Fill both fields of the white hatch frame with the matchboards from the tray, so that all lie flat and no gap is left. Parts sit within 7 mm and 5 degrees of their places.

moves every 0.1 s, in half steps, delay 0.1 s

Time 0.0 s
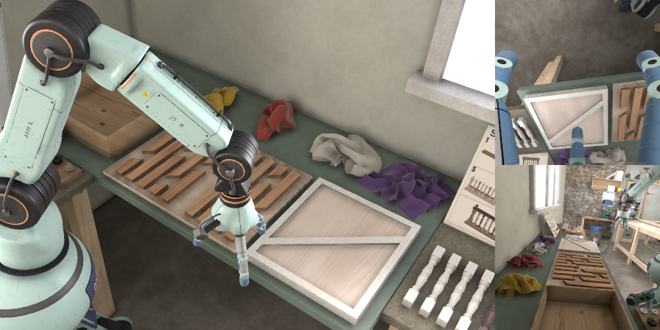C539 R495708438501600500475500597142t500418647i571541647m429541647e425595451

hold
B502499503
B506497513
B511494525
B517491538
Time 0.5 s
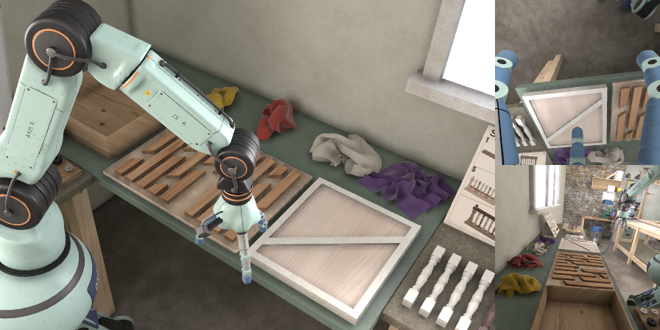C539 R498708441501600500472501596142t500418647i571541647m429541647e428595452

B522488548
B526486557
B529484565
B532483570
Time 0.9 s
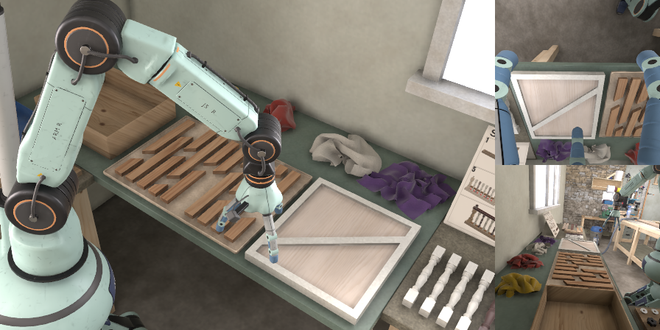C539 R511708456501600500456501590142t500418647i571541647m429541647e440595455

B534483575
B535483576
B534483575
B532484571
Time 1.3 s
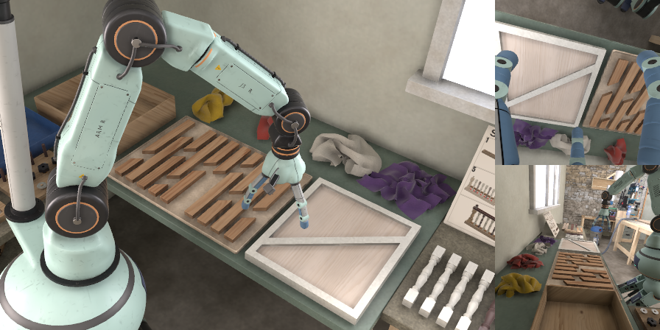C539 R524708480501600500437501577142t500418647i571541647m429541647e455595462

B530485566
B527486560
B522488550
B518490540
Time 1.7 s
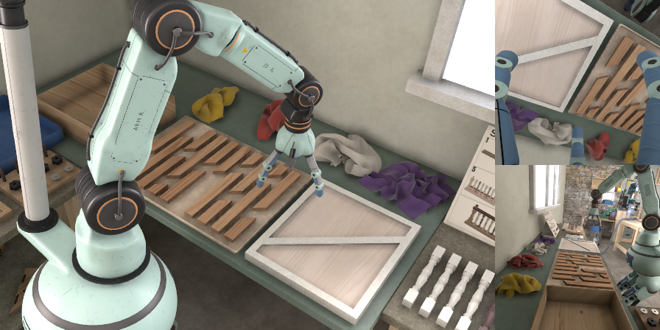C539 R531708501501600500423501564142t500418647i571541647m429541647e466595471

B513493529
B507496517
hold
hold
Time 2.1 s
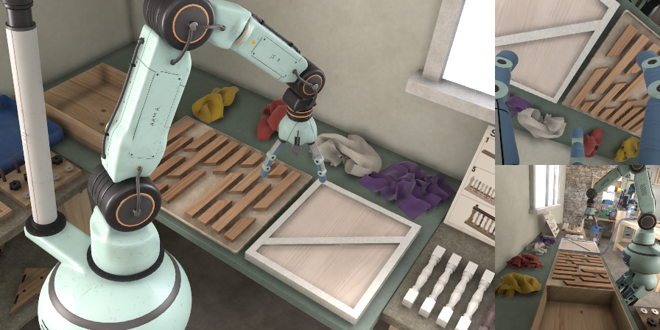C539 R532708508501600500420500560142t500418647i571541647m429541647e469595474

hold
hold
hold
hold
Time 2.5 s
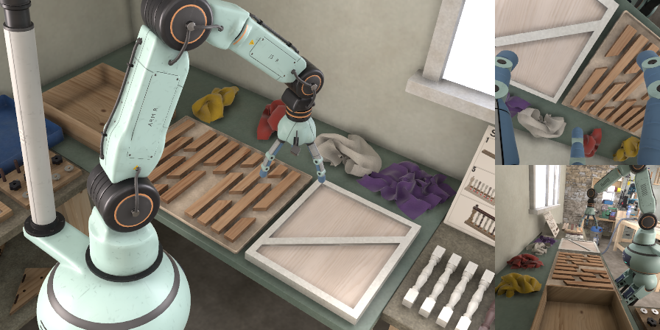C539 R531708508501600500420500560142t500418647i571541647m429541647e468595474

hold
R500504500
R499514498e500514500
R499530498e497532499
R496542497e497546499
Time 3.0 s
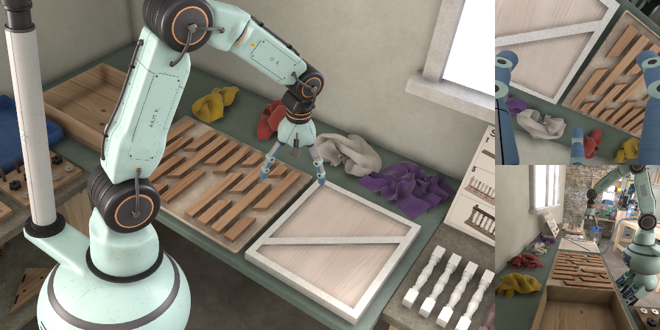C539 R531712508501600500420500560142t500418647i571541647m429541647e469598474

R499550498500500500500e501548502
R501546502e502546504
R502542504e498544501
R501536502e497542499
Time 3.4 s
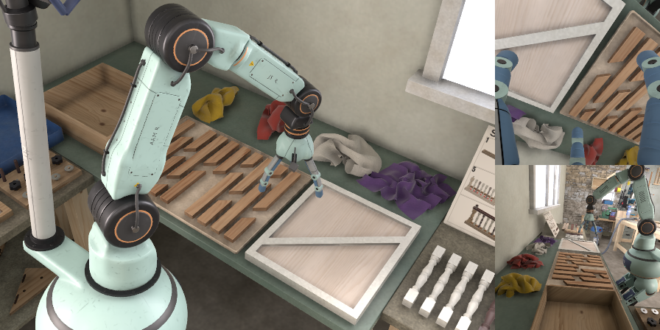C539 R531722508500600500420500560142t500418647i571541647m429541647e469609474

R500540500e500542500
R503542501e501542502
R503538501e498540501
R500528500e492536497
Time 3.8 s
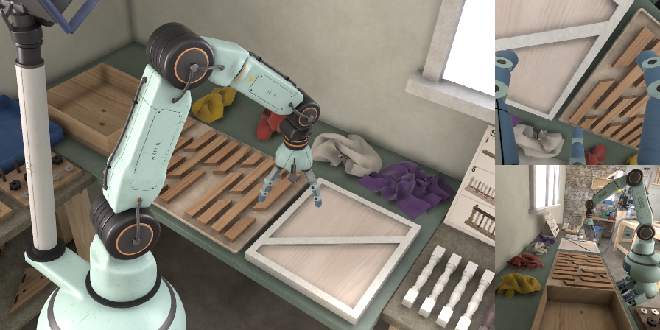C539 R531731508501600500420500560142t500418647i571541647m429541647e469618475

hold
R500502500
hold
hold
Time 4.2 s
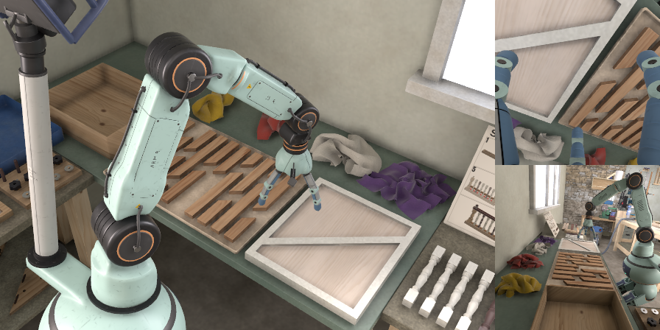C539 R531732508501600500420500560142t500418647i571541647m429541647e468620474

hold
Rt500504500i496498500m504498500
Rt500512500i490494500m510494500
Ri490494500m510494500
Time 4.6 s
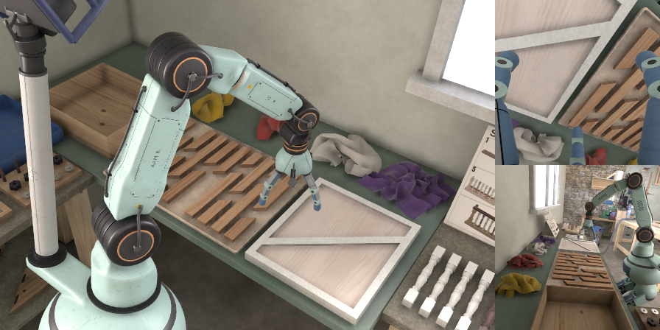C539 R531732508501600500420500560136t500424647i566538647m434538647e468620474

Rt500509499i491495499m509495499
Rt500506500i491495500m509495500
Rt500506500i490495500m510495500
Rt500506500i490494500m510494500
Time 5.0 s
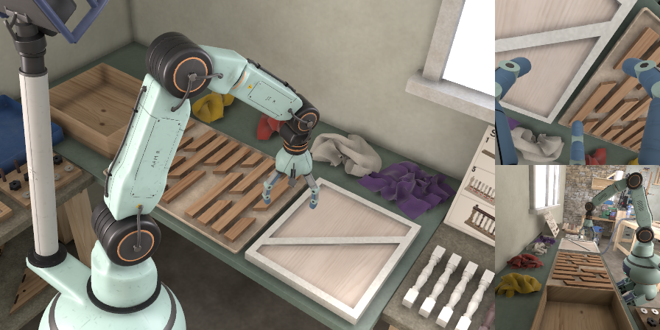C539 R531732508501600500420500560110t500434647i554531647m446531647e468620474

Rt500507500i490494500m510494500
Rt500507500i490494500m510494500
Rt500508500i490494500m510494500
Rt500508500i490494500m510494500
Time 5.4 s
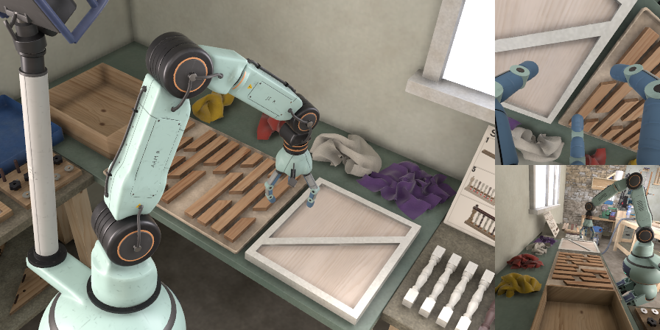C539 R531732508501600500420500560085t500443647i542524647m458524647e468620474

Rt500509500i490494500m510494500
Rt500509500i489494500m511494500
Rt500511500i495497500m505497500
Rt500512500i495497500m505497500
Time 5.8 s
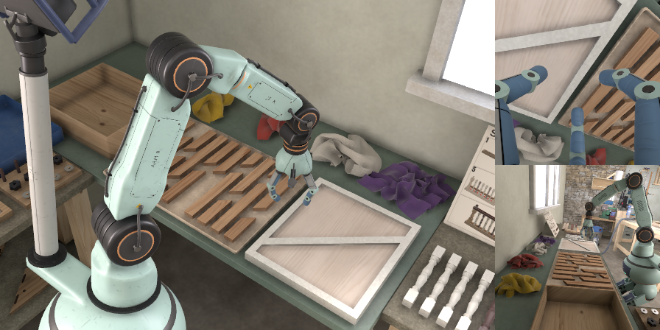C539 R531732508501600500420500560060t500455647i530517647m470517647e468620474

Rt500512500
Rt500502500i494497499m506497499
Rt500509497i486492495m514492495
Rt500504499i497498499m503498499
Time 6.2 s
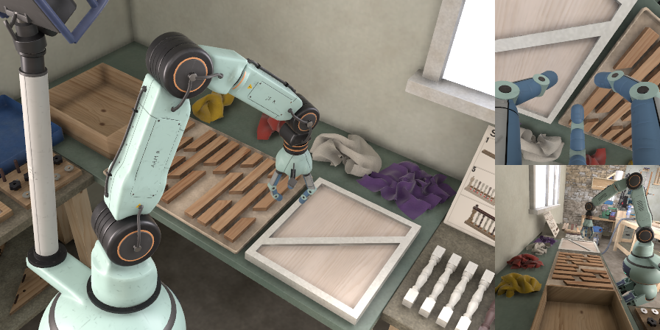C539 R531732508501600500420500560043t500465646i523514646m477514646e468620474

R498500501t500503500i504502501m496502501
R495500503500502500500
R484500508500510500500
R468500513500518500500
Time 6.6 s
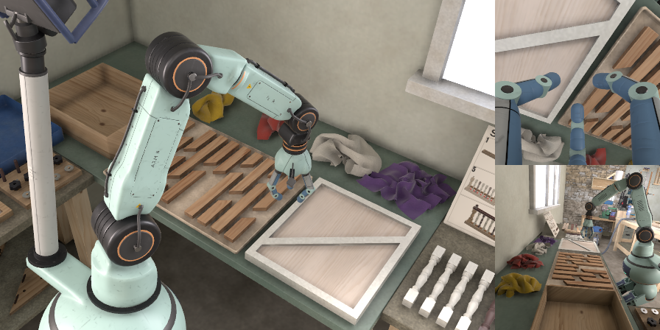C539 R530732508500600500422500563046t500468646i527515646m473515646e467620474

R452500520500526500500i501501500m499501500
R443500525500532500500
R438500527500536500500
R435500526501536502500
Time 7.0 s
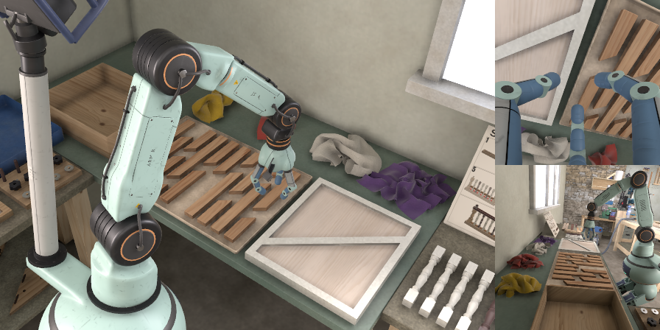C539 R518732513501600500438501579047t500468646i527516646m473516646e461618473

R435500526501536502500
R436500528500538500500
R436500528500538500500
R436500528501536502500
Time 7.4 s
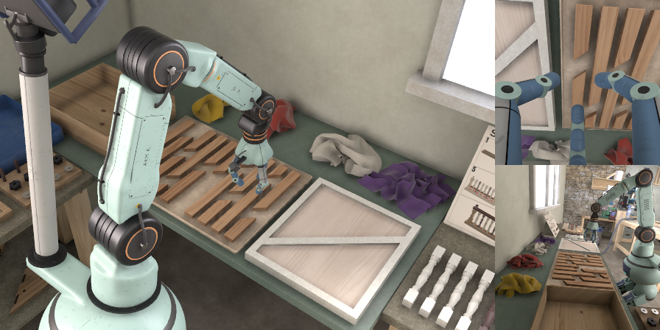C539 R503732519501600500463501593047t500468646i527516646m473516646e455616471

R435500526501536502500
R435500526501536502500
R436500528501536502500
R436500528501538502500
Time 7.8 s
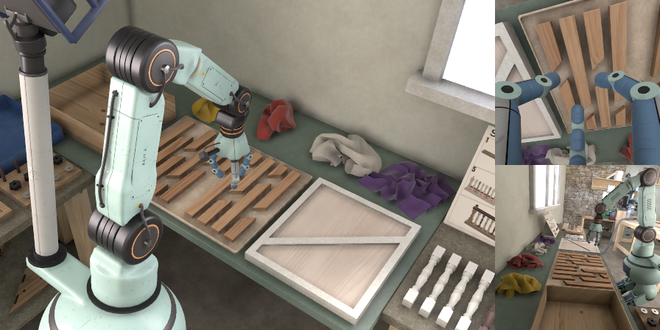C539 R489732525501600500489500599047t500468646i527516646m473516646e452615469

R435500526501538502500
R435500526501536502500
R438500527501536502500
R436500528501538502500
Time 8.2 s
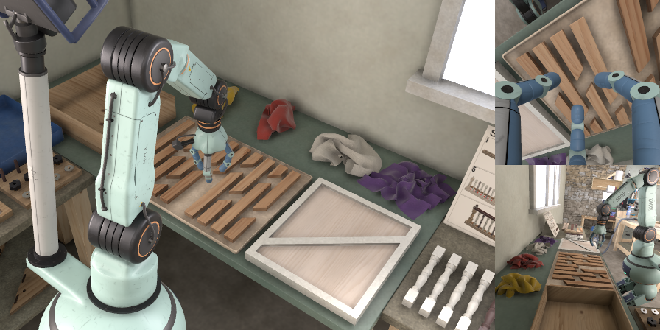C539 R475732531501600500517500598047t500468646i527516646m473516646e450614468

R436500528500538500500
R438500527500536500500
R438502527501536502500
R436504528501536502500
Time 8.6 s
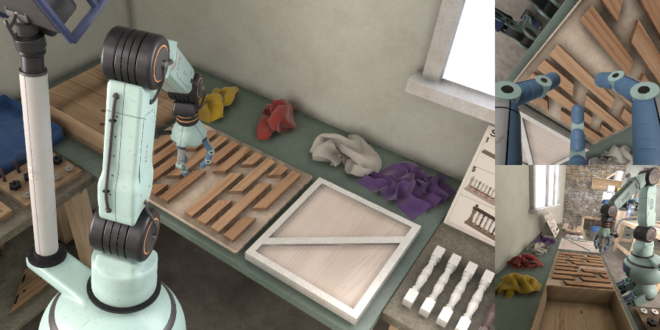C539 R460732537501600500544499590047t500468646i527516646m473516646e449615471

R436516528501536502500
R436532528501538502500
R438558527501536502500
R439580526501534502500
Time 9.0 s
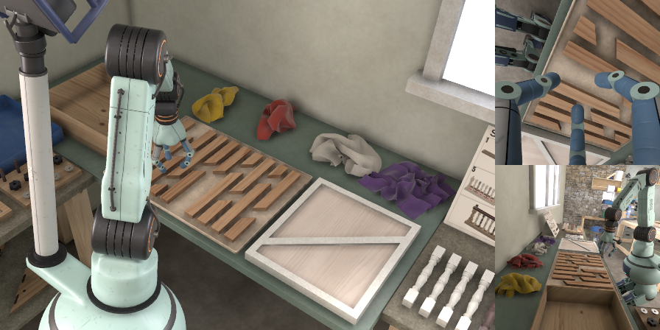C539 R444742543501600500570500572047t500468646i527516646m473516646e448617480

R447590523501530502500
R459582517501524502500
R475560507500516500500
R488530503
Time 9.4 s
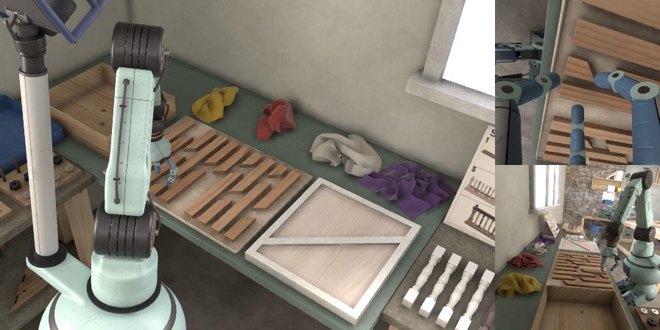C539 R437756546500600499579500561047t500468646i527516646m473516646e446624495

R498514501503502501500
hold
hold
hold
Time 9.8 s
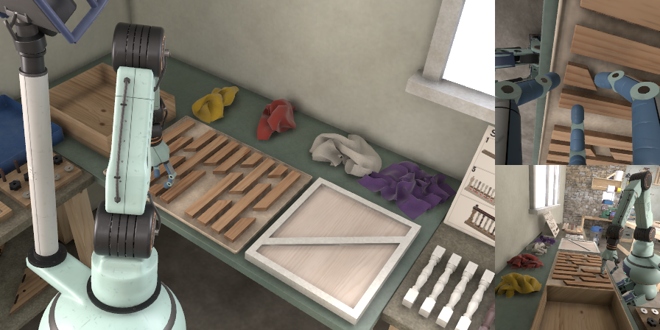C539 R437758546500600500580500560047t500468646i527516646m473516646e446625497

R493514503500496500500i499499500m501499500
R490528507500494500500t500503499i495497498m505497498
R492532506t500504500i497498500m503498500
R498526501t500502500i498498500m502498500
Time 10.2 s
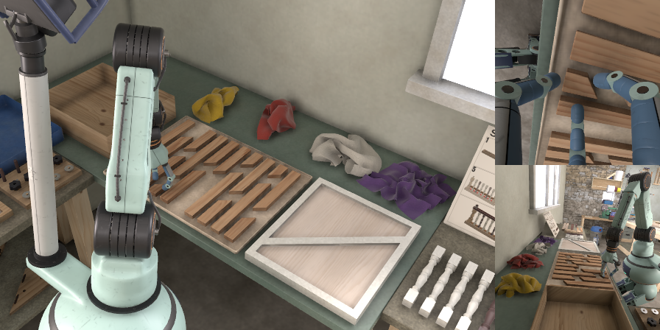C539 R435763547500600500578500562041t500470646i524514645m476514645e445627501

R499520498t500505499i494496498m506496498
R502514499t500500501i499500500m501500500
R504508498t500503499i496498499m504498499
R505502496t500506498i492496498m507496498
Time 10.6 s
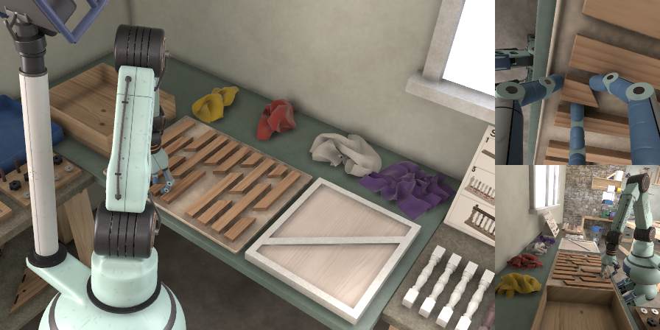C539 R435766547500600500578500562035t500472646i522513645m479512645e445629503

R505500496t500509497i489494496m510494496
hold
Rt500506498i493495497m507497498
Rt500504499i494496498m505498499
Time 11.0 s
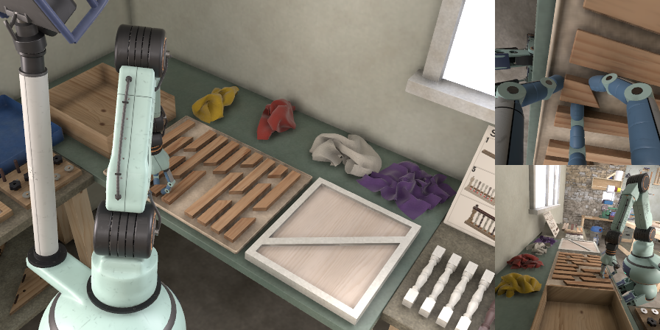C539 R436766547500600500578500562032t500474645i521512645m480511645e445629503

hold
hold
hold
R500494500
R500486500
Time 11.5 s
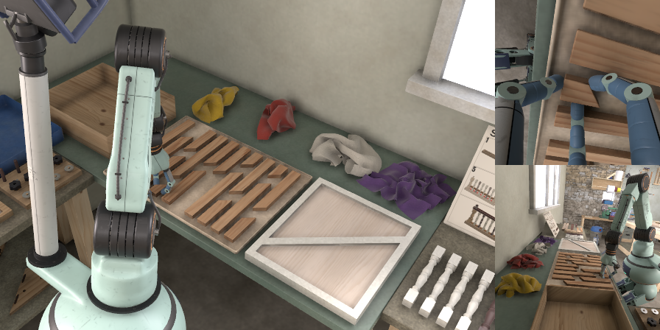C539 R436766547500600500578500562032t500474646i521512645m480511645e445629502

R504472498
R513460498
R540454492
R569456483
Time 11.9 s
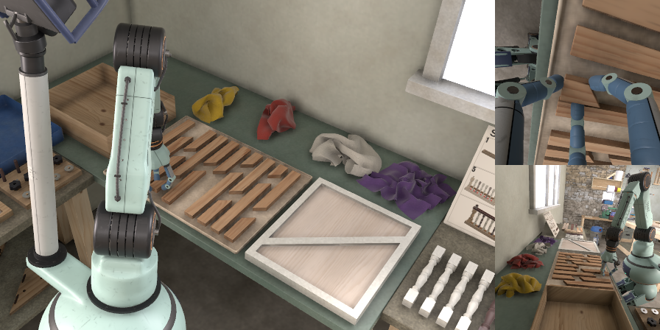C539 R438759546500600501578500562032t500474646i521512646m480511645e447624496

R599468471
R619480461t500506498i493496497m507497497
R623492451t500507498i491495496m508496496
R619498444t500508498i490494496m509495496
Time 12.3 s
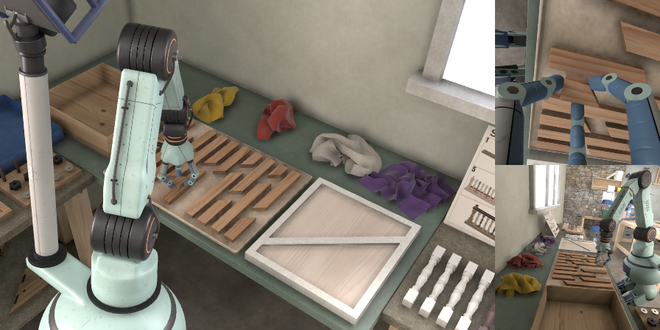C539 R461753539499600501578500562032t500474646i521512645m481511645e454621486

R618500435
R611500430
R606500421500502500500t500507497
R601502415503502501500
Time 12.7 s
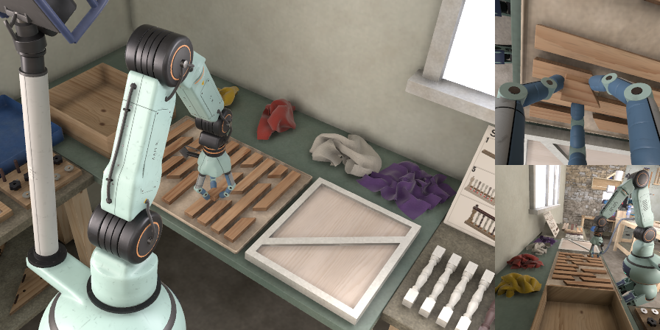C539 R486752526499600501578500562031t500474646i521512645m481511645e460620480

R596502404505500506500
R587504399510500513500
R586508391513500518500
R578510393516500519500
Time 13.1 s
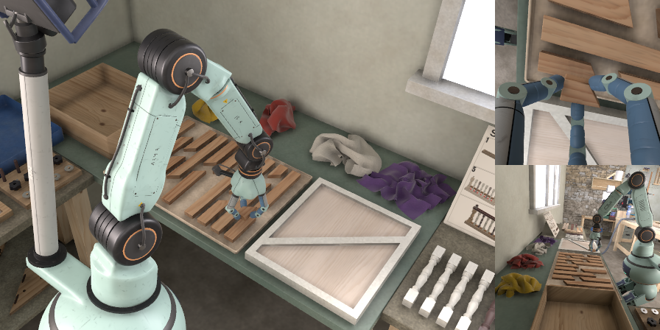C539 R506753505491599508579502562031t500474646i521512645m481511645e469621475

R564512401516500519500
R546512423512500516500
R526510452507500510500t500506498i492495496m507497497
R510506480503500505500i491495496m508496497
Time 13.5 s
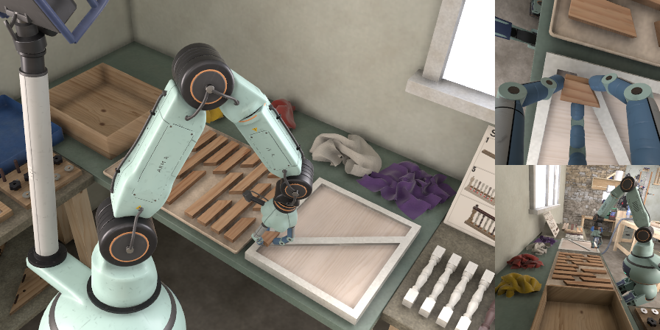C539 R519755486477596518578507562031t500474646i521512645m481511645e482626470

R501502493i492495496m507497497
Rt500504498i494496497m505498498
R500500500
Rt500504499
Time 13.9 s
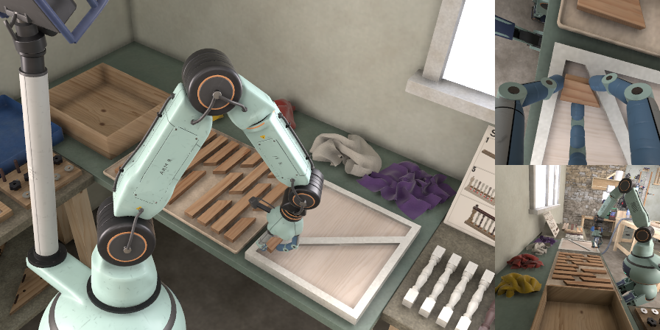C539 R519755484476595519578507562032t500474646i521512645m481511645e483626469

R500502500
R499512503500502500500
R499522503
R499524503498502501500
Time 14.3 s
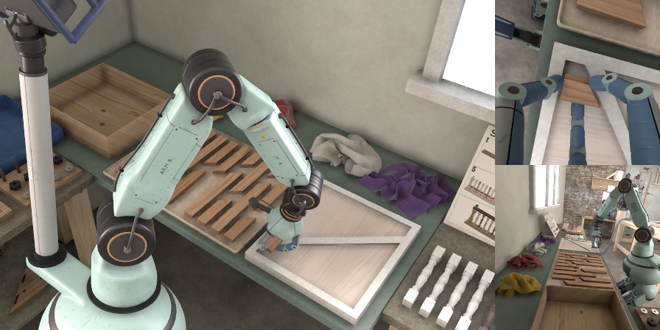C539 R519757485476595519578507562032t500474646i521512645m481511645e485627470

R498522501
R500516500
R500510500t500503499i495498499m504498499
R500504500503500501500t500501500i498499500m501499500
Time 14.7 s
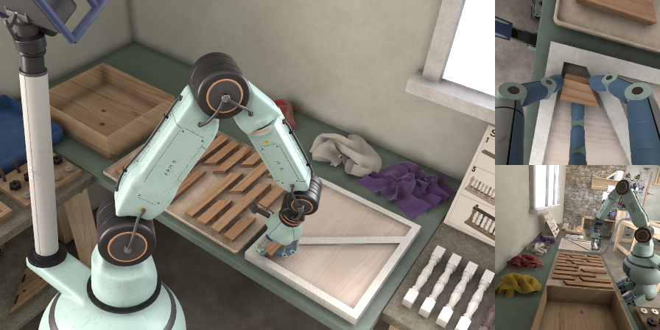C539 R519761485476595518579508561032t500474646i521512645m481511645e487629471

R498498501504500503500t500499500i501500500m499501500
Rt500496500i503501500m497502500
R496496502502500504500t500496500i504502500m497502500
R491494504504500505500
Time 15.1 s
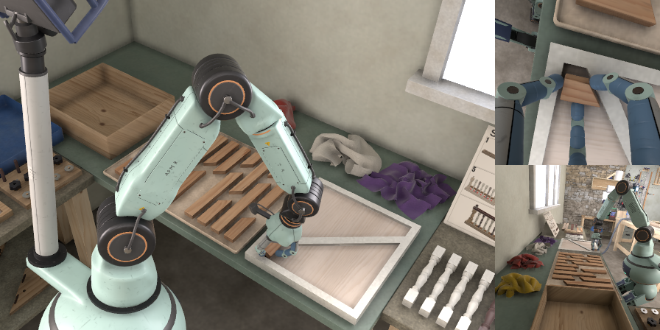C539 R519761485474594520579509561039t500470646i524513646m478513645e488629470

R487494506t500498500m496502500
R484496508501500502500i502501500
R480498509501500502500i502501500m496502501
R486500507
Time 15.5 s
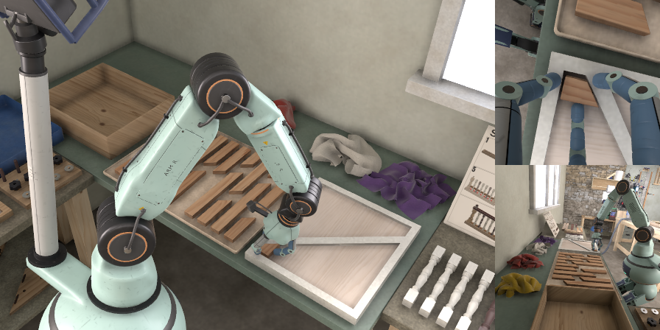C539 R516760487472594521579509561044t500469646i526515646m475515646e486628471

R492500506
hold
hold
Ri500501500m502500500
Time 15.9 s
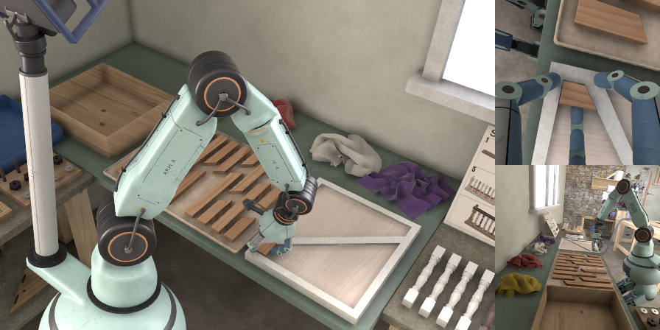C539 R514760487472594522579509561048t500469646i527516646m471516647e486628471

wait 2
R504498498m503500499
R507496497
R505494497
R502492499m500500501
R500486504498498496500
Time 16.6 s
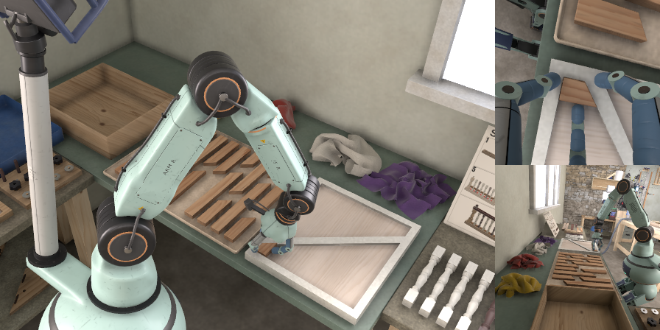C539 R515759487472594522579509561046t500469646i527516646m473516646e485628470

R502478513496492491500
R504476540496474482500
R508478574496454473500
R516484608495434471500
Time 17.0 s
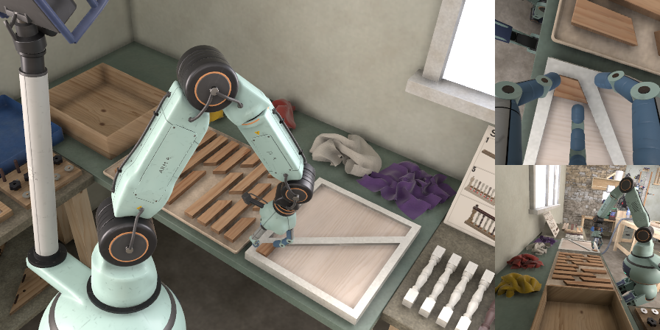C539 R516755493479596516570503572047t500469646i527516646m473516647e477624473

R520488630494420469500
R520494641495412471500
R518500640493410477500
R520502645496406482500
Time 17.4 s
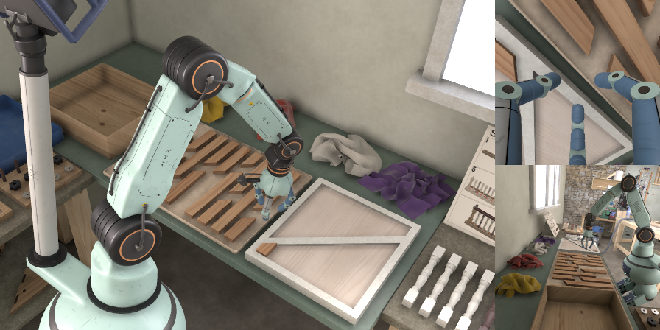C539 R520752521495600504515497599047t500469646i527516646m473516647e475628486

R520504641498410490500
R521512638500410496500
R521520634502412499500
R519522615502424499500
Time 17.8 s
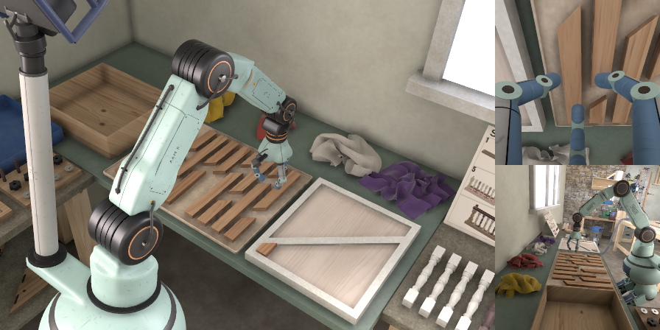C539 R524754553501600500448500585047t500469646i527516646m473516647e480641502

R516520585502444499500
R511514550503466501500
R505508520503486501500
R502504504
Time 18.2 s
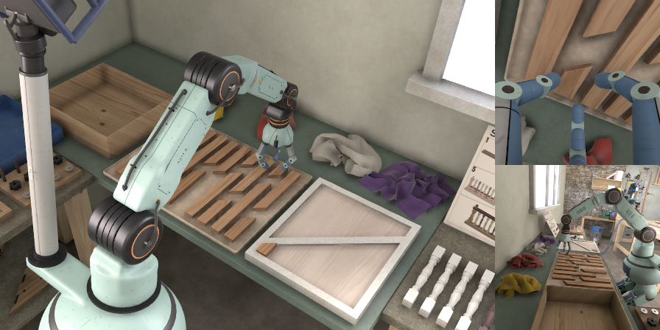C539 R526757569500600500421500561047t500469646i527516646m473516647e482649509

hold
R500500500500500500500
hold
R500502500
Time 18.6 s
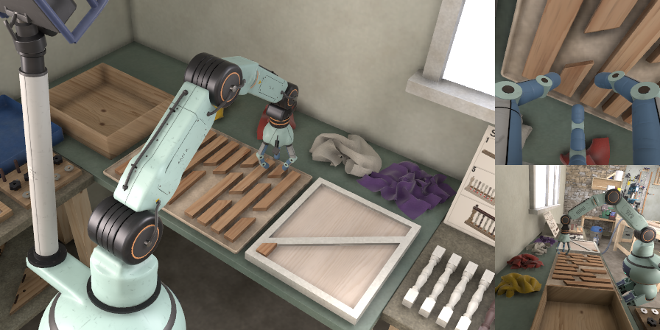C539 R526758569501600501420500561047t500469646i527516646m473516647e482650509

R501516497
R501530497
R500534500
R501530502t500504500i497498500m505497499
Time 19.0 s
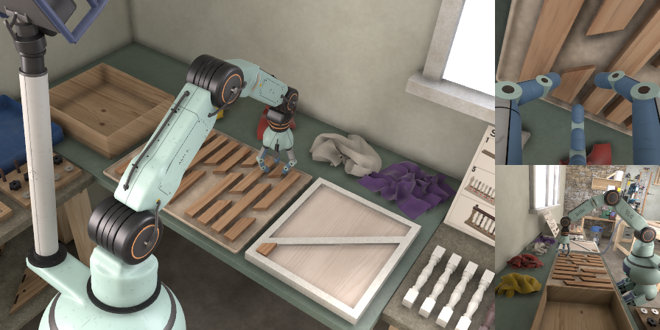C539 R526763569500600501421500561047t500469646i527516646m473516647e483652511

R500520500
R500510500t500501501m505497500
Rt500499500i497497500m499499500
hold
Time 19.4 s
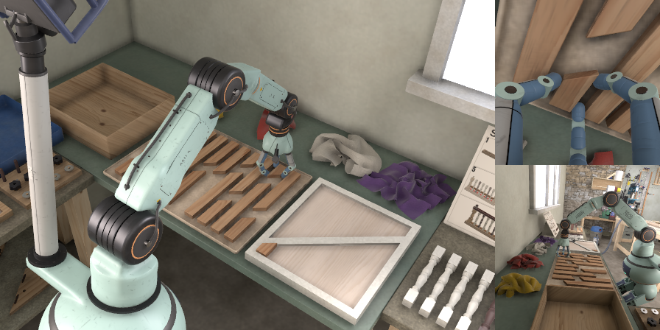C539 R526766569501600501421500561042t500469647i524515646m477515647e484653511

Ri497497501m498500500
Ri496497500
Ri496497500
Ri495496500
Rt500505499i496497498m505497499
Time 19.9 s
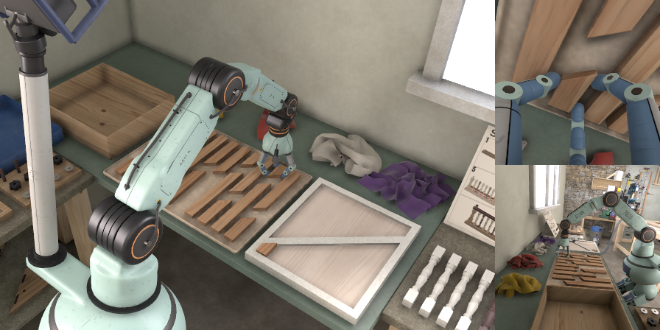C539 R526766569501600501421500561041t500468647i522513647m475515647e484653511

Rt500509498i492494496m509494497
Rt500512496i489492494m513492495
Ri492492495m509493496
Rt500513495i494491496m505493497
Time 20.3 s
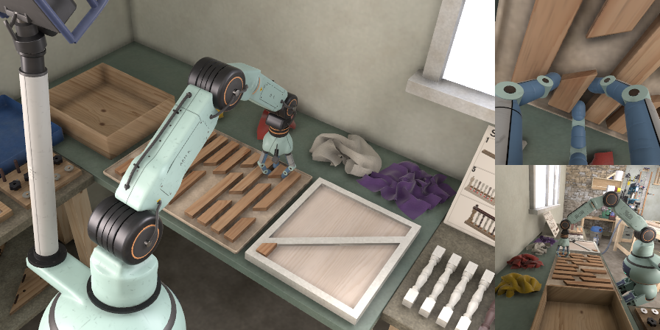C539 R526766569501600501421500561031t500469647i515512645m483513645e484653511

R500494500t500512496i498491498m501493499
R500486500m500493499
R504472498i499490498m500492499
R510460493
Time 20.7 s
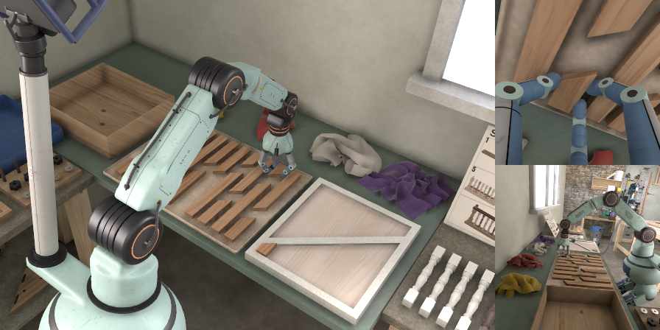C539 R526764569501600501421500561030t500469647i514512645m484512645e483652510

R532454474
R557454453t500513496i500490498m499492498
R583468432
R600480417i501490499m499492499
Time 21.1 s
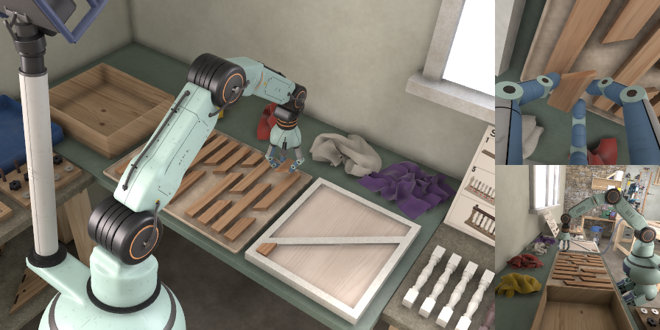C539 R536754562501600501420500561030t500469647i514511645m484511644e487648504

R610492410
R612498409m498492499
R609502408
R610500410498500496500
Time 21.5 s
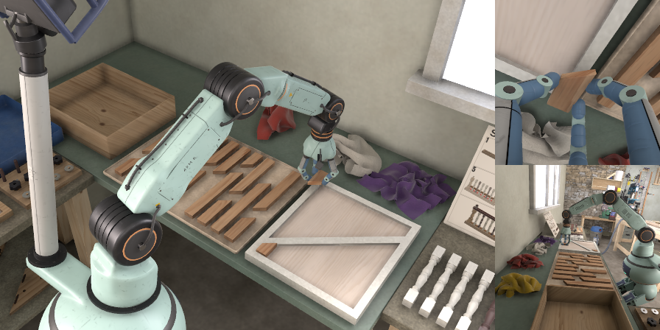C539 R560752542500600501420500561030t500468647i515511645m483511645e498652496

R613502407496500495500
R610504410495500494500
R612508409494500492500
R607512412494500492500
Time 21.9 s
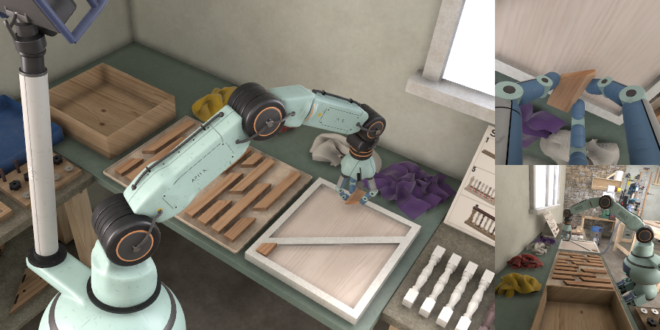C539 R585753523503600498420504560030t500468647i515511645m483511645e511663488

R587514428494500492500
R567514446496500491500
R540510468
R516504488498500496500
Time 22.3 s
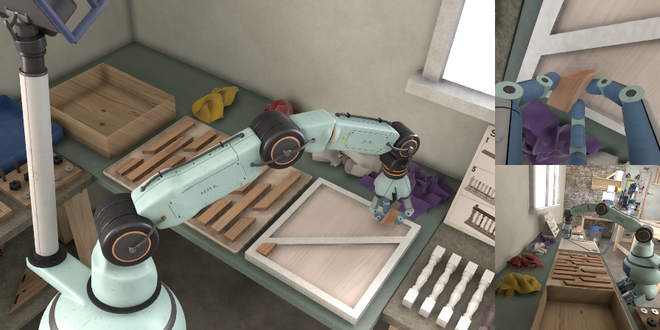C539 R603755508508600495421510560030t500468647i514511645m483511645e518673483

hold
R501500502
hold
hold
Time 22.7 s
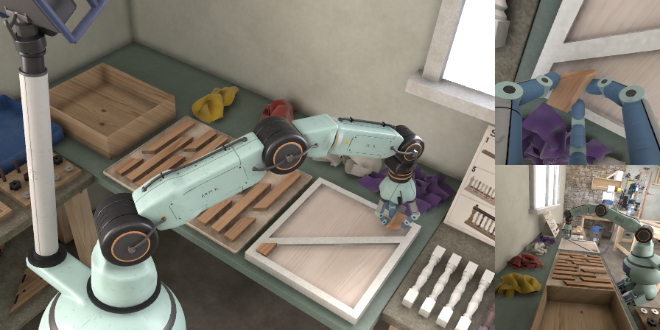C539 R604756507509599494421511560030t500468647i514511645m483511645e518674483

R496512500
R494526501
R496528502
R501524502
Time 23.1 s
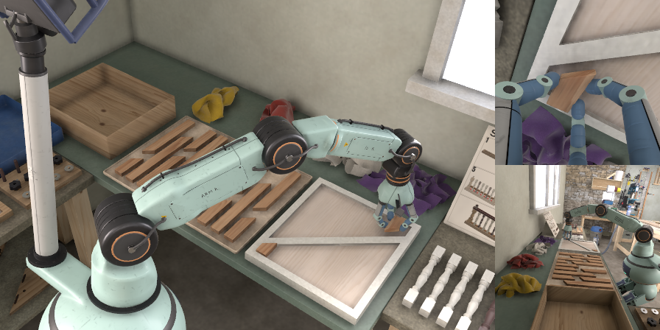C539 R603760508509599494421511560030t500468647i514511645m483511645e519675483

R504516503
R504510505t500511496i500493498m500496499
R502504504499500498500t500504499i500498500m500498500
Rt500499500i501501500m499500500
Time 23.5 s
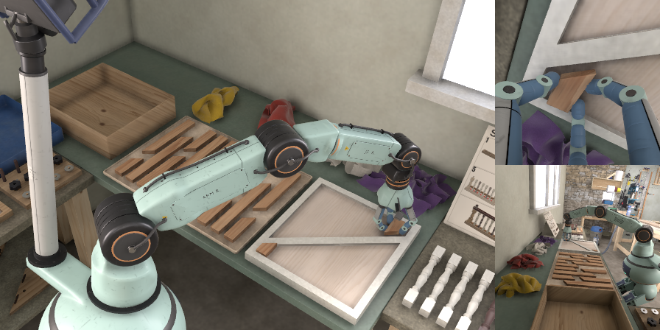C539 R604763508510599494421511560031t500467647i514511645m483511645e519677484

R500498500496500497500t500497500i503502500m497501500
R500498500496500495500t500496500i505502500m495502500
R500496500494500492500m496502500
R501496497493500490500t500499500i505502501m495502501
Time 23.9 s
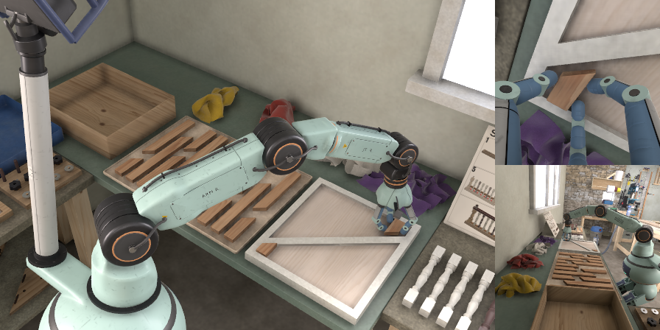C539 R604762508513599491421516560040t500463647i518513645m479513645e518675485

R504496498493500490500t500504499i508503501m495502501
R505498497491500491500i508503501m495502501
R508500494491500491500m496502501
R510498493494500492500t500502500
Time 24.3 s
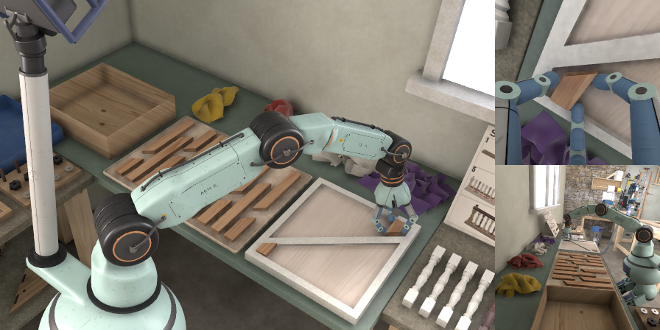C539 R605761507520597485423525558046t500467646i526516646m474515646e516672486

R511498490
R511500490498500496500
R509502491
R508500494
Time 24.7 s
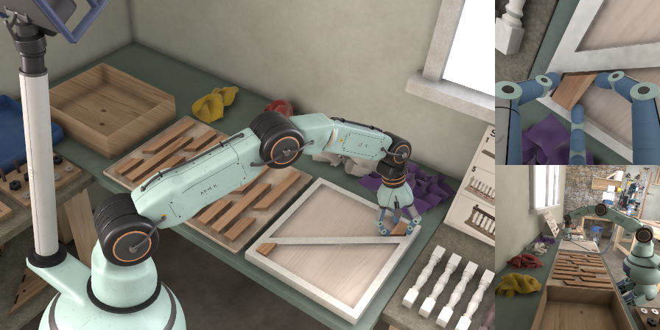C539 R607761505523596484424528558047t500468647i527517646m473516646e517673486

R506500495
R504500498
R502500499i501499500
hold
Ri501498500
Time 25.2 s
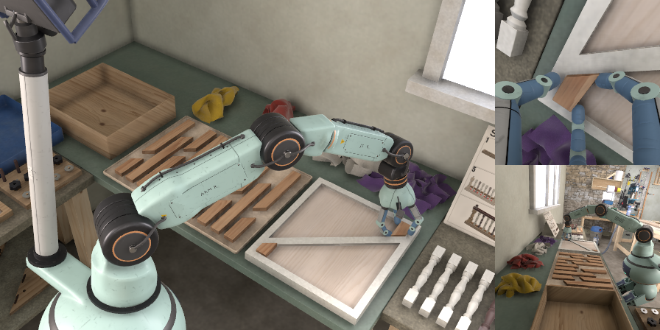C539 R608761505523596484424528558048t500468647i528517646m473517646e517673485

Rm499498501
hold
R496498502
R493496503i501497500m499498500
R495492503
R498490501i499500500m500500499
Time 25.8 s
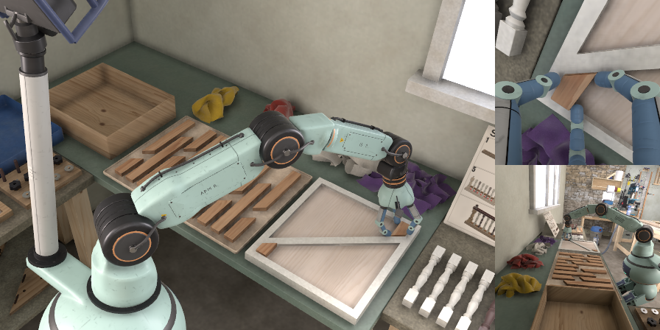C539 R607760505523596484424528558048t500468647i529515646m472515647e516672486

R496482502502500504500i499501500
R490474507505500506500
R470470525507500510500i500501500m500501500
R445472544511500515500
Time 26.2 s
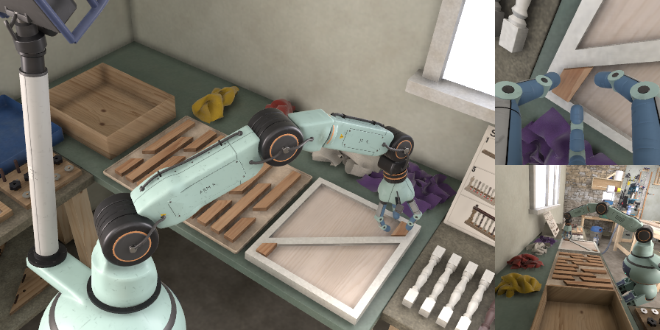C539 R604755508519597487423523559048t500468647i528516646m472515646e515669486

R420480564512500516500
R403488577512500516500
R394494585513500518500
R393498586512500516500
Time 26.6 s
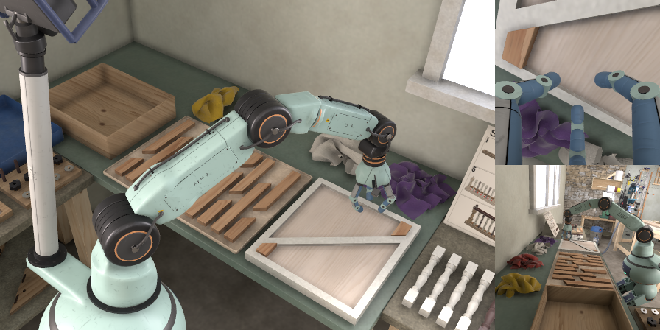C539 R584752523507600496421508560048t500468647i528516646m472516646e507658490

R391500587508500512500
R391500587506502508500
R391500587
R389500588
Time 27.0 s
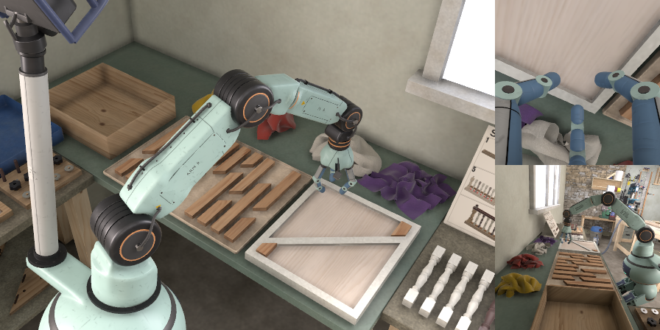C539 R559752543502600500421501561048t500468647i528516646m472516646e496650497

R391500587
R390500590
R390500590
R389504588
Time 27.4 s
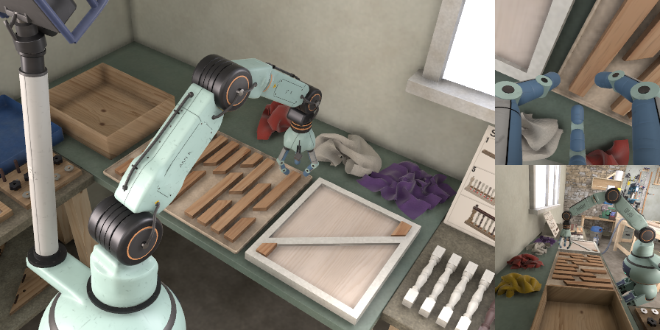C539 R534753562501600500421501561048t500468647i528516646m472516646e484647505

R393512584
R397518582
R412520571
R434518553
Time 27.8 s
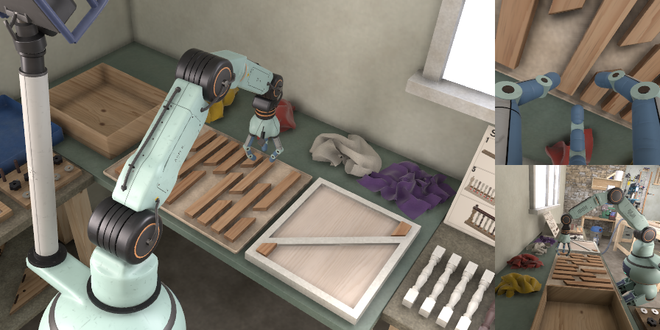C539 R512756579501600500421501561048t500468647i528516646m472516646e475649513

R462514531
R484508512
R497502504
hold
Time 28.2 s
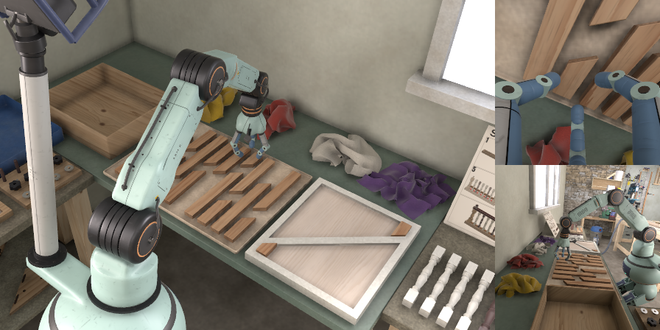C539 R506758583501600501421500561048t500468647i528516646m472516646e473651516

R500500500
hold
R500502500
R500514500
R501528502
R503534501
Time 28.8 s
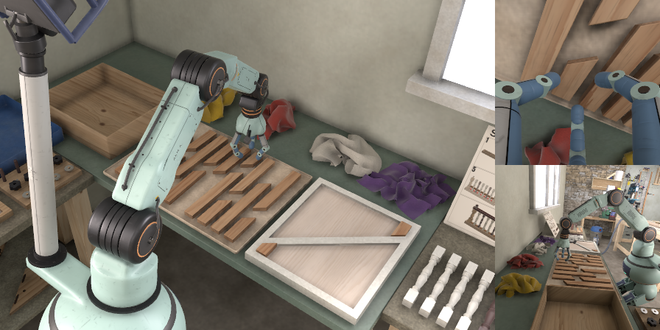C539 R506761583501600501421500561048t500468647i528516646m472516646e474652517

R502530499500498500500t500505500i496498500m504498500
R500518500
R500512500t500505500i496498500
Rt500499500i496497500m499500500
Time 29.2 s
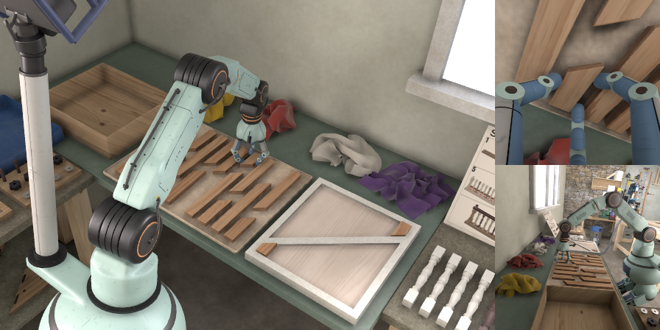C539 R507765583501600501420500560042t500470647i525515647m475515646e475655518

Ri496497500
Ri496496500
Ri496496499
Rt500506498i497497498m504497499
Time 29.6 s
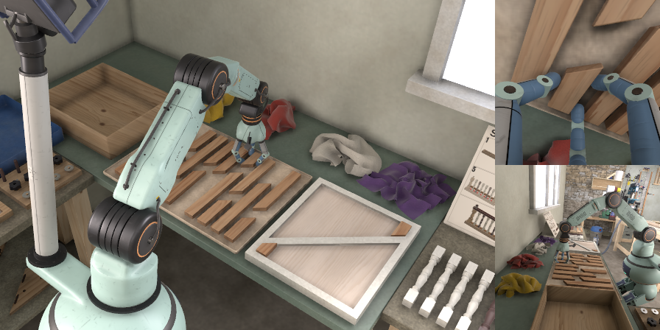C539 R507766583501600501420500560042t500468647i522514647m474515646e475655518

Rt500510497i493495496m509494497
Rt500513496i490493495m513492495
Rm509493496
Rt500513496i494492497m504494498
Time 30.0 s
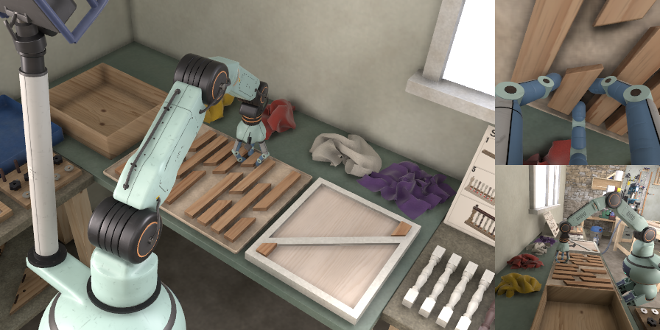C539 R507766583501600501420500560032t500470647i515513644m483513644e475655518

Rt500512496i498491498m500494499
Ri496493497m504494498
R500494500
R499486498
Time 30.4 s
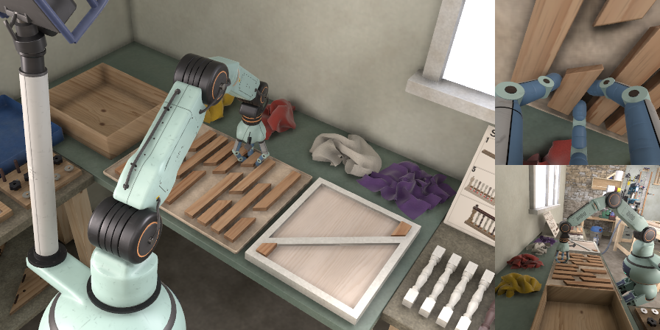C539 R507765583501600501420500560030t500470647i514513644m483513644e475654518

R498472496500504500500
R500460491500508500500
R507452472500524500500
R514456449498546501500
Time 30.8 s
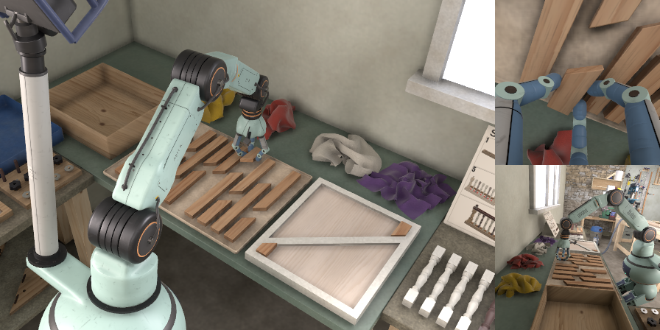C539 R507757580501600501426500567030t500470647i514513644m484513644e474649514

R518466425500566500500
R519480409500580500500
R522490401498586501500
R523498399498590501500i496491497
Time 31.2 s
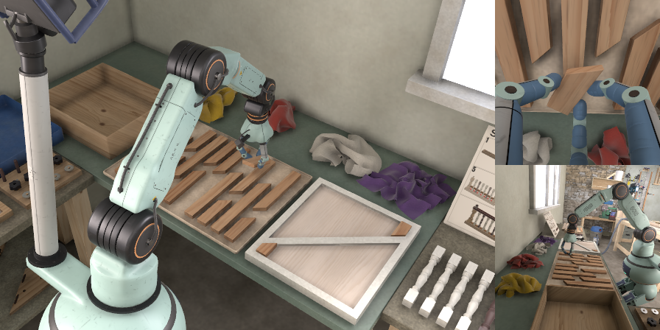C539 R512752562501600501474499597030t500470647i514513644m484513644e474638503

R524500400498588501500
R524500400500590500500
R522500401500590500500
R522500401498588501500
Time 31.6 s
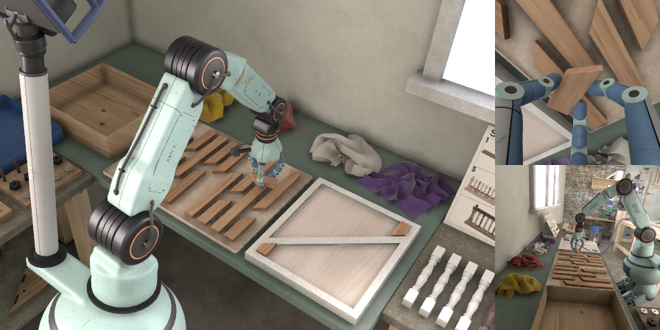C539 R517753540501600501542498591030t500470647i514513644m484513644e474631492

R523498403498588501500
R524498400498588501500
R523500399498588501500
R523500399499590503500
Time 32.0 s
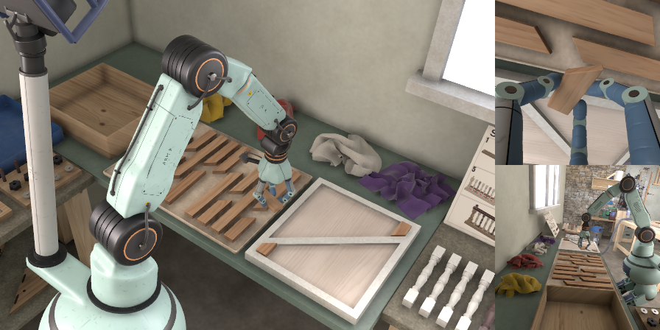C539 R523752518500600501589499546030t500470647i514513644m484513644e474626483

R524502400502590504500
R525504399500588504500
R524508400500588509500
R521512404501584511500
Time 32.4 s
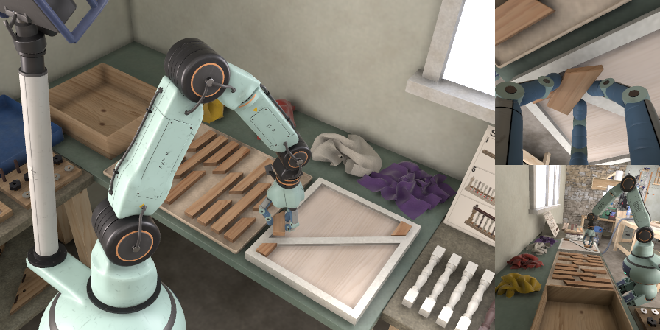C539 R529754493496600504596505471030t500470647i514513644m484513644e477625475

R518514416500572509500
R515512438499554507500i497491497m502494498
R510508464500532504500
R505504487499514503500
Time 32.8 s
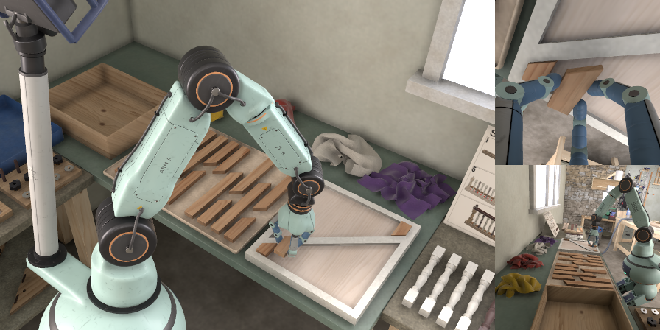C539 R531756482493600507580510441030t500470647i514513644m484513644e482626471

R501502497
hold
R500500500
hold
R500502500
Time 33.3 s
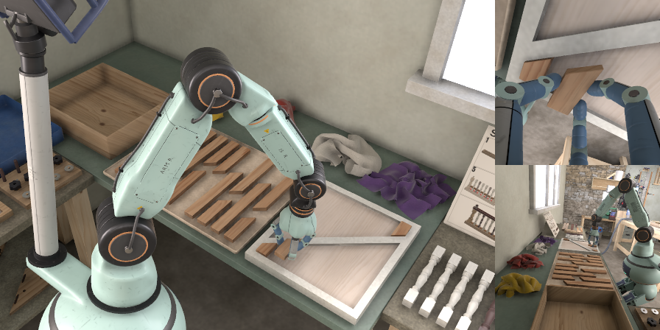C539 R532756482492600506579510439030t500470647i514513644m484513644e483626471

R500512500
R499522503500498500500
R499526503
R499524498
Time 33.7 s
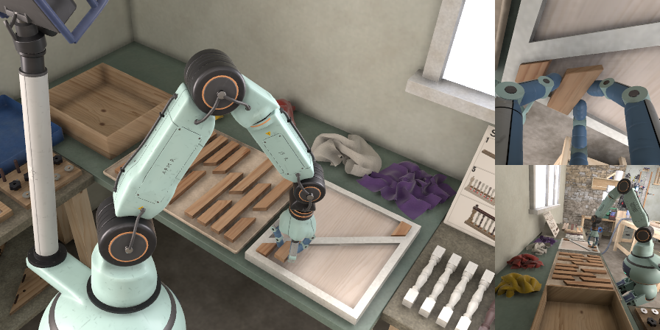C539 R532760482492600506580510440030t500470647i514513644m484513644e485628472

R497518493
R494510492t500509497i497494498m502495499
R495504494503500501500t500503499i499497499m500498499
Rt500499500i501500500m499501500
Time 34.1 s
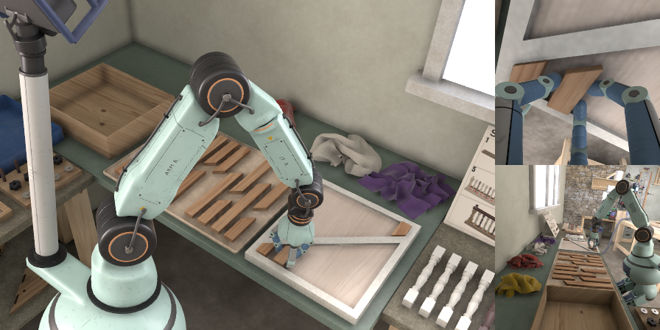C539 R531763481492599507580510440031t500469647i514513644m484513644e487629471

R500498500504500505500t500497500i503502500m497502500
R500496500505500506500t500497500i503502500m496502500
R500496500507500510500
R498498501510500513500t500500499i506502501m496501501
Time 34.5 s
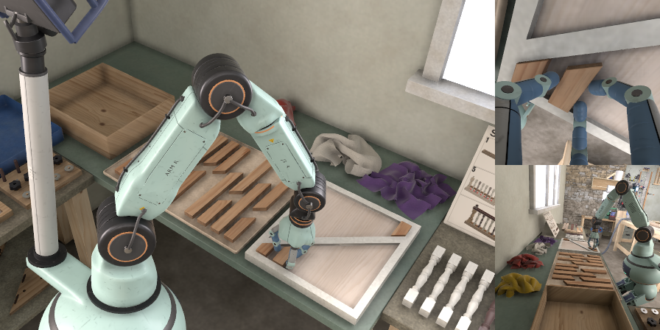C539 R530762481487599510579517441038t500466647i517515644m481515644e488630471

R498498501511500515500t500502500i508501502m495501502
R495498503511500515500t500502500i508501502m494501502
R492498506510500513500i506500502m495500502
R493498508507500510500
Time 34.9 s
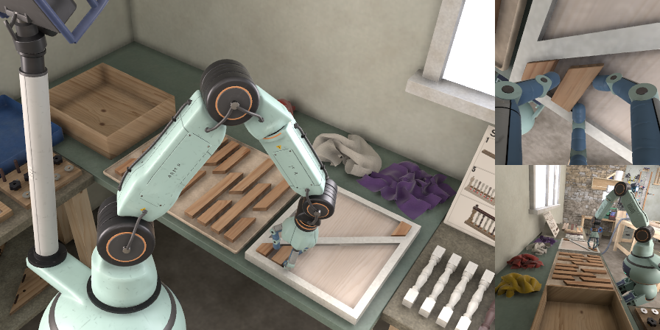C539 R529762481477596518577529443045t500468647i525516646m475516646e492632469

R491498509505500506500m498500501
R488500508504500503500i501500500
R488500508501500502500i501500500
R492500506
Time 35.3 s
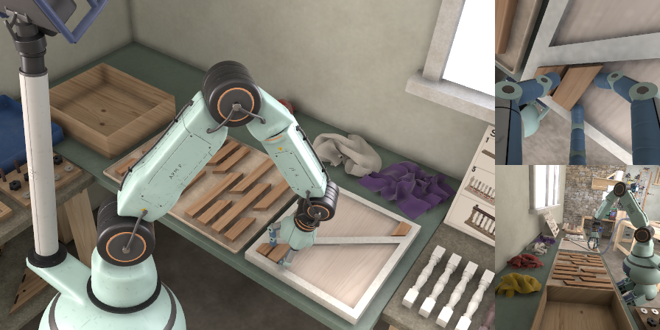C539 R527761483474594520576533443047t500468647i527516647m473516647e492632469

R495500504
R497500504
R496500502
Rm499499500
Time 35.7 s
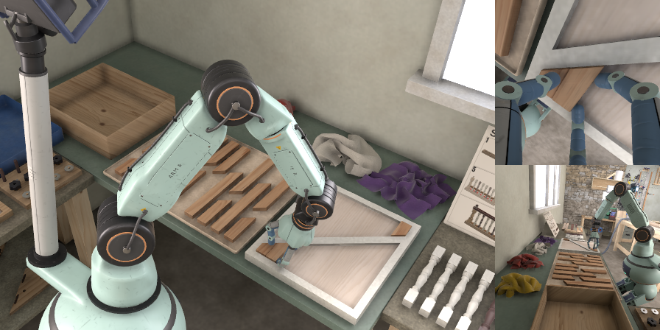C539 R526761484474594520576533443048t500468647i527517647m473517647e492632469

Ri501499500
hold
Ri501498500
R504498498
R507496497m499498500
R505494497
R502490499
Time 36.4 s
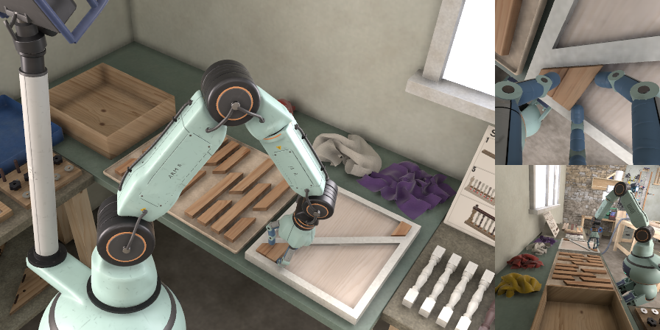C539 R527761483474594520575533443048t500468647i528515647m472515647e492632469

R499482503498500496500i499501500m500501500
R491476509495500494500
R466472527490500489500
R440472546487500482500
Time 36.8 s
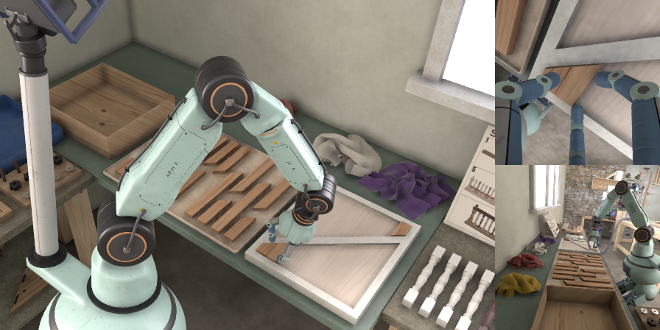C539 R525757485477596518577529442048t500468647i528516647m472516647e484627470

R414478567483500479500
R395486583483500479500
R387494589484500481500
R385498590488500484500
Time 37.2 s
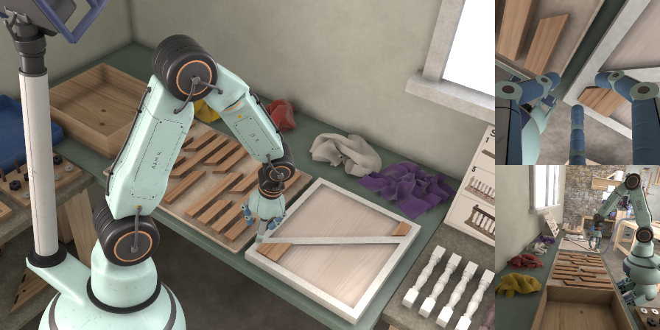C539 R506753500493600506580509440048t500468647i528516647m472516647e464619474

R390500590492500488500
R390500590495500494500
R389500588
R387500589
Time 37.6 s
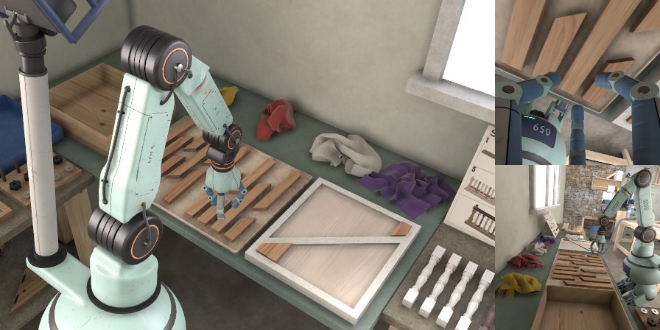C539 R481752519502600500580499440048t500468647i528516647m472516647e456618478

R387502589
R389502588
R392502589
R390502590
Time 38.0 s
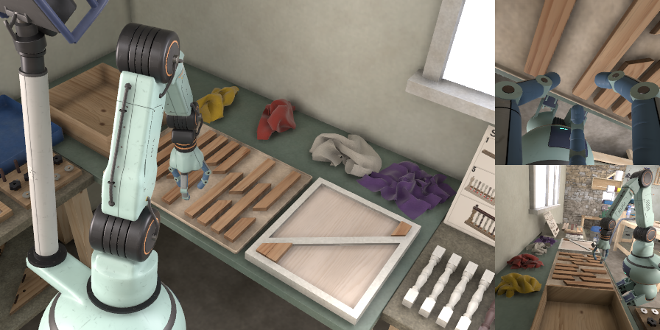C539 R456752538502600500580499440048t500468647i528516647m472516647e451621488

R388504591
R389506588
R391512587
R393520586
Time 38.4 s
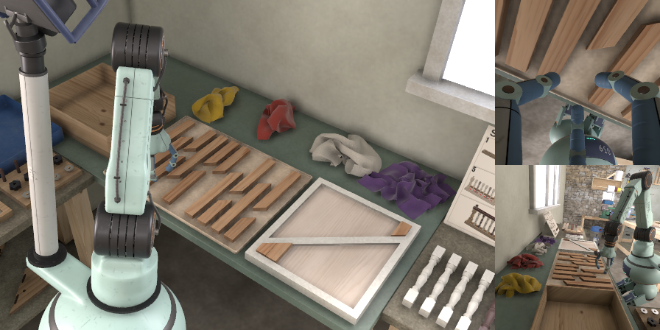C539 R427753560501600501580499440048t500468647i528516647m472516647e441628502

R413522572
R432522557
R461516534
R484508517
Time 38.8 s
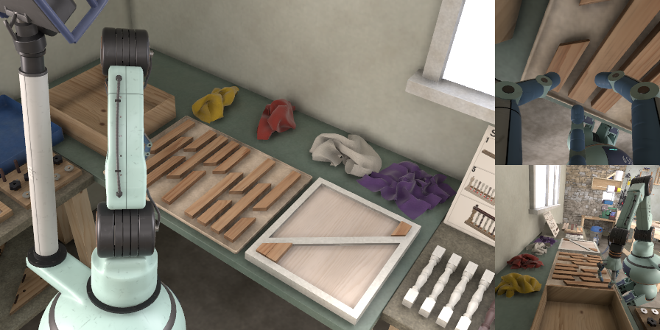C539 R412757571501600500580500440048t500468647i528516647m472516647e434636512

hold
R501502502
hold
hold
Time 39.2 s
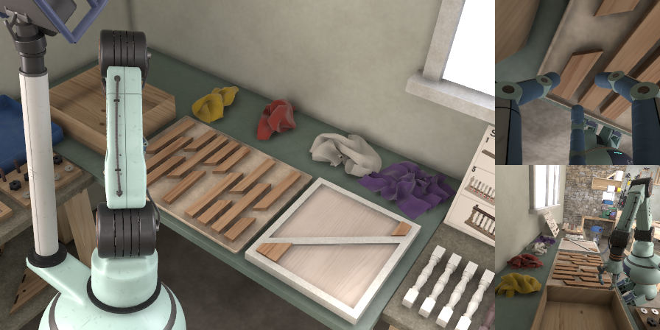C539 R411758572500600501580500440048t500468647i528516647m472516647e433636512

R500516500
R499530498500502500500
R499534498
R500528500t500505500i496497500m505497500
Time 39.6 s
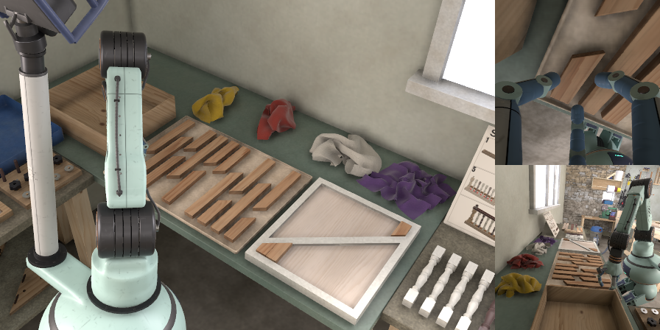C539 R411762572500600501579500439048t500468647i528516647m472516647e433638515

R500520500
R500512500t500505500i496497500m505497500
Rt500500499i495497500m500499500
hold
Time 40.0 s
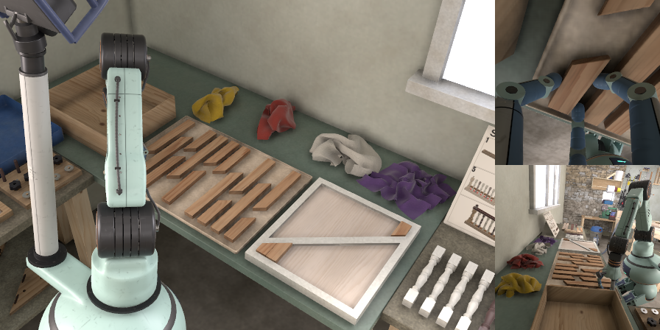C539 R411766572500600501579500439042t500470647i524515647m476515647e432640516

Ri495496499
Rt500505499i498497498m504497498
Rt500509498i493494496m509494496
Rt500512497i489492495m513492495
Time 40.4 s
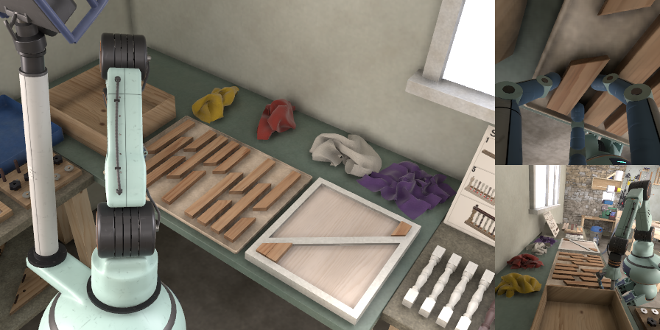C539 R411766572500600501579500439039t500469647i521514647m476514646e432640516

Rt500512496i489492495m511492495
Rt500512496i493492496m506493497
Ri495493497m505493497
hold
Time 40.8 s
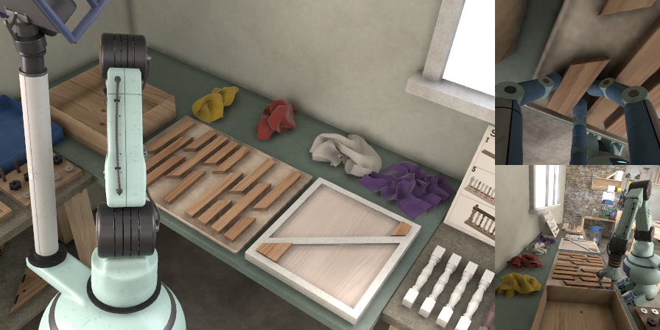C539 R411766572500600501579500439029t500470647i514513644m485513644e432640516

hold
R500494500
R502486499
R504472498500498500500
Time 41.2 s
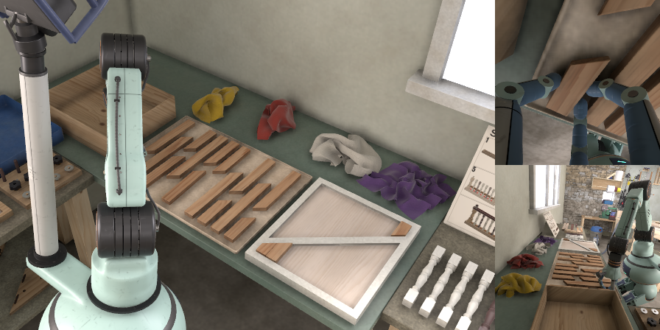C539 R411765572500600501579500439028t500470647i513513644m486513643e433639515

R512460497500494500500
R538454487500482500500
R570454476500466500500
R601466466500450500500
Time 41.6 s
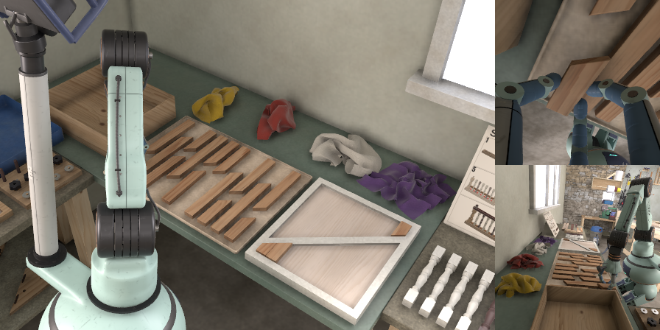C539 R417756570500600501585501447028t500470647i513513644m486513643e438633508

R624480459500438500500i498493498m502493498
R635492454497434499500
R639496452499432498500
R635500454499432498500
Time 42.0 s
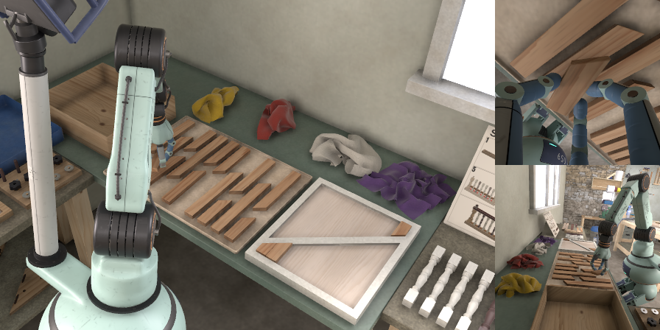C539 R444753561500600501600501490028t500470647i513513644m486513643e449627499

R637500453499432498500
R637500453499432498500
R637500453499432498500
R635500454499432498500
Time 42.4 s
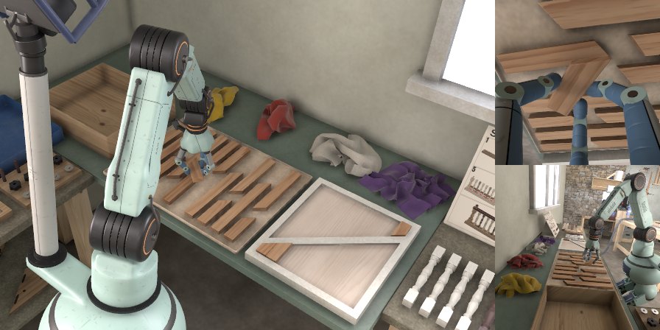C539 R475752551500600501591500541028t500470647i512512644m486513643e460626494

R635500454499432498500
R640500454498432496500i499492498m501493499
R635502454498434496500
R637502453499432498500
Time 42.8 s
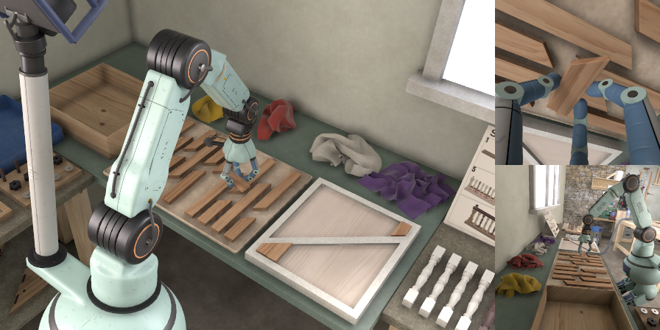C539 R505752541500600501559499580028t500470647i512512643m486513643e470629491

R636500456499432498500
R638500455499432498500
R639502452499432498500
R635502454499432498500
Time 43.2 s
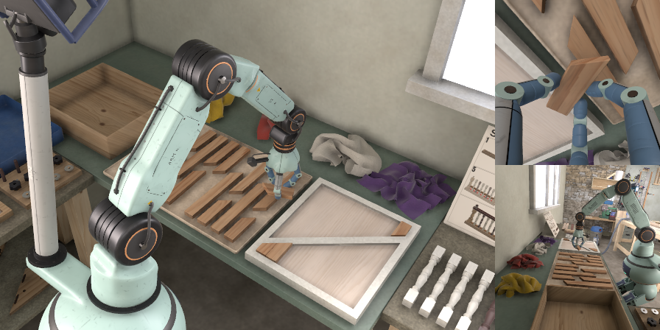C539 R535752531500600501512499599028t500470647i513512644m486513644e484635490

R636502456498432496500
R638502455497432495500
R638504455495432494500m501492498
R635510454492432493500
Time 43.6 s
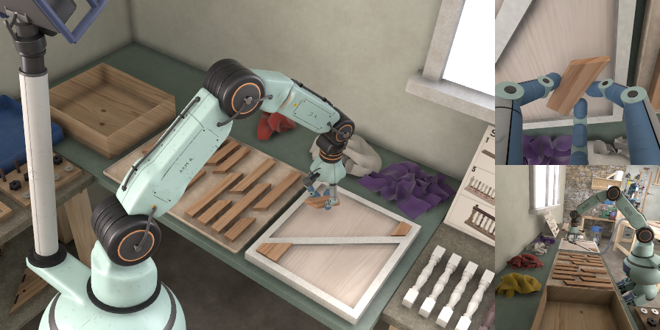C539 R565752522501600499462501592028t500470647i513512644m486513644e499647488

R628514457491436491500
R609516464492446493500
R585514473493458494500
R549510486496476495500i500491498
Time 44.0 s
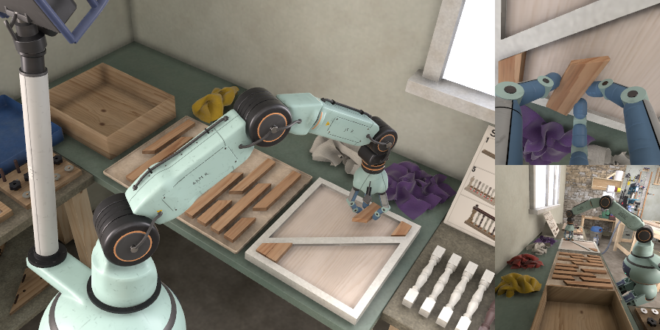C539 R591755513507600495426508567028t500470647i512512643m486512644e512663485

R522506494497490495500
R507502501498496496500
Ri497494498m503494498
hold
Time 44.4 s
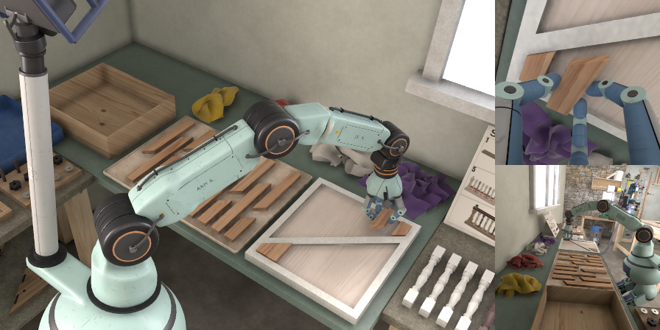C539 R596756511509599494421511560028t500469647i513512644m486512643e513665485

hold
R500514500
R501526502500498500500
R501530502
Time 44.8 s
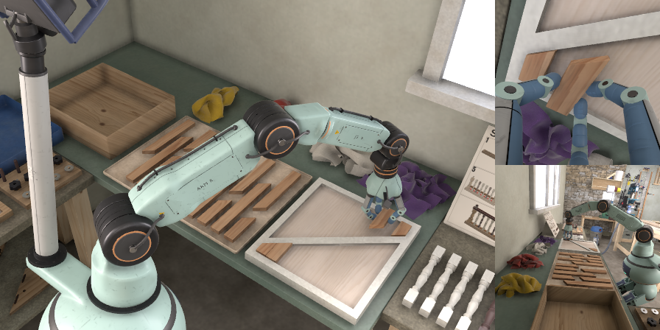C539 R596758511509599494421511560028t500469647i512512644m487512643e514667486

R501524502
R504516505
R506510508t500509497i498495498m502495498
R503506507499500498500t500503499i499498499m501498499
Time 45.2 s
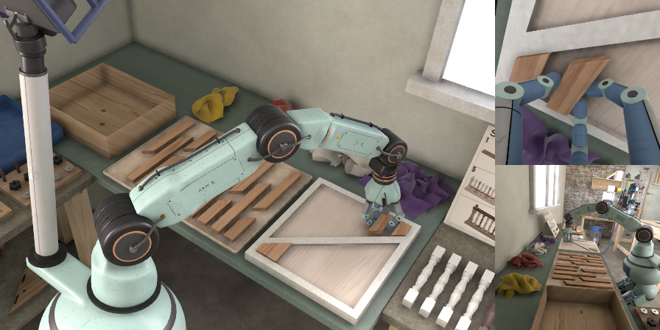C539 R596762512509599494420511559028t500469647i512512644m487512643e515670486

R501500502498500496500t500499500i501501500m499501500
R501496502497500495500t500497500i503501500m497502500
R501496502495500494500t500496500i504502501m495502501
R500498500491500491500i503501500
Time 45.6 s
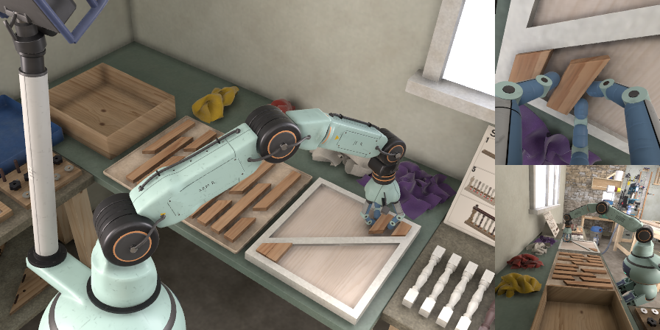C539 R597762513512599492421514559033t500467647i514514644m485514643e514669487

R502498499490500487500t500499500i506503501m494502501
R504496498489500485500t500503500i508502502m493501502
R505496497489500485500i509501502m493501502
R507498497490500487500m494500502
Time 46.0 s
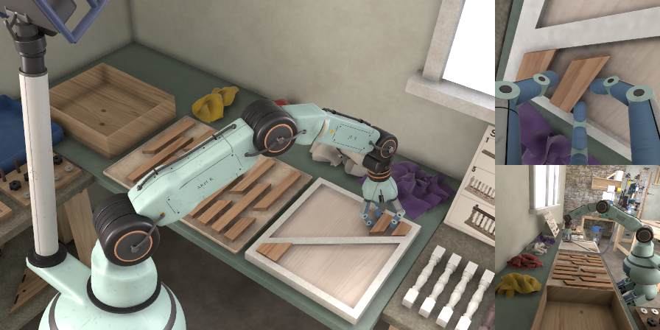C539 R598761512521596485423526558042t500466647i521516645m478516645e512666490

R510498493491500491500i504500501
R511500490495500494500i503500501
R514500491m498500500
R512500492499500498500
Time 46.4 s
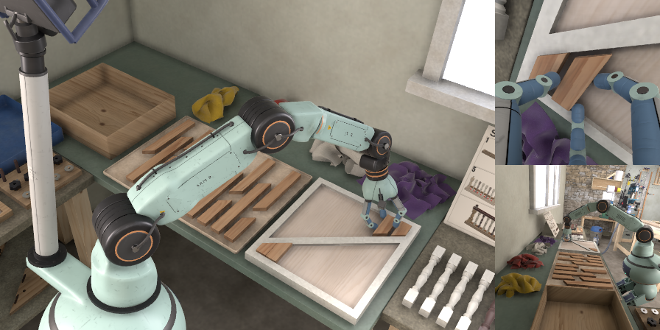C539 R600761511527594480425534556046t500468647i527516647m474516647e511666490

R510500493
R505500496
R503500496
hold
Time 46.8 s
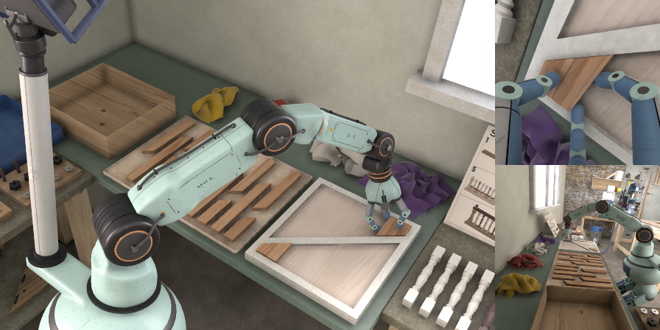C539 R602761510528594480425534556048t500468647i527517647m472516647e512667490

hold
Ri501498500
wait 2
R496498502
R493496503i502497499
R495494503
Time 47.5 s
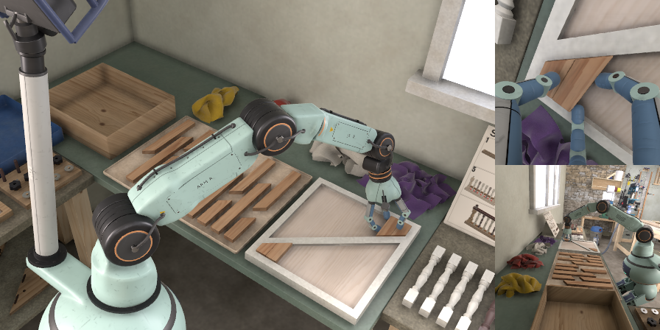C539 R601761510528594480425534556048t500468647i528516647m472516647e512666490

R498490501i500500499
R498482501502502504500i499501500
R491474500507508506500i499501501
R472472498515524508500
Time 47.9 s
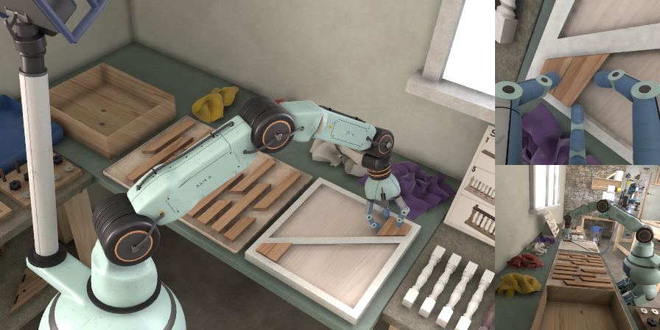C539 R600758510526595481425533558048t500468647i528515646m472516647e511664489

R451472499522544509500
R430480498527564511500
R412486495528580513500
R403494495524588513500
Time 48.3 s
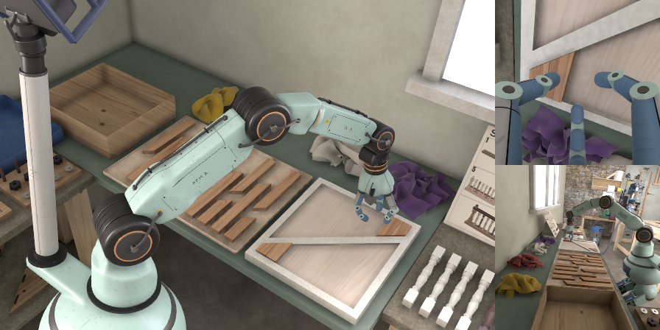C539 R588753510514599490452515586048t500468647i528516647m472516647e505652485

R402498498520590515500
R400500499515590513500
R400500499509590509500
R398500500504590505500
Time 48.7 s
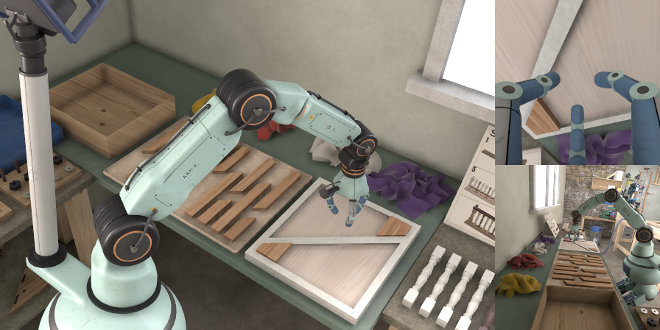C539 R566753509502600499515500599048t500468647i528516647m472516647e496640483

R397500498501592502500
R399500497501590502500
R400500499501590502500
R402500500501588502500
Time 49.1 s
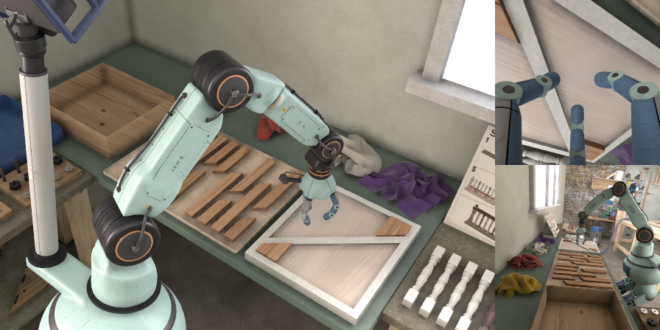C539 R544753508502600500575498566048t500468647i528516647m472516647e483630481

R402500498501588502500
R400502499501590502500
R402504498501590502500
R400510499499590503500
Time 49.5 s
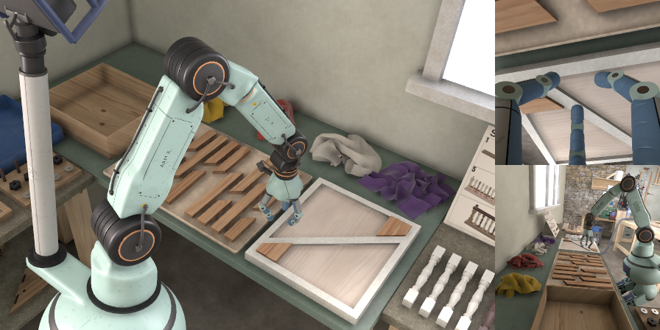C539 R522753508502600501600498505048t500468647i528516647m472516647e471623479

R404516499499586503500
R420520500501572502500
R440518500501556502500
R464514499501534502500
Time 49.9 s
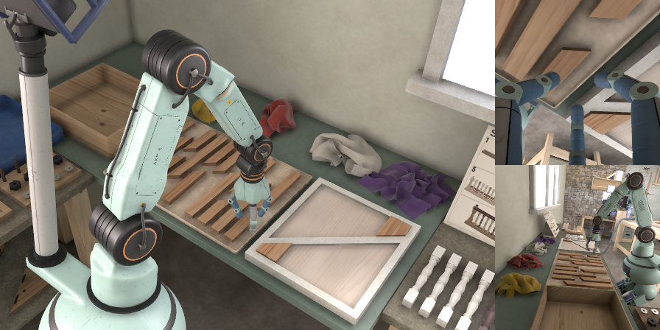C539 R503757507501600500586499448048t500468647i528516647m472516647e465621478

R485508501500514500500
R496502500500504500500
hold
hold
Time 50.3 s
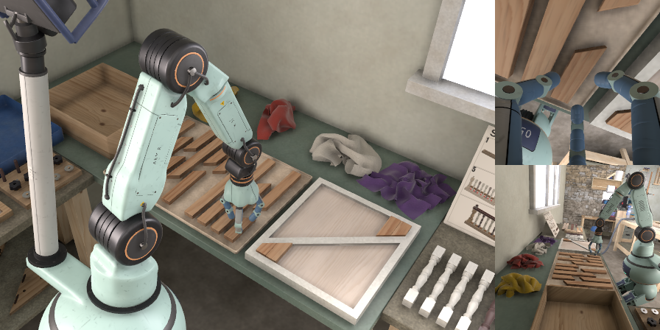C539 R499758507501600500579499439048t500468647i528516647m472516647e465621479

hold
R501516497
R501530497
R501534497
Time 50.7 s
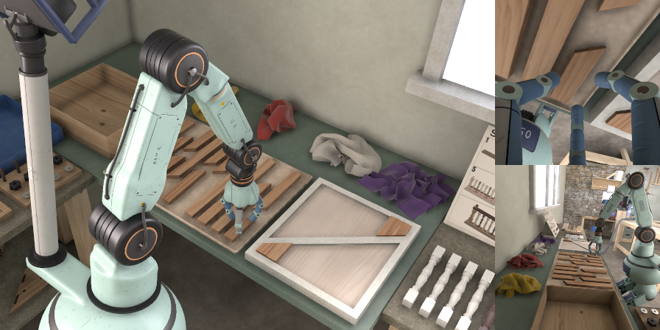C539 R499760507501600500579499439048t500468647i528516647m472516647e467622481

R500528500500498500500t500506500i495498500m504498500
R500518500
R500510500t500503500i495497500m504498500
R500506500t500500499i495496500m500499500
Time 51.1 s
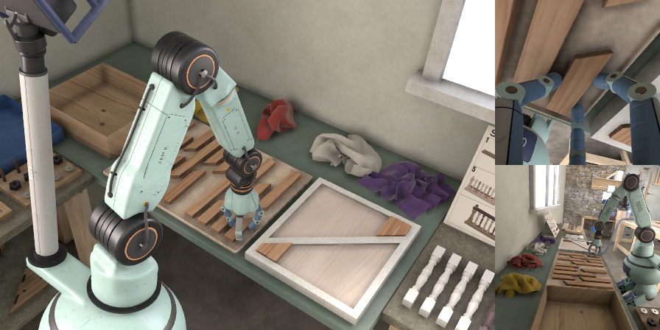C539 R499765507501600500580500440042t500470648i524515647m475515647e470624483

Ri495496500m499500500
Ri495496499
Rt500507499i496496498m505497499
Rt500511497i493494496m510494497
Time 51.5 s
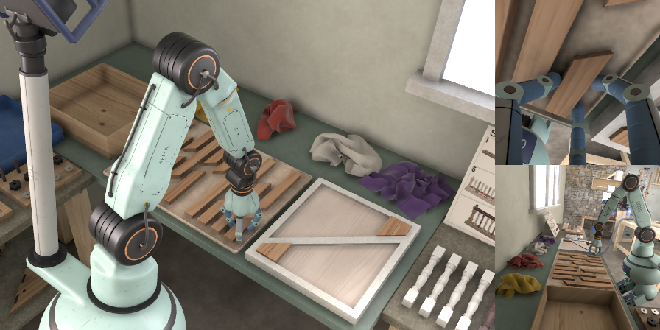C539 R499766507501600500580500440040t500469647i521514647m475515647e470625484

Rt500514496i489492494m513492495
Ri490491494m509492495
Ri494491496m504492497
Rt500512496i498490498m500493499
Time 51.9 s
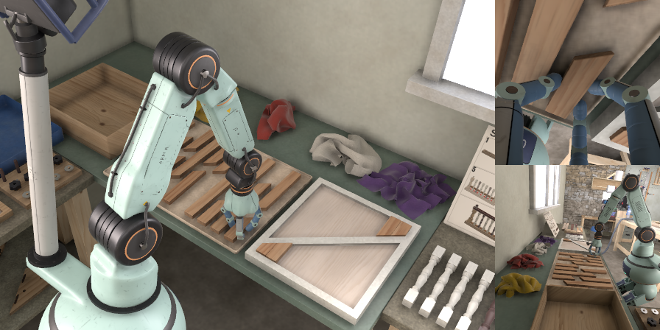C539 R499766507501600500580500440030t500471647i514513644m484514644e470625484

Ri500490499m499492500
hold
R500494500
R500486500i501489498m499491499
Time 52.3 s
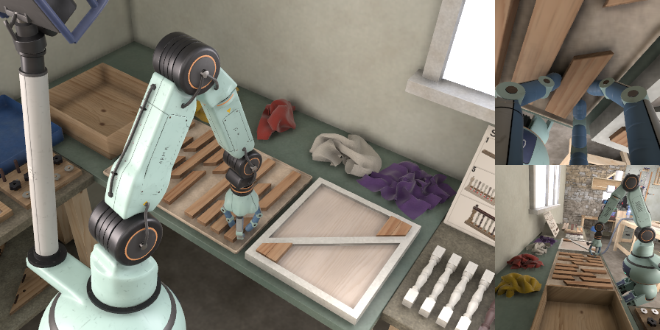C539 R499766507501600500580500440031t500470647i514513645m483513645e470624483

R504472498
R514460496
R541454489
R572456479501500502500t500514495i502490498m497492498
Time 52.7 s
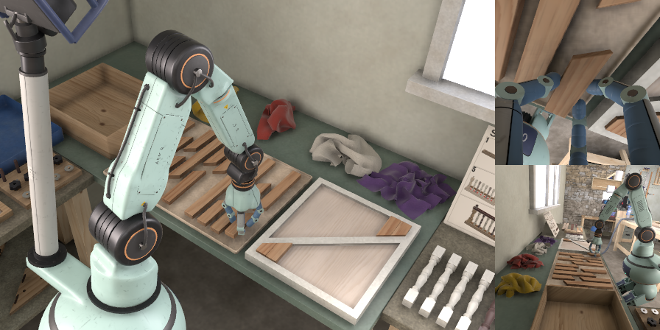C539 R502759506501600500580499440031t500469647i515512645m483512645e466621478

R599470462502500504500
R614484442503500505500
R610500424505502506500
R598510412505502506500
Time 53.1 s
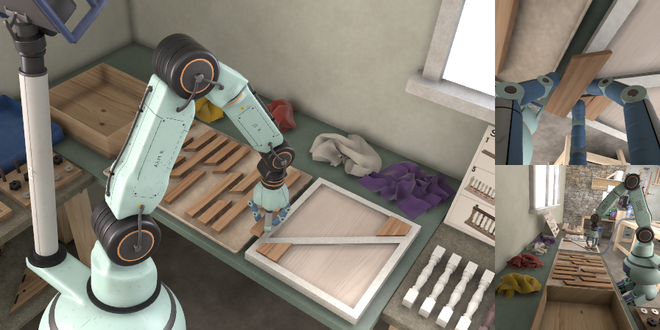C539 R524753496497600503580504440031t500469647i515511644m483512644e476624475

R576514413504500505500
R552514427504500503500
R527510454501500502500
R512506479
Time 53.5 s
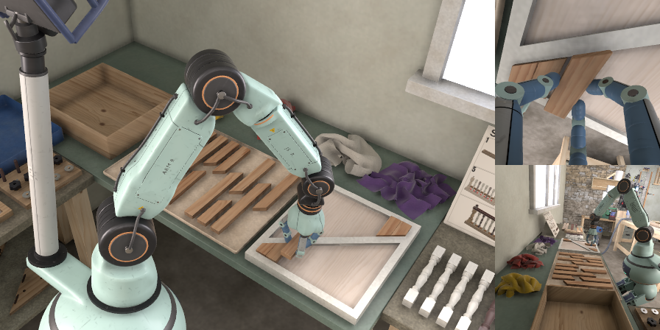C539 R539756480493600507579509439031t500469647i515511644m483512644e487628470

R502502495498500501500
hold
R500500500
hold
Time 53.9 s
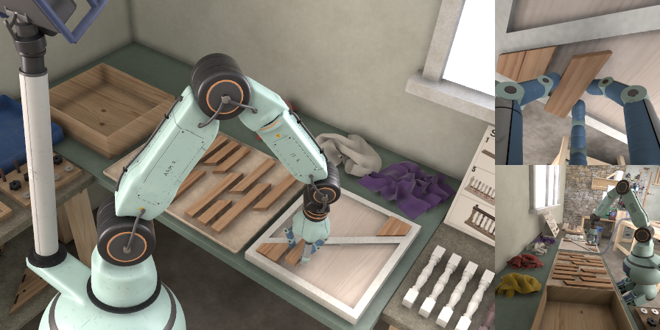C539 R540756478492600506579510440031t500469647i515511644m483512644e487629470

R500502500
R501512502
R501522502
R500526500
R499524498
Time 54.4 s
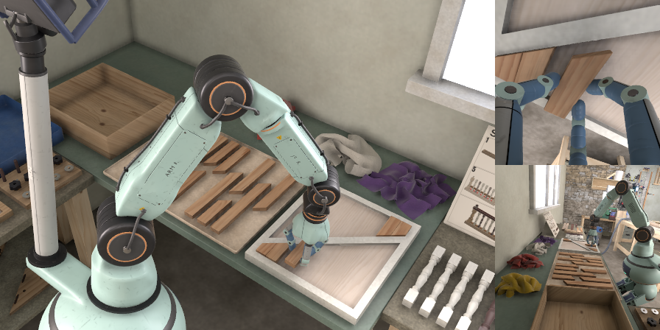C539 R540759478492600506579510439031t500469647i515511644m483512644e490631470

R496518495
R494510492t500511496i501494499m499497500
R495504494503500501500t500504499i501498500m499498500
R498500496504500503500t500499500i501500500m499500500
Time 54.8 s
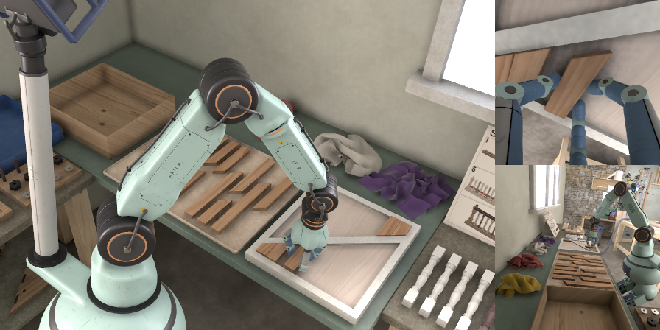C539 R539763477492600506579510440031t500469647i515512644m483512644e491632470

R500498500504500505500t500497500i503501500m497501500
R500498500505500506500t500496500i504502500m496502500
R498496501507500510500
R498496501509500514500i503502500m497501500
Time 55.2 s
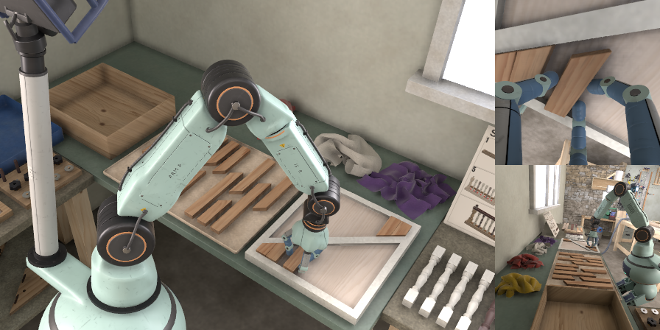C539 R539762477488599510579515440038t500465648i518513644m480514644e493632469

R498496501511500515500t500503499i507502501m496501501
R495498503513500514500i507502502m495501502
R491500504510500513500
R490498507507500510500i503501501m497501501
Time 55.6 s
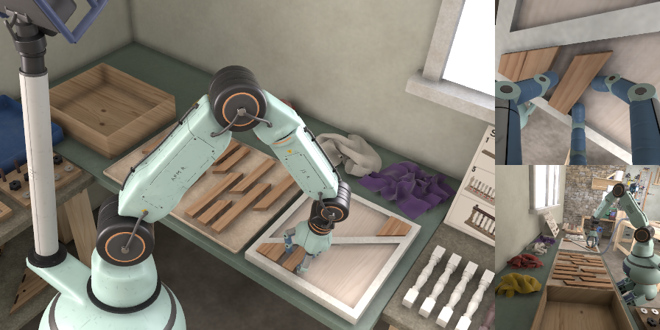C539 R537762478478596517576528442044t500467647i524515646m476515645e496635467

R489498510505500506500t500501500i502500500m498501501
R486500509i502500500
R486500507501500502500
R490500507m499500500
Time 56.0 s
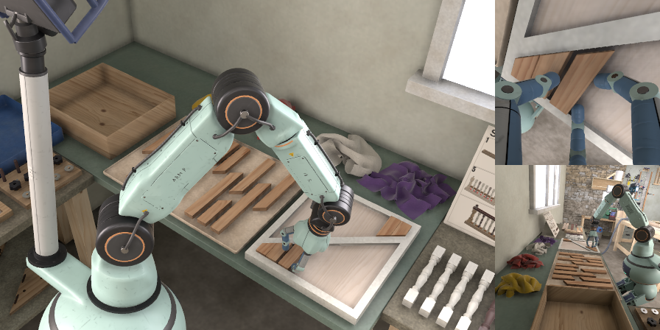C539 R534761480474594520575533443047t500468647i527516646m473516646e496635467

R495500504
R497500504
hold
hold
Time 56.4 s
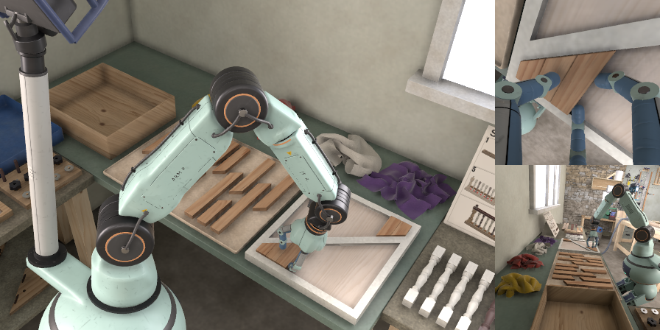C539 R533761480474594520575533443048t500468647i527517646m473517646e496634468

hold
R504498498i502499501m499498500
R507496497i502498501
R505494497i501499500
R502490499m501500500
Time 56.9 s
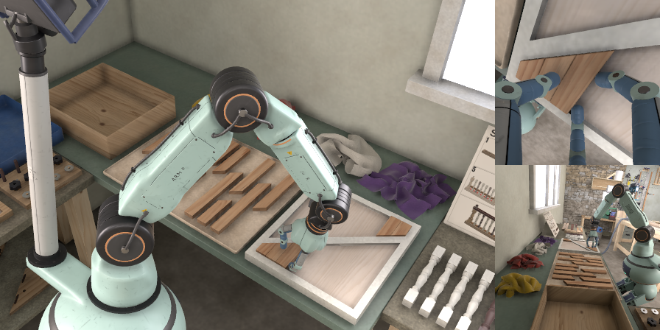C539 R534761480474594520575533443049t500468647i529516647m472516646e496634467

R496482502498500496500i499500500
R488476508495500494500
R466472527490500489500
R442472550487500482500
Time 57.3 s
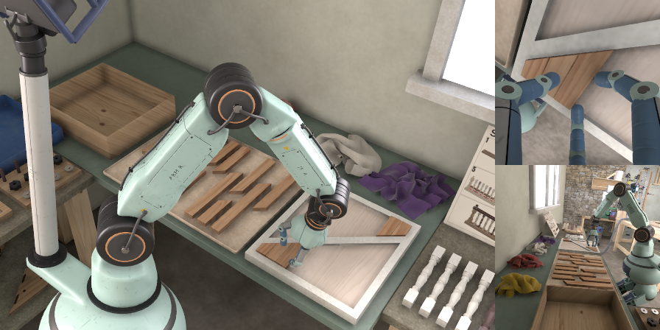C539 R532757481477596518576529442048t500468647i528516647m472516646e488629469

R416478571484500481500
R397488586484500481500
R387496593484500481500
R385502594485500483500
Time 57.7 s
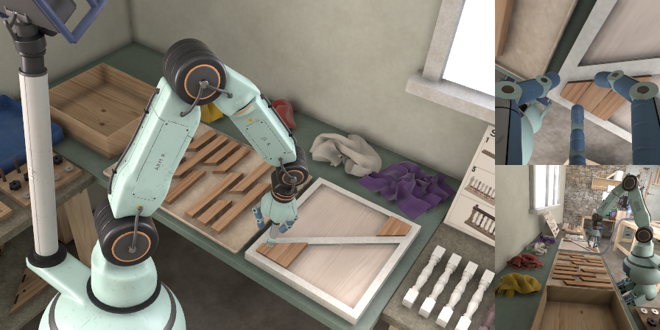C539 R513753497492600506579510439048t500468647i528516647m473516646e468620474

R391510592490500489500
R392516591497500493500
R406520578
R428520558
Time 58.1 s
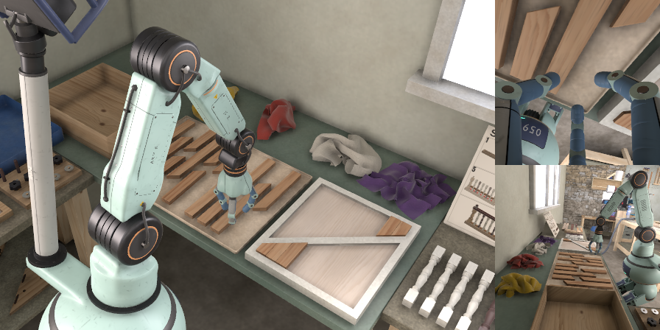C539 R489755517502600500579499439048t500468647i528516647m473516646e460620480

R461514534
R483508515
R495504504
hold
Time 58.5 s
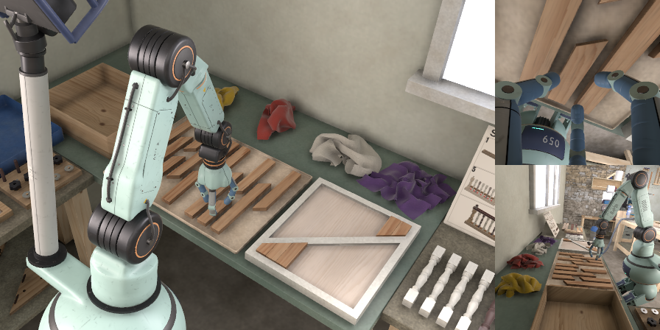C539 R481758523501600501579500439048t500468647i528516647m473516646e459621483

hold
R500516500
R500530500
R502534499
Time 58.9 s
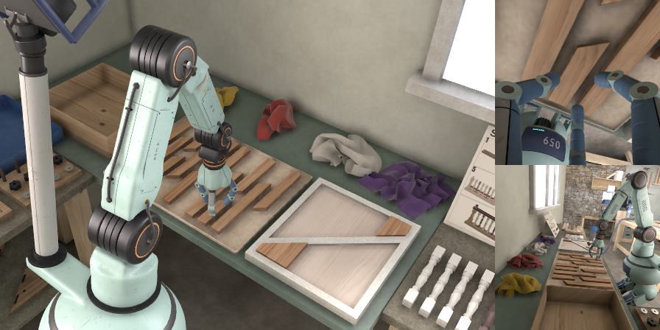C539 R481761523501600501579500439048t500468647i528516647m473516646e461622486

R502530499t500505500i495497500m504498500
R499520498
R499510498t500505500i495497500m504498500
R500504500t500500499i500500499m504497500
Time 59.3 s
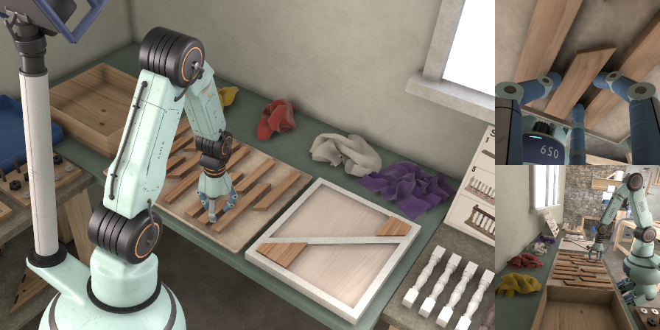C539 R481766523501600501579500439042t500470647i525515647m475515646e463625489

Rm504497500
Rm504496500
Ri501500500m504496500
Rt500500501m505496499
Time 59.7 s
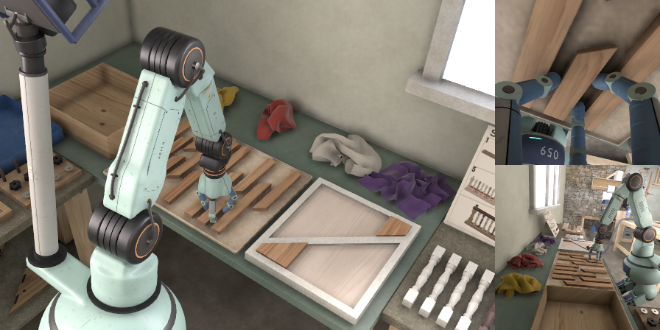C539 R481766523501600501579500439041t500468646i525515646m479514647e463625490

Rt500502499i498498499m503497498
Rt500507498i493496498m507495496
Rt500511497i489493496m510493495
Rt500511497i490493496
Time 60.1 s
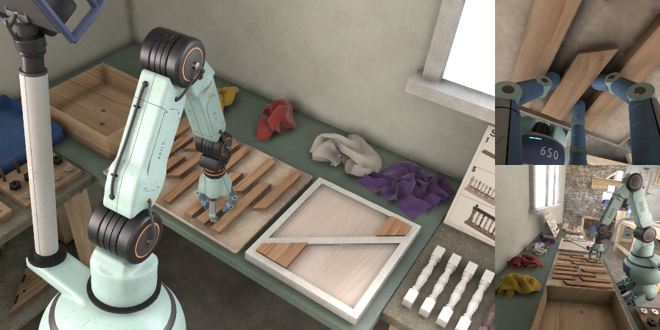C539 R481766523501600501579500439035t500469646i520513645m483513645e463625490

Rt500512496m507491496
Ri497494498m505491497
R500494500t500511496i495494497m506492496
R500486500
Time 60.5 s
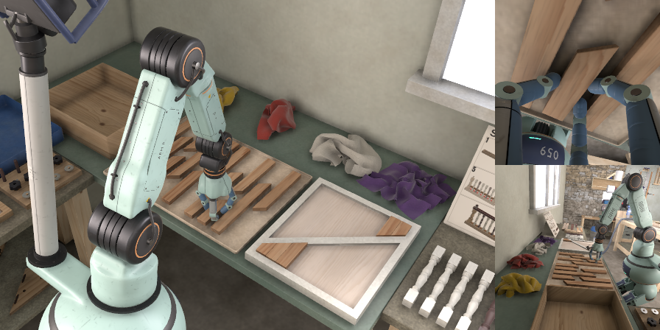C539 R481765523501600501579500439031t500469646i517513644m486512645e463625489

R502472499500496500500
R508460498498492501500
R530454497498474501500
R553456495500454500500
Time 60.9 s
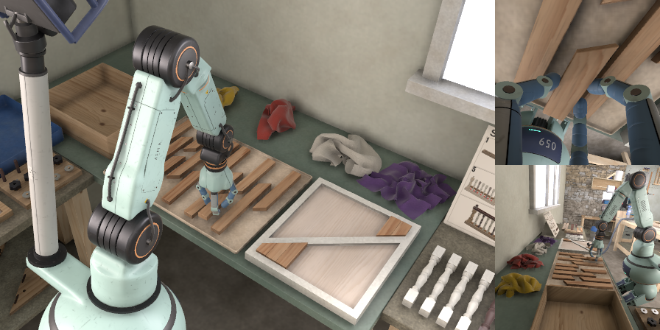C539 R484757523501600501585500447030t500469646i516512644m487512644e460621483

R578468492500436500500
R595480490500420500500
R602492492499412498500
R604498491499410498500
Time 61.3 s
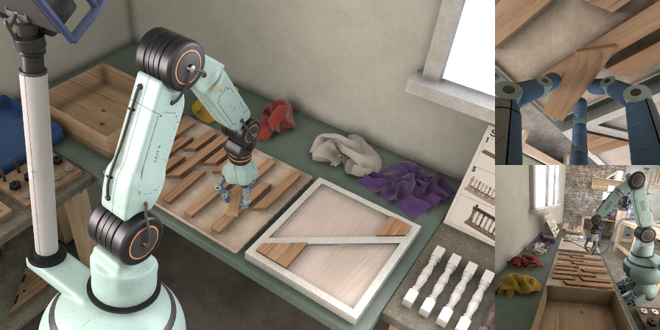C539 R503752521500600501600500500030t500469646i516512644m487512644e465622482

R605500488499410498500
R603500489499412498500
R604502491499410498500
R602502492499410498500
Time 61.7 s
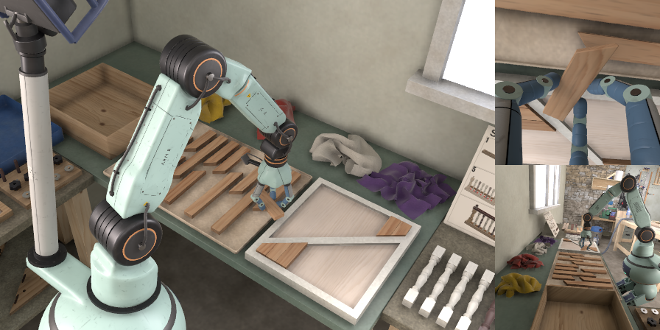C539 R527752519500600501577499563030t500469646i516512644m487512644e477628484

R603500489499410498500
R603500489499412498500
R601500490499412498500
R604502491499410498500
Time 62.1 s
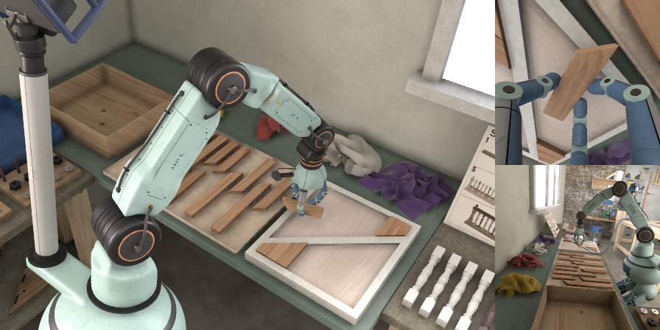C539 R549752517500600500521500598030t500469646i516512644m487512644e489636485

R604502491496410497500
R602504492495410494500
R600508491494412492500
R597512490492416493500
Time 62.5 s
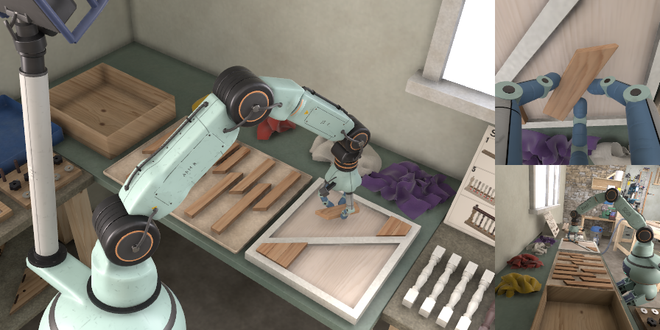C539 R572753515504600497455504589030t500469646i516512644m487512644e501648486

R583514494490428494500
R563514497491444495500
R537508498494466496500
R515504499498486496500
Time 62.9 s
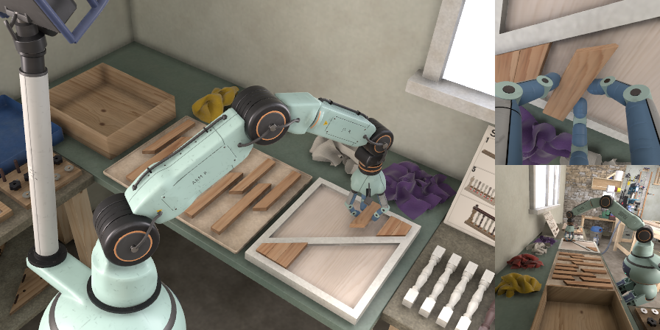C539 R587756514508599494422510562030t500469646i516512644m487512644e509658487

R504502500
hold
hold
hold
R498512501
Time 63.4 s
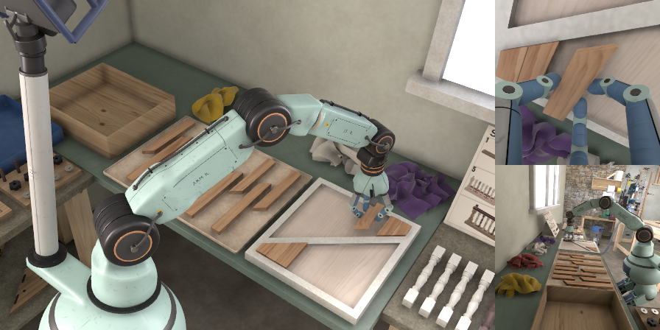C539 R587756514509599494421511561030t500469646i516512644m487512644e509658487

R501524502
R501528502
R502524504
R503518505
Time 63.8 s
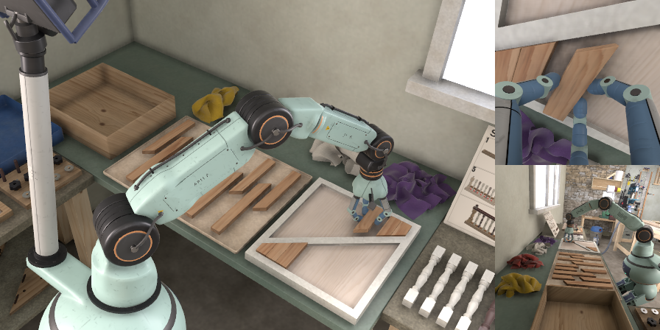C539 R587761514509599494421511561030t500469646i516512644m487512644e510661488

R506510508t500508498i497496499m504494498
R505504506499500498500t500503499i499499499m501498499
R501500502496500497500t500499500i501501500m499500500
R501498502496498495500t500497500i503501500m497501500
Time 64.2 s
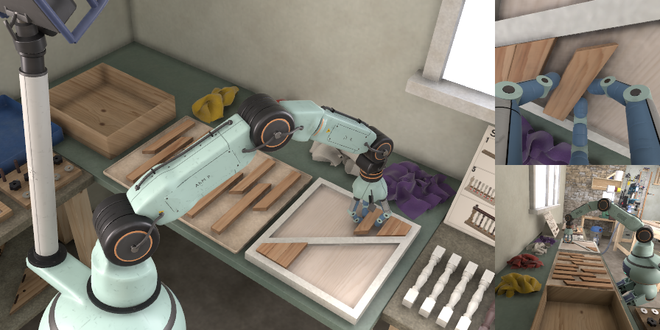C539 R588762515510599493421512561031t500468647i516513644m487513644e510663488

R501498502495498494500t500497500i503501500m496501500
R500496500493500490500m497501500
R500496500490502487500t500500499i504502501m494502501
R503496496489500485500t500503500i506502502m491503502
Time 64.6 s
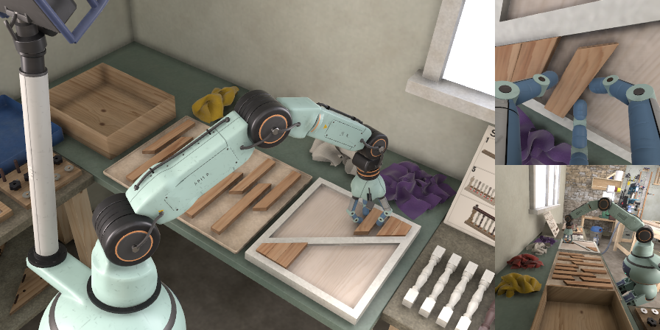C539 R589762515517598488422521559038t500465646i520514644m483514644e508661490

R507498497489500485500i506502502m491502502
R509498496490500487500
R511498495493500490500i503500501
R512498492495500494500m498500500
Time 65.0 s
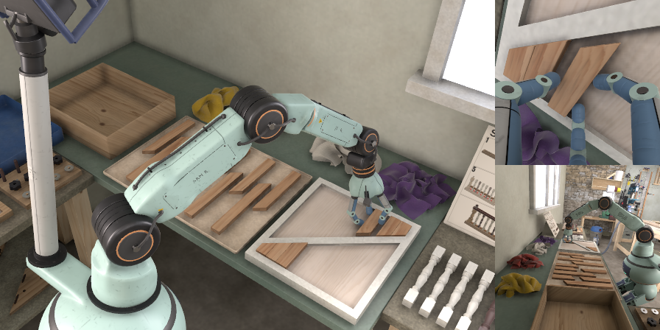C539 R591761514526595481425532558045t500468647i525516646m474516646e507660492

R511500490496500495500i502500501
R511500490
R510500493
R506500495
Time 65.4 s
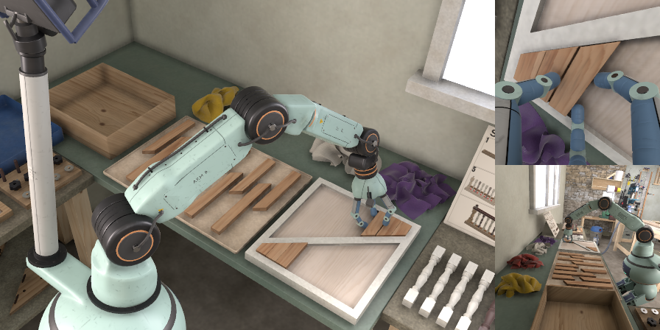C539 R593761513528594480426535557047t500468647i527516647m473516646e508661491

hold
hold
R498498501i501499500
R495496503
R495494503
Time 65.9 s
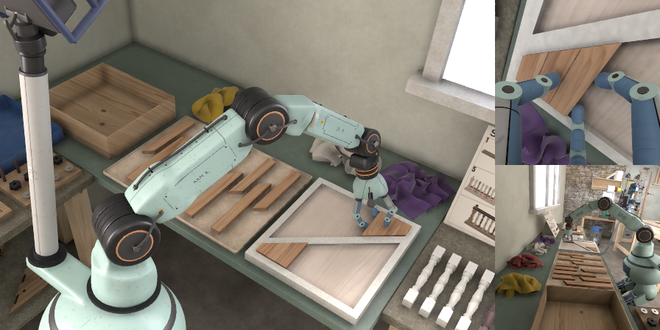C539 R593761512528594479426535557047t500468647i527516647m473516646e507660491

R496490502
R496482502502500504500
R490474507506500508500
R469472523510500513500
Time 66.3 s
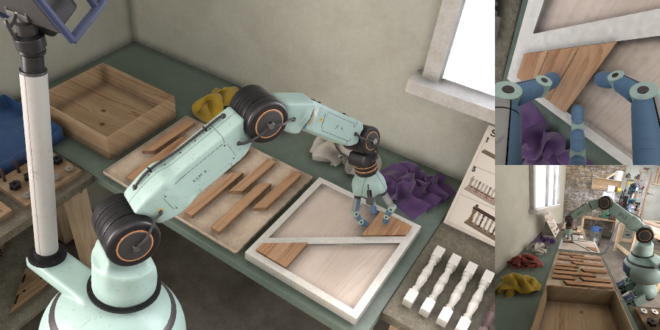C539 R591757513526595481425532558047t500468647i528516647m473516646e506658491

R445472544515500517500
R420478564516500519500
R401488576515500522500
R390496585515500522500
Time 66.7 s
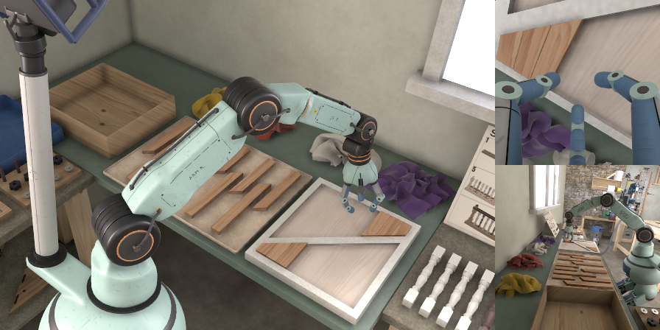C539 R578753524515598490422518560047t500468647i528516647m473516646e500651492

R389500588516500519500
R388500586511500515500
R388500586507500510500
R388500586
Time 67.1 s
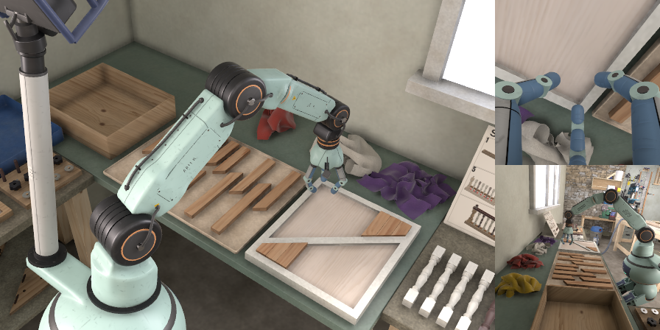C539 R553752542503600499421503561047t500468647i528516647m473516646e491646498

R385500590502500504500
R386500587
R388502586
R387500589
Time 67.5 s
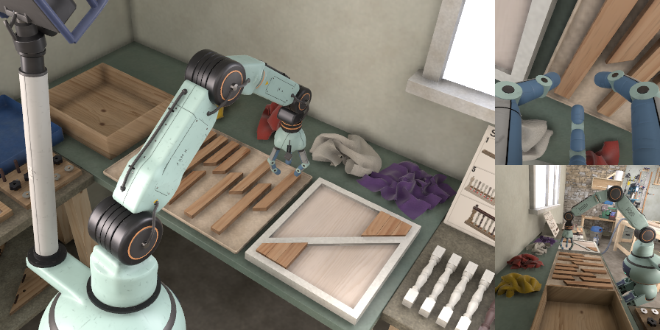C539 R528752561501600500421501561047t500468647i528516647m473516646e480643505

R389500588
R388500586
R388502586501498502500
R390504585
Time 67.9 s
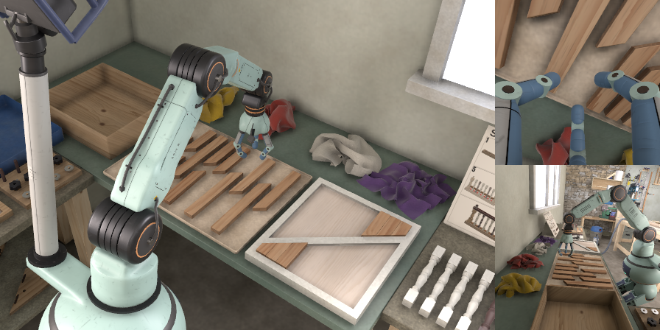C539 R503752580501600500421501561047t500468647i528516647m473516646e469646514

R390506585
R391512583
R392516584
R411520569
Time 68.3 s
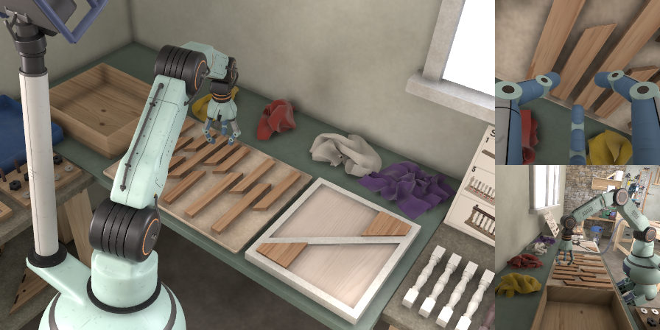C539 R478754598501600500420501560047t500468647i528516647m473516646e459654524

R430520553
R460514532
R483508515
hold
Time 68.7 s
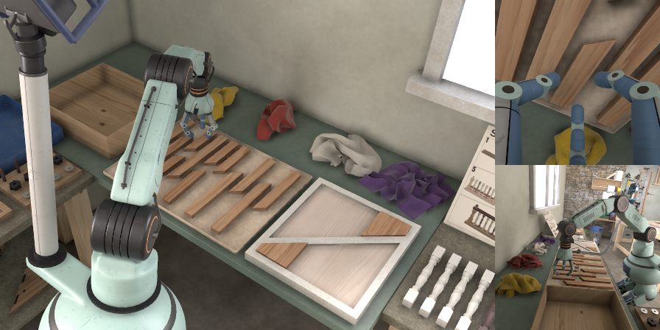C539 R465758608501600500420501560047t500468647i528516647m473516646e454660529

hold
hold
R500516500
R500530500500502500500
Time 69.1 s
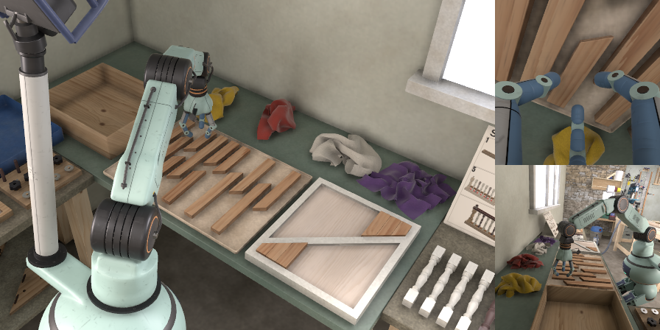C539 R465758608500600501420500560047t500468647i528516647m473516646e454661529

R500534500
R502528499t500505500i495498500m504498500
R502520499
R500512500t500501500i495497500m503498500
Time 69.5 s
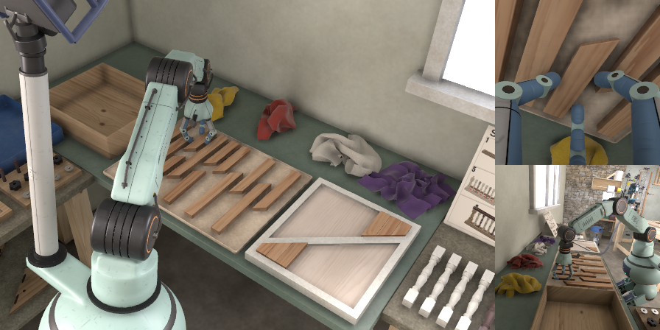C539 R465765608500600500421500561044t500470647i526515647m474516646e455664531

Ri501499499m503497500
Rt500499499m503497500
Ri502500500m504497500
Rm504497500
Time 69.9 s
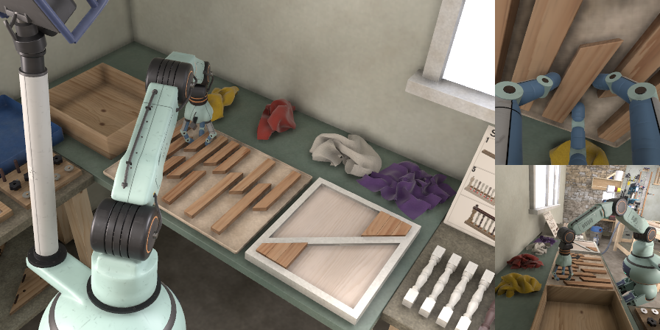C539 R465766608500600500421500561042t500468646i525515646m478514647e455664531

Rm504496500
Rt500500501m505496500
Rt500502500i497499499m502497499
Rt500506498i493496497m506495496
Rt500510496i488493495m510493494
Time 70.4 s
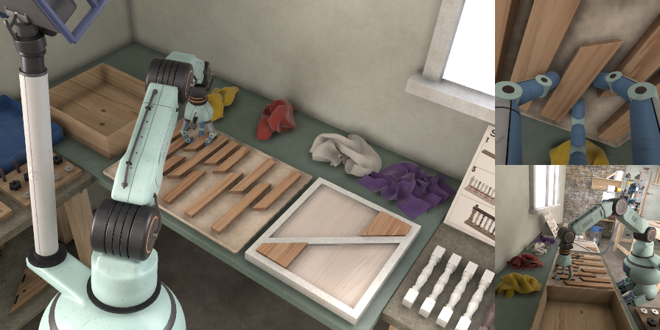C539 R465766608501600501421500561039t500468647i524514646m480513647e455664531

Rt500511496i490493496m510493494
R500498500t500511497i494494498m507492497
R500494500i498494499m503492498
R500486500i500494500m501491499
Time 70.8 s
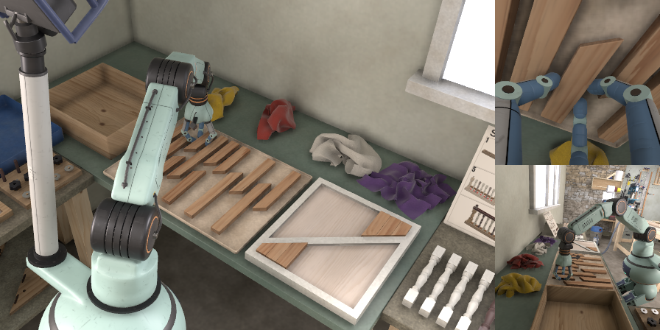C539 R465766608500600500421500561029t500469646i516512644m487512644e455664531

R501472497500502500500i501494499
R506458490500508500500
R521452466500524500500i501494499m500490498
R538456440500540500500
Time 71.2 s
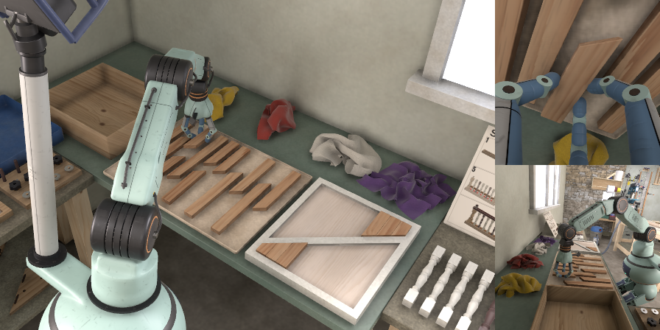C539 R466759606501600501424500565030t500468647i517511644m487511645e456657527

R554466413500558500500
R564480392500572500500
R571490383500580500500t500512496i502494500m499490498
R571496383498580501500t500511496i495496497m506494496
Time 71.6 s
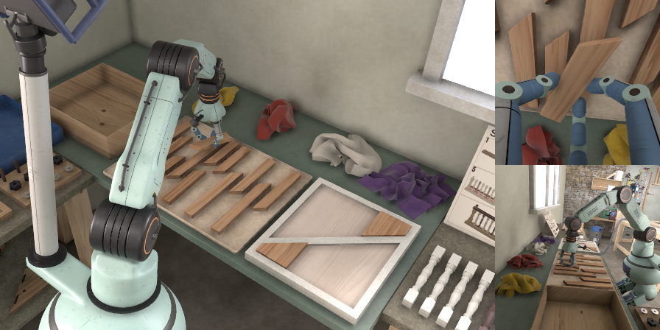C539 R478753586501600502461499592030t500468647i517511644m486511645e461641513

R574500381498582501500
R571500384498578501500
R571498383498580501500i497495499m504493497
R571498383497580499500
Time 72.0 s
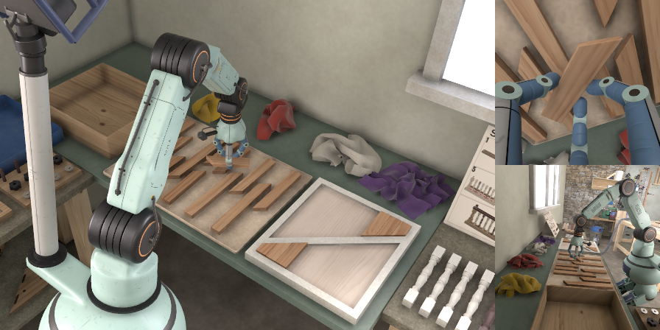C539 R497752558500600502529498596029t500468646i515511643m488512644e467632499

R572500382497580499500
R572500382497578499500
R572500382498580501500
R571500383500580500500i498495498m503491497
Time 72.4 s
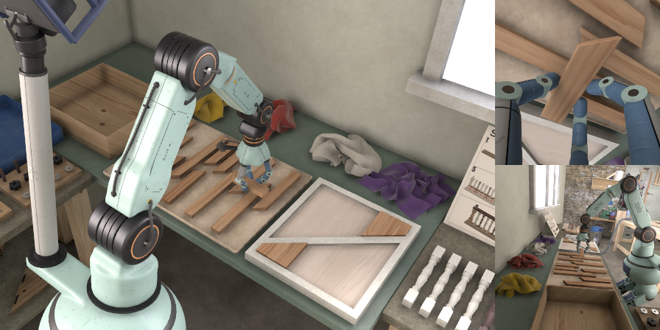C539 R511753535500600501574499567029t500468646i515511644m488512644e471627488

R571500384499578498500
R572500382498580501500
R572500382500580504500
R574502381501580506500
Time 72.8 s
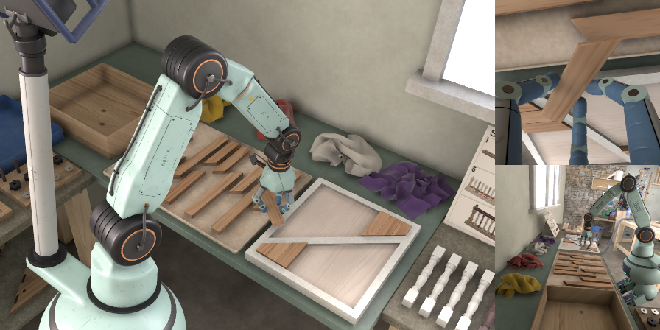C539 R527753509499600502599500512028t500468647i515511644m487511644e477626479

R573508384501578506500
R570514385500576509500
R560514403500564509500
R545512428499548507500
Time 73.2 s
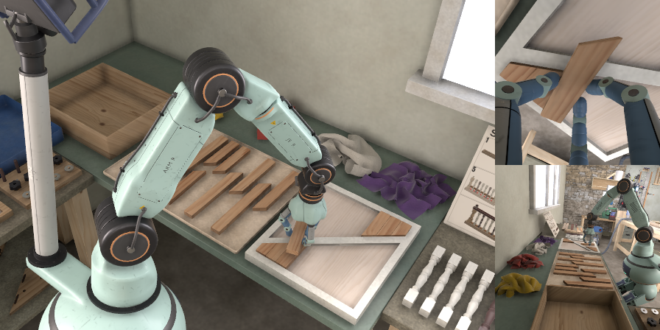C539 R543754484494600505589507455028t500468647i515511644m487511644e488630471

R527508459500528504500i499494498m503491497
R510506484498510501500
R504502494498504501500
hold
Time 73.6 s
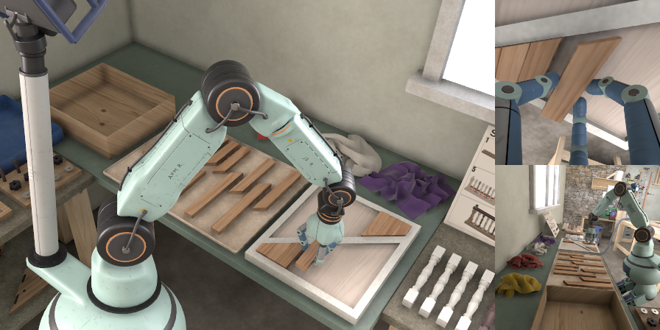C539 R548756476492600506579510440029t500468647i515511643m487511644e492632469

R500500500
hold
R498502501
R500512500
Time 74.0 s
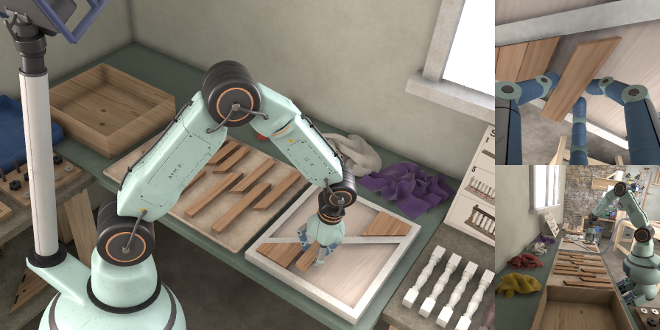C539 R548756476492600506579510439029t500468647i515511643m487511644e492632469

R499524498
R499528498500502500500
R499524498
R495516494
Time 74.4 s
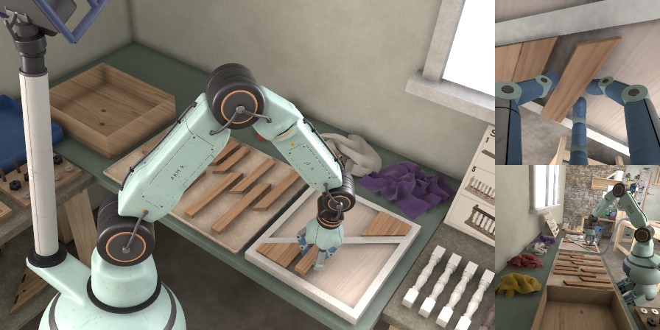C539 R548761476492600506578510439029t500468647i515511643m487511644e495634469

R494508492t500509498i500496499m503495498
R497504493502500499500t500503499i500499499m501498499
R499500498503500501500t500499500i501501500m499500500
R500498500504500505500t500497500i502501500m497501500
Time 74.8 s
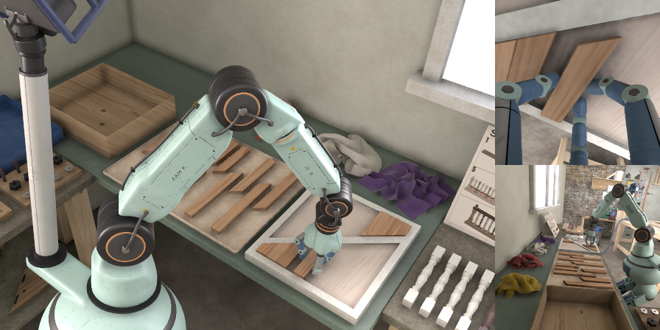C539 R547763474492599507578510439030t500467647i516511643m488511644e496635468

R500498500505500506500i503501500m496501500
R499496498507500510500
R497496499509500514500i504502501m496502501
R496498502511500515500t500503499i505503501m493503501
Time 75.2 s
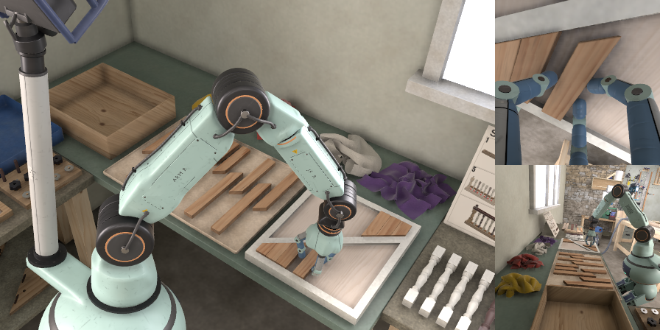C539 R546762474486598511577518439036t500464647i518512643m484512644e498636467

R495498504511498515500t500504500i504502501
R492498506510500513500m495502501
R488498508509500509500i503501501m496501501
R486498509505500506500m497501501
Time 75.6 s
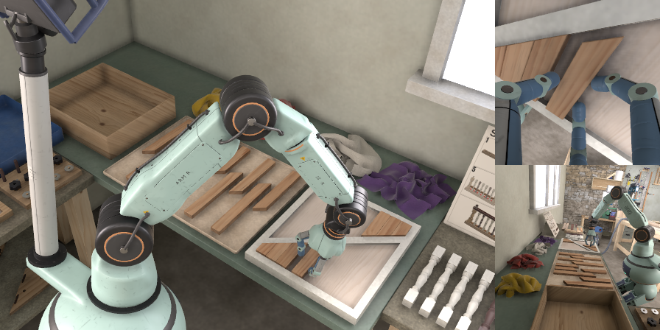C539 R545762475476595518575530441041t500468647i522514644m478515645e501638465

R486500509503500505500i503501501m497501501
R488500508
R490500507
R494500505m499500500
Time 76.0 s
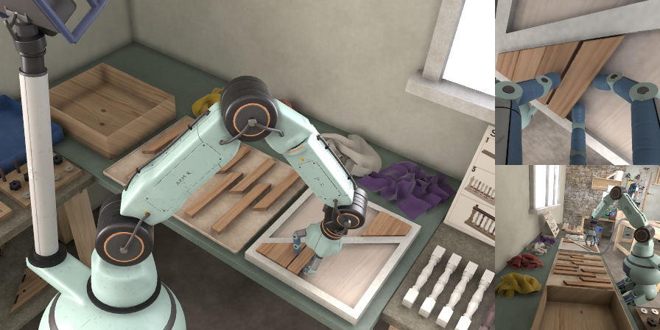C539 R542761477473594520574533442045t500468647i525516645m475516646e500638466

R495500504
hold
Ri502498501m499498500
Ri502497501m499497500
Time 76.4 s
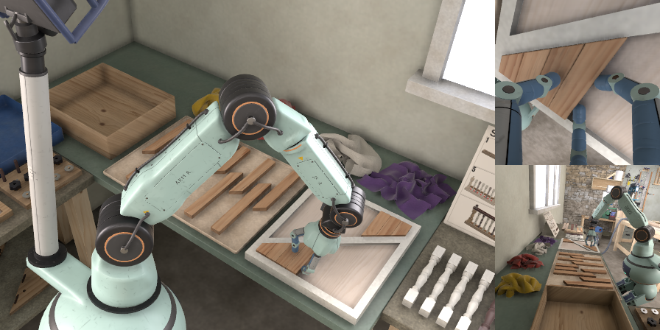C539 R541761478474594520575533442047t500468647i526518646m474518646e500638466

hold
Ri502496501m499496500
R502500499i502496500
R505496497i502495500
R505494497m499496499
R502490499i500497499
R497482504498498496500m501500500
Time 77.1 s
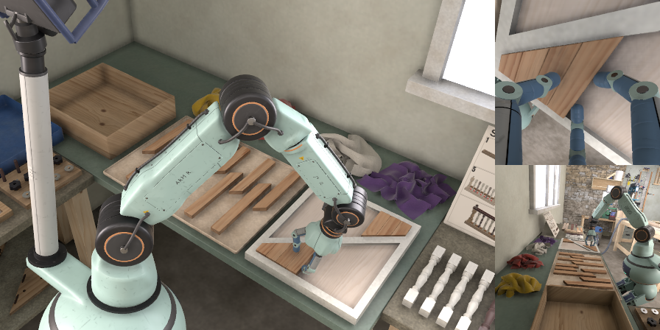C539 R542760477473594520574533442046t500468647i528514647m473514646e500637466

R494476512498492490500i499499499
R481472535496476482500m501501500
R469472561495456476500
R452480589496434473500
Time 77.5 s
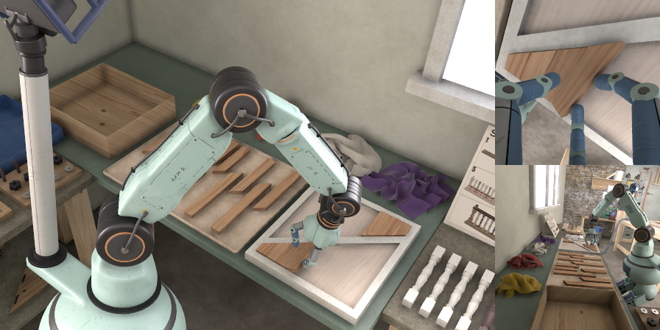C539 R539754484483598514587521456044t500468647i521518644m473516646e490630470

R443490609494420474500i505496502
R440500617493414477500i504499502
R442500616494412478500i502502501m500500501
R443500613495412485500m499500501
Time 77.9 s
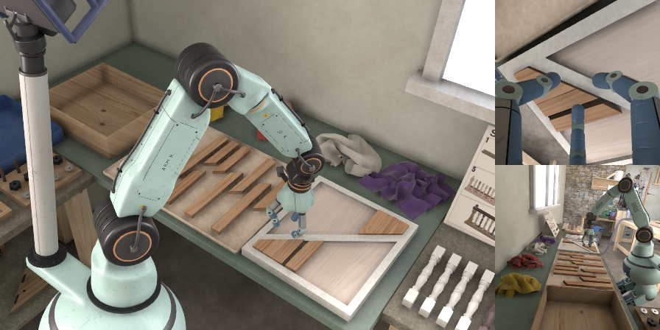C539 R528753505496600503600504508045t500468647i527514646m474516646e477626480

R442500616497410493500
R444500615501410497500
R445500612502412499500
R446500610501414502500
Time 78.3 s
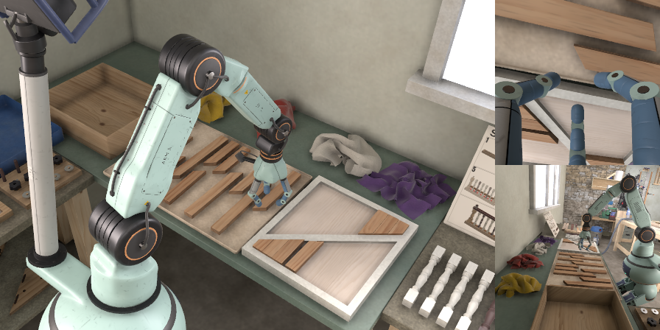C539 R515753530501600500572499570047t500468647i527515646m473516647e472628489

R443500613501410502500
R444500615501410502500
R444500615501410502500
R445504612503412501500
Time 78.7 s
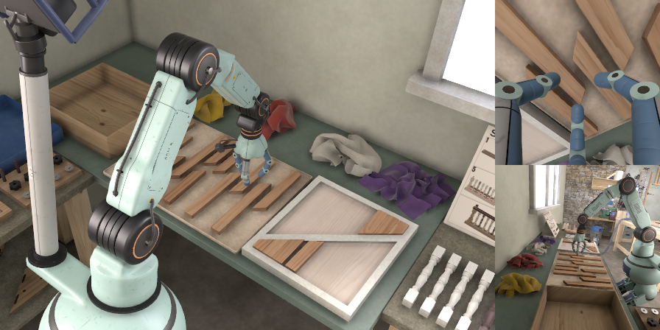C539 R502752555501600500512500599047t500468647i527515646m473516647e469633500

R445506612503412501500
R445510612501412502500
R446518610501414502500
R453522593502428499500
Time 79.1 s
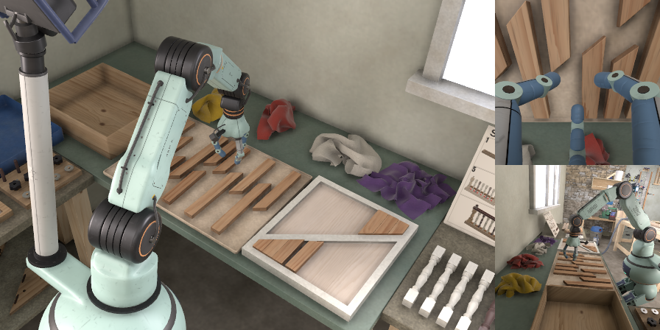C539 R490754579500600500448501585047t500468647i527515646m473516647e465644514

R464520570502444499500
R479512541503468501500
R492508517503486501500
hold
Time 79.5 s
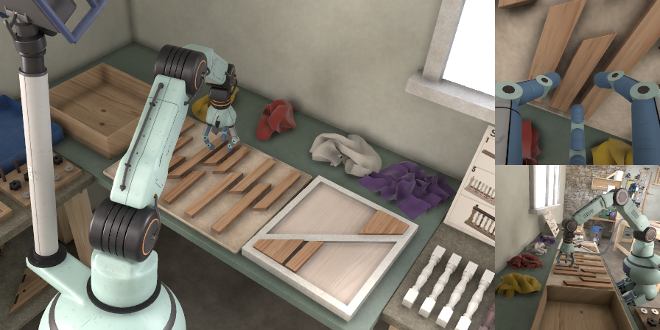C539 R483758592501600500421500562047t500468647i527515646m473516647e463650520

R500500500
hold
hold
R500516500
R500530500
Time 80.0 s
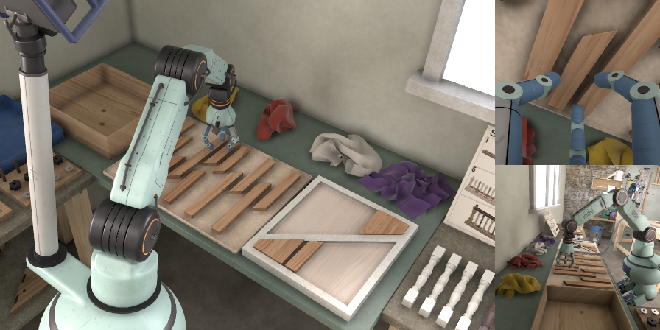C539 R483758592501600501421500561047t500468647i527515646m473516647e463651521

R502534499
R502528499t500506500i496498501m505497500
R499520498
R500512500t500503500i496498500m505497500
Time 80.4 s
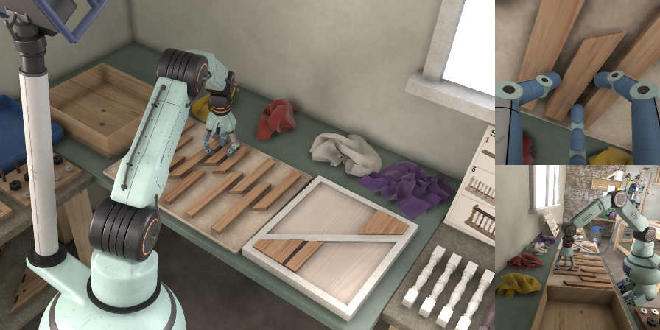C539 R483765592501600501421500561043t500470647i526515647m474515647e464654522

Rt500500499i500500499m505496499
R500504500m505496499
Rm505496499
Rm502497500
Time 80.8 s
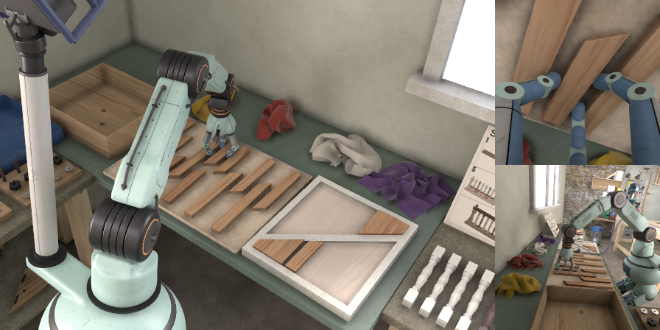C539 R483766592501600501421500561041t500469647i525515646m478514647e464654523

Rt500505499i496497499m504496498
Rt500509497i491494497m508493496
Rt500512496i488492495m512491494
Ri491493496m510492495
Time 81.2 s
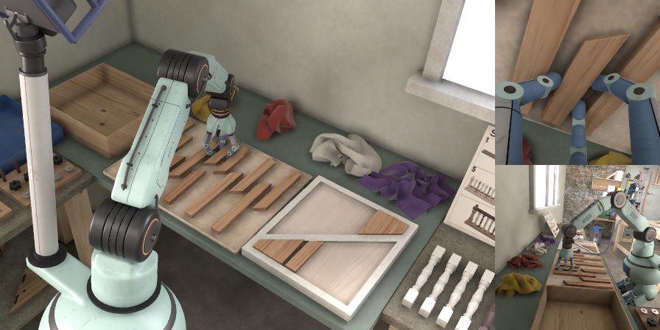C539 R483766592501600501421500561033t500470646i519513645m484513645e464654523

Ri496494498m505492496
Ri500494499m501492498
Ri501494500m500491499
R498494501
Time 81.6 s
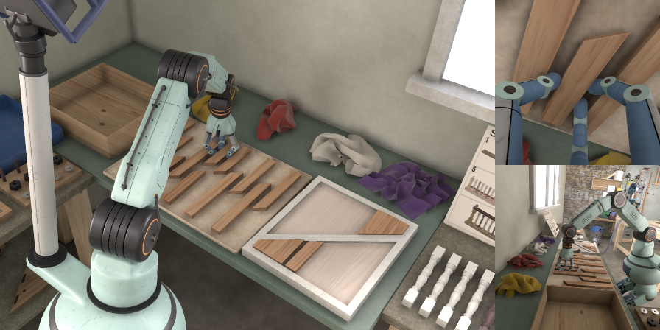C539 R483766592501600501421500561030t500470647i516513644m486513644e464654523

R500486500i501493499m500490498
R504472498
R510460493
R528454476i502493499m499490498
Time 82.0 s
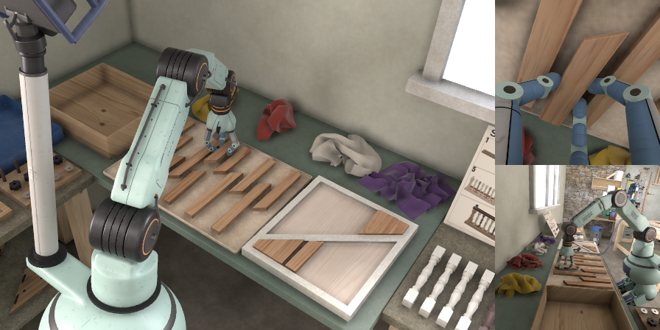C539 R484760592501600501421500561030t500469647i517512644m486512644e464651520

R553454457i496495498m505493497
R579464438
R593480425
R600492417
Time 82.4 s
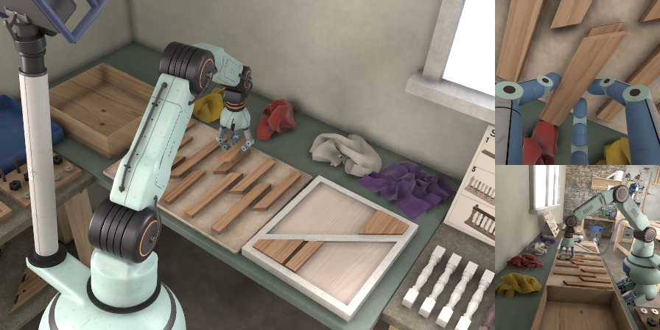C539 R500753579501600501421500561030t500469647i516512644m487512644e470644511

R600498417
R600500417
R604500415497502499500
R604498415
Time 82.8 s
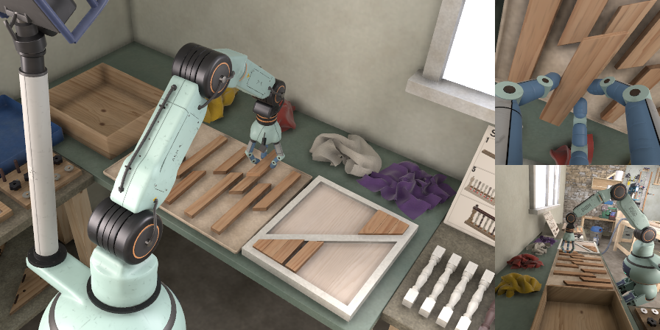C539 R523753561500600501421500562030t500469647i516512644m487512644e479641503

R601498419
R604500415
R600500417499502498500
R601502419497502495500
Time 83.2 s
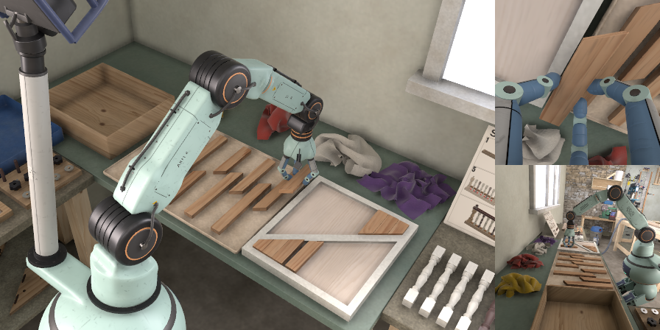C539 R545752543501600500422500562030t500469647i516512644m487512644e488643496

R604504415495502494500
R601506419494500492500
R596510422494500492500i498494498m503492497
R582514435494502492500
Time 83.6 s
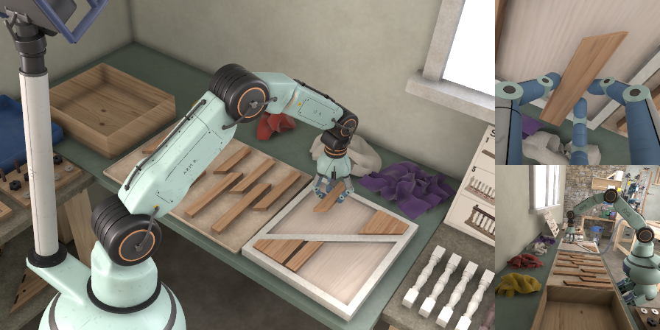C539 R568754525505600497422506562030t500469647i516512644m487512644e499648491

R565514450494502492500
R536508472495500494500
R515504489
R504502498
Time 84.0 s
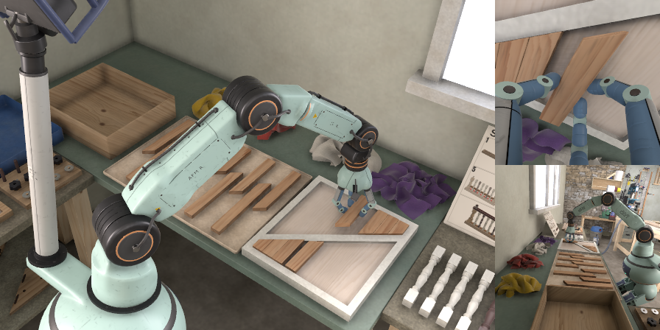C539 R577756518509599494423511563030t500469647i516512644m487512644e503652489

hold
R500500500
hold
R498502501
R498512501
R498522501i498494498m503491497
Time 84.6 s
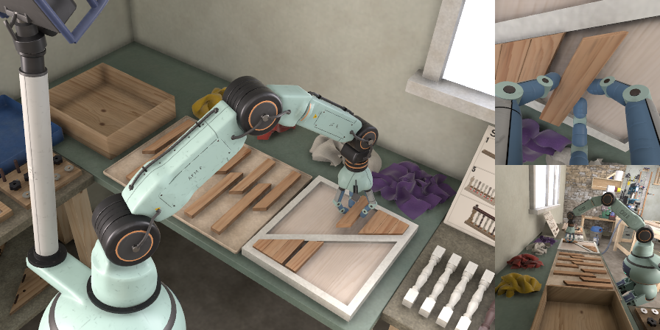C539 R577756518509599494423511563030t500469647i516512644m487512644e503653489

R501526502
R502524504
R504516505
R506510508t500509497i499496499m503495498
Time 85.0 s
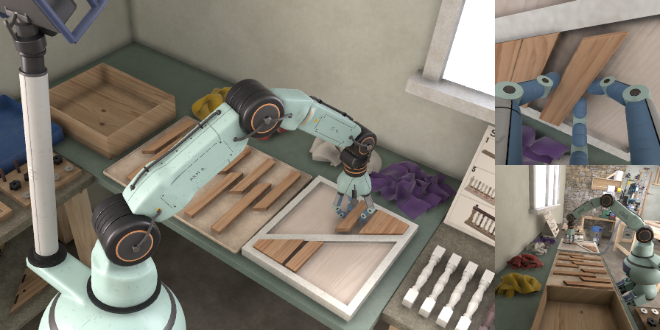C539 R578762518509599494423511563030t500469647i516512644m487512644e505655490

R505504506499500498500t500503499i500498499m501498499
R501500502498500496500t500499500i501500500m499500500
R500496500496500495500t500497500i503501500m497501500
R500496500495500494500t500497500i503502500m496501500
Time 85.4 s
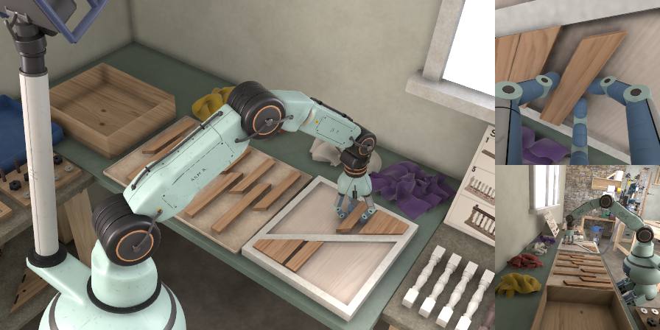C539 R578762519511599493423513562032t500467647i517512644m486513644e505656491

R500498500491500491500m497501500
R500498500490500487500i504502501m496502501
R504496498489500485500t500503500i504502501m493503501
R507496497489500485500i505501502m492502502
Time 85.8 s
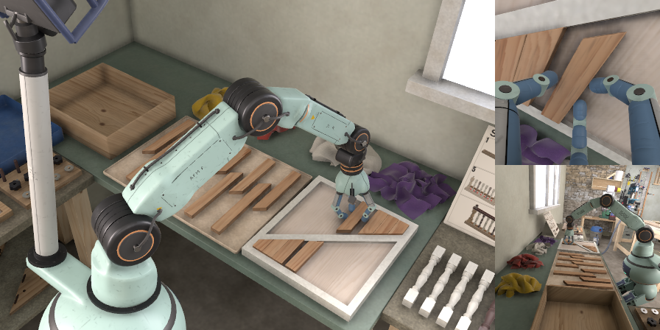C539 R579762519518597486424523561039t500465647i521515644m482514645e502654493

R509498496490500489500i504501501
R510498493491500491500i504500501m496501501
R512498492494500492500
R511500490
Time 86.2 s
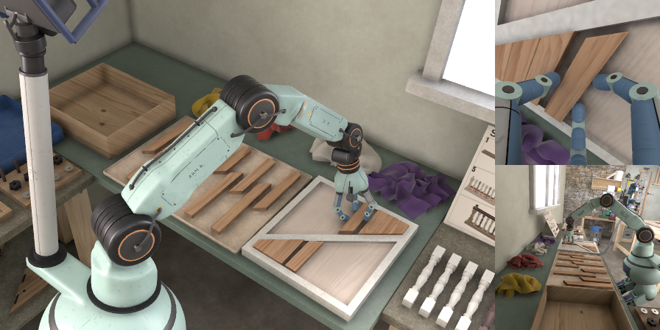C539 R581761518526594480427533559045t500468647i525515646m475516646e502655494

R511500490m499500500
R510500493
R506500495
hold
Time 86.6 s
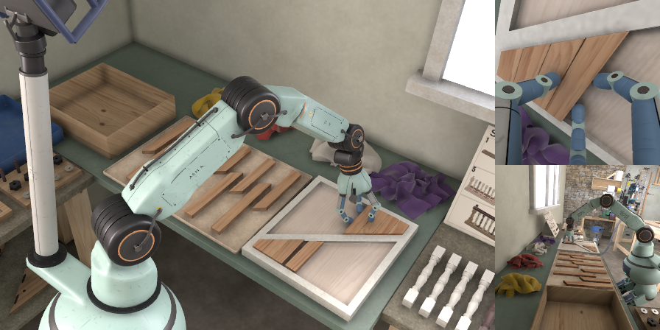C539 R583761516527594479427534559046t500468647i526516646m474517646e503655493

hold
R502502499m500499500
Ri501499501
Ri501498501m500498500
hold
R498498501
R495496503
R495494503i500498500m499498500
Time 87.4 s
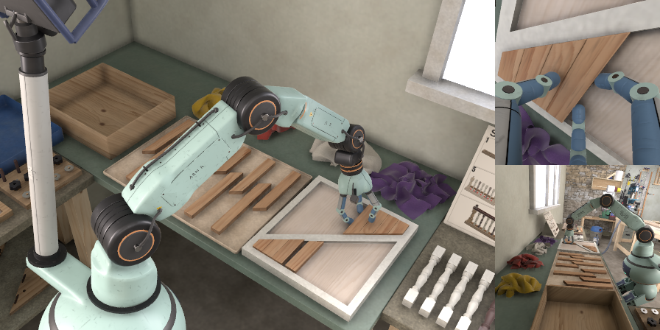C539 R583761516527594479427534559047t500468647i527516647m474516646e502655493

R496490502m500499500
R496482502502500504500i500501500m500501500
R490476507505500506500m500501500
R469472523510500511500i501501500m499501500
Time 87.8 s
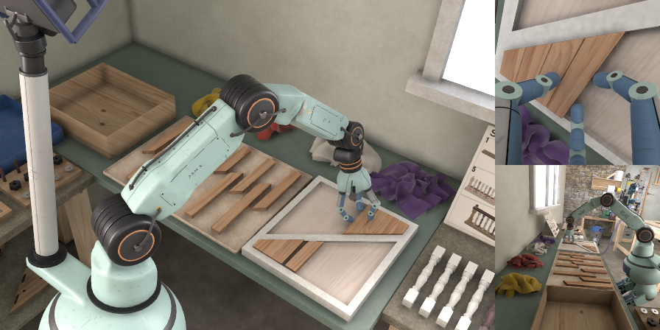C539 R582758517526595480427532560046t500468647i527515647m473516646e501652492

R444472544513500518500m499500500
R417478563517500521500
R401488576517500521500
R391496583517498521500
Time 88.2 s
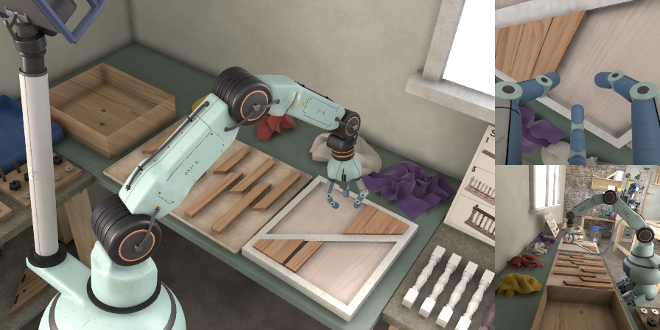C539 R567753527514599490423517562048t500468647i528516647m473516646e494646494

R390500585516498519500
R386500587511498515500
R386500587507498510500
R386500587
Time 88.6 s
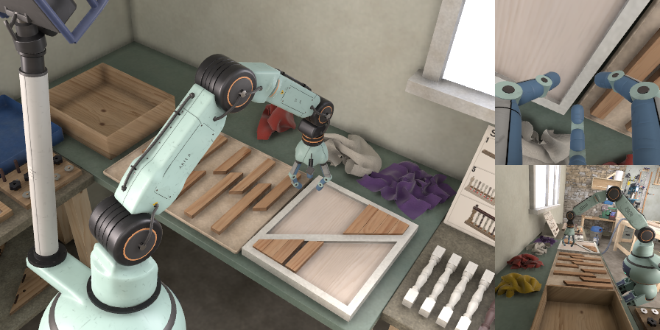C539 R542752546503600499421503562048t500468647i528516647m473516646e485642499

R388502586
R386502587
R387504589501498502500
R390512585
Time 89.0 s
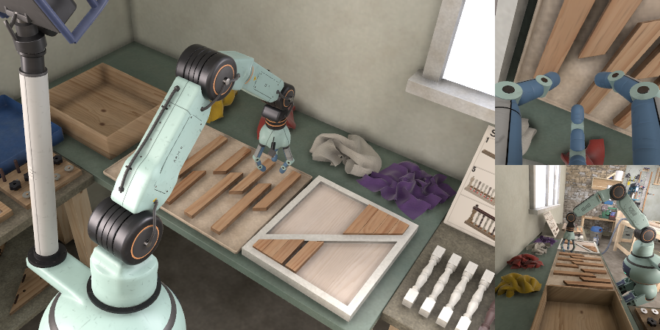C539 R517753565502600500421501561048t500468647i528516647m473516646e475642506

R393518582
R409520570501498502500
R432518552
R459514530
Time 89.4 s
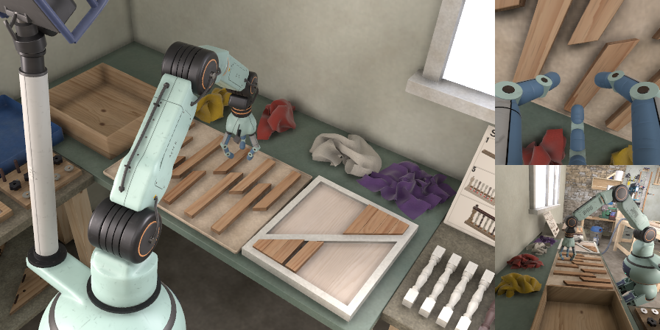C539 R495756581501600500420501560048t500468647i528516647m472516646e467646515

R484506512
R496504502
R500502500
hold
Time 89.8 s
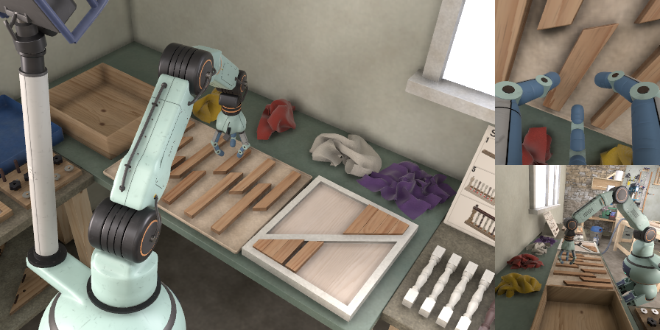C539 R491758584501600500420500560048t500468647i528516647m473516646e467647516

hold
R504514498
R505530496
R503534496
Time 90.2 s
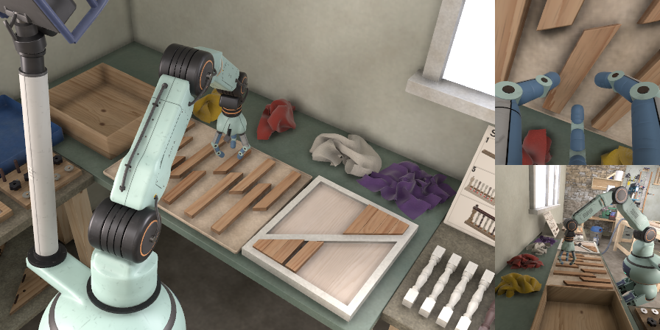C539 R492762583500600500420500560048t500468647i528516647m473516646e467648517

R502528499t500506500i495497500m504498500
R500520500
R500510500t500501500m504498500
R500504500i500499500m504497500
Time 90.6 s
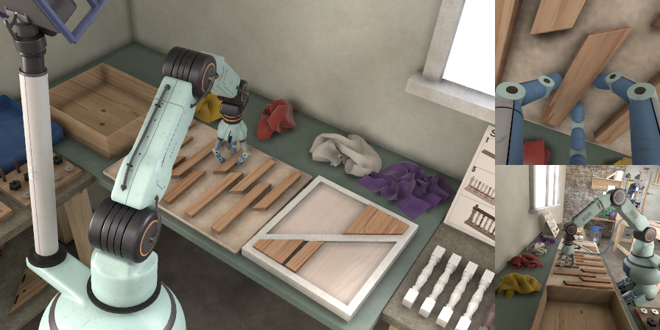C539 R492765583501600501420500560042t500470647i524515647m475515647e468650518

Rm504497500
R500502500m504496500
Rm505496500
hold
Rt500504499i496497499m503497499
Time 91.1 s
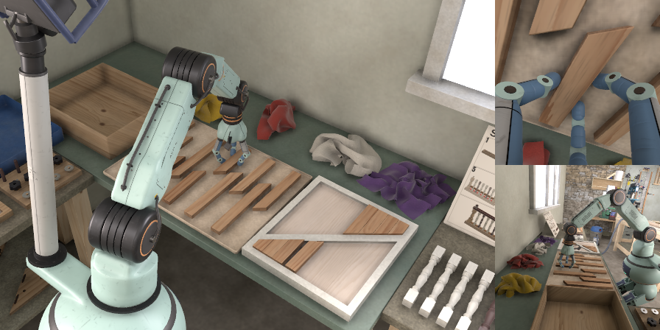C539 R492766583501600501420500560040t500468647i525515647m479514648e468650518

Rt500509497i491495497m507494496
Rt500512496i488492495m511492494
Rt500513496m511491494
Rt500513496i495493497m507491496
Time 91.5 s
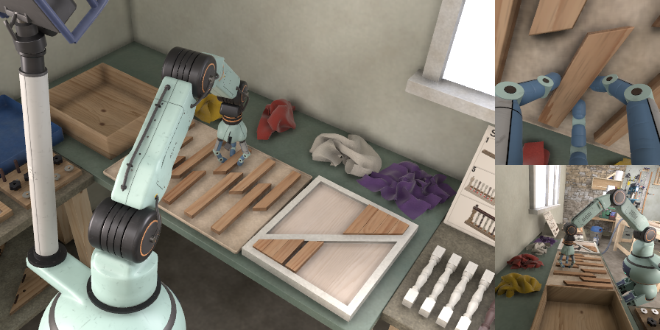C539 R492766583501600501420500560032t500469647i517513645m485513645e468650518

R500498500t500512496i499493498m502491497
R500494500i496494497m505493497
R500486500500502500500
R501472497500504500500
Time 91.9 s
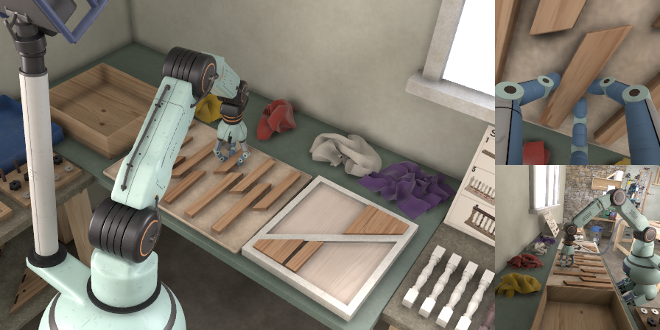C539 R492765583501600501420500560029t500469647i515512644m487512644e468650518

R505458491500508500500
R517452470500524500500
R530456446500544500500
R544466420500566500500
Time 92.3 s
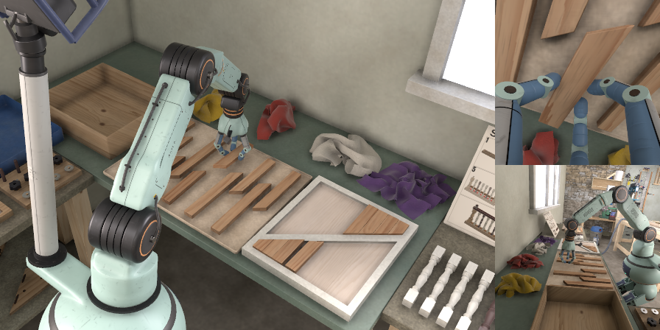C539 R495756579501600501430500571029t500469647i515512644m487513644e468642511

R554480404500580500500
R560492397498588501500i496494498m504492497
R559498395498590501500
R559500395498588501500
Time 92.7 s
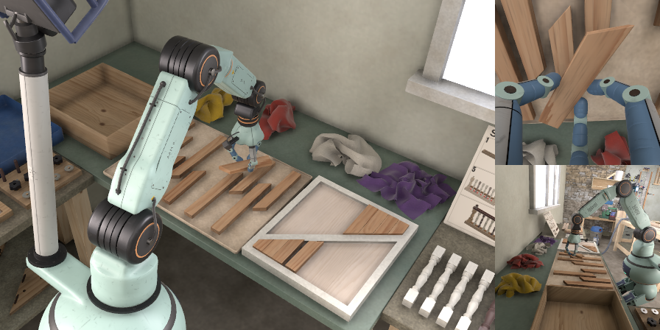C539 R507752558500600501483499599029t500469647i515512644m487513644e472634499

R560498392499590498500
R559498395499588498500
R558500393498590501500
R560500392498592501500
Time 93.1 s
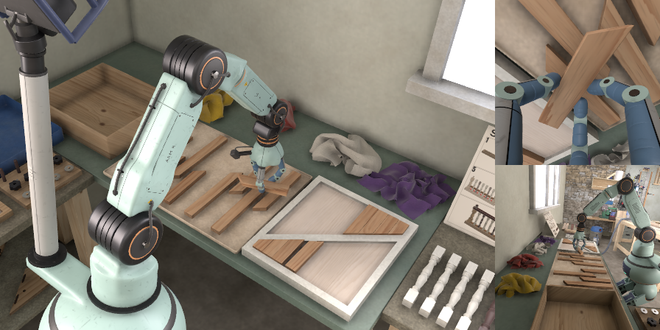C539 R520752535501600501549499587029t500469647i515512644m487512644e475630489

R559500395499590498500
R559500395500588500500
R560500394499588503500
R559500395499588503500
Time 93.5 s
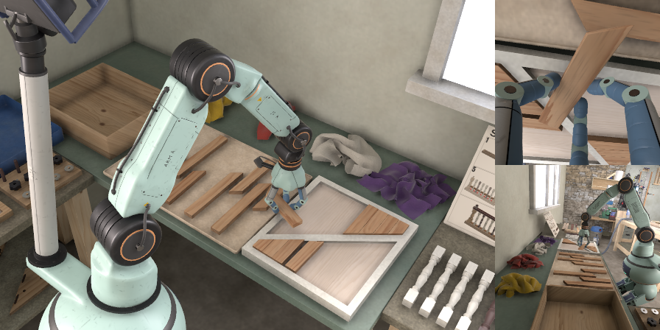C539 R533752511500600501593499536029t500469647i515512644m487512644e480628481

R560504392500590504500
R559508395502588508500m503491497
R557512400502584508500
R548512415500572509500
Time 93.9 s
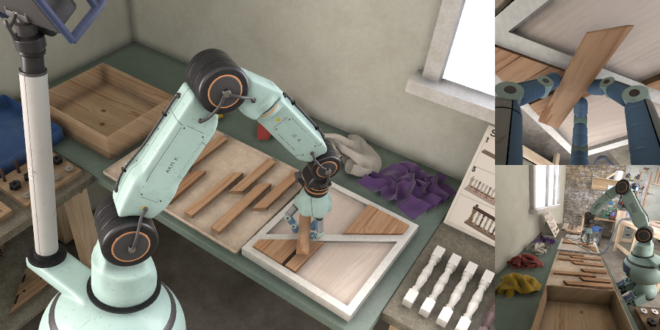C539 R547754488496600504595505469029t500469647i515512644m487512644e490631472

R537512434500554509500
R521510461500532504500
R508504483500514500500m505493497
hold
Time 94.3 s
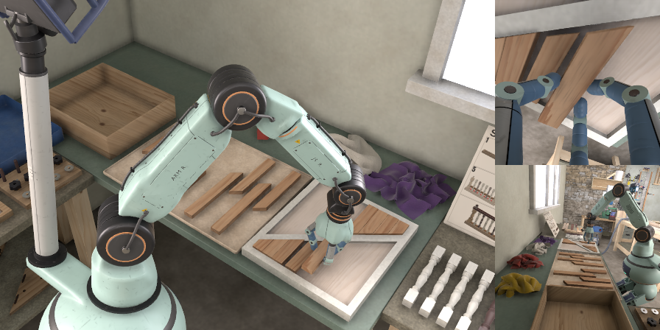C539 R554756476493600507578510438029t500469647i515512644m487512644e495634468

R500500500
hold
hold
R499512503
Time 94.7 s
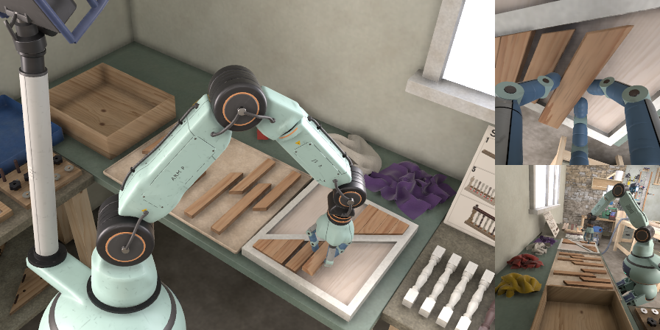C539 R554756476493600507578509438029t500469647i515512644m487512644e495634468

R500524504498502501500
R499528503
R498524501500500500500
R496516495
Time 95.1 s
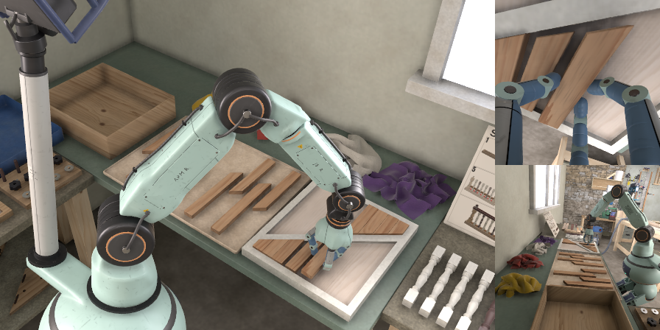C539 R554761476493600506577509437029t500469647i515512644m487513644e498637469

R494510492t500509497i497495498m503494498
R495506494503500501500t500503499i499498499m501498499
R498500496504500503500t500499500i501501500m499501500
R499498498504500505500t500497500i503502500m497502500
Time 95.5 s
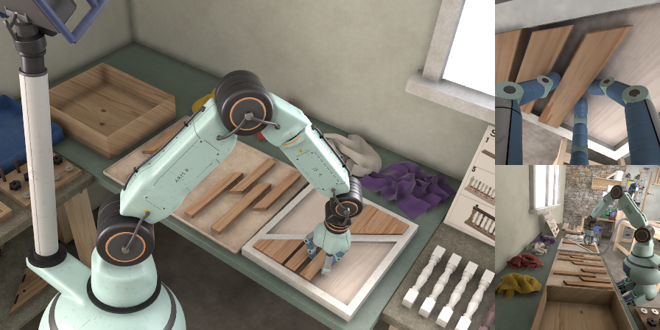C539 R553763475492599507577511437031t500468647i516513644m487513644e499637468

R500498500505500506500t500496500i504502500m496502500
R500496500507500510500
R500496500510500513500
R496498502511500515500t500502500i505501501m493502501
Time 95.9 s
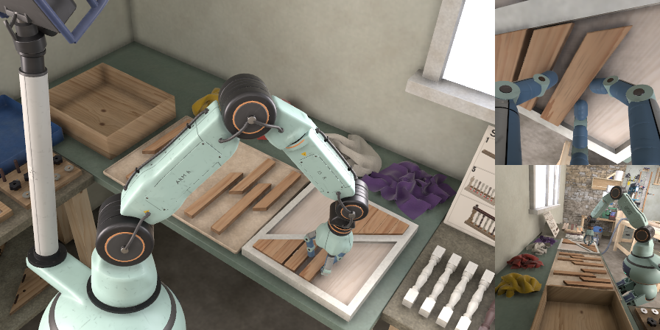C539 R552762475485598513576520438039t500464647i519515644m483515644e501639467

R495498504511500515500t500503500i506501502m492502502
R492498506510500513500i505501501
R490498507509500509500
R488500508505500506500
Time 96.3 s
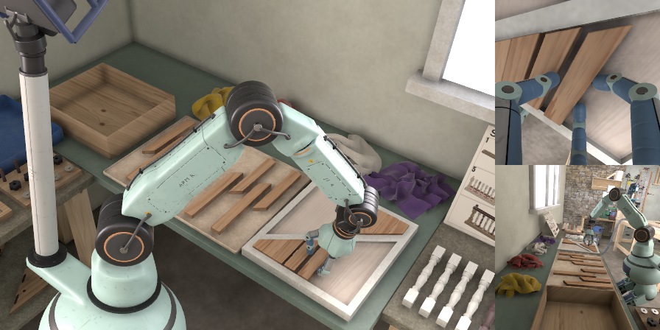C539 R550761476476595520574531440045t500467647i525516646m476517646e504641465

R486500509m499500500
R488500508501500502500
R490500507
R494500505
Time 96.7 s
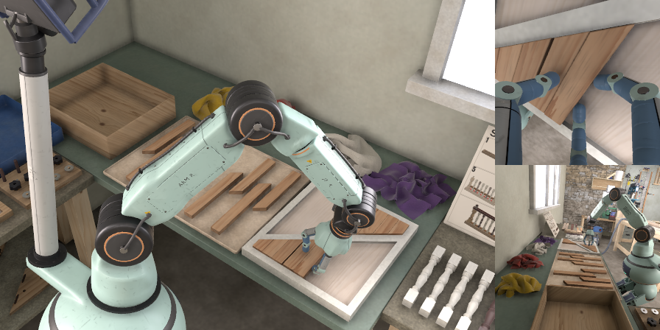C539 R548761478474594521573533440046t500467647i525516645m475517646e503641466

hold
R498500501
hold
Ri500498500m500498499
hold
Ri500497501
R502498499m500497500
R505496497
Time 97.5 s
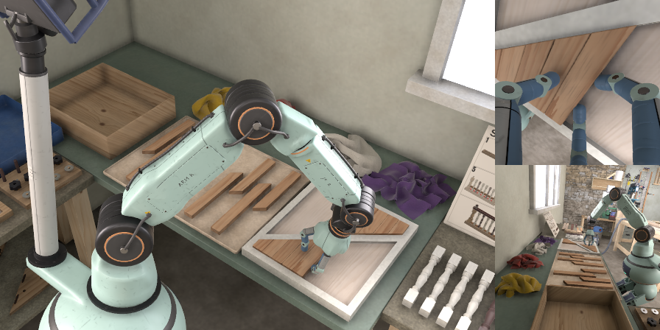C539 R548761478474594521573533440046t500467647i525517646m475517646e503640466

R505494497i500497500
R502490499m500499500
R497482504498500496500i500501499m500501500
R491474509495500494500i501501500m499501501
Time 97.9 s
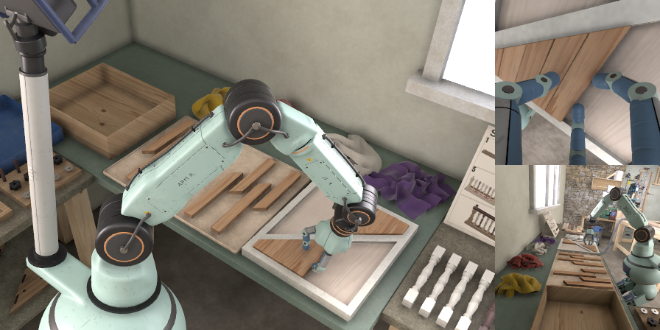C539 R548759478475595520573532440045t500467647i525515646m475515646e501639466

R466470527490500489500t500501500i501501500
R439474549486500484500i502501501m498500501
R413480572483498479500
R395486587483498479500
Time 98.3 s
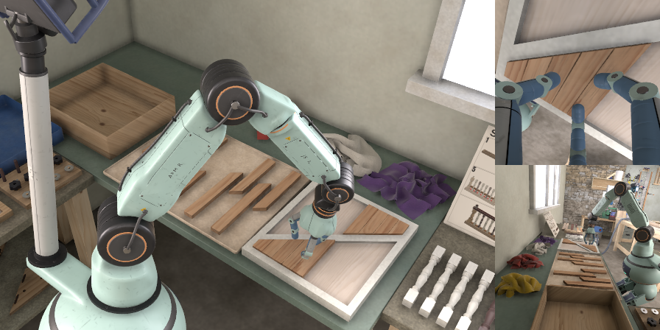C539 R536754488487598511577517438046t500468647i527516647m473516647e486628472

R386492591484498481500i501500500m499500500
R386498591486500484500
R385500594490500489500
R387500593495498494500
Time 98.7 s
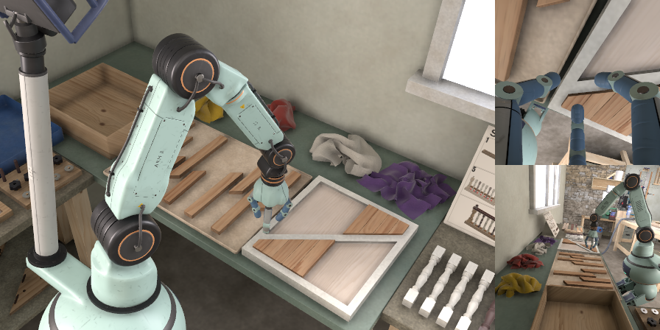C539 R511753508500600501578501438047t500468647i527516647m473516647e467621478

R385500594
R385500594
R385502594501500502500
R387506593
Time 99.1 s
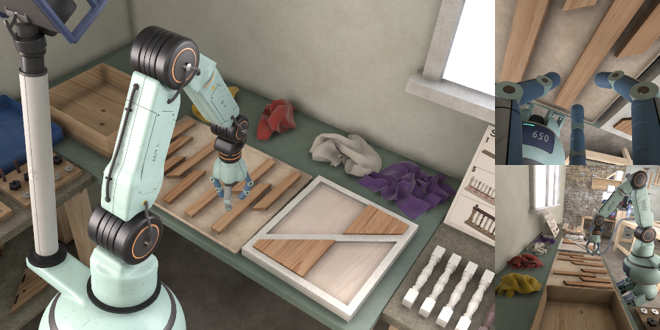C539 R482753530502600500579498439047t500468647i528516647m473516647e459620483

R388512591
R392518589502498504500
R408522577
R429522560
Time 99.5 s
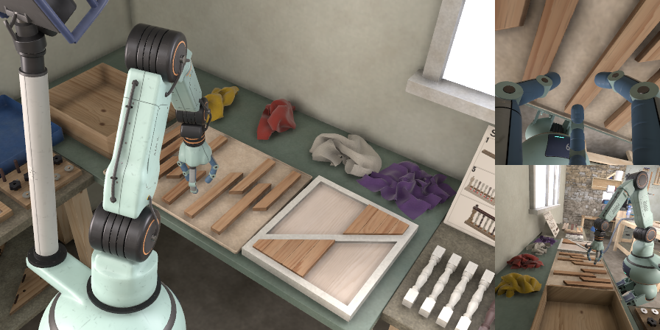C539 R462756546501600500580499440047t500468647i528516647m473516647e454625494

R459514535
R483508515
hold
hold
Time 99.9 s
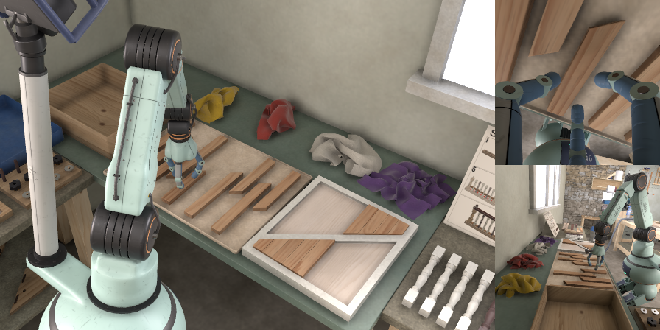C539 R456758551501600501580500440047t500468647i528516647m473516647e452627498

hold
hold
R503516496500496500500
R504530494500492500500
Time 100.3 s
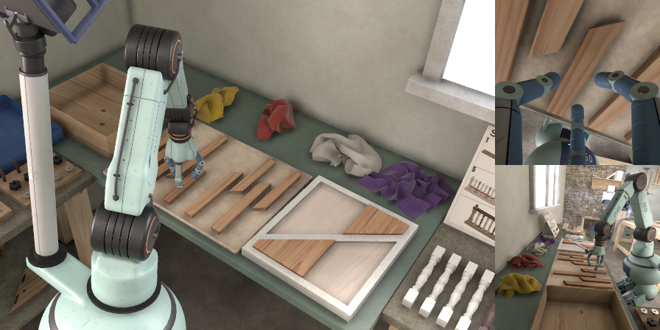C539 R456759551500600501580500440047t500468647i528516647m473516647e453627498

R505532496
R502528499t500506500i495497500m505497500
R499520498
R500512500t500501500
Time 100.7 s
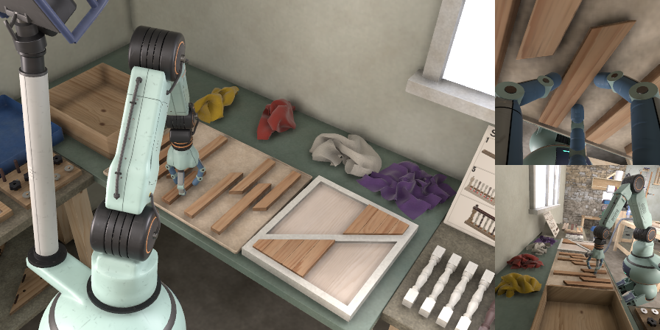C539 R457765550500600501582500442042t500470648i525515647m475515647e454630502

Rt500500499i500499500m505496500
hold
Rm505496499
Rm506495499
hold
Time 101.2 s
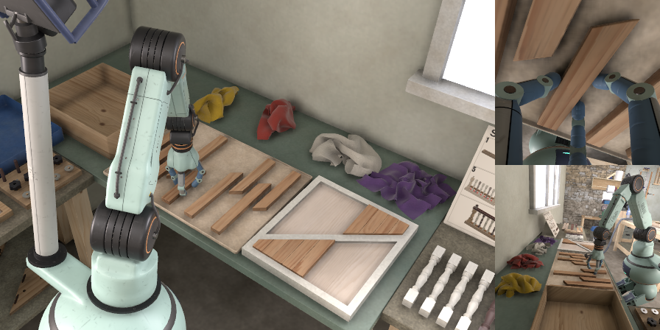C539 R457766550500600501582500442040t500469647i524515647m479514647e454630503

Rt500503499i497498499m502497499
Rt500507498i492495497m506495497
Rt500511496i488493495m511492494
Rt500513496i489493495m512491493
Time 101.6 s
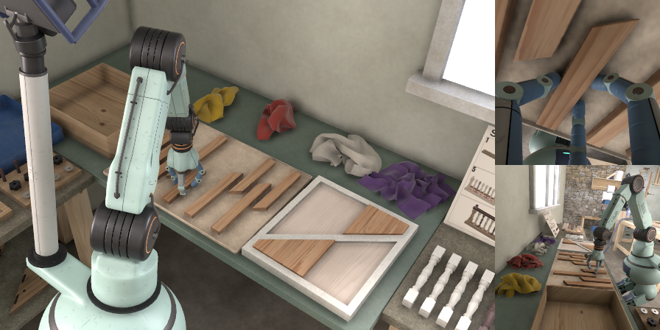C539 R457766550500600501582500442034t500469647i519513645m483512646e454630503

Ri494494497m508491495
Rt500512496i499494499m503491497
R500494500i496494498m505492497
R500486500
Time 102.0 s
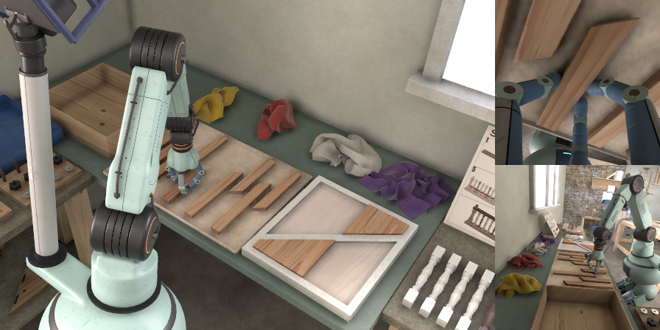C539 R457765550500600501582500442028t500469647i515512644m488512644e454630502

R504472498500498500500
R511460495500490500500
R535454490500472500500
R563456483500450500500
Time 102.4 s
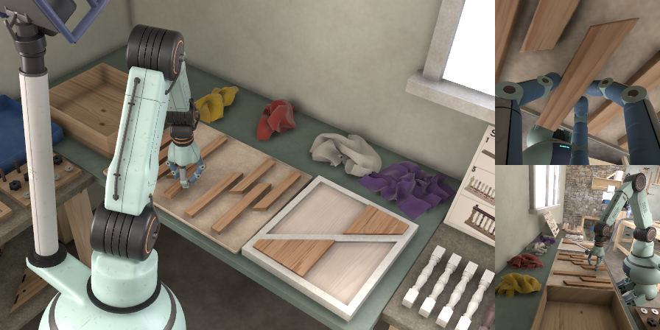C539 R461758549500600501587500451026t500469647i513512644m490512644e454626496

R590468475500430500500i498495498m502492497
R610480470499414498500
R623490466499402498500
R623496466497400499500
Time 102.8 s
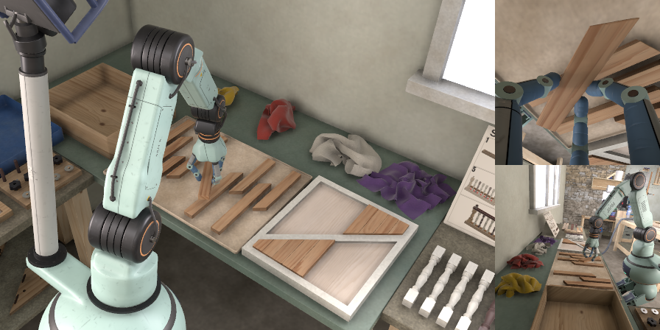C539 R483752543500600501599500511027t500469647i513512643m490512643e461624490

R623500466497402499500
R624500468499402498500
R625502465499400498500
R622500467499402498500
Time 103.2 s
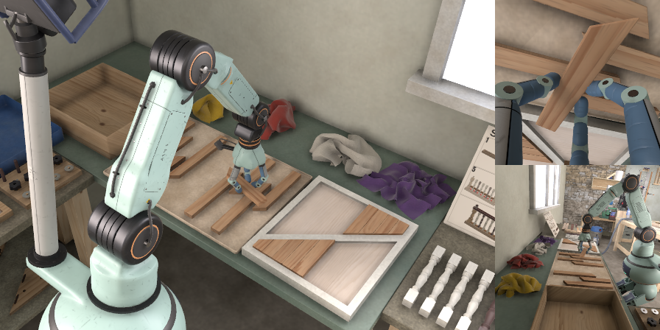C539 R511752536500600501566500575027t500469647i513512643m490512643e471628490

R623500466499402498500
R625502465498400496500
R625504465496400495500
R622504469493402494500
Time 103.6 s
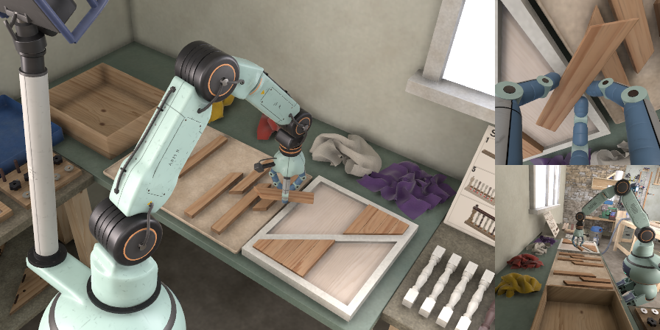C539 R538752529501600499497501600027t500469647i513512643m490512643e483634489

R621508470493402494500
R616512469490406494500
R600514473490418494500
R576514479491438495500
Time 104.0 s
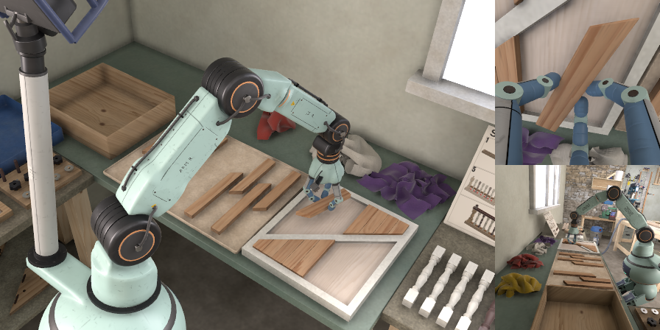C539 R563754522506600496434507575027t500469647i513512643m490512643e495644489

R544512490494464496500
R521506497496484497500
hold
hold
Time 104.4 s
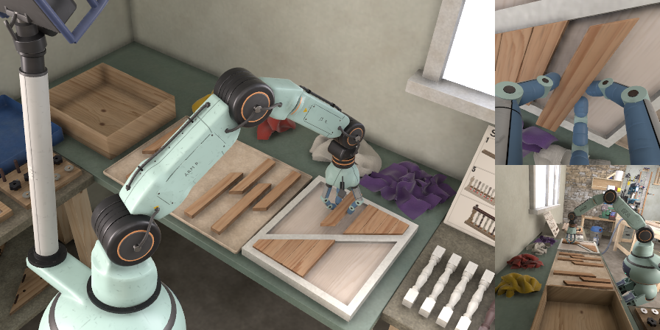C539 R569756520508599494423510562027t500469647i513512643m490512643e499648490

R498502501499500498500
hold
hold
R503512501
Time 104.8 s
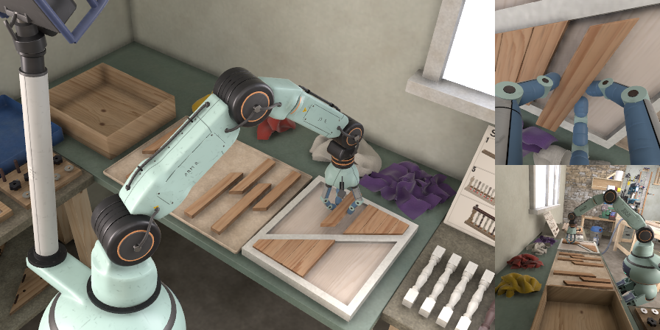C539 R569756521509599493423511562027t500469647i513512643m490512643e499648490

R503524501
R501528502
R501524502
R504516505
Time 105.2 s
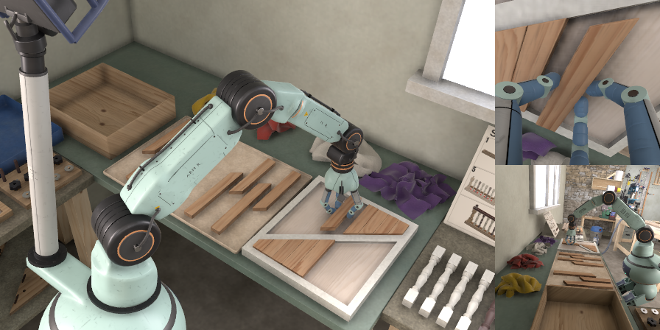C539 R569761521509599493423511562027t500469647i513512643m490512643e500651491

R506510508t500509497i498496498m503495498
R505504506499500498500t500503499i499499499m501498499
R502500504498500496500t500499500i501500500m499500500
R501496502497500495500t500497500i503501500m496501500
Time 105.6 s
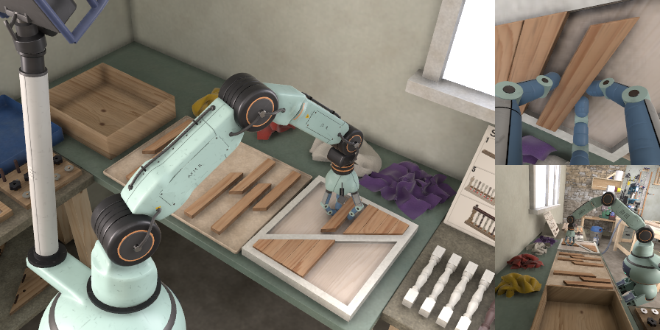C539 R570763522510599493423512562028t500468647i514513643m490513643e501652492

R501496502495500494500t500496500i504502501m495502501
R500496500494500492500i503502500
R500498500491500491500t500499500i506503501m492503501
R502498499490500489500t500504500i508502502m490502502
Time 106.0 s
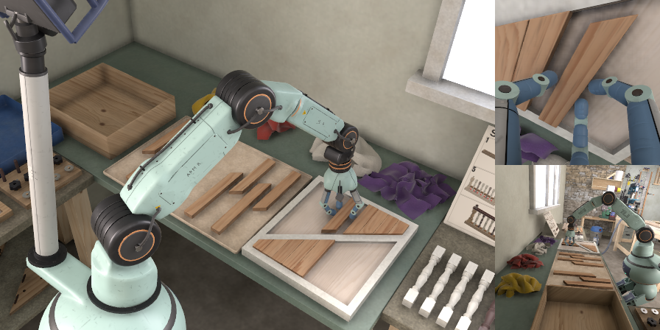C539 R571762522516598488424520562037t500464647i518515644m484515644e499651493

R504498498490500487500i508501502m490502502
R505498496490500487500i506500502m492501502
R506498495490500489500
R511498495494500492500
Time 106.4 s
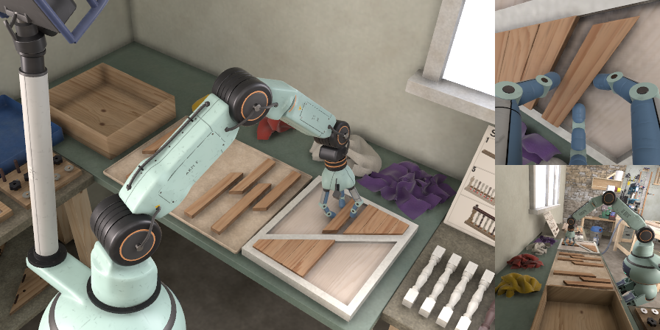C539 R572761521525595481426531560046t500468647i526516646m474516646e498651495

R510500493496500495500
R512500492496500497500
R512500492
R508500494499500498500
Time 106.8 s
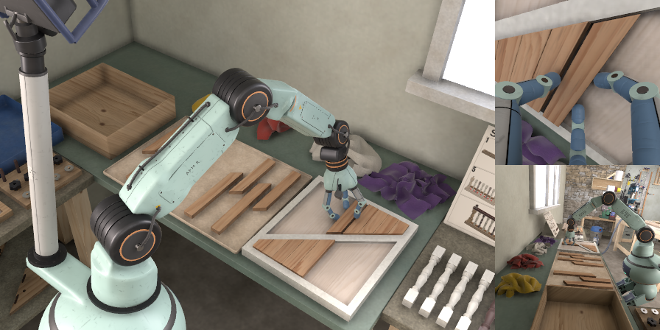C539 R574761520527594479427534559046t500468647i527516646m473516647e498651495

R506500495
R505500496
R503500496
R503500496m500499500
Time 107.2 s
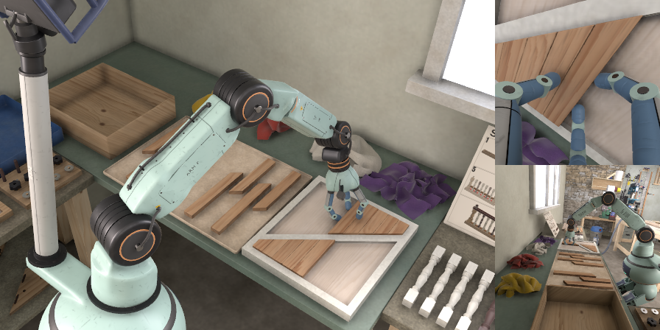C539 R575761519527594479427535559047t500468647i526517647m473517647e499651495

Ri501499500
Ri501498500
hold
Rm500497500
R496498502i501497500
R493496503
R495494503i501498500m500498499
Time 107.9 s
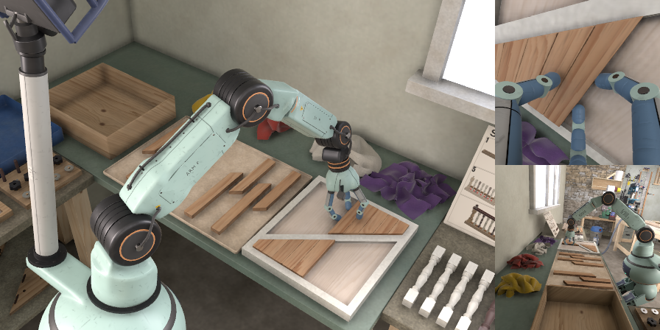C539 R575761519528594479427535559047t500468647i527516647m473516647e498651495

R498490501i500500499m500500499
R496482502504502503500i500501500m500501500
R488476503507508506500
R464472513515524508500
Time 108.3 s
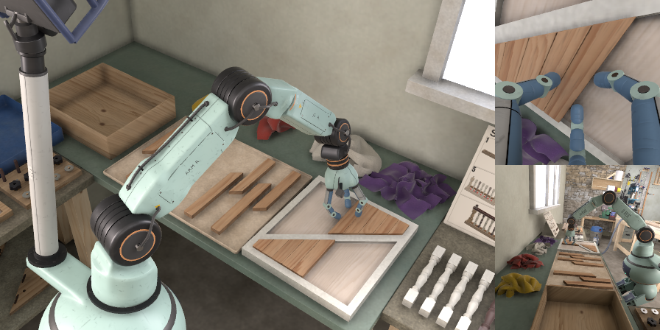C539 R574758519526595480428533561047t500468647i528515646m473515646e497649494

R434472525522542509500
R404478535527562510500
R379486544529580510500
R370494548527586514500
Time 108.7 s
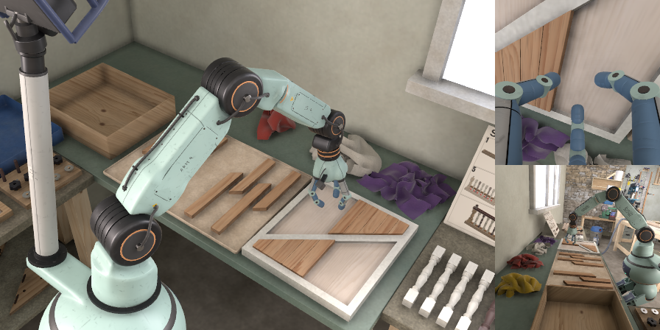C539 R557753525514598490454516588047t500468647i528516646m473516647e488639492

R370500548520588515500m499500500
R366500548515590513500
R364500549511590508500
R362500550506590504500
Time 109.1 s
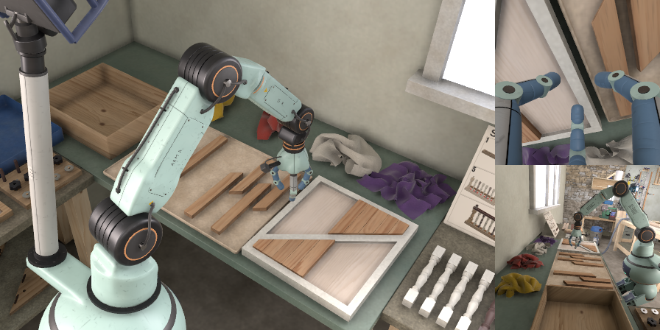C539 R524752537502600500527500596048t500468647i528516646m472516647e476632492

R367502550502588504500
R365502551502590504500
R366500548501588502500
R364500549501588502500
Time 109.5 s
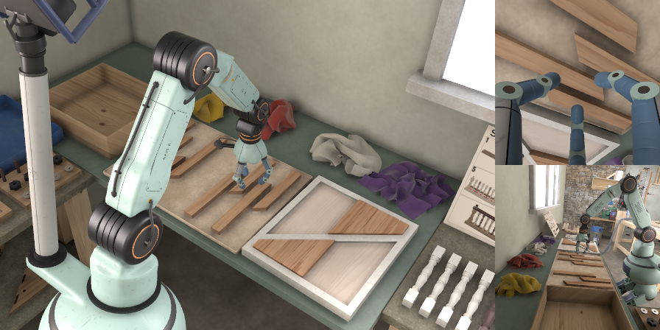C539 R498752546502600500576499565048t500468647i528516646m472516647e465628494

R365500551501590502500
R365502551501590502500
R366506548503588501500
R367512547503586501500
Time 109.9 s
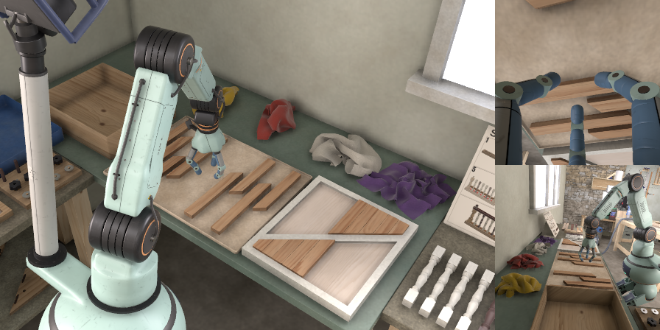C539 R468753556501600500600499504048t500468647i528516646m472516647e455627498

R368518549501586502500
R387522542501574502500
R413520532501556502500
R449514518501534502500
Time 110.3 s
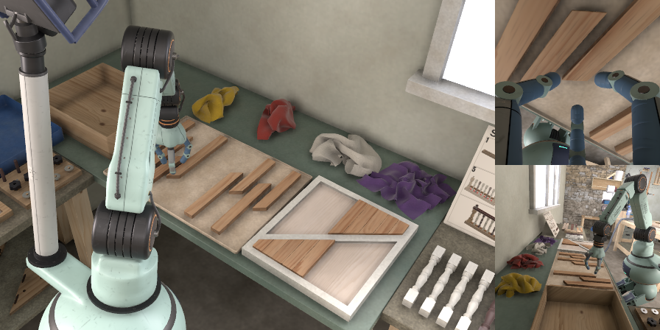C539 R443756565501600500586499448048t500468647i528516646m472516647e446632506

R477508508503514501500
R495504503503504501500
hold
hold
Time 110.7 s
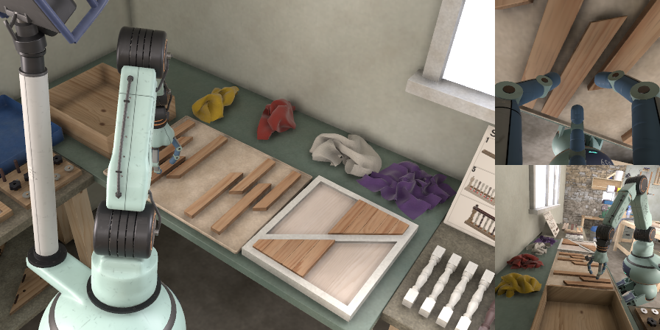C539 R438758567501600501579500439048t500468647i528516646m472516647e445632507

hold
R497514499
R496530497
R499534498
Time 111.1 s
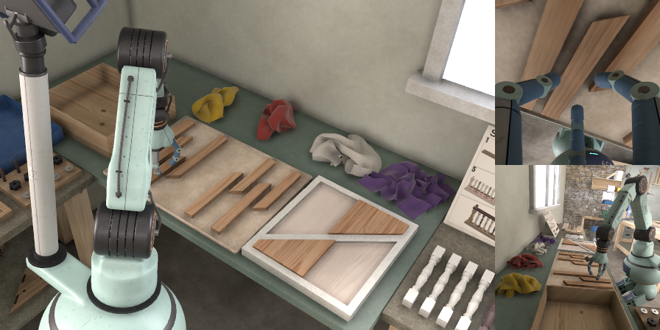C539 R437761567501600501579500439048t500468647i528516646m472516647e445634509

R500528500t500506500i496498500m504498500
R500518500
R500510500t500501500i496498500m504498500
Ri501500500m504497500
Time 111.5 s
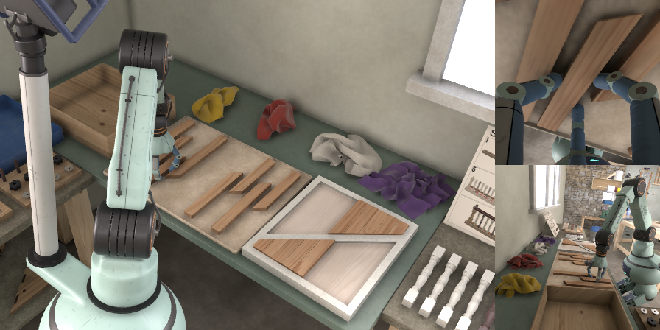C539 R437765567501600501579500439043t500470647i525515647m475516647e445636511

Rm504497500
R500502500m504496500
Rm505496499
Rm505496499
Rm505496499
Rm505495499
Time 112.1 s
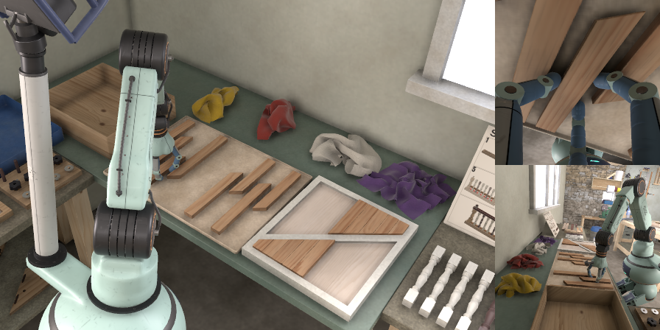C539 R437766566501600501579500439041t500469647i526515647m480514647e445636512

Rt500505499i496497499m504496498
Rt500510497i491495497m508493496
Rt500513495i487492495m512491493
Ri491494496
R500494500t500512496i496494498m507490496
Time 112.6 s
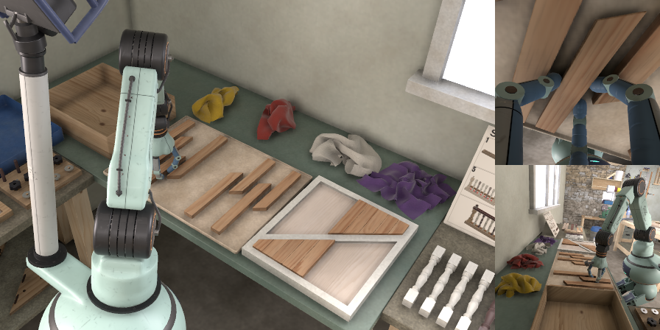C539 R437766567501600501579500439031t500470647i517513644m487513644e445636512

R500486500t500511496i496494498m505491497
R504472498m503492497
R511458495
R534454479
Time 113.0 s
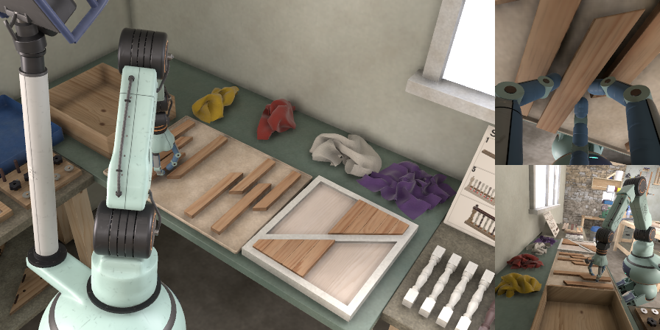C539 R438760566501600501579500439029t500470647i516513644m488513644e445633508

R562454462
R587468446i499495498m502492498
R606480434
R614492428
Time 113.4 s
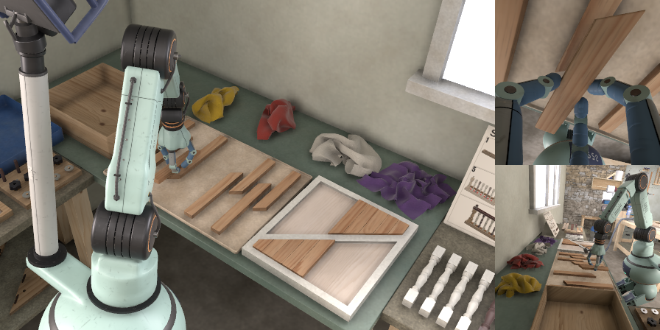C539 R457753555500600502579501439029t500470647i516513643m488513644e452626496

R615498426
R616500423t500512496i499494499m501491498
R614500422497502499500
R613500420
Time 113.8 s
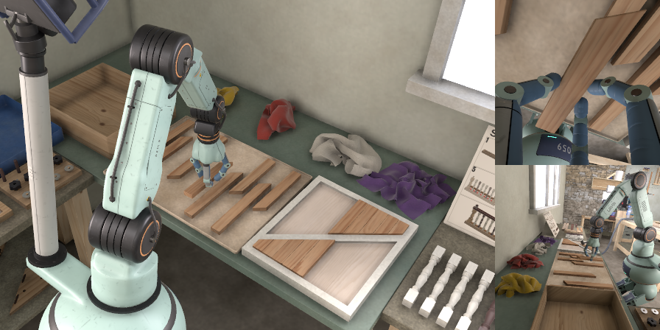C539 R482752539500600501579501439029t500470647i516513643m488513644e460623488

R614500419
R611500417
R612500414
R610500415i500493499m501490498
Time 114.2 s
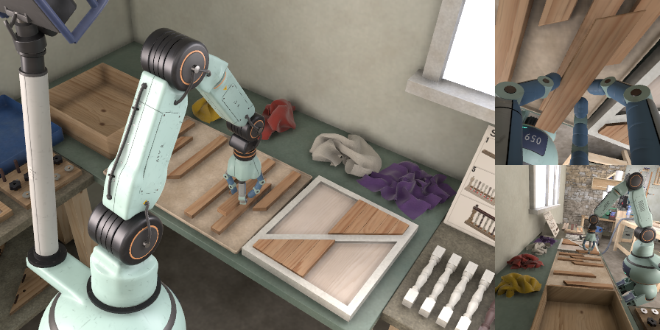C539 R507752521500600501579501438029t500470647i516513643m488512644e467623482

R609500413
R607500412499500498500
R606502410500502500500
R605502408501502502500
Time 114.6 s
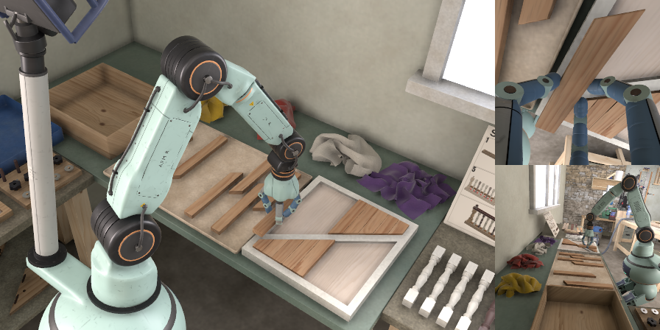C539 R531752502500600501578501438029t500469647i516512644m488512644e477625478

R603504409502500504500
R604510407504500505500
R597514410504500505500i500493499m500490499
R583514419504500505500
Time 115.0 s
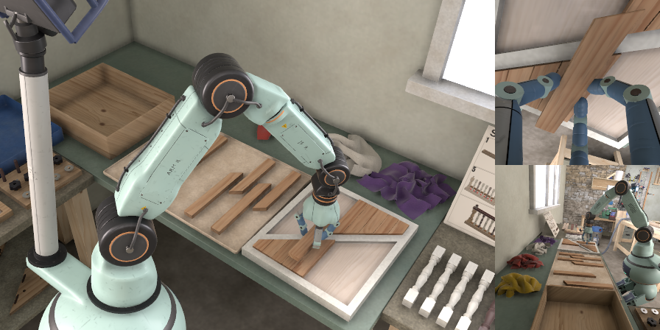C539 R553754482495600504578506438029t500469647i516512644m488512644e492633471

R562514440504500505500
R538510464
R516506486
R503502496
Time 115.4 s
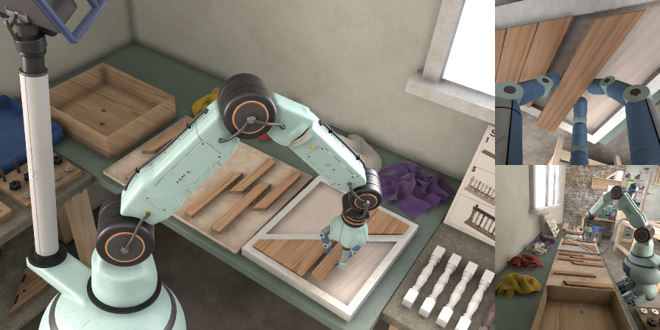C539 R562756473493600507578510438029t500469647i516512644m488512645e500638467

hold
hold
R501512502i501493499
R501524502
R500528500
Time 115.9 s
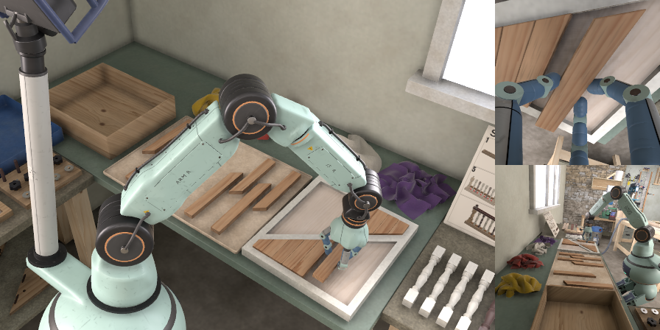C539 R562758474493600506578509438029t500469647i516512644m488512645e501639467

R499524498m499490498
R495516494
R491510491t500510497i500497500m499492499
R495504494501502502500t500504499i500498500m500498500
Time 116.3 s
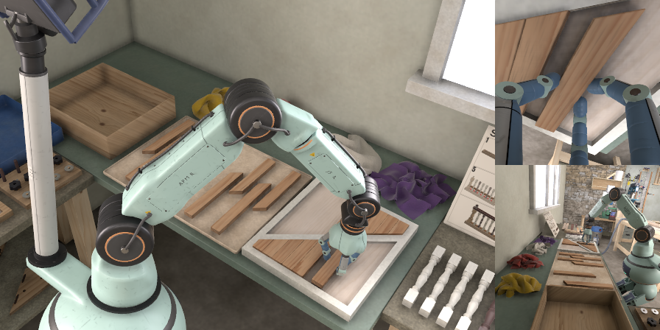C539 R562762473493600506578509438029t500469647i516512644m488511644e503641467

R499500498502502504500t500499500i501500500m499501500
R499498498504500505500t500497500i503501500m497502500
R499496498505500506500t500496500i504502500m496502500
R500496500507500510500
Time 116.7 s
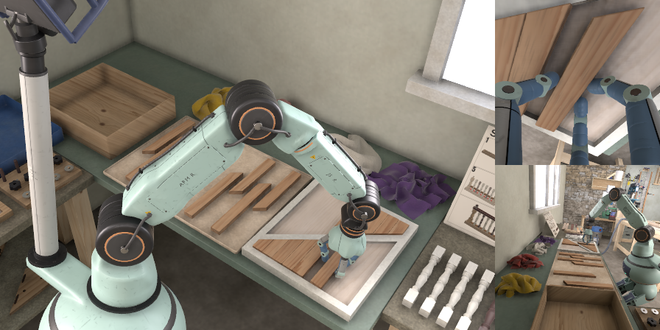C539 R561762472490599509577513438034t500466647i518513644m486513645e504641466

R500498500510500513500t500500499i505502501m491503501
R496498502513500514500t500504499i506502501m490503501
R495498504513500514500i505502502m491502502
R492498506510500513500i504501501m495501501
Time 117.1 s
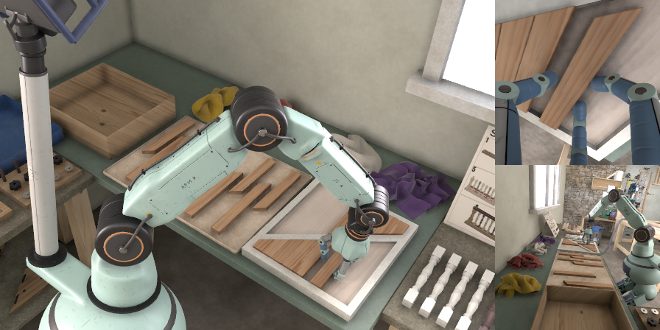C539 R560762473481597516575525439043t500466646i524515645m477516646e507645464

R490498507507500510500
R486500509505500506500
R486500509504500505500
R488500508
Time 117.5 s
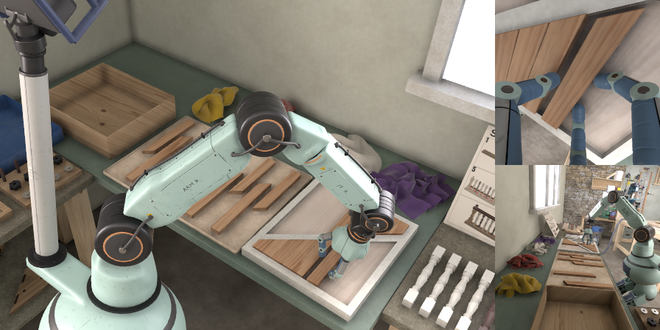C539 R558761474475595521573533440046t500468646i526516646m474517646e508645463

R492500506
R494500505
hold
Rm499499500
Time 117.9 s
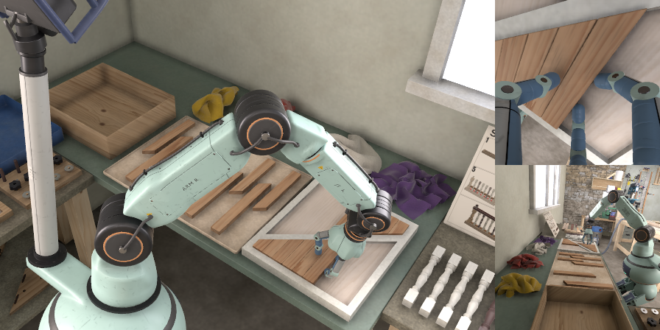C539 R556761476474594521573533441047t500468646i527517646m474517646e507645464

R498500501
hold
Ri500498501
Rm499498500
R504498498
R507496497i500497500
R505494497
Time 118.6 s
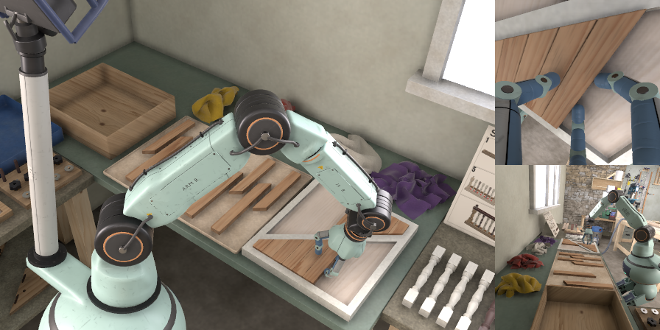C539 R557761475474594521573533441047t500468646i527515647m473516647e507645464

R502490499i500500499
R500482500499500498500i500501500
R499476503498498496500
R496472506494494492500i501501500
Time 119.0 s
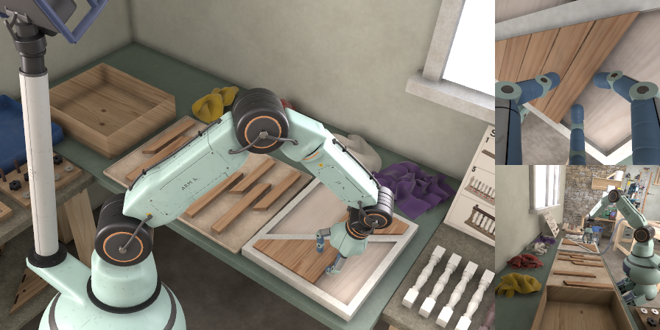C539 R557757475475595521574532441047t500468646i527515647m473516647e505643464

R490472516493486486500
R479478539494462478500
R466488565494440474500
R456494585495420471500m500501500
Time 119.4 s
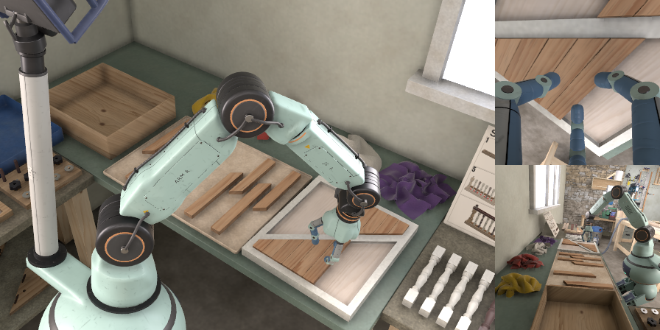C539 R553753483486598511591517462047t500468646i528516646m473515647e496635470

R450498595494408474500
R450498595494404478500
R449498597494402483500
R448500595496404491500
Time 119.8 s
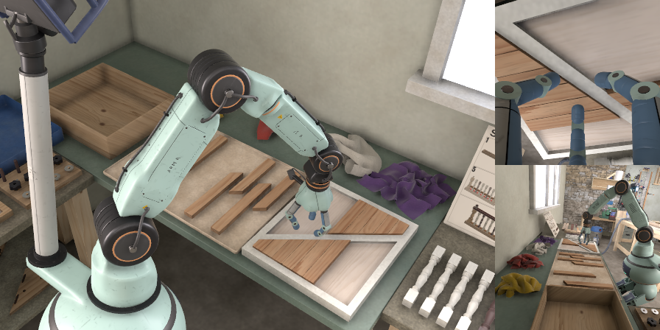C539 R541752504499600502595500532047t500468646i528516646m473516647e484630479

R449500597498404496500
R450500595499406498500
R450500595500404500500
R449500597501402502500
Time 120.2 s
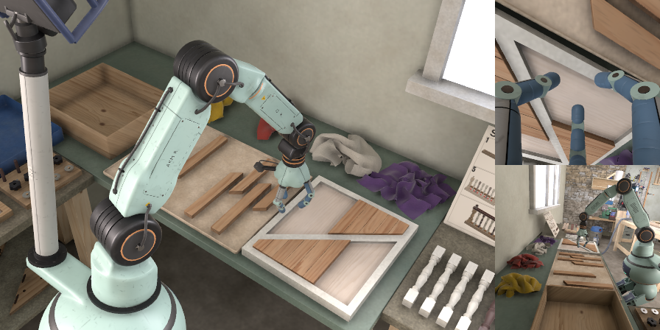C539 R530752525502600500548500588048t500468646i528516646m473516647e479630487

R450502596501402502500
R450502596501402502500
R450504595501404502500
R450512595500404500500
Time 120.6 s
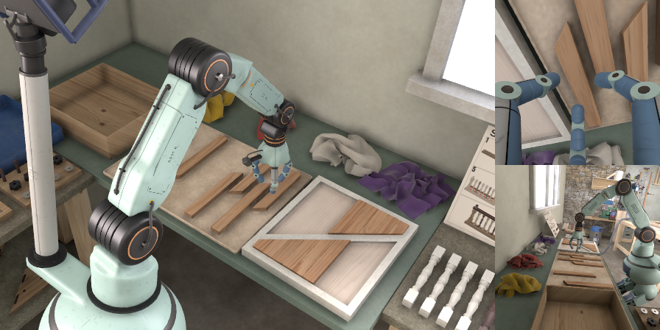C539 R519753546501600500476500597048t500468646i528516646m473516647e475634496

R451518594502406499500
R460520579503422501500
R468520559501440502500
R480514534501464502500
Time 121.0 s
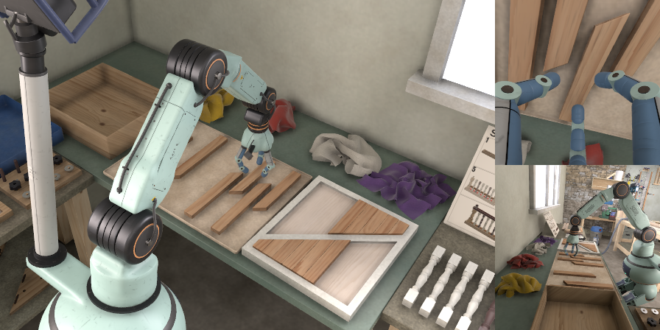C539 R509757563501600500425501567048t500468646i528516646m473516647e474640505

R493506512502486499500
R499502503502496499500
hold
hold
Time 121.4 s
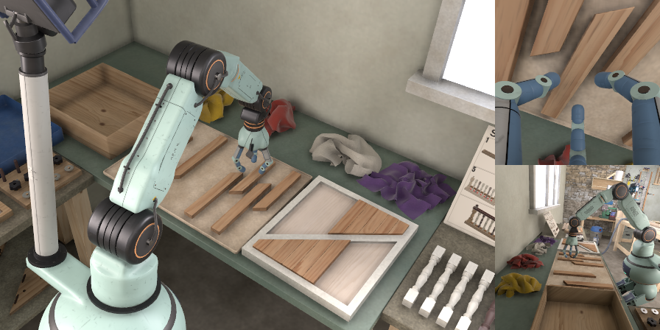C539 R508758565501600501421500561048t500468646i528516646m473516647e473641506

R500516500
R498530501
R500534500
R500528500t500504500i496498500m504497500
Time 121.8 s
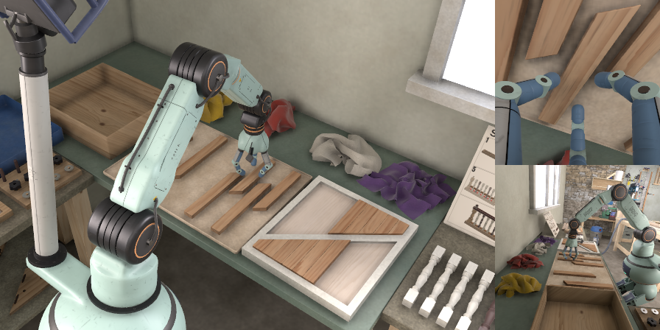C539 R508763565501600501421500561048t500468646i528516646m473516647e475643508

R500520500
R500510500t500504500m504497500
R500506500t500499500i501500500m504497500
Rm504497500
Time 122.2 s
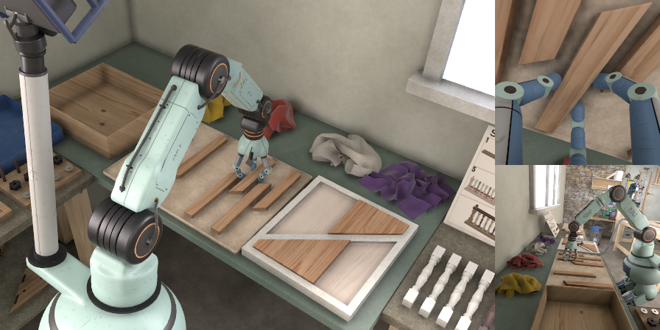C539 R508766565501600501421500561042t500469647i525515646m476515647e475644509

Rm504496500
Rt500502499i499499500m501498499
Rt500507498i494497498m505496497
Rt500511497i489494496m509494495
Rt500512497i489493496m511492495
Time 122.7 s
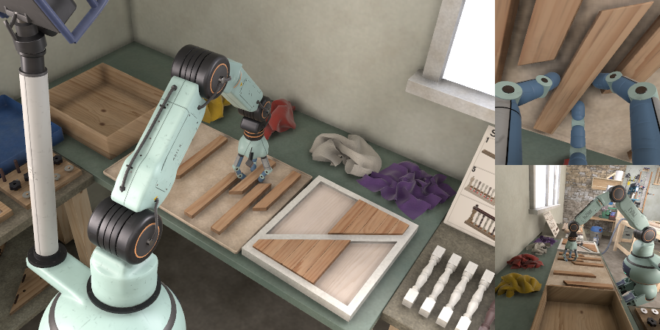C539 R508766565501600501421500561038t500469646i523514646m480513646e475645509

Ri493493497m509492496
Rt500512496i497493498m505492497
Rt500511496i499493499m502492498
R500498500i500493499m501491498
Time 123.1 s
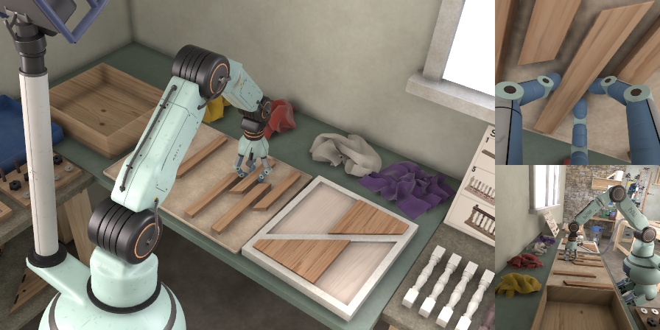C539 R508766565501600501421500561031t500470647i517513644m486512644e475645509

R500494500
R500486500i495495498m505493497
R503472496
R509458491
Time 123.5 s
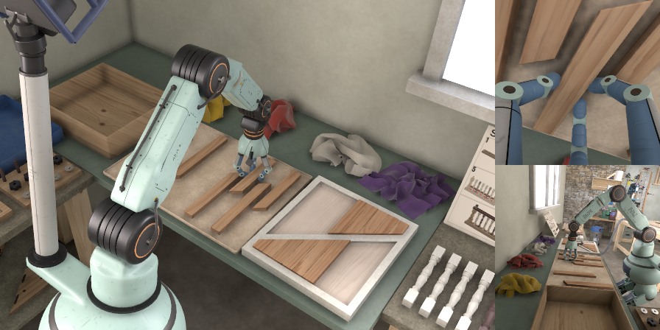C539 R508764565501600501421500561031t500469647i517513644m486512644e475643508

R532452474
R556456456
R584468434
R603480418497500499500i497494498
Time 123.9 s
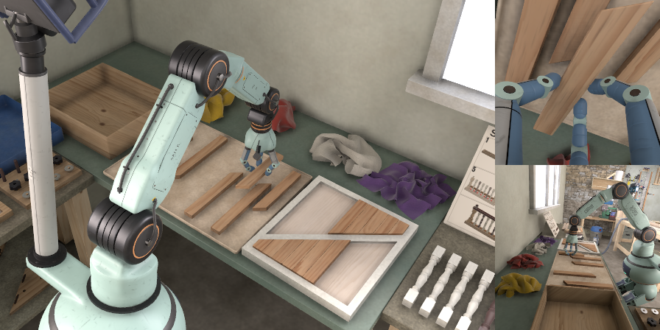C539 R517754558501600501421500561030t500469646i516513644m486512644e477638501

R610492410496502497500
R610500410495502494500
R609508408494502492500
R604512415494500492500
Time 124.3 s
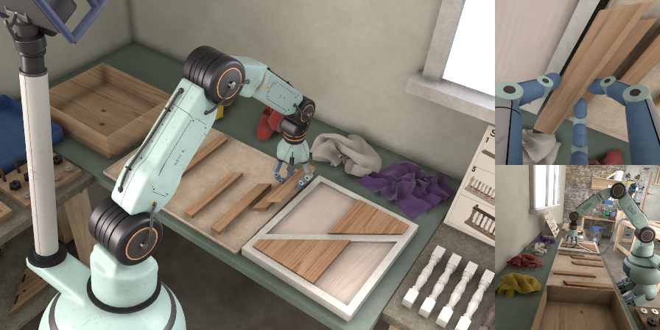C539 R541753538503600498422504562030t500469646i516513644m486512644e487640494

R590514429494500492500
R569514445494500492500
R541510465
R517504485496502497500i497493498m504492497
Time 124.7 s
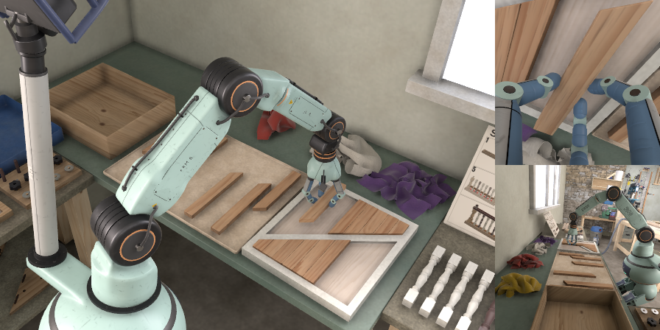C539 R560756524508600495422510562030t500469646i516513644m486512644e494644491

hold
R501500502499500498500i496495498m505493497
hold
R498500501
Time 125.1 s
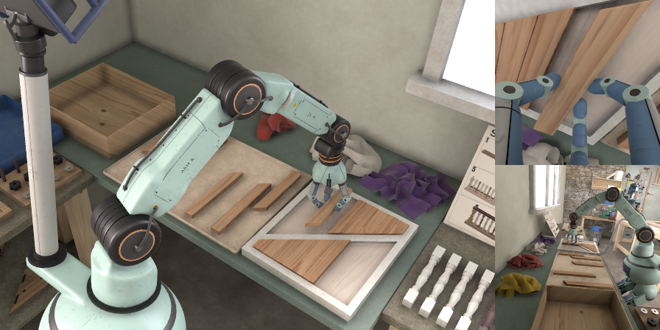C539 R561756523509599494423511562030t500469646i516513644m486512644e494644491

R498502501
R500512500
R500524500
R501528502
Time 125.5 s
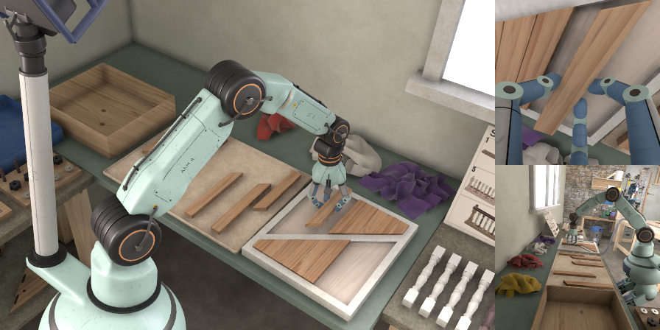C539 R561758523509599494423511562030t500469646i516513644m486513644e495645491

R502524504
R504516505
R508510507t500508498i497496498m503494498
R505504506499500498500t500503499i499498499m501498499
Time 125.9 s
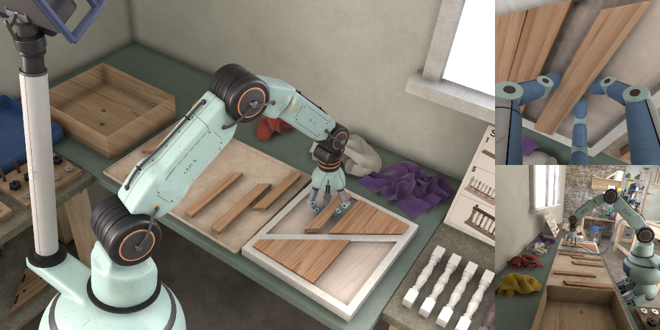C539 R561762524509599494423511562030t500469646i516513644m486513644e497648493

Rt500499500i501501500m499501500
R501498502496500495500t500497499i503502500m497502500
R501496502495500494500t500497499i504502500m496502500
R500496500493500490500t500498500
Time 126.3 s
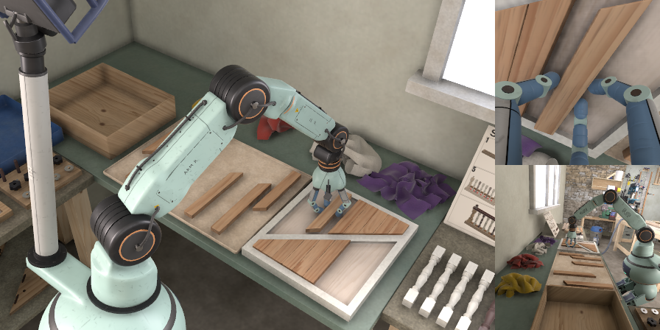C539 R562762525512599491423514562035t500467646i518514644m485514644e496648494

R501496497490500487500t500501500i506502501m492502501
R504496498487500486500t500503501i506501502m492502502
R505498497487500486500
R508498494490500487500t500501500
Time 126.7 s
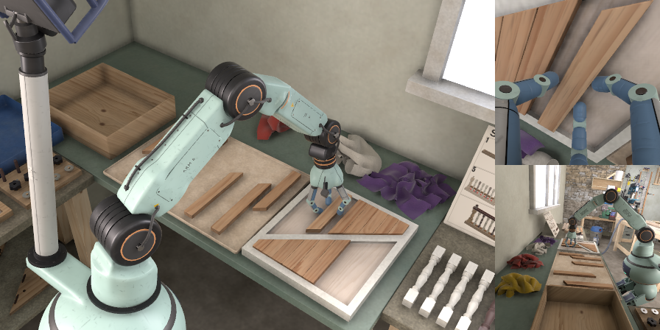C539 R563761524521597484425526561043t500467647i524516646m477516645e494647496

R510498493493500490500m498500500
R512498492495500494500i501500500
R512500492496500495500
R512500492
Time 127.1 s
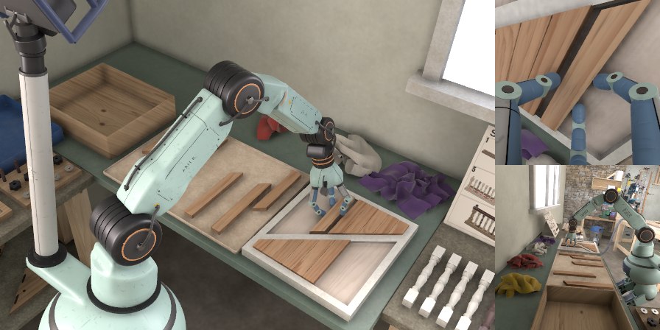C539 R565761523527594479427534559045t500468646i525516646m475517646e494648496

R510500493
R506500495
R503500496
hold
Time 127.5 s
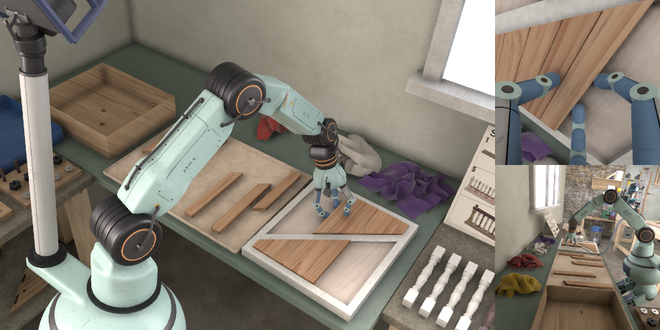C539 R567761521528594479427535559046t500468646i526517646m474517646e494648496

hold
R498498501
R493496503i501498500m500499500
R495494503
R496490502i501500500m499499500
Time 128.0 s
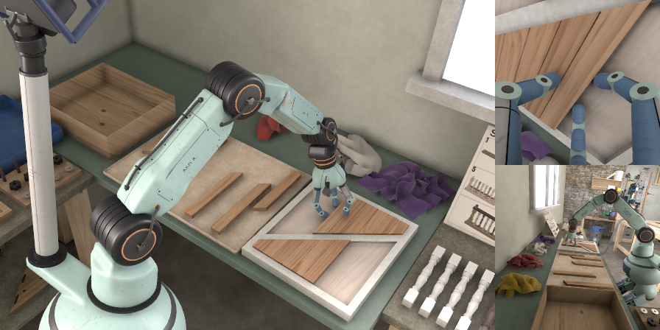C539 R566760522528594479427535559046t500468646i526516646m474516646e494647496

R496482502504500503500
R492476506506500508500
R472472520510500513500
R445472539514498516500i501500500m499500500
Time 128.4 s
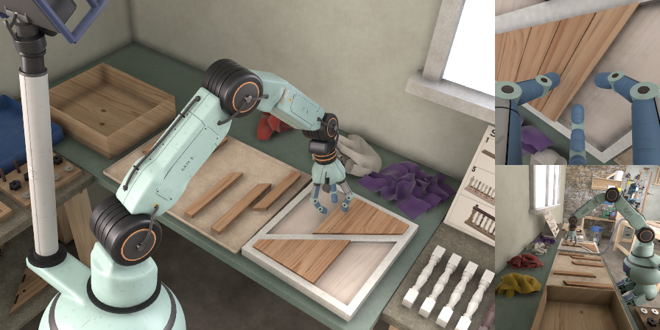C539 R563756524523596483425528560047t500468646i527516646m473516646e492644494

R418480556516498519500m499500500
R402492569517498521500m499500500
R396506574517498521500
R395516572515498522500m500500501
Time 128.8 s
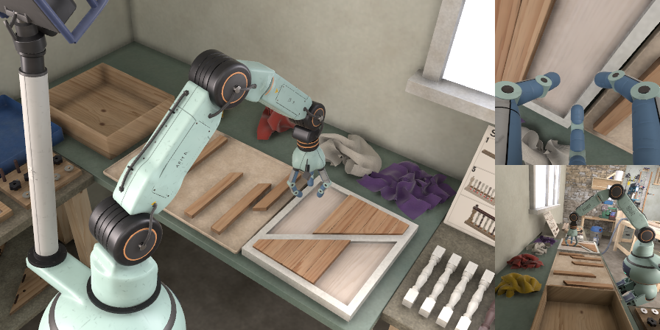C539 R542754538509599495422510561048t500468646i528516646m472516646e485639495

R412520562511500515500
R430520549507500510500
R458514529
R484508512
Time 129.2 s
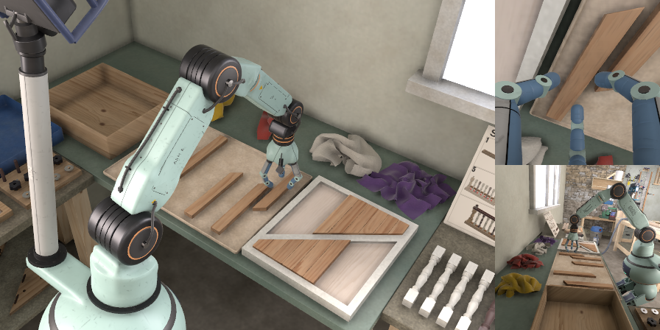C539 R527757548501600500421501561048t500468646i528516646m472516647e481639499

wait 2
R500500500
hold
R500504500
R500516500
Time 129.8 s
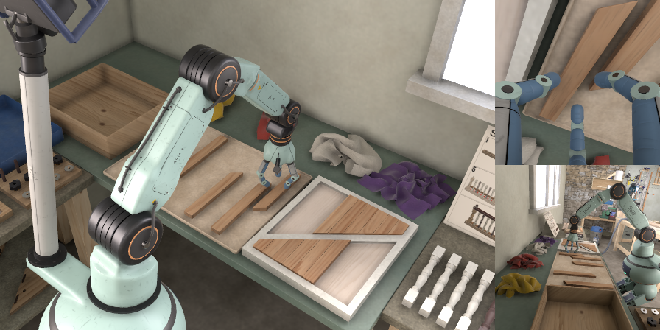C539 R526758549501600500421501561048t500468646i528516646m472516647e481640499

R501530502
R501534502
R500528500t500504500i496498500m505497500
R499520498
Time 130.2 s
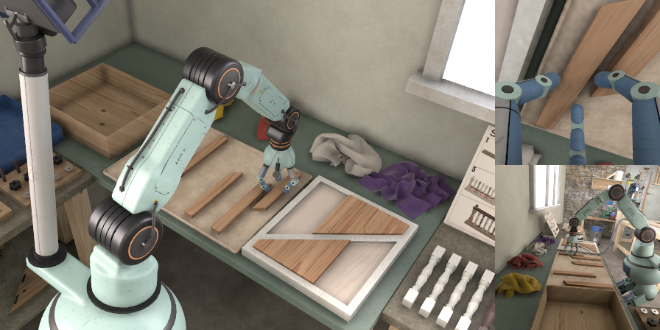C539 R526764549501600500421501561047t500468646i528516646m472516647e483643502

R500512500t500499500m505497499
Rt500499500i496498500m500500499
Ri496497500
hold
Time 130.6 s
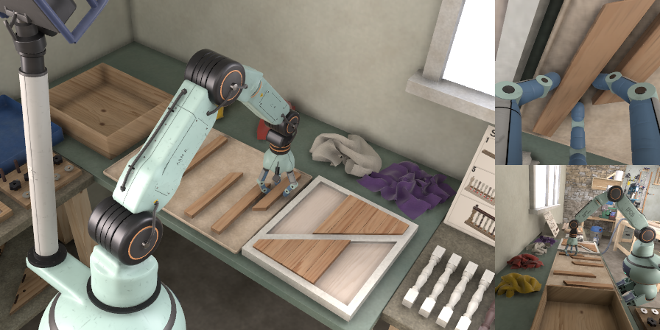C539 R526766549501600500421501561042t500468647i523514646m476514646e483644502

Ri496497500
Ri496497500
Ri495497500
Ri495496500m499500501
Rt500502499i498498499m500499500
Rt500506498i494495496m505497498
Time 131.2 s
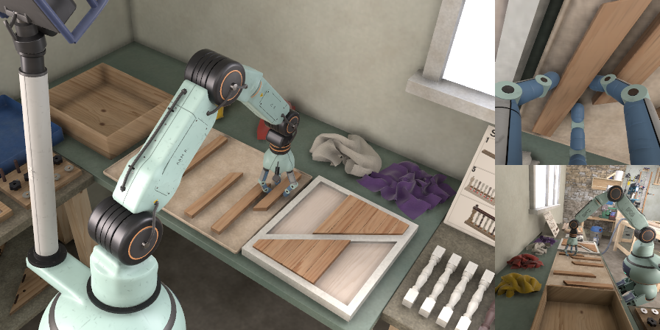C539 R526766549501600500421501561040t500467647i519512648m475515647e483644502

Rt500510497i490493494m510494496
Rt500512497i489492494m511493496
Rm507495497
Ri494490497m503495499
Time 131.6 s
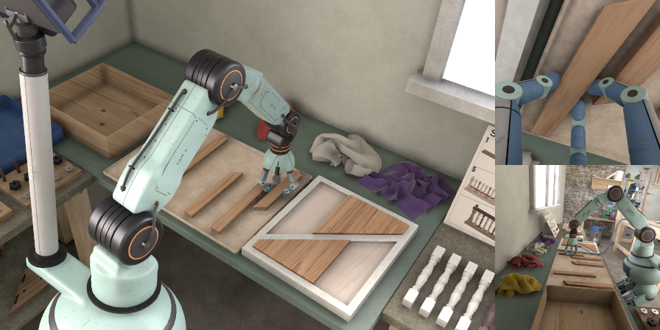C539 R526766549501600500421501561030t500469647i512512644m483512644e483644502

Ri498490498m501495499
Rt500511496i499490498
hold
Ri500489498m500494499
hold
R499494498
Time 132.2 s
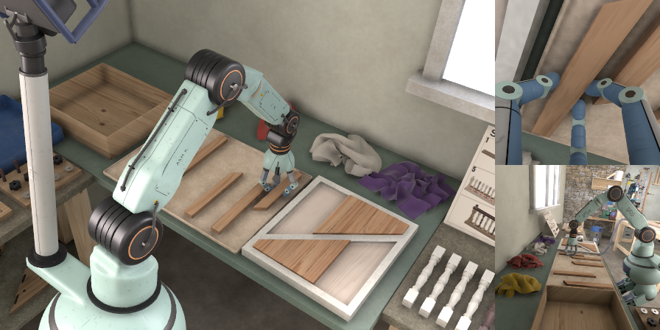C539 R526766549501600500421501561030t500468647i513511645m483511644e483644502

R501486497i494493496m504496498
R501472497502502499500
R504460494500508500500
R512454479500526500500
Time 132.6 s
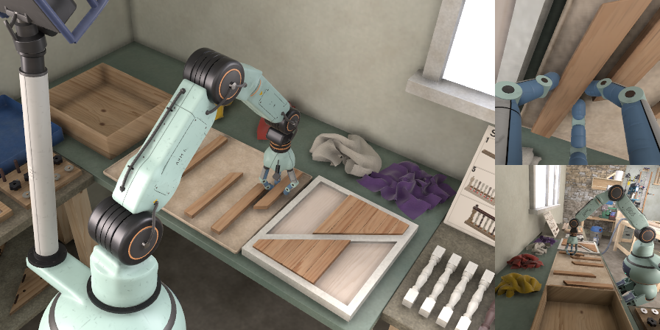C539 R526762548501600501422501562029t500468646i512511644m483512644e482640500

R521454461500546500500
R531466443501566502500
R537480429501580502500
R542492425500588500500
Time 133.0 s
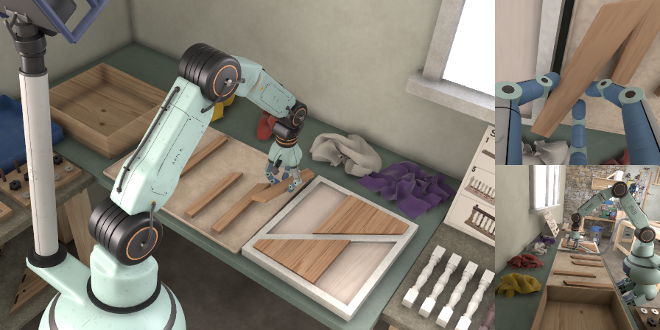C539 R532753539501600501452500588029t500468646i512512644m484512644e482635492

R544498424498590501500
R544500424498590501500
R541500423499588498500
R541498423499588498500
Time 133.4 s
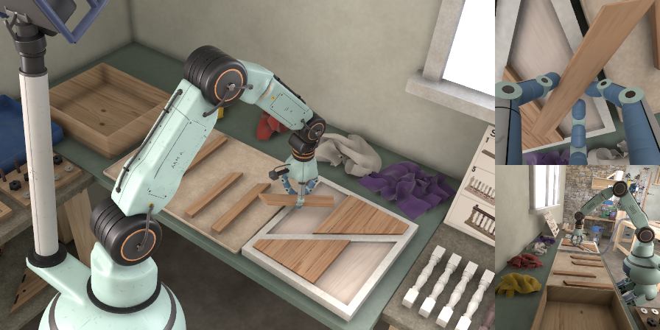C539 R542753522501600500519499598029t500468646i512512644m484512644e485634486

R541498423500588500500
R543500422500590500500
R541502423498590501500
R541500423498590501500
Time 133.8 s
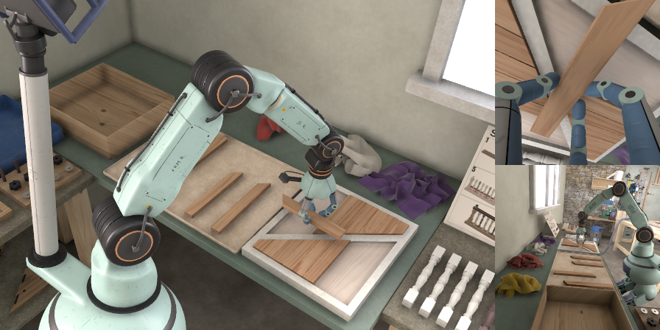C539 R551753505501600501576499565029t500468646i512512644m484512644e490634480

R544500424500588500500
R543500422501590502500t500511497i496491497
R543504422503590505500
R543506422502590508500
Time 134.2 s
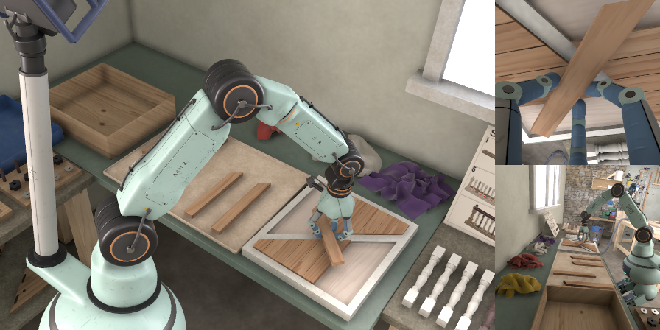C539 R561753488499600501600501503029t500468647i512511644m484512644e496636473

R542512425502586510500
R534514437502572508500
R528514451502556508500
R516508473500534504500
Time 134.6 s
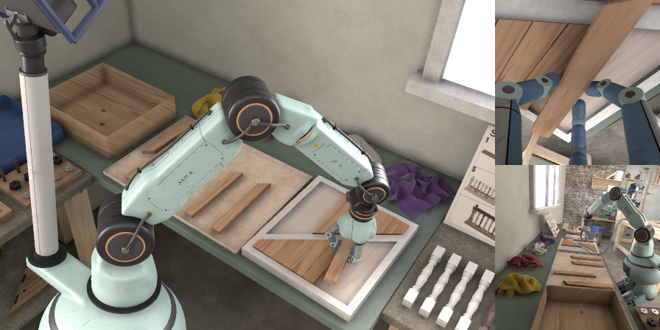C539 R569755474494600505584508447029t500468647i512511644m484512644e504642466

R507504488499514503500
R501500497
hold
hold
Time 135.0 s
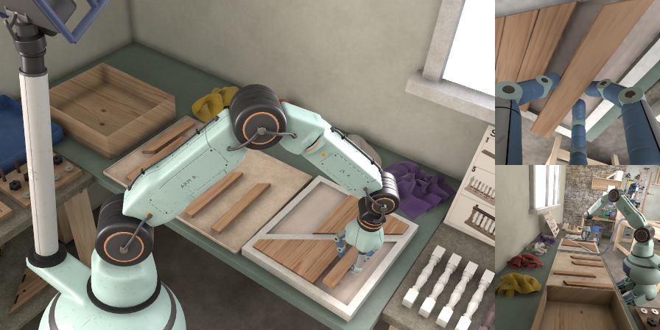C539 R570756471492600506578510438029t500468647i512511644m484512644e505643465

R501512502
R503524501500498500500
R502528499
R499524498
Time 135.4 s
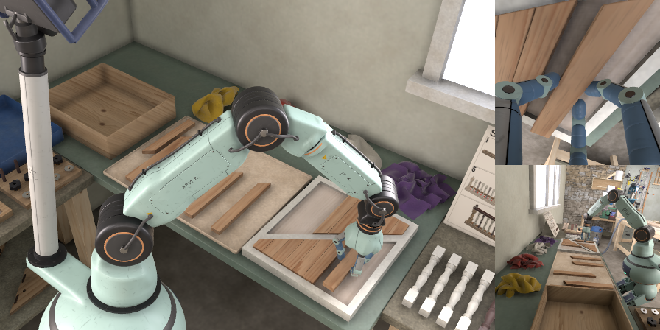C539 R571760471492600506578510438029t500468647i512511644m484512644e507645466

R496516495
R492510493t500509497i497494497m503496498
R495504494t500503499i499498499m501499499
R498500496503500501500t500499500i501500500m499501500
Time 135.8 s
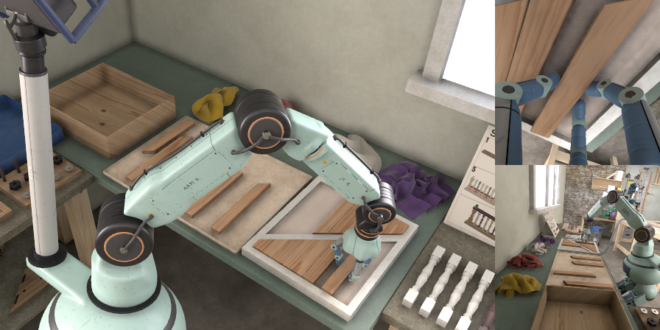C539 R570763470493600506578510439029t500468647i512512644m484512644e507646465

R499498498504500505500t500497500i503501500m497502500
R499498498506500508500t500496500i503502500m496502501
R500496500507500510500
R498496501510500513500t500501500i506502501m495502501
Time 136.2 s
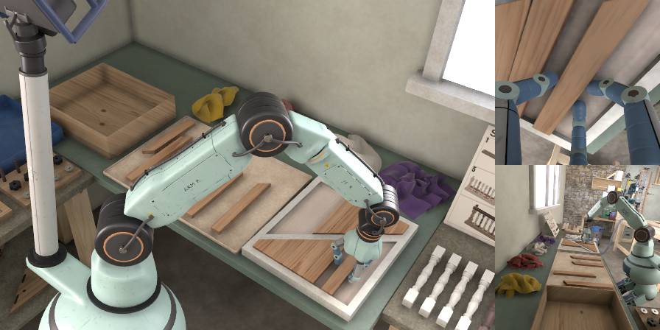C539 R570762470487599510578516439037t500464647i515513644m481514644e509647464

R496496502513500514500t500504500i510503502m494502502
R493498503513500514500m495501501
R492498506510500513500i506502501
R490500507507500510500t500501500
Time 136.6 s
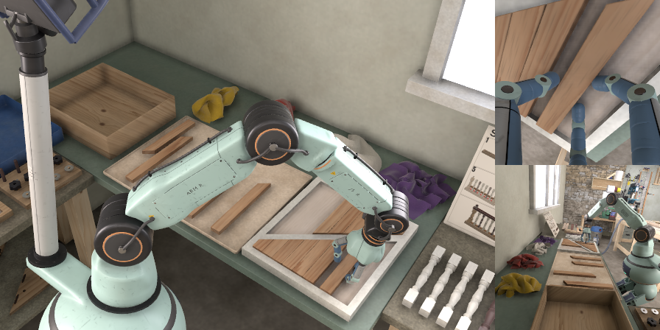C539 R568762471477596519575529441044t500467647i524516646m476515646e512650462

R488500508505500506500
R486500509504500505500
R488500508
R490500507
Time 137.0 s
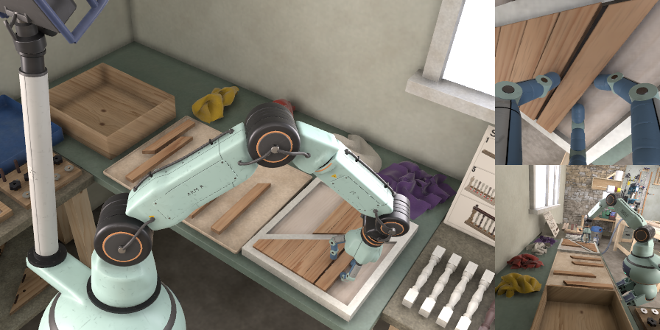C539 R565762473474594521574534442045t500468647i525517646m475515646e512651462

R494500505
R497500504
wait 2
R502498499i501498499
R505496497m499498500
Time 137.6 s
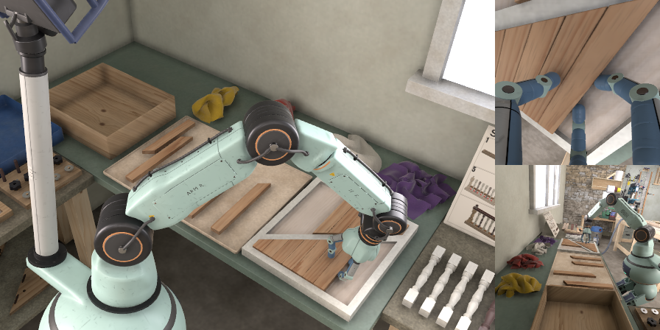C539 R564761473474594521574533442046t500468647i525518646m475517646e512650462

R505494497
R504490498
R502482499499500498500i501500501m499501501
R498474501498500496500i502500501
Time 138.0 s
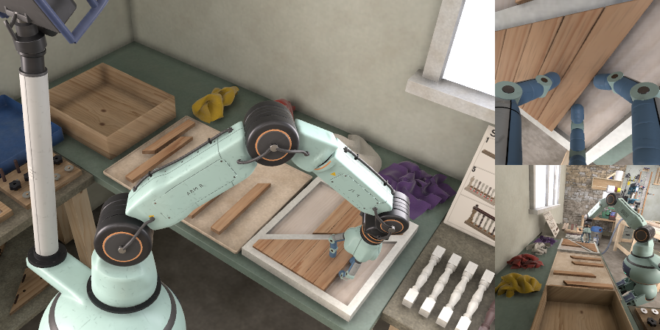C539 R565760473474594521574533442045t500468647i526516645m474515646e511649462

R493470508494496492500
R484472518491490486500m499500500
R462480542491474482500
R439486568492458477500
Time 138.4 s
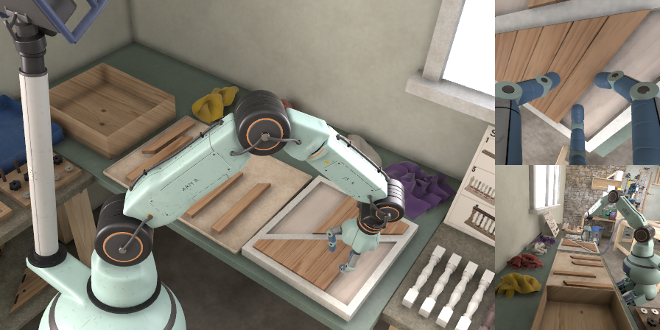C539 R563754476481597516580524445047t500468647i527516646m473516647e503641466

R423494590493448475500
R413498601493438475500
R409498603491436480500
R408500605490434485500
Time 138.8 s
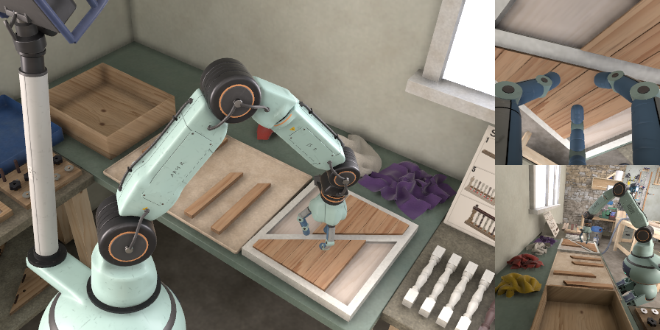C539 R546753495495600505598505483047t500468647i527516646m472516646e486630477

R406500606496432491500
R408500605498434496500
R411500602500436500500
R410500604501434502500
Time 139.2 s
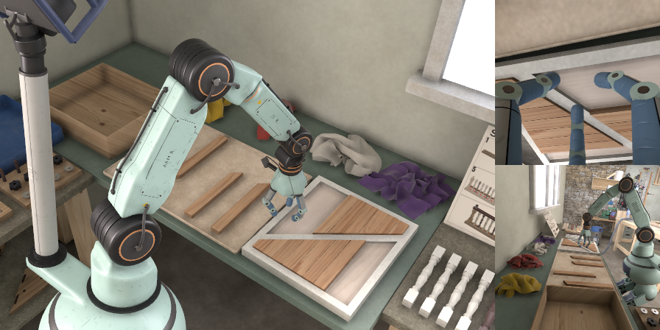C539 R525753518502600500595498533047t500468647i527516646m472516646e474627484

R410500604501434502500
R410500604501434502500
R408500605501434502500
R408502605501434502500
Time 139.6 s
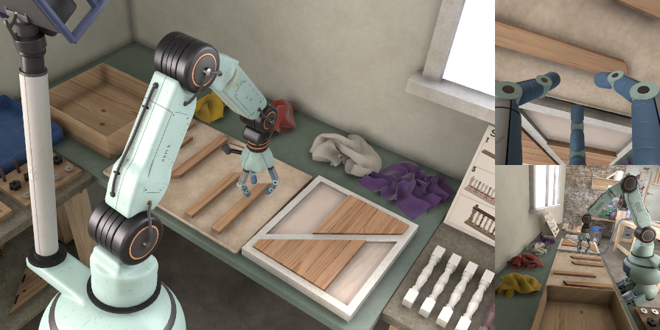C539 R505753540502600500567499574047t500468647i527516646m472516646e468628493

R410502604501436502500
R410502604501434502500
R408500605501434502500
R412500604501436502500
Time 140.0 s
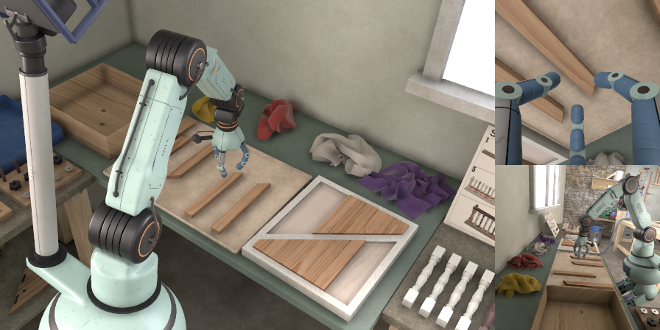C539 R484753563502600500523499597047t500468647i527516646m472516646e461633503

R412502604501434502500
R410502604501434502500
R410502604501434502500
R411506602501436502500
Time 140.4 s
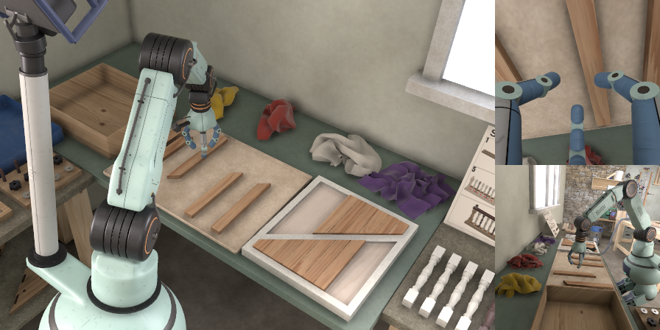C539 R464753586501600500473500596047t500468647i527516646m472516646e454642516

R411512602501436502500
R415518600501438502500
R427522585503446501500
R444520564503460501500
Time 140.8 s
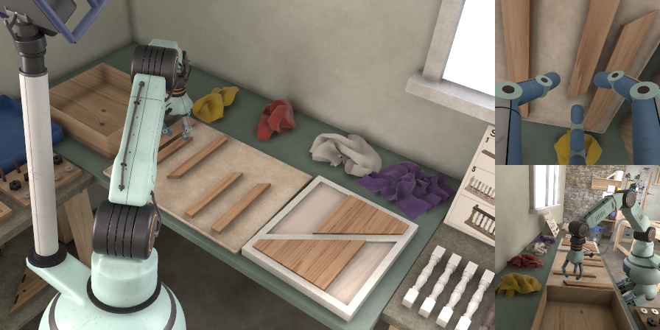C539 R444755607501600500432501573047t500468647i527516646m472516646e444658530

R467514538503476501500
R488508517502490499500
hold
hold
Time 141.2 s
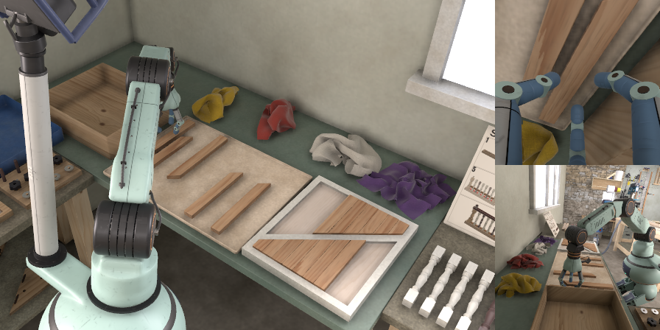C539 R438758614501600501421500561047t500468647i527516646m472516646e441664533

hold
R501516497
R501530497
R500532500
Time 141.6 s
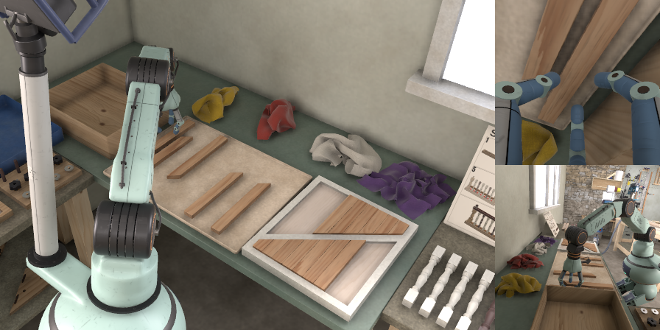C539 R438760614501600501421500561047t500468647i527516646m472516646e442665533

R500526500t500505500i496498500m504498500
R500518500
R500512500t500501500i496498500m504498500
Ri501500500m504497500
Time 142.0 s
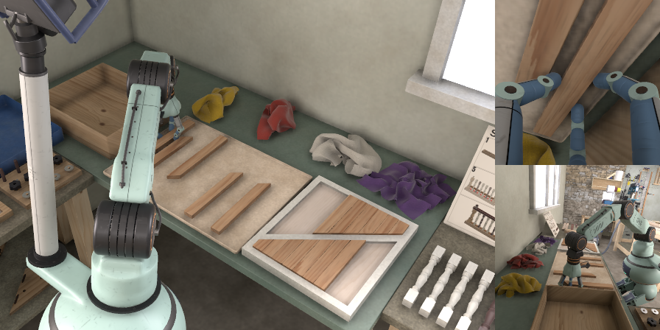C539 R438765614501600501421500561042t500470647i525515646m475515647e442667534

R500504500m504497500
Rm504497500
Rm505496500
hold
Rm505495499
Rm506495499
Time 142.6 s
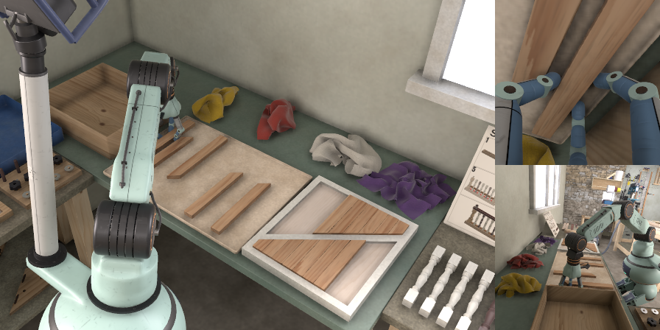C539 R438766614501600501421500561041t500468647i526515647m479513648e442667534

Rm506495499
Rt500504499i497498499m504496498
R500502500498498501500t500508498i492496498m508494496
Rt500512496i488493496m512491493
Rt500513496
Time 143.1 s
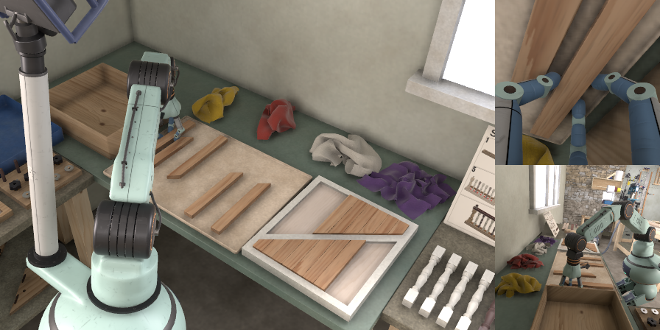C539 R438766614501600500420500561034t500469647i520513645m484512646e442668535

R500500500i495494497m508491495
R500494500t500511496i499494498m503490497
R502486499i501494499m501490498
R504472498
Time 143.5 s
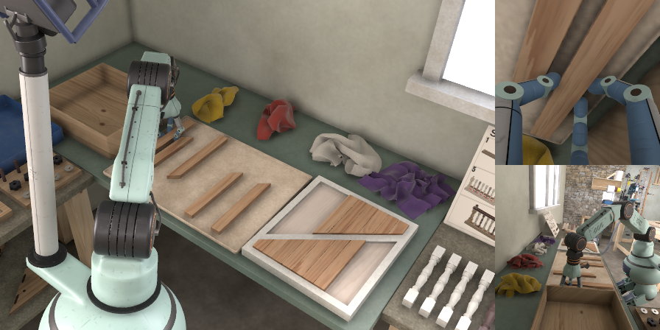C539 R438764614501600500420500561030t500469647i517512644m488512644e442667534

R510460493t500512496i501494499m500490498
R530452475
R556454454500502500500
R582466435i501494499m499489498
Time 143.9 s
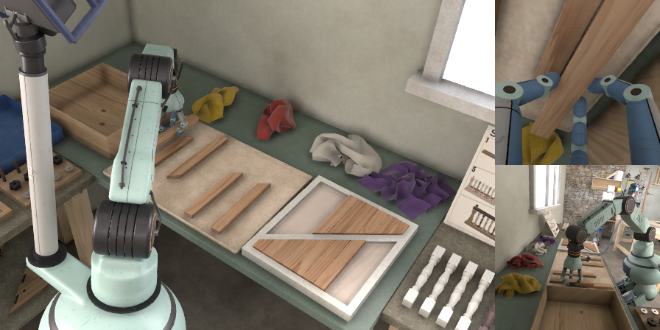C539 R447754607501600501421500561030t500469647i517512644m488511645e446657529

R602480421
R609490413i502493500
R608496411
R610498410
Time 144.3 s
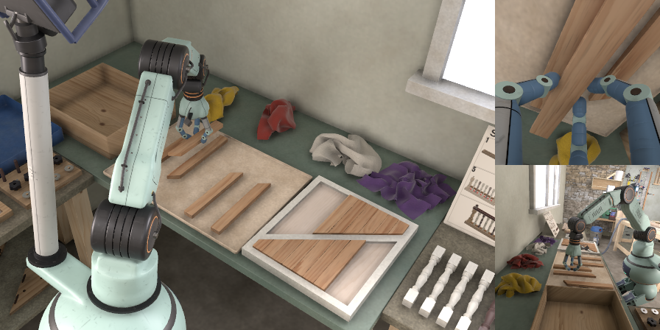C539 R468753591500600501421500561030t500468647i518511644m487510645e457644517

R611498412
R609498413
R613500411
R613500411497502499500t500514495i503493499m499490499
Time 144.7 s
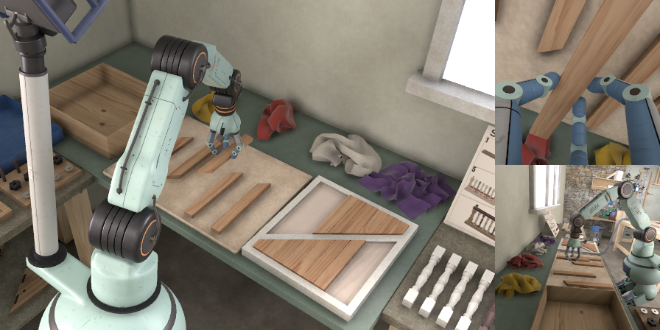C539 R493753572500600501421500561030t500468647i518511644m487510645e466638507

R610500410
R609498413
R609500413
R609502413497502495500t500513496i495497497m506493495
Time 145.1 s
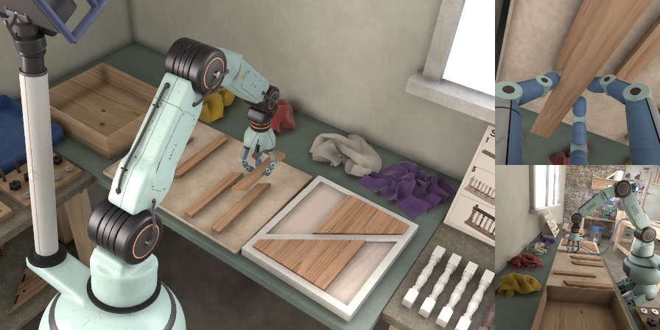C539 R518753552500600500421500562030t500468647i518511644m488510645e476636499

R607502414495502494500
R607506414492500493500
R607512416492500493500i497496499m504492497
R589514431494500492500
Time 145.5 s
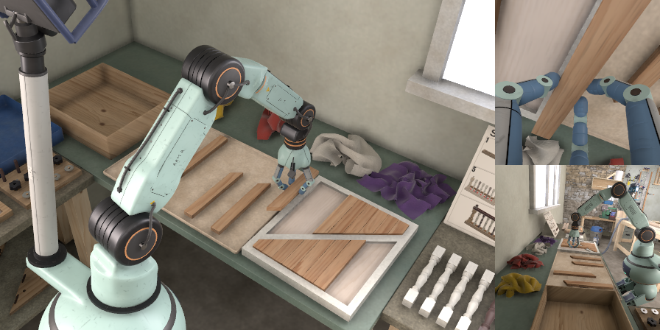C539 R542754534505600497422506562028t500468647i516511643m489511644e485638493

R569512445494500492500
R539508470
R516506488498502496500i498495498m504491497
R505502497498500496500
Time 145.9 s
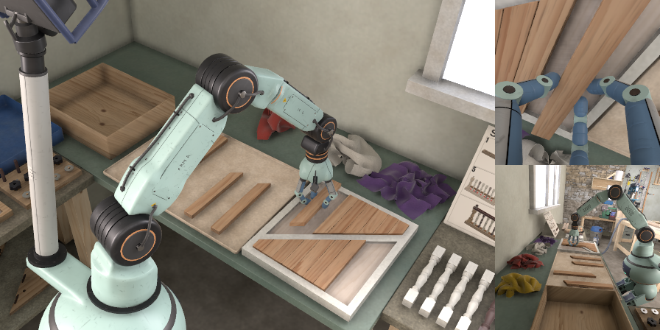C539 R552756526508600494423510562029t500468647i516512644m489511644e490641491

hold
hold
R499512503500502500500i499494499m503490497
R499524503500504500500
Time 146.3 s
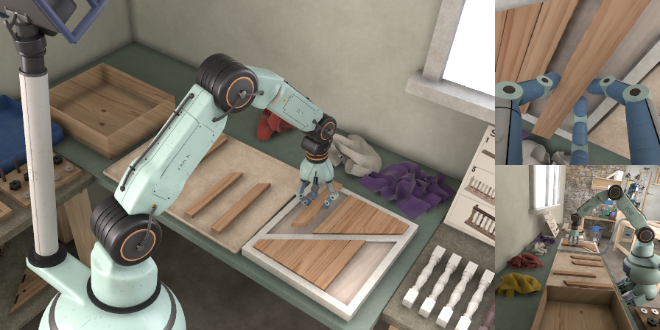C539 R552757526509599494423511562029t500468647i516511644m489511644e490641492

R502526504
R501524502
R504518505
R507510510t500510497i499496499m503495498
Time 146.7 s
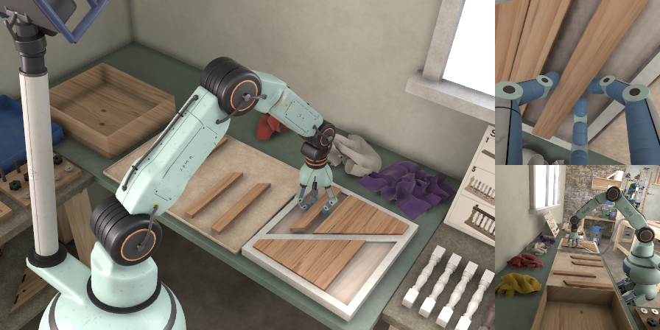C539 R553762527509599494423511563029t500468647i517511644m489511644e492644494

R506504508499500498500t500503499i500499499m501497499
R501500502498500496500t500499500i501500500m499500500
R501496502497500495500t500497500i502501500m496501500
R499496503495500494500t500496500i503502500m495502500
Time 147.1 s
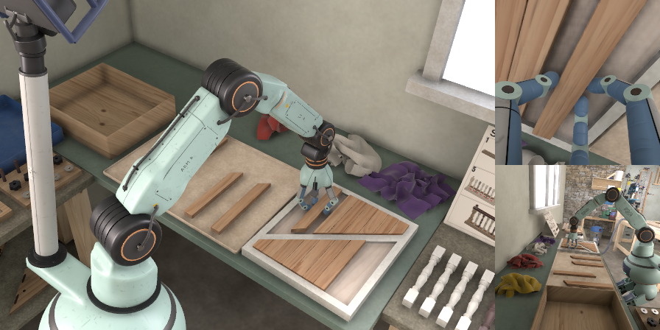C539 R554762527511599492424513563032t500466647i518512644m489512644e492645494

R500498500491500491500
R502498499490500487500t500499500i504502501m495502501
R504496498489500485500t500503500i505502502m490503502
R505496496489500485500t500504500
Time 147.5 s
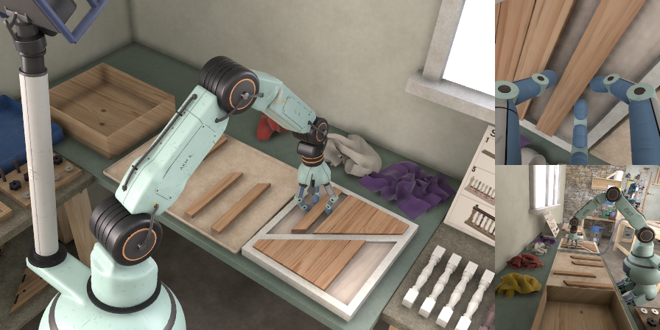C539 R554762527521597485426526562042t500465647i523514645m480515645e490644496

R508498494490500487500i503501501m493502501
R512498492491500491500
R514500491493500494500m498500500
R514500491496500495500i501500500
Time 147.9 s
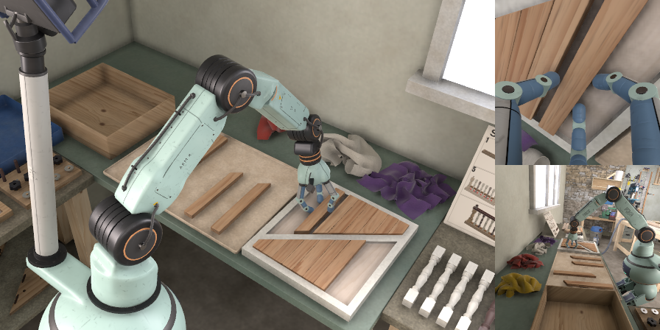C539 R557761526526594480428533560045t500467647i525515646m475517646e490645497

R512500492
R508500494
R506500495
hold
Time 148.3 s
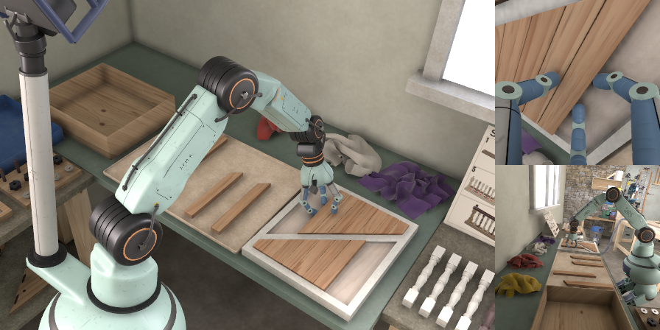C539 R559761524528594479428535560046t500467647i525516646m475517646e490645497

R501500497
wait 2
R498498501
R495496503i501498500
R495494503
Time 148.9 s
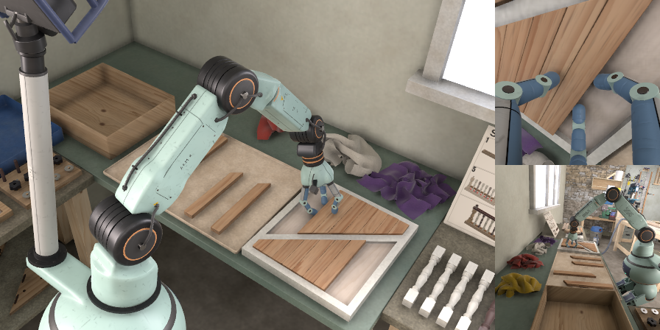C539 R558761524528594479428535560046t500467647i526515646m474517646e490645497

R496490502501500502500
R496482502504502503500i501501500m499500500
R494474501507508506500
R478472504517526508500t500501500i501501501m498500501
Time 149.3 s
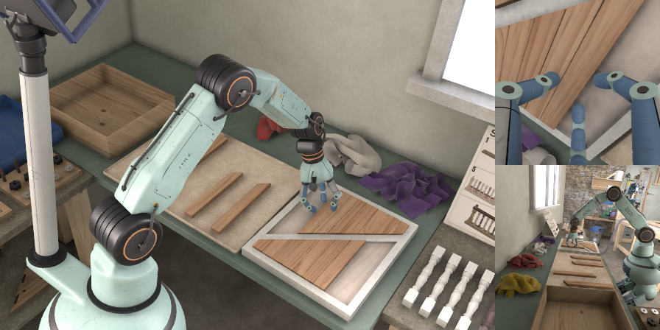C539 R557757525525595481429531563047t500467647i527515646m474517646e489642495

R458474509524548509500
R438480514528570509500
R426488517529588510500
R419494521526596512500
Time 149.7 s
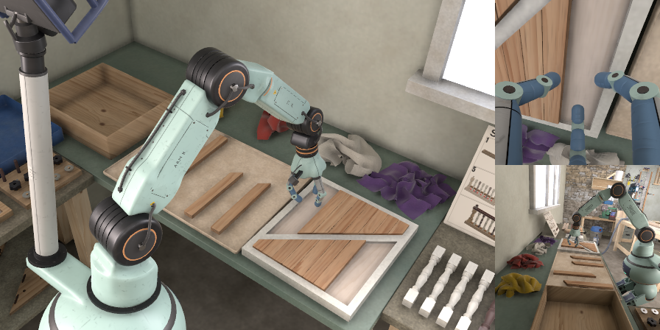C539 R544753527512599492468512594048t500468647i527516647m472517647e484636491

R417498521521598512500
R415500520516600510500
R415500520511600508500
R415500520504598505500
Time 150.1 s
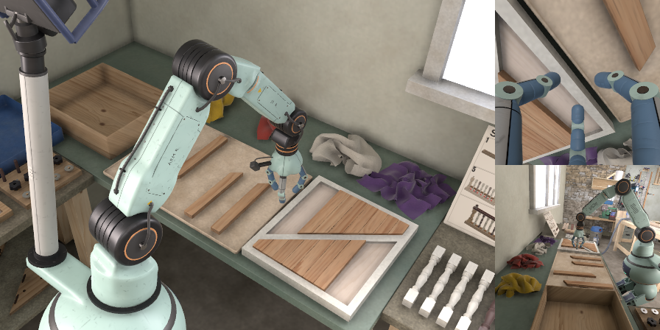C539 R523752532502600500549499587048t500468647i527516647m472517647e477631490

R415500522502598504500
R413500521501600502500
R415500520500598500500
R415502520501600502500
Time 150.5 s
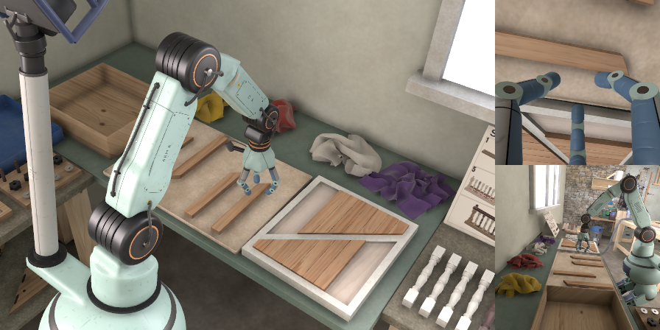C539 R506752536502600500592499539048t500468647i527516647m472517647e469627490

R415506522503600501500
R417510521500598500500
R419516521501594502500
R431520517501580502500
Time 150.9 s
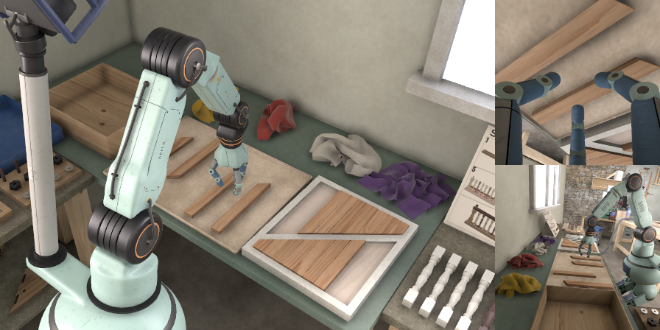C539 R488755541501600500594499467048t500468647i527516647m472517647e462625491

R448520511501562502500
R470514507501538502500
R486506504500518500500
R496502502
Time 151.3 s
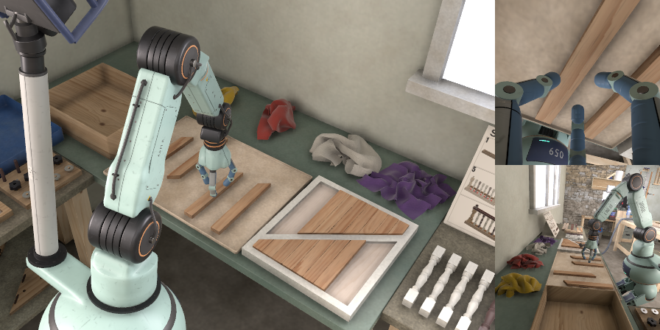C539 R480758543501600500579499439048t500468647i527516647m472517647e461626493

hold
hold
R502516499
R501530497
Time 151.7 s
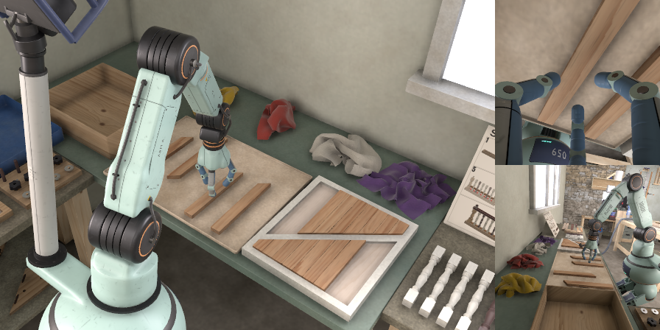C539 R480759543501600500579499439048t500468647i527516647m472517647e461627494

R501534497
R500528500t500506500i495497500m505497500
R500520500
R500510500t500501500i495497500m505497500
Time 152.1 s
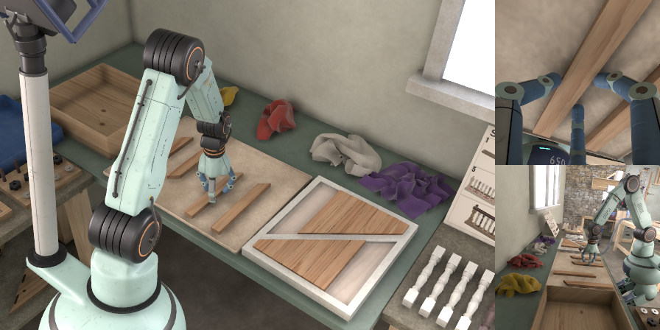C539 R480765542501600500579499439042t500471648i525515647m475516647e463630498

Ri500499499m505496499
R500504500t500500499m505495499
Rm505496499
Rm505496499
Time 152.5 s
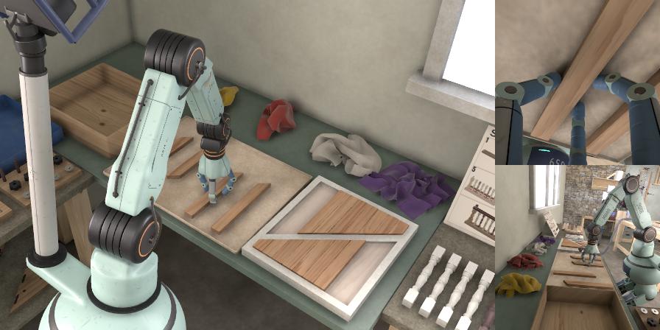C539 R480766542501600500579500439040t500469647i524515646m479514647e463630499

Rt500503499i500499500m501498499
Rt500507498i495496498m505495497
Rt500511496i490494496m509492495
Rt500512496i489493495m512491494
Rt500512496i492494497m510491495
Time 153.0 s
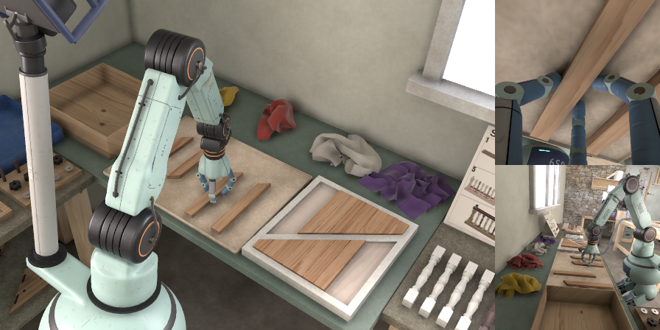C539 R480766542501600500579500439034t500470647i520513645m483513645e463630499

Ri497494499m505491497
R499498498i500494499m501491498
R499494498
R500486500i500493499m501490498
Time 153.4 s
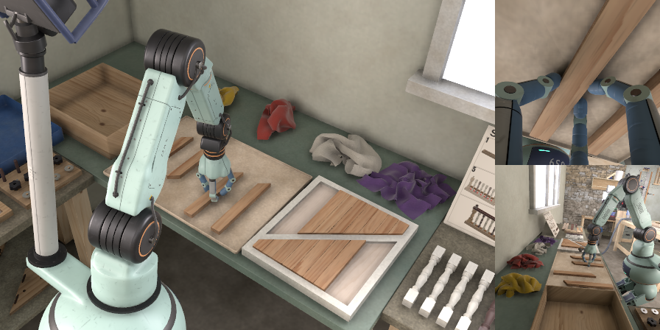C539 R480766542501600500579499439030t500470647i517513644m486512644e463630498

R504472498
R510458493
R531454477i501492499m500490498
R554454459
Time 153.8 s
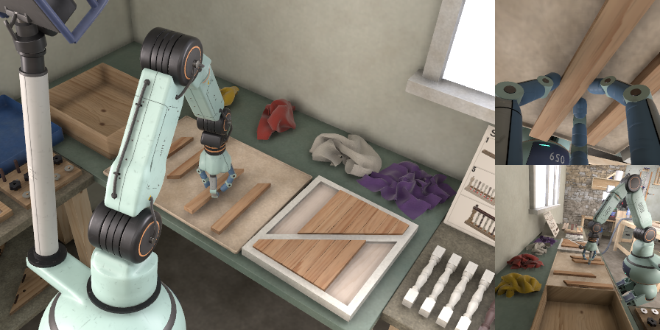C539 R482759541501600500579499439030t500469647i517512644m486512645e462626492

R579466438m499490498
R597480425
R605492422500502500500i502493499m498490498
R607496418
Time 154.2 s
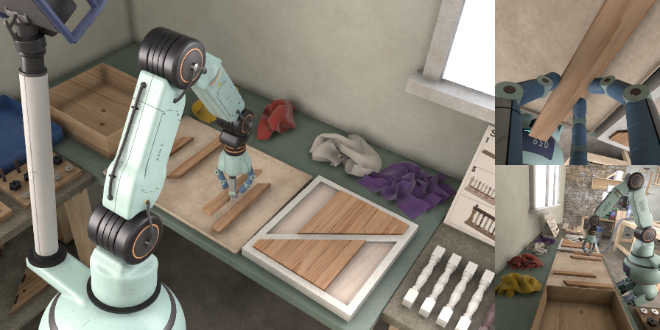C539 R500753527500600501579500439030t500469647i517512644m486511644e466623484

R609500417
R609500417
R607500418
R607502418t500514495i503492500m499491499
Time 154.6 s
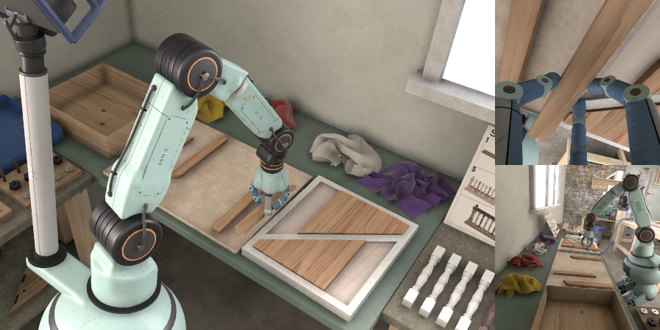C539 R524752510500600501579501438030t500468647i517512644m485511644e475625479

R608502416
R608502416500502500500
R606502419502502504500
R608504416504500505500
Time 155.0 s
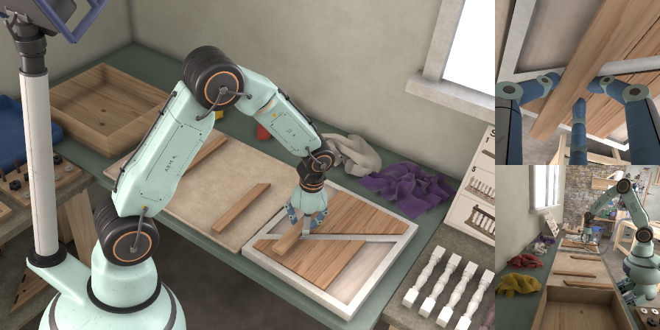C539 R547752492499600501578502438031t500468647i517511645m486511645e489631474

R609508417505500506500
R604512420506500508500
R589514431506500508500
R565514450507502506500
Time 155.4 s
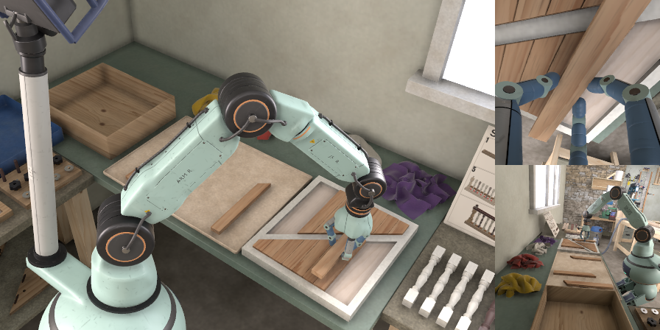C539 R571754474492600506578510438031t500468647i517511645m486511645e506644466

R537510471
R518506487501500502500
hold
hold
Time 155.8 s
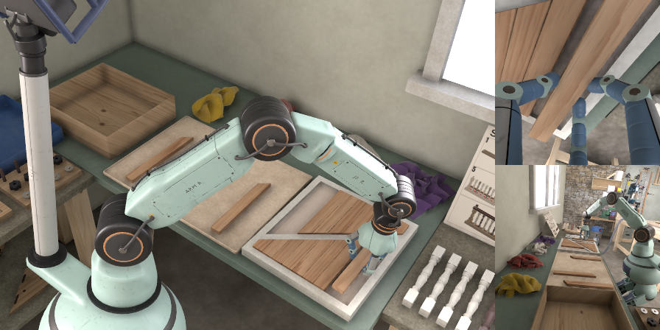C539 R578756469489599508577513438031t500468647i517511645m486511645e511649463

hold
hold
R500512500
R502524499
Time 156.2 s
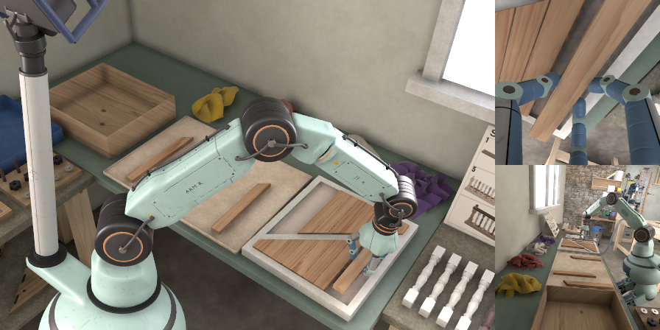C539 R578756469490599508577513438031t500468647i517511645m486511645e511649463

R502528499
R499524498
R495516494
R493510490t500511496i501497499m499494499
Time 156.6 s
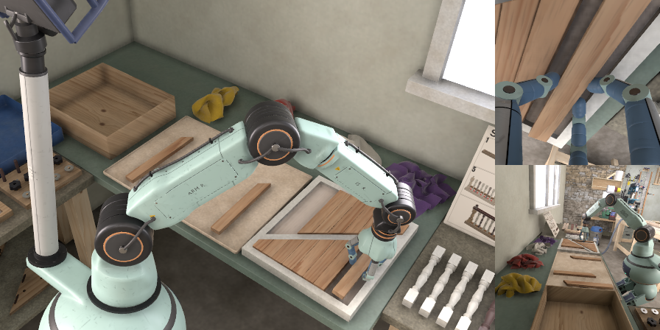C539 R578762469489599508577513438031t500468647i517511645m486511645e512651463

R495504494502500499500t500504499i501498500m500498500
R497500499503500501500t500499500i501500500m499501500
R499498498504500505500t500497500i503501500m496501500
R499496498505500506500t500497500i504502500m495501500
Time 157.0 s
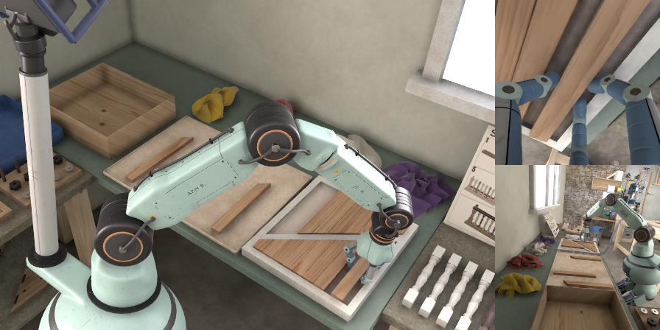C539 R577763468489599510577515438033t500466647i518512645m486512644e513652462

R500496500506500508500t500498500
R498496501507500510500t500500499i505502501m493503501
R496498502510500513500t500503499i505502501m492503501
R495498503510500513500i504502501
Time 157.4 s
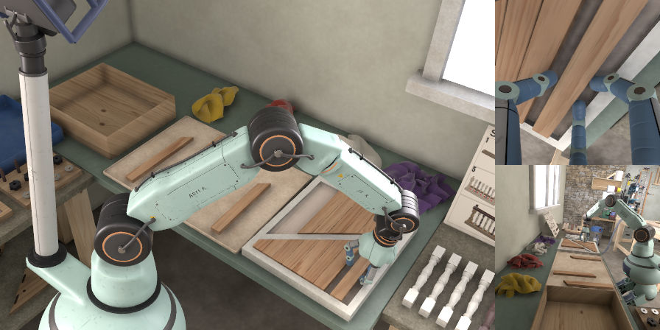C539 R577762468482597514576523439042t500464647i523514645m480514645e515654460

R493498503510500511500t500503500
R492498506508500507500m498501501
R490500507504500505500
R488502508502500504500
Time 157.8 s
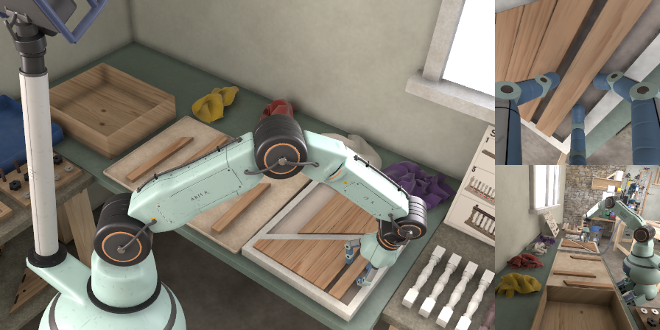C539 R575761469476595520574532441045t500468646i526515646m474516646e516656459

R490500507
R492500506
R495500504
R497500504
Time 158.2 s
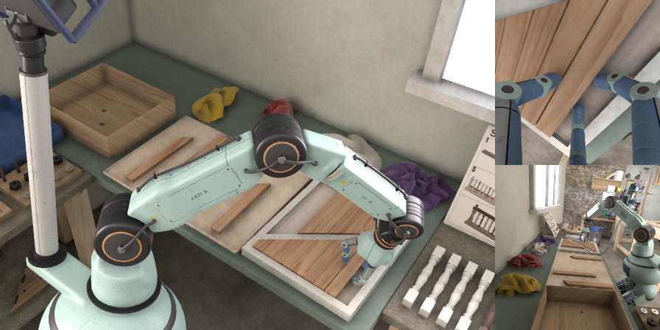C539 R573761470475594521574533441046t500468646i526516646m474517646e516655460

hold
hold
R502498499i501498500m501498499
R505496497
R505494497i501498500
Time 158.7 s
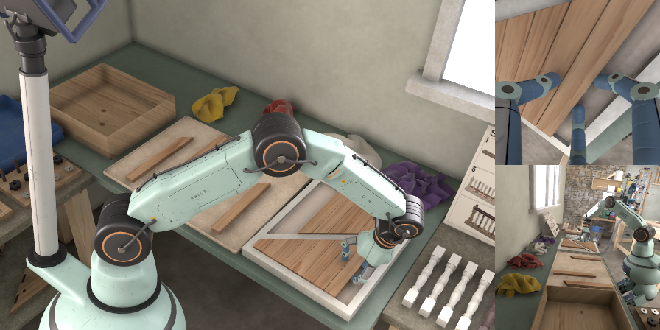C539 R573761470474594521574533441046t500468646i526516646m474516646e516656460

R504490498
R502482499i500500501m499500501
R498474501498500496500i501501501
R492472506494500492500m498501501
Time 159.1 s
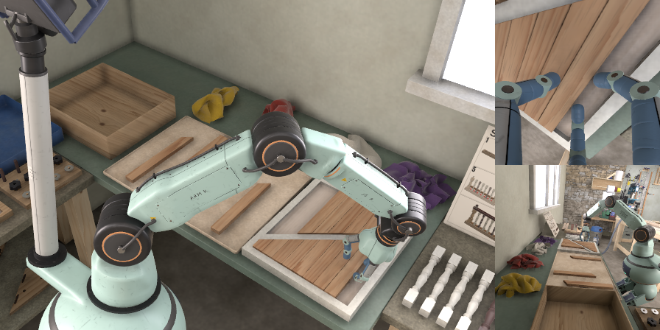C539 R573757470475595520574532441046t500468646i527515646m474516646e514653460

R483472515490500489500
R459480535487498486500m499500500
R434486553485498483500
R414492571484500481500
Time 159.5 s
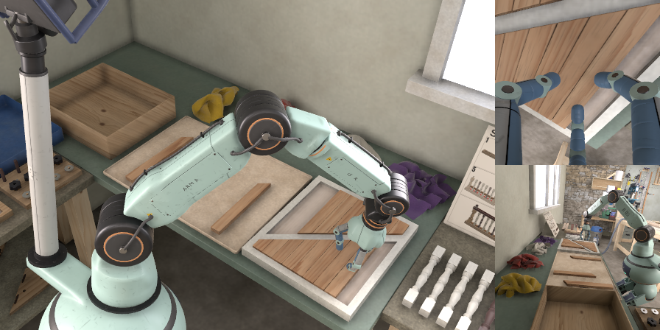C539 R565753477486598512577518439047t500468646i527516647m472516647e503641466

R403496581484500481500
R400500583486498484500
R400500583490498487500
R400500583492498493500
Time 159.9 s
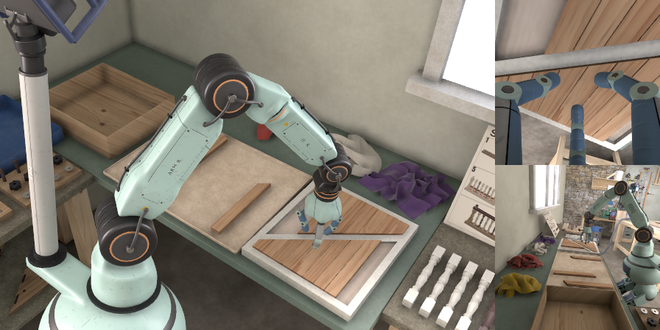C539 R543753494499600502579502439047t500468646i527516647m472516647e485629476

R398500584496498495500
R402502582
R401504585
R400510583
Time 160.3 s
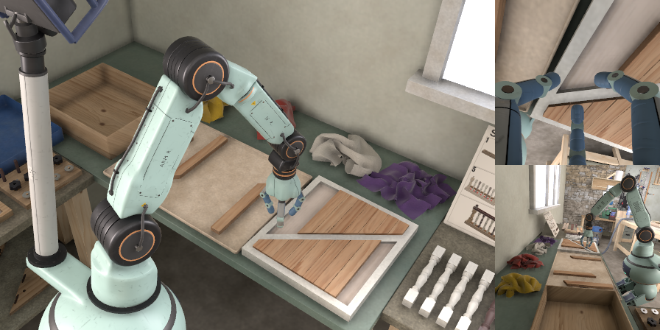C539 R521753513502600500579498439047t500468646i527516647m472516647e473625481

R404516578502498504500
R420520569
R438520551
R465514530
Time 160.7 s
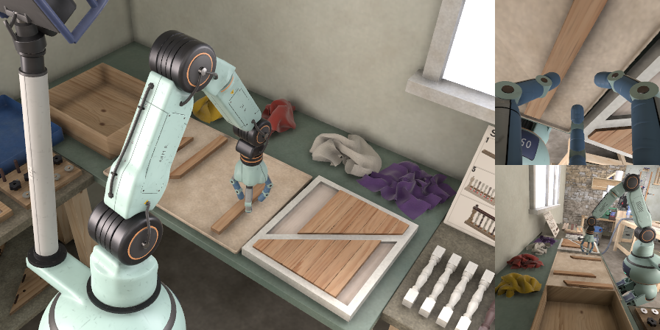C539 R503757527501600500580499440047t500468646i527516647m472516647e468625487

R486508513
R495502504
hold
R500500500
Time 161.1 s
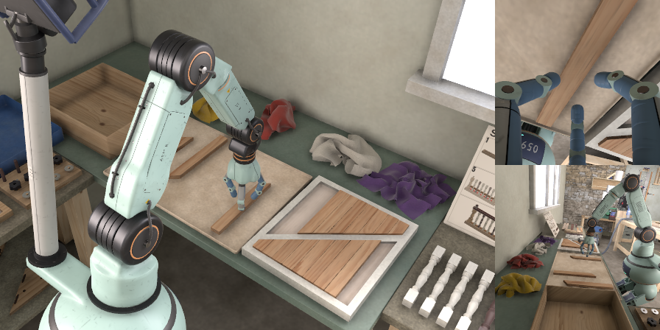C539 R501758529501600501580500440047t500468646i527516647m472516647e468626488

hold
R502504499
R500516500
R500528500
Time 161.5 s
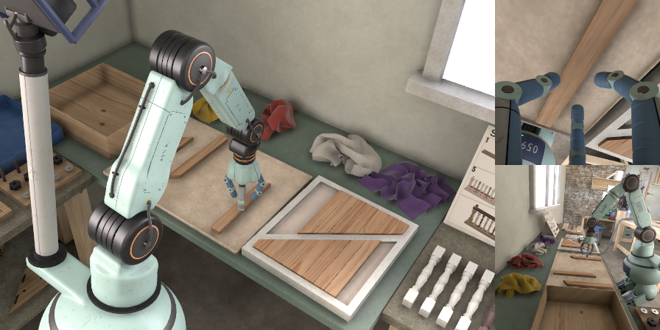C539 R501759529500600501580500440047t500468646i527516647m472516647e469626489

R500532500
R500528500t500504500i496498500m504498500
R500520500
R500512500t500502500i495498500m504498500
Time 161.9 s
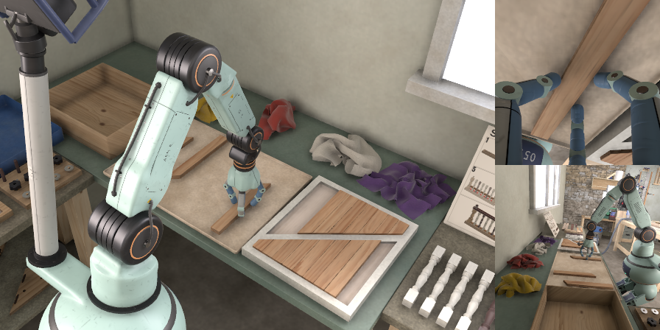C539 R501765529500600501580500440043t500470647i525515647m475515647e471629492

Rt500499500i501500500m504497500
Rm504497500
Ri502500500m505496500
Rm505496500
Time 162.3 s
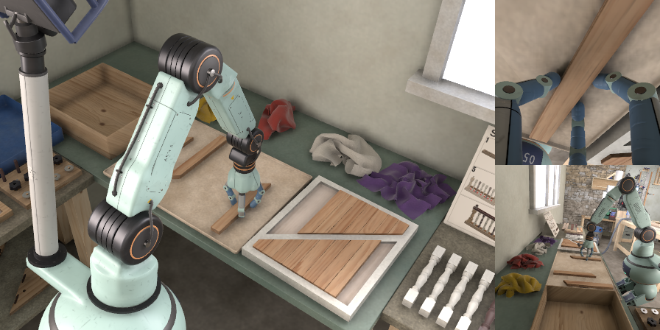C539 R501766529500600501580500440042t500468647i526515647m479513647e472630493

Rm505496500
Rt500504499i496498499m504497498
Rt500508498i491495497m507495496
Rt500512496i487493495m511492493
hold
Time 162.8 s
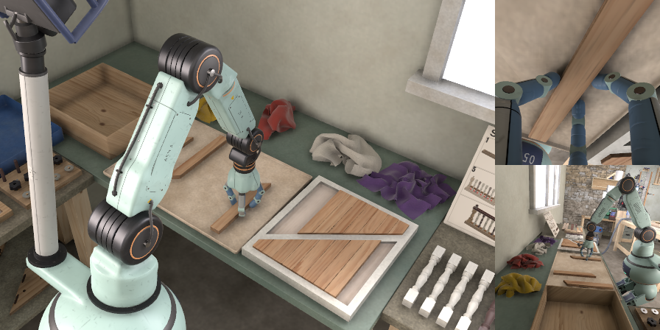C539 R501766529500600501580500440035t500469647i521513645m483513646e472630493

Rt500513496i494494497m507491496
Rt500512496i499494499m503491498
R500494500i501493499m502490498
R500486500500498500500
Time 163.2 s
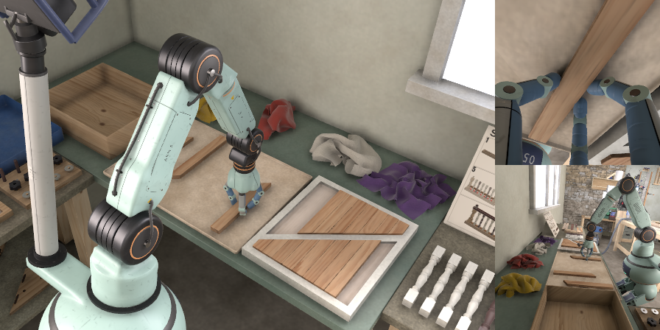C539 R501766529500600501580500440030t500469647i516512644m487512644e471629492

R500472500500496500500i495495497m506492496
R504460500500492500500
R515454499500472500500
R526454499500450500500
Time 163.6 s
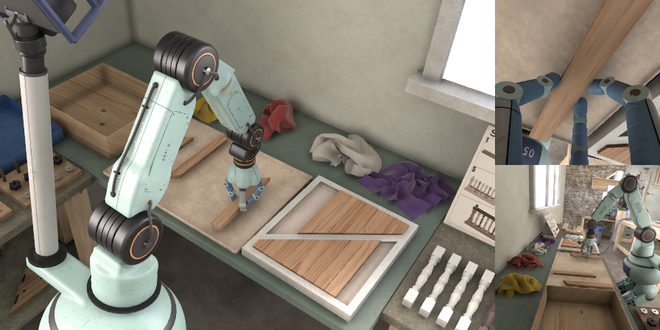C539 R502759529501600501583500445029t500469647i515512644m487512644e468626488

R537466498500428500500
R543480497500410500500
R546492498497404499500
R550498498499402498500
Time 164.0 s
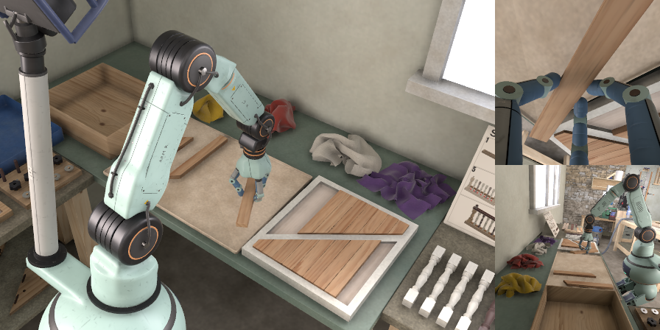C539 R510753528501600501600499500029t500469647i515512643m488512644e470626486

R550500498500400500500
R550500498500400500500
R549500497499400498500
R547500497499402498500
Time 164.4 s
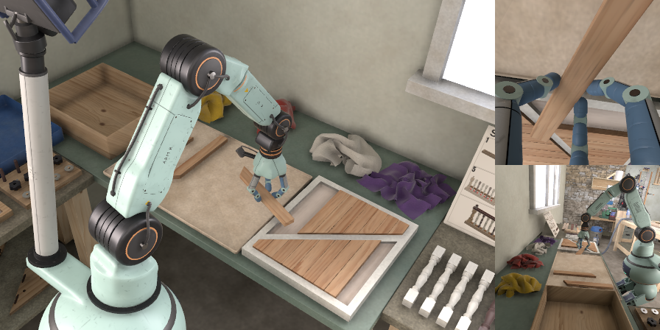C539 R521753528501600501573499568029t500469647i515512643m488512644e475629487

R547500497497400499500
R548500499497400499500
R548502499496402497500i497494499
R547502497493402494500
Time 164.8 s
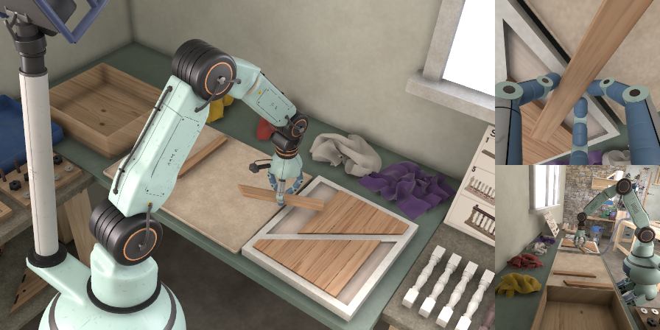C539 R531753528501600500508500600029t500469647i515512643m488512644e480632489

R547506497488400494500
R545510501488406493500
R538514500488422494500
R529512500489440496500
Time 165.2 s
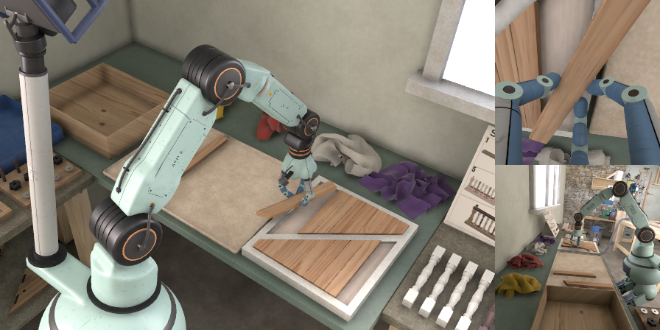C539 R542754528508600494440509579029t500469647i515512644m488512644e484636491

R517508499492462497500
R507504501496484497500
hold
R500500500499500498500
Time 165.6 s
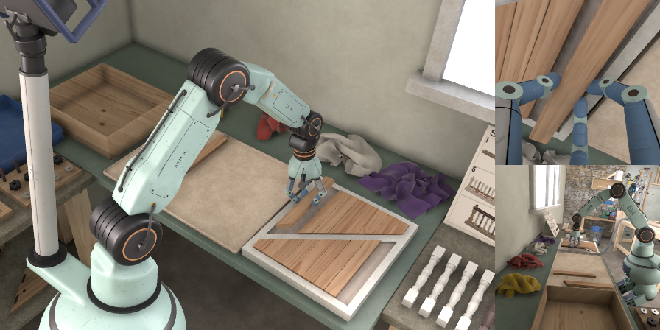C539 R545756528511599492423514562029t500469647i515512644m488512644e486638492

hold
hold
R500512500500502500500
R501524502i496494497m505491497
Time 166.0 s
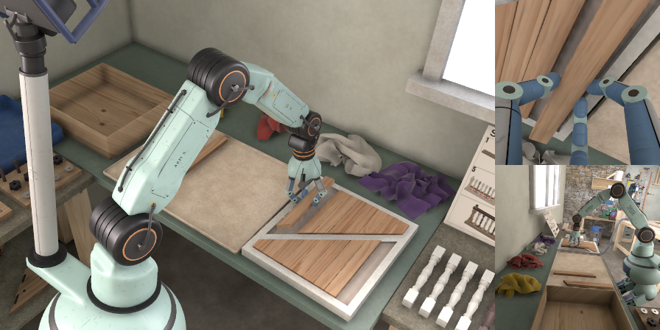C539 R545756528512599492423515562029t500469647i515512644m488512644e486638493

R501528502
R501524502
R503518505
R507510510t500509497i498496498m504494497
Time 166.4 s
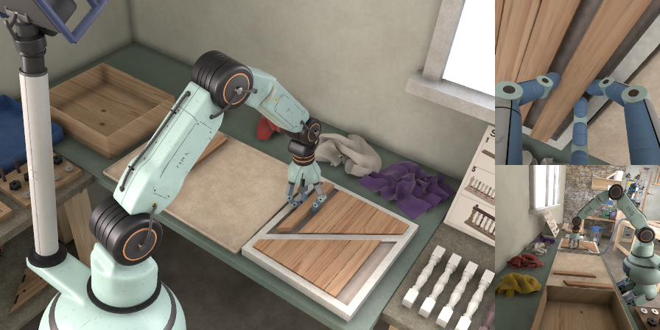C539 R545762528512599491423514563028t500469647i515512644m488512645e488641495

Rt500503499i499499499m501498499
R501500502499500498500t500499500i501500500m499500500
R501498502497500495500t500497500i503501500m496501500
R501496502495500494500t500496500i504502500m495502500
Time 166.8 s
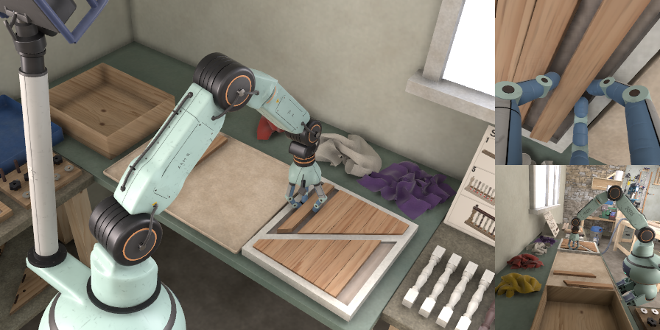C539 R546763529513599491424516563031t500467647i515513644m488513644e488642496

R500496500492500493500
R502496499490500489500t500499500i506503501m491504501
R504498498490500487500t500504500i507502502m490502502
R504498498490500489500i507501502
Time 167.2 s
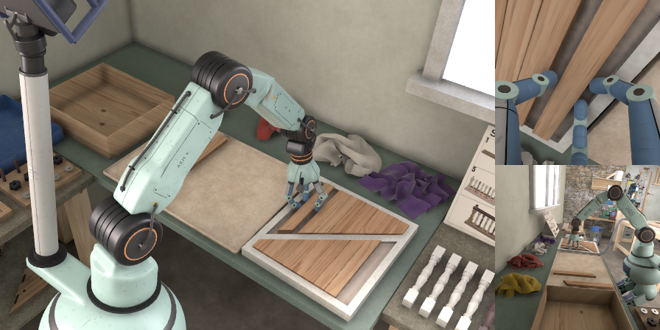C539 R547762529520597485425524562041t500464647i521515644m480516645e486642497

R507498497493500490500
R510498493493500490500
R510500493495500494500
R508500494496500497500
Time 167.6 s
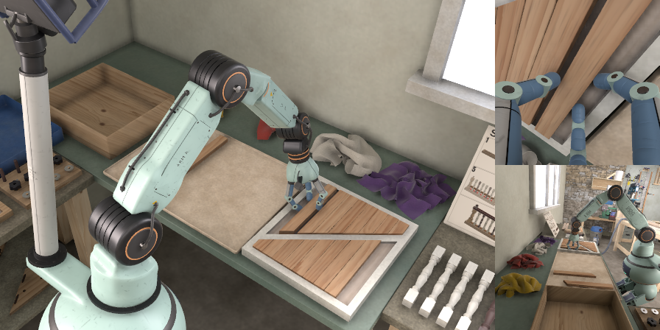C539 R549761528526594480427533560045t500468647i526516646m475516646e486642498

R508500494
R508500494
R506500495
hold
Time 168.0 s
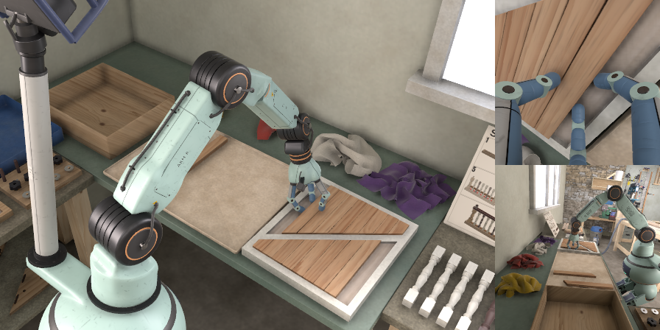C539 R550761527527594479427534560046t500468647i526516646m474517646e486643498

hold
R498498501i500499500m499499500
R495496503
R495494503
R496490502
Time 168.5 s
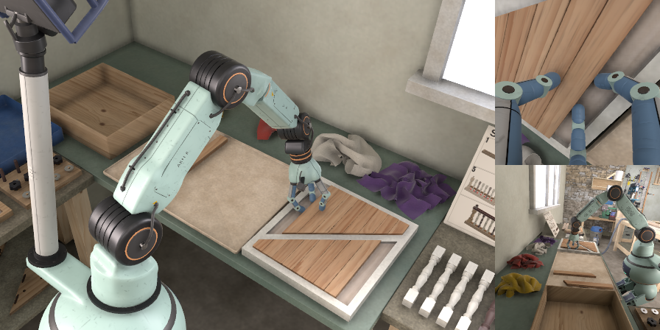C539 R550761527527594479427534560046t500468647i526516646m474516646e486642498

R496482502504500503500i501500500m499500500
R492474506505500506500
R472470520510500511500
R447474538515500517500
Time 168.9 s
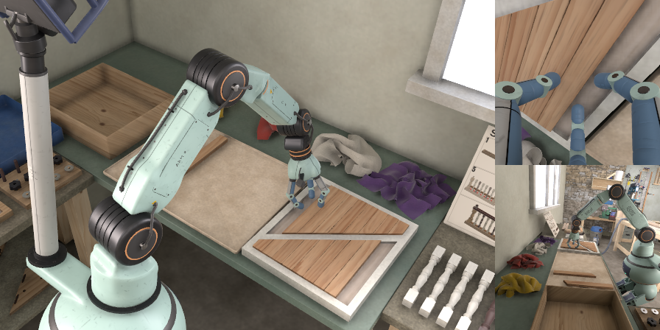C539 R548756528524595482426530561047t500468647i527516646m473516646e483639496

R425480556517500521500
R407488570517498521500i501500501
R399494577517498521500
R394498579516498519500
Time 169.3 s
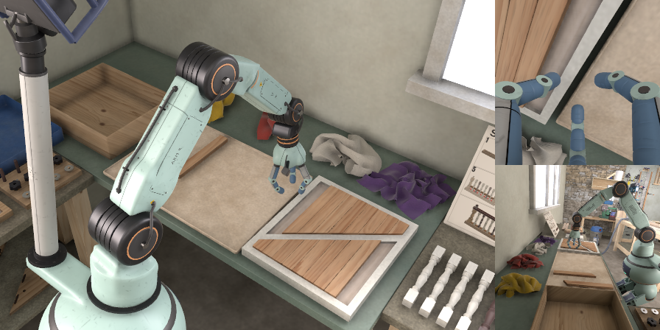C539 R530753541510599493423512562047t500468647i528516647m473516646e477635496

R395500578511498515500
R394502579507500510500
R392502580
R395500578502498504500
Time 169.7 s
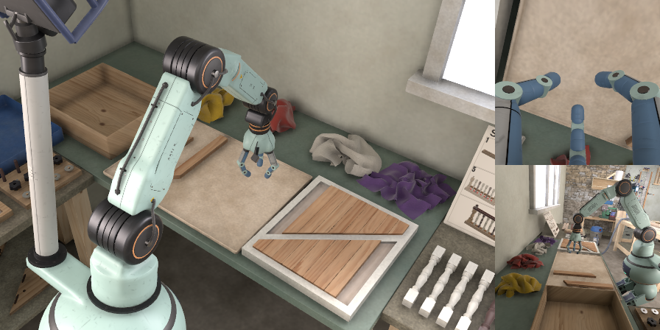C539 R506753558502600500422501562048t500468647i528516647m473516646e470635502

R395502578
R391506578
R394512579
R398518575502498499500
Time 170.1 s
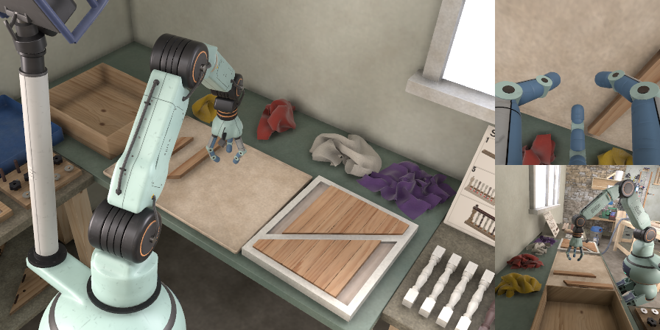C539 R482753575501600500421501562048t500468647i528516647m473516646e461638510

R413522563
R435520549
R463512529
R485506511
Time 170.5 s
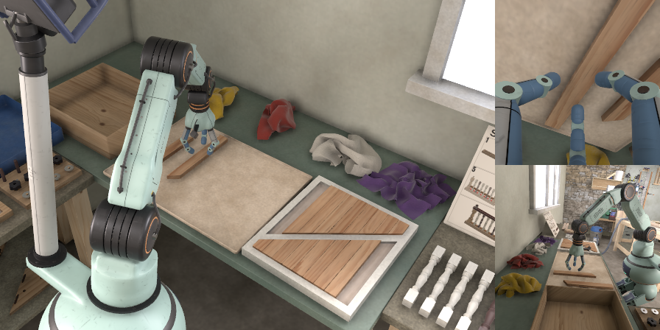C539 R465757587501600500421501561048t500468647i528516647m473516646e455644517

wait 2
R500500500
hold
R500502500
R500516500500498500500
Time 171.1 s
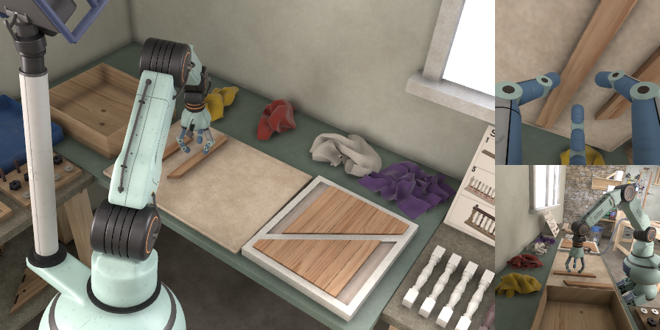C539 R464758588501600501421500561048t500468647i528516647m473516646e455644518

R500528500
R500532500
R500528500t500505500i495497500m504497500
R500520500
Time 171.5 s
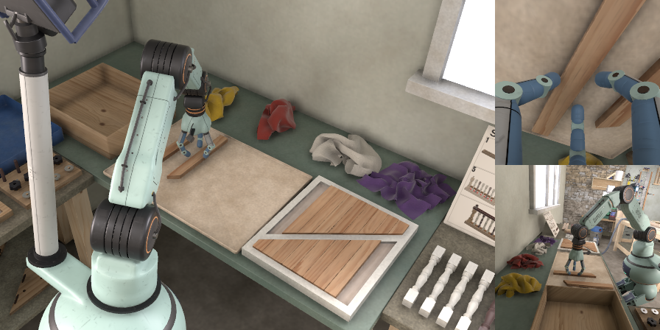C539 R464764588501600501420500560047t500468647i528516647m473516646e456647520

R500510500t500501500i495497500
R500506500t500499499i495496499m499500500
Ri495496499m499500500
Ri497498500
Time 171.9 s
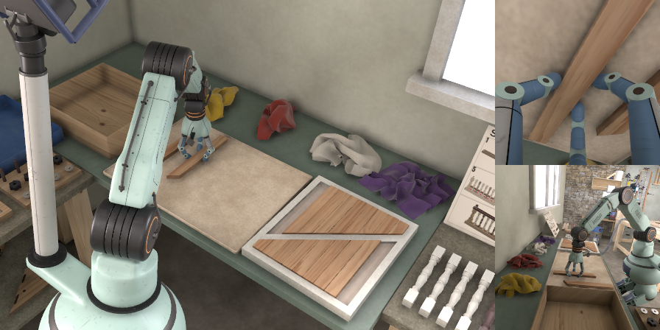C539 R464766588501600501420500560042t500468647i523514647m475515647e456648521

Rt500506499i496497498m505496498
Rt500510497i492494496m510494496
Rt500512496i489492494m513492495
Rt500512496m509493496
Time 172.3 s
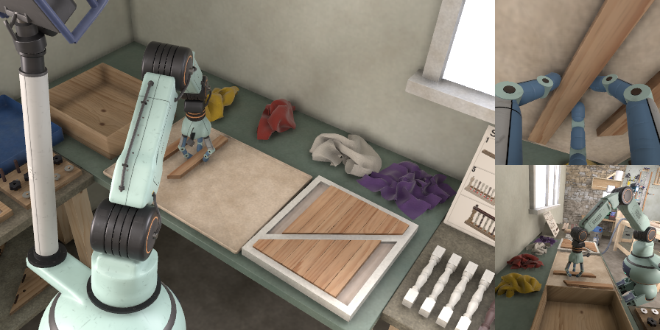C539 R464766588501600501420500560034t500470646i518513645m481513645e456648521

Ri494492497m504493498
Rt500511497i498492498m500493499
Ri499491499
R500498500
R500494500i500491498m500492499
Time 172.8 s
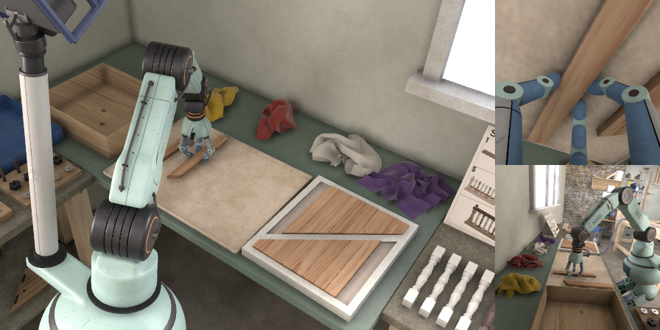C539 R464766588501600501420500560031t500469647i515512645m483512644e456648521

R502486499
R503472496500502500500i494494496m505495497
R508460489500506500500
R527452472500520500500
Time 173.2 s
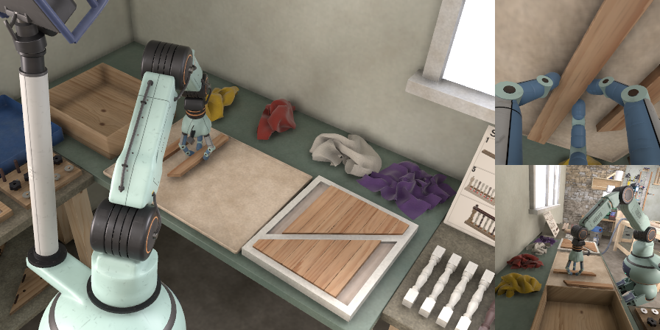C539 R465761587501600501421500561031t500469647i515512644m484512644e456645518

R548456451501538502500
R572466428501556502500i496493497
R587480412498566501500
R592490405498572501500
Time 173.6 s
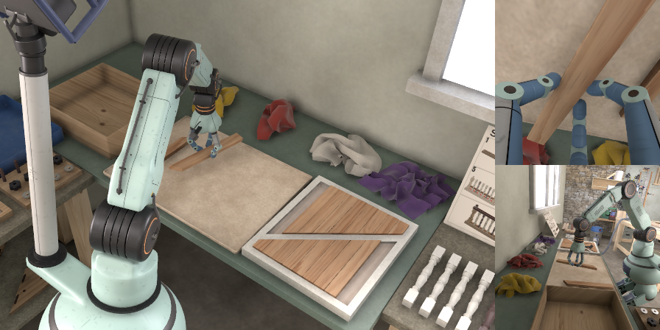C539 R477753575500600502445499584030t500469647i514512644m484512644e461636507

R594496405497574499500
R593498403497574499500
R595500402499574498500i496492497m503494498
R593500403500572500500
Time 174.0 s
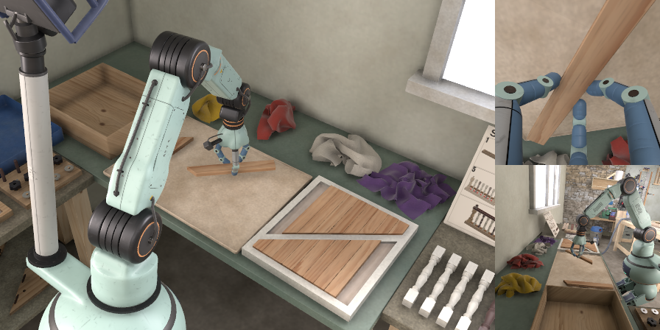C539 R498752554500600501498499600030t500469647i514512644m484512644e468631496

R594500405500572500500
R594500405497574499500
R592500405497572499500
R592500404497572499500
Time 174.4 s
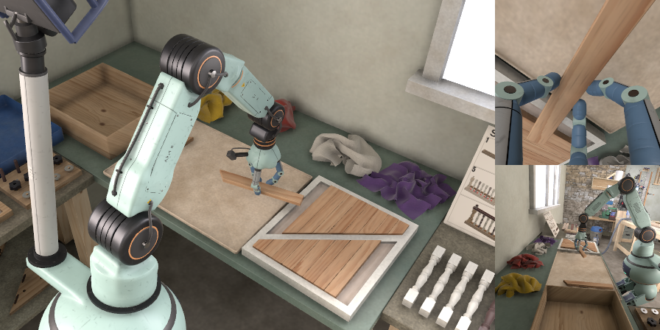C539 R519753533500600501552499586030t500469647i514512644m484512644e475629489

R595500402499574498500
R595498402499574498500
R592500405498572501500i497491497m502493498
R596500404498574501500
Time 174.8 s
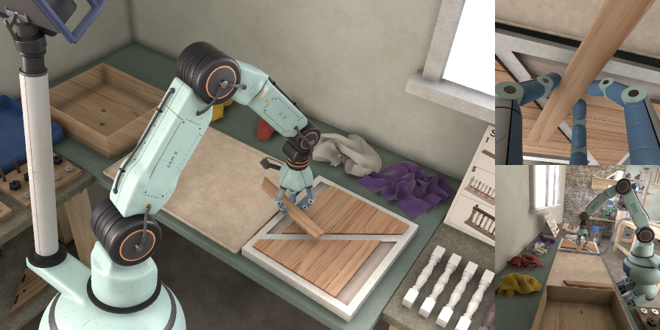C539 R540752512500600501589499545030t500469647i514512644m484512644e485631482

R596500404499574498500
R595500402502574499500
R593502403504574500500
R593504403505572502500
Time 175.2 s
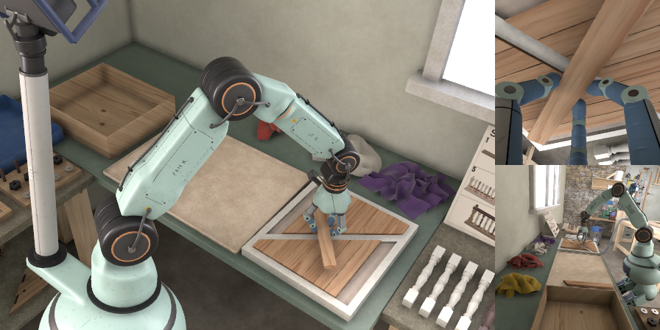C539 R561752491500600502600501490030t500469647i514512644m484512644e497637474

R591506406506570504500
R578508421506560504500
R558508440505546502500
R532506465503526501500
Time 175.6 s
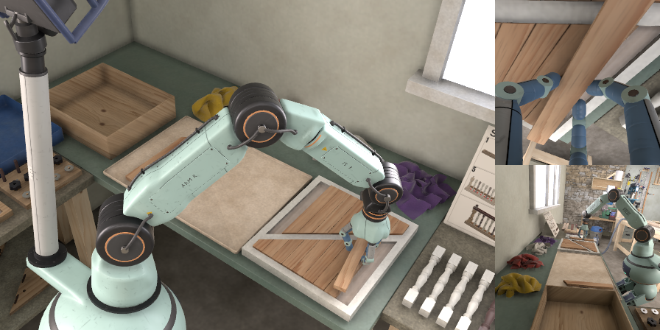C539 R581754471499600508581506442030t500469647i514512644m484512644e508646464

R516502486502512499500
hold
R500500500
hold
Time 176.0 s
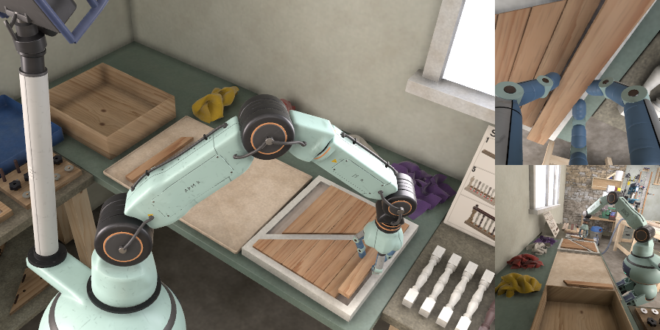C539 R583754470499600509578506437030t500469647i514512644m484512644e509647463

hold
R500508500501498502500t500512496m501494499
R501518502
R503520501504498503500
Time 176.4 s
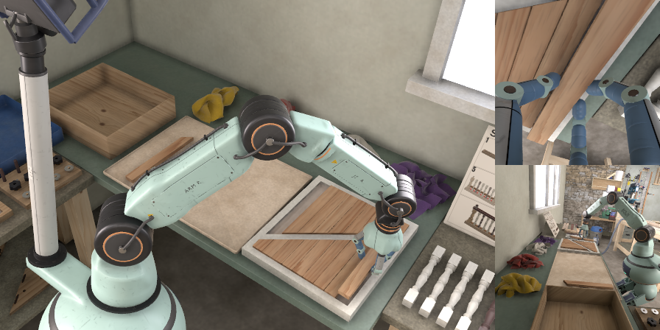C539 R583756470498600509578507438030t500469647i514512644m484512644e510648463

R502518499504498503500
R499514498504500503500
R499512498502500504500
R498506496502500504500
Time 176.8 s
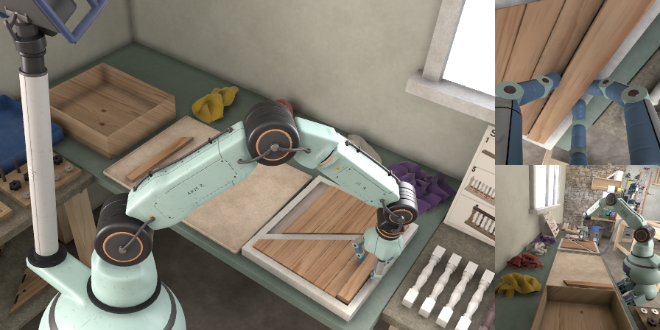C539 R583760469496599512578510439030t500469647i514512644m484512644e512651462

R497504493i498491498
R495502489501500502500
R496500491t500509497i498495498m501496499
R497500495t500503499i499498499m500498500
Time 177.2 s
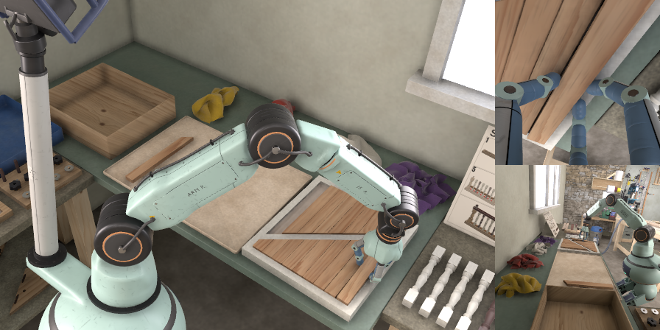C539 R582760468495599512578512439030t500469647i515512644m484512644e513651462

Rt500499500i500501500m499501500
Rt500497500i502502500m496502500
Rt500497500i503502500
hold
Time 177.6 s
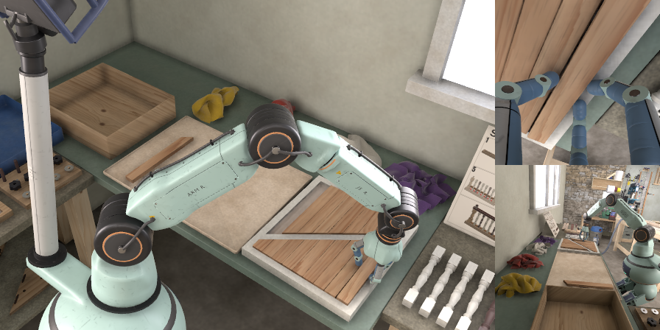C539 R582760467494599512578512439036t500465647i516514644m482513644e513651461

Rt500502500i508502502m494502502
Ri509502502m493502502
R501498502m493502502
R503490505495498503500i505501501
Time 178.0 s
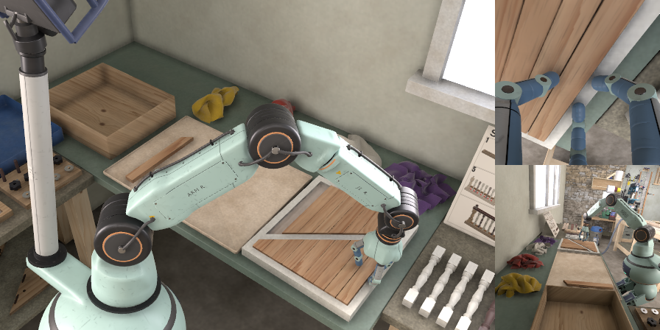C539 R582760468494599512578512439044t500467647i525516646m475515646e513651461

R505482511490498507500
R502484532
R497492550m499500500
R496500542i501500500
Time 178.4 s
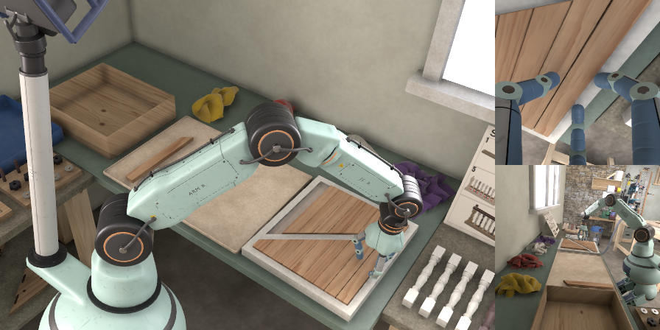C539 R582757474491599508578512439047t500467647i527516646m473516646e512652465

R498510523
R501512506
R498510496
R498506492
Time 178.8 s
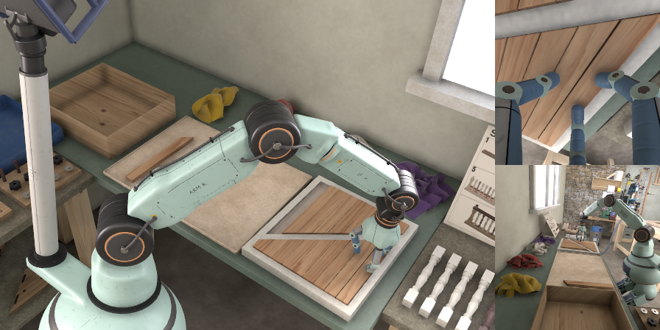C539 R582759476492599508578512439048t500467647i528516646m473516646e513653467

R498504490
Rm499501501
hold
R499504498m498501501
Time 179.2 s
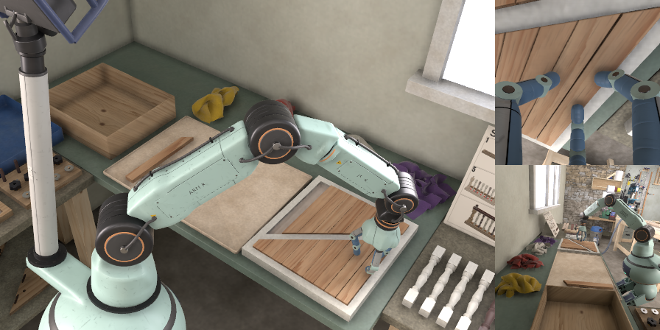C539 R582759475492599508578511439047t500467647i528515646m474515646e513652466

hold
Ri499502501
R499498498m497502502
R499492498i498502501
R499490498i499501500m498501501
R500490500i500499499m500500499
R497488504497500499500m501499499
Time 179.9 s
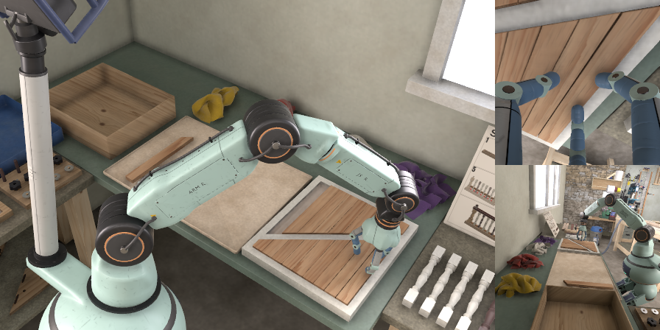C539 R581757475491599508578512439049t500467647i527517647m471517648e512651466

R490484507496500497500i501499500
R469482523496500495500
R445482544496500495500
R419486563495500494500
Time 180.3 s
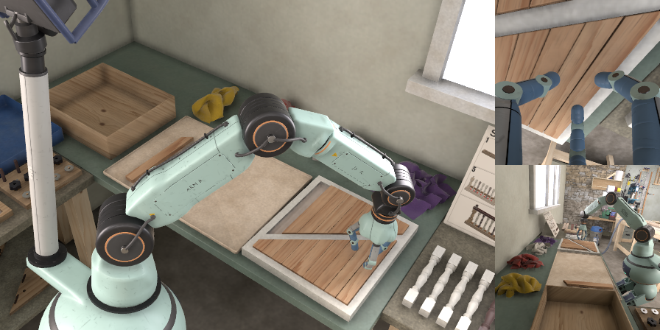C539 R577754479494600505579508439049t500467647i528516647m472516647e505644469

R403492575495500494500
R393496582495500494500
R394498581495500494500
R394500581496500497500
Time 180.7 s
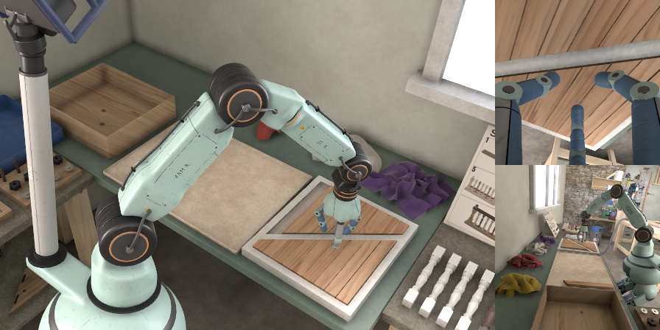C539 R555753495500600501579501438049t500467647i528516647m472516647e489633477

R394500581
R391500583500500500500
R391500583
R394500581
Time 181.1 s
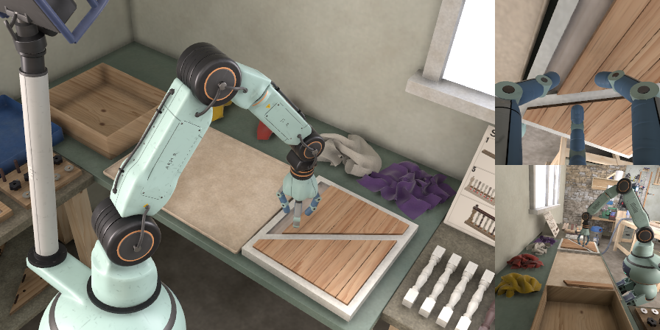C539 R531753512502600500579498438049t500467647i528516647m472516647e477627483

R393500582
R393500582
R394500581
R395500583
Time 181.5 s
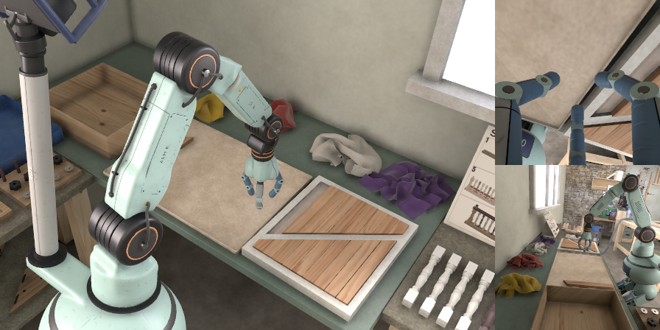C539 R507753530502600500579499438049t500467647i528516647m472516647e467625487

R395500583
R393500584
R392500584
R393500584
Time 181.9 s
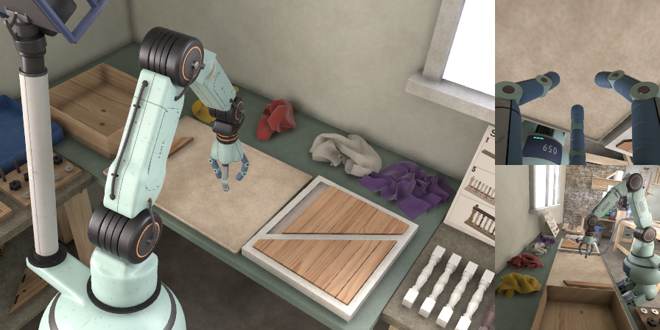C539 R483752548502600500579499438049t500467647i528516647m472516647e460626494

R394502581
R393504582
R393506584
R393512584
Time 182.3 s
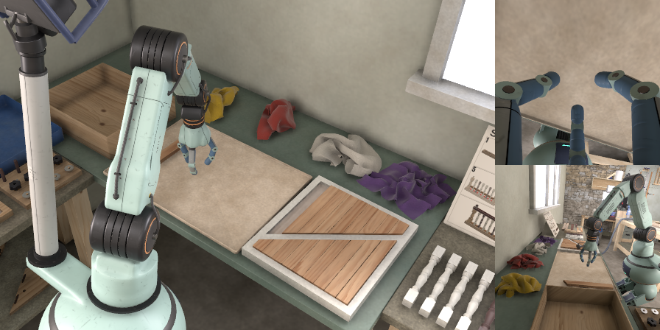C539 R459753565502600501579499438049t500467647i528516647m472516647e452631504

R398518579
R414520567
R434520553
R464514531
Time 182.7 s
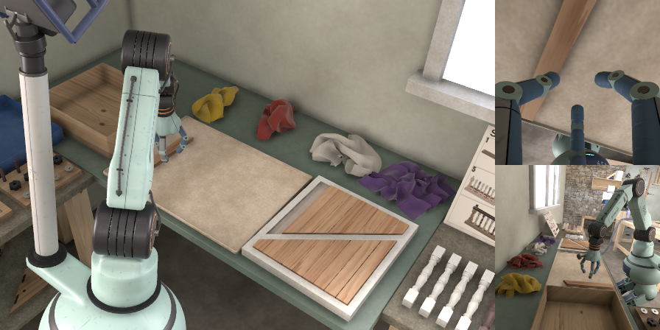C539 R439756580501600500579499438049t500467647i528516647m472516647e444639515

R484508514
hold
hold
R500500500
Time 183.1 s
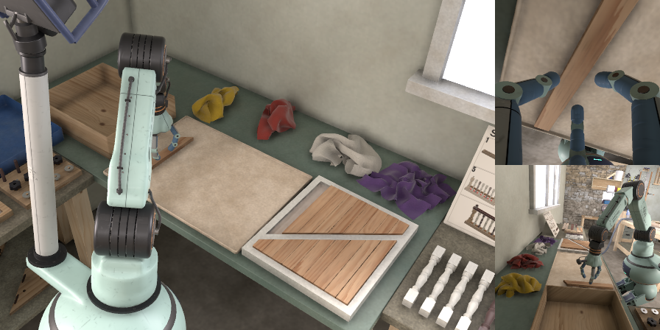C539 R435758583501600501579500438048t500467647i528516647m472516647e443640516

hold
R500504500
R499516498
R498528496500498500500
R499530498
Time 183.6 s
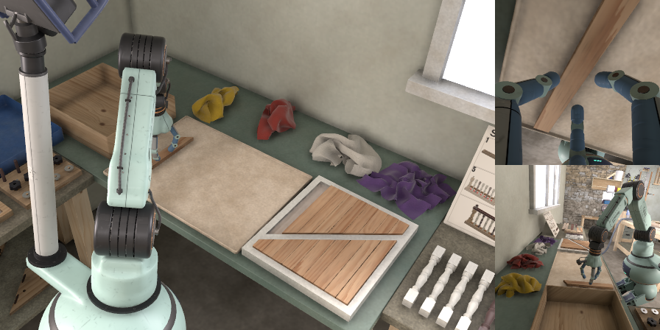C539 R435760583501600501579500438048t500467647i528516647m472516647e443641517

R500528500t500506500i495497500m505497500
R500520500
R500512500t500506500i495497500m505497500
Rt500501499i495497500m500499500
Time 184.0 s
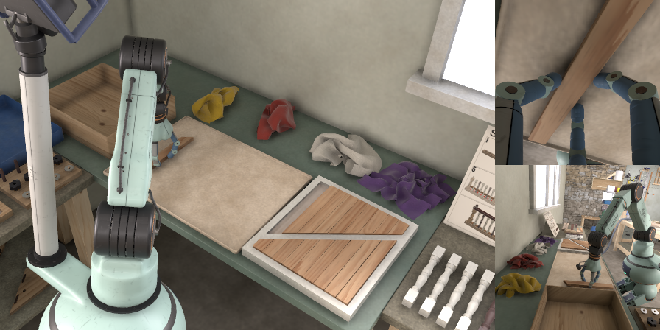C539 R435765583501600501579500439042t500470648i525515647m475515647e443644519

Ri495496500
Ri495496499
Ri494495499
Ri494495499
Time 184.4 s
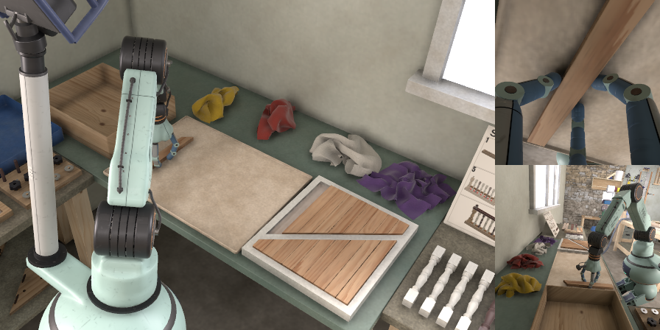C539 R435766583501600501579500439041t500469647i521514648m475515647e443644519

hold
Ri494494499
Ri497496498m502499499
Rt500507498i493494496m507496497
Rt500511496i489491493m512493495
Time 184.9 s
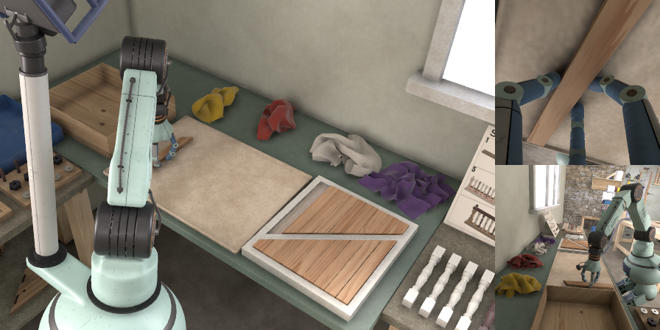C539 R435766583501600501579500439037t500469647i518513647m477514646e443644519

Rt500513496i487490493m512493495
R500494500t500513496i490490495m507494497
R502486499t500512496i492491495m506494497
R504472498500498500500i495491496m503494498
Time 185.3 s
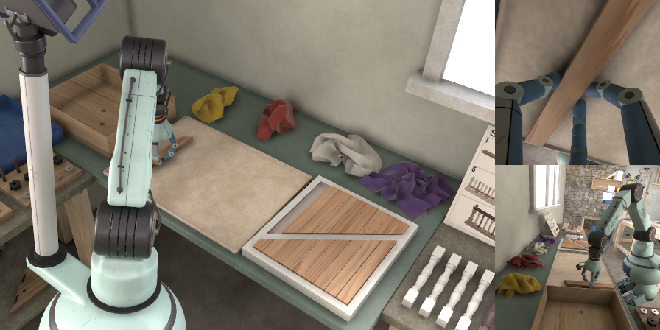C539 R435764583501600501579500439028t500469647i510512644m485512644e443643519

R510458493500492500500
R531454481500472500500
R558456468498450501500i496490496
R585466455498428501500
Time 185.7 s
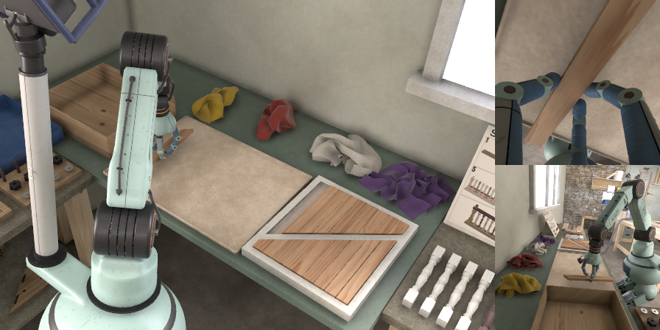C539 R442755579500600501590500457028t500469647i510512644m485512644e446637512

R606478443500410500500
R612490438499402498500
R612498438499402498500
R614500437497400499500i497490497
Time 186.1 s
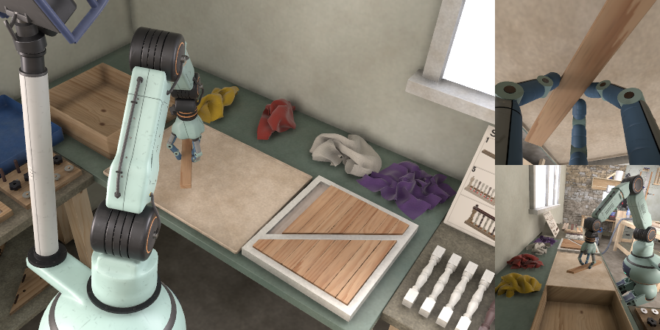C539 R466752566500600501597499526028t500469647i510512644m485512644e456631503

R614500437499400498500
R614500437499400498500
R616500436497400499500
R615500439497400499500i497489497
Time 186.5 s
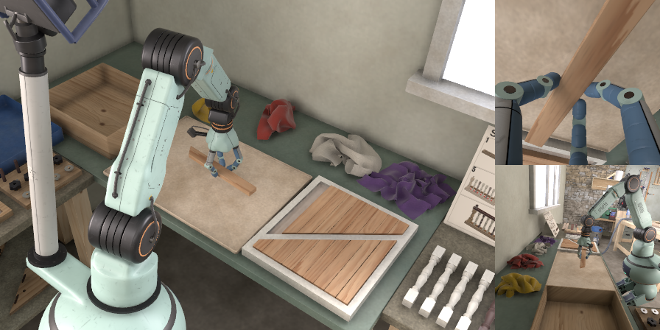C539 R491752553500600501553499585028t500469647i510512644m485512644e464629496

R617500438497398499500
R617500438496400500500
R615502439493400499500i497489496m502494499
R615504439491398500500
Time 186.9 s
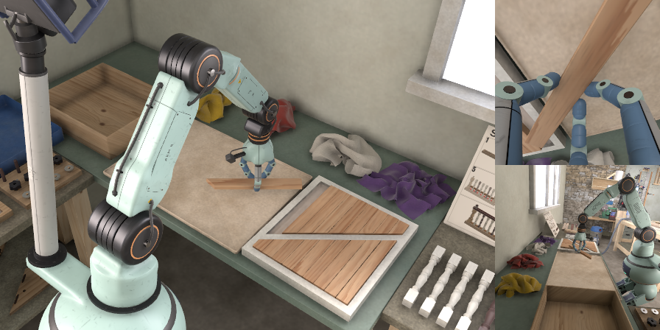C539 R517752539500600498480502598028t500469647i511511645m485512644e474631493

R611506441491402500500
R593508449492420502500
R572508461492438502500
R543506479493462499500
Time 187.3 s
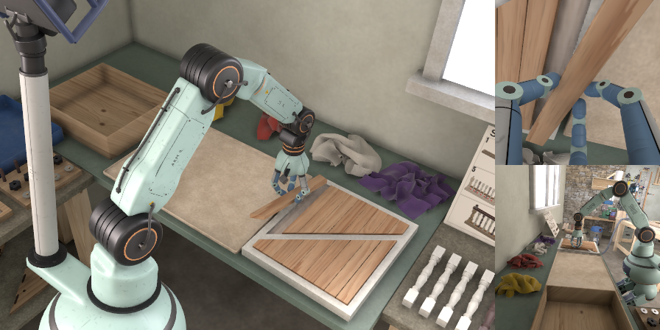C539 R537754528501600493427506568028t500468647i511511645m485511644e484636492

R518502491496482500500
R505500497
R502500499499500498500
Ri498489497m501493498
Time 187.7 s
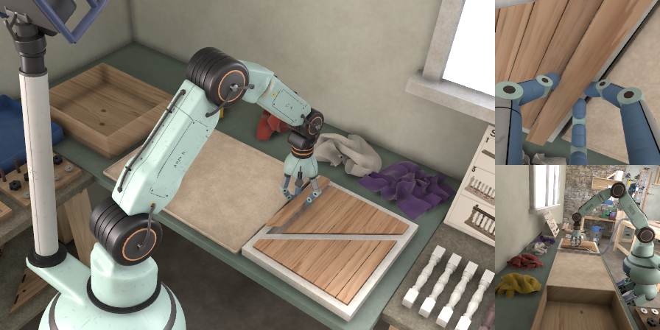C539 R540754527502600491422507562028t500468647i511511645m485511644e485637492

hold
R499502503
R499510503499500498500
R500518504498498496500
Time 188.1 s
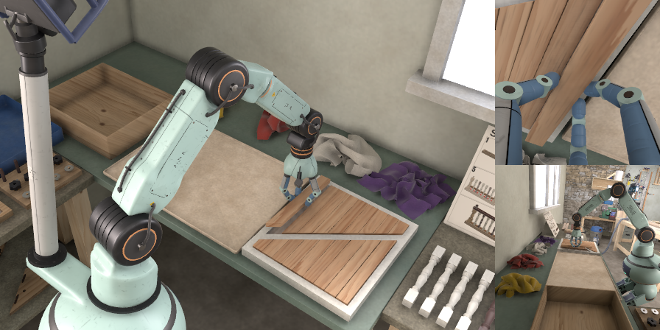C539 R540755527503600491422508562028t500468647i511511645m485511644e485637492

R499520503
R499518503498500496500
R498514501496500497500
R499510503496500497500
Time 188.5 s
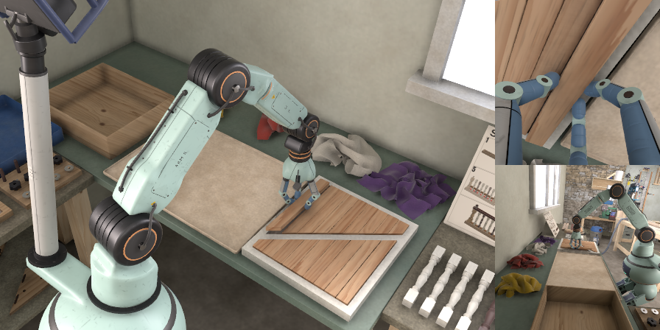C539 R540759528505599489422511561028t500468647i511511645m485511644e486639494

R503506505498500496500
R504504509
R504502509499500498500
R505502506t500510497i499492498m500496499
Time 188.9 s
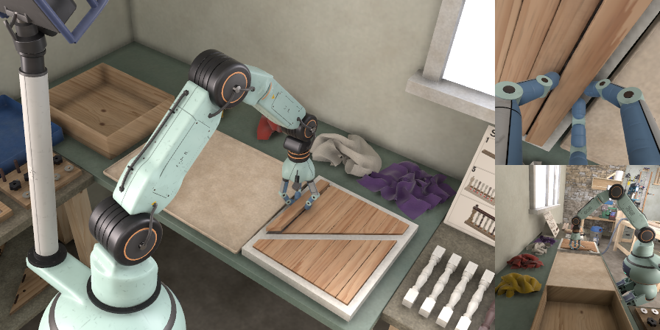C539 R540760529507599488422513561028t500468647i511511645m485511644e486640495

R504502505t500504499i500497499m500499500
Rt500499500i501501500m499501500
R502500504t500497500i502502500m497502501
Rt500496500i503502500m495502501
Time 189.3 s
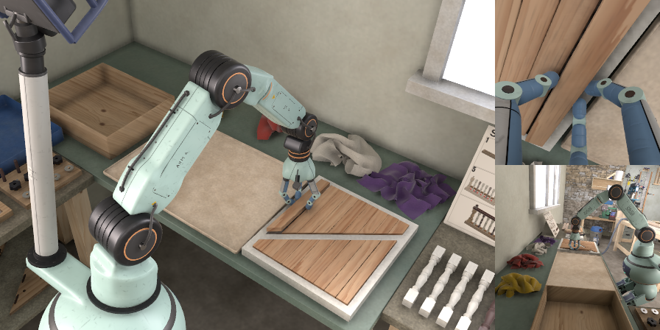C539 R541760530507599488422513561032t500465647i513512645m485512644e486641496

hold
Rt500500499i510504501m493502501
Rt500504499i511503501m493502501
R499498498502500499500i510503501m493502501
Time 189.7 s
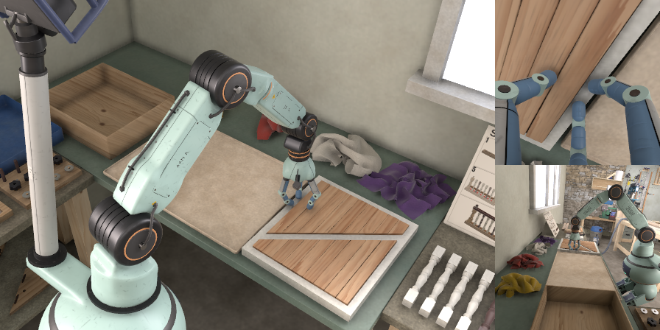C539 R541760530507599488422513561042t500465647i521515646m478514645e486641496

R497488495505500497500t500503500i506501501m495502501
R494480487508500494500
R497482466506498495500i502500500
R503492450
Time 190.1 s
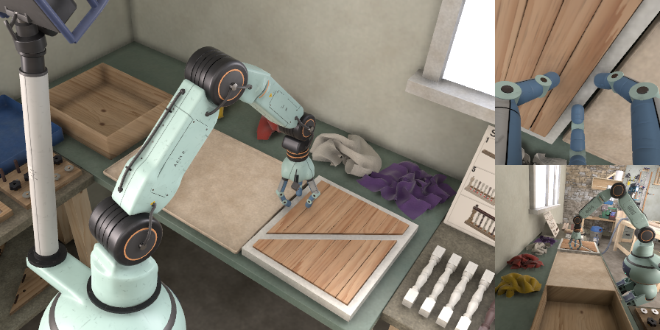C539 R540757526511599493422513561047t500467646i527516647m473516646e484636492

R504502458i501500500
R502510477
R499512494
R502508504
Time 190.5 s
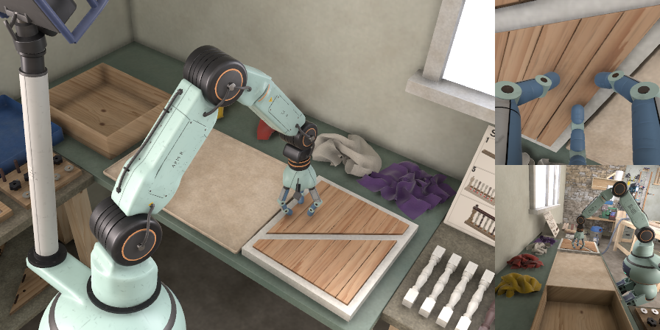C539 R541759520510599493422513561047t500467647i528516646m473516646e484635490

R502504510
R502504510
hold
hold
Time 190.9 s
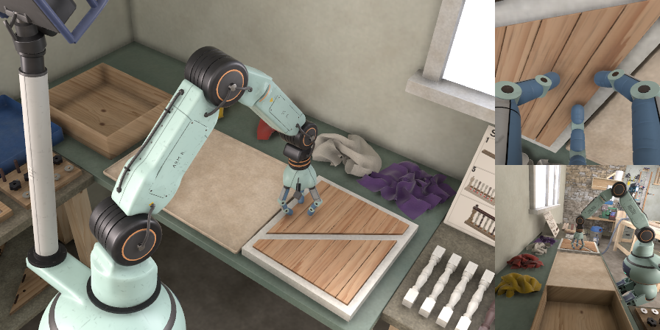C539 R541759522510599493422513561048t500468647i528515646m473516646e485636490

Ri499502501
Rm499500501
Ri498503501
R500498500
R500490500
R500482500i500501500
R498472501t500495500i506502500m495503500
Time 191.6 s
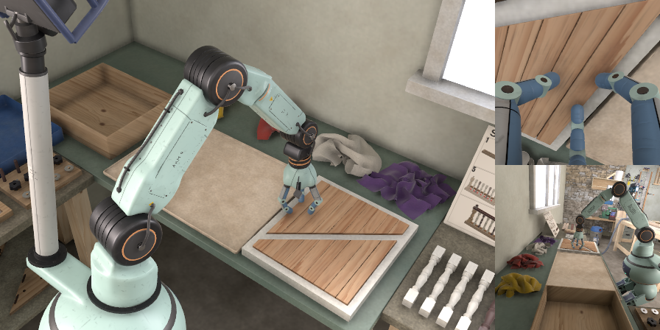C539 R541757522510599493422513561048t500468647i527518647m472516647e484635490

R496450502503502501500t500483500i516507499m485509499
R488430503t500481500i517508500m483510500
R464420513503500505500
R435416522503500507500
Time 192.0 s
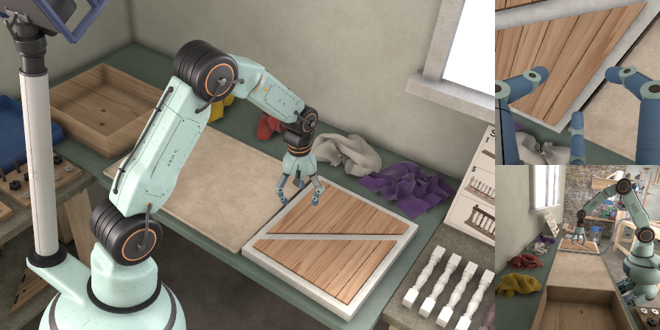C539 R537743523509599494422510562084t500449647i543525647m457525647e477628485

R404418530505500506500
R382428536506500508500
R371452541506500508500
R374476542504500509500
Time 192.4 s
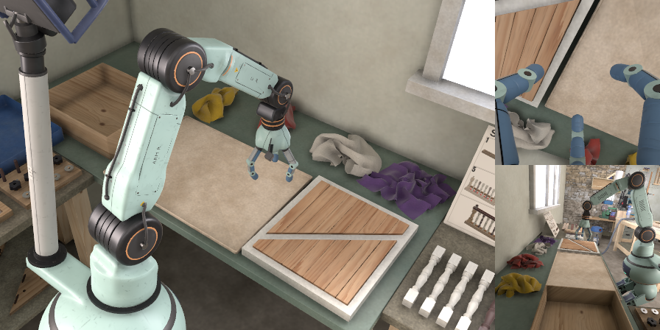C539 R513728530505600499422505562088t500448647i545526647m455526647e461619477

R395492534503500507500
R417498526503500505500
R450502515
R477502508
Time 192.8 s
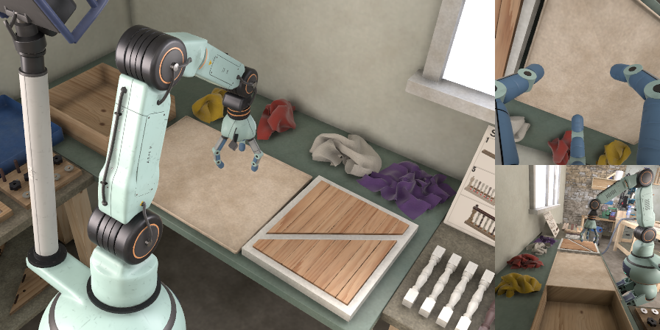C539 R495727536502600500422501562088t500448647i545526647m455526647e455617474

hold
hold
hold
hold
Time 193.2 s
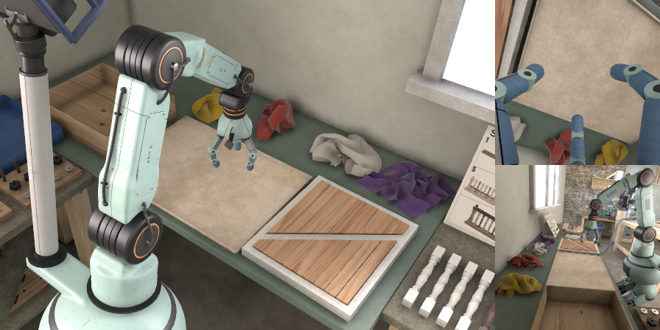C539 R494727536501600500422501562088t500448647i545526647m455526647e455617475

hold
hold
hold
hold
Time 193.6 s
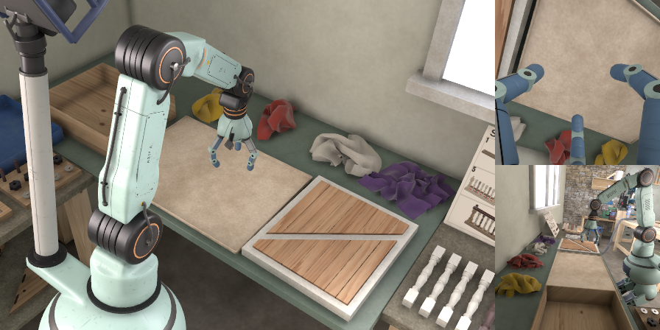C539 R494727536501600500422501562088t500448647i545526647m455526647e455617475

hold
hold
hold
hold
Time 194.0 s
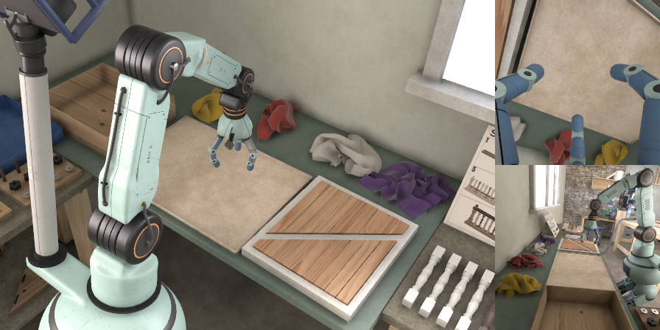C539 R494727536501600500422501562088t500448647i545526647m455526647e455617475

done
